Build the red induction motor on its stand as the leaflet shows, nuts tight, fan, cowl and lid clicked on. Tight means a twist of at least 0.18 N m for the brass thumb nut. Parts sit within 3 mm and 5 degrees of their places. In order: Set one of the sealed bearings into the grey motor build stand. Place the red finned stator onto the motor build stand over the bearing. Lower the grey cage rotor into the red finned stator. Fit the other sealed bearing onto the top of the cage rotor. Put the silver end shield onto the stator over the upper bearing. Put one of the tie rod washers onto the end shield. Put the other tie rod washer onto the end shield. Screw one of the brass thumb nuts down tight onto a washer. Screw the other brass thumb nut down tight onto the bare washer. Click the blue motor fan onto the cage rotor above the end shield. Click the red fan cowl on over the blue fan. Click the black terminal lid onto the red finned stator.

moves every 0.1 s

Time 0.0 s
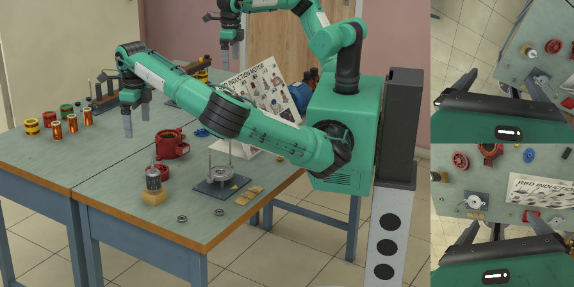C526 R515676767500600499529500596110e584635828 L444687659500600501530499595110e507647591

R501499500 L501499500500500500497
L505501501
L510503502500499500492
L517507504
L524512506500498500488
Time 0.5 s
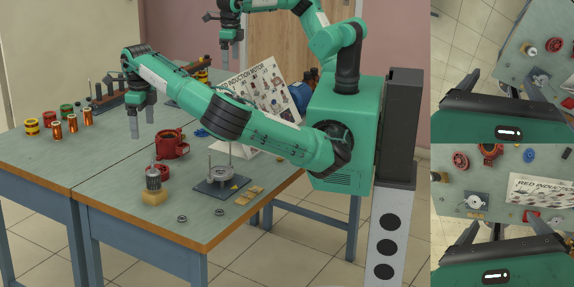C526 R514676767500600499529500596110e584635828 L448689660500600501529499596099e508647589

L532518508500497500500
L540524511500496500488e507503488
L545529512500496500500e507502489
L548533512499497500488e505504490
L547536512500497500500e502506493
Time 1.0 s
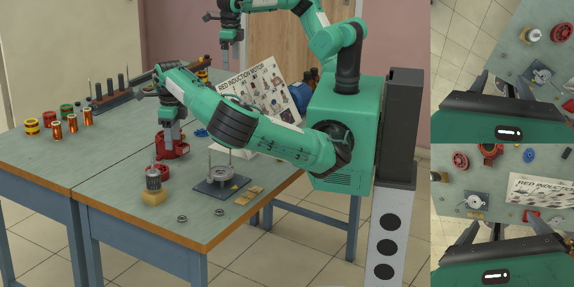C526 R515676767500600499529500596110e584635828 L471705666499600500523500597063e512649582

L545538512500497500491e499506496
L544540512500497500500e497505499
L543542512500497500500e494504503
L540545511500496500500e491505507
L536547509500496499500e487506510
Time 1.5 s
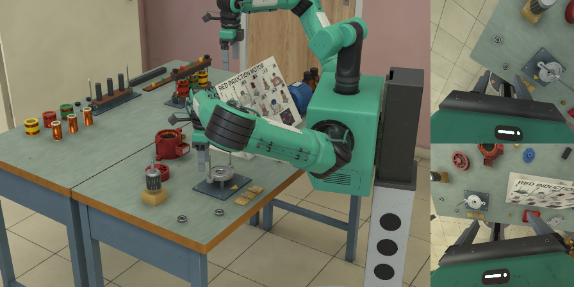C526 R515676767500600500529500596110e584635828 L493728672499600500516500599054e510651582

L531549507500497499500e481517510
L524548506500497500497e478524511
L517544505501497500500e481520512
L510537503501497500500e484518510
L506527501500498500500e486521505
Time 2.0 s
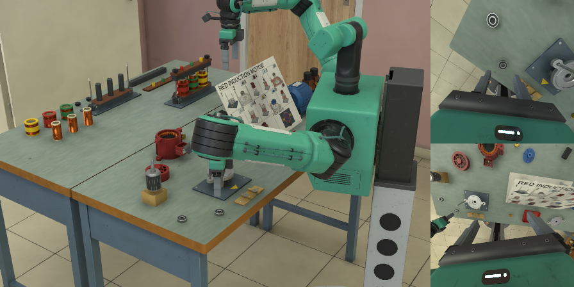C526 R514676767500600499529500596110e584635828 L503751675500600500511500599051e501660588

L503518500500498500500e490520502
L501509500e495513500
hold
hold
L501499500
hold
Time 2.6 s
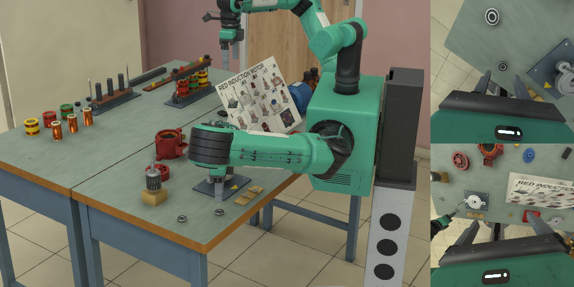C526 R514676767500600499529500596110e584635828 L503754675500600500509500600051e498666588

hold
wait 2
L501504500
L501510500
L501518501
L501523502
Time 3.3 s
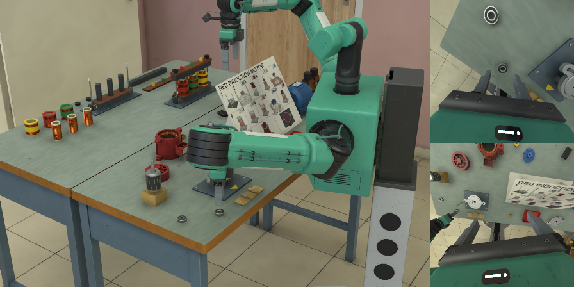C526 R514676767500600500529500596110e584635828 L503759675500600500509500600051e497668589

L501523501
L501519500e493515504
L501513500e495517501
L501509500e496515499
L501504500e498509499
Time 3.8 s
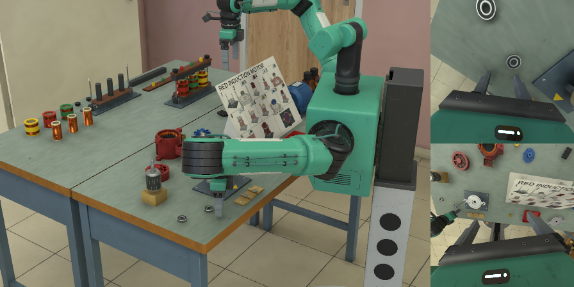C526 R514676767500600499529500596110e584635828 L504768675501600500509500600051e494676591

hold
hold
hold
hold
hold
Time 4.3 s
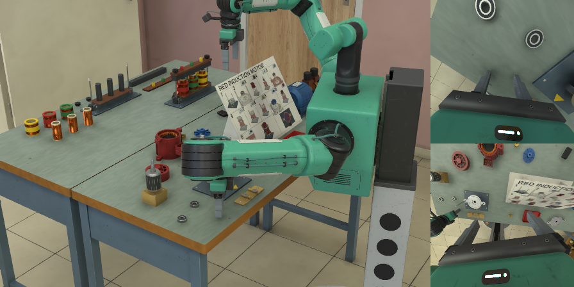C526 R514676767500600499529500596110e584635828 L504769675500600500509500600051e493676591

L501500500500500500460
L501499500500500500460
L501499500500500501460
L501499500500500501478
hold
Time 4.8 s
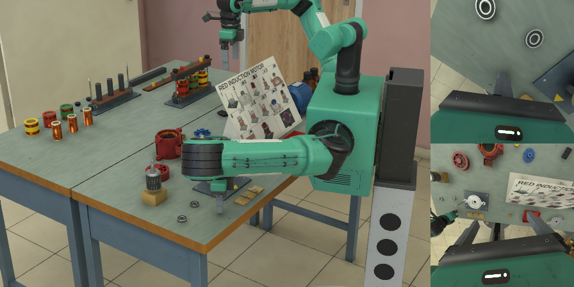C526 R514676767500600499529500596110e584635828 L504769675500600500509500600000e493676591

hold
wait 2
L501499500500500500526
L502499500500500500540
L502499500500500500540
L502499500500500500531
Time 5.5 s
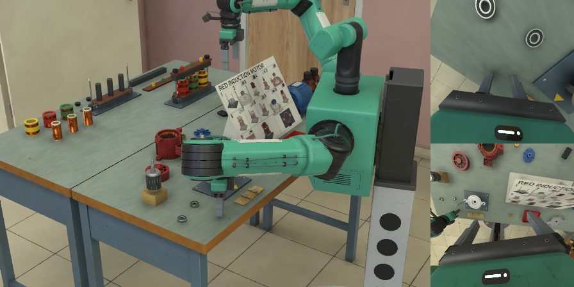C526 R514676767500600499529500596110e584635828 L504769675500600500509500600050e493676591

hold
L501498500
L501495500
L501490499
L500484499
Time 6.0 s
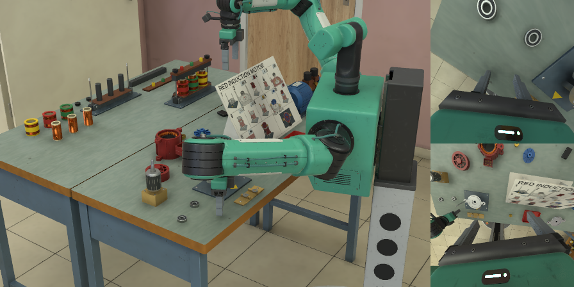C526 R514676767500600499529500596110e584635828 L504766675500600500509500600052e494675590

L500479500
L501477500
L501478500
L500483500
L500489500
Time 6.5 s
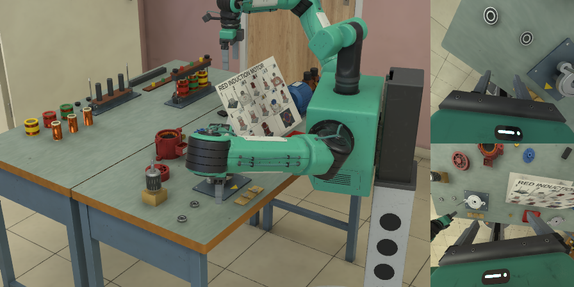C526 R514676767500600499529500596110e584635828 L503756675500600500509500600052e497671588

L501495500
hold
L501499500
hold
L500499500
L497498502
L493496505
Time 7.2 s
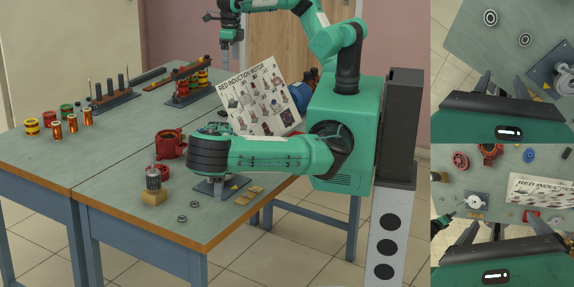C526 R514676767500600500529500596110e584635828 L502755676500600500509500600052e497670588

L487495509e496495510
L481494513e494494513
L473493517500500500500e492496517
L469494519e490499520
L470498518e490501519
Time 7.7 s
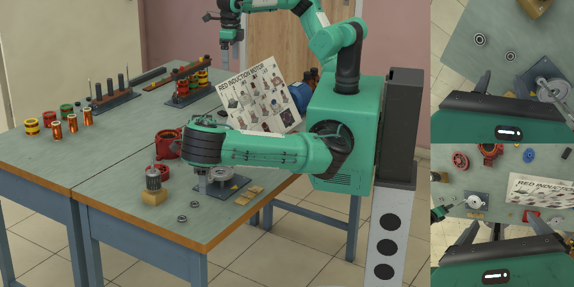C526 R514676767500600500529500596110e584635828 L489752684500600500509500600052e494668595

L476502515e491502517
L486506509
L493507504
hold
L501501500
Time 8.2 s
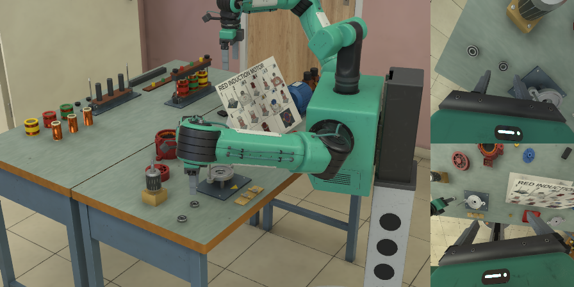C526 R514676767500600500529500596110e584635828 L483755688500600500509500600052e491670600

hold
hold
L500504501
L500510501
L500518501
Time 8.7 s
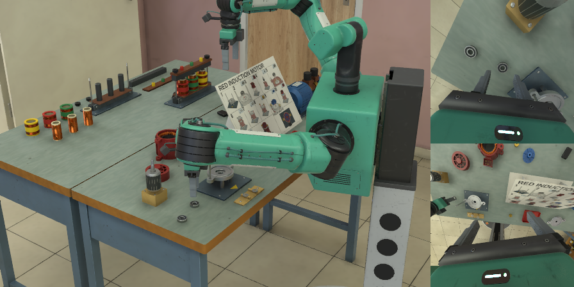C526 R515676767500600499529500596110e584635828 L483757688500600500509500600052e490671600

L500523501
L500523501
L500518501
L501513500e497505505
L501508500
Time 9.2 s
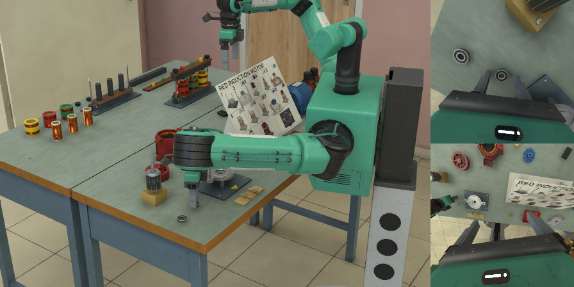C526 R514677767500600499529500596110e584635828 L483768688500600500509500600052e488676603

L501504500
hold
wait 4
L501498499
hold
hold
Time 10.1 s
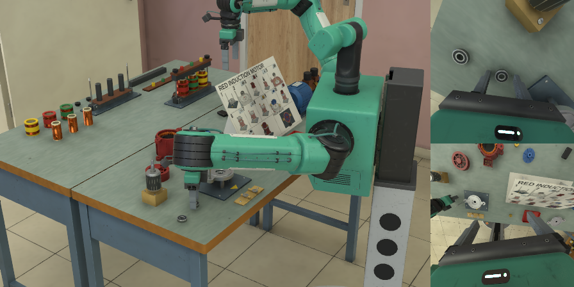C526 R514676767500600499529500596110e584635828 L483769688500600500509500600052e488676603

hold
L501499500500500500460
L501499500500500500460
L501499500500500500460
L501500500500500500490
L501499500500500500490
L501499499500500500490
hold
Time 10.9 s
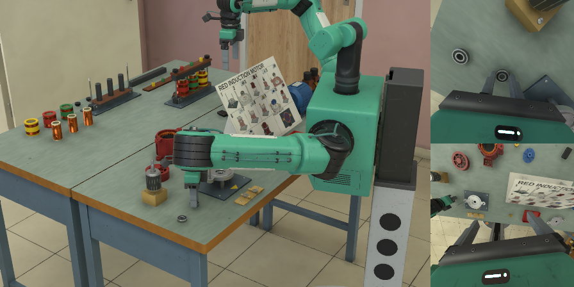C526 R514676767500600499529500596110e584635828 L483769688500600500509500600030e488676603

hold
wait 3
L501493500
L501486500
L501477500
L501470500
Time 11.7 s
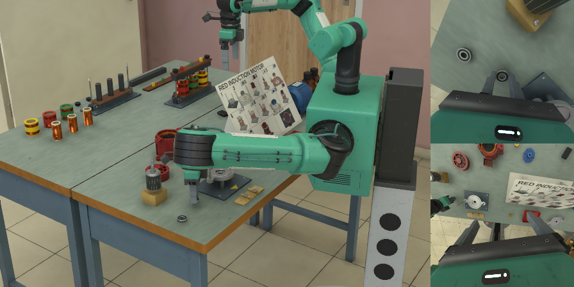C526 R514676767500600499529500596110e584635828 L483764688500600500509500600030e489674602

L501465500e506484497
L502464500e507482497
L503460502500497500500e507482499
L504456505500493500500e507481501
L509451512500487500500e507475508
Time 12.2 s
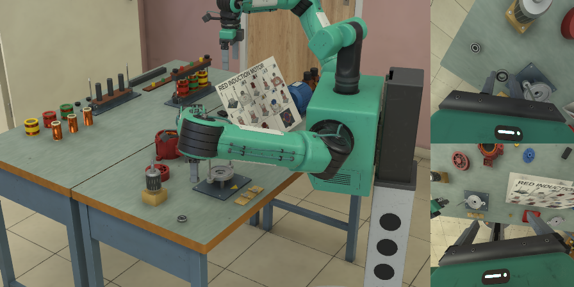C526 R514676767500600499529500596110e584635828 L483743689500600500504500600030e493664600

L515449520500482500500e506471516
L522453530500478500500e504469527
L527463537500477500500e502471537
L530479542500477501500e501474543
L530493543500477501500e500479547
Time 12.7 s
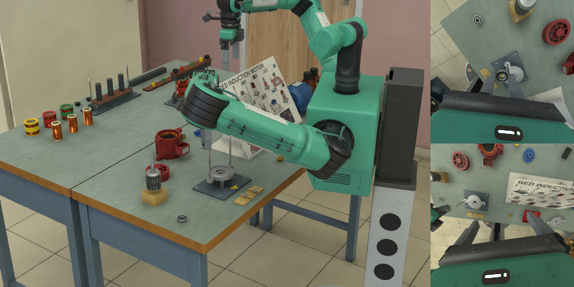C526 R515676767500600500529500596110e584635828 L495723706500600500467500594030e495648615

L527508537501477500500e499487544
L522520530501479500500
L514530519501484500500
L508535511501489500500
L504533504501494500500
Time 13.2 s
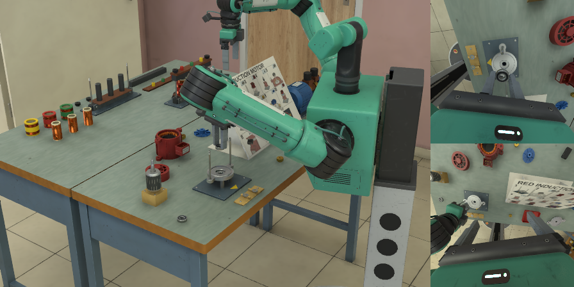C526 R515677768500600499529500596110e584635828 L505734720500600500438501578030e493646634

L502530500
L501527498e494511509
L501526498
L500520499
L500514499
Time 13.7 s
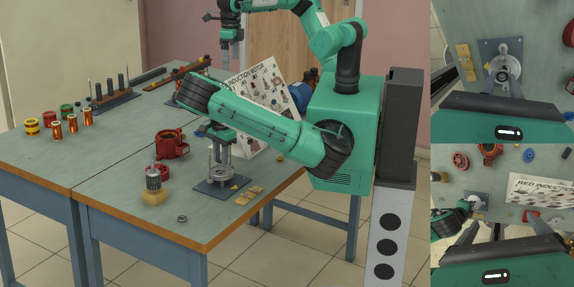C526 R515676768500600499529500596110e584635828 L505749720501600500436500577030e490652638

L500506499
hold
hold
L501504502
L500508504500500501500
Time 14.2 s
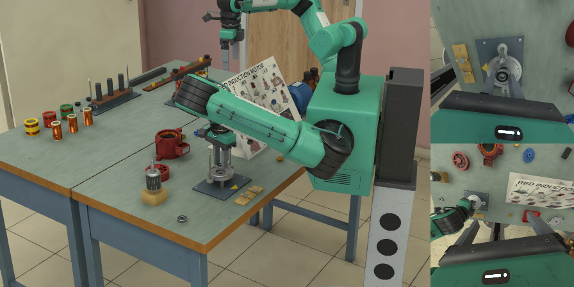C526 R515676767500600499529500596110e584635828 L505752721500600500436500577030e489653639

L500510504
L500509503
L500508501
L501507499
L501507499
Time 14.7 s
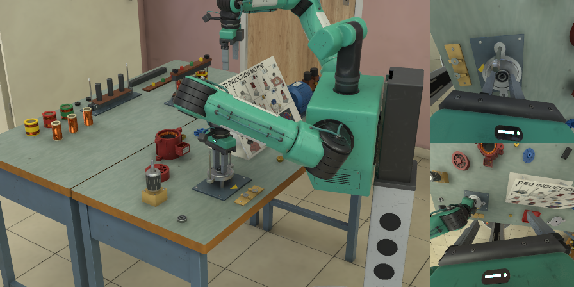C526 R515676767500600499529500596110e584635828 L505756722500600500436500577030e488656642

L501506499
hold
L501503499
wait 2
L501502499500500500511
L501500499
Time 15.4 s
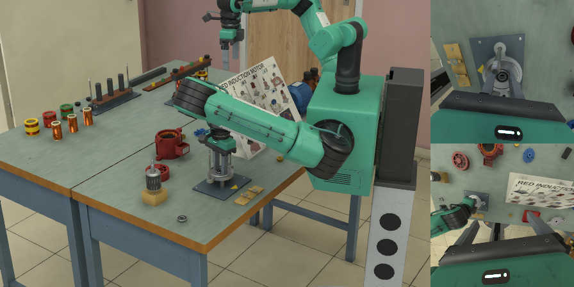C526 R515676767500600499529500596110e584635828 L505757722500600500436500577040e488657643

L500497500
L500493500
L501488500e503493497
L502486499e504491497
L501488499
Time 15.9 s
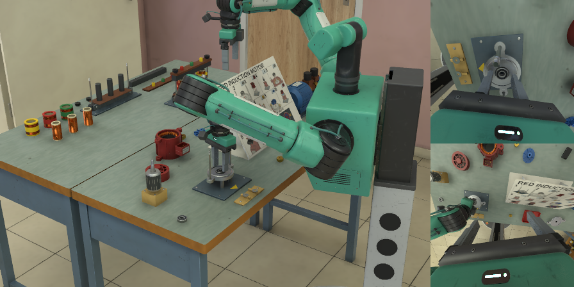C526 R514676768500600499529500596110e584635828 L505754722500600500436500577041e489654642

L500491499
R501500499
L501498499
hold
hold
hold
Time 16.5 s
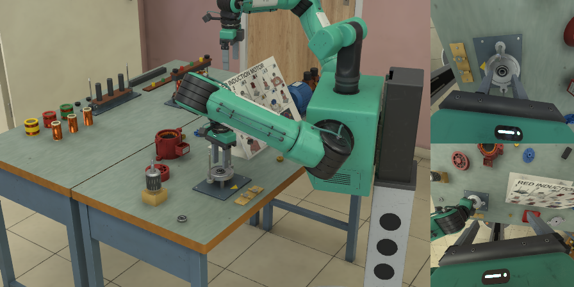C526 R515677768500600499529500596110e584635828 L505751722500600500436500577041e490653641

hold
L500500499
L500500498
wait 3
R501498499 L501498499
R501493499e498495500 L501493499e499496500
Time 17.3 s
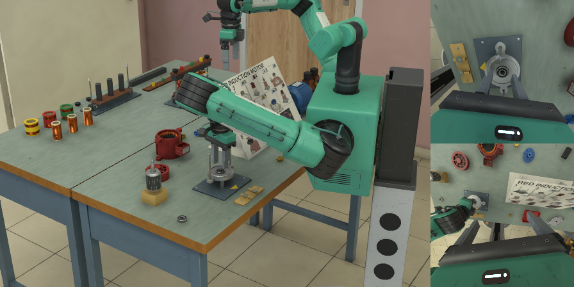C526 R515676768500600499529500596110e584635828 L504751722500600500436500577041e490653641

R501486499e498487500 L501487499e499489500
R501480498e498481500 L501481500e499483500
R501476498e498479499 L501476499e500480499
R501473499e498479498 L501472499e500478498
R501475499e498479499 L501475499e500479498
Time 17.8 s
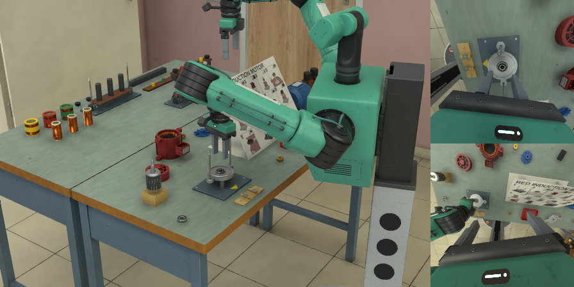C526 R515666768500600499529500596110e584625828 L504741722500600500436500577041e490643640

R501478499e498480500 L501478499e499481500
R501479499e498480500 L501479499e499481500
R501478499e498480500 L500478500e499480500
R501478499e498480500 L501479499e499480500
R501478499e498479500 L501479499e499480500
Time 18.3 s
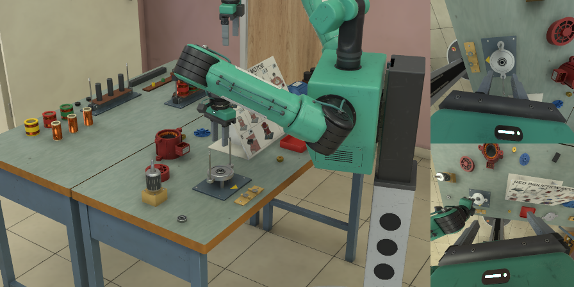C526 R515654768500600499529500596110e584614828 L504729722500600500436500577041e490632640

R501479499e498479500 L501479499e499481500
R501479498e498479500 L501478499e499481500
R501479498e498479500 L501479499e499480500
R501478499e498479500 L501478499e499480500
R501478499e498480500 L501479499e499480500
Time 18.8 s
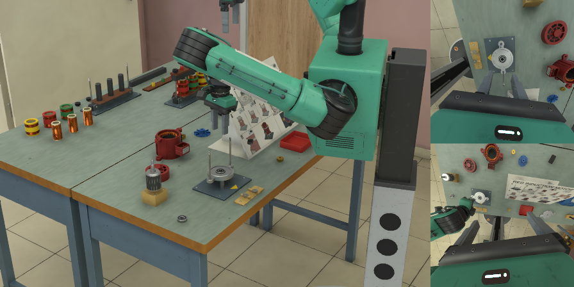C526 R515644767500600499529500596110e584603828 L504719722500600500436500577041e490621640

R501481499e498481500 L501482499e499482501
R501488499e497484501 L501488499e498486502
Le498494501
hold
hold
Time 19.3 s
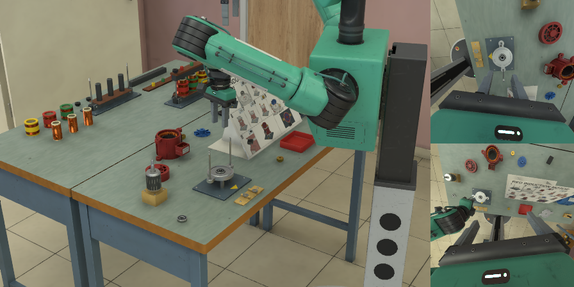C526 R515638768500600499529500596110e584597828 L505713722500600500436500577041e489615641

R501497498
L501498499
hold
B500493504
B499481511
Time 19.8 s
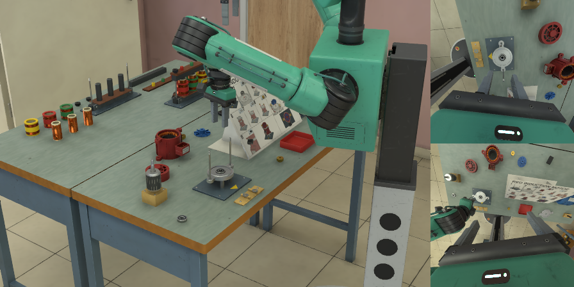C526 R514638767500600500529500596110e584596829 L505713722500600500436500577041e490615641

B498468519
L503499504500500500500 B498457525
B498447530
B498440535
B498436538
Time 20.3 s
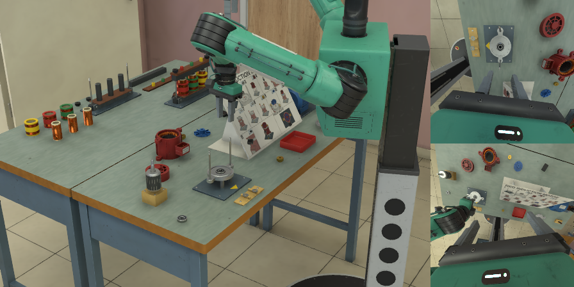C526 R515638781500600500520500598110e579596848 L510713734500600500429500570041e503615652

B499435538
B499437536
B498444533
B498452529
B499462523
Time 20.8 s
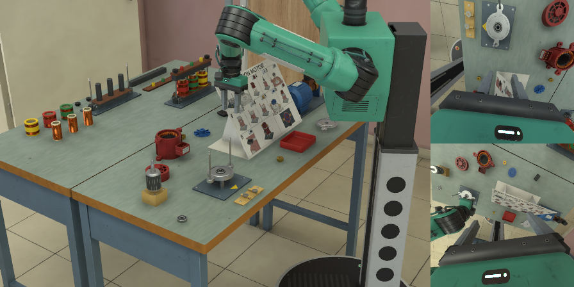C526 R514638797500600499508501600110e568596872 L514713750500600500421500561041e518615668

B499473515
B499487507
hold
hold
L501499498
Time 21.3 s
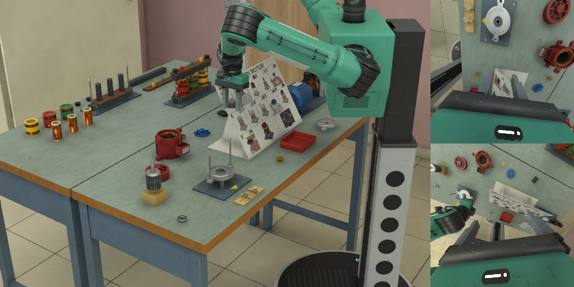C526 R513638801500600500504500600110e565596877 L515713754500600500419500558041e521615671

hold
hold
hold
hold
hold
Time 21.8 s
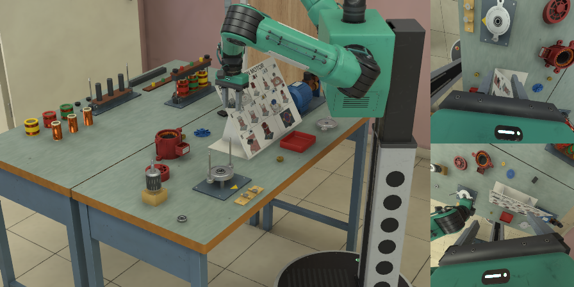C526 R513638801500600499504501600110e566596877 L515713755500600500419500558041e521615672

L496500501500500500505
L489502505500500500520
L480504510500501500500
L471506514500501500517
L461508518
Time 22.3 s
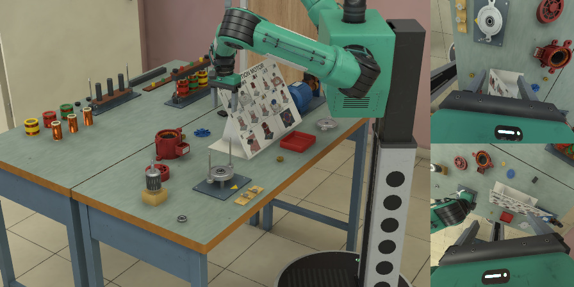C526 R513638801500600500504500600110e565596877 L507715759500600500419500559079e519619676

L454511522500501500518e487522525
L450513524e487524530
L448515525500501501511e488527533
L447517526501501501500e488534535
L448519525e490536538
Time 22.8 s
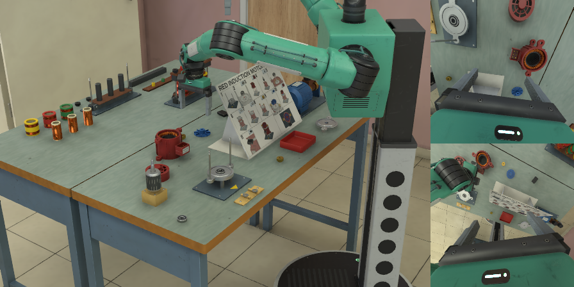C526 R513638801500600500504500600110e566596877 L479723772500600500420501560108e512633691

L451521523501501501500e493537538
L455522521500502501500e496539540
L466523517e499535537
L476522512
L486518506
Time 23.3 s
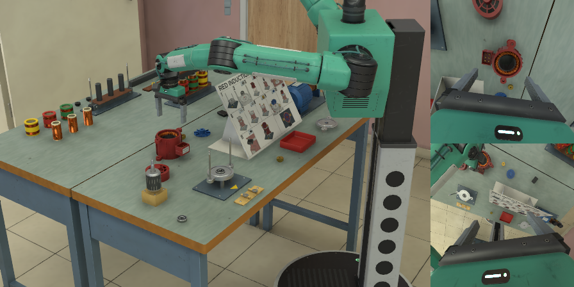C526 R513638801500600500504500600110e566596877 L459734781501600499421501562108e510650710

L494512501501501501500
L498506499
hold
hold
hold
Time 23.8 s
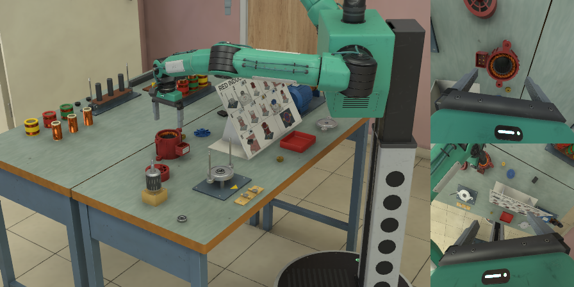C526 R513638801500600500504500600110e566596877 L456739782500600500422500563108e510654712

hold
hold
L502498499
hold
hold
hold
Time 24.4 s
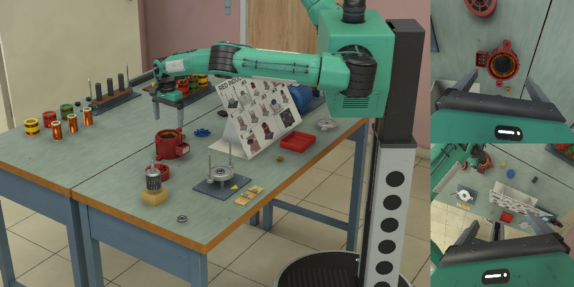C526 R513638801500600499504500600110e566596877 L456739783500600500422500563108e510653712

L500505498
L499511498
L499519498
L498524498
L499525498
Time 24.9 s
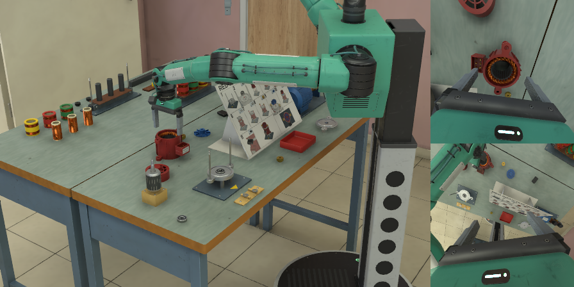C526 R513638801500600499504500600110e566596877 L455748782500600500422500562108e510659713

L500521499
L502515499
L502510499e502507507
hold
L501500499
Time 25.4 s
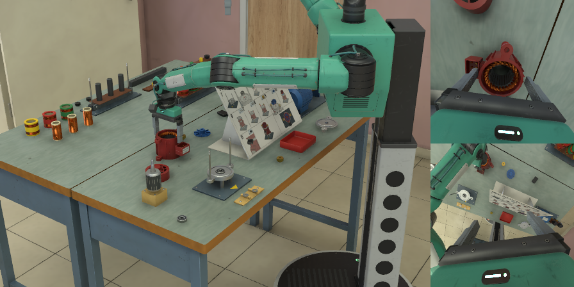C526 R513638801500600499504500600110e566596877 L455754782500600500422500563108e511664715

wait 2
L501499499500500500460
L501499499500500500460
L502499499500500500460
L501498499500500500490
L501498499500500500490
L501498499500500500490
hold
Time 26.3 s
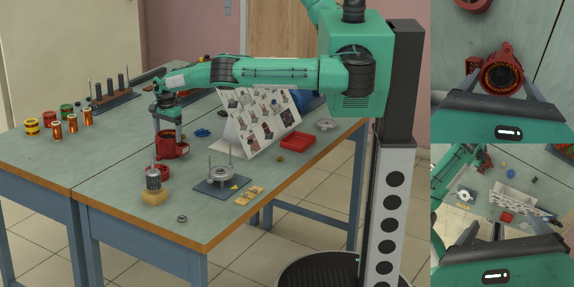C526 R513638801500600499504500600110e566596877 L455754782500600500422500563096e511664715

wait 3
L501493499
L501487499
L502477498
L505466495
L510453489
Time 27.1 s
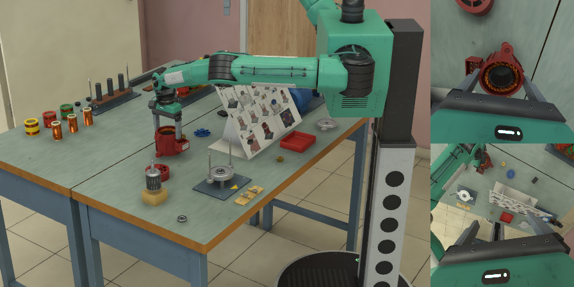C526 R513638801501600499504501600110e566596877 L455749782500600500422500562096e510660712

L515451484e498463477
L518454477500499500500
L521459473
L524462470500499500500
L526464468
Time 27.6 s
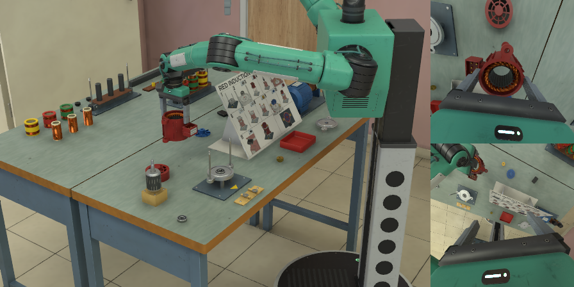C526 R513638801501600499504501600110e566596877 L465729770500600500421499562096e510641694

L528466466499499500500e507472464
L529468465e510472464
L530471465e511477463
L530473464500499500500e513479462
L530475463e515480462
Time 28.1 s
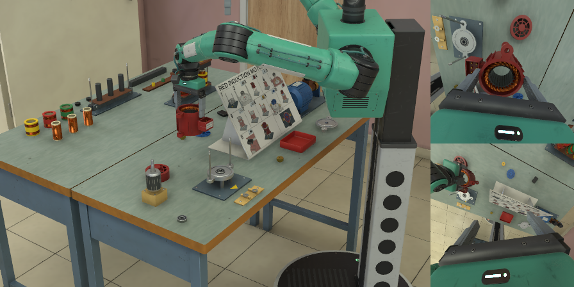C526 R513638801501600499504501600110e566596877 L479716752499600500421500561096e516626673

L530477463e517482462
L531479462500499499500e519485462
L532480462e520489462
L531483464e521490464
L529487466500499500500e520493467
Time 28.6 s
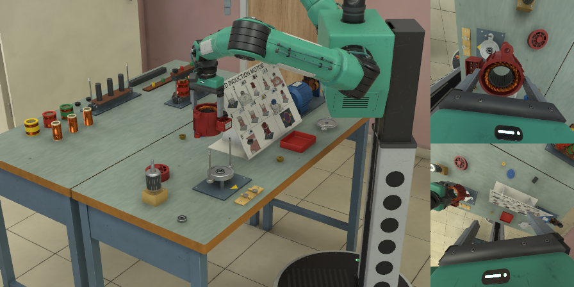C526 R513638801501600500504500600110e566596877 L495708733500600500420500560096e527618652

L524492471e517497472
L520496477e514500477
L514501485e507504488
L508504492e502504495
L504506497e498504501
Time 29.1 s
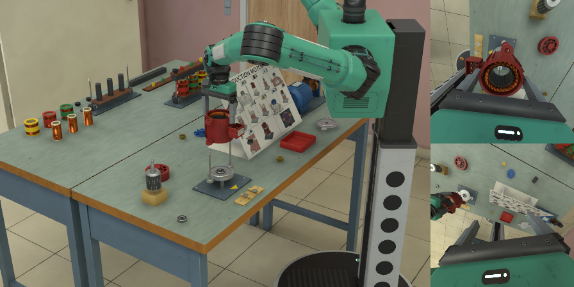C526 R513638801501600500504500600110e566596877 L504709722500600500419500559096e533619641

L502504499e497504502
L502500500e497503503
Le498501503
hold
hold
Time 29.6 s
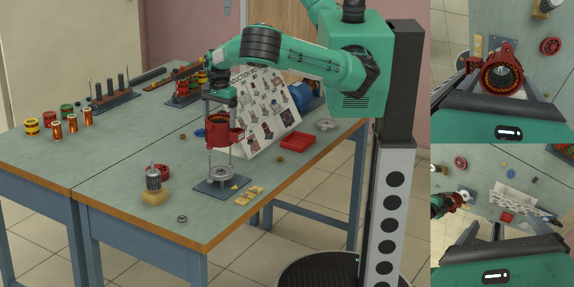C526 R513638801501600500504500600110e566596877 L504712722500600500419500559096e532620641

hold
hold
L502494501
L502494502
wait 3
L501497501
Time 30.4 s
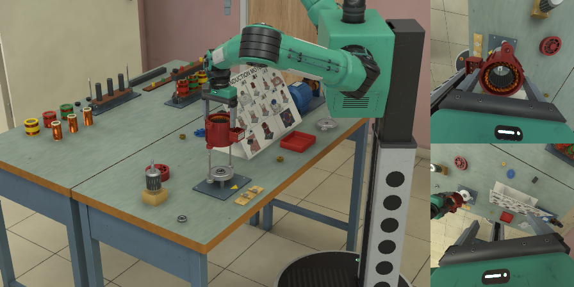C526 R513638801501600500504500600110e566596877 L504712722500600500419500559096e532620641

L501501503499499499500
L502503503
L502503502
L502502500
L503503500
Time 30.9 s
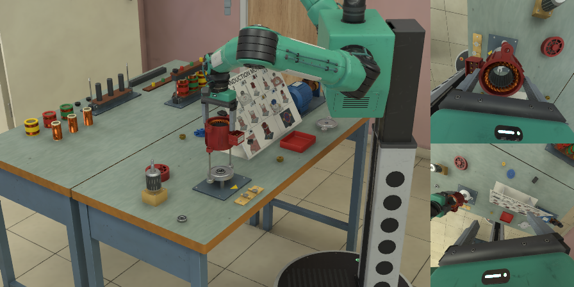C526 R513638801500600500504500600110e566596877 L504715723501600499419501559096e530621643

Le497502503
L502496501
hold
hold
L502498501
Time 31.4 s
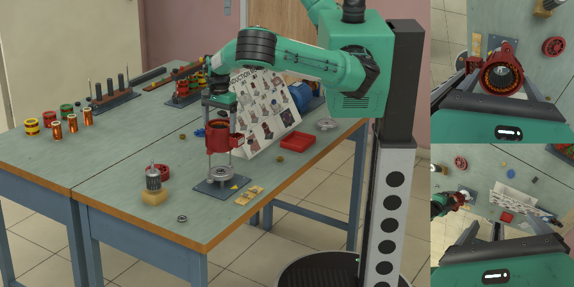C526 R513638801501600500504500600110e566596877 L504718723500600499419501559096e530622643

L502505501e496504504
L502513501500500500500e494508504
L501518500e492513505
L501521500e491521502
L501520500e491526499
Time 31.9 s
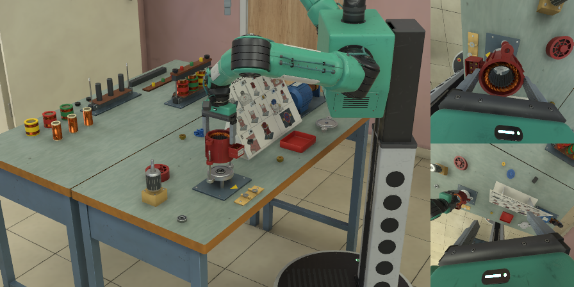C526 R513638801500600500504500600110e566596877 L504729723500600499419501559096e526628645

L502517500e493522499
L502513500e494514504
L502510500e495509506
L501509501e496508504
L501504501e497505504
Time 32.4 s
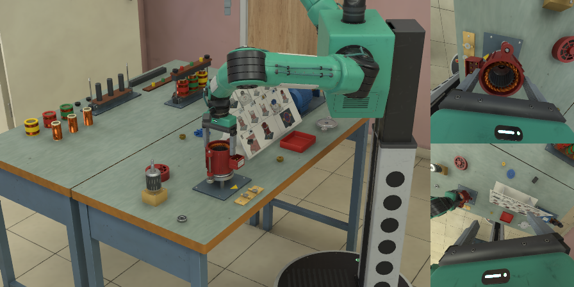C526 R513638801501600500504500600110e566596877 L504738723500600500419501559096e523636645

L501502501e497504504
L501502501e497503505
L501501501e498503503
L501499501e499502502
Le499499503
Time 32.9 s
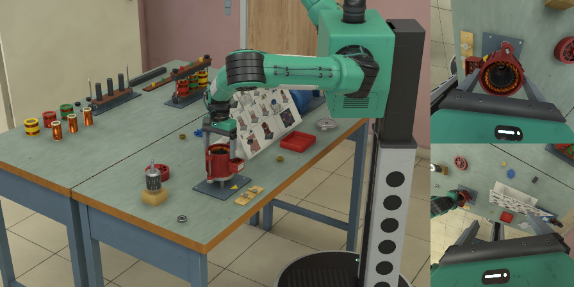C526 R513638801500600500504500600110e566596877 L504741723500600500419500559096e522638646

hold
hold
L501501501500500500514
hold
hold
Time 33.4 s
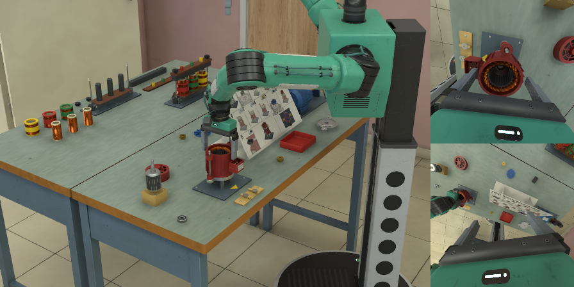C526 R514638801500600500504500600110e565596877 L504741723499600500419499559110e522638646

hold
L502498499
L502493499
L502487499
L501482499
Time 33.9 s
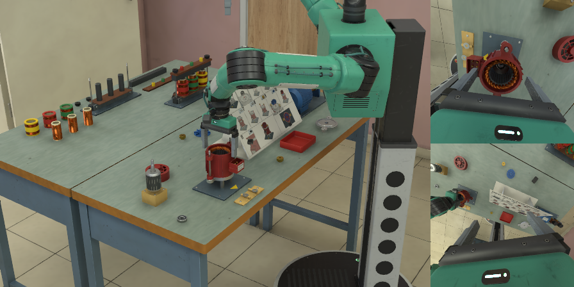C526 R513638801500600500504500600110e565596877 L504738723500600500419500559110e523637645

L498478498500501500487
L489478494500504500500
L478479489500506500468e507492493
L467480484500509499500e506495493
L458481480500511499481e504500493
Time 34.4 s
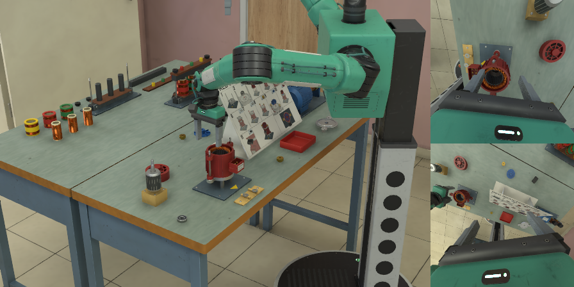C526 R513638801500600500504500600110e565597877 L492727718500600500426500567068e527632641

L452483477500512500500e502504494
L449485475500512500485e499506498
L449487475500512500500e496509502
L449490476500512500496e493509507
L452494478500512500500e491511510
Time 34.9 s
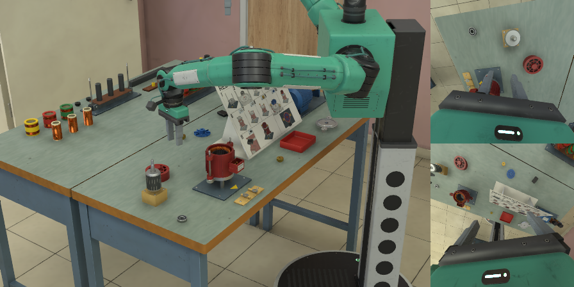C526 R513638801500600500504500600110e566596877 L465721705501600500442500582040e526635640

L455497479500512501500e489512512
L463502482500512501500e489514512
L471505486500511501500e490513512
L483508492500508500500
L492508496500505501500
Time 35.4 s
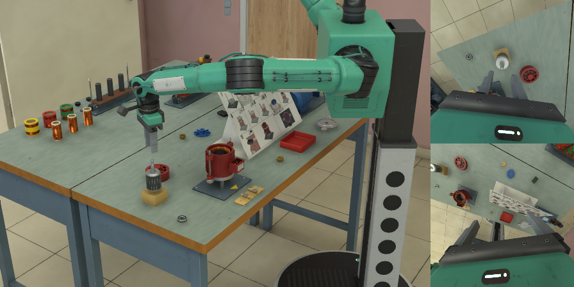C526 R513638801500600500504500600110e566597877 L449723697501600500458500591040e522641645

L498505499
hold
L501499500500500500500
hold
hold
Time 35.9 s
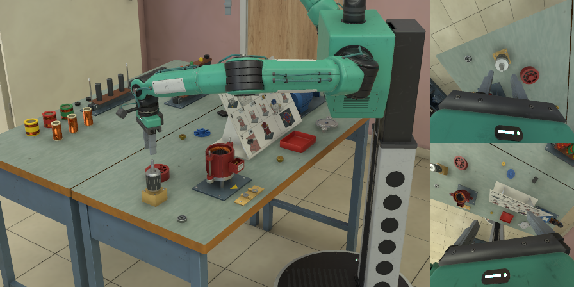C526 R513638801500600500504500600110e566597877 L448725697500600500459500591040e522642645

L502504501
L503511501
L503519500
L502524500
L501524500
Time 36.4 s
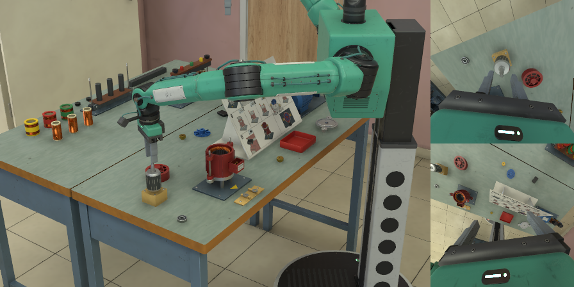C526 R513638801500600500504500600110e566597877 L449733697500600500459500591040e521646646

L501521500e495509507
L501515500e495507507
L502509501
L502504500
hold
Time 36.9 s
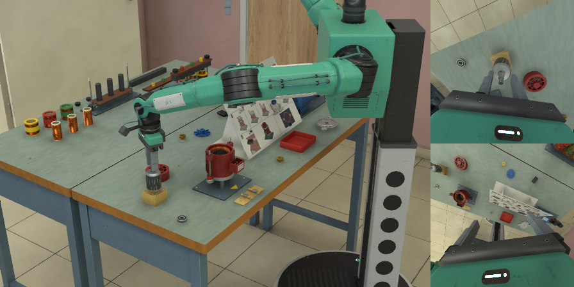C526 R513638801500600500504500600110e566596877 L449740698500600500459500591040e520649647

hold
hold
L501499500500500500460
hold
hold
hold
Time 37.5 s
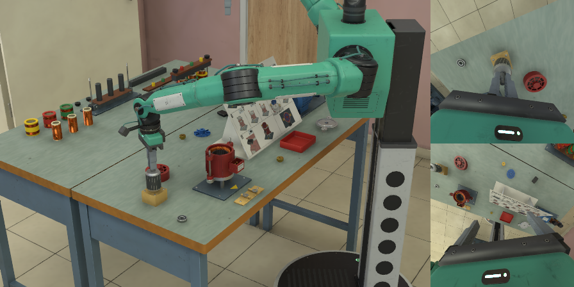C526 R513638801500600500504500600110e566596877 L449740697500600500459500591011e520650647

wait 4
L501493500
L501487500
L501477500
L502469501
L503461502
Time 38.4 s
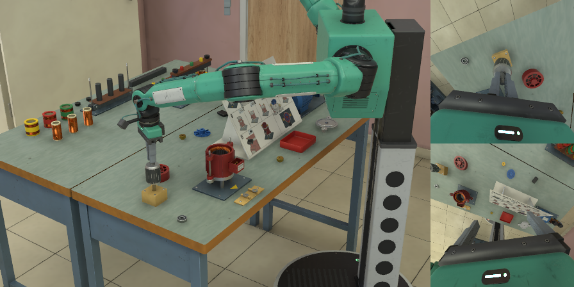C526 R513638801501600500504500600110e566596877 L449732697500600500459500591011e521647646

L506458503e503481500
L514460506e506478497
L522462510
L530464513
L536467516
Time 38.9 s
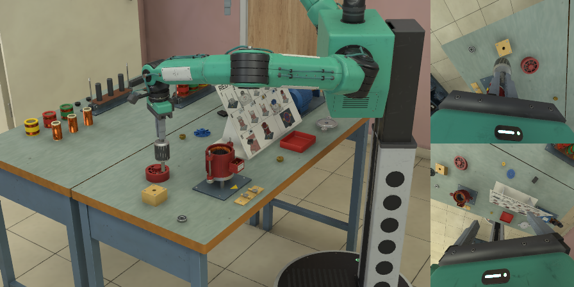C526 R513638801501600500504500600110e566596877 L459713702500600500459500591011e525636641

L540470518e511481493
L541473519e510481495
L542476519e509484496
L543478519e508486497
L544481520e507487499
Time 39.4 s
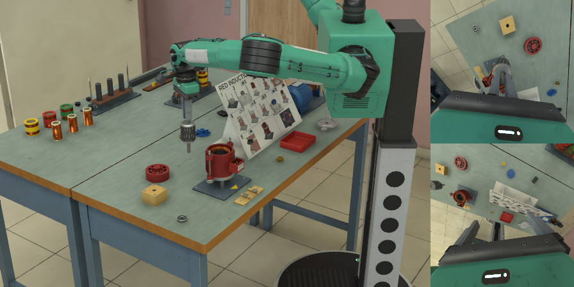C526 R513638801501600500504500600110e566596877 L480702712500600500459500591011e532626637

L544483521500500501500e506487500
L543486520e504488503
L541489519e502490504
L536495516e501492505
L529499513
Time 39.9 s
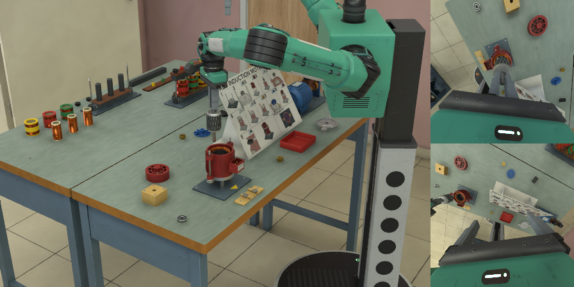C526 R513638801500600500504500600110e566596877 L501698721500600500459500591011e535620637

L519505508
L511508505
L505509502
L502507501
L501502500
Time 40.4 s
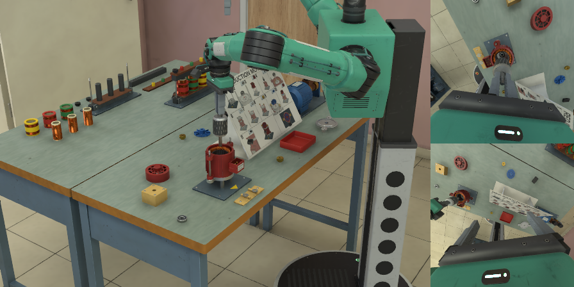C526 R513638801501600500504500600110e565596877 L504703723500600500459500591011e533621638

hold
L502496500
hold
L501497500
L501502500499500500500
L501507500
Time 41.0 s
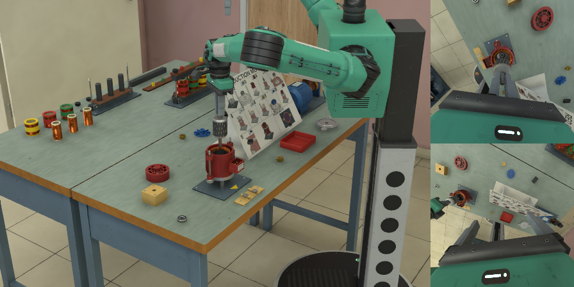C526 R513638801500600500504500600110e566596877 L504704723500600500459500591011e533622639

L502514500
L501518500
L501520500e493509504
L501519500e493508505
L502517500e493509506
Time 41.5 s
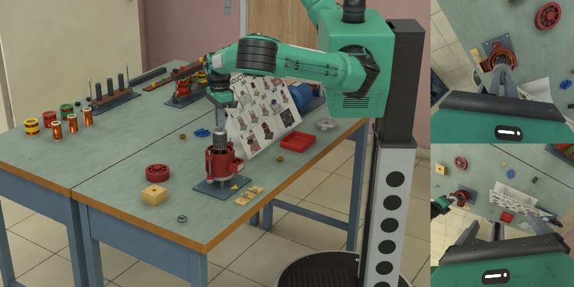C526 R513638801500600500504500600110e566596877 L504716723500600500459500591011e530626640

L502515500e494509504
L501513500e495508504
L501512500e495507504
L502512500e495508504
L501511500e495508504
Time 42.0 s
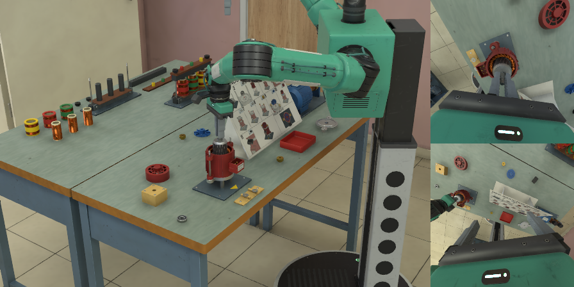C526 R513638801500600500504500600110e566596877 L504725723500600500459500591011e527631642

L501510500e496506503
L502507500
L502503500
hold
hold
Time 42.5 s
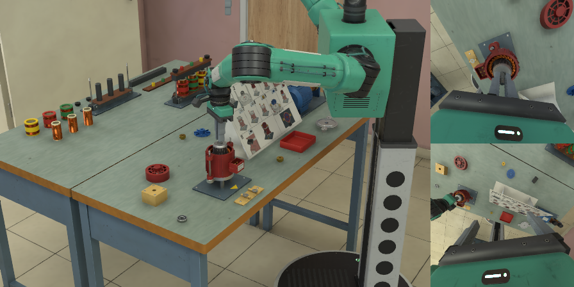C526 R514638801500600500504500600110e565596877 L504728723500600499459501591011e526632643

hold
L501505499500504500500
L501508499500507500500
L501510499500508500500
L501510500500509500500
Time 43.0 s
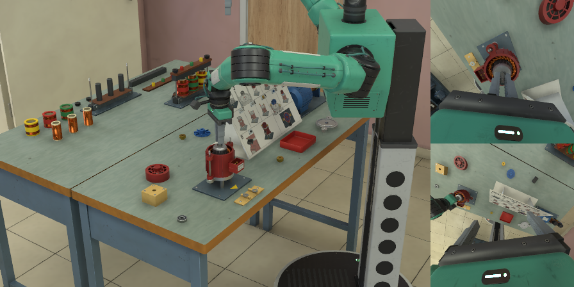C526 R514638801500600500504500600110e565596877 L504730723500600499468501595011e525634643

L502510500500509500500
L501510500500509500500
L501511500500510500500
L501511500500510500500
L501510500500509500500
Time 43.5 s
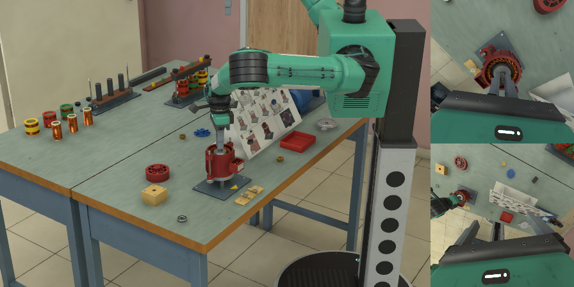C526 R513638801500600500504500600110e565596877 L504735723500600499484501599011e524637643

L501510500500509500500e496507505
L501510500500508500500e496507505
L502512500500508500500e496508505
L502512500501505499500e497508504
hold
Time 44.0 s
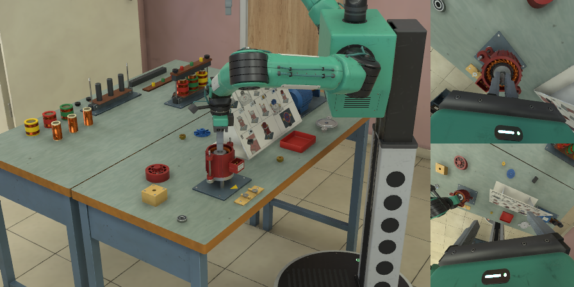C526 R514638801500600500504500600110e565596877 L504736723499600499496501600011e524637644

hold
hold
L501508500500500499519
L502501500
L501494500
L502484500
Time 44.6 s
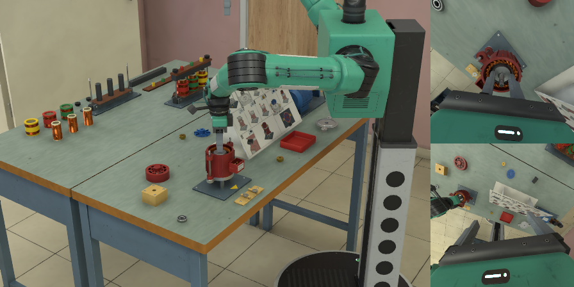C526 R513638801501600500504500600110e565597877 L504737723500600499496501600030e524637644

L503478500
L503475499
L499477495501499500500e508488493
L494482488500498500507
L489488477500495500500
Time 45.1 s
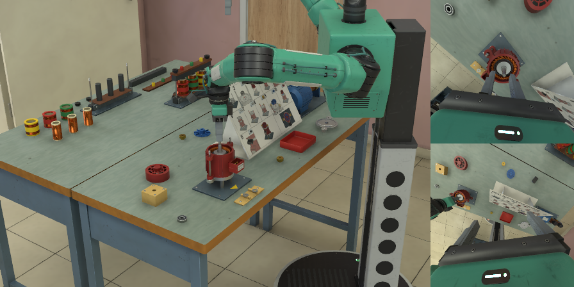C526 R514638801500600500504500600110e566596877 L503725721500600500494500600037e528631640

L484493467500493500506
L479497457500492500500
L476501451500491500506e519506474
L474507449500491500500e518510475
L473511449500491501500e516523475
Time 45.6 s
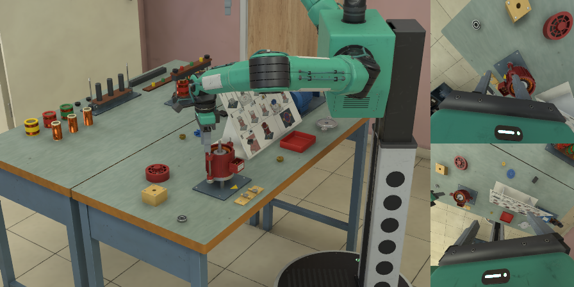C526 R513638801500600500504500600110e565596877 L491725698500600500480500598049e538635626

L474516449500491500500e514528477
L475520450500491500500e510521485
L475525453500491501500
L478530459500491501503
L484535469499493500500
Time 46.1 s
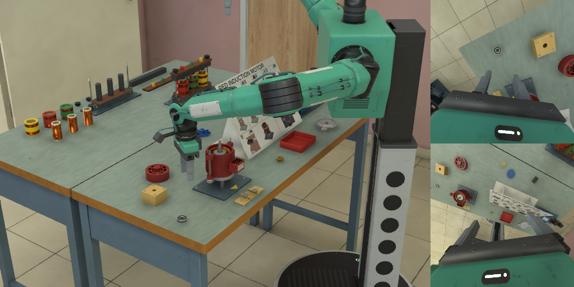C526 R513638801500600500504500600110e566597877 L477737673500600501464499593052e544646617

L489537479499495500500
L495533490500497501500e493523503
L499528497e494521503
L501520500e494514504
L501513501
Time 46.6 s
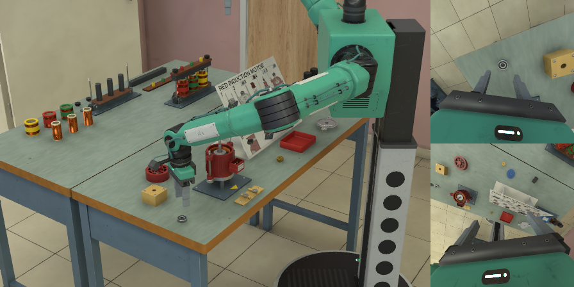C526 R513638800500600500504500600110e565596877 L474754667500600500459500591052e541656618

L501505501
L501502501
hold
hold
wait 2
L501503500
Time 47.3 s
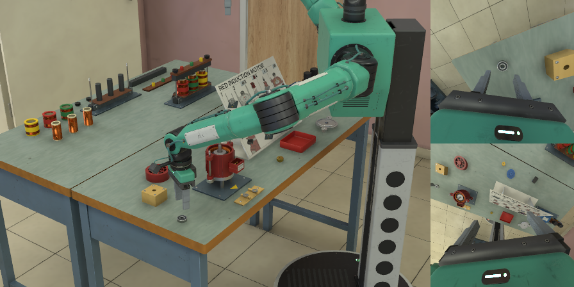C526 R513638801500600500504500600110e565596877 L474756667500600500459500591052e541657618

L500509500
L499517500
L498523500
L499522500
L500518500
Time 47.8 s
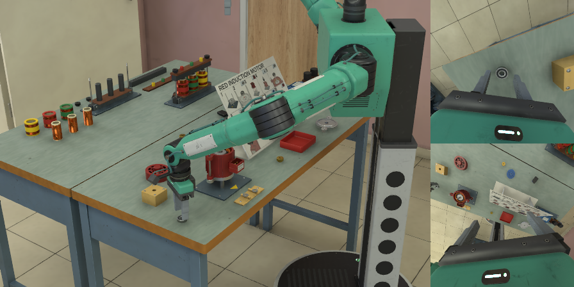C526 R513638801500600500504500600110e565596877 L473766666500600500459500591052e539661620

L500512501
L501508501
L501504501
hold
L501499500
hold
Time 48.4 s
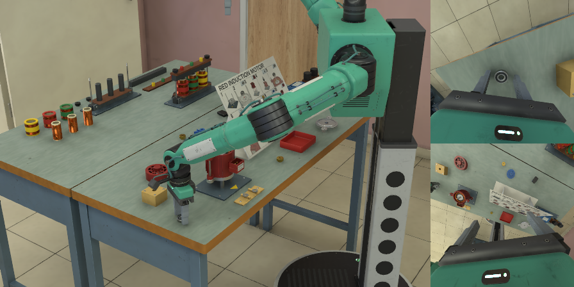C526 R513638801500600500504500600110e565596877 L473769667500600500459500591052e538664621

L502499500500500500460
L501499500500500500460
L501499501500500500460
hold
hold
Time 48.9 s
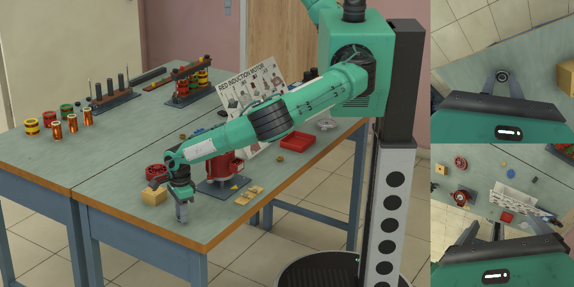C526 R513638801500600500504500600110e565596877 L473769667500600500459500591031e538664621

hold
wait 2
L501492500
L501484500e499491500
L502473501
L503463504
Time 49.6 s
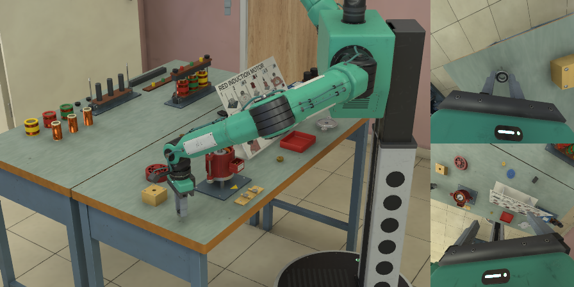C526 R513638801501600500504500600110e566597877 L473762667500600500459499591031e539660620

L507453511
L511448518e505476497
L516448528
L521451536
L524457542
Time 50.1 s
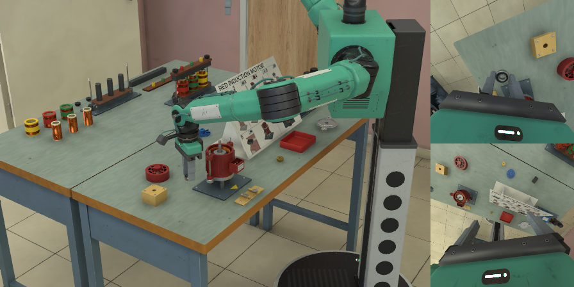C526 R513638801500600500504500600110e566597877 L481736680499600500459499591031e542649617

L526462546
L527467549499500500500e487481516
L528472551e483481521
L529477553500500500500e481484524
L530482553e480487526
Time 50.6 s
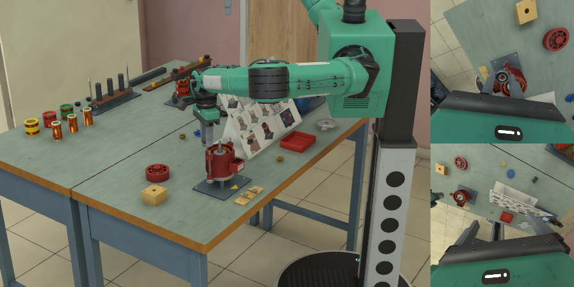C526 R513638801500600500504500600110e565596877 L495721707500600500459500591031e536640626

L528489548e479490529
L523496540e481494527
L516504528
L511509518
L506512509
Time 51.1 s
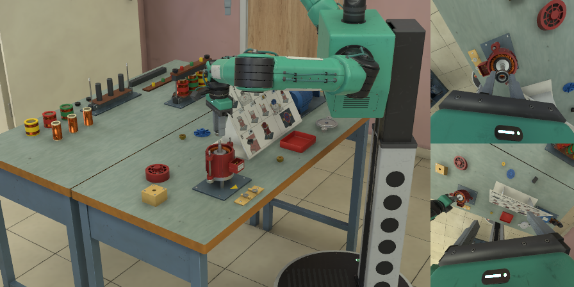C526 R513638801500600500504500600110e565597877 L504722723500600500459500591031e528637637

L503512502
L501507500
L501502499
hold
hold
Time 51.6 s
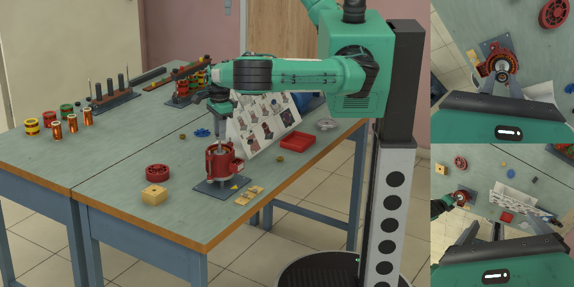C526 R513638801500600500504500600110e566597877 L504725723500600500459500591031e527639638

L500504499
L500509499500500501500
L501511499
L501510499
L501510500
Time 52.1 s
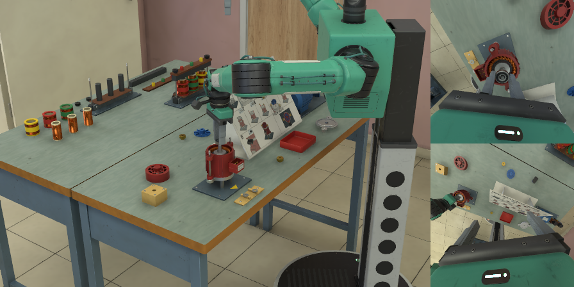C526 R513638801500600500504500600110e566597877 L504730723499600500459500591031e526641638

L501508500
L501505500
hold
hold
hold
L501502500500504500500
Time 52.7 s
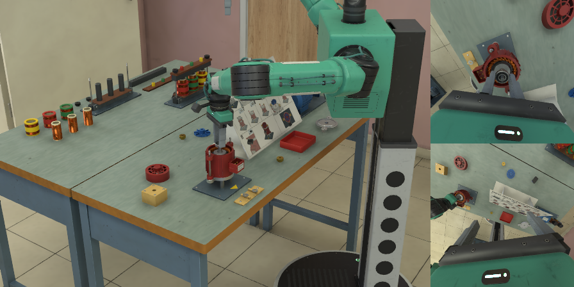C526 R513638801500600500504500600110e566597877 L504732723499600500459500591031e525643639

L501506500500508500500e498501502
L501508500500510500500
L501507500500511500500
L501508500500511500500
L501508500500511500500
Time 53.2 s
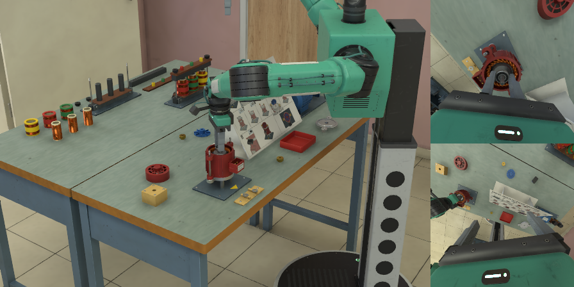C526 R513638801500600500504500600110e565596877 L504736723499600500476500597031e525644639

L501508500500511500500
L501511500500511500500
L501514500500510500500
L501516500500509499500
L501515500501505499500
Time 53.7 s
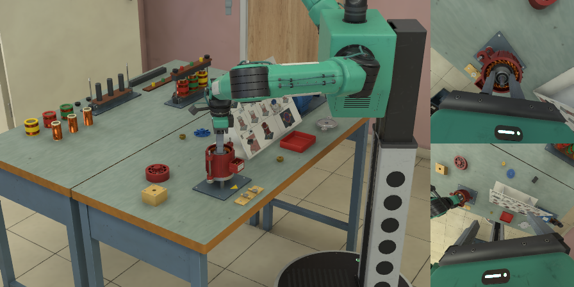C526 R514638801500600500504500600110e565596877 L504737723499600500495500600031e524646640

hold
hold
L501506499500500499511
L501501499
L501497503e499496503
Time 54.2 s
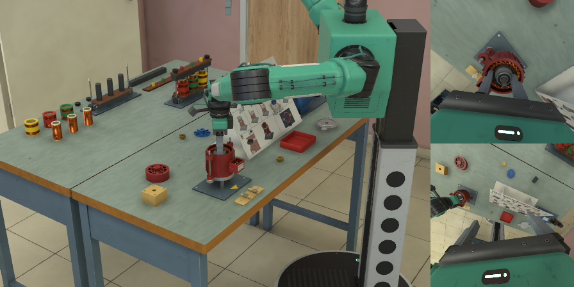C526 R514638800500600500504500600110e565597877 L504738722500600501496499600041e525646639

L502491503
L502481503
L502475501
L502470500
L502468499
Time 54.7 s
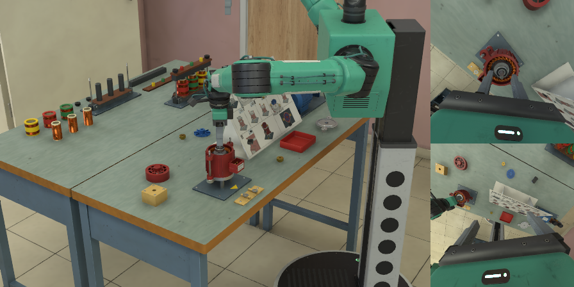C526 R514638801500600500504500600110e566596877 L504728723500600501496499600041e526641638

L501469499e506484497
L501475500
L501482501
L501488500
hold
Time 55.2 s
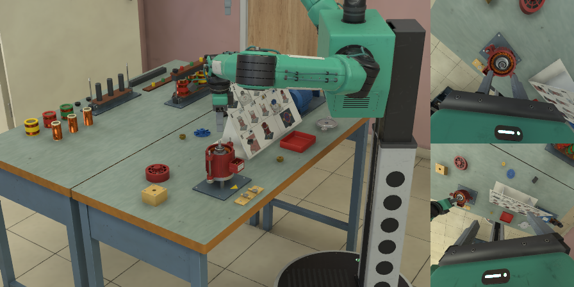C526 R513638801500600500504500600110e565596877 L504716723500600501496499600041e529635637

hold
hold
L501499500
hold
B495505500
B488514500
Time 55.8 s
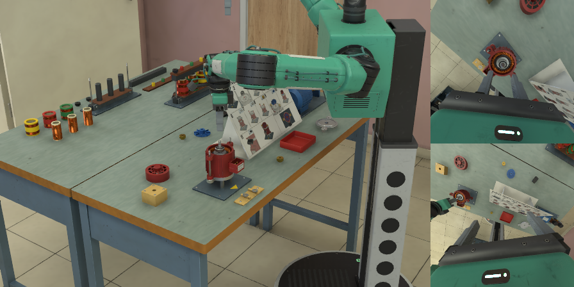C526 R514638800501600499504501600110e566596876 L504716722500600500496500600041e530635636

B479525499
B471533499
B464541499
B460545499
B458548499
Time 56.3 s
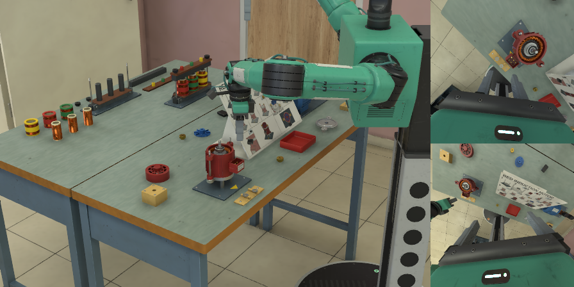C526 R532637779500600500504500600110e582596858 L522716701500600501496499600041e544634617

B458548499
L500500501 B460546499
B463542499
B470535499
B476527500
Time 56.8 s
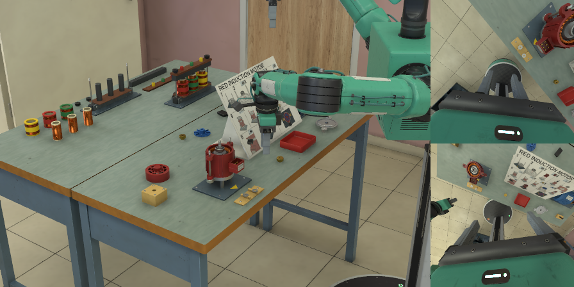C526 R550637755500600500505500600110e601596834 L540716678500600501497499600041e563635594

B485517500
hold
hold
hold
hold
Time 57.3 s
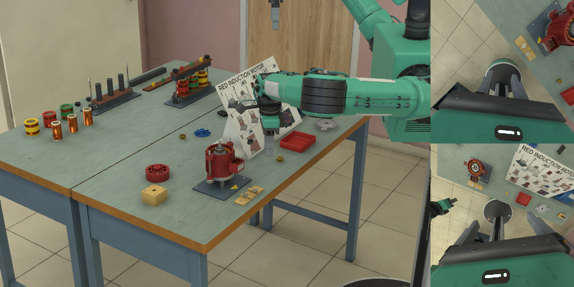C526 R551638755501600499505501600110e604597830 L541716677500600501497499600041e566635590

hold
hold
hold
hold
hold
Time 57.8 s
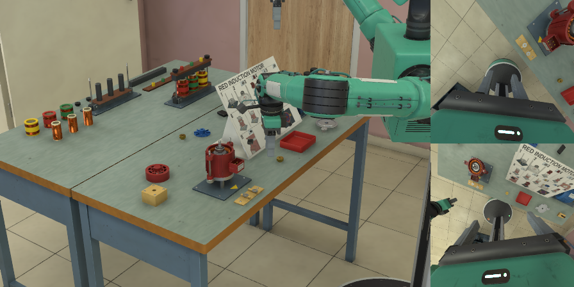C526 R552638753500600500505500600110e605596830 L542716676500600501497499600041e566635589

hold
hold
R503501505500503500500 L505497496
R504505513500506500500 L508496493
R506510523500510500500 L512495488
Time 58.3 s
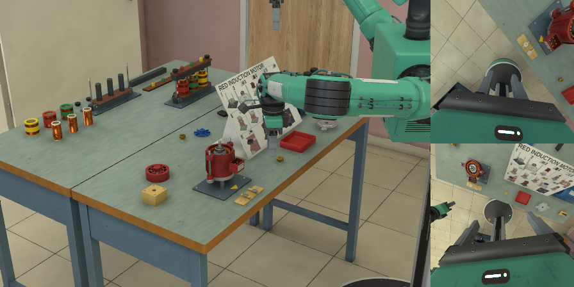C526 R552639757501600500511500599110e606598832 L544715674500600501497499600041e567634588

R507514532500515500500e516512522 L517493483
R510520541500517500500e522517529 L523491475
R514525548500518500500e526524534 L529491470
R518529551500518500500e529531536 L531493467
R520531551500518500500e531535535 L530496468
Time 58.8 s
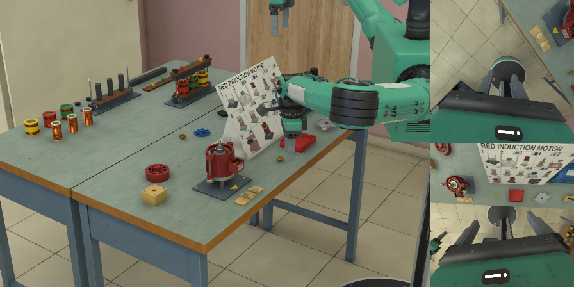C526 R558651778500600499539501592110e619609848 L555712661499600501497499600041e580635573

R522534550501518500500e533538533 L525501472499500499500
R524535549501518500500e535543531 L520506479
R526536546500518500500e534552529 L512509488
R528537544500518500500e534560526 L506508494
R530539542501518499500 L502505498
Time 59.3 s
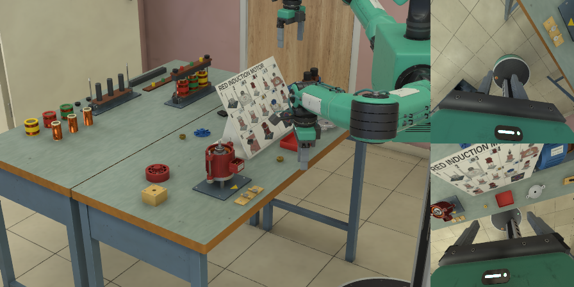C526 R572672806500600499569501572110e638635865 L564715652500600500497500600041e590639564

R532540539501518499500
R533541536500518500500
R534542533500518500500
R536544530501518500500e548555495
R536545528501518499500e557540491
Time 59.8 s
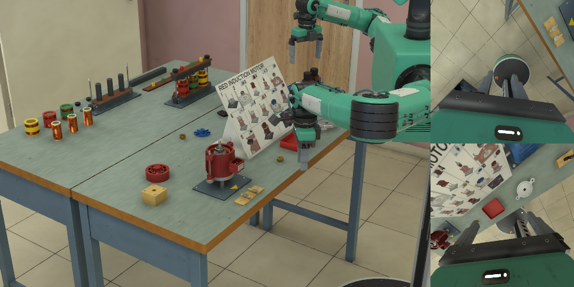C526 R589695824499600499589501545110e662670868 L564715652500600500497500600041e590639564

R536546526501518499500e562523487
R535548524501518500500e563509483
R534549521501517500500e558498481
R533550519500518500500e552497479 L501499499
R531554517500518500500e544501479
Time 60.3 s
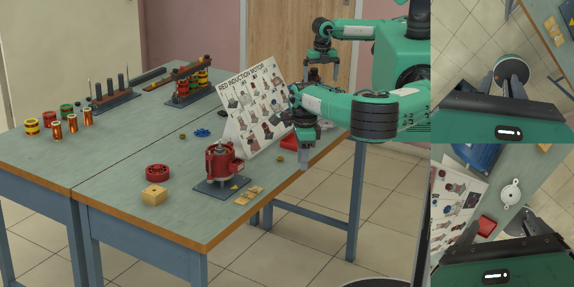C526 R606721837500600499599500513110e694675859 L564715652500600500497500600041e589639564

R528555514501518500500e535506480
R523556510501518500500e524504485
R518553507500518500500e515502490
R512546505500517500500e506504495
R507537502501516500500e501507498
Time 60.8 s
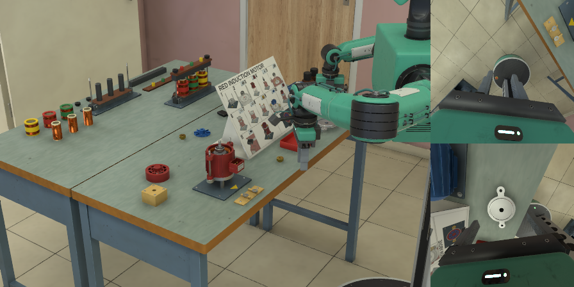C526 R615749841500600499598500480110e706677852 L564715652500600500497500600041e589639565

R504525500501512500500
R502515500500508500500
R501506500500504500500
R501501499
hold
hold
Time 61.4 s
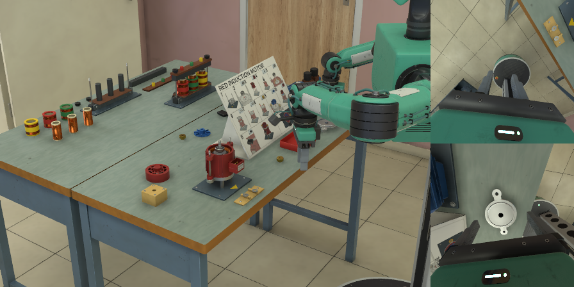C526 R616755842500600500595500470110e706679852 L564715652500600500497500600041e589639565

hold
hold
L501500499
R501498499 L501500498
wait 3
R500504498
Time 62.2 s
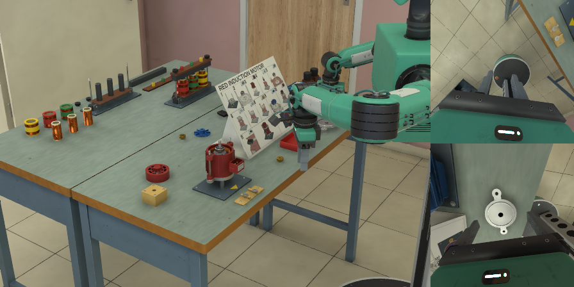C526 R616755841500600500595500470110e706678852 L564715651500600500497500600041e590639564

R498510497
R497516497500501500500e488494509
R497520497e484489512
R499521498501501500500e481483514
R500518499e482482513
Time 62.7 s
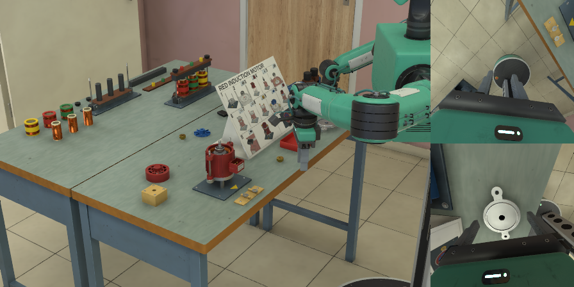C526 R614764840500600500595500469110e699674857 L564715651500600500497500600041e590639564

R501512500e486487509
R501508499e489493506
R501504499e494495504
hold
hold
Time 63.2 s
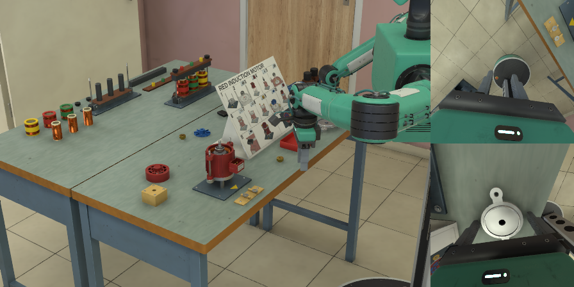C526 R614768840500600500595500469110e694670860 L564715651500600500497500600041e590639564

hold
R501499499500500500460
R501499499500500500460
R501499499500500500460
R501499500500500500490
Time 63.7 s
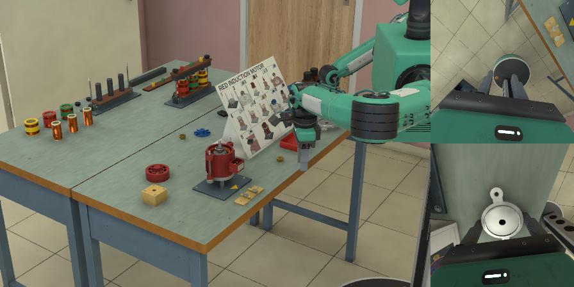C526 R614768840500600500595500469091e694670860 L564715651500600500497500600041e590639564

R501499500500500501490
R501499500500500501490
R501499499500500500500
hold
hold
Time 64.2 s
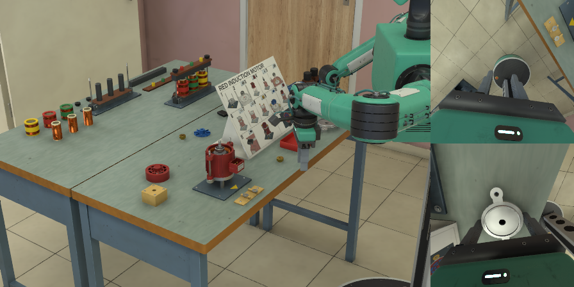C526 R614768840500600500595500469091e694670860 L564715651500600500497500600041e590639564

hold
hold
R500493500e498495501
R499485499e497488502
R495476496500501500500e495482504
R488469493e494488504
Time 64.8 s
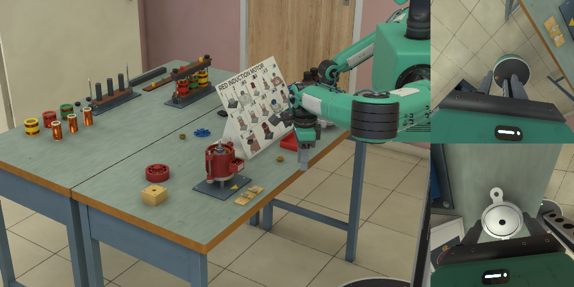C526 R613761839500600500595500468091e694665860 L564715651500600500497500600041e590639564

R476465487500502500500e484495508 L501500499
R465464481500503501500e471502511
R458467476500503500500
R453469473500503500500
R452473470500503500500
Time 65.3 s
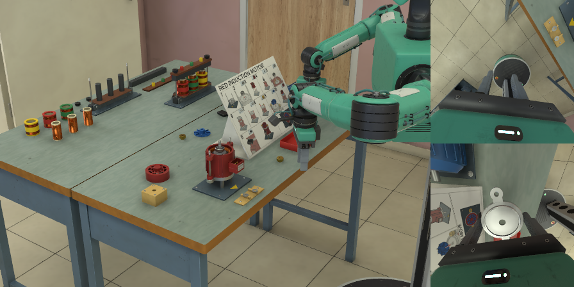C526 R592744828500600500593500463091e676664866 L564715651500600500497500600041e590639564

R451474468500503501500
R452477466500503501500
R453478464500503501500
R454480463500503500500e429487495
R454481462500503501500e431484490
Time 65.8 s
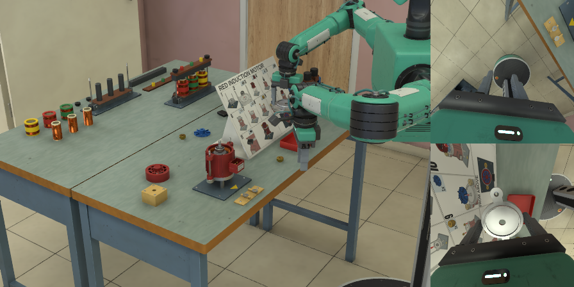C526 R567734809501600500591499458091e640660868 L564715651500600500497500600041e590639564

R455482460500503501500
R457483459500503501500
R458484456500503500500
R459485456500503500500
R459485454500503501500e442488468
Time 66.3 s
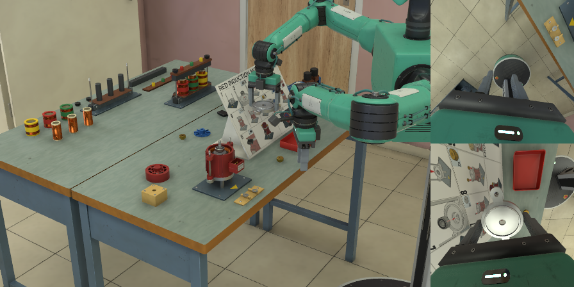C526 R544726787501600500588499453091e606653858 L564715651500600500497500600041e590639564

R461486453500503501500e445488464
R463487451500503501500e449491462
R464488451500503501500e453493460
R465489450500503501500e455494456
R467489449500503501500e459494454
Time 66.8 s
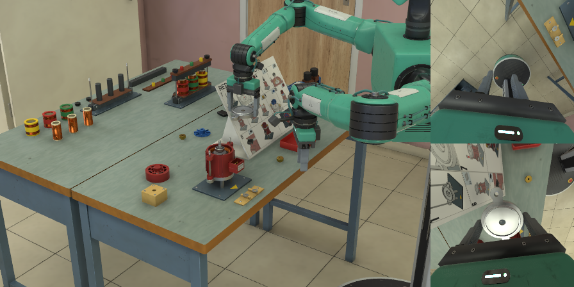C526 R524720760501600500585500448091e580648837 L564715651500600500497500600041e590639564

R469491447500503501500
R470492447500503501500
R472494448500503501500
R475495450500503501500
R480498457500503501500
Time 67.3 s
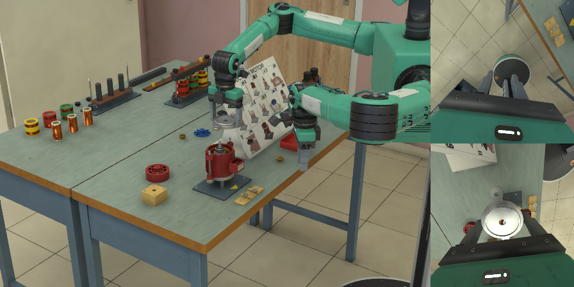C526 R509718732501600500582500443091e562647810 L564715651500600500497500600041e590639564

R484501465
R489504477499502501500
R495507487
R499510496
R500510500
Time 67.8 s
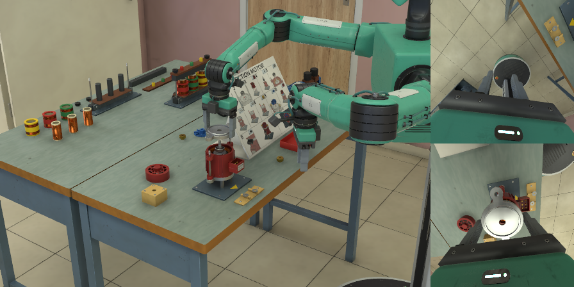C526 R504722723500600500581500441091e557650799 L564715651500600500497500600041e590639564

R501505501e499501497
hold
R502498501
hold
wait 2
R501498502
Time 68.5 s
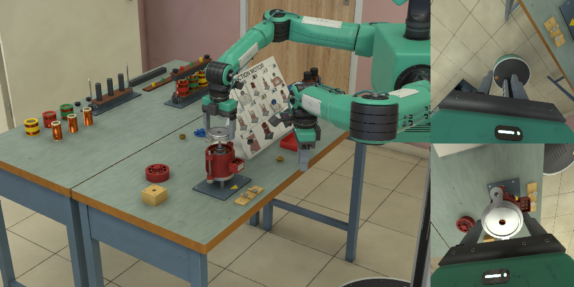C526 R504723722500600500581500441091e557650798 L564715651500600500497500600041e590639564

R501498503
hold
hold
hold
R502503499
R503508496
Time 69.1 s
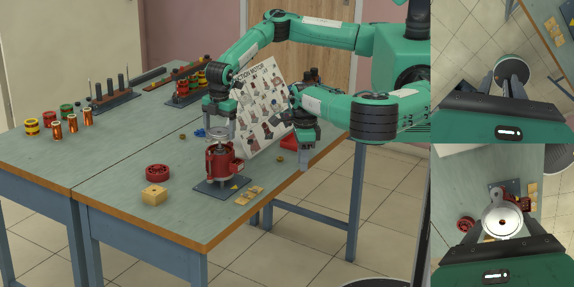C526 R504724723500600500581500441091e557650798 L564715651500600500497500600041e590639564

R503511495
R502511495
R502510497
R502507499
R501505501500500500500
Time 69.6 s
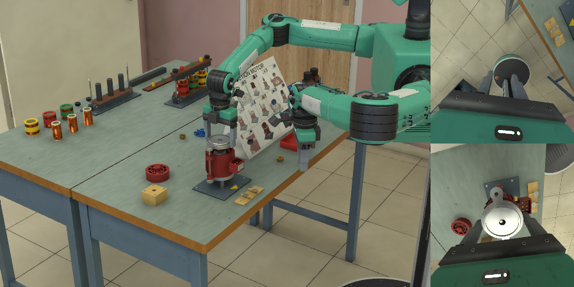C526 R505730720500600500581500441091e556654796 L564715651500600500497500600041e590639564

R501504501
R501502501
hold
hold
R502501501
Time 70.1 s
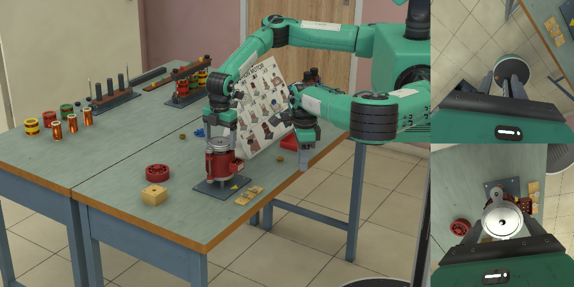C526 R505731720500600500581500441091e556655796 L564715651500600500497500600041e590639564

R502505501
R501507501
R501507501500500500500
R501507501
R502506501
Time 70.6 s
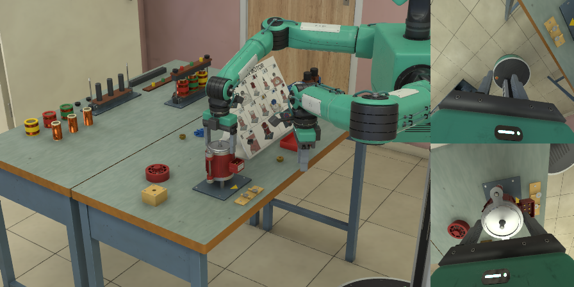C526 R505735720501600500581499441092e556657796 L564715651500600500497500600041e590639564

hold
hold
R501502501501500501514
R501500501
R501492501
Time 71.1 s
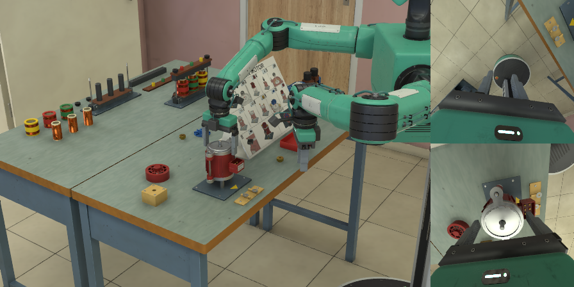C526 R505736720500600500581500441105e556657795 L564715651500600500497500600041e590639564

R502484501
R502475501
R503470500500498500492
R509472497501493499500
R516479493501486499481
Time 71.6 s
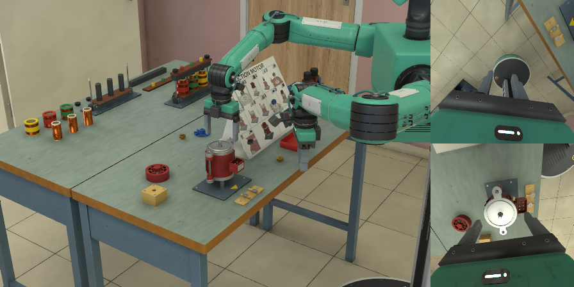C526 R507723719500600501585500447087e556651796 L564715651500600500497500600041e590639564

R523490489502476499500
R527498487502469499481
R528506486503466498500
R527510487503466499482e497502490
R525514488503465500500e497501489
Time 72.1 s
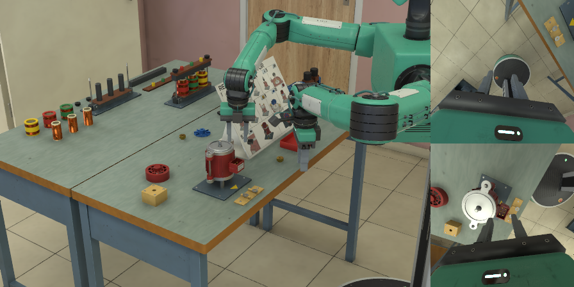C526 R521725712499600506600501502041e556650794 L564715651500600500497500600041e590639564

R523516489503465500493e497505490
R522519490504465500500
R520521490503466500500
R518524491503466501500
R515526493502467501500
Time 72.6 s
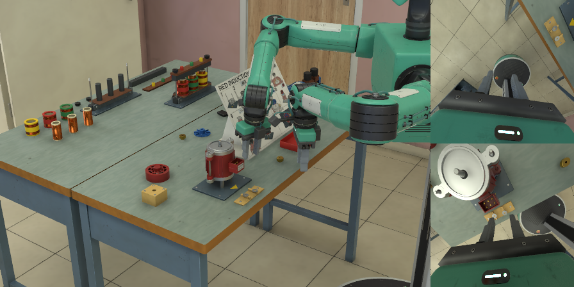C526 R531736707493599509579500562034e554653789 L564715651500600500497500600041e590639564

R511527494502471501500
R509529496502477501500
R506530498501487501500
R502528501500495501500
R501522501
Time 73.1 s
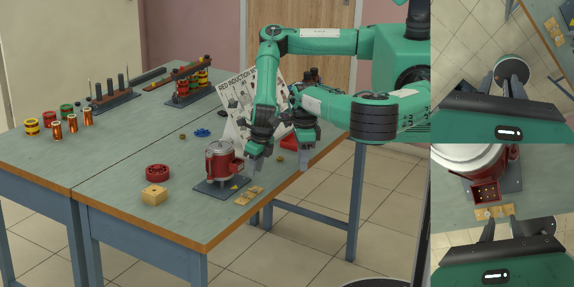C526 R534752705488599508558500581034e554661786 L564715651500600500497500600041e590639564

R501514501
R502507501
hold
hold
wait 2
R501503499
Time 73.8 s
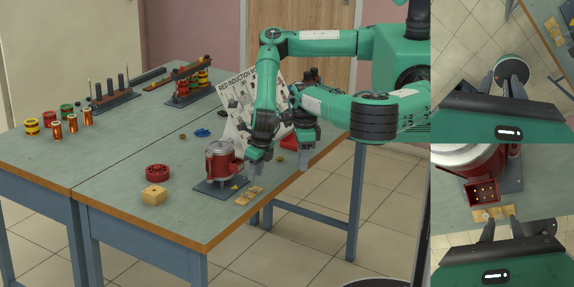C526 R534755705488599508558500581034e554664785 L564715651500600500497500600041e590639564

R501508497
R502514496
R502518496
R502518498
R501515500
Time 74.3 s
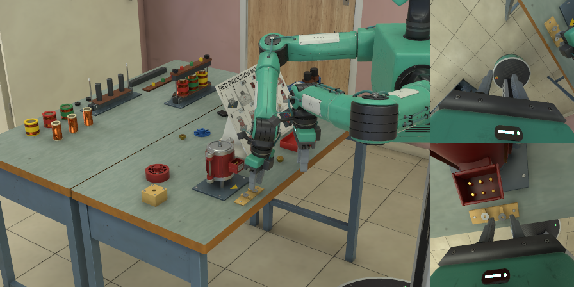C526 R534762703489599508558500581034e553669782 L564715651500600500497500600041e590639564

R501511501
R501507501
R501503500
R501501500
hold
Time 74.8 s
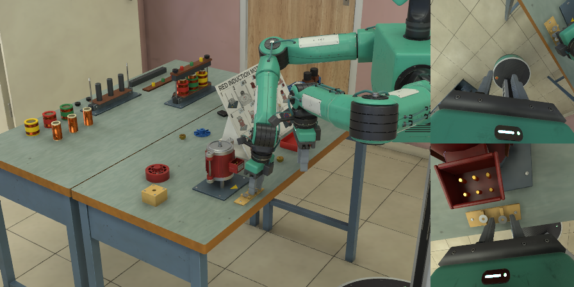C526 R534766703488599508558500581034e554671781 L564715651500600500497500600041e590639564

hold
R501499502500501500466
hold
R501499501
hold
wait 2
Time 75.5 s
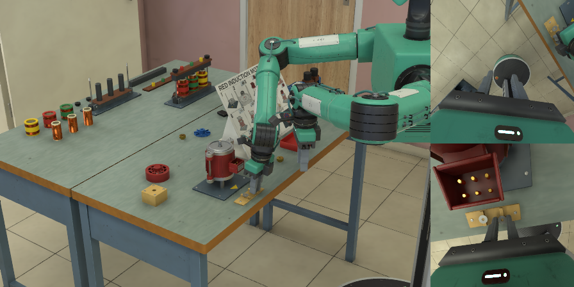C526 R534766703489599508559500581018e554671781 L564715651500600500497500600041e590639564

R501493501
R501486501
R501477501e499486502
R501469501500501500500e499481503
R499460504499507500500e500476507 Le499500501
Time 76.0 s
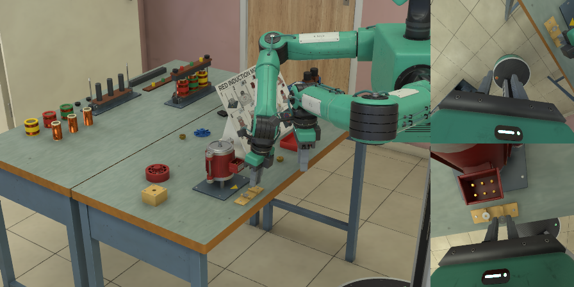C526 R534758703488599508560500580018e553665783 L564715651500600500497500600041e590639564

R497454508499514500500
R492449515500522500500
R488449522500527500500
R483451529500529500500
R479456533500530500500
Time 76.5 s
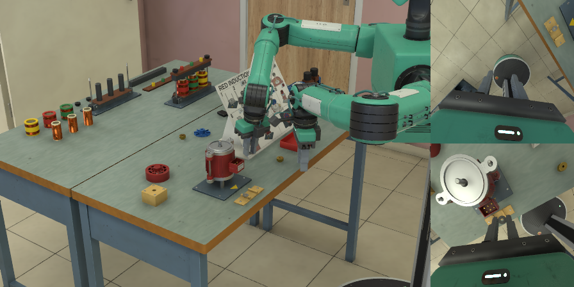C526 R529735710492599511583501555018e555651792 L564715651500600500497500600041e590639564

R477464536500530500500
R477471537500530500500
R479482535500529500500
R482492530500526501500
R487504521500518501500
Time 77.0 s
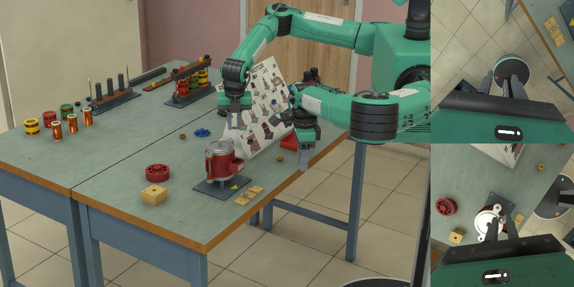C526 R516720729500599514600500500018e559646803 L564715651500600500497500600041e590639564

R493511513500510500500
R498513506500505500500
R500511502
R501506501e499502498
Re499499497
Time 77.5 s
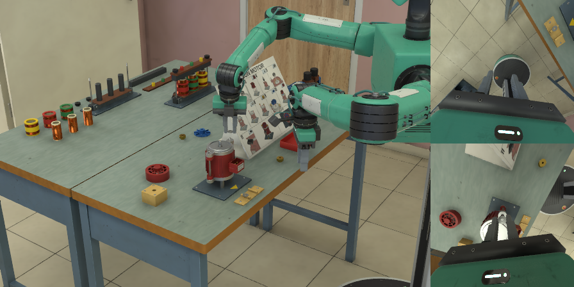C526 R514725733502599514599500489018e559649804 L564715651500600500497500600041e590639564

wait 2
R501499500
hold
R501499500
R501499499
hold
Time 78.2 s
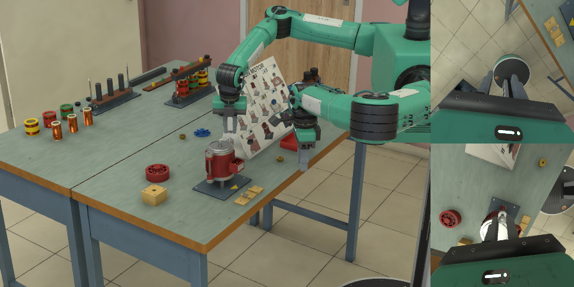C526 R514725732502599514599500490018e559648803 L564715651500600500497500600041e590639564

hold
hold
R501504502
R501509502
R501511502
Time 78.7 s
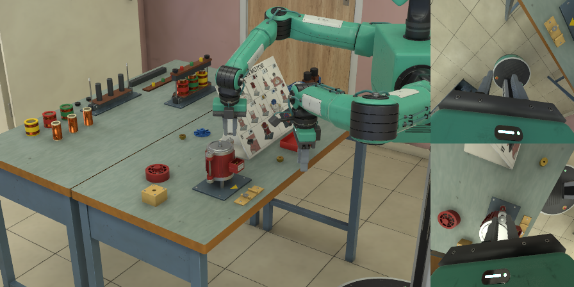C526 R514728732502599514599500490018e559650803 L564715651500600500497500600041e590639564

R501509501
R502507501
R502506501
R501505501501500500500
R501505501
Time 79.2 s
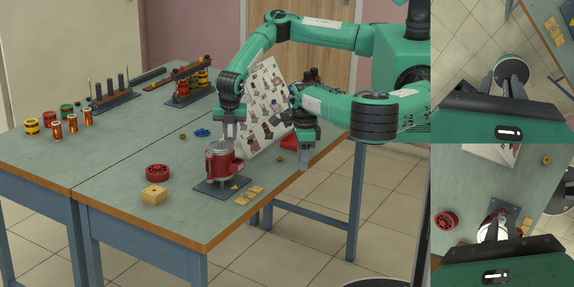C526 R514732732502599514599500490018e558652803 L564715651500600500497500600041e590639564

hold
hold
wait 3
R502500502
hold
hold
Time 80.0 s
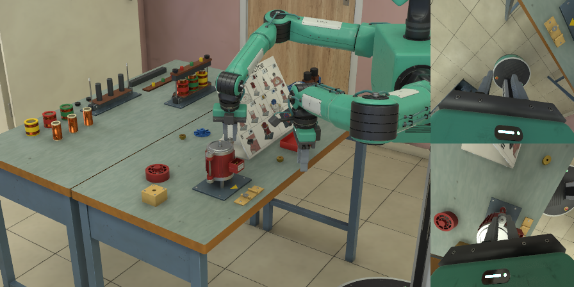C526 R514732732501599514599500490018e558652803 L564715651500600500497500600041e590639564

R501500502500500500510
R501500502500500500508
hold
hold
R501499501
R501494501
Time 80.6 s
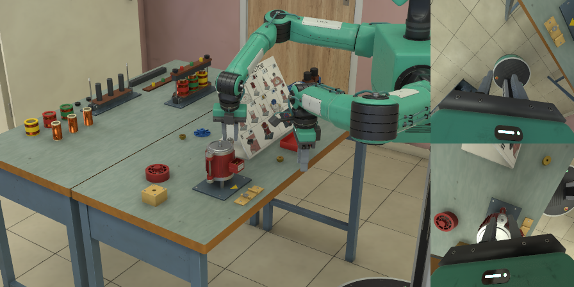C526 R514732733502599514599500490026e558652803 L564715651500600500497500600041e590639564

R502487500500499500500
R504480494500495500500
R506477486501490500504
R510480474501481500500
R514486463502473500505
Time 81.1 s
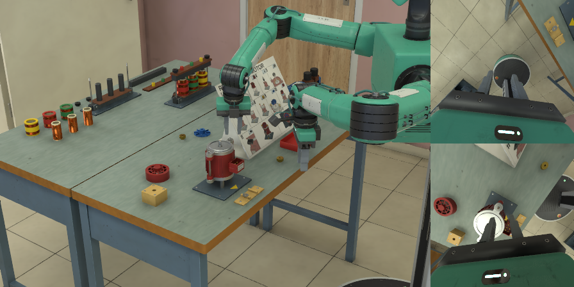C526 R517723725498599515599500511033e558648799 L564715651500600500497500600041e590639564

R516495456503468501500
R516505455503467501500
R515516457503466501500
R514525462502466501500e493510466
R511534471502469501500e495514474
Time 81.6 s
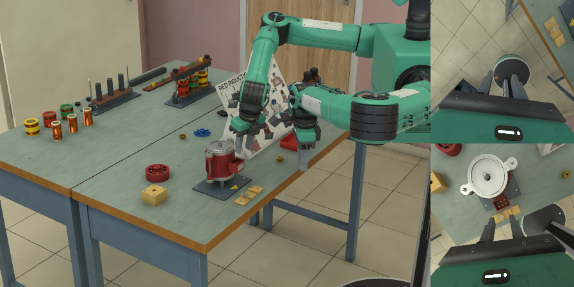C526 R524730702486598516575500566033e554649782 L564715651500600500497500600041e590639564

R508540479501474501500
R504540489501483501500
R502535496500492501500
R501530500500497500500
R501527501
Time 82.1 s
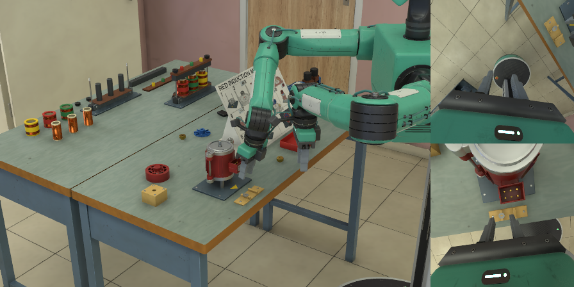C526 R526750698482597514559499581033e552659775 L564715651500600500497500600041e590639564

R501521501
R501514501
R501507502
hold
R501499501
hold
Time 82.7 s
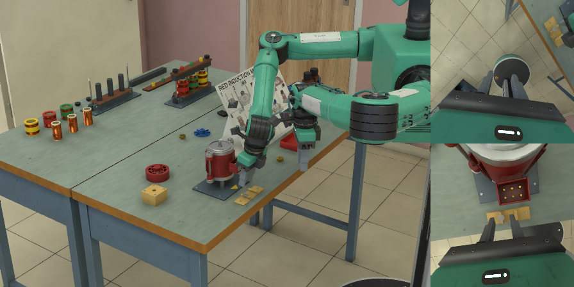C526 R526755698482597514559500581033e552663774 L564715651500600500497500600041e590639564

hold
hold
R501503500498500499500
R502508498497500498500
R502515497497500496500
R503519496497500495500
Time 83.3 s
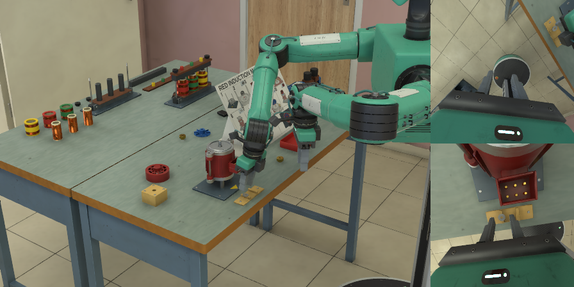C526 R526760696486599510559500581033e553667774 L564715651500600500497500600041e590639564

R502518497497500497500
R502514499498500499500
R501510501
R501507501
R501504501500500500500
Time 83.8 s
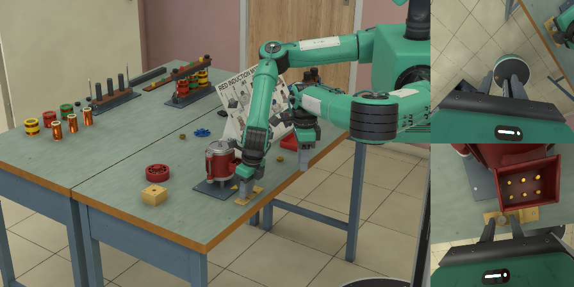C526 R526767696488599508559500581033e553672774 L564715651500600500497500600041e590639564

hold
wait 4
R500498500
hold
hold
hold
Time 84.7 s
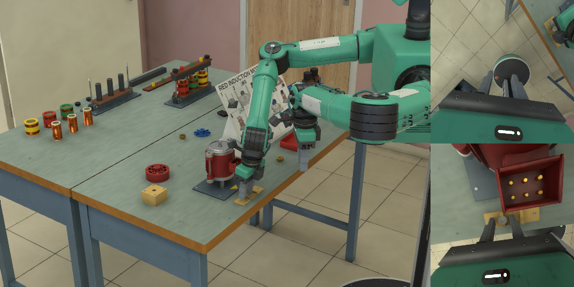C526 R526767695489599508559500581033e553672773 L564715651500600500497500600041e590639564

R501499501500500500467
hold
hold
hold
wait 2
R502492501
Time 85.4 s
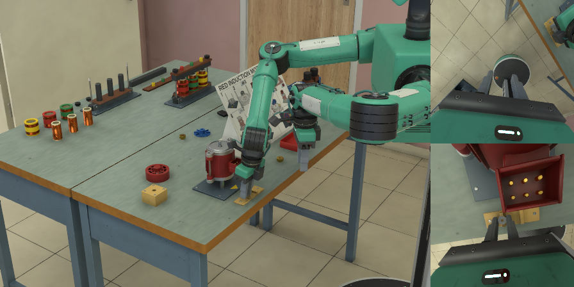C526 R526767695489599508559500581019e553672773 L564715651500600500497500600041e590639564

R502484501
R501473501500499500500
R500464502500496500500
R494452503500489500500
R489446505500480499500
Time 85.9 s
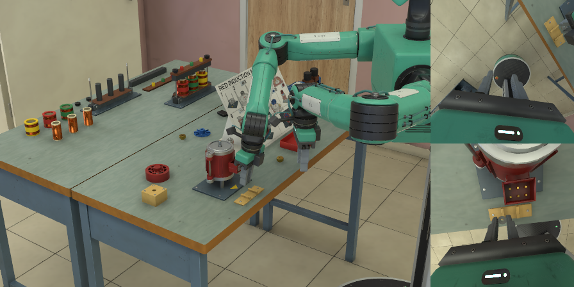C526 R525751696488599507553500585019e553663777 L564715651500600500497500600041e590639564

R481442509500472499500
R474445513501467499500
R466450517501465500500
R461458518500465500500
R461471519500466499500
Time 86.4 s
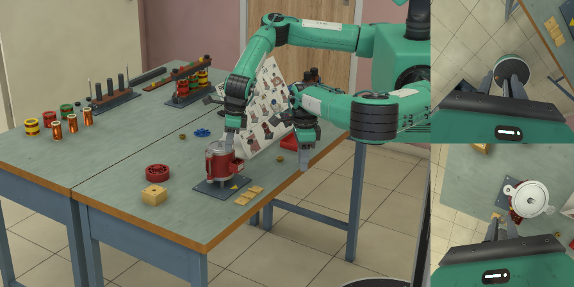C526 R509724702486599499497500600019e554650786 L564715651500600500497500600041e590639564

R465482517500468499500
R475497513500475500500
R484507509500484501500
R493512505501492501500
R499512502
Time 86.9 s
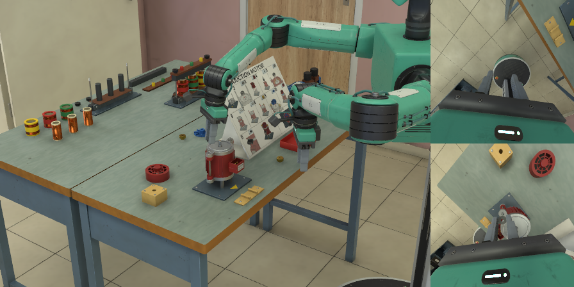C526 R496723708487599494459500591019e554653788 L564715651500600500497500600041e590639564

R501507500
hold
hold
hold
hold
R502505501499500500500
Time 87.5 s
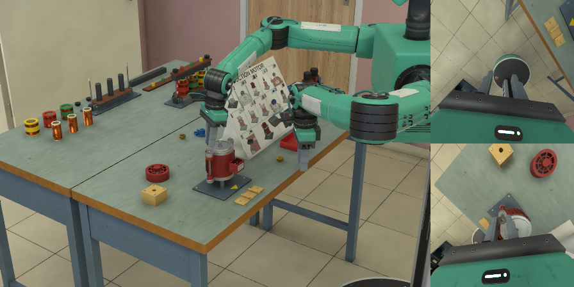C526 R496725708487599494459500591019e554654788 L564715651500600500497500600041e590639564

R502510501
R501511502
R501509502
R501508501
R501506501
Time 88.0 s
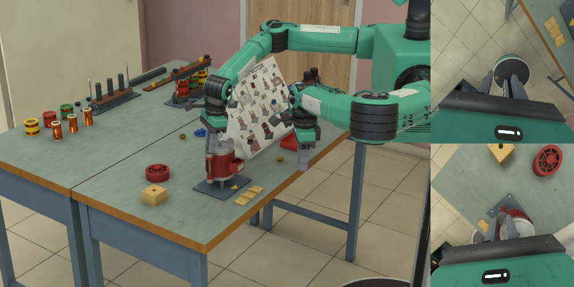C526 R496730708487599494459500591019e554657788 L564715651500600500497500600041e590639564

R502505501
R502505501
R502504501
hold
hold
R502500501500500500510
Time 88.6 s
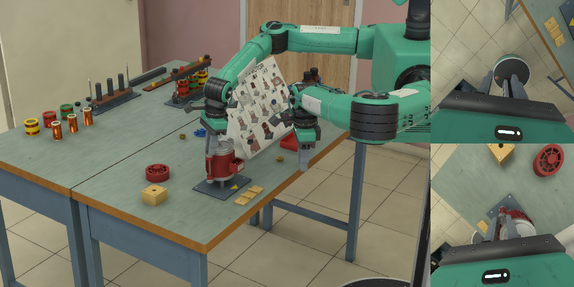C526 R496732708487599494459500591019e554658788 L564715651500600500497500600041e590639564

R502500501500500500508
hold
hold
R502498502
R502493502
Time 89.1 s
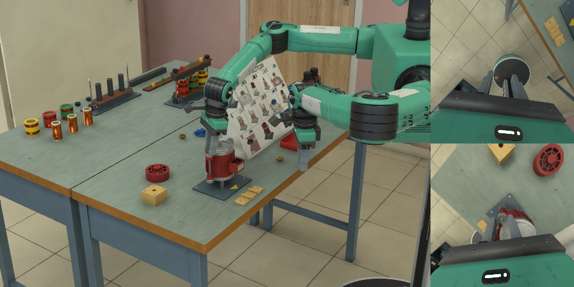C526 R496732708487599494459500591027e554658788 L564715651500600500497500600041e590639564

R501486501
R502479501
R505476504500499499503
R513479511500498499500e504485513
R522486520500497499506e506489523
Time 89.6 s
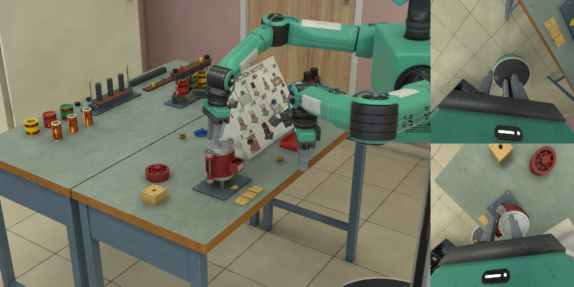C526 R500722711488599494457500590034e555652791 L564715651500600500497500600041e590639564

R533493529501497498500e510491533
R541500537501496497505e514497542
R546505540501495497500e517498544
R548509542501495497504e520501545
R549513542502495497500
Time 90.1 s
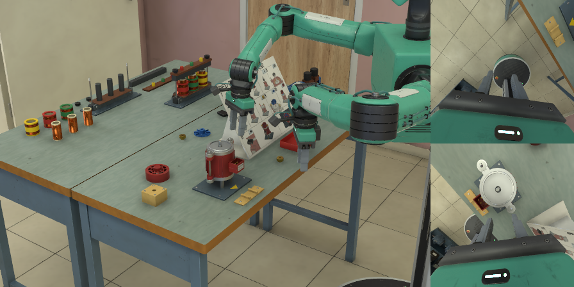C526 R522724731492600495450500587043e563649814 L564715651500600500497500600041e590639564

R549516542502495497503
R549519542502495497500
R548521541502495497500
R547524541502495497500
R545526539502495497500
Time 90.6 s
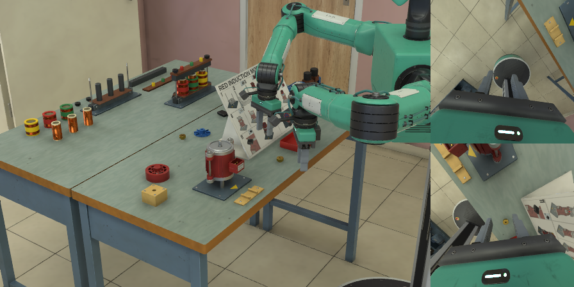C526 R546735752497600498442500582046e578654836 L564715651500600500497500600041e590639564

R541529536502495497500e527511529
R537532531502495498500e523511523
R526532522501496498500
R516531513
R507525507
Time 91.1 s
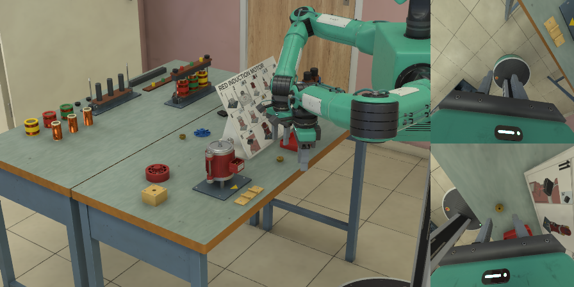C526 R560752765500600499437501578046e588661846 L564715651500600500497500600041e590638564

R503515502
R501507500
hold
hold
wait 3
R501499499
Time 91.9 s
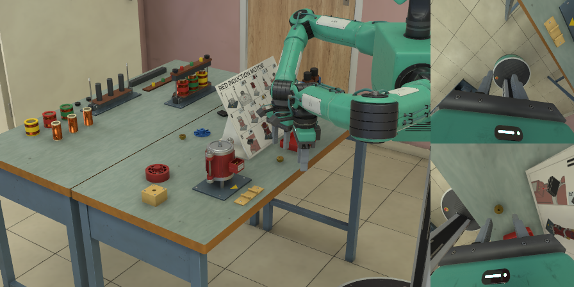C526 R560755765500600499437500578046e588663846 L564715651500600500497500600041e590638564

hold
hold
hold
R500504498
R500510496
R500518494
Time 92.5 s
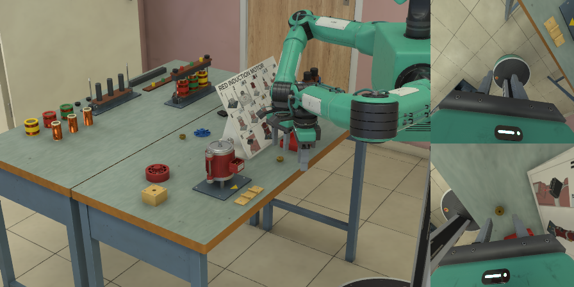C526 R560757764500600500437500578046e587664845 L564715651500600500497500600041e590638564

R500523493
R500522495
R501519498
R501514499
R501509500
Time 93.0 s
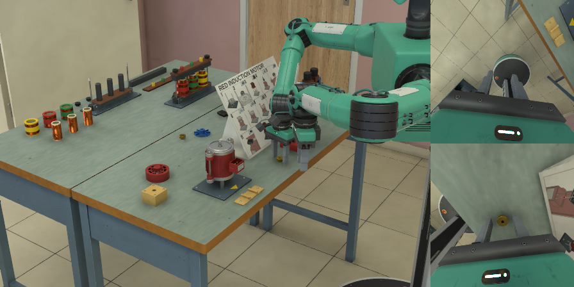C526 R560768761500600499437501578046e584671841 L564715651500600500497500600041e590638564

hold
hold
hold
R501500500501500500460
R501500500501499500460
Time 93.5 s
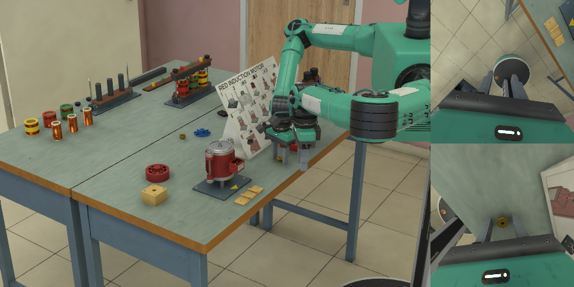C526 R560769762500600500437500578045e584671841 L564715651500600500497500600041e590638564

R501499500500499500460
R501499500500500500475
hold
hold
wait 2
R501492500
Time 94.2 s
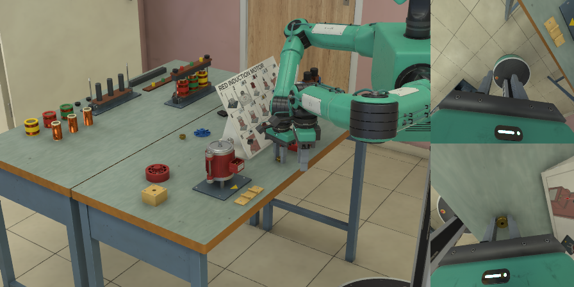C526 R560769761500600500437500577024e583671841 L564715651500600500497500600041e590638564

R500484500e500490502
R498473498e500484503
R494463495e499480502
R486454490e494476496
R478449485500500500500e490474491 Le499500500
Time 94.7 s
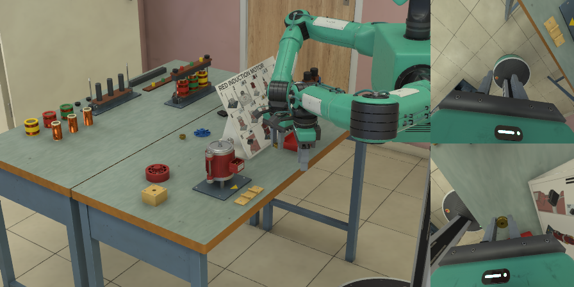C526 R555751759500600500437500577024e583663841 L564715651500600500497500600041e590639564

R469449480e485475485
R463452476e480476478
R458456473
R456460471
R454467470
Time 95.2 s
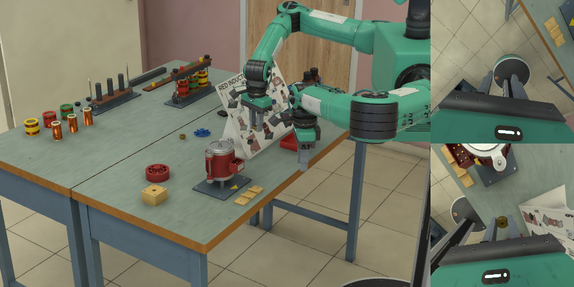C526 R534728745501600500437500577024e573651829 L564715651500600500497500600041e590638564

R453471470
R457479473
R464487477
R474498484e487500474
R484507490
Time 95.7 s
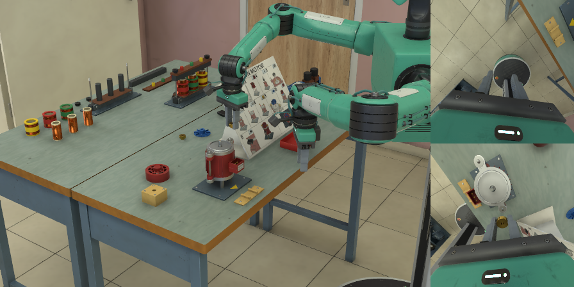C526 R515721733501600500436500577024e563648812 L564715651500600500497500600041e590639564

R493511496
R499512500
R501508502
hold
hold
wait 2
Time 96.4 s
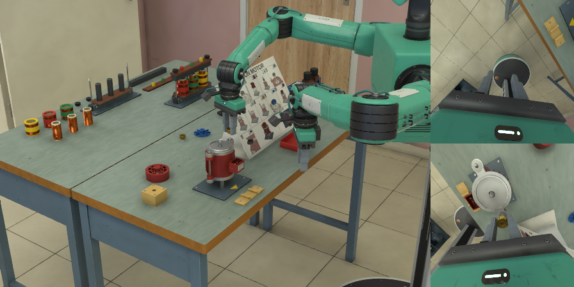C526 R513725732500600500437500577024e561650810 L564715651500600500497500600041e590639564

hold
R502499502
hold
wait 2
R501503500
R500507500
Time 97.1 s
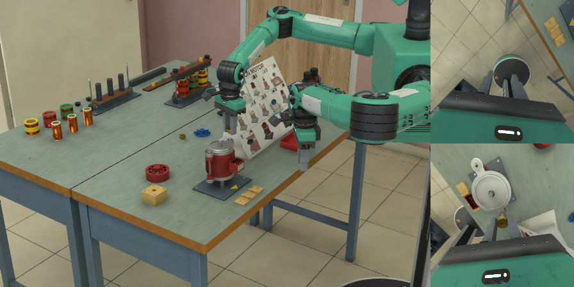C526 R513726732500600500437500577024e561651810 L564715651500600500497500600041e590639564

R501508500
R501507500
R501507501
R501507501
R501506501
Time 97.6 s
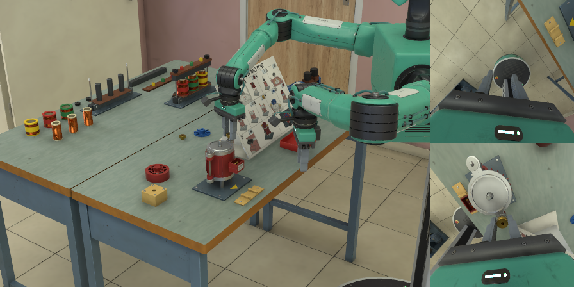C526 R513730732500600501436499577024e561653809 L564715651500600500497500600041e590639564

R502506500
hold
hold
R502505500499505500500
R502504500499513500500
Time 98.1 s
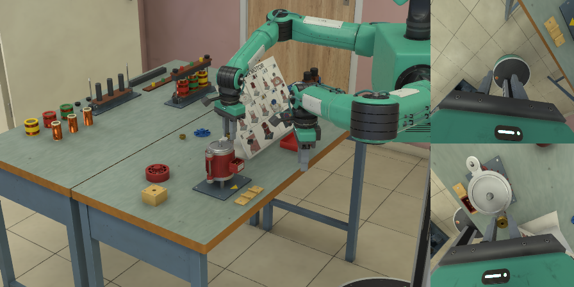C526 R513730732500600500439500579024e561653809 L564715651500600500497500600041e590639564

R502504500500529500500
R502504500500544500500
R502504500499552501500e499500498
R502503499499554501500e499496497
R502503499500554501500
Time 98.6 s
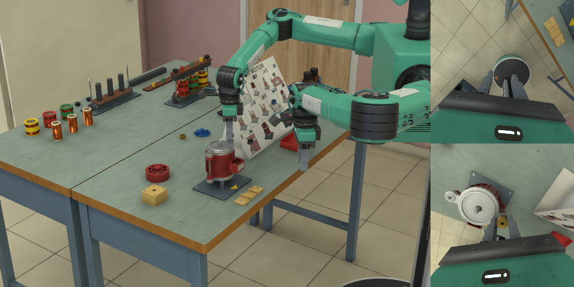C526 R513730733500600500510500600024e561652809 L564715651500600500497500600041e590639564

R502503499500554501500
R502503498500554501500
R502503498499554501500
R502503497499554501500e499497497
R501503497500554501500
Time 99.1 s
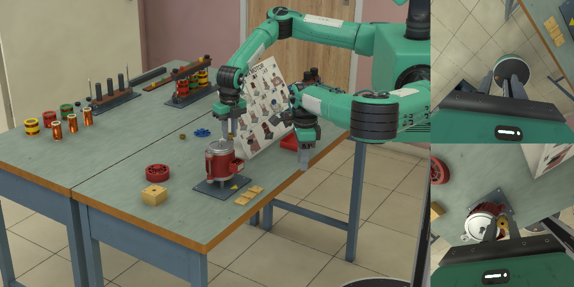C526 R513730733500600500588499548024e561650809 L564715651500600500497500600041e590639564

R501503497500554501500
R500503497499554501500
R500503497499555502500
R499503497499554502500e499498497
R499503497499554502500
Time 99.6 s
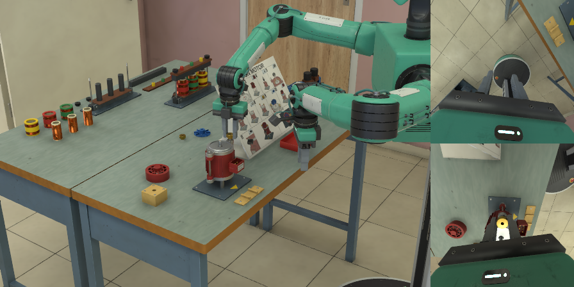C526 R514730733501600500588499453024e561648808 L564715651500600500497500600041e590639564

R499503497500554502500
R498503497500554502500e499496496
R498502497500554502500
R498502498500554502500
R497502498500554503500
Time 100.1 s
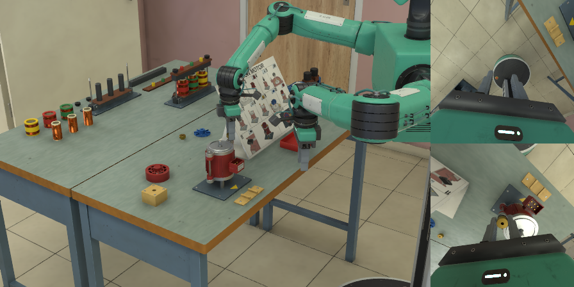C526 R514731732502600500510500401024e561646807 L564715651500600500497500600041e590639564

R497502499500554503500e499494495
R497502499500554502500
R497502499500554502500
R498502500500554502500
R498502500500554502500e499492494
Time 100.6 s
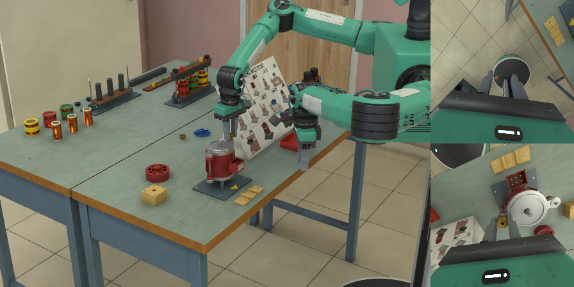C526 R514731732501600500423501436024e561643806 L564715651500600500497500600041e590639564

R498502500500554502500
R498502500500554502500
R498501501500551502500
R499498501500532501500
R499494501500513501500
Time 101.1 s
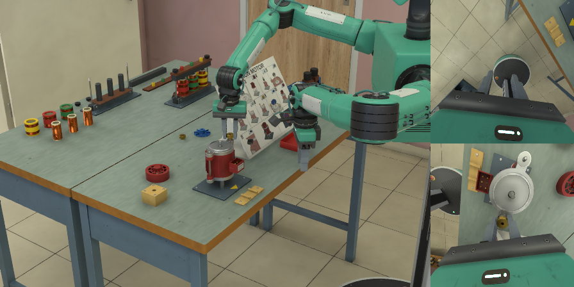C526 R514731732501600500401501516024e561639804 L564715651500600500497500600041e590639564

hold
hold
hold
hold
R500496501500500501510
R500497501500497501509
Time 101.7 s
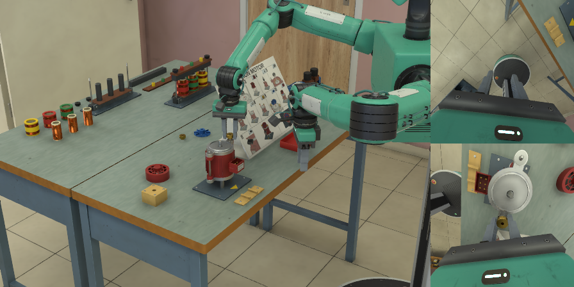C526 R514731732501600500402501518025e561639804 L564715651500600500497500600041e590639564

R500498501500478501500
R501500501500457500500
R502501501500447499500e499508501
R501500501500445500500
R501499500500445500500
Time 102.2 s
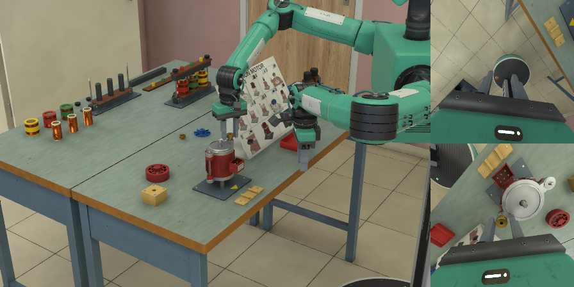C526 R513731732500600500414500449033e561641805 L564715651500600500497500600041e590639564

R501499501501445500500
R502500501500445499500
R501499501500445499500
R501499501500445500500e499507501
R501499500500445500500
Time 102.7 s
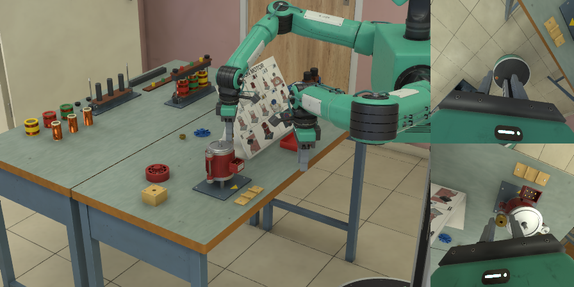C526 R513730732500600500497500400033e561645807 L564715651500600500497500600041e590639564

R502500500500444499500
R502500501500445499500
R501499501500446500500e499506500
R501499501500445500500
R501499501500445499500
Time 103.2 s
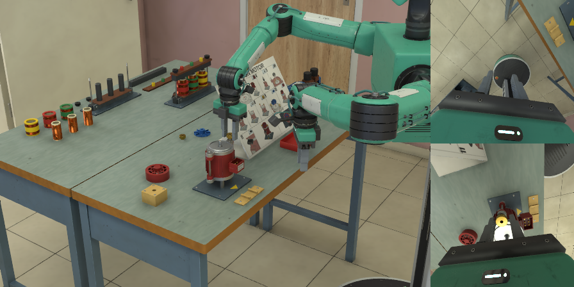C526 R513730732500600500578500437033e561648808 L564715651500600500497500600041e590639564

R501499501500445499500e499504499
R501499501500445499500
R502499500500445499500
R502500501500445499500
R501500501500445500500
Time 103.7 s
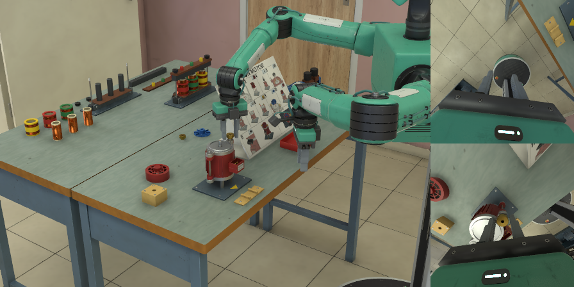C526 R514730732501600500591500542033e561651809 L564715651500600500497500600041e590639564

R501499501500445500500
R501499500500445499500e499502498
R501499500500444499500
R501499500500444499500
R502499501500445499500
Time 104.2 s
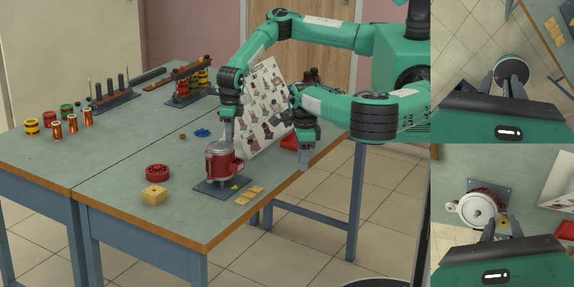C526 R513730732500600500522500597033e561652809 L564715651500600500497500600041e590639564

R501499501500445499500
R501500501500445500500
R501499501500449500500e499501498
R501499501500468500500
R501499500500488500500
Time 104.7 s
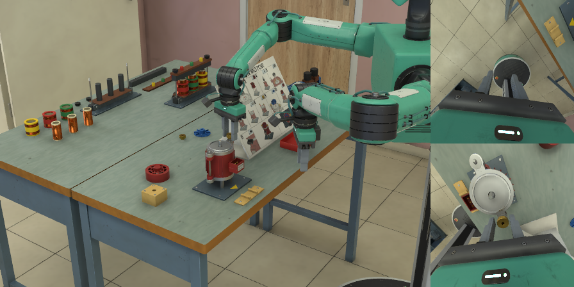C526 R513730732500600500431500573033e561653810 L564715651500600500497500600041e590639564

R501499501500498500500
R501499501500500500467
hold
hold
hold
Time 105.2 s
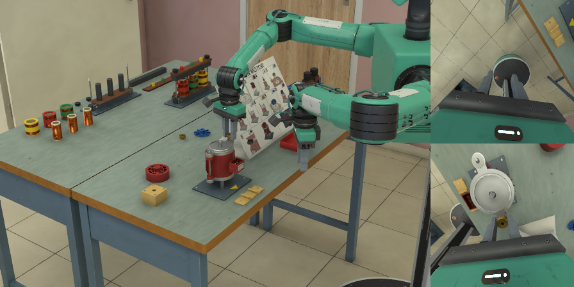C526 R513730732500600500430500572024e561654810 L564715651500600500497500600041e590639564

R502499500500504500500
R502499500500522500500
R502499500500543501500
R502499500500553501500
R502499500500555501500e499496497
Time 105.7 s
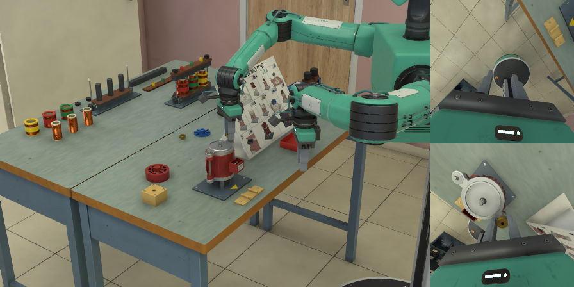C526 R513730732500600500474500597024e561653810 L564715651500600500497500600041e590639564

R503499499500556501500
R503499499500556501500
R503499498500556501500
R502499498500555501500
R502499498499556501500e498496495
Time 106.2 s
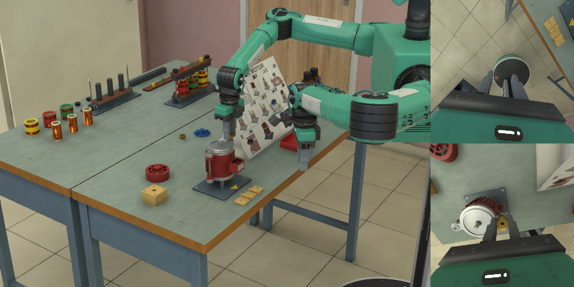C526 R513731733500600501560499580024e561652809 L564715651500600500497500600041e590639564

R502499497499556501500
R502499497499556501500
R501499497499556501500
R501499497499556502500
R500499497499556502500e499494496
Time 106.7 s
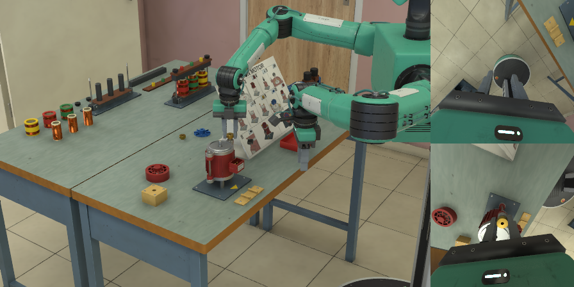C526 R514731733501600500598499481024e561650809 L564715651500600500497500600041e590639564

R500499497500556502500
R500499497500556502500
R499499497500556502500
R499499497500556502500
R499499498500556503500
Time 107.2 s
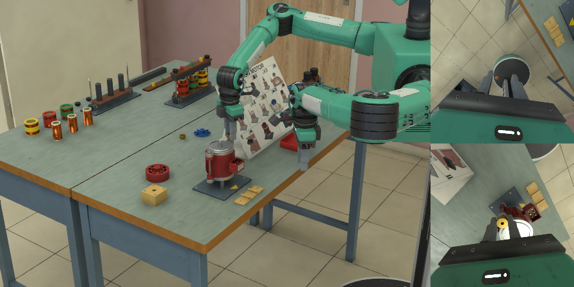C526 R514731733502600500536499407024e561647807 L564715651500600500497500600041e590639564

R498499498500556503500e499493495
R498499498500555502500
R498499499500556502500
R498499499500556502500
R498499499500556502500e499492494
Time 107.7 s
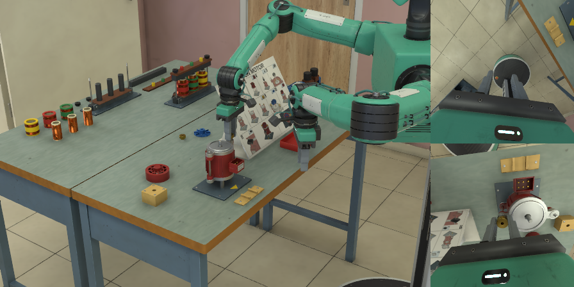C526 R514731732501600500448500414024e561644806 L564715651500600500497500600041e590639564

R499499500500556502500
R499499500500556502500
R499499500500557501500
R499498500500553502500e499492493
R500498500500533502500
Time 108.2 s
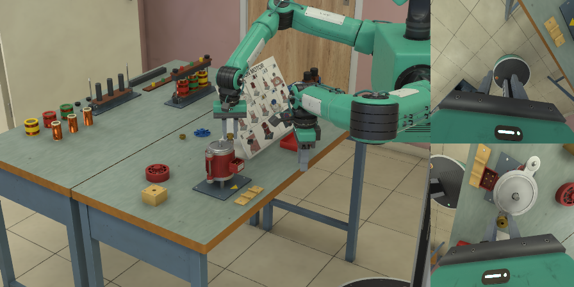C526 R514731732501600500400501508024e561640804 L564715651500600500497500600041e590639564

R500498500500513501500
hold
hold
R500498501500500501510
R500498501500500501509
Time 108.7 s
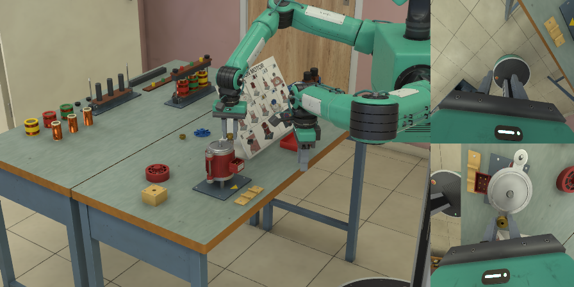C526 R513731732501600500402501519032e561639804 L564715651500600500497500600041e590639564

R501499500
hold
R502500501500496500500
R502499501500477500500
R501499501500457500500
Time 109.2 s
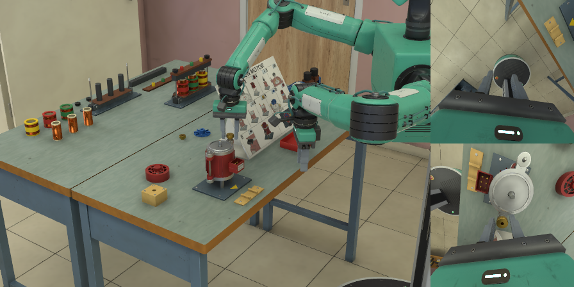C526 R514731732500600500400500506033e561639804 L564715651500600500497500600041e590639564

R501500501500447499500
R501499501500445499500
R501499501500445499500e499507501
R501499501500445500500
R501499501500445500500
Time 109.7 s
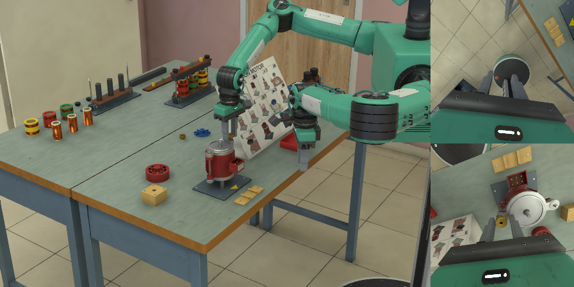C526 R513731732500600500441500419033e561643806 L564715651500600500497500600041e590639564

R502500501500445499500
R502500501500445499500
R501499501500445500500e499506500
R501499501500445500500
R501499500500445499500
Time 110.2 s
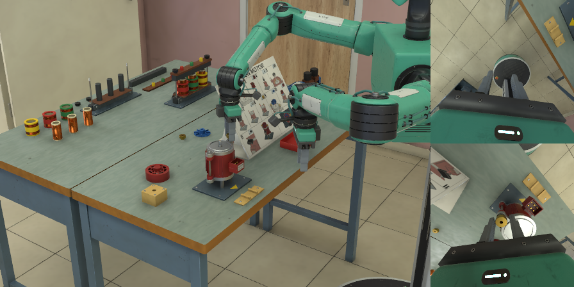C526 R513731732500600500537500407033e561647807 L564715651500600500497500600041e590639564

R501499501500444499500
R501499501500445499500e499504499
R501499501500445500500
R501499500500445500500
R502500501500445499500
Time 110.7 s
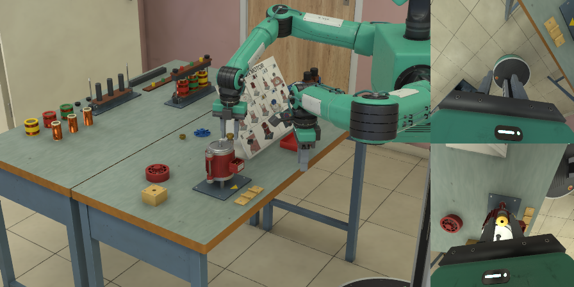C526 R513731732500600500599500483033e561649808 L564715651500600500497500600041e590639564

R502500501500445499500
R501499501500445499500
R501499501500445499500e499504499
R501499501500445499500
R501499500500445500500
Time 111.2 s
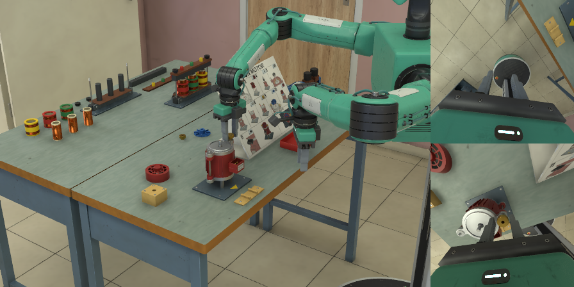C526 R513731732500600500567500574033e561652809 L564715651500600500497500600041e590638564

R501500500500445500500
R501499501500445499500e499503498
R501499501500445499500
R501499500500445499500
R502500501500445499500
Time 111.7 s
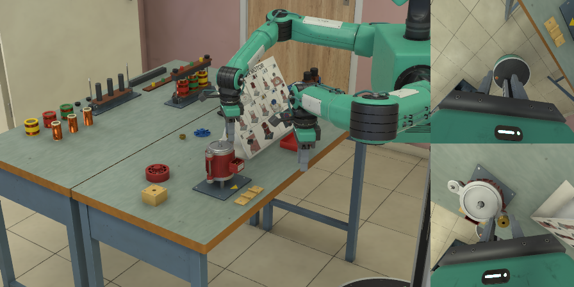C526 R513731732501600500472500596033e561654809 L564715651500600500497500600041e590639564

R502499501500449500500
R501499501500467500500e499500498
R501499501
hold
R501499500500500500467
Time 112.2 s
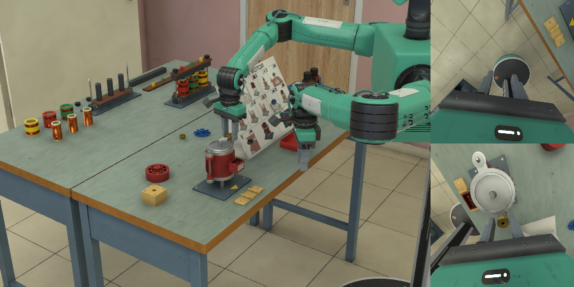C526 R513731732501600500430500571033e561654810 L564715651500600500497500600041e590639564

hold
hold
hold
R502499500500504500500
R502499500500523501500
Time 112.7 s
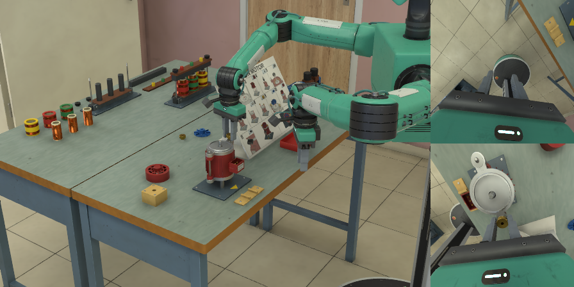C526 R513731732500600500430500572024e561654809 L564715651500600500497500600041e590639564

R502499500500543501500
R502499500500553501500
R502499499500556501500e499497497
R503499499500557501500
R503499499500556501500
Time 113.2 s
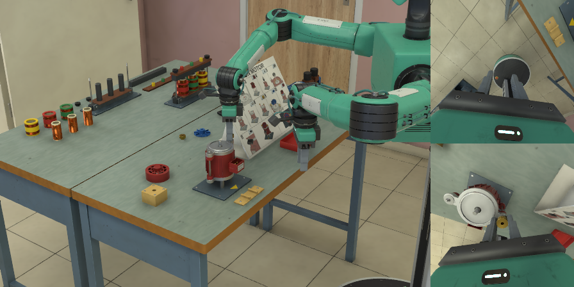C526 R513731733500600500514500599024e561653809 L564715651500600500497500600041e590639564

R503499498500556501500
R503499498500555501500e499497497
R502499498499555501500
R502499497499556501500
R502499497499556501500e499495496
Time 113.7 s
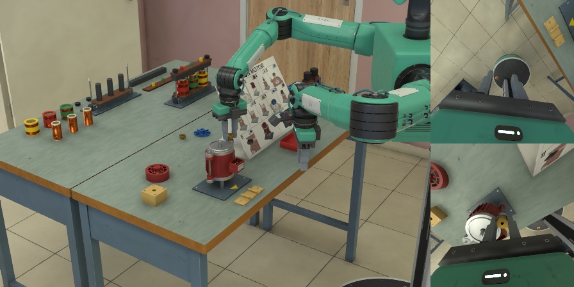C526 R513731733501600501591499541024e561651809 L564715651500600500497500600041e590639564

R502499497499556501500
R501499497499556502500
R501499497500556502500
R500499497500556502500
R500499497500556502500
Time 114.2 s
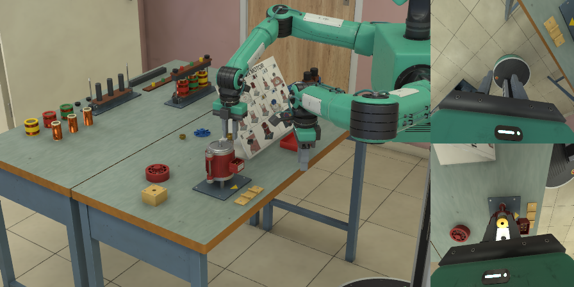C526 R514731733501600500583499444024e561649808 L564715651500600500497500600041e590639564

R500499497500556502500e499495496
R500499498500556502500
R499499498500556502500
R499499498500556502500e499493495
R499499498500556502500
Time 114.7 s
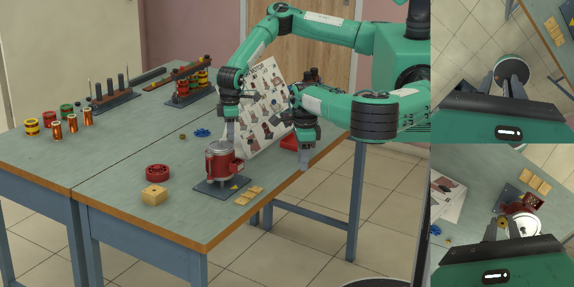C526 R514731732501600500497500400024e561646807 L564715651500600500497500600041e590639564

R499499499500557502500
R499499499500557502500
R499498499500556502500e499493494
R499498499500555501500
R499498500500556501500
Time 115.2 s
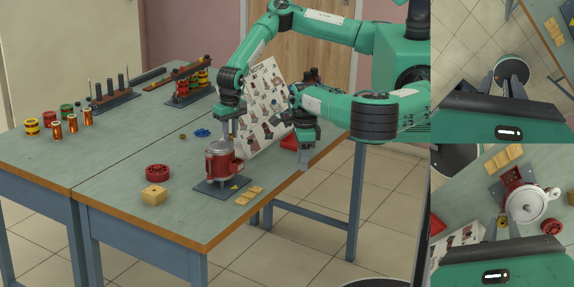C526 R514731732501600500413501451024e561642805 L564715651500600500497500600041e590639564

R499498500500556502500
R500498500500553502500e500491495
R500498500500533502500
R500498500500513501500
hold
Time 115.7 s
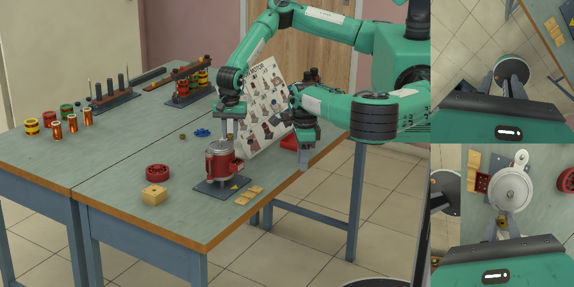C526 R514731732501600500402501518024e561639804 L564715651500600500497500600041e590639564

hold
R500498500500500501510
R500498500500500501509
hold
R502500501
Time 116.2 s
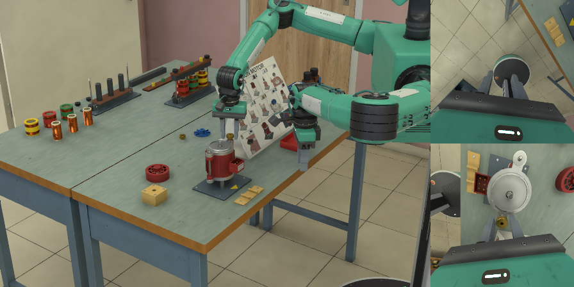C526 R513731732500600500402500519033e561639804 L564715651500600500497500600041e590639564

R502500501500496500500
R502499501500477500500
R501499501500457500500
R501500501500447499500
R501499501500445499500
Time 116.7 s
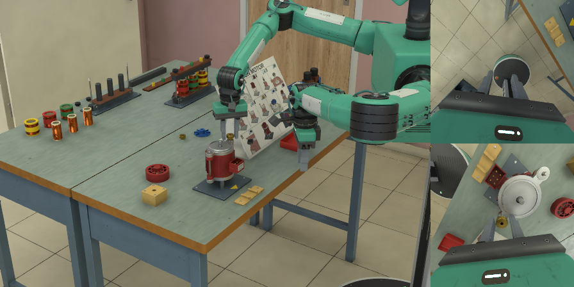C526 R513731732500600500405500468033e561642805 L564715651500600500497500600041e590639564

R501499502500444499500e499507501
R501499501500444500500
R501499501500445500500
R502500501500445499500
R501500501500445499500
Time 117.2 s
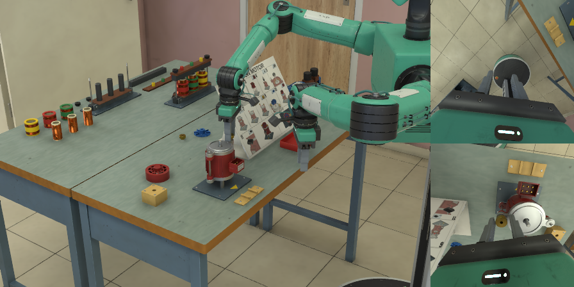C526 R514731732501600500478500403033e561645807 L564715651500600500497500600041e590639564

R501499501500445500500
R501499500500445500500e499503499
R502499500500445499500
R501499501500445499500
R501500501500445499500
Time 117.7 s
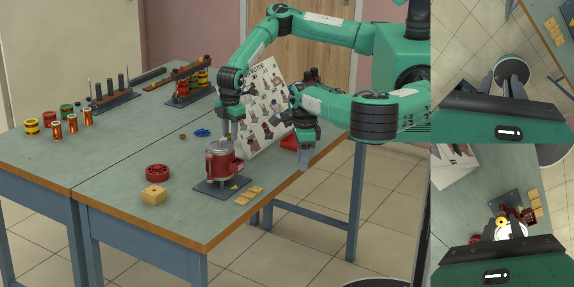C526 R514731732501600500571500429033e561648808 L564715651500600500497500600041e590639564

R501500501500445500500
R501499501500445500500
R502499501500445499500
R502499500500444499500e499502498
R501499500500444499500
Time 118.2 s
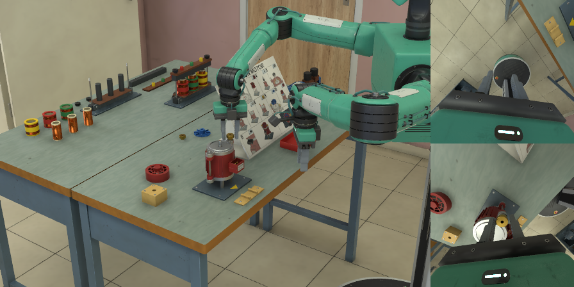C526 R514731732500600500597500523033e561650809 L564715651500600500497500600041e590639564

R501499500500445499500
R501499501500445499500
R501499502500445500500
R501499501500445500500
R502499500500445499500e499502498
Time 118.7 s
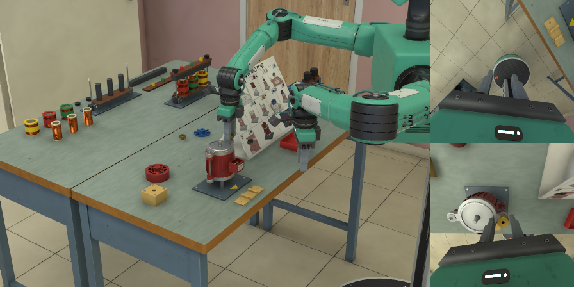C526 R513731732500600500532500595033e561653809 L564715651500600500497500600041e590639564

R501500500500445499500
R501499501500445499500
R501500501500445499500
R501499501500449500500
R501499501500468500500
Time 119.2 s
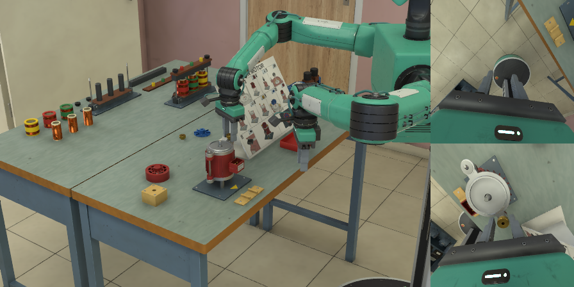C526 R513731732500600500438500579033e561655810 L564715651500600500497500600041e590639564

R502499501500488500500
hold
R501499501500500500467
R501499501
hold
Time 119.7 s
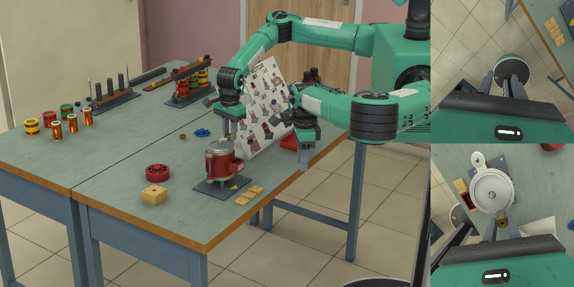C526 R513731732500600500430500572025e561655810 L564715651500600500497500600041e590639564

hold
R502499500500504500500
R502499500500522500500e499496497
R502499500500543501500
R502499500500553501500
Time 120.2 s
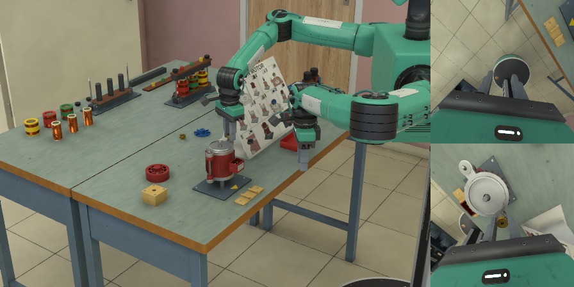C526 R513731732500600500455500590024e561653810 L564715651500600500497500600041e590639564

R502499499500556501500
R502499499500556501500
R502499499500556501500e499497497
R502499499500556501500
R502499498500555501500
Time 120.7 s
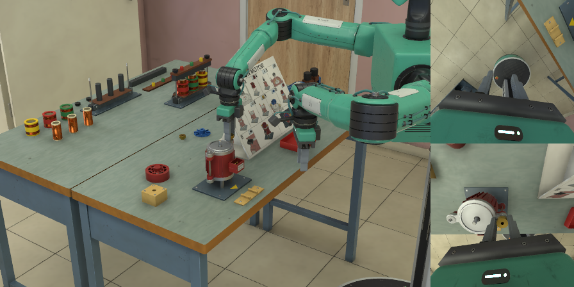C526 R513731733500600500552500585024e561652809 L564715651500600500497500600041e590639564

R502499498500556501500
R502499498499556501500e499496497
R502499498499557501500
R501499498500556502500
R501499497500556502500
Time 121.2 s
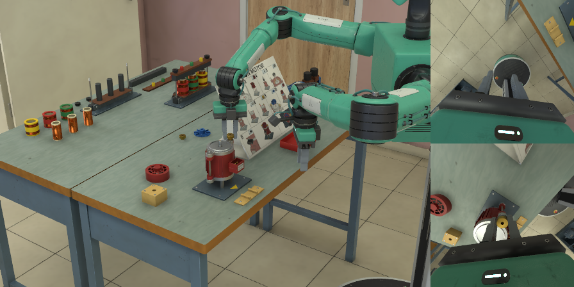C526 R514731733501600500600499501024e561650809 L564715651500600500497500600041e590639564

R501499497500556502500
R501499497499556502500e499494496
R500499498499556502500
R500499498500556502500
R500499498500556502500
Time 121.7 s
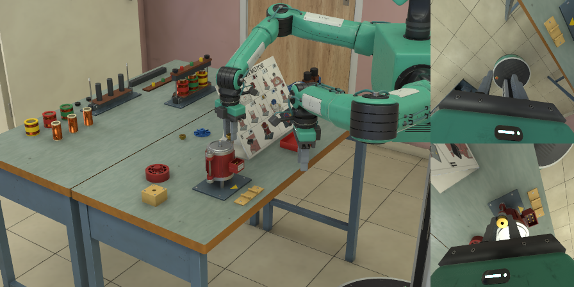C526 R514731733501600500554499416024e561648808 L564715651500600500497500600041e590639564

R500499498500556502500
R499499498500556502500e499493495
R499499499500555502500
R499499499501556501500
R499499499500556501500
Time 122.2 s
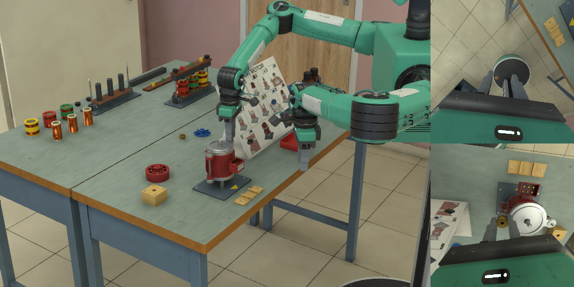C526 R514731732501600500457500410024e561645807 L564715651500600500497500600041e590639564

R499499499500556501500
R499498500500557502500e499490493
R500498500500557502500
R500498500500556502500
R500498500500552501500
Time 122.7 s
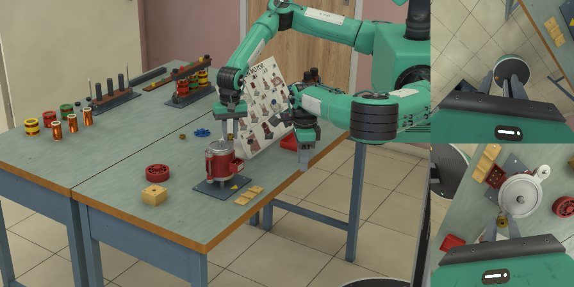C526 R514731732501600500401501489024e561641805 L564715651500600500497500600041e590639564

R500498500500533501500
hold
hold
hold
R501498500500500501510
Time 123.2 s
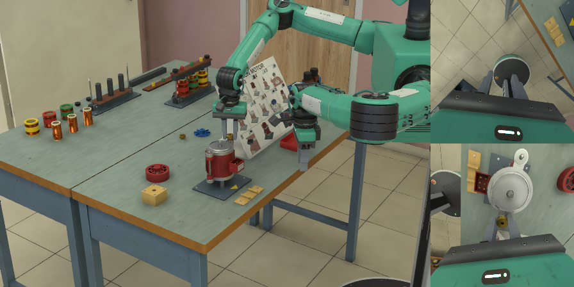C526 R514731732501600500402501519024e561640804 L564715651500600500497500600041e590639564

R501498500500500501509
R501499501
hold
R501500501500488500500
R501499501500466500500
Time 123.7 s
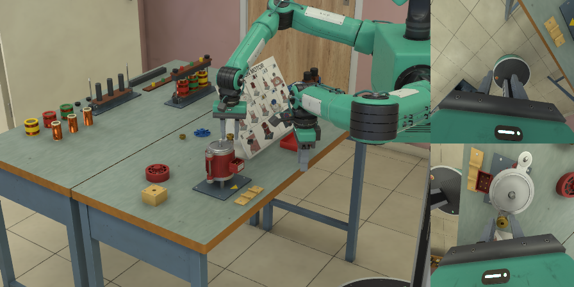C526 R514731732501600500400501505033e561640804 L564715651500600500497500600041e590639564

R501499501500451500500
R501499501500446500500
R502500501500445499500e499507501
R501499501500444499500
R501499501500445500500
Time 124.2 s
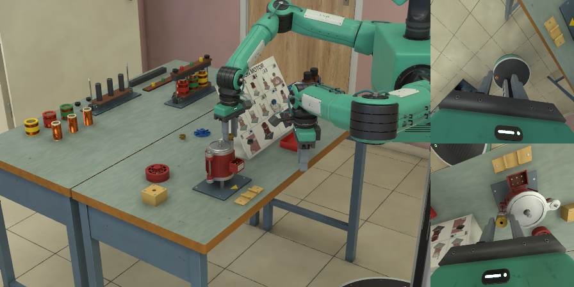C526 R513731732501600500441500419033e561644806 L564715651500600500497500600041e590639564

R501500501500445500500
R502500500500444500500
R501499501500445500500
R501499501500445499500e499504499
R501499501501445499500
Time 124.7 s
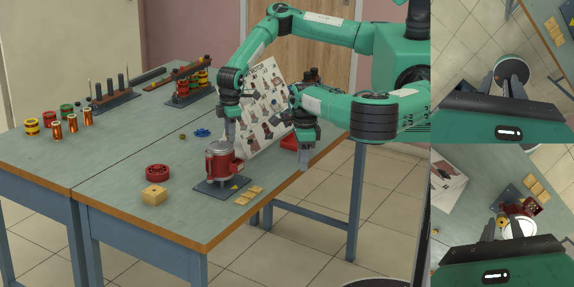C526 R513731732501600500537500407033e561647808 L564715651500600500497500600041e590639564

R502499500500444500500
R502500500500445499500
R501499501500445499500
R501499501500445499500
R501499501500445500500
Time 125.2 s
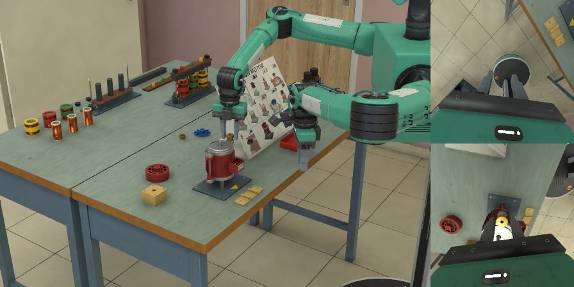C526 R514731732501600500598500482033e561650808 L564715651500600500497500600041e590639564

R501499501500444500500e499504499
R501499501500445499500
R502499500500445499500
R501500500500445499500
R501499501500445499500e499502498
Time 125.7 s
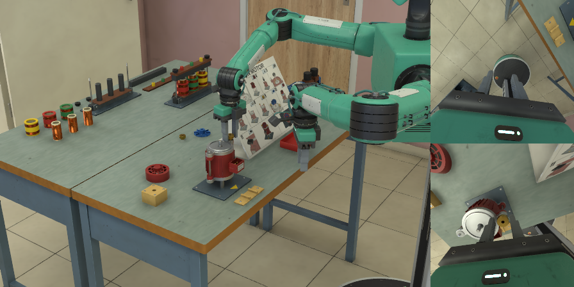C526 R513731732500600500567500574033e561652809 L564715651500600500497500600041e590639564

R501499501500444499500
R502499501500444499500
R502499501500445499500
R501500501500445500500
R501500501500445500500
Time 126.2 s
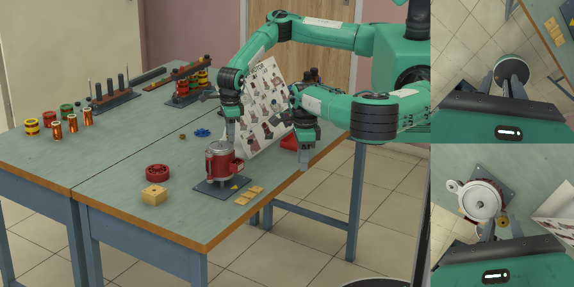C526 R514731732500600500472500596033e561654810 L564715651500600500497500600041e590639564

R501499500500445499500e499502498
R501498500500457499500
R501499501500478500500
hold
hold
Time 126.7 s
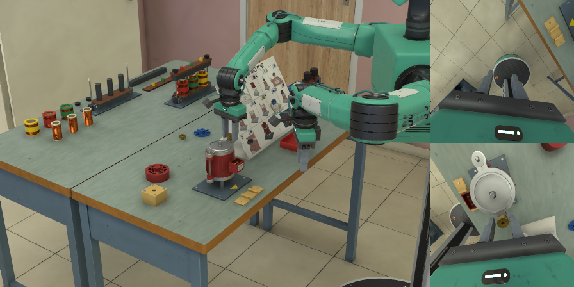C526 R514731732500600500430500571033e561654810 L564715651500600500497500600041e590639564

R501499500500501500467
hold
R501499501500500500500
R502499500
R502499500500512500500
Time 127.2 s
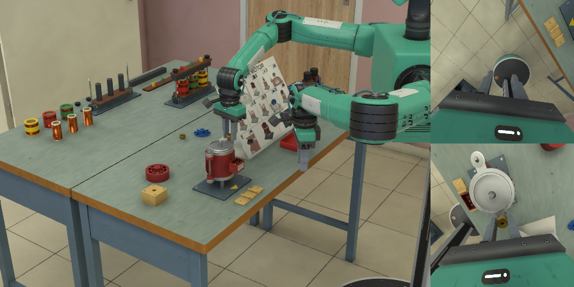C526 R513731732500600500431500573024e561654810 L564715651500600500497500600041e590639564

R502499500500534501500
R502499500500549501500
R502499500500555501500e499496497
R502499499500556501500
R502499499500556501500
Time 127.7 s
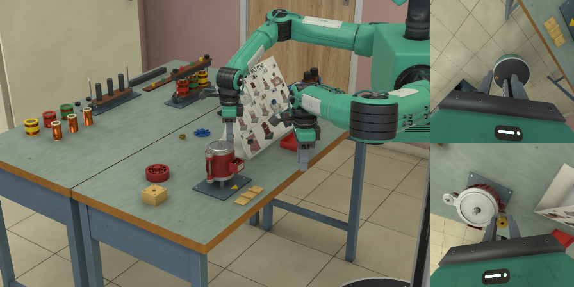C526 R513731733501600500515500599024e561653809 L564715651500600500497500600041e590639564

R502499499500556501500
R502499499500555501500e499497497
R502499498500555501500
R502499498500556501500
R502499498500556502500
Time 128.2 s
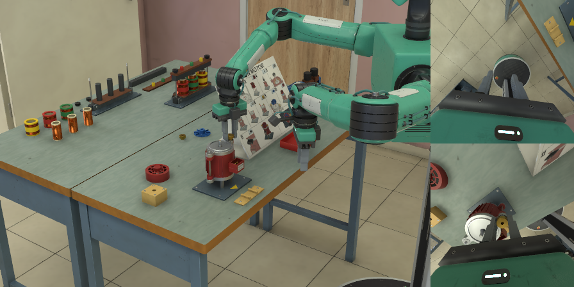C526 R513731733501600500591499541024e561652809 L564715651500600500497500600041e590639564

R502499498500556502500e499496497
R501499498499556502500
R501499498499556502500
R501499498499556502500e499497497
R500499498500556502500
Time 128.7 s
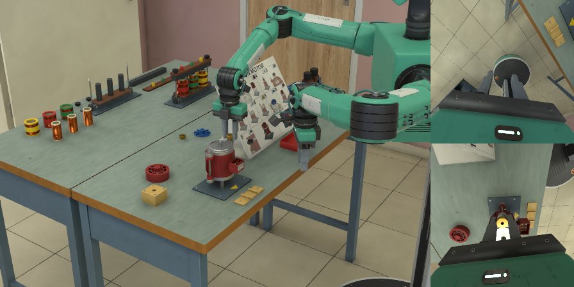C526 R514731733501600500583499444024e561650809 L564715651500600500497500600041e590639564

R500499498500555502500
R500499498500556502500e499495496
R500498498500556502500
R499498498501556502500
R499498499501556502500
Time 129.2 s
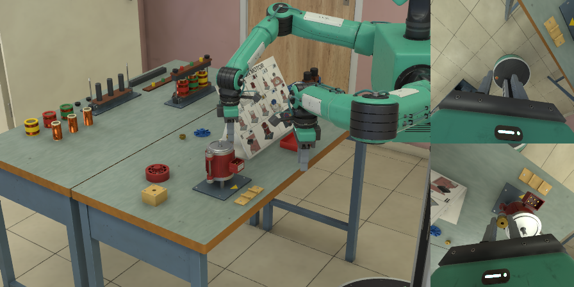C526 R514731732501600500496500400024e561647808 L564715651500600500497500600041e590639564

R499498499500556502500e499493495
R499498499500556502500
R499498500500556502500
R499498500500556501500
R500498500500556501500e499492494
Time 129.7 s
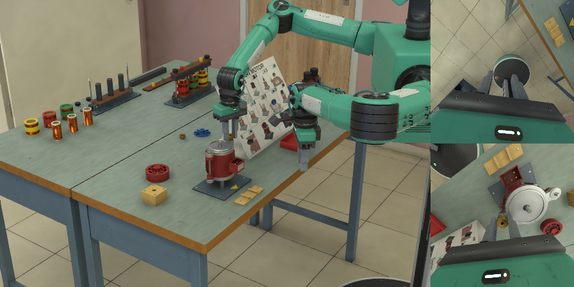C526 R514732732501600499413500450024e561644806 L564715651500600500497500600041e590639564

R500498500500556501500
R500498500501556501500
R500498500501543501500
R500498500500522501500
hold
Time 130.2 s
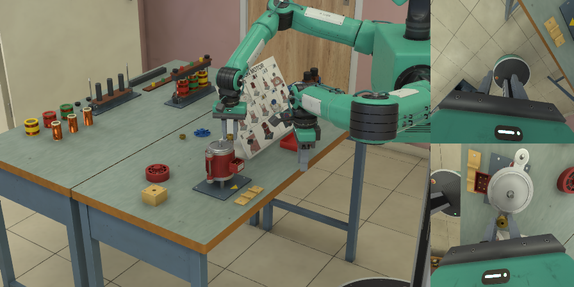C526 R514732732501600500402501519024e561641804 L564715651500600500497500600041e590639564

hold
R501498501500500501510
R501498501500500501509
hold
hold
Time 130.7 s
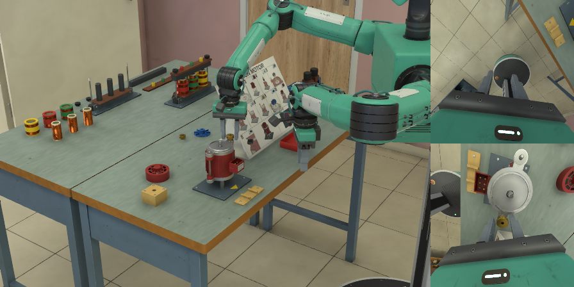C526 R514731732501600500402501519033e561640804 L564715651500600500497500600041e590639564

R501499501500496500500
R501499501500478500500
R501500501500458500500
R501500501500448500500
R501500501500447499500e499507501
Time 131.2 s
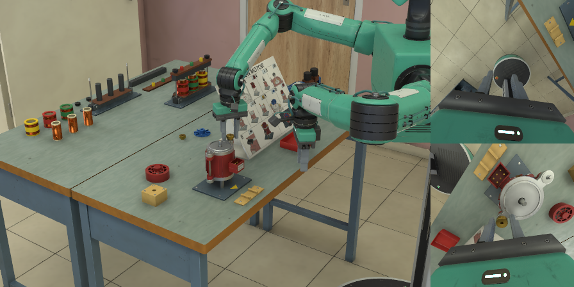C526 R513731732500600500409500459033e561643806 L564715651500600500497500600041e590639564

R501499500500446499500
R502499500500446500500
R502500501500446500500
R501499501500446499500
R501499501500447499500
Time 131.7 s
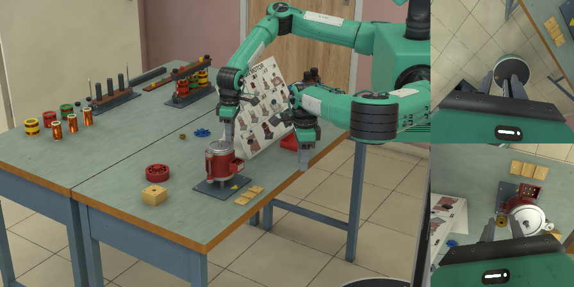C526 R513731732501600500484500401033e561646807 L564715651500600500497500600041e590639564

R501499501500447500500e499503499
R502499501500446500500
R501499500500446499500
R501500501500446499500
R501500501500446500500
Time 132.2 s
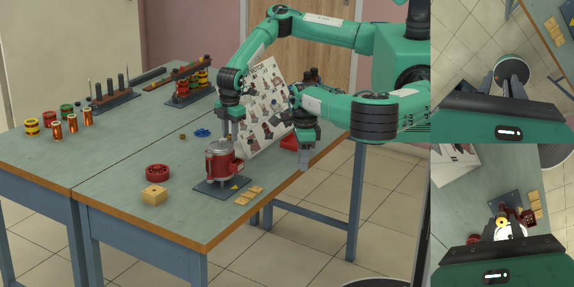C526 R513731732500600500574500432033e561649808 L564715651500600500497500600041e590639564

R501499501500447500500
R502499501500447499500
R501499501500446499500e499502498
R501499500500446499500
R501499500500446500500
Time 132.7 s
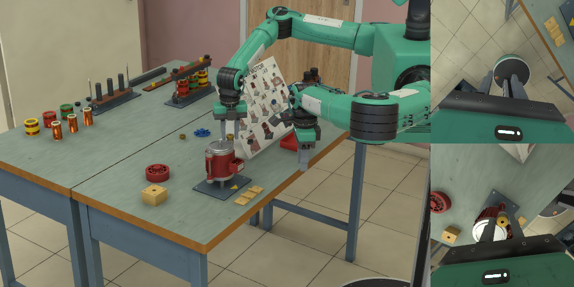C526 R513731732500600500599500514033e561650808 L564715651500600500497500600041e590639564

R501499500500446500500
R501499501500446499500
R502499501500450499500
R501499501500468500500
hold
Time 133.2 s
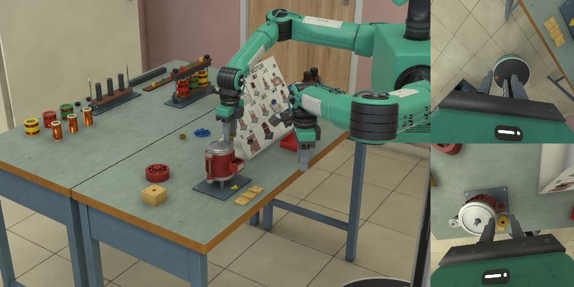C526 R513731732500600500552500585033e561653809 L564715651500600500497500600041e590639564

hold
R502500501500500500467
hold
hold
hold
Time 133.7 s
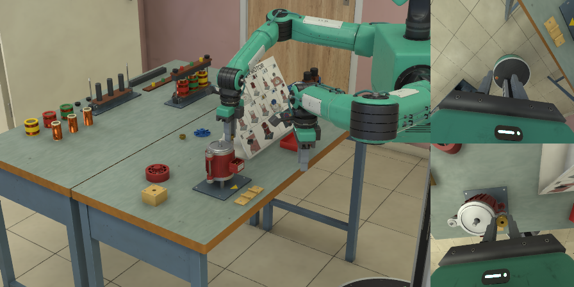C526 R514731732500600500552500586024e561653809 L564715651500600500497500600041e590639564

R500499500500504500500
R500499500500522500500e499497497
R500499500500542501500
R500499500500553501500
R500499500500554501500
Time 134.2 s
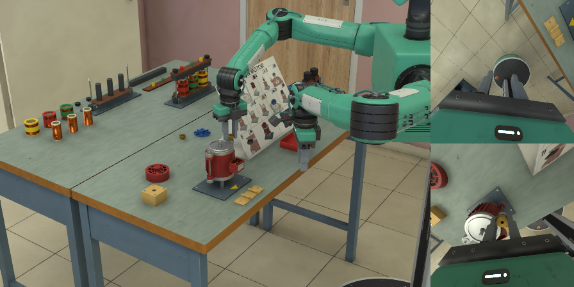C526 R514731732501600500591499541024e561652809 L564715651500600500497500600041e590639564

R501499500500554501500e499497497
R501499500500555502500
R501499500500555502500
R501499500500554502500e499496497
R501499500500554502500
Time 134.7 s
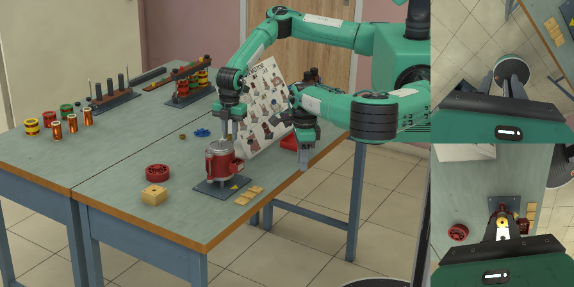C526 R514731732501600500584499446024e561650808 L564715651500600500497500600041e590639564

R501499500500554502500
R501499500500554502500
R501499500500554502500e498494494
R501499500501553501500
R501499500501553501500
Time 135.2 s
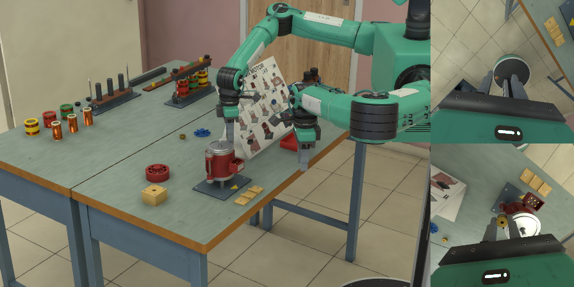C526 R513732732501600499501499400024e561647808 L564715651500600500497500600041e590639564

R501499499501554501500
R501499499501555501500
R501499499500555501500e499494495
R501499499500552501500
R501499499500534500500
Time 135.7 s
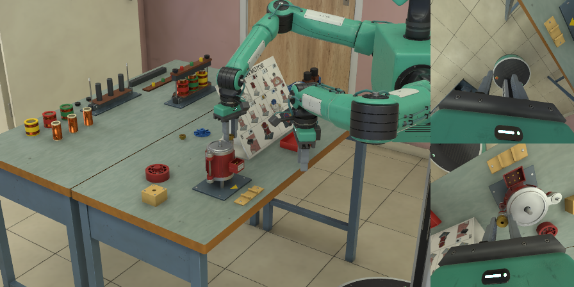C526 R514732732500600500421500439025e561644806 L564715651500600500497500600041e590639564

R501499499500514500500
R500499500
hold
R500499500500502500500
R500499500500512500500
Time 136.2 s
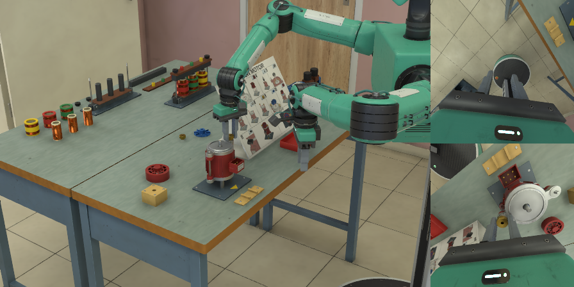C526 R514732732501600500416500446024e561644806 L564715651500600500497500600041e590639564

R500499500500523501500
R501499500500529501500
R501499500500528501500
R500499501500519500500
R500499501500508500500
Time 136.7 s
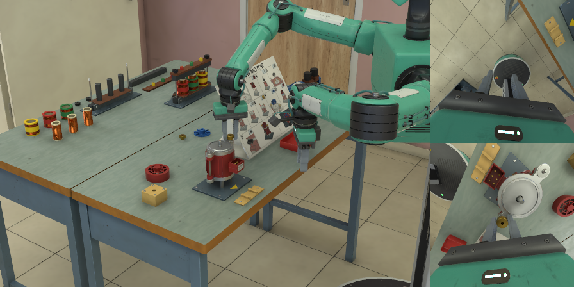C526 R514732732501600500402501482024e561643805 L564715651500600500497500600041e590639564

hold
hold
R501499501500501500511
hold
hold
R501499501
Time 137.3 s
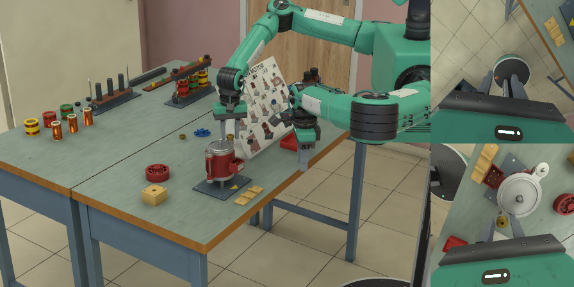C526 R514732732501600500401501483035e561643805 L564715651500600500497500600041e590639564

R501498501
R501494501
R501488501e501493499
R502481501e502490500
R502475500e503488501
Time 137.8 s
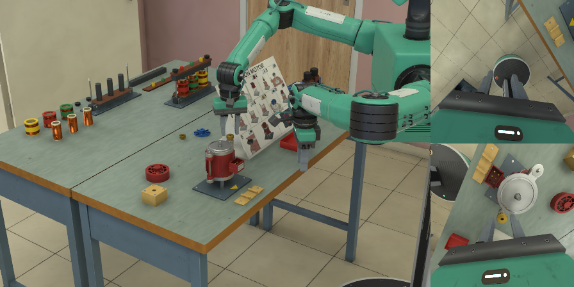C526 R514726732501600500401501483035e561640806 L564715651500600500497500600041e590639564

R501472500e504488502
R501473500e504488501
R502480501
R502487501
R501493501
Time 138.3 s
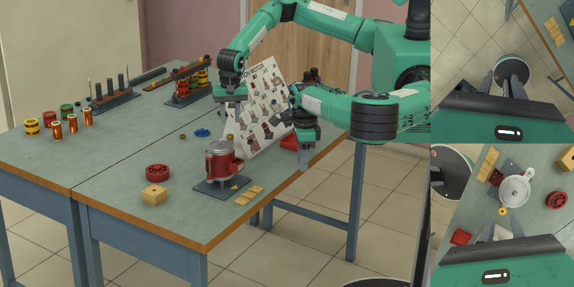C526 R514715732500600500401501483035e563634807 L564715651500600500497500600041e590639564

hold
hold
hold
B502498500
B508491500
B517481501
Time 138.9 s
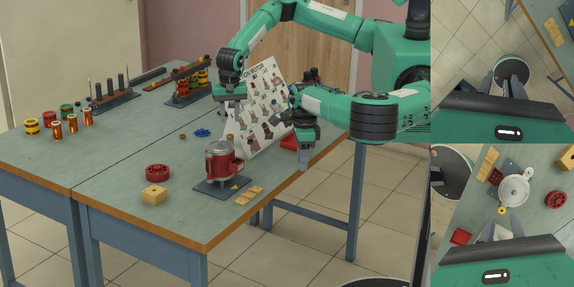C526 R513715733500600501401500483035e562634808 L563715652500600501497499600041e589639566

R499501504499501500500 B526472501
B533464501
B539458501
B542454502
B544453502
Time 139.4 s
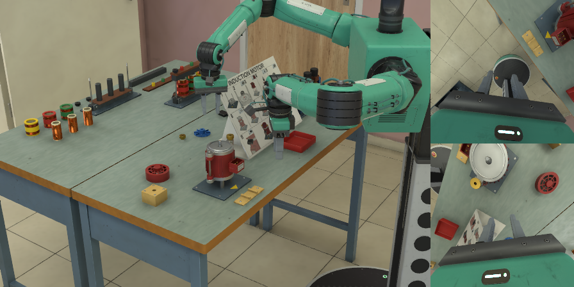C526 R497716751501600500401501484035e545634828 L548715670500600500496500600041e572639586

B542454502
B539457501
B535462501
B528470501
B520479501
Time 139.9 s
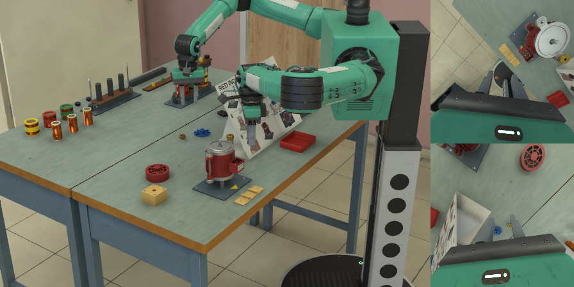C526 R476716775501600500401501483035e526634850 L527715695500600500496500600041e555639607

B511489500
hold
hold
hold
hold
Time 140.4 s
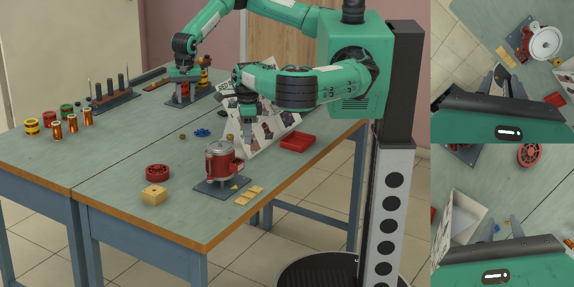C526 R475715777500600500401500483035e523634853 L526715696500600501496499600041e552639610

hold
hold
hold
hold
hold
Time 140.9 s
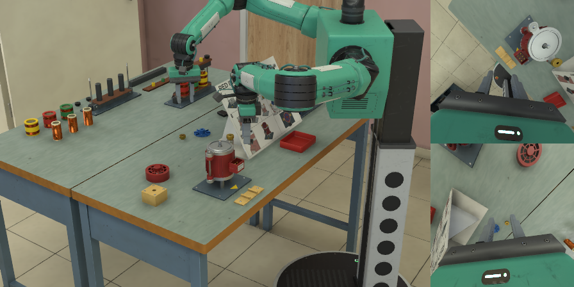C526 R474715777500600500401500483035e523634853 L525715697500600500496500600041e552639610

hold
R500502505500496500500 L501498495
R500505510500490500503 L500496488
R499509518500482500500 L500494477
R498512524500475500503 L501493467
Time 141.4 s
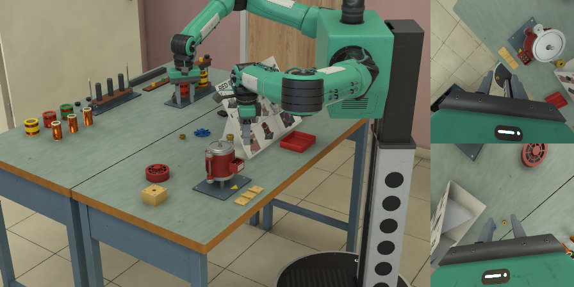C526 R473718781500600500405500469038e524636855 L525714691500600500496500600041e558641606

R497518530500470500500 L500492455
R497523533500468500500 L499491446
R496526535500467500500 L499493443
R496528534500467499504 L499496444
R496530532500467499500 L499501452
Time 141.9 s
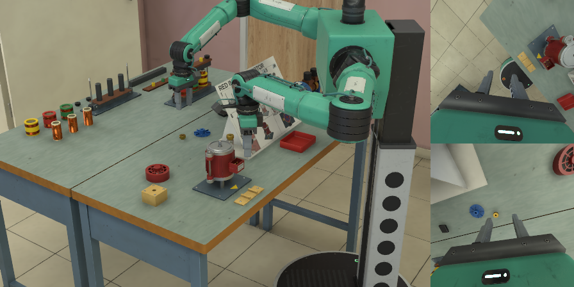C526 R471730798501600500438500422045e527645866 L524711663500600501496499600041e585653593

R496532530500467500500 L499506463
R496534528500467500500e503518508 L500509477
R497535523500468500500 L500509490
R499534517500468500500 L501506497
R500529511500471500500
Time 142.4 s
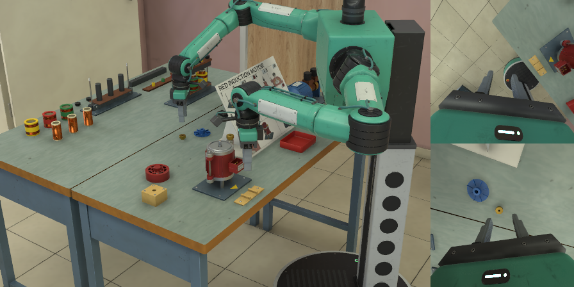C526 R468748810501600500492500400045e529656871 L523715652500600500496500600041e594659592

R501521506500478500500 L501499501
R501513502500486501500
R501506501500493501500
hold
hold
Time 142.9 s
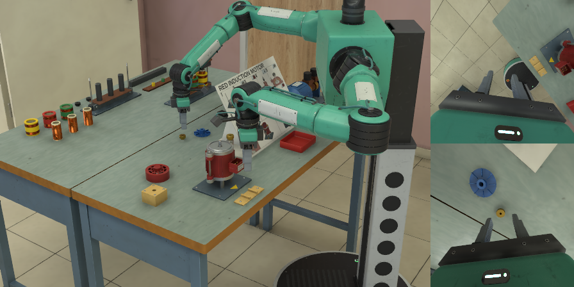C526 R468755812500600500516500401045e529660871 L523715652499600500496500600041e594659592

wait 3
L501498502
hold
hold
L501499501
hold
R501501501 L501499501
R500506501
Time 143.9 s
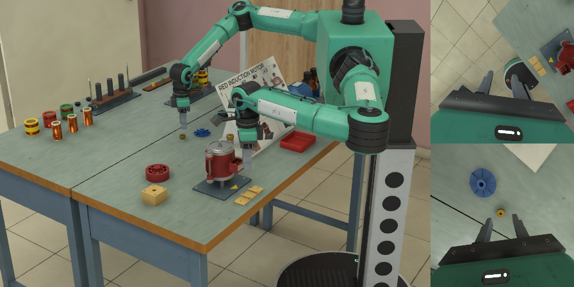C526 R468755812500600500516500401045e529660871 L523715652499600500496500600041e594659592

R499512502
R498519503
R497522504
R499521502
R500515501
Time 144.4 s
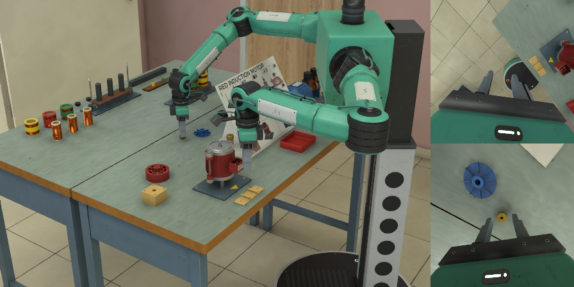C526 R467765813500600500516500401045e528666869 L523715652499600500496500600041e594659592

R501511501
R501506501
hold
hold
hold
R501499501500500500460
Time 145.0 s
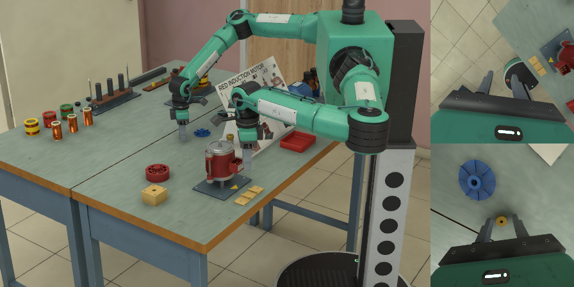C526 R467768813500600500516500401045e527668868 L523715652499600500496500600041e594659592

R501499501500500500460
R501499501500500500463
R501500500
hold
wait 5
R501493501
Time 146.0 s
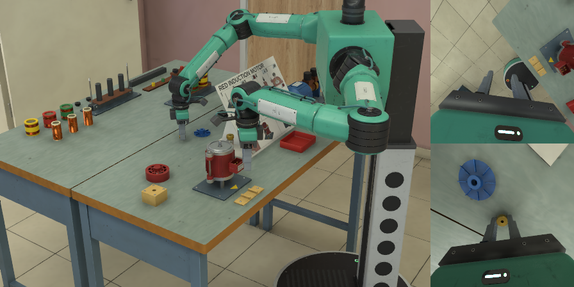C526 R467768813500600500516500401024e527668868 L523715652499600500496500600041e594659592

R501485500500498500500
R502474495500491500500e500485501
R504466488500483500500e498480498
R508461477500475500500
R510460466500468499500
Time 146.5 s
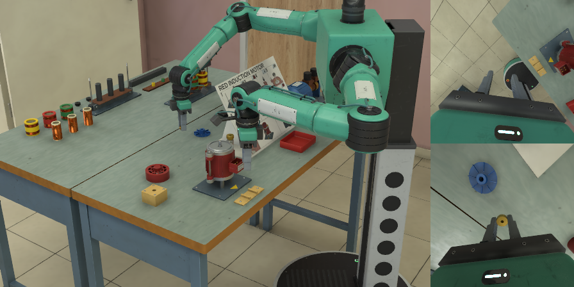C526 R468755807500600500538500407024e527659869 L523715652499600500496500600041e594658592

R512462457500464499500
R513465452500464499500
R515469449500464499500
R515472449500465500500
R515475447499465500500e487488468
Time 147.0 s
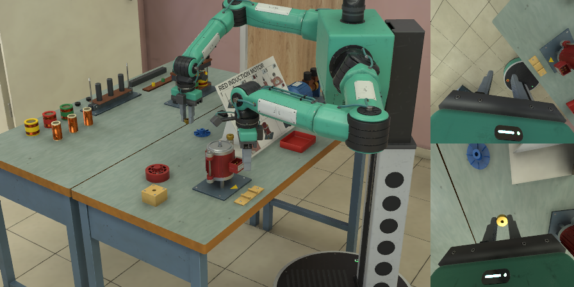C526 R475737782500600501587500451024e522652857 L523715652499600500496500600041e594658592

R515476446499464499500
R516478445500464499500
R516480445500464500500
R516482445500464500500
R516483445500464500500
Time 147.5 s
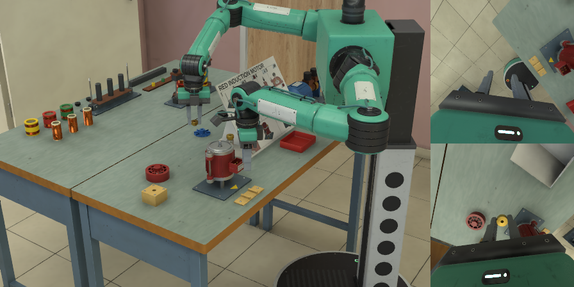C526 R483726753500600500599500515024e515647837 L523715652499600500496500600041e594658592

R516484444500464500500
R516486443500464500500
R516489443500464499500
R516491445499464499500e500501451
R515494451499465500500e502502455
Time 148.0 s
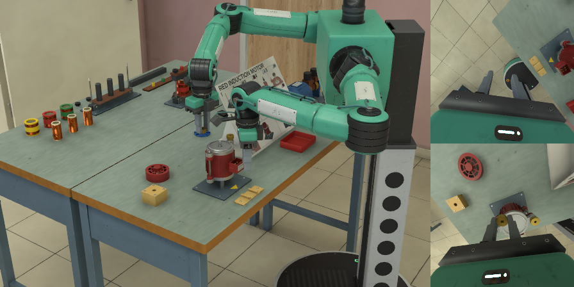C526 R491720725501600501573499569024e513647811 L523715652499600500496500600041e594658592

R513498459500468500500
R510504471500476500500
R506508482499485500500
R503510493499493500500
R502510499
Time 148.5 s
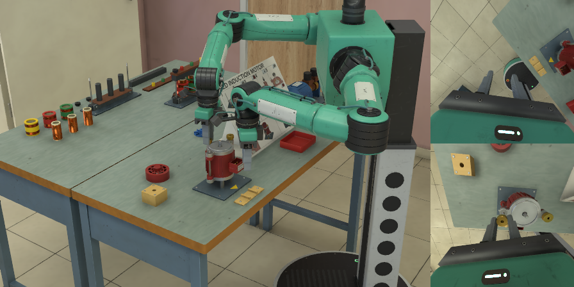C526 R496723708501600500536500593024e514651798 L523715652499600500496500600041e594658592

R501507501
R501502501
hold
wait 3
R501499502
hold
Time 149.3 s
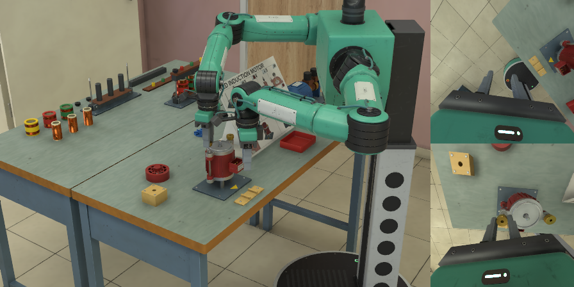C526 R496725708501600500536500593024e514652798 L523715652499600500496500600041e594658592

hold
hold
R503503502500500501500
R504508502
R503510502
R502509502
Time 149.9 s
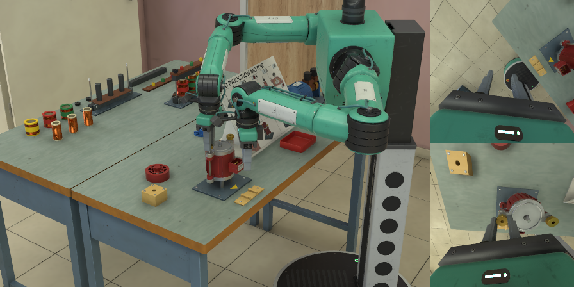C526 R497728708500600500536500593024e514653798 L523715652499600500496500600041e594658592

R501508502
R501507501
hold
L500500501500500499500
hold
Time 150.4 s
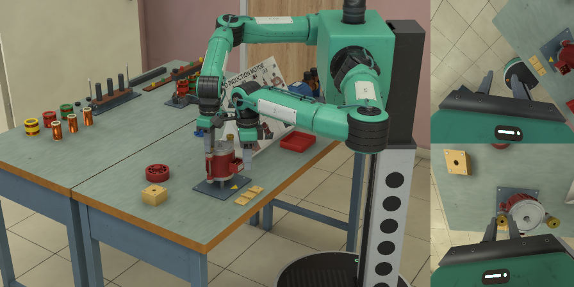C526 R497729708500600500536500593024e514654798 L523715653500600500496500600041e593658592

hold
R501504501500505501500
R501504501500512501500
R501504501500529501500
R501504501500546501500
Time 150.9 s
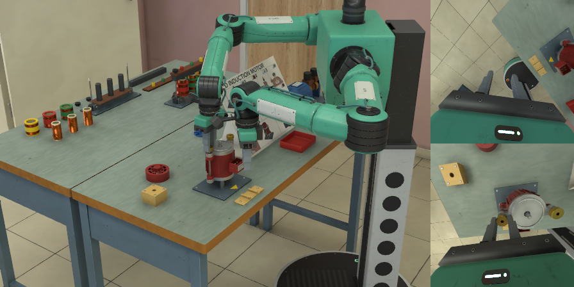C526 R497729708499600500562500578024e514654798 L523715652500600500496500600041e593658592

R501503501499554501500
R501503501499556501500
R501503501499557501500
R501503501499557502500e501496496
R501503501499556502500
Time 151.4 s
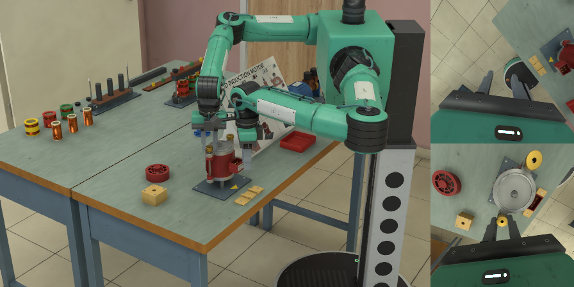C526 R497729708500600501599500488024e514652797 L523715652500600500496500600041e593658592

R501503501499556502500
R501503501499556502500
R501503501499556502500
R501503501499556502500e502491495
R501503501499557502500
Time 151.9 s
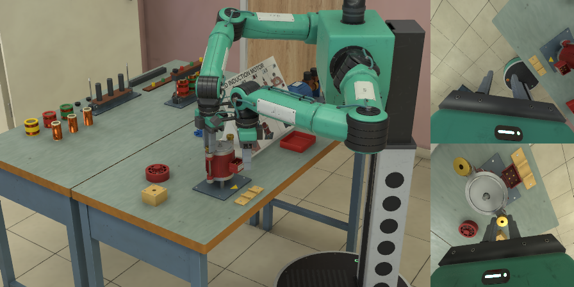C526 R497730708500600500542500409024e515648796 L523715652500600500496500600041e593658592

R501502501500556502500
R501502500500556501500
R501502500499556501500
R501502500499556502500
R501502500499556502500 L501499500
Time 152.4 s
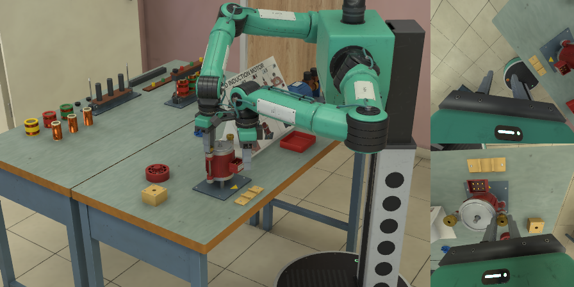C526 R497730709500600501445500417024e516644794 L523715653500600500496500600041e593658592

R501502500499556501500
R501502500499556501500
R501501500499553502500
R501497500499534502500
R500494500
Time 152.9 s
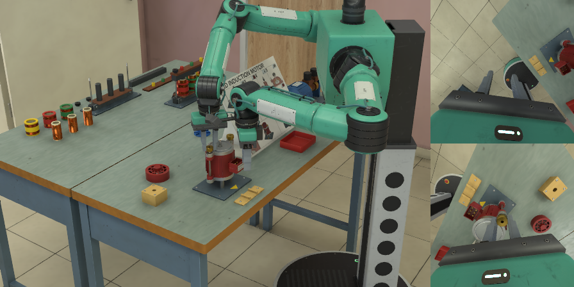C526 R497730709500600501402501481024e517639792 L523715652500600500496500600041e593658592

R500493500
hold
R500493500499501501500
hold
R500494500499500501510
R500495500499500501509
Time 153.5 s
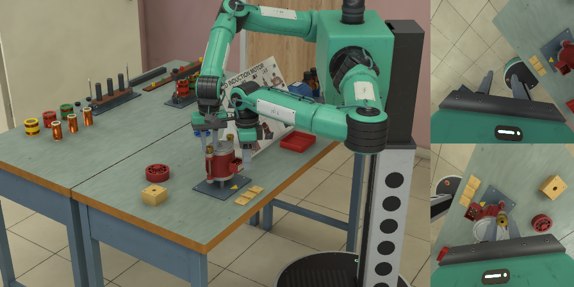C526 R497730708500600501402500482030e517639793 L523715652500600500496500600041e593658592

R501498501499496501500
R502502501500477500500
R501502501501457500500
R501500501501448499500
R502500502501445499500
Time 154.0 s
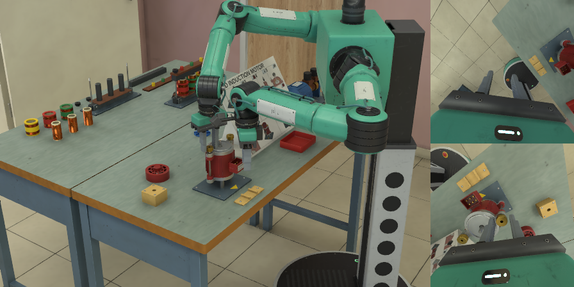C526 R497729708500600501423500436033e516642794 L523715652500600500496500600041e593658592

R501499501501445499500
R501499501501445500500
R501499501500445500500
R502499502501444499500
R501499502501445499500
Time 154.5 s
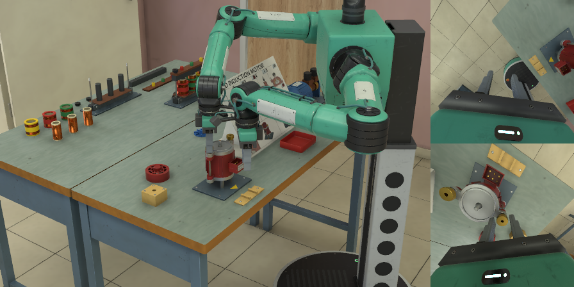C526 R497729709499600501514501401033e515647796 L523715652500600500496500600041e593658592

R501500500501445499500
R501500501501445499500
R502499501501445499500
R502499501500445499500
R501499501500445500500
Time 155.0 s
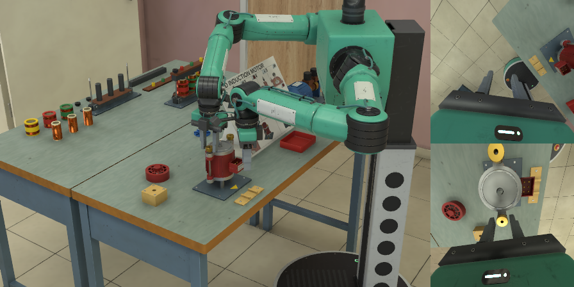C526 R497729708500600500591500459033e514651797 L523715652500600500496500600041e593658592

R501499501501445500500
R501499501501445499500e500504497
R501499501501445499500
R501499501501445499500
R502499501501445499500
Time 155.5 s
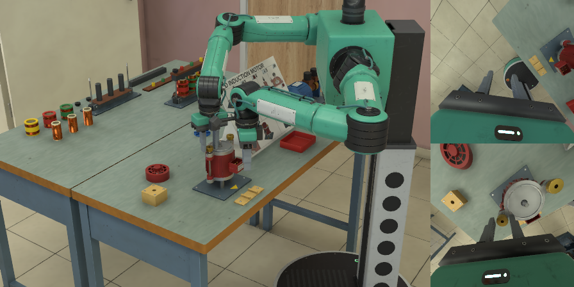C526 R497729708499600500583500556033e514653798 L523715652500600500496500600041e593658592

R501499501501445499500
R501499501501444499500
R501499501501445499500
R501499501501445499500
R502499502501445499500
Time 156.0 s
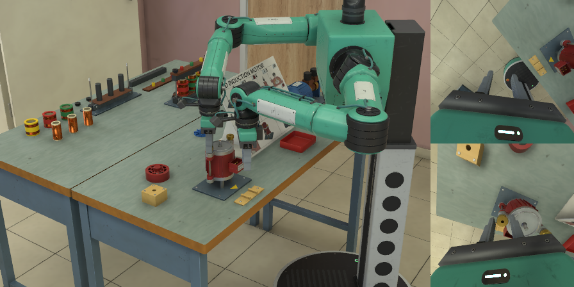C526 R496729708499600501496499600033e514656798 L523715652500600500496500600041e593658592

R502499502501445499500
R501499501500445499500
R501499500500445499500
R501499501501448500500
R501500501501467500500
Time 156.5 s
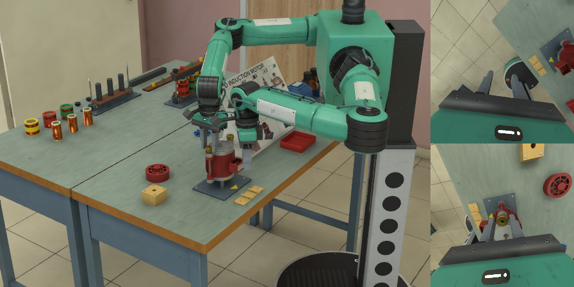C526 R496729709499600500414499552033e514658799 L523715652500600500496500600041e593658592

hold
R502499501500498500500
R502499501500500500467
hold
R501499501
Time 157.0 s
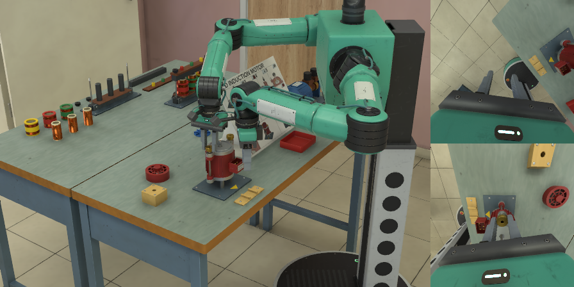C526 R497730709499600500409499542024e514658799 L523715652500600500496500600041e593658592

hold
R501499501500504500500
R501499501499522501500
R501499501499543501500e501495498
R501499501499553501500 Le500499500
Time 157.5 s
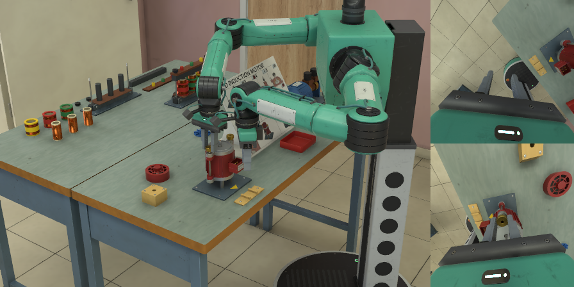C526 R497730709500600500427500568024e514657799 L523715652500600500496500600041e593659592

R501499501499555501500
R501499501499556501500
R501499501499555501500
R501499501499555501500
R501499501499555502500
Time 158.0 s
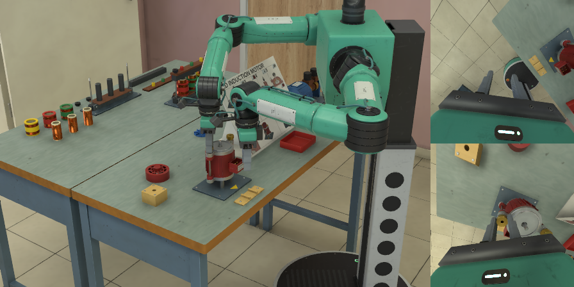C526 R497730708500600501519499598024e514654798 L523715652500600500496500600041e593658592

R501499501499555502500
R501499501499555501500
R501499501498556501500
R501499501498555502500
R501499501499556502500
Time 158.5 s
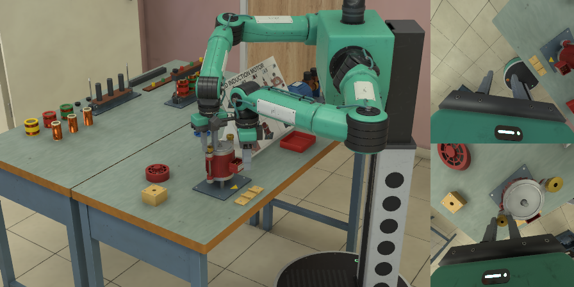C526 R497730708500600500593500536024e514653798 L523715652500600500496500600041e593658592

R501498501499555502500
R501498501499555502500
R501498501499555502500
R501498501500555502500
R501498501500555502500
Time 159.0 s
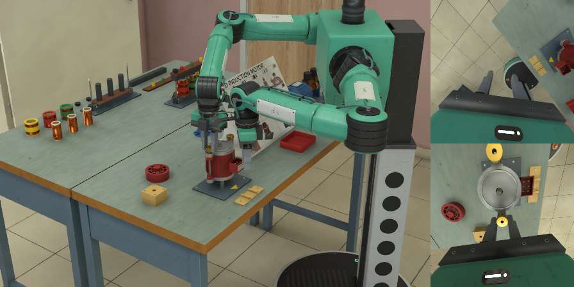C526 R497730708501600500580499440024e514650797 L523715652500600500496500600041e593658592

R501498501500555502500
R501498501500556502500
R501498501500555502500e503489494
R501498501500555502500
R501498501499555502500
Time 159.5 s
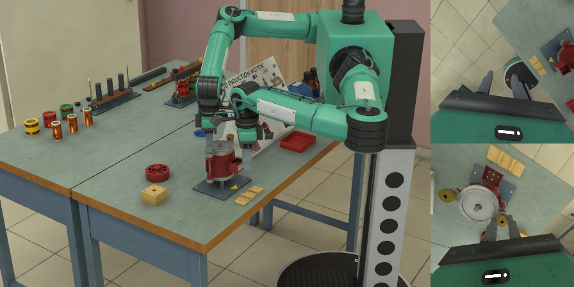C526 R497730708500600500492500400024e515646796 L523715652500600500496500600041e593658592

R501498501499555501500
R501498501499556501500
R501498501499556501500
R501498501499555502500
R501498501499551502500
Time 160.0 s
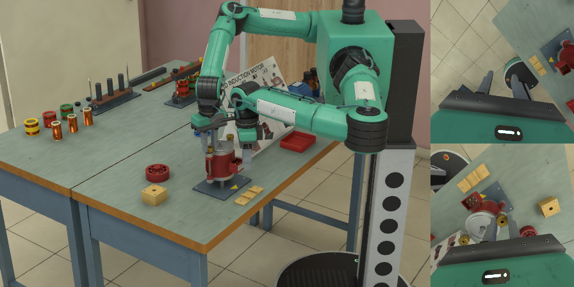C526 R497730709500600501411501455024e517641793 L523715652500600500496500600041e593658592

R501498501499532502500
R500498501499512501500
hold
hold
R501498501500500501510
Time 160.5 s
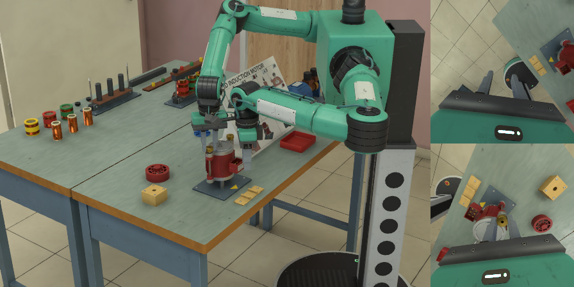C526 R497730709500600501402500482024e517640793 L523715652500600500496500600041e593658592

R501498501500500501509
hold
hold
R501499501500488500500
R501499501500466500500
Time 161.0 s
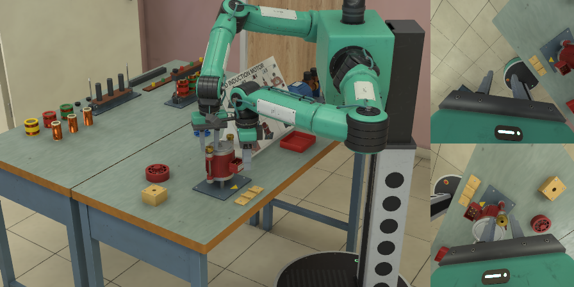C526 R497730708500600501403500476033e517640793 L523715652500600500496500600041e593658592

R501499501500451499500
R501499501501446499500
R501499501501445500500
R502499501501445500500
R502500501501445499500
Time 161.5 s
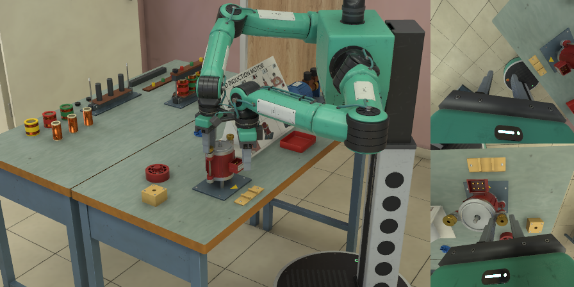C526 R497730708499600500464500407033e515645795 L523715652500600500496500600041e593658592

R501499501501444499500
R501499502501445499500
R502499501501445499500
R501500501501445499500
R501499501500445499500
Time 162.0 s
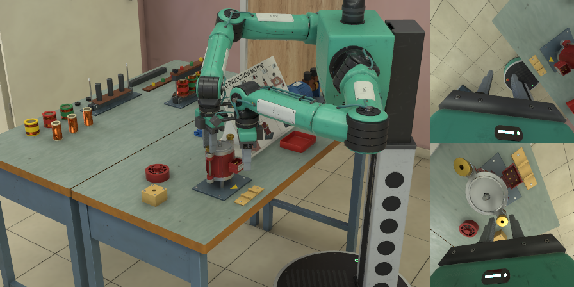C526 R497730709500600501560501420033e515649797 L523715652500600500496500600041e593658592

R502499501500444499500
R501499502501444500500
R501499501501445500500
R501499501501445499500
R501500501501445499500e500504498
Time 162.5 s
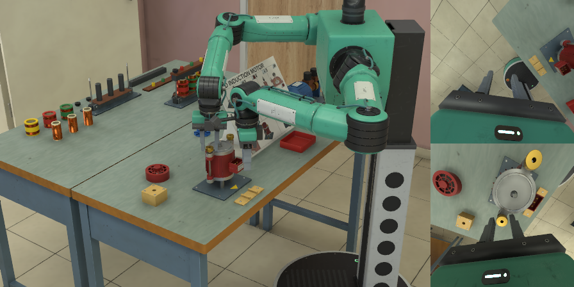C526 R497730708499600500600501509033e514653798 L523715652500600500496500600041e593658592

R501500501501445499500
R502499501501445499500
R501499501501445499500
R501498501501445499500
R501499501501444499500
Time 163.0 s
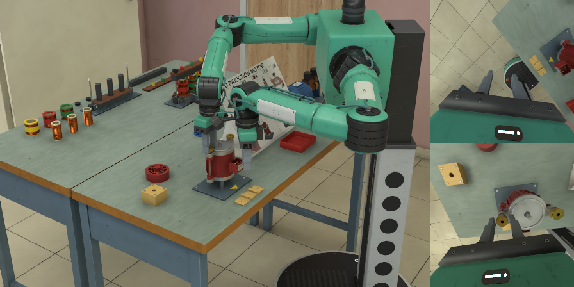C526 R497730708499600501545500589033e514655798 L523715652500600500496500600041e593658592

R501499501501445499500
R501499501501445499500
R502499501501445499500
R502499501501445499500
R501499501500444499500
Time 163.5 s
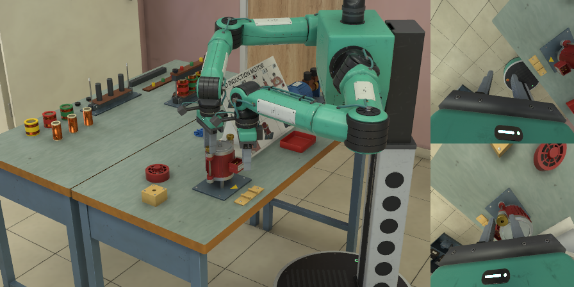C526 R497730708499600501448499586033e514657799 L523715652500600500496500600041e593658592

R501499501500445499500
R501499501501457499500
R502499501501478500500
hold
hold
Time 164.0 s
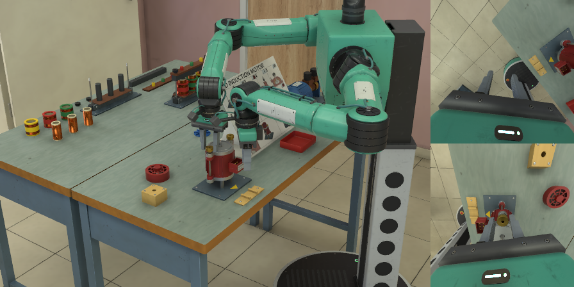C526 R497730708499600501409499542033e514658799 L523715652500600500496500600041e593658592

R501499501500500500467
hold
hold
hold
R502499501499513500500
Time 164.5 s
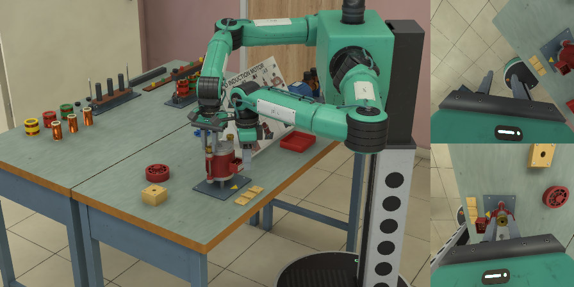C526 R497730709499600501410499543024e514658799 L523715652500600500496500600041e593658592

R501499501499534501500
R501499501499549501500
R501499501499554501500e501495498
R501499501499556501500
R501499501499555501500
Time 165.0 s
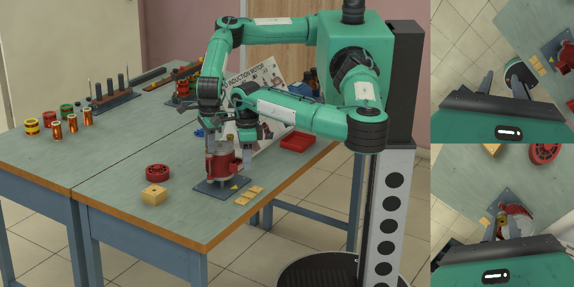C526 R497730709500600501479499598024e514656798 L523715652500600500496500600041e593658592

R501499501499555501500
R501499501499555502500
R501499501499555502500
R501499501498555502500
R501499501498556502500
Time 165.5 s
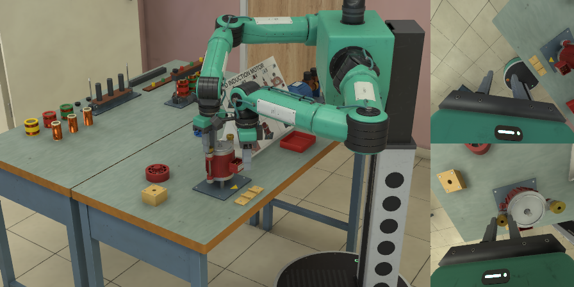C526 R497730708500600501564499577024e514655798 L523715652500600500496500600041e593658592

R501499501498555502500
R501499501499555501500e501495496
R501499501499555501500
R501499501499556502500
R501499501499555502500
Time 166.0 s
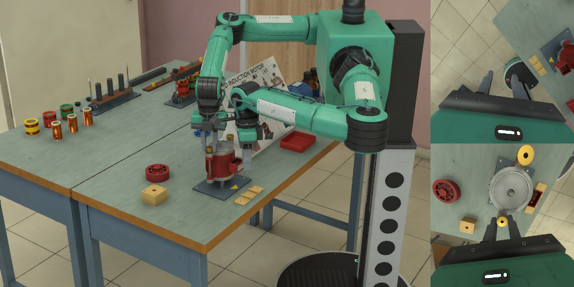C526 R497730708500600500597500476024e514652797 L523715652500600500496500600041e593658592

R501499501499555502500
R501499501499555502500
R501499501500555502500
R501499501500555502500e502492493
R501498501500555502500
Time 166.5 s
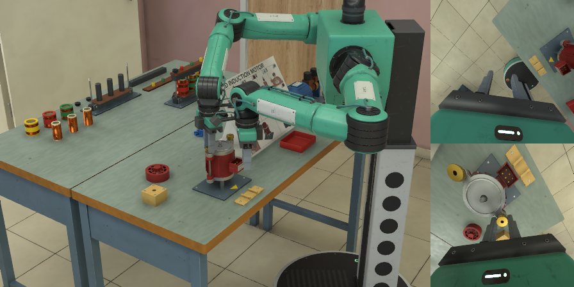C526 R497730708500600500531500405024e515649797 L523715652500600500496500600041e593658592

R501498501500555502500
R501498501499555501500
R501498501499556501500
R501498501499556501500
R501498501499556502500e503491495
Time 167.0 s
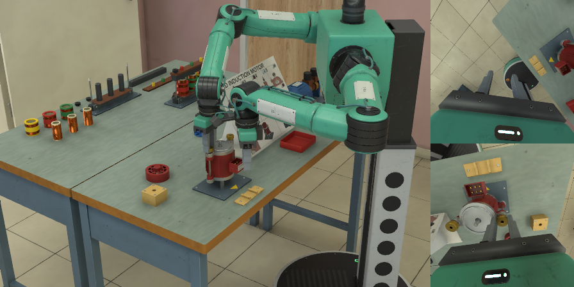C526 R497730709500600501436501423024e516645795 L523715652500600500496500600041e593658592

R501498501499555502500
R501498501498555502500
R501498501498543501500
R501498501499521501500
R501498501500506501500
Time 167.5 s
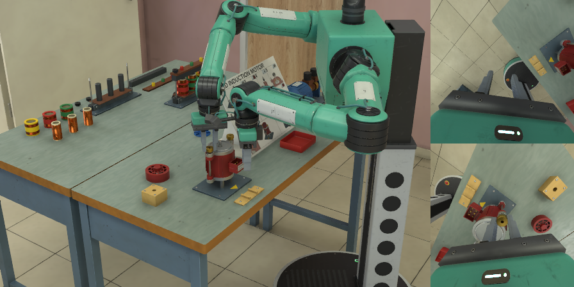C526 R497730709500600500402500482024e517641794 L523715652500600500496500600041e593658592

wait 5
R501497501
hold
hold
R501497501500500501510
R501497501500500501509
hold
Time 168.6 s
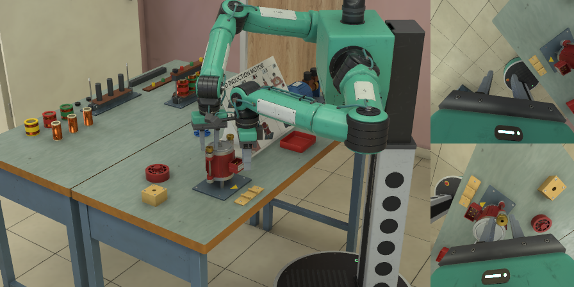C526 R497729709500600500402500482033e517641794 L523715652500600500496500600041e593658592

hold
R501500501500488500500
R501500501500466500500
R501500501501451499500
R502499501501446499500
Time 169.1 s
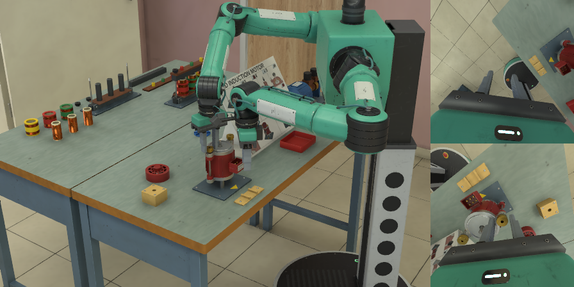C526 R497730708500600501423500436033e516643794 L523715652500600500496500600041e593658592

R501499501501445500500
R501499501501445500500
R501499501501445499500
R501499501501445499500
R502499501501445499500
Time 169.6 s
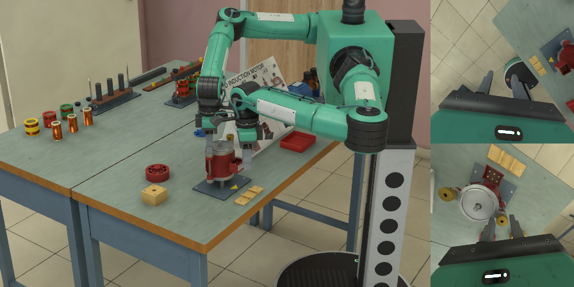C526 R497730708500600500514501401033e515648796 L523715652500600500496500600041e593658592

R502499501501445499500e500504500
R502499501501445499500
R501499501500445499500
R501499501500445499500
R501499501501445499500
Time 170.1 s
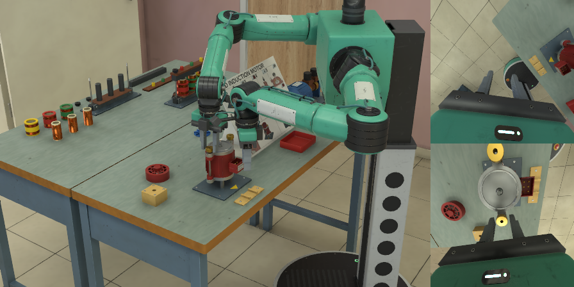C526 R497730708500600500591500459033e514651797 L523715652500600500496500600041e593658592

R501499502501444500500
R502499501501445499500
R502499501501445499500
R501500501501445499500
R501500501500445499500
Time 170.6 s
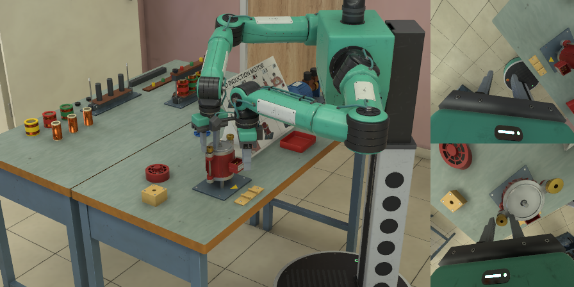C526 R497730708499600501583500556033e514654798 L523715652500600500496500600041e593658592

R501499501500445499500
R501498501501445499500
R501499501501445499500
R501499501501444499500
R501499501501445500500
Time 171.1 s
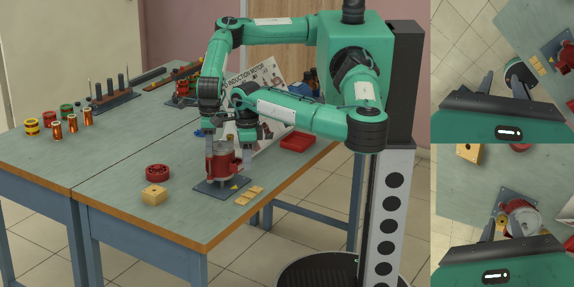C526 R497730708500600500496500600033e514656799 L523715652500600500496500600041e593658592

R501499501501445500500
R502499501501446499500
R502499501501445499500
R501499501501445499500
R501499501501457499500
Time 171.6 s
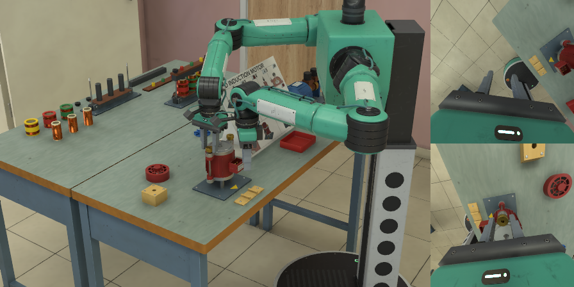C526 R497730708499600500414499551033e514658799 L523715652500600500496500600041e593658592

R501499501500479500500
R502499501500494500500
hold
R501499501500500500467
hold
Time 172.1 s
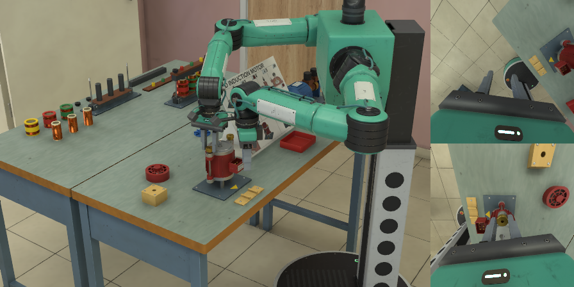C526 R497730708499600501409499542026e514658799 L523715652500600500496500600041e593658592

hold
hold
R502499501500512500500
R502499501499534501500e500498497
R502499501499550501500 Le499499500
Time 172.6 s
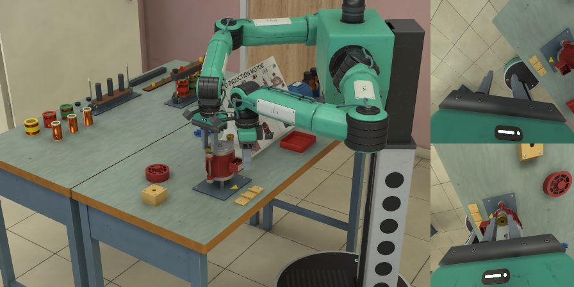C526 R497730709499600501426499568024e514658799 L523715652500600500496500600041e593657592

R502499501499555501500e501495498
R502499501499555501500
R502499501499555501500
R502499501499555501500
R502499501499555501500
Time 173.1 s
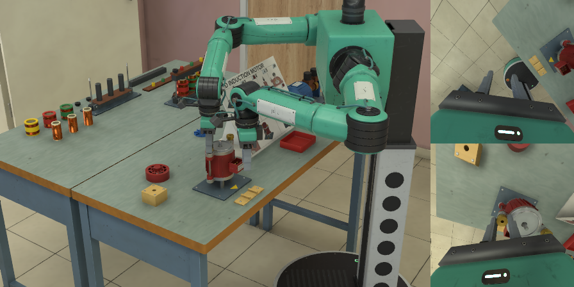C526 R497730708500600501519499598024e514656798 L523715652500600500496500600041e593658592

R502499501498555502500
R502499501498555502500
R502499501498555501500
R502499501498555501500
R502499501499555502500
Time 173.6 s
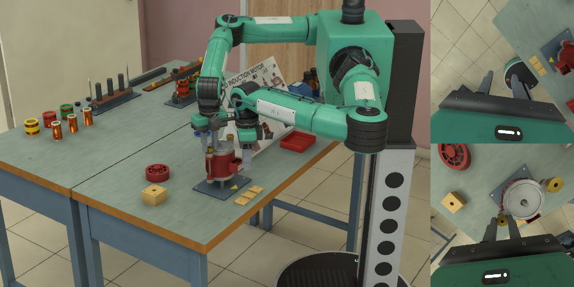C526 R497730708500600501593500536024e514654798 L523715652500600500496500600041e593658592

R502499501499555502500e501495496
R502499501499555502500
R502499501499555502500
R502499501499555502500
R502499501499555502500
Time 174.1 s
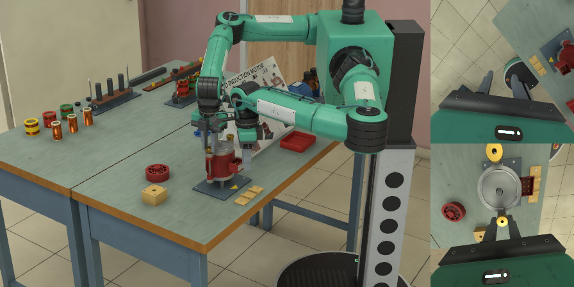C526 R497730708500600500580500440024e514652797 L523715652500600500496500600041e593658592

R502499501499555502500e502491496
R502499501499556501500
R502499501499555501500
R502499501499556501500
R502498501499556501500
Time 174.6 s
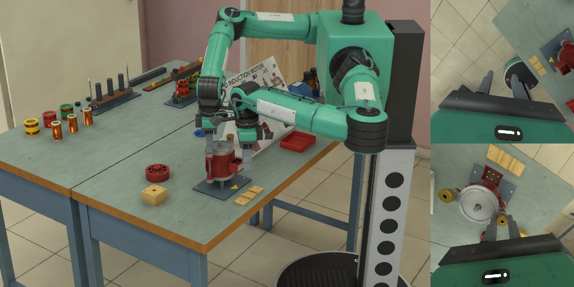C526 R497730709499600501491500400024e515647796 L523715652500600500496500600041e593658592

R501498501499555501500
R501498501499554501500
R501498501498555501500
R501498501498556502500
R501498501499556502500
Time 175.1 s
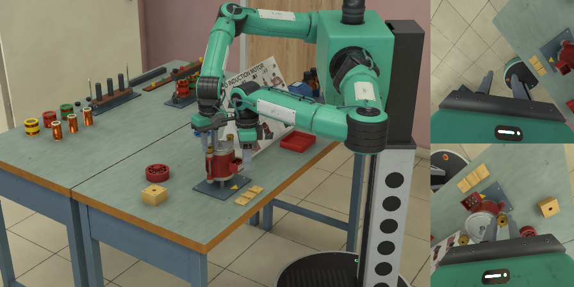C526 R497730709500600500411500455024e516643795 L523715652500600500496500600041e593658592

R501498501499543501500
R501498501499522501500
hold
hold
R501498501500500501510
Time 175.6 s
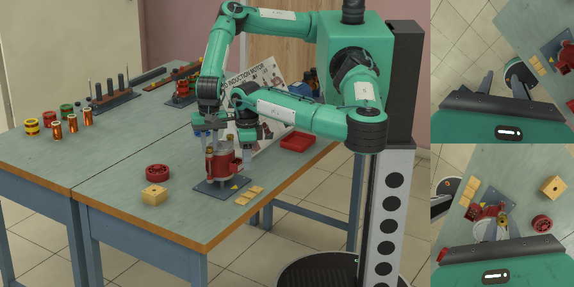C526 R497730709500600500402500482024e516642794 L523715652500600500496500600041e593658592

R501498501500500501509
hold
hold
R501500501500496500500
R501500501500477500500
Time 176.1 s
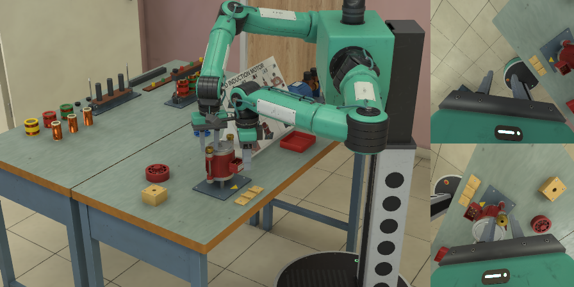C526 R497730708500600500403500477033e516642794 L523715652500600500496500600041e593658592

R501499501501457500500
R501499501501447500500
R501499501501445499500
R502499501501445499500
R501499501501445499500
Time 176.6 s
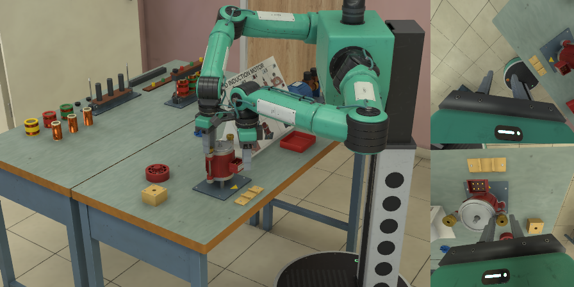C526 R497730708500600501464500407033e515646795 L523715652500600500496500600041e593658592

R501499502501445499500
R502499501501445499500
R502499501500445499500e499506500
R501500501500445499500
R501499501501445500500
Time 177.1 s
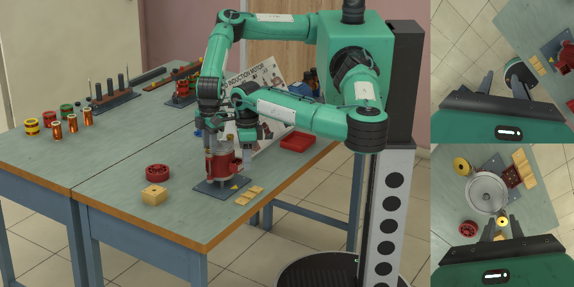C526 R497730709500600500561500420033e515650797 L523715652500600500496500600041e593658592

R502499501501445500500
R501499501501446499500
R501499501501446499500
R501499501501444499500
R501499501500444499500
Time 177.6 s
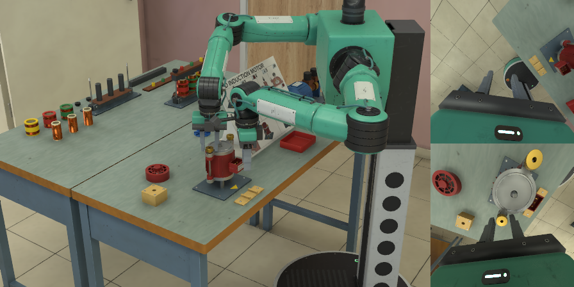C526 R497730708499600501600501509033e514653797 L523715652500600500496500600041e593658592

R501499502501445499500
R501499502501446499500
R502499501501445499500
R501499500501444499500
R501499501501444499500
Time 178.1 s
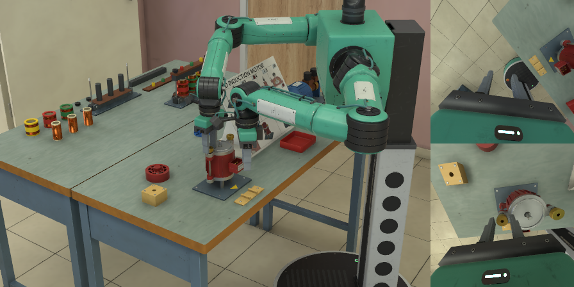C526 R497730708499600501545500589033e514655798 L523715652500600500496500600041e593658592

R501500501501445499500
R502499501501445499500
R502499501500445499500
R501499501500444499500
R501499501501445499500
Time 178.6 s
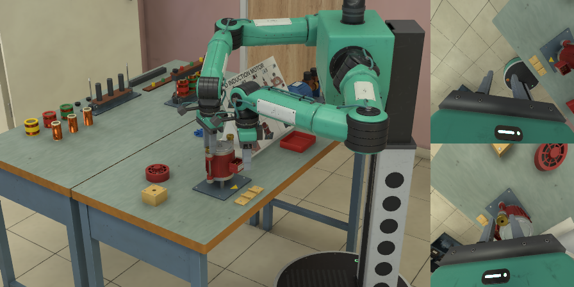C526 R497730709500600500448500585033e514658799 L523715652500600500496500600041e593658592

R501499501501445499500
R502499501501449500500
R501499501500467500500
R501499501500488500500
hold
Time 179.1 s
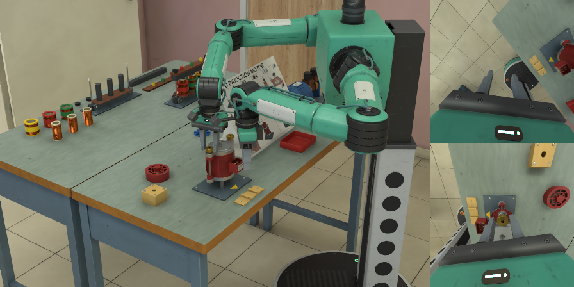C526 R497730708500600500409500542033e514659799 L523715652500600500496500600041e593658592

R501499501500500500467
hold
hold
R502499501
R502499501500504500500
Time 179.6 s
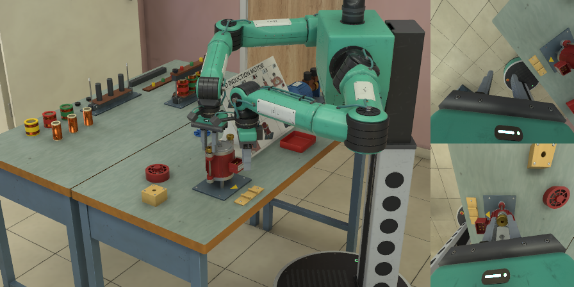C526 R497730709500600500409500542024e514659799 L523715652500600500496500600041e593658592

R502499501500523501500e501495498
R502499501499543501500
R502499501499553501500
R502499501499555501500
R502499501499555501500
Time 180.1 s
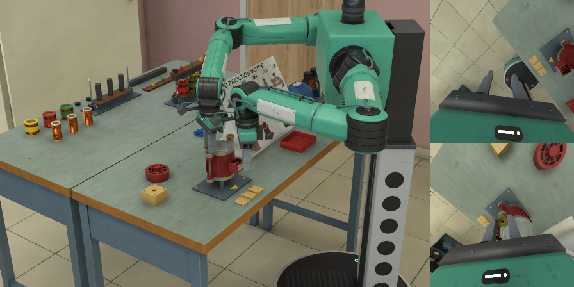C526 R497730708500600500469500595024e514657799 L523715652500600500496500600041e593658592

R502499501499555501500
R502499501499555501500
R502499501499555501500
R502499501499555501500
R502499501498555502500
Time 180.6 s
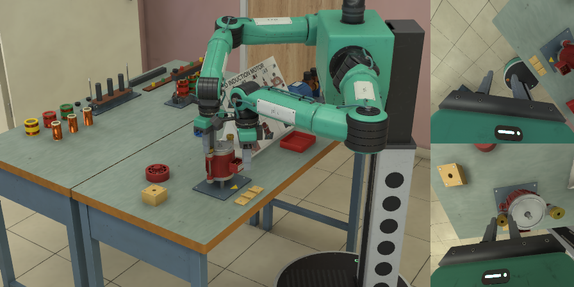C526 R497730708500600501564499577024e514656798 L523715652500600500496500600041e593658592

R502499501498556502500e501493499
R502499501498556501500
R502499501499556501500
R502499501499555502500
R502498501499555502500
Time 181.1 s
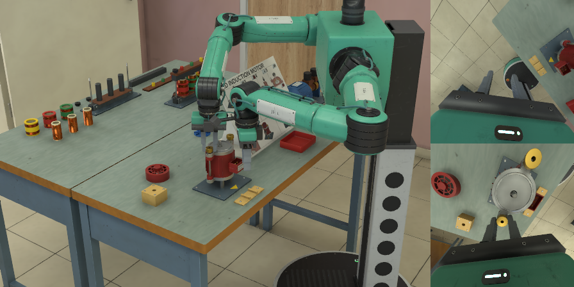C526 R497730708500600501600500496024e514653798 L523715652500600500496500600041e593658592

R502498501499555502500
R502498501499556502500
R502498501499555502500
R501498501500555502500
R501498501500555501500
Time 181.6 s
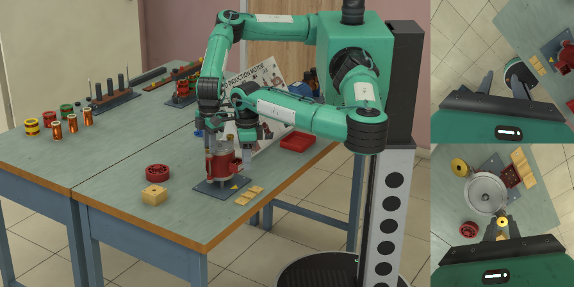C526 R497730708500600500541500409024e514650797 L523715652500600500496500600041e593658592

R501498501500555501500
R501498501499556502500
R501498501499555502500
R501498501499555501500e502491494
R501498501499555501500
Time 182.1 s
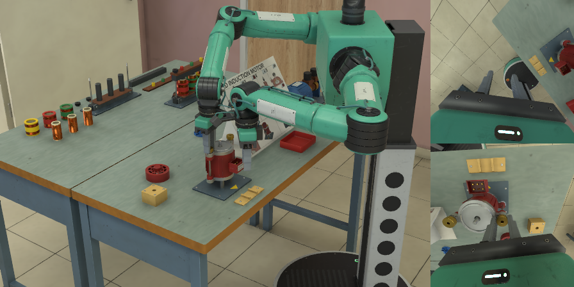C526 R497730709500600501445501417024e515646795 L523715652500600500496500600041e593658592

R501498501499556502500
R501498501499556502500
R501498501498552502500
R501498501499533501500
R501498501499513501500
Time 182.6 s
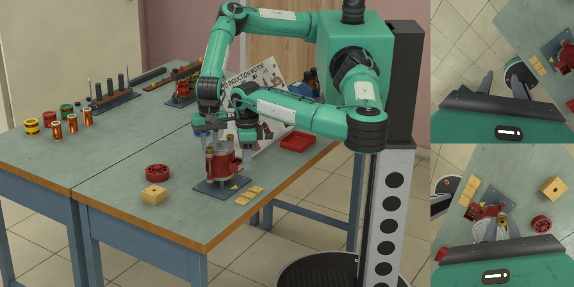C526 R497731709500600501402500482024e516642794 L523715652500600500496500600041e593658592

hold
hold
R501498501500499501510
R501498501500499501509
hold
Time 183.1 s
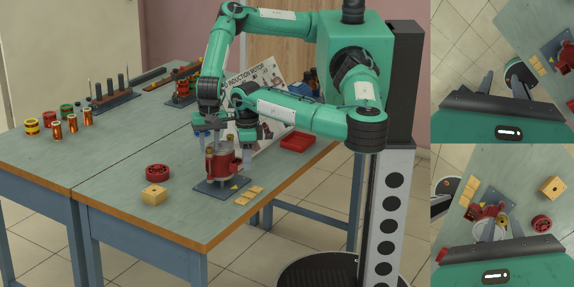C526 R497730708500600500402500482033e516642794 L523715652500600500496500600041e593658592

hold
R501499501500497500500
R501499501500478500500
R501499501501457500500
R501499501501447499500
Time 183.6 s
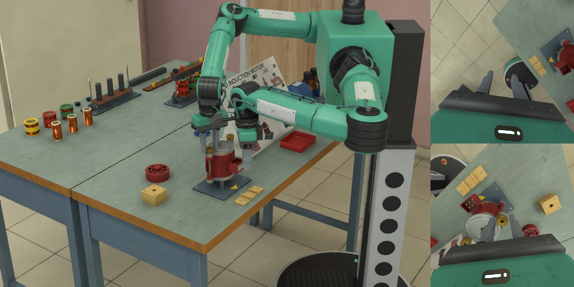C526 R497730708499600501418500443033e516643794 L523715652500600500496500600041e593658592

R501499501501446499500
R501500502501445499500
R502499501501444499500
R502499501501445499500
R502499501500445500500
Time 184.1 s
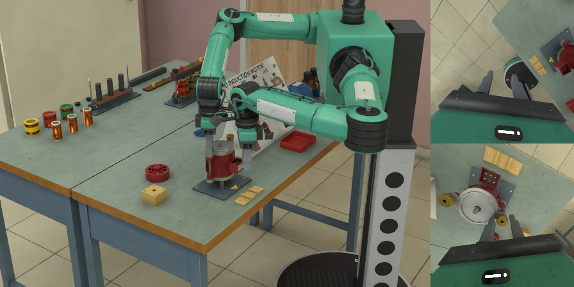C526 R497730708500600501504501400033e515648796 L523715652500600500496500600041e593658592

R501499501500445500500
R501500501501445499500
R501499501501445499500
R501499501501444499500
R501499501501445499500
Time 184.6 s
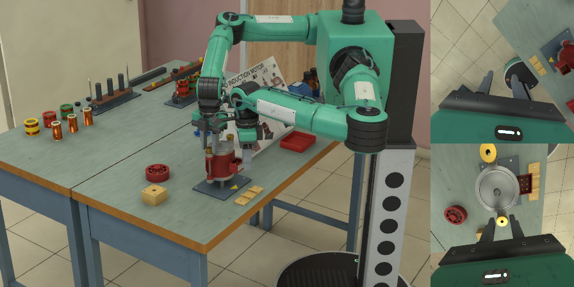C526 R497730708500600501587501451033e514652797 L523715652500600500496500600041e593658592

R501499501501445499500
R501499501500446499500
R502499502500446499500
R502499502501444500500
R501499501501444500500
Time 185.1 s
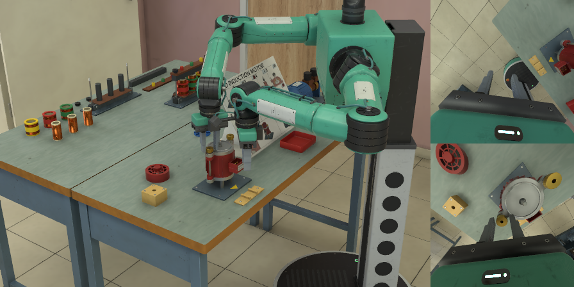C526 R497730709499600500588501547033e514655798 L523715652500600500496500600041e593658592

R501499500501445499500
R501500501501445499500
R501500501501445499500
R501499501501444499500e501500498
R501498501501445499500 Le500499500
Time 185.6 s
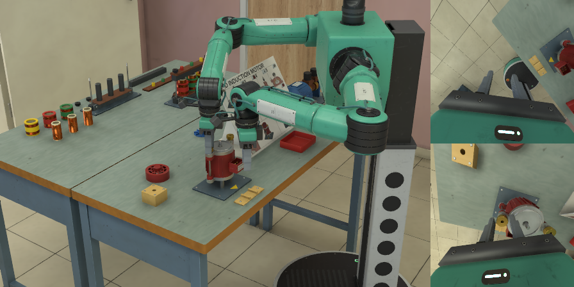C526 R497730709499600500506500600033e514656798 L523715652500600500496500600041e593659592

R502498501501445499500
R502499501501445499500
R502501502501445499500
R500499501501445499500
R501499501501449499500
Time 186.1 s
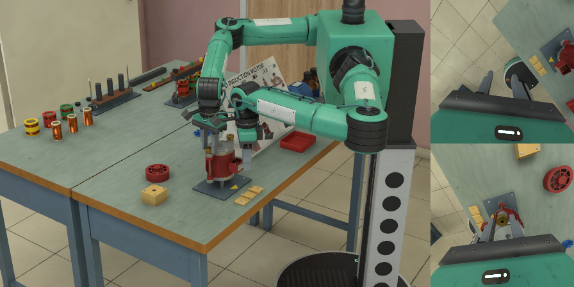C526 R497730709500600501419499559033e514657799 L523715652500600500496500600041e593658592

R501499500500467500500
hold
hold
R502499502500500500467
hold
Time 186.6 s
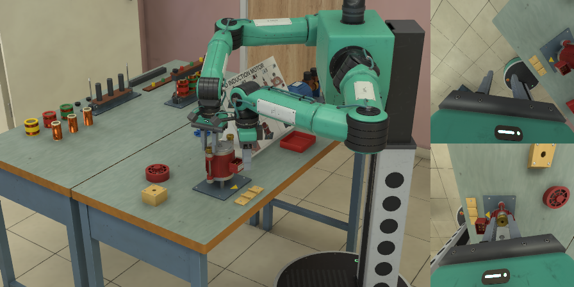C526 R497730708499600500409499542024e514658799 L523715652500600500496500600041e593658592

hold
hold
R502499501500504500500
R502499501500522500500
R502499501499541501500
R502499501499550501500
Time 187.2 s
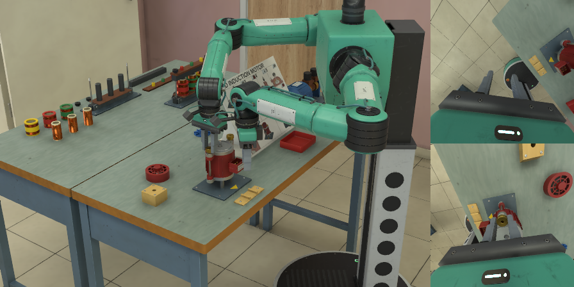C526 R497730708499600500426499567024e514657799 L523715652500600500496500600041e593658592

R502499501499552501500
R502499501499552501500
R502499501499553501500
R502499501499553501500
R502499501499552501500
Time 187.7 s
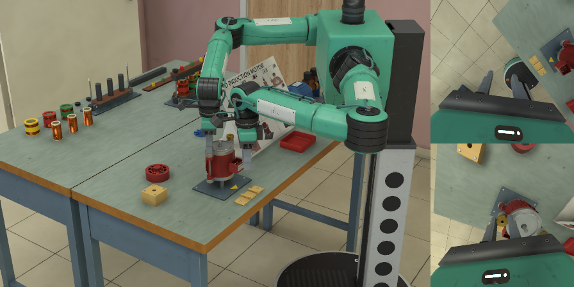C526 R497730708500600501512499599024e514656798 L523715652500600500496500600041e593658592

R502498501499552501500
R502498501498552502500
R502498501498553502500
R502498501499553501500
R502498501499553501500
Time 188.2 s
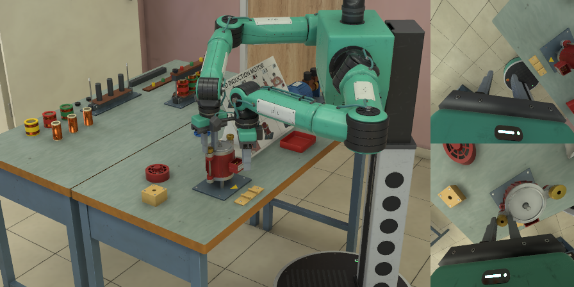C526 R497730708500600501588500548024e514655798 L523715652500600500496500600041e593658592

R502498501499552502500e501494497
R502498501499552502500
R502498501499552502500
R502498501499553502500
R502498501499553502500
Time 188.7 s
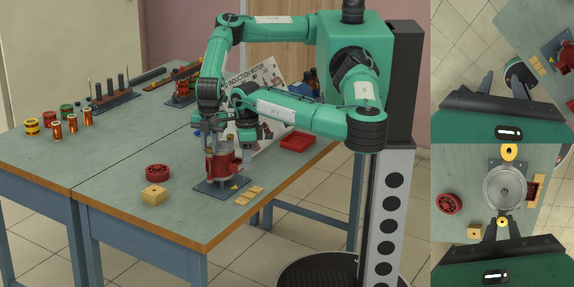C526 R497730708501600500590500456024e514653798 L523715652500600500496500600041e593658592

R501498501499552502500
R501498501500552502500
R501498501500552502500e502492494
R501498501500553502500
R501498501500552502500
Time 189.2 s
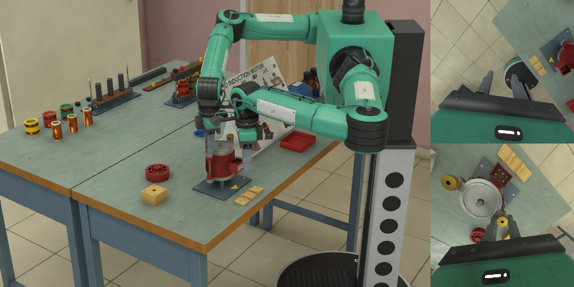C526 R497731708500600500516500401024e515649797 L523715652500600500496500600041e593658592

R501498501499552501500
R501498501499553501500
R501498501499550501500
R501498501500532501500
R501498501500513500500
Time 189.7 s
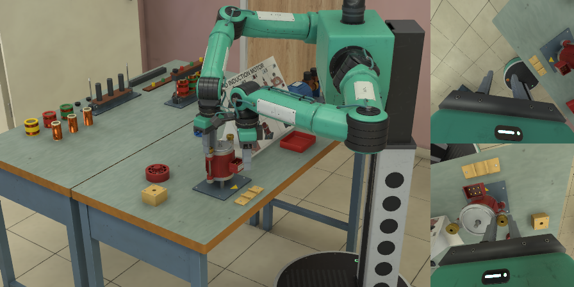C526 R497731708499600500439500421024e515646796 L523715652500600500496500600041e593658592

hold
hold
R501498501500502500511
hold
hold
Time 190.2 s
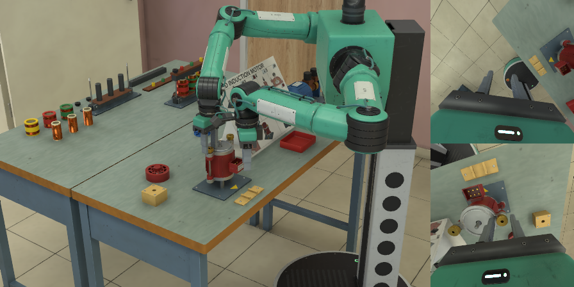C526 R497730708500600500436500423035e515646796 L523715652500600500496500600041e593658592

hold
R501496501
R501490501
R501484504
R501481508
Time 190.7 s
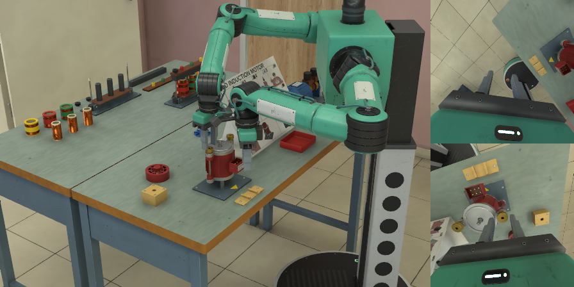C526 R497726709500600500436500424035e515644796 L523715652500600500496500600041e593658592

R500477516
R500475528500499500500
R498472539500499500503
R497470549500499500500e503476544
R497469555e505478549
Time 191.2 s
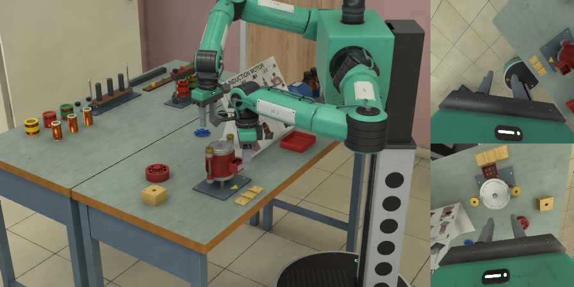C526 R495712728499600500437500423038e516634813 L523715652500600500496500600041e593658592

R498470557500499499500e508481553
R497472558e510486554
R497474560500499499500
R497476561500499500504
R497478562
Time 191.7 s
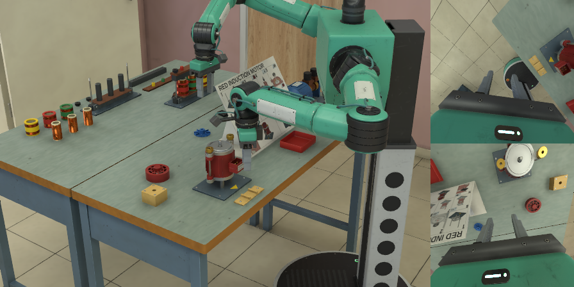C526 R493700755499600500438499422042e522626843 L523715652500600500496500600041e593658592

R496480562501499499500
R496483563
R496487563500499500500
R497491564500499500500
R497496566500499499503e528506543
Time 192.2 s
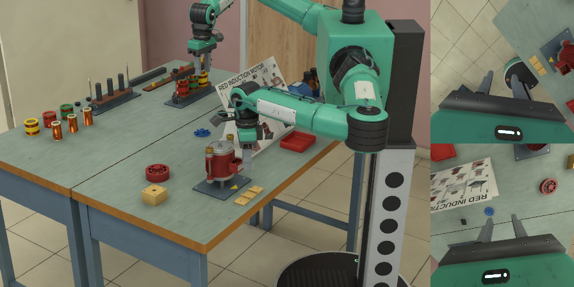C526 R490692792500600500440499420043e535626870 L523715652500600500496500600041e593658592

R497502565501499499500e528508539
R497511561501499500500e526513535
R497523556500499500500
R497534547500499500500
R498544535
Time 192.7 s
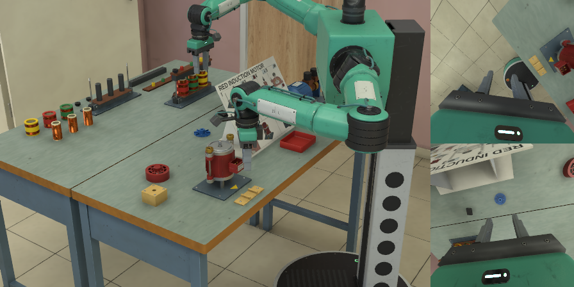C526 R487703820500600499441500419045e549634889 L523715652500600500496500600041e593658592

R500545521501499500500
R501542510
R501535503e494512498
R501532501e494509497
R501529500
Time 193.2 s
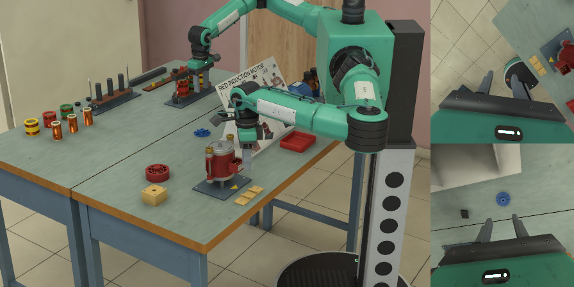C526 R487722824500600500442500419045e548643891 L523715652500600500496500600041e593658592

R502529500
R501529501
R501529501
R501528501
R501529500
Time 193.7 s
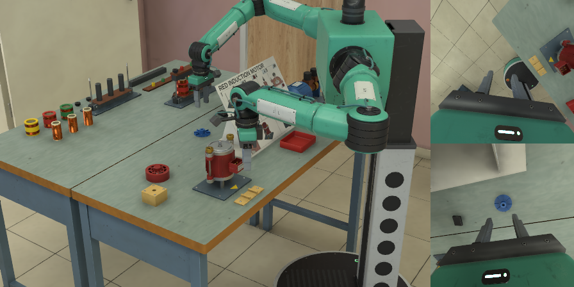C526 R487739824500600500441500419045e545650890 L523715652500600500496500600041e593658592

R501529501
R501528501
R501524501e492509493
R501519500
R501511500
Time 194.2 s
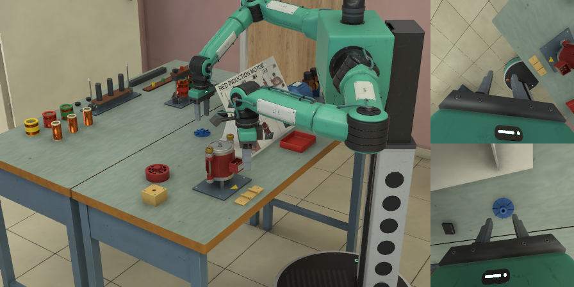C526 R487752824500600500441500419045e542656887 L523715652500600500496500600041e593658592

hold
hold
hold
R501504500
R500510500
R500518499
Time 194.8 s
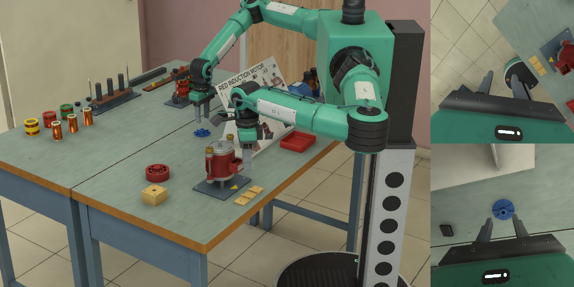C526 R487755824500600500441500419045e542657887 L523715652500600500496500600041e593658592

R500522499
R501522499
R500518500
R501513501
R501509501
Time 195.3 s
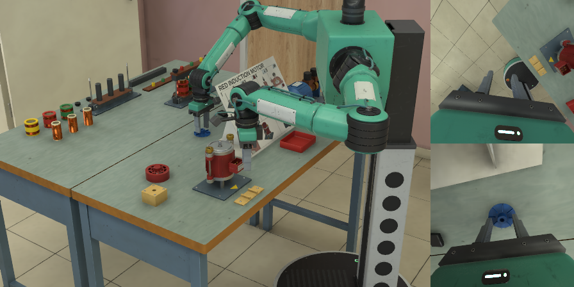C526 R487765824500600500441500419045e540663885 L523715652500600500496500600041e593658592

hold
R501501500
hold
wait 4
R501500500
hold
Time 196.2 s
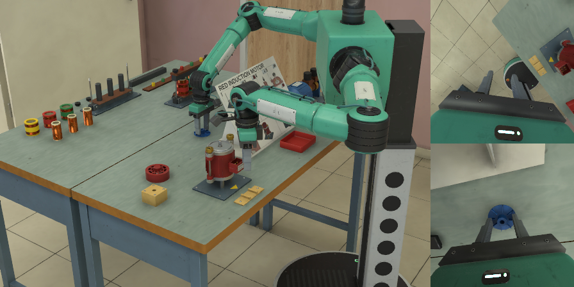C526 R487767824500600500441500419045e539664884 L523715652500600500496500600041e593658592

hold
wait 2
R501500501500499500460
R501500501500499500460
R501500500500500500460
R501500500500500500478
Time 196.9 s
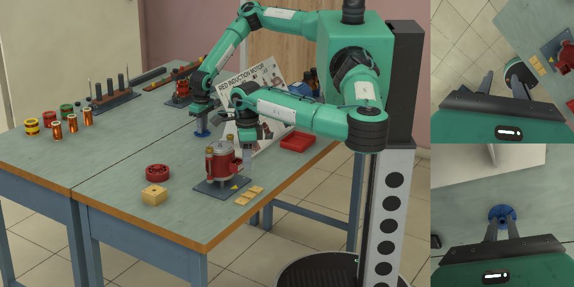C526 R487767824500600500442500419020e539664884 L523715652500600500496500600041e593658592

hold
hold
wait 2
R501493501
R501486501
R500476500
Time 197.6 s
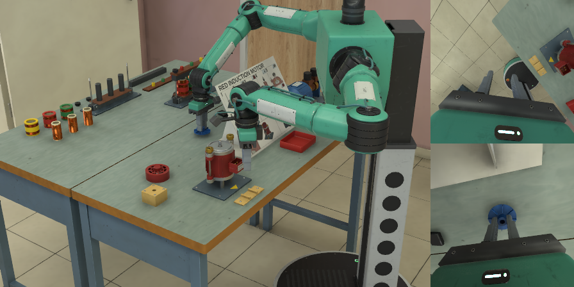C526 R487763824500600500442500419020e540663885 L523715652500600500496500600041e593658592

R501469500e504483504
R501464500e505480505
R501463500500501500500e505482504 Le498498500
R501464500e505483503
R501464501e506485504
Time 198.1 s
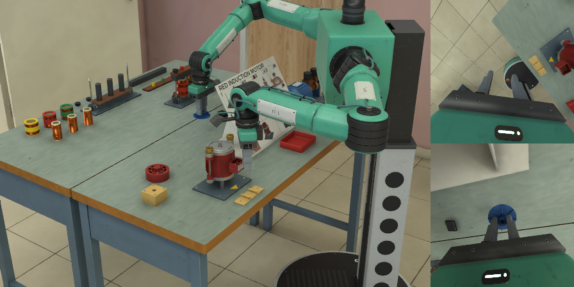C526 R487745824500600500442500419020e543653888 L523715652500600500496500600041e593658592

R501462500
R501463500
R501463500500499500500
R501461500500498500500
R502453496500493500500
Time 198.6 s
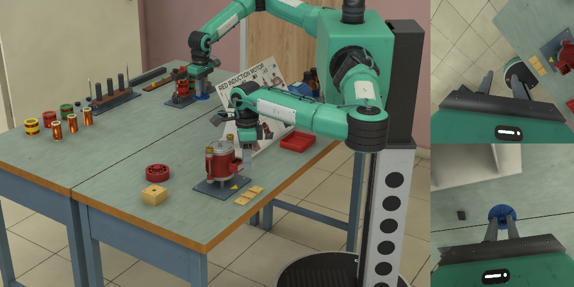C526 R486724823500600500444500417020e547645890 L523715652500600500496500600041e593658592

R503447492500487499500e503477497
R504443485500481499500e499474492
R505444476500477500500
R506450465500475500500
R508459456500475499500
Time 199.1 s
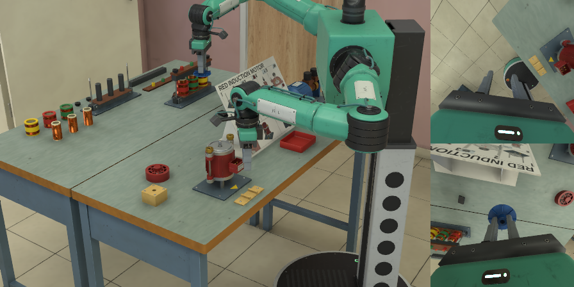C526 R489697811500600501479500402020e546633886 L523715652500600500496500600041e593658592

R509470448500475499500
R510480442499475500500e475486465
R512491440499476500500e474490462
R512498439500475500500e472494458
R512505439500475500500e471500454
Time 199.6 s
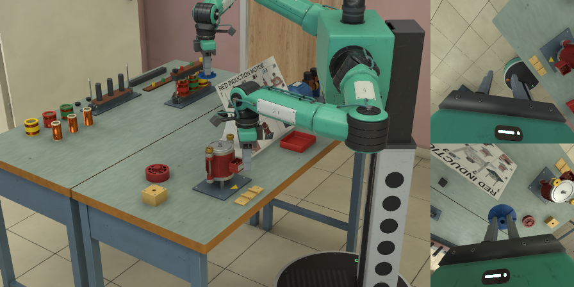C526 R494690779500600501525501403020e533627867 L523715652500600500496500600041e593658592

R511510440499475500500e473504454
R511515442499475500500
R511518443499476500500
R512521443500475500500
R511524444500475500500
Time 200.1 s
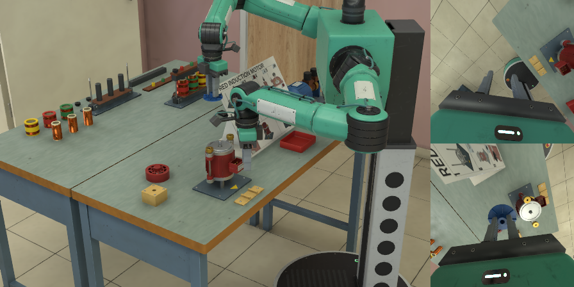C526 R500700748501600501566500425020e520631841 L523715652500600500496500600041e593658592

R511526445499475500500
R510528448499476501500
R509528455499477501500
R508527464500478500500e495517462
R506524475500483500500
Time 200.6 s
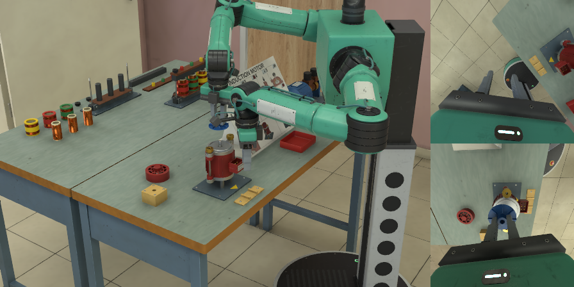C526 R505714723501600501591500459020e514641816 L523715652500600500496500600041e593658592

R504521484499490500500
R502516494499496500500
R501512500
R501506501
R502502501
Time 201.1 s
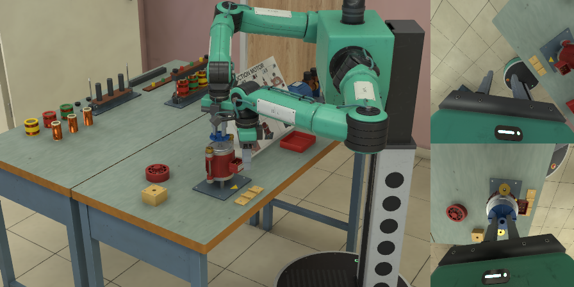C526 R505721720501600500593499465020e513646811 L523715652500600500496500600041e593658592

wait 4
R501499502
hold
hold
hold
R501502501
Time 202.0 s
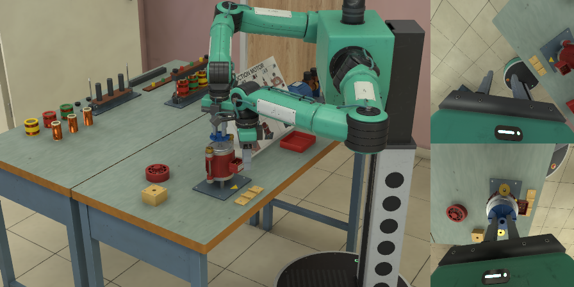C526 R505722720500600500593500464020e513646811 L523715652500600500496500600041e593658592

R502506501500500501500
R502508502
R501508501
R501507501
R501507501
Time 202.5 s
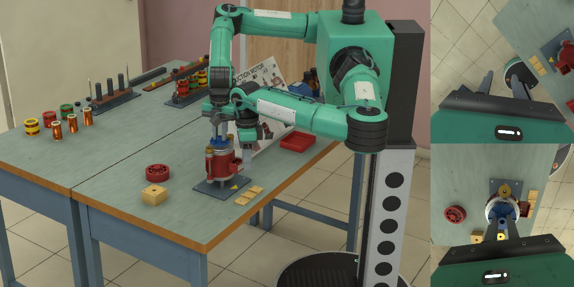C526 R505726721500600500593500464020e513648811 L523715652500600500496500600041e593658592

R501507501
R501506501
R501503501
hold
R501500501
hold
R501501501
R501506501
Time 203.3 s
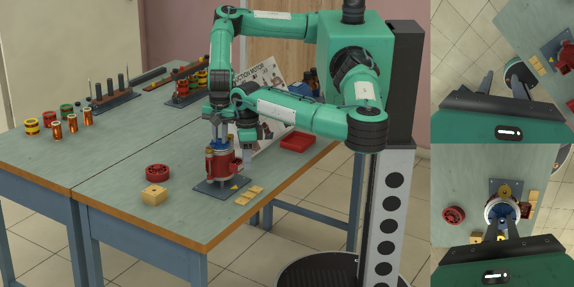C526 R505728721500600500593500464020e513649811 L523715652500600500496500600041e593658592

R501511501
R501515501
R501519501501499500500
R501519501
hold
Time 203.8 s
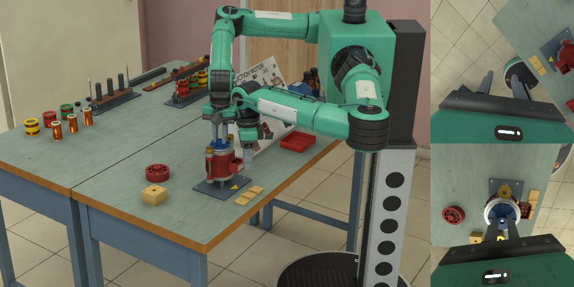C526 R505729721499600500594500465020e513650810 L523715653500600500496500600041e593658592

hold
hold
R501513501
R501507501
R501502501
R501498501
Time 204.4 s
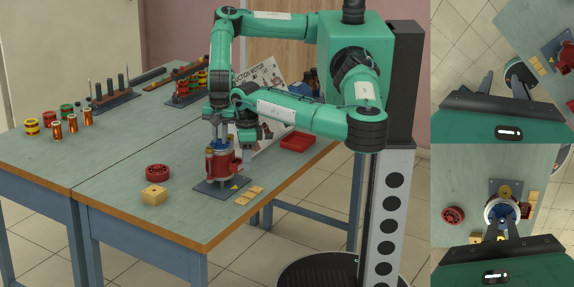C526 R505729721500600500594500465020e513650811 L523715652500600500496500600041e593658592

R501497501
hold
hold
hold
R501498501500500501514
hold
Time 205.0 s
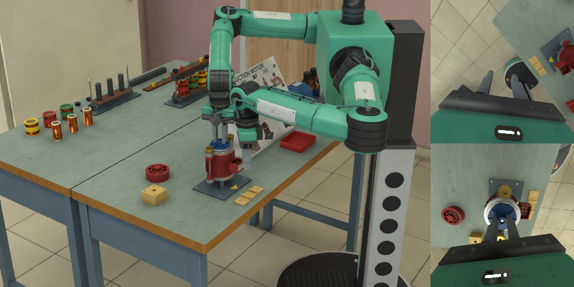C526 R505729721500600500594500465020e513650811 L523715652500600500496500600041e593658592

R501494501
R501488501
R497484502
R491484504500500500504
R479488508
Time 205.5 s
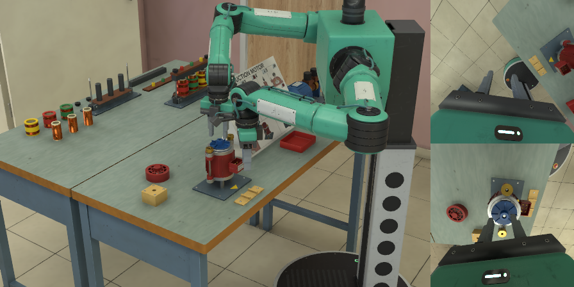C526 R503723721500600500594500465038e513647812 L523715652500600500496500600041e593658592

R467494512500500500504
R456500515
R449505517500501500503
R446510519
R445514519500500500500
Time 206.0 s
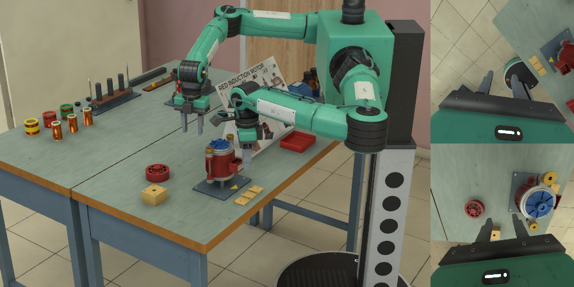C526 R482723727500600500593500464045e513651814 L523715652500600500496500600041e593658592

R445518519
R447523518
R452527516
R459529513
R473530509
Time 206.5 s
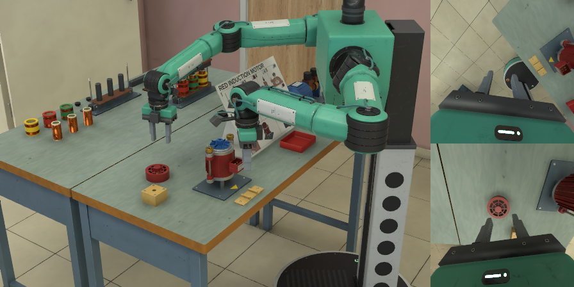C526 R452737736501600500593499464045e513663805 L523715652500600500496500600041e593658592

R485529506
R495523503
R500515501
R501507501
hold
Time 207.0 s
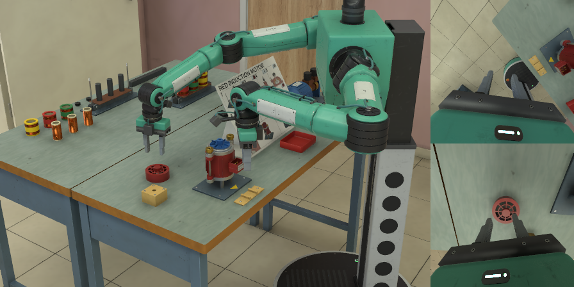C526 R447748738500600500593500464045e514671801 L523715652500600500496500600041e593658592

hold
hold
hold
R503504499
R504509497
R505517495
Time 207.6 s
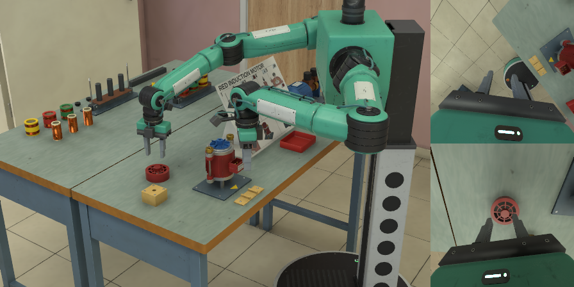C526 R448751737500600500593500464045e514672800 L523715652500600500496500600041e593658592

R505521494
R504522496
R502518499
R502513501
R502509501
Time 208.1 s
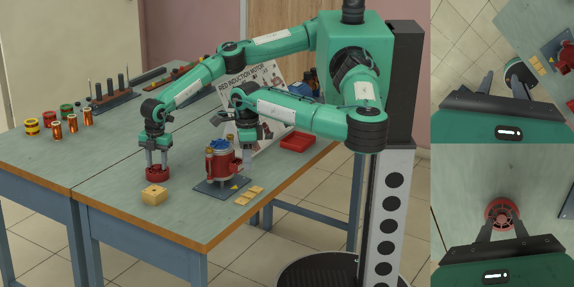C526 R449761735500600500593500464045e516679795 L523715652500600500496500600041e593658592

hold
R502500501
hold
hold
R502499502500500500460
R502499502500500500460
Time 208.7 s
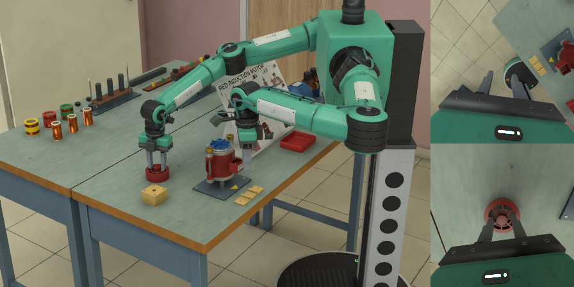C526 R449762735500600500593500464028e516679795 L523715652500600500496500600041e593658592

R501499501500500500461
hold
R502498501
hold
hold
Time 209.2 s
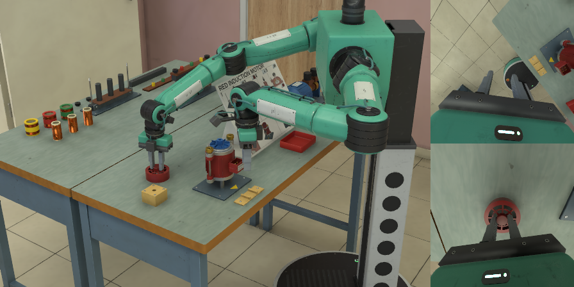C526 R449761735500600500593500464024e516679794 L523715652500600500496500600041e593658592

hold
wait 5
R502492501
R502485501
R503474501
R505465500
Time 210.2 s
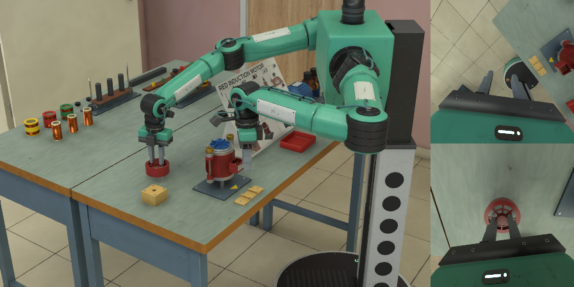C526 R449754735500600500593500464024e515676797 L523715652500600500496500600041e593658592

R510456498
R517449497
R526447494e496463518
R534450493500501499500
R541454491
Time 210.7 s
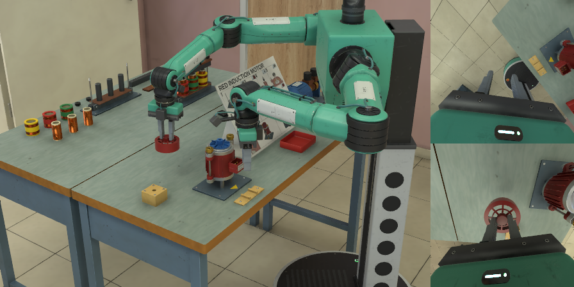C526 R462728732500600500593500464024e512658808 L523715652500600500496500600041e593658592

R546458489500501500500
R550464487500501500500
R553468486
R555474486500501499500
R555479486
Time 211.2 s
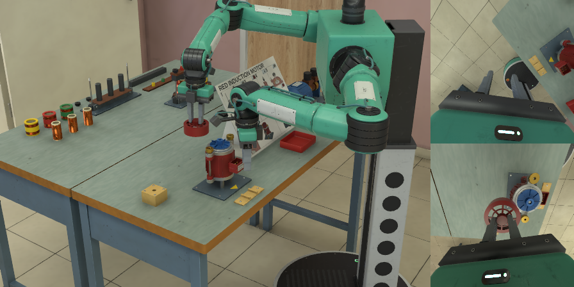C526 R488711725499600500593501463024e514643814 L523715652500600500496500600041e593658592

R550488488499501499500
R542495489
R531504492
R520510496
R510513499
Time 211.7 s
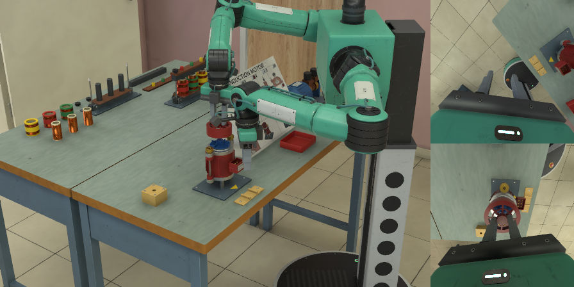C526 R505712721500600500592500462024e514641813 L523715652500600500496500600041e593658592

R504511500e500502496
R502507501e500501496
Re500501498
R501499501
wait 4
R501499501
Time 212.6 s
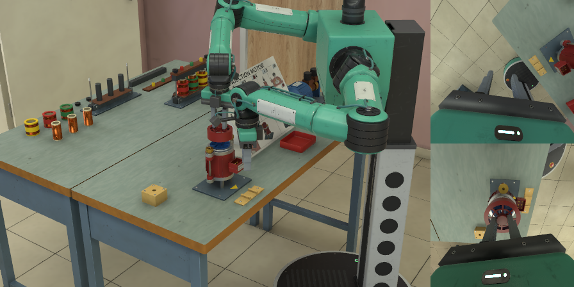C526 R505715720500600500592499462024e514641812 L523715652500600500496500600041e593658592

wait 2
R501503501
R501508501
R501512501500500501500
R502514501
R502512501
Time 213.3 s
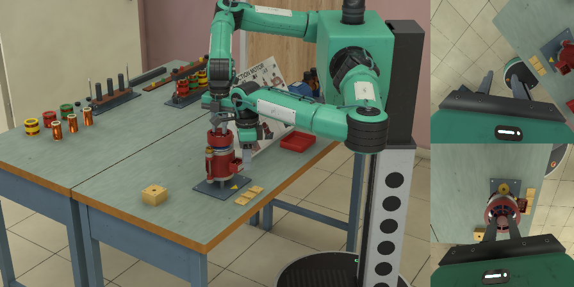C526 R505720720500600500592500462024e514644811 L523715652500600500496500600041e593658592

R501509501
R501507501
R501505501
R501502501
hold
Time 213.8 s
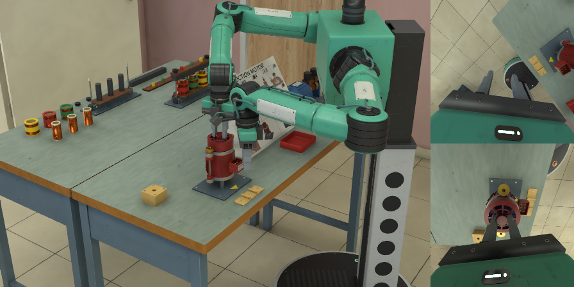C526 R505723720499600500592500462024e513646811 L523715652500600500496500600041e593658592

hold
R501506501
R501511501
R501515500
R501519500501500500500
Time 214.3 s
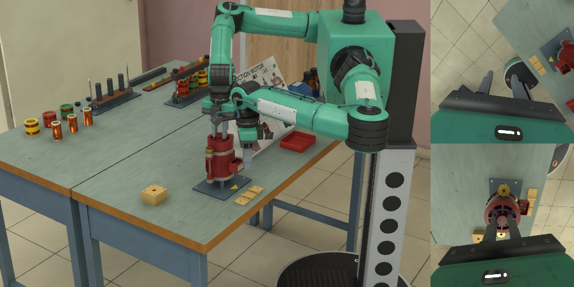C526 R505724720499600500592501462025e513646811 L523715653500600500496500600041e593658592

R501519501
hold
hold
hold
R501510500
R501506500
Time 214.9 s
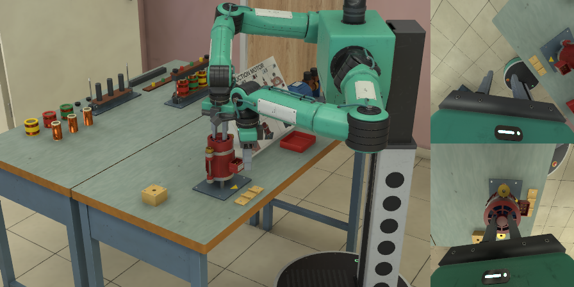C526 R505725721500600500592500462024e513647810 L523715652500600500496500600041e593658592

R501501500
R501497500
hold
hold
R501498500500500501514
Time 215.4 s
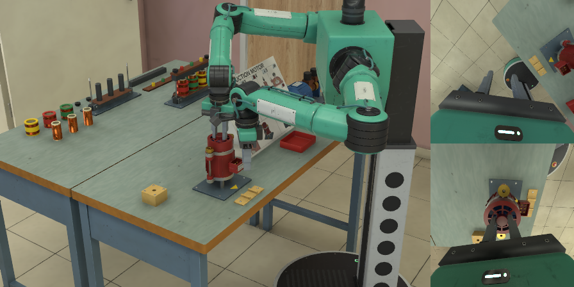C526 R505725721500600500592500462026e513647811 L523715652500600500496500600041e593658592

hold
R502494500
R501487502
R501483507
R502482513500501500500
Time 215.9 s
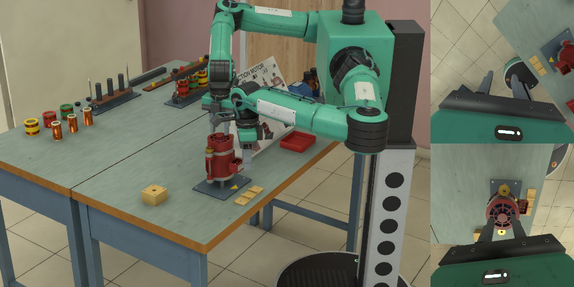C526 R505719722500600500592501462038e514644812 L523715652500600500496500600041e593658592

R502480524500503500500
R502478535500504500506
R502475547500504500500
R502474556500505499507
R503475560500505499500
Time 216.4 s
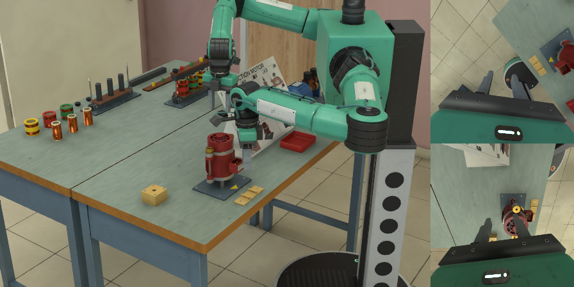C526 R506707744500600500589500455049e516637832 L523715652500600500496500600041e593658592

R503477562500505500504
R503478563500505500500e522489558
R503479563500505499505e526491557
R503481564500504499500e529495554
R503484564500504499504e532499553
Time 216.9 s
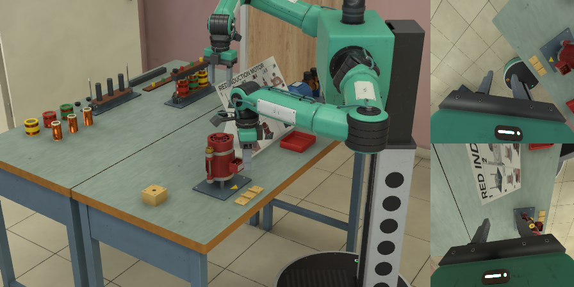C526 R506697777500600500585500447062e529632864 L523715652500600500496500600041e593658592

R503484565501505500500e535501551
R503486566501505500504e539503550
R503488565500505500500e541506546
R503489565500505499500e542510543
R503492566500504499500e543512539
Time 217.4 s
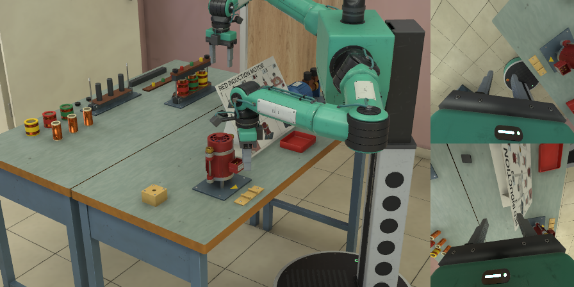C526 R507690811500600499580500440066e551634890 L523715652500600500496500600041e593658592

R503494566501504500500e543513534
R503498567501505500500e544515531
R503501566501505500500e542518527
R502507565500505500500e540520523
R502513563500505500500e538519519
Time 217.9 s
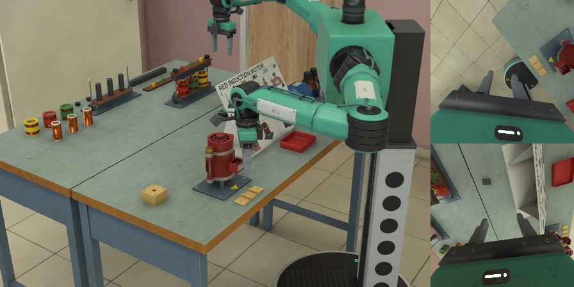C526 R507691846500600499574500433066e575643907 L523715652500600500496500600041e593658592

R503522560501505500500e534519515
R503531556501504500500e530520512
R503542545501504500500e522519508
R502547532501504500500e514515505
R501546518500503500500e506509502
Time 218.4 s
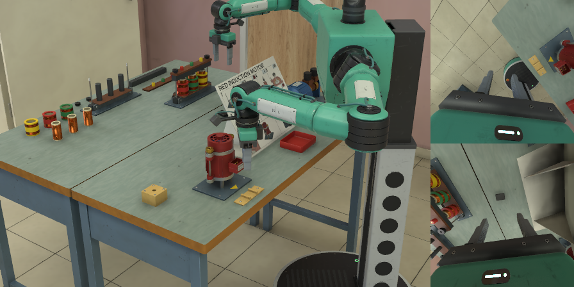C526 R508711869500600500569500428066e590653913 L523715653500600500496500600041e593658592

R501541508500502500500e501507501
R501535502
R501531500
R501530500
R501529500
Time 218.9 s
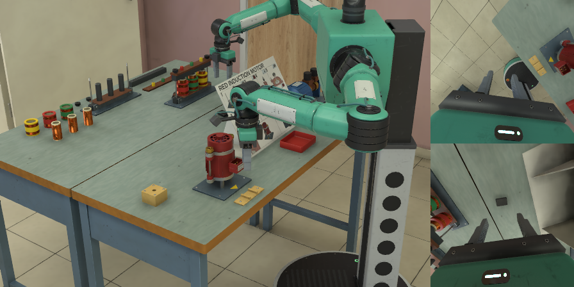C526 R508728871501600500568499427066e589656913 L523715653500600500496500600041e593658592

R501529500 L501499500
R502529500
R502529500
R501529500
R500529500e489503497
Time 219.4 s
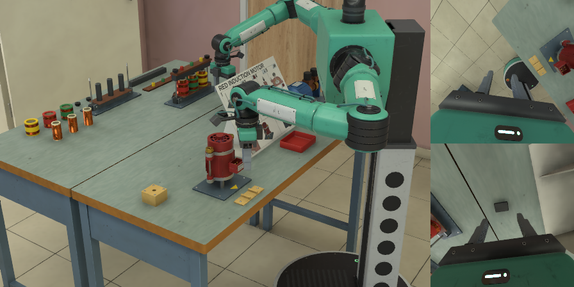C526 R508746870501600500568499427066e586660912 L523715653500600500496500600041e593658592

R501527500e489503498
R501521500e491503498
R501515500
R501507500
hold
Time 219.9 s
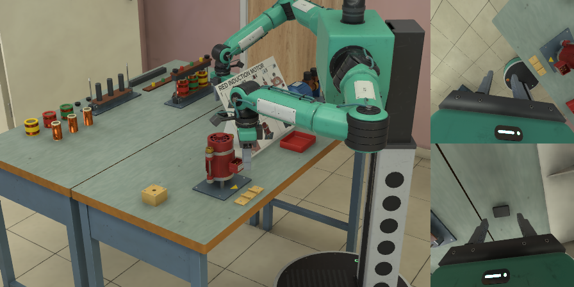C526 R508755870500600499568499427066e583661911 L523715653500600500496500600041e593658592

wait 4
R501499499
hold
hold
hold
R500504500
R500510501501501500500
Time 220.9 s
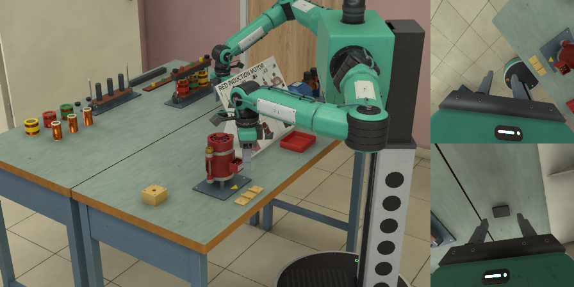C526 R508756870500600500568499427066e582661911 L523715653500600500496500600041e593658592

R501517501
R501522501500502500500
R501522500
R501518500
R501512500500500501500
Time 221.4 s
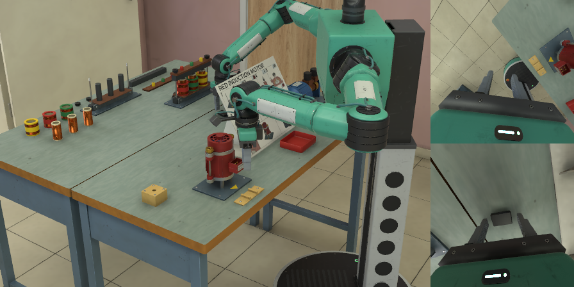C526 R508767871501600500566499425066e578664910 L523715653500600500496500600041e593658592

R501508500
R501504500
hold
hold
hold
R501499500500500500460
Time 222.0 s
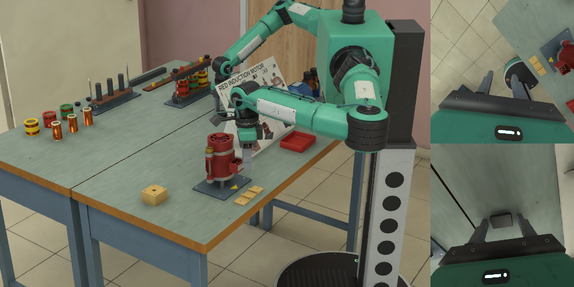C526 R508768871500600500566500425065e578665910 L523715653500600500496500600041e593658592

R501499500500500500460
R501499500500500500460
R501499500500500500490
R500499500500500500490
R500499500500500500490
hold
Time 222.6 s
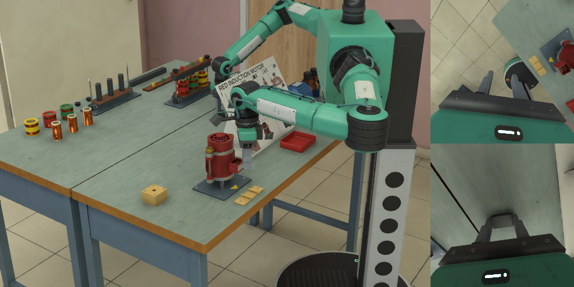C526 R508768871500600500566500425046e577665910 L523715653500600500496500600041e593658592

hold
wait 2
R501493500
R501485500
R501475499
R501467499e509489504
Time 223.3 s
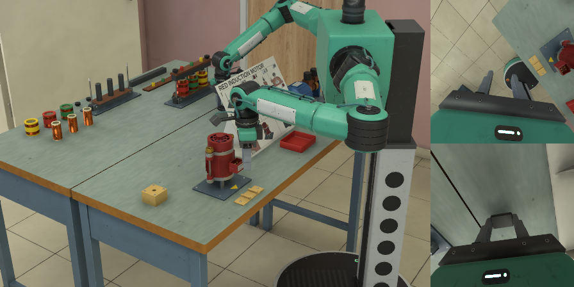C526 R508761870500600500566500425046e580664910 L523715653500600500496500600041e593658592

R501463500e508489503
R501463500e511491503
R501462500e511492503
R501463500e508492502
R500462499
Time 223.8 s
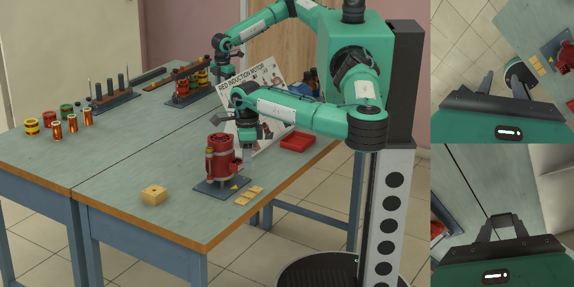C526 R508741871500600500566500425046e586659912 L523715653500600500496500600041e593658592

R501462499
R501461499
R501458498500498500500
R501452491499493500500
R502447482500488500500
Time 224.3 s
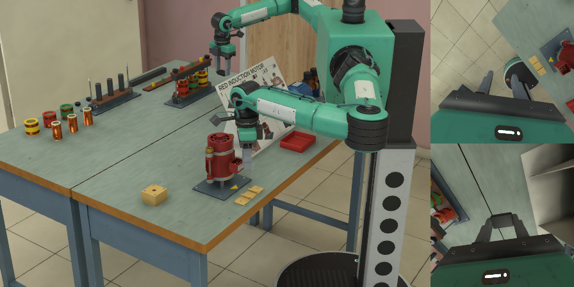C526 R508718868500600500571500430046e590656913 L523715653500600500496500600041e593658592

R502447469500485500500e486483495
R503452458500483499500
R504461450500482499500
R504469444500481500500
R504477440499481500500e463480483
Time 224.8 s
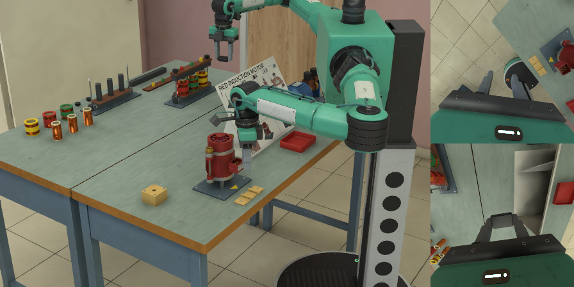C526 R509697844500600501590501457046e579647909 L523715653500600500496500600041e593658592

R505483437499481500500e460478479
R505489436500482500500
R505493435500482500500
R505497435499482500500
R505500436499481500500e454486462
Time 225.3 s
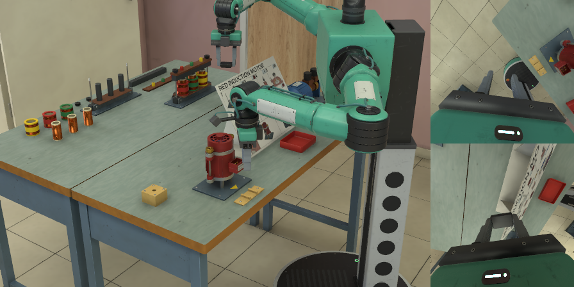C526 R512693809500600501599500489046e556637895 L523715652500600500496500600041e593658592

R505503436499481500500e454487456
R505504436499482500500e456491454
R505507435499482500500e457495450
R505508436499481500500e459499446
R504511437500481500500e463500445
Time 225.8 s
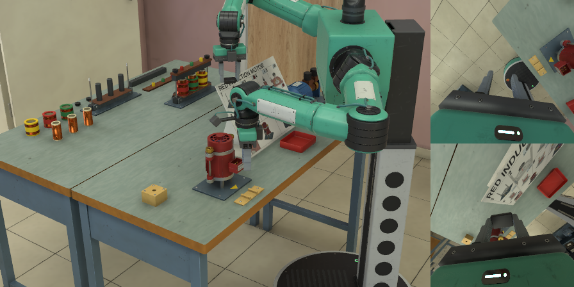C526 R515696775501600500597499524046e533632869 L523715652500600500496500600041e593658592

R505513437500482500500
R505514438499482501500
R505515438499481501500
R504517440499482500500
R505520440499482500500e483514438
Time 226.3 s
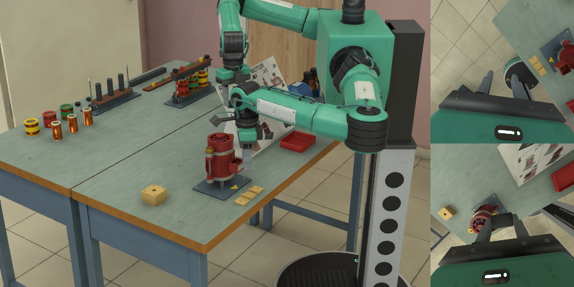C526 R517705742501600500584499555046e517636837 L523715652500600500496500600041e593658592

R504522441499481501500e488514439
R504524443500481501500
R504526448500482500500
R502527456499484500500
R502528469499488501500
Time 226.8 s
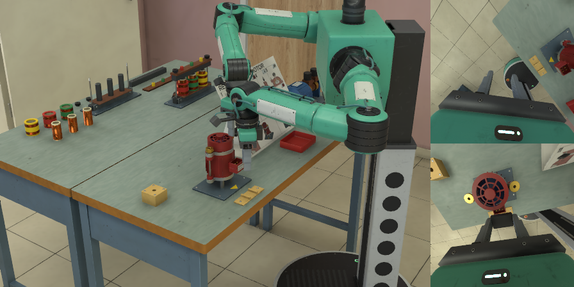C526 R519719713501600500562499579046e514646807 L523715652500600500496500600041e593658592

R501527482499493501500
R500527493
R500527499500499500500
R500522502
R501515502
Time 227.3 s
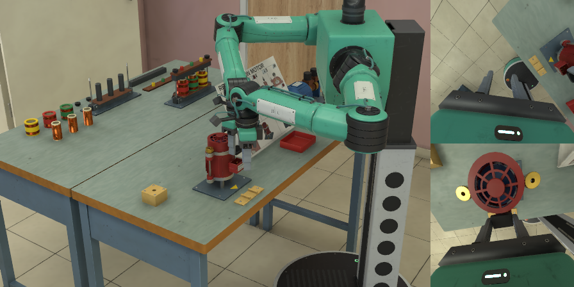C526 R519732710501600500558500581046e514654800 L523715652500600500496500600041e593658592

R501507502
R501502501
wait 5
R501499502
hold
hold
hold
R502504502
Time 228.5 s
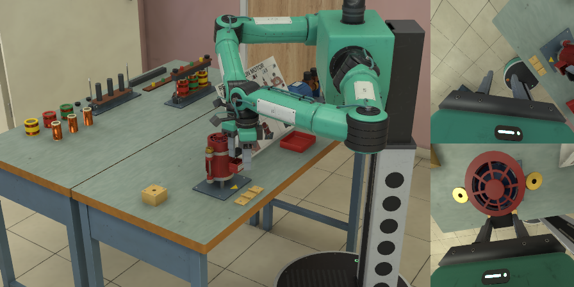C526 R519734710500600500558500581046e513655801 L523715652500600500496500600041e593658592

R502510502500500501500
R502513502
R502512502
R501510502
R501508501
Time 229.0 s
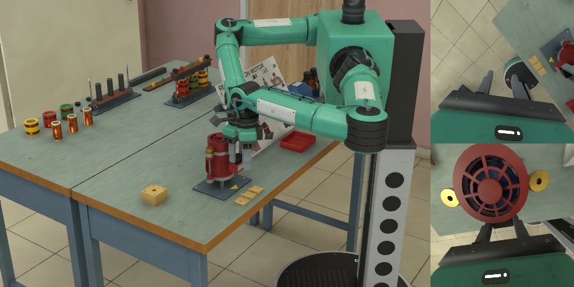C526 R520740711500600500558500581046e513659800 L523715652500600500496500600041e593658592

R501504501
hold
hold
R501507501
R501512501
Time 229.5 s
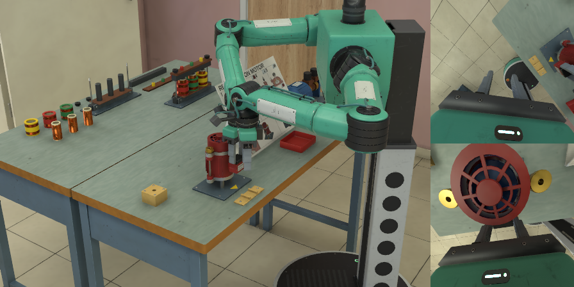C526 R519740711500600500558501581046e513659800 L523715652500600500496500600041e593658592

R501516501
R501520502
hold
hold
R502519501
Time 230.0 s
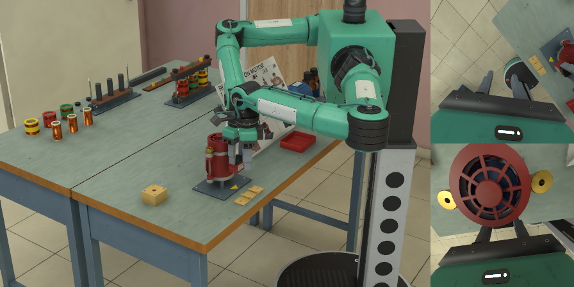C526 R519741711500600499558501581046e513660800 L523715653500600500496500600041e593658592

hold
R502517501
R502511501
R502505501
R502500501
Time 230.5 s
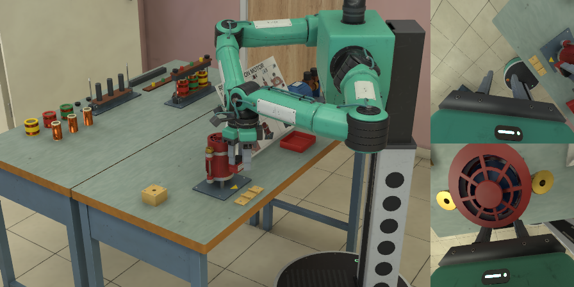C526 R519741711500600500558500581046e513660800 L523715652500600500496500600041e593658592

R502496501
R503495500
hold
hold
hold
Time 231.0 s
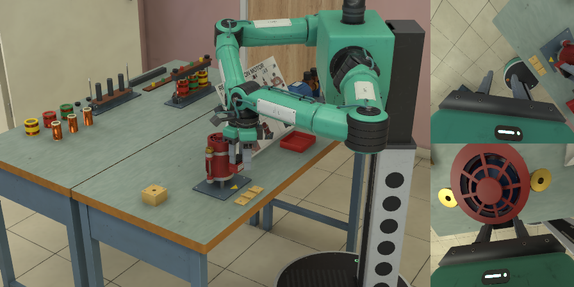C526 R520740711500600500558500581046e513659800 L523715652500600500496500600041e593658592

R500495501
R501491501
R501487501
R501485501
R501487501
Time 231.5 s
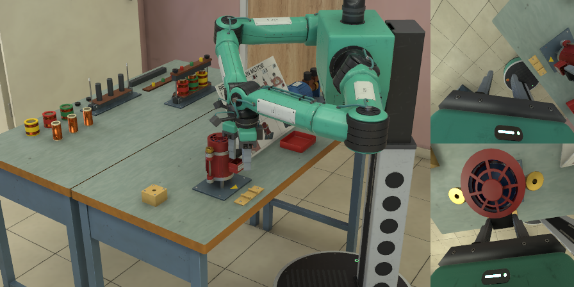C526 R519735711500600500558500581046e513656801 L523715652500600500496500600041e593658592

R501491501
R501495501
hold
hold
hold
R502505501
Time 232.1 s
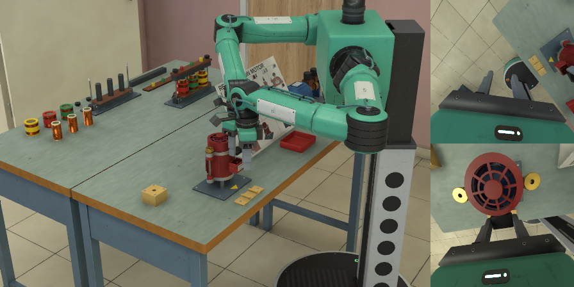C526 R519733711500600500558500581046e513655801 L523715652500600500496500600041e593658592

R502511501
R501514501
R501513502
R501511502
R501508501500500500500
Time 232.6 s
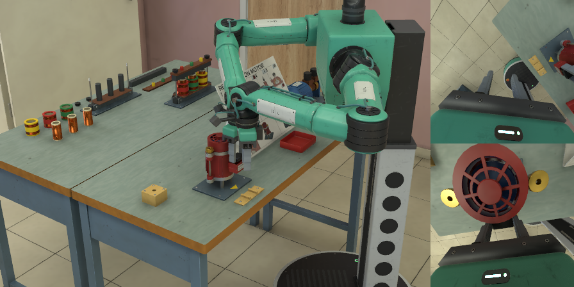C526 R520740711500600500558500581046e513659800 L523715652500600500496500600041e593658592

R501504501
hold
hold
hold
R501503501
R501508501e501503495
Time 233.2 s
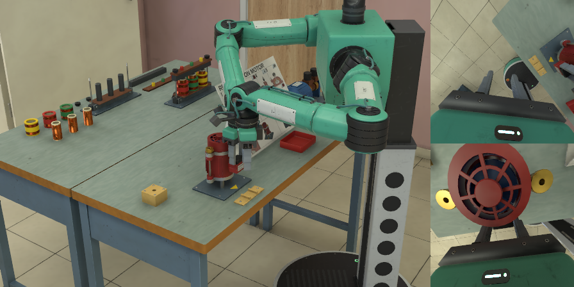C526 R520741711500600500558500581046e513660800 L523715652500600500496500600041e593658592

R501512501
R501517501
R501521501
R501524501
R501524501
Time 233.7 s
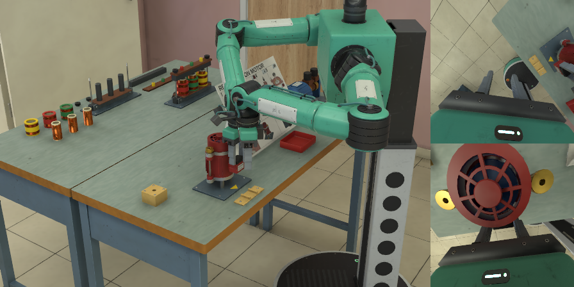C526 R519741711499600500558500581046e513660800 L523715653500600500496500600041e593657592

hold
R502524501
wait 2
R502521501
R502517501
R502511501
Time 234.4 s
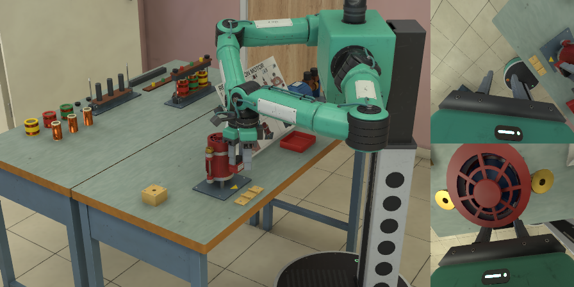C526 R519741711499600499559501581046e513660800 L523715652500600500496500600041e593658592

R502505501
R502501501
R502499501
hold
R502499501
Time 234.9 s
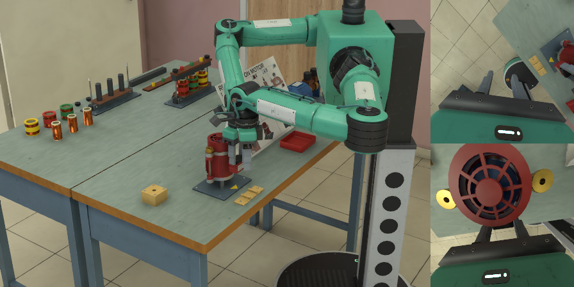C526 R520741711500600501558500581046e513659800 L523715652500600500496500600041e593658592

hold
hold
hold
hold
R501495501
R501490501
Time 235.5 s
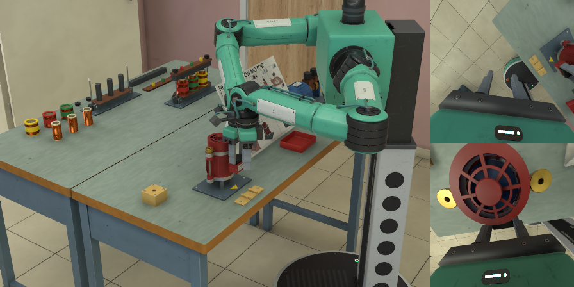C526 R520740711500600500558500581046e513659800 L523715652500600500496500600041e593658592

R501486501
R501484501
R501485501
R501488501
hold
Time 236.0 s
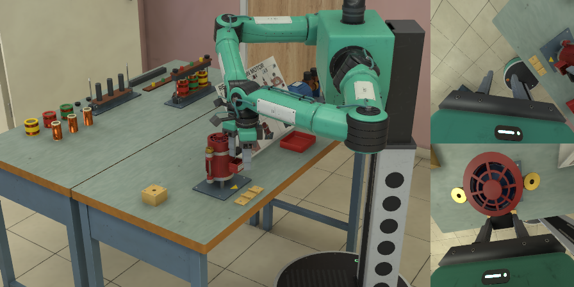C526 R520733711500600500558500581046e513655801 L523715652500600500496500600041e593658592

hold
hold
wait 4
R502505500
R502511500
R501513501
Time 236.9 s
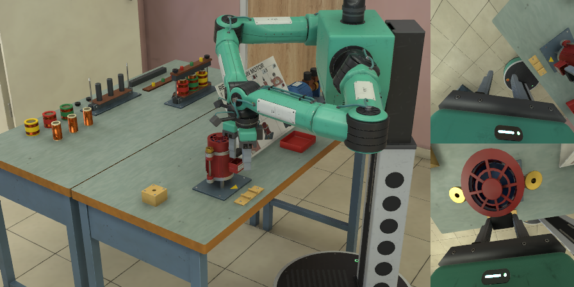C526 R520736711500600500558500581046e513656800 L523715652500600500496500600041e593658592

R501512501
R501510501
R501508501
R501504501
R501501501
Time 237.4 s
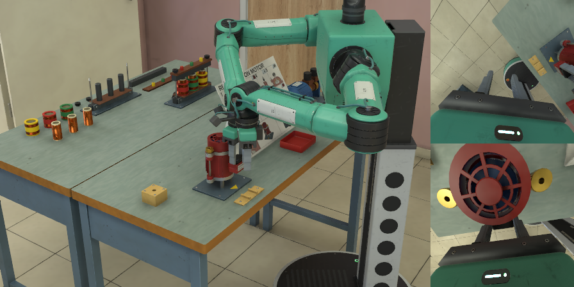C526 R520741711500600500558500581046e513659800 L523715652500600500496500600041e593658592

hold
hold
R501504501
R501509501
R501512501
R501517501
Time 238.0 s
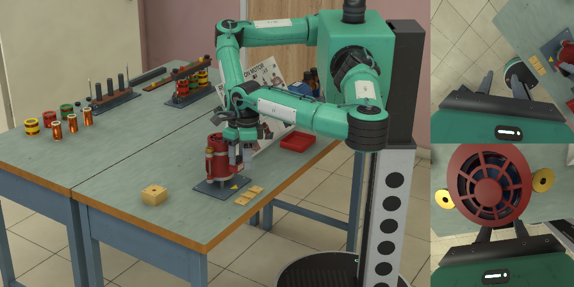C526 R520741711500600500558500581046e513660800 L523714653500600500496500600041e593657592

R501522501
R501525501
R501526501
hold
hold
hold
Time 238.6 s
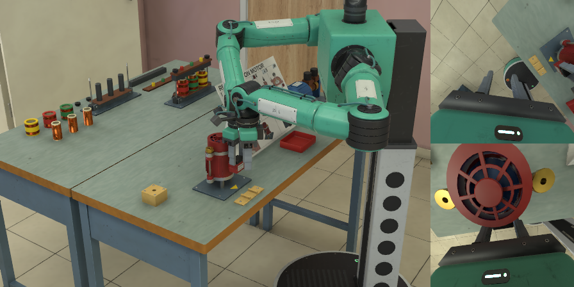C526 R520741711501600500558500581046e514660799 L523715653500600500496500600041e593657592

R501522501
R501518501
R501512501
R501506501
R501502501
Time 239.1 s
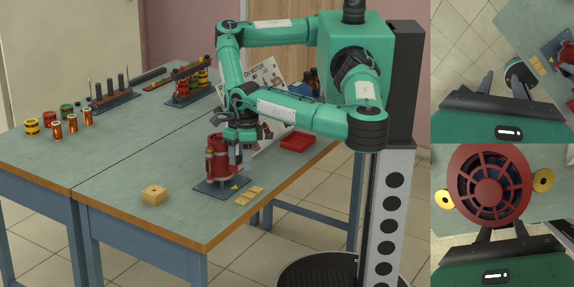C526 R520741711501600500558500581046e513660800 L523715652500600500496500600041e593658592

R501499501
hold
hold
R501499500500500500512
hold
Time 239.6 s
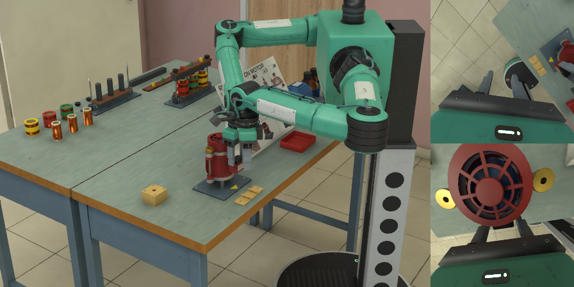C526 R520741710500600501558499581058e513660800 L523715652500600500496500600041e593658592

R502500501
hold
R501497502
R501491501
R501484501
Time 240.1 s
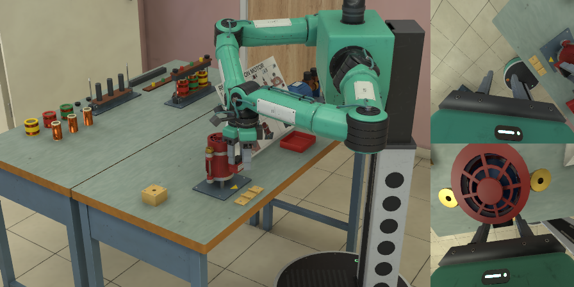C526 R520739711500600501558499581058e513659800 L523715652500600500496500600041e593658592

R501476501
R504468503500500500504
R509460507
R515456513500500500504
R522456520
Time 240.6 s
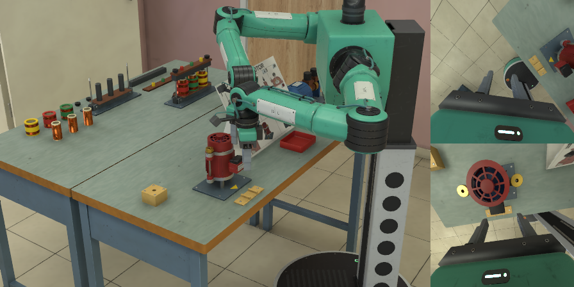C526 R524720714500600501558499581066e514649804 L523715652500600500496500600041e593658592

R526461524500500500504e502474522
R527468524e503476520
R526477523
R523487520500500499500
R517497514
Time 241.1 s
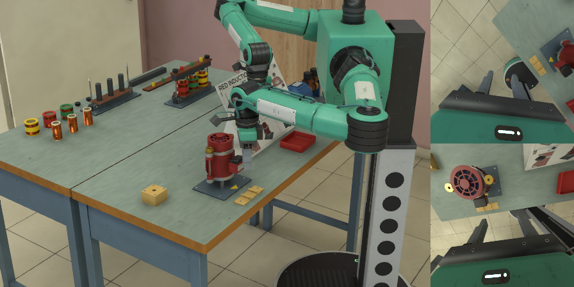C526 R536707726500600500558500581070e515638815 L523715652500600500496500600041e593658592

R510503509
R505505505500500500500
hold
hold
hold
R498501499
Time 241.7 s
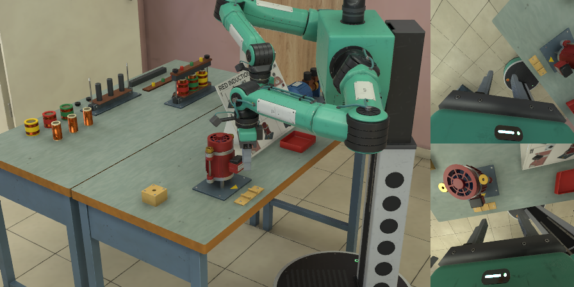C526 R538709727500600500558500581070e515638816 L523715652500600500496500600041e593658592

R495503495500500500497
R490507490
R485512486
R479518482
R475522479500500501497
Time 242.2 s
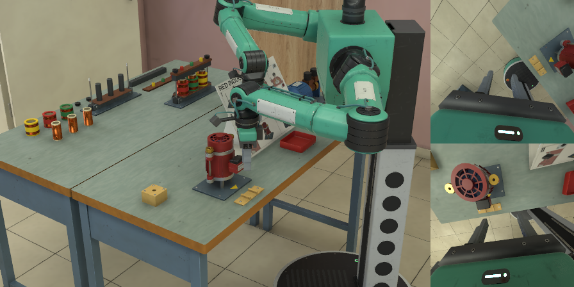C526 R531714721501600500558499581067e514642811 L523715652500600500496500600041e593658592

R475527478
R477529480
R483529486
R490525491
R496519496
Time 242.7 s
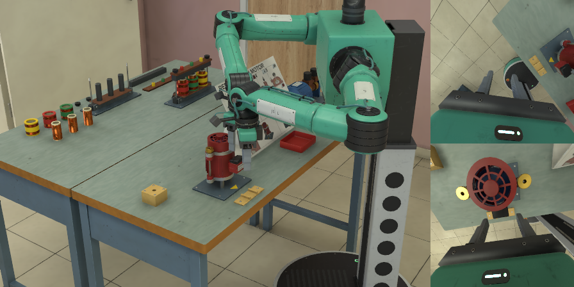C526 R520729711500600501558499581064e513652802 L523715652500600500496500600041e593658592

R500512499
R500505501
hold
hold
hold
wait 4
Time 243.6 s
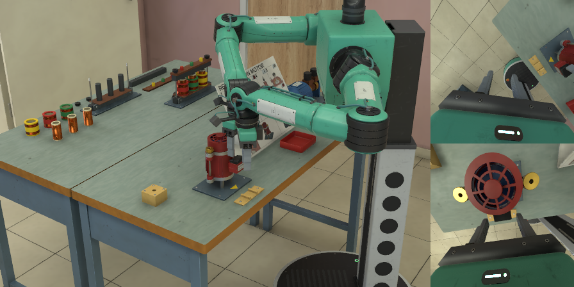C526 R520732711500600500558500581064e513654801 L523715652500600500496500600041e593658592

R501503502
R502508502
R502513501
R501514501
R501512501
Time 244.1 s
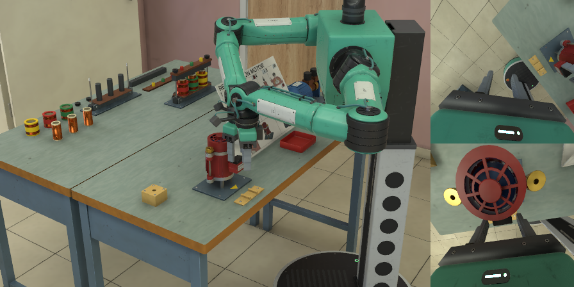C526 R520738711500600500558500581064e513657801 L523715652500600500496500600041e593658592

R501508501
hold
hold
hold
R501499501500500500460
R501499501500500500460
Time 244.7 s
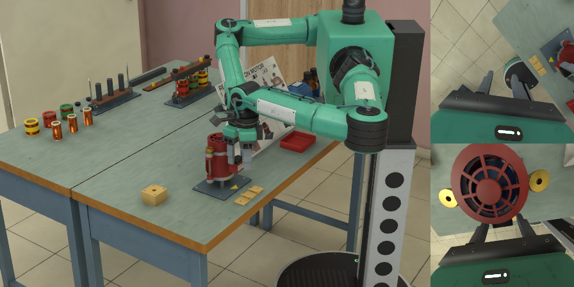C526 R520740711500600500558500581055e513659800 L523715652500600500496500600041e593658592

R501499501500500500460
R502500502500500500490
R501500502500500500490
R501500501500500500490
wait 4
R501496501
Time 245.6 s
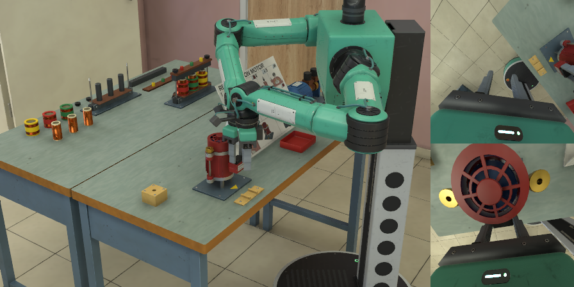C526 R520740711500600500558500581046e513659800 L523715652500600500496500600041e593658592

R501493501500500501500
R501491501503500505500
R501492501506500508500
R501493501507500510500
R501495501506500509500
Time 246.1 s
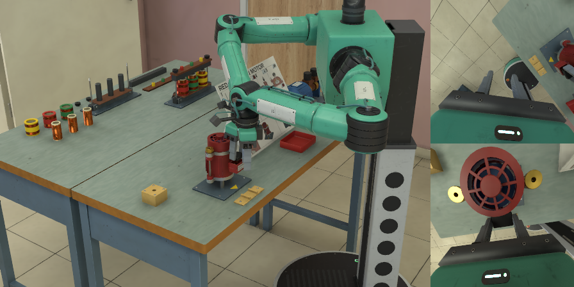C526 R520737711490599507558500581046e514653795 L523715652500600500496500600041e593658592

R501497501504500506500
hold
hold
R500499501
hold
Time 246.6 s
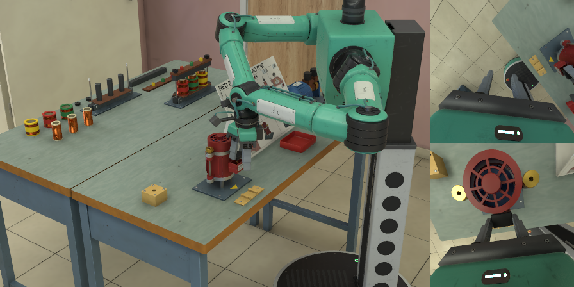C526 R520736711485598511558500581046e515651793 L523715652500600500496500600041e593658592

R501503501
R501506502
R500507502
R500507501
R501506501
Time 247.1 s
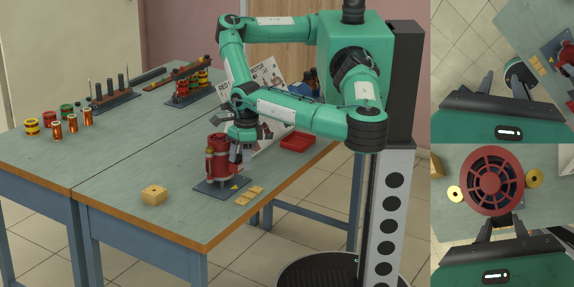C526 R519739711485598511559500581046e515653792 L523715652500600500496500600041e593658592

R502505501
hold
hold
R501506501
R500511501
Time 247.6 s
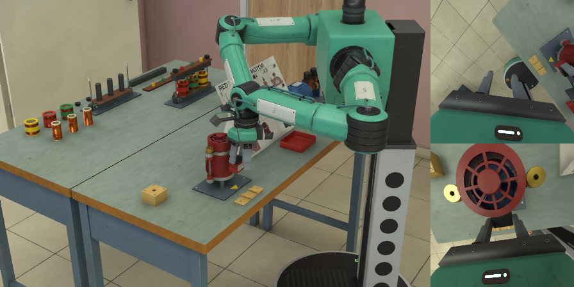C526 R519741711485598511558500581046e515654792 L523715652500600500496500600041e593658592

R500515502
R500518502
R500519502
hold
hold
hold
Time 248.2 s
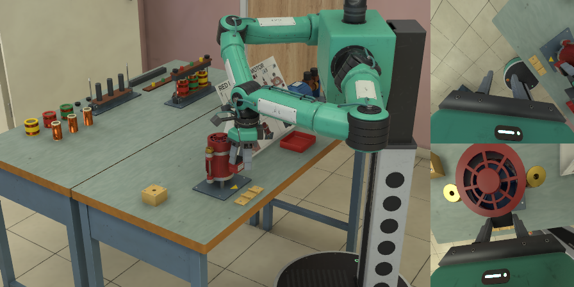C526 R519741711484598511558500581046e515654791 L523715653500600500496500600041e593658592

R500513502
R501507501
R501502501
R501498501
R501497501
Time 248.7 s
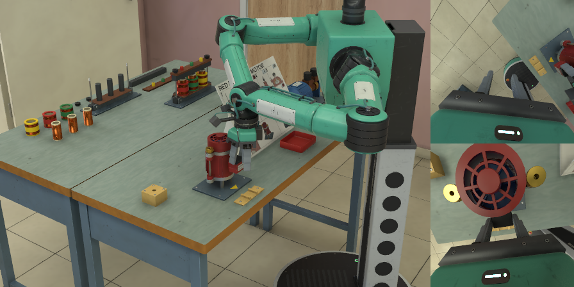C526 R519741711485598511558500581046e515654792 L523715652500600500496500600041e593658592

hold
hold
hold
R501498501500500499512
hold
R501494501
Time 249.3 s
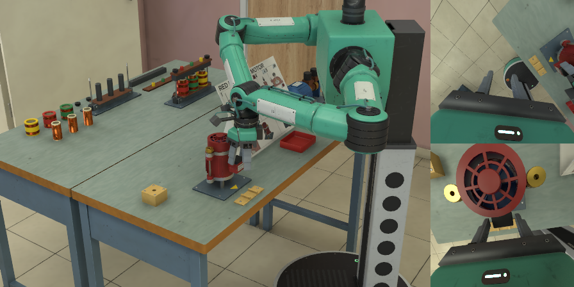C526 R519740711485598511558500581058e515654792 L523715652500600500496500600041e593658592

R502488501
R502480501
R503472502499500500504
R507464505499500499500e501478508
R512458510498500497505
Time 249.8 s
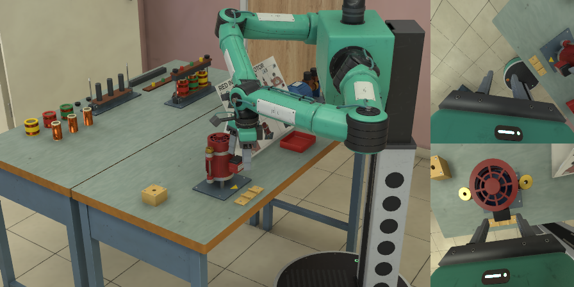C526 R520728712486599510558500581062e515646795 L523715652500600500496500600041e593658592

R520456516497500496500
R526458521497500495503
R528465523497500495500
R528474523496500494500
R525484520496500494500
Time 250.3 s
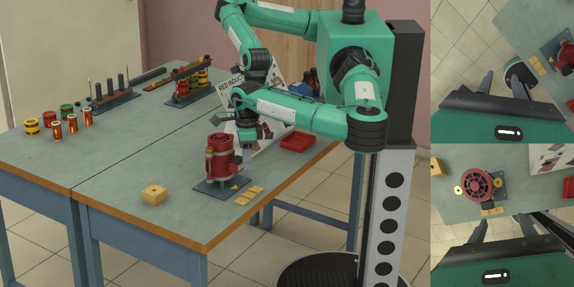C526 R531710721493600505558500581070e515637810 L523715652500600500496500600041e593658592

R521492517497500495500
R514500511498500496500
R508504506
R504504502
R502501501
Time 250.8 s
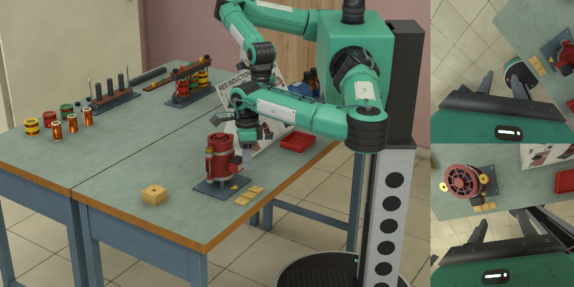C526 R538708727500600500558500581070e515638816 L523715652500600500496500600041e593658592

hold
hold
hold
hold
R501500501
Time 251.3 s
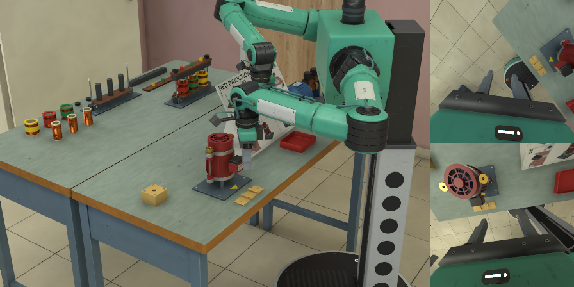C526 R538708727500600500558500581070e515638816 L523715652500600500496500600041e593658592

hold
hold
hold
hold
hold
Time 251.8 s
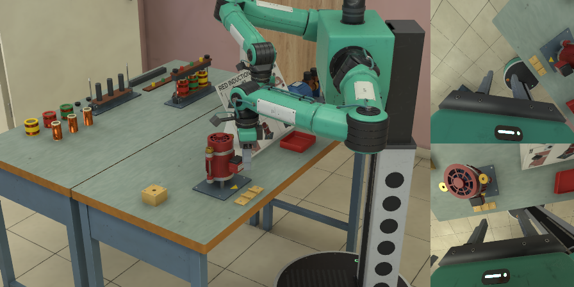C526 R538708727500600500558500581070e515638816 L523715652500600500496500600041e593658592

done
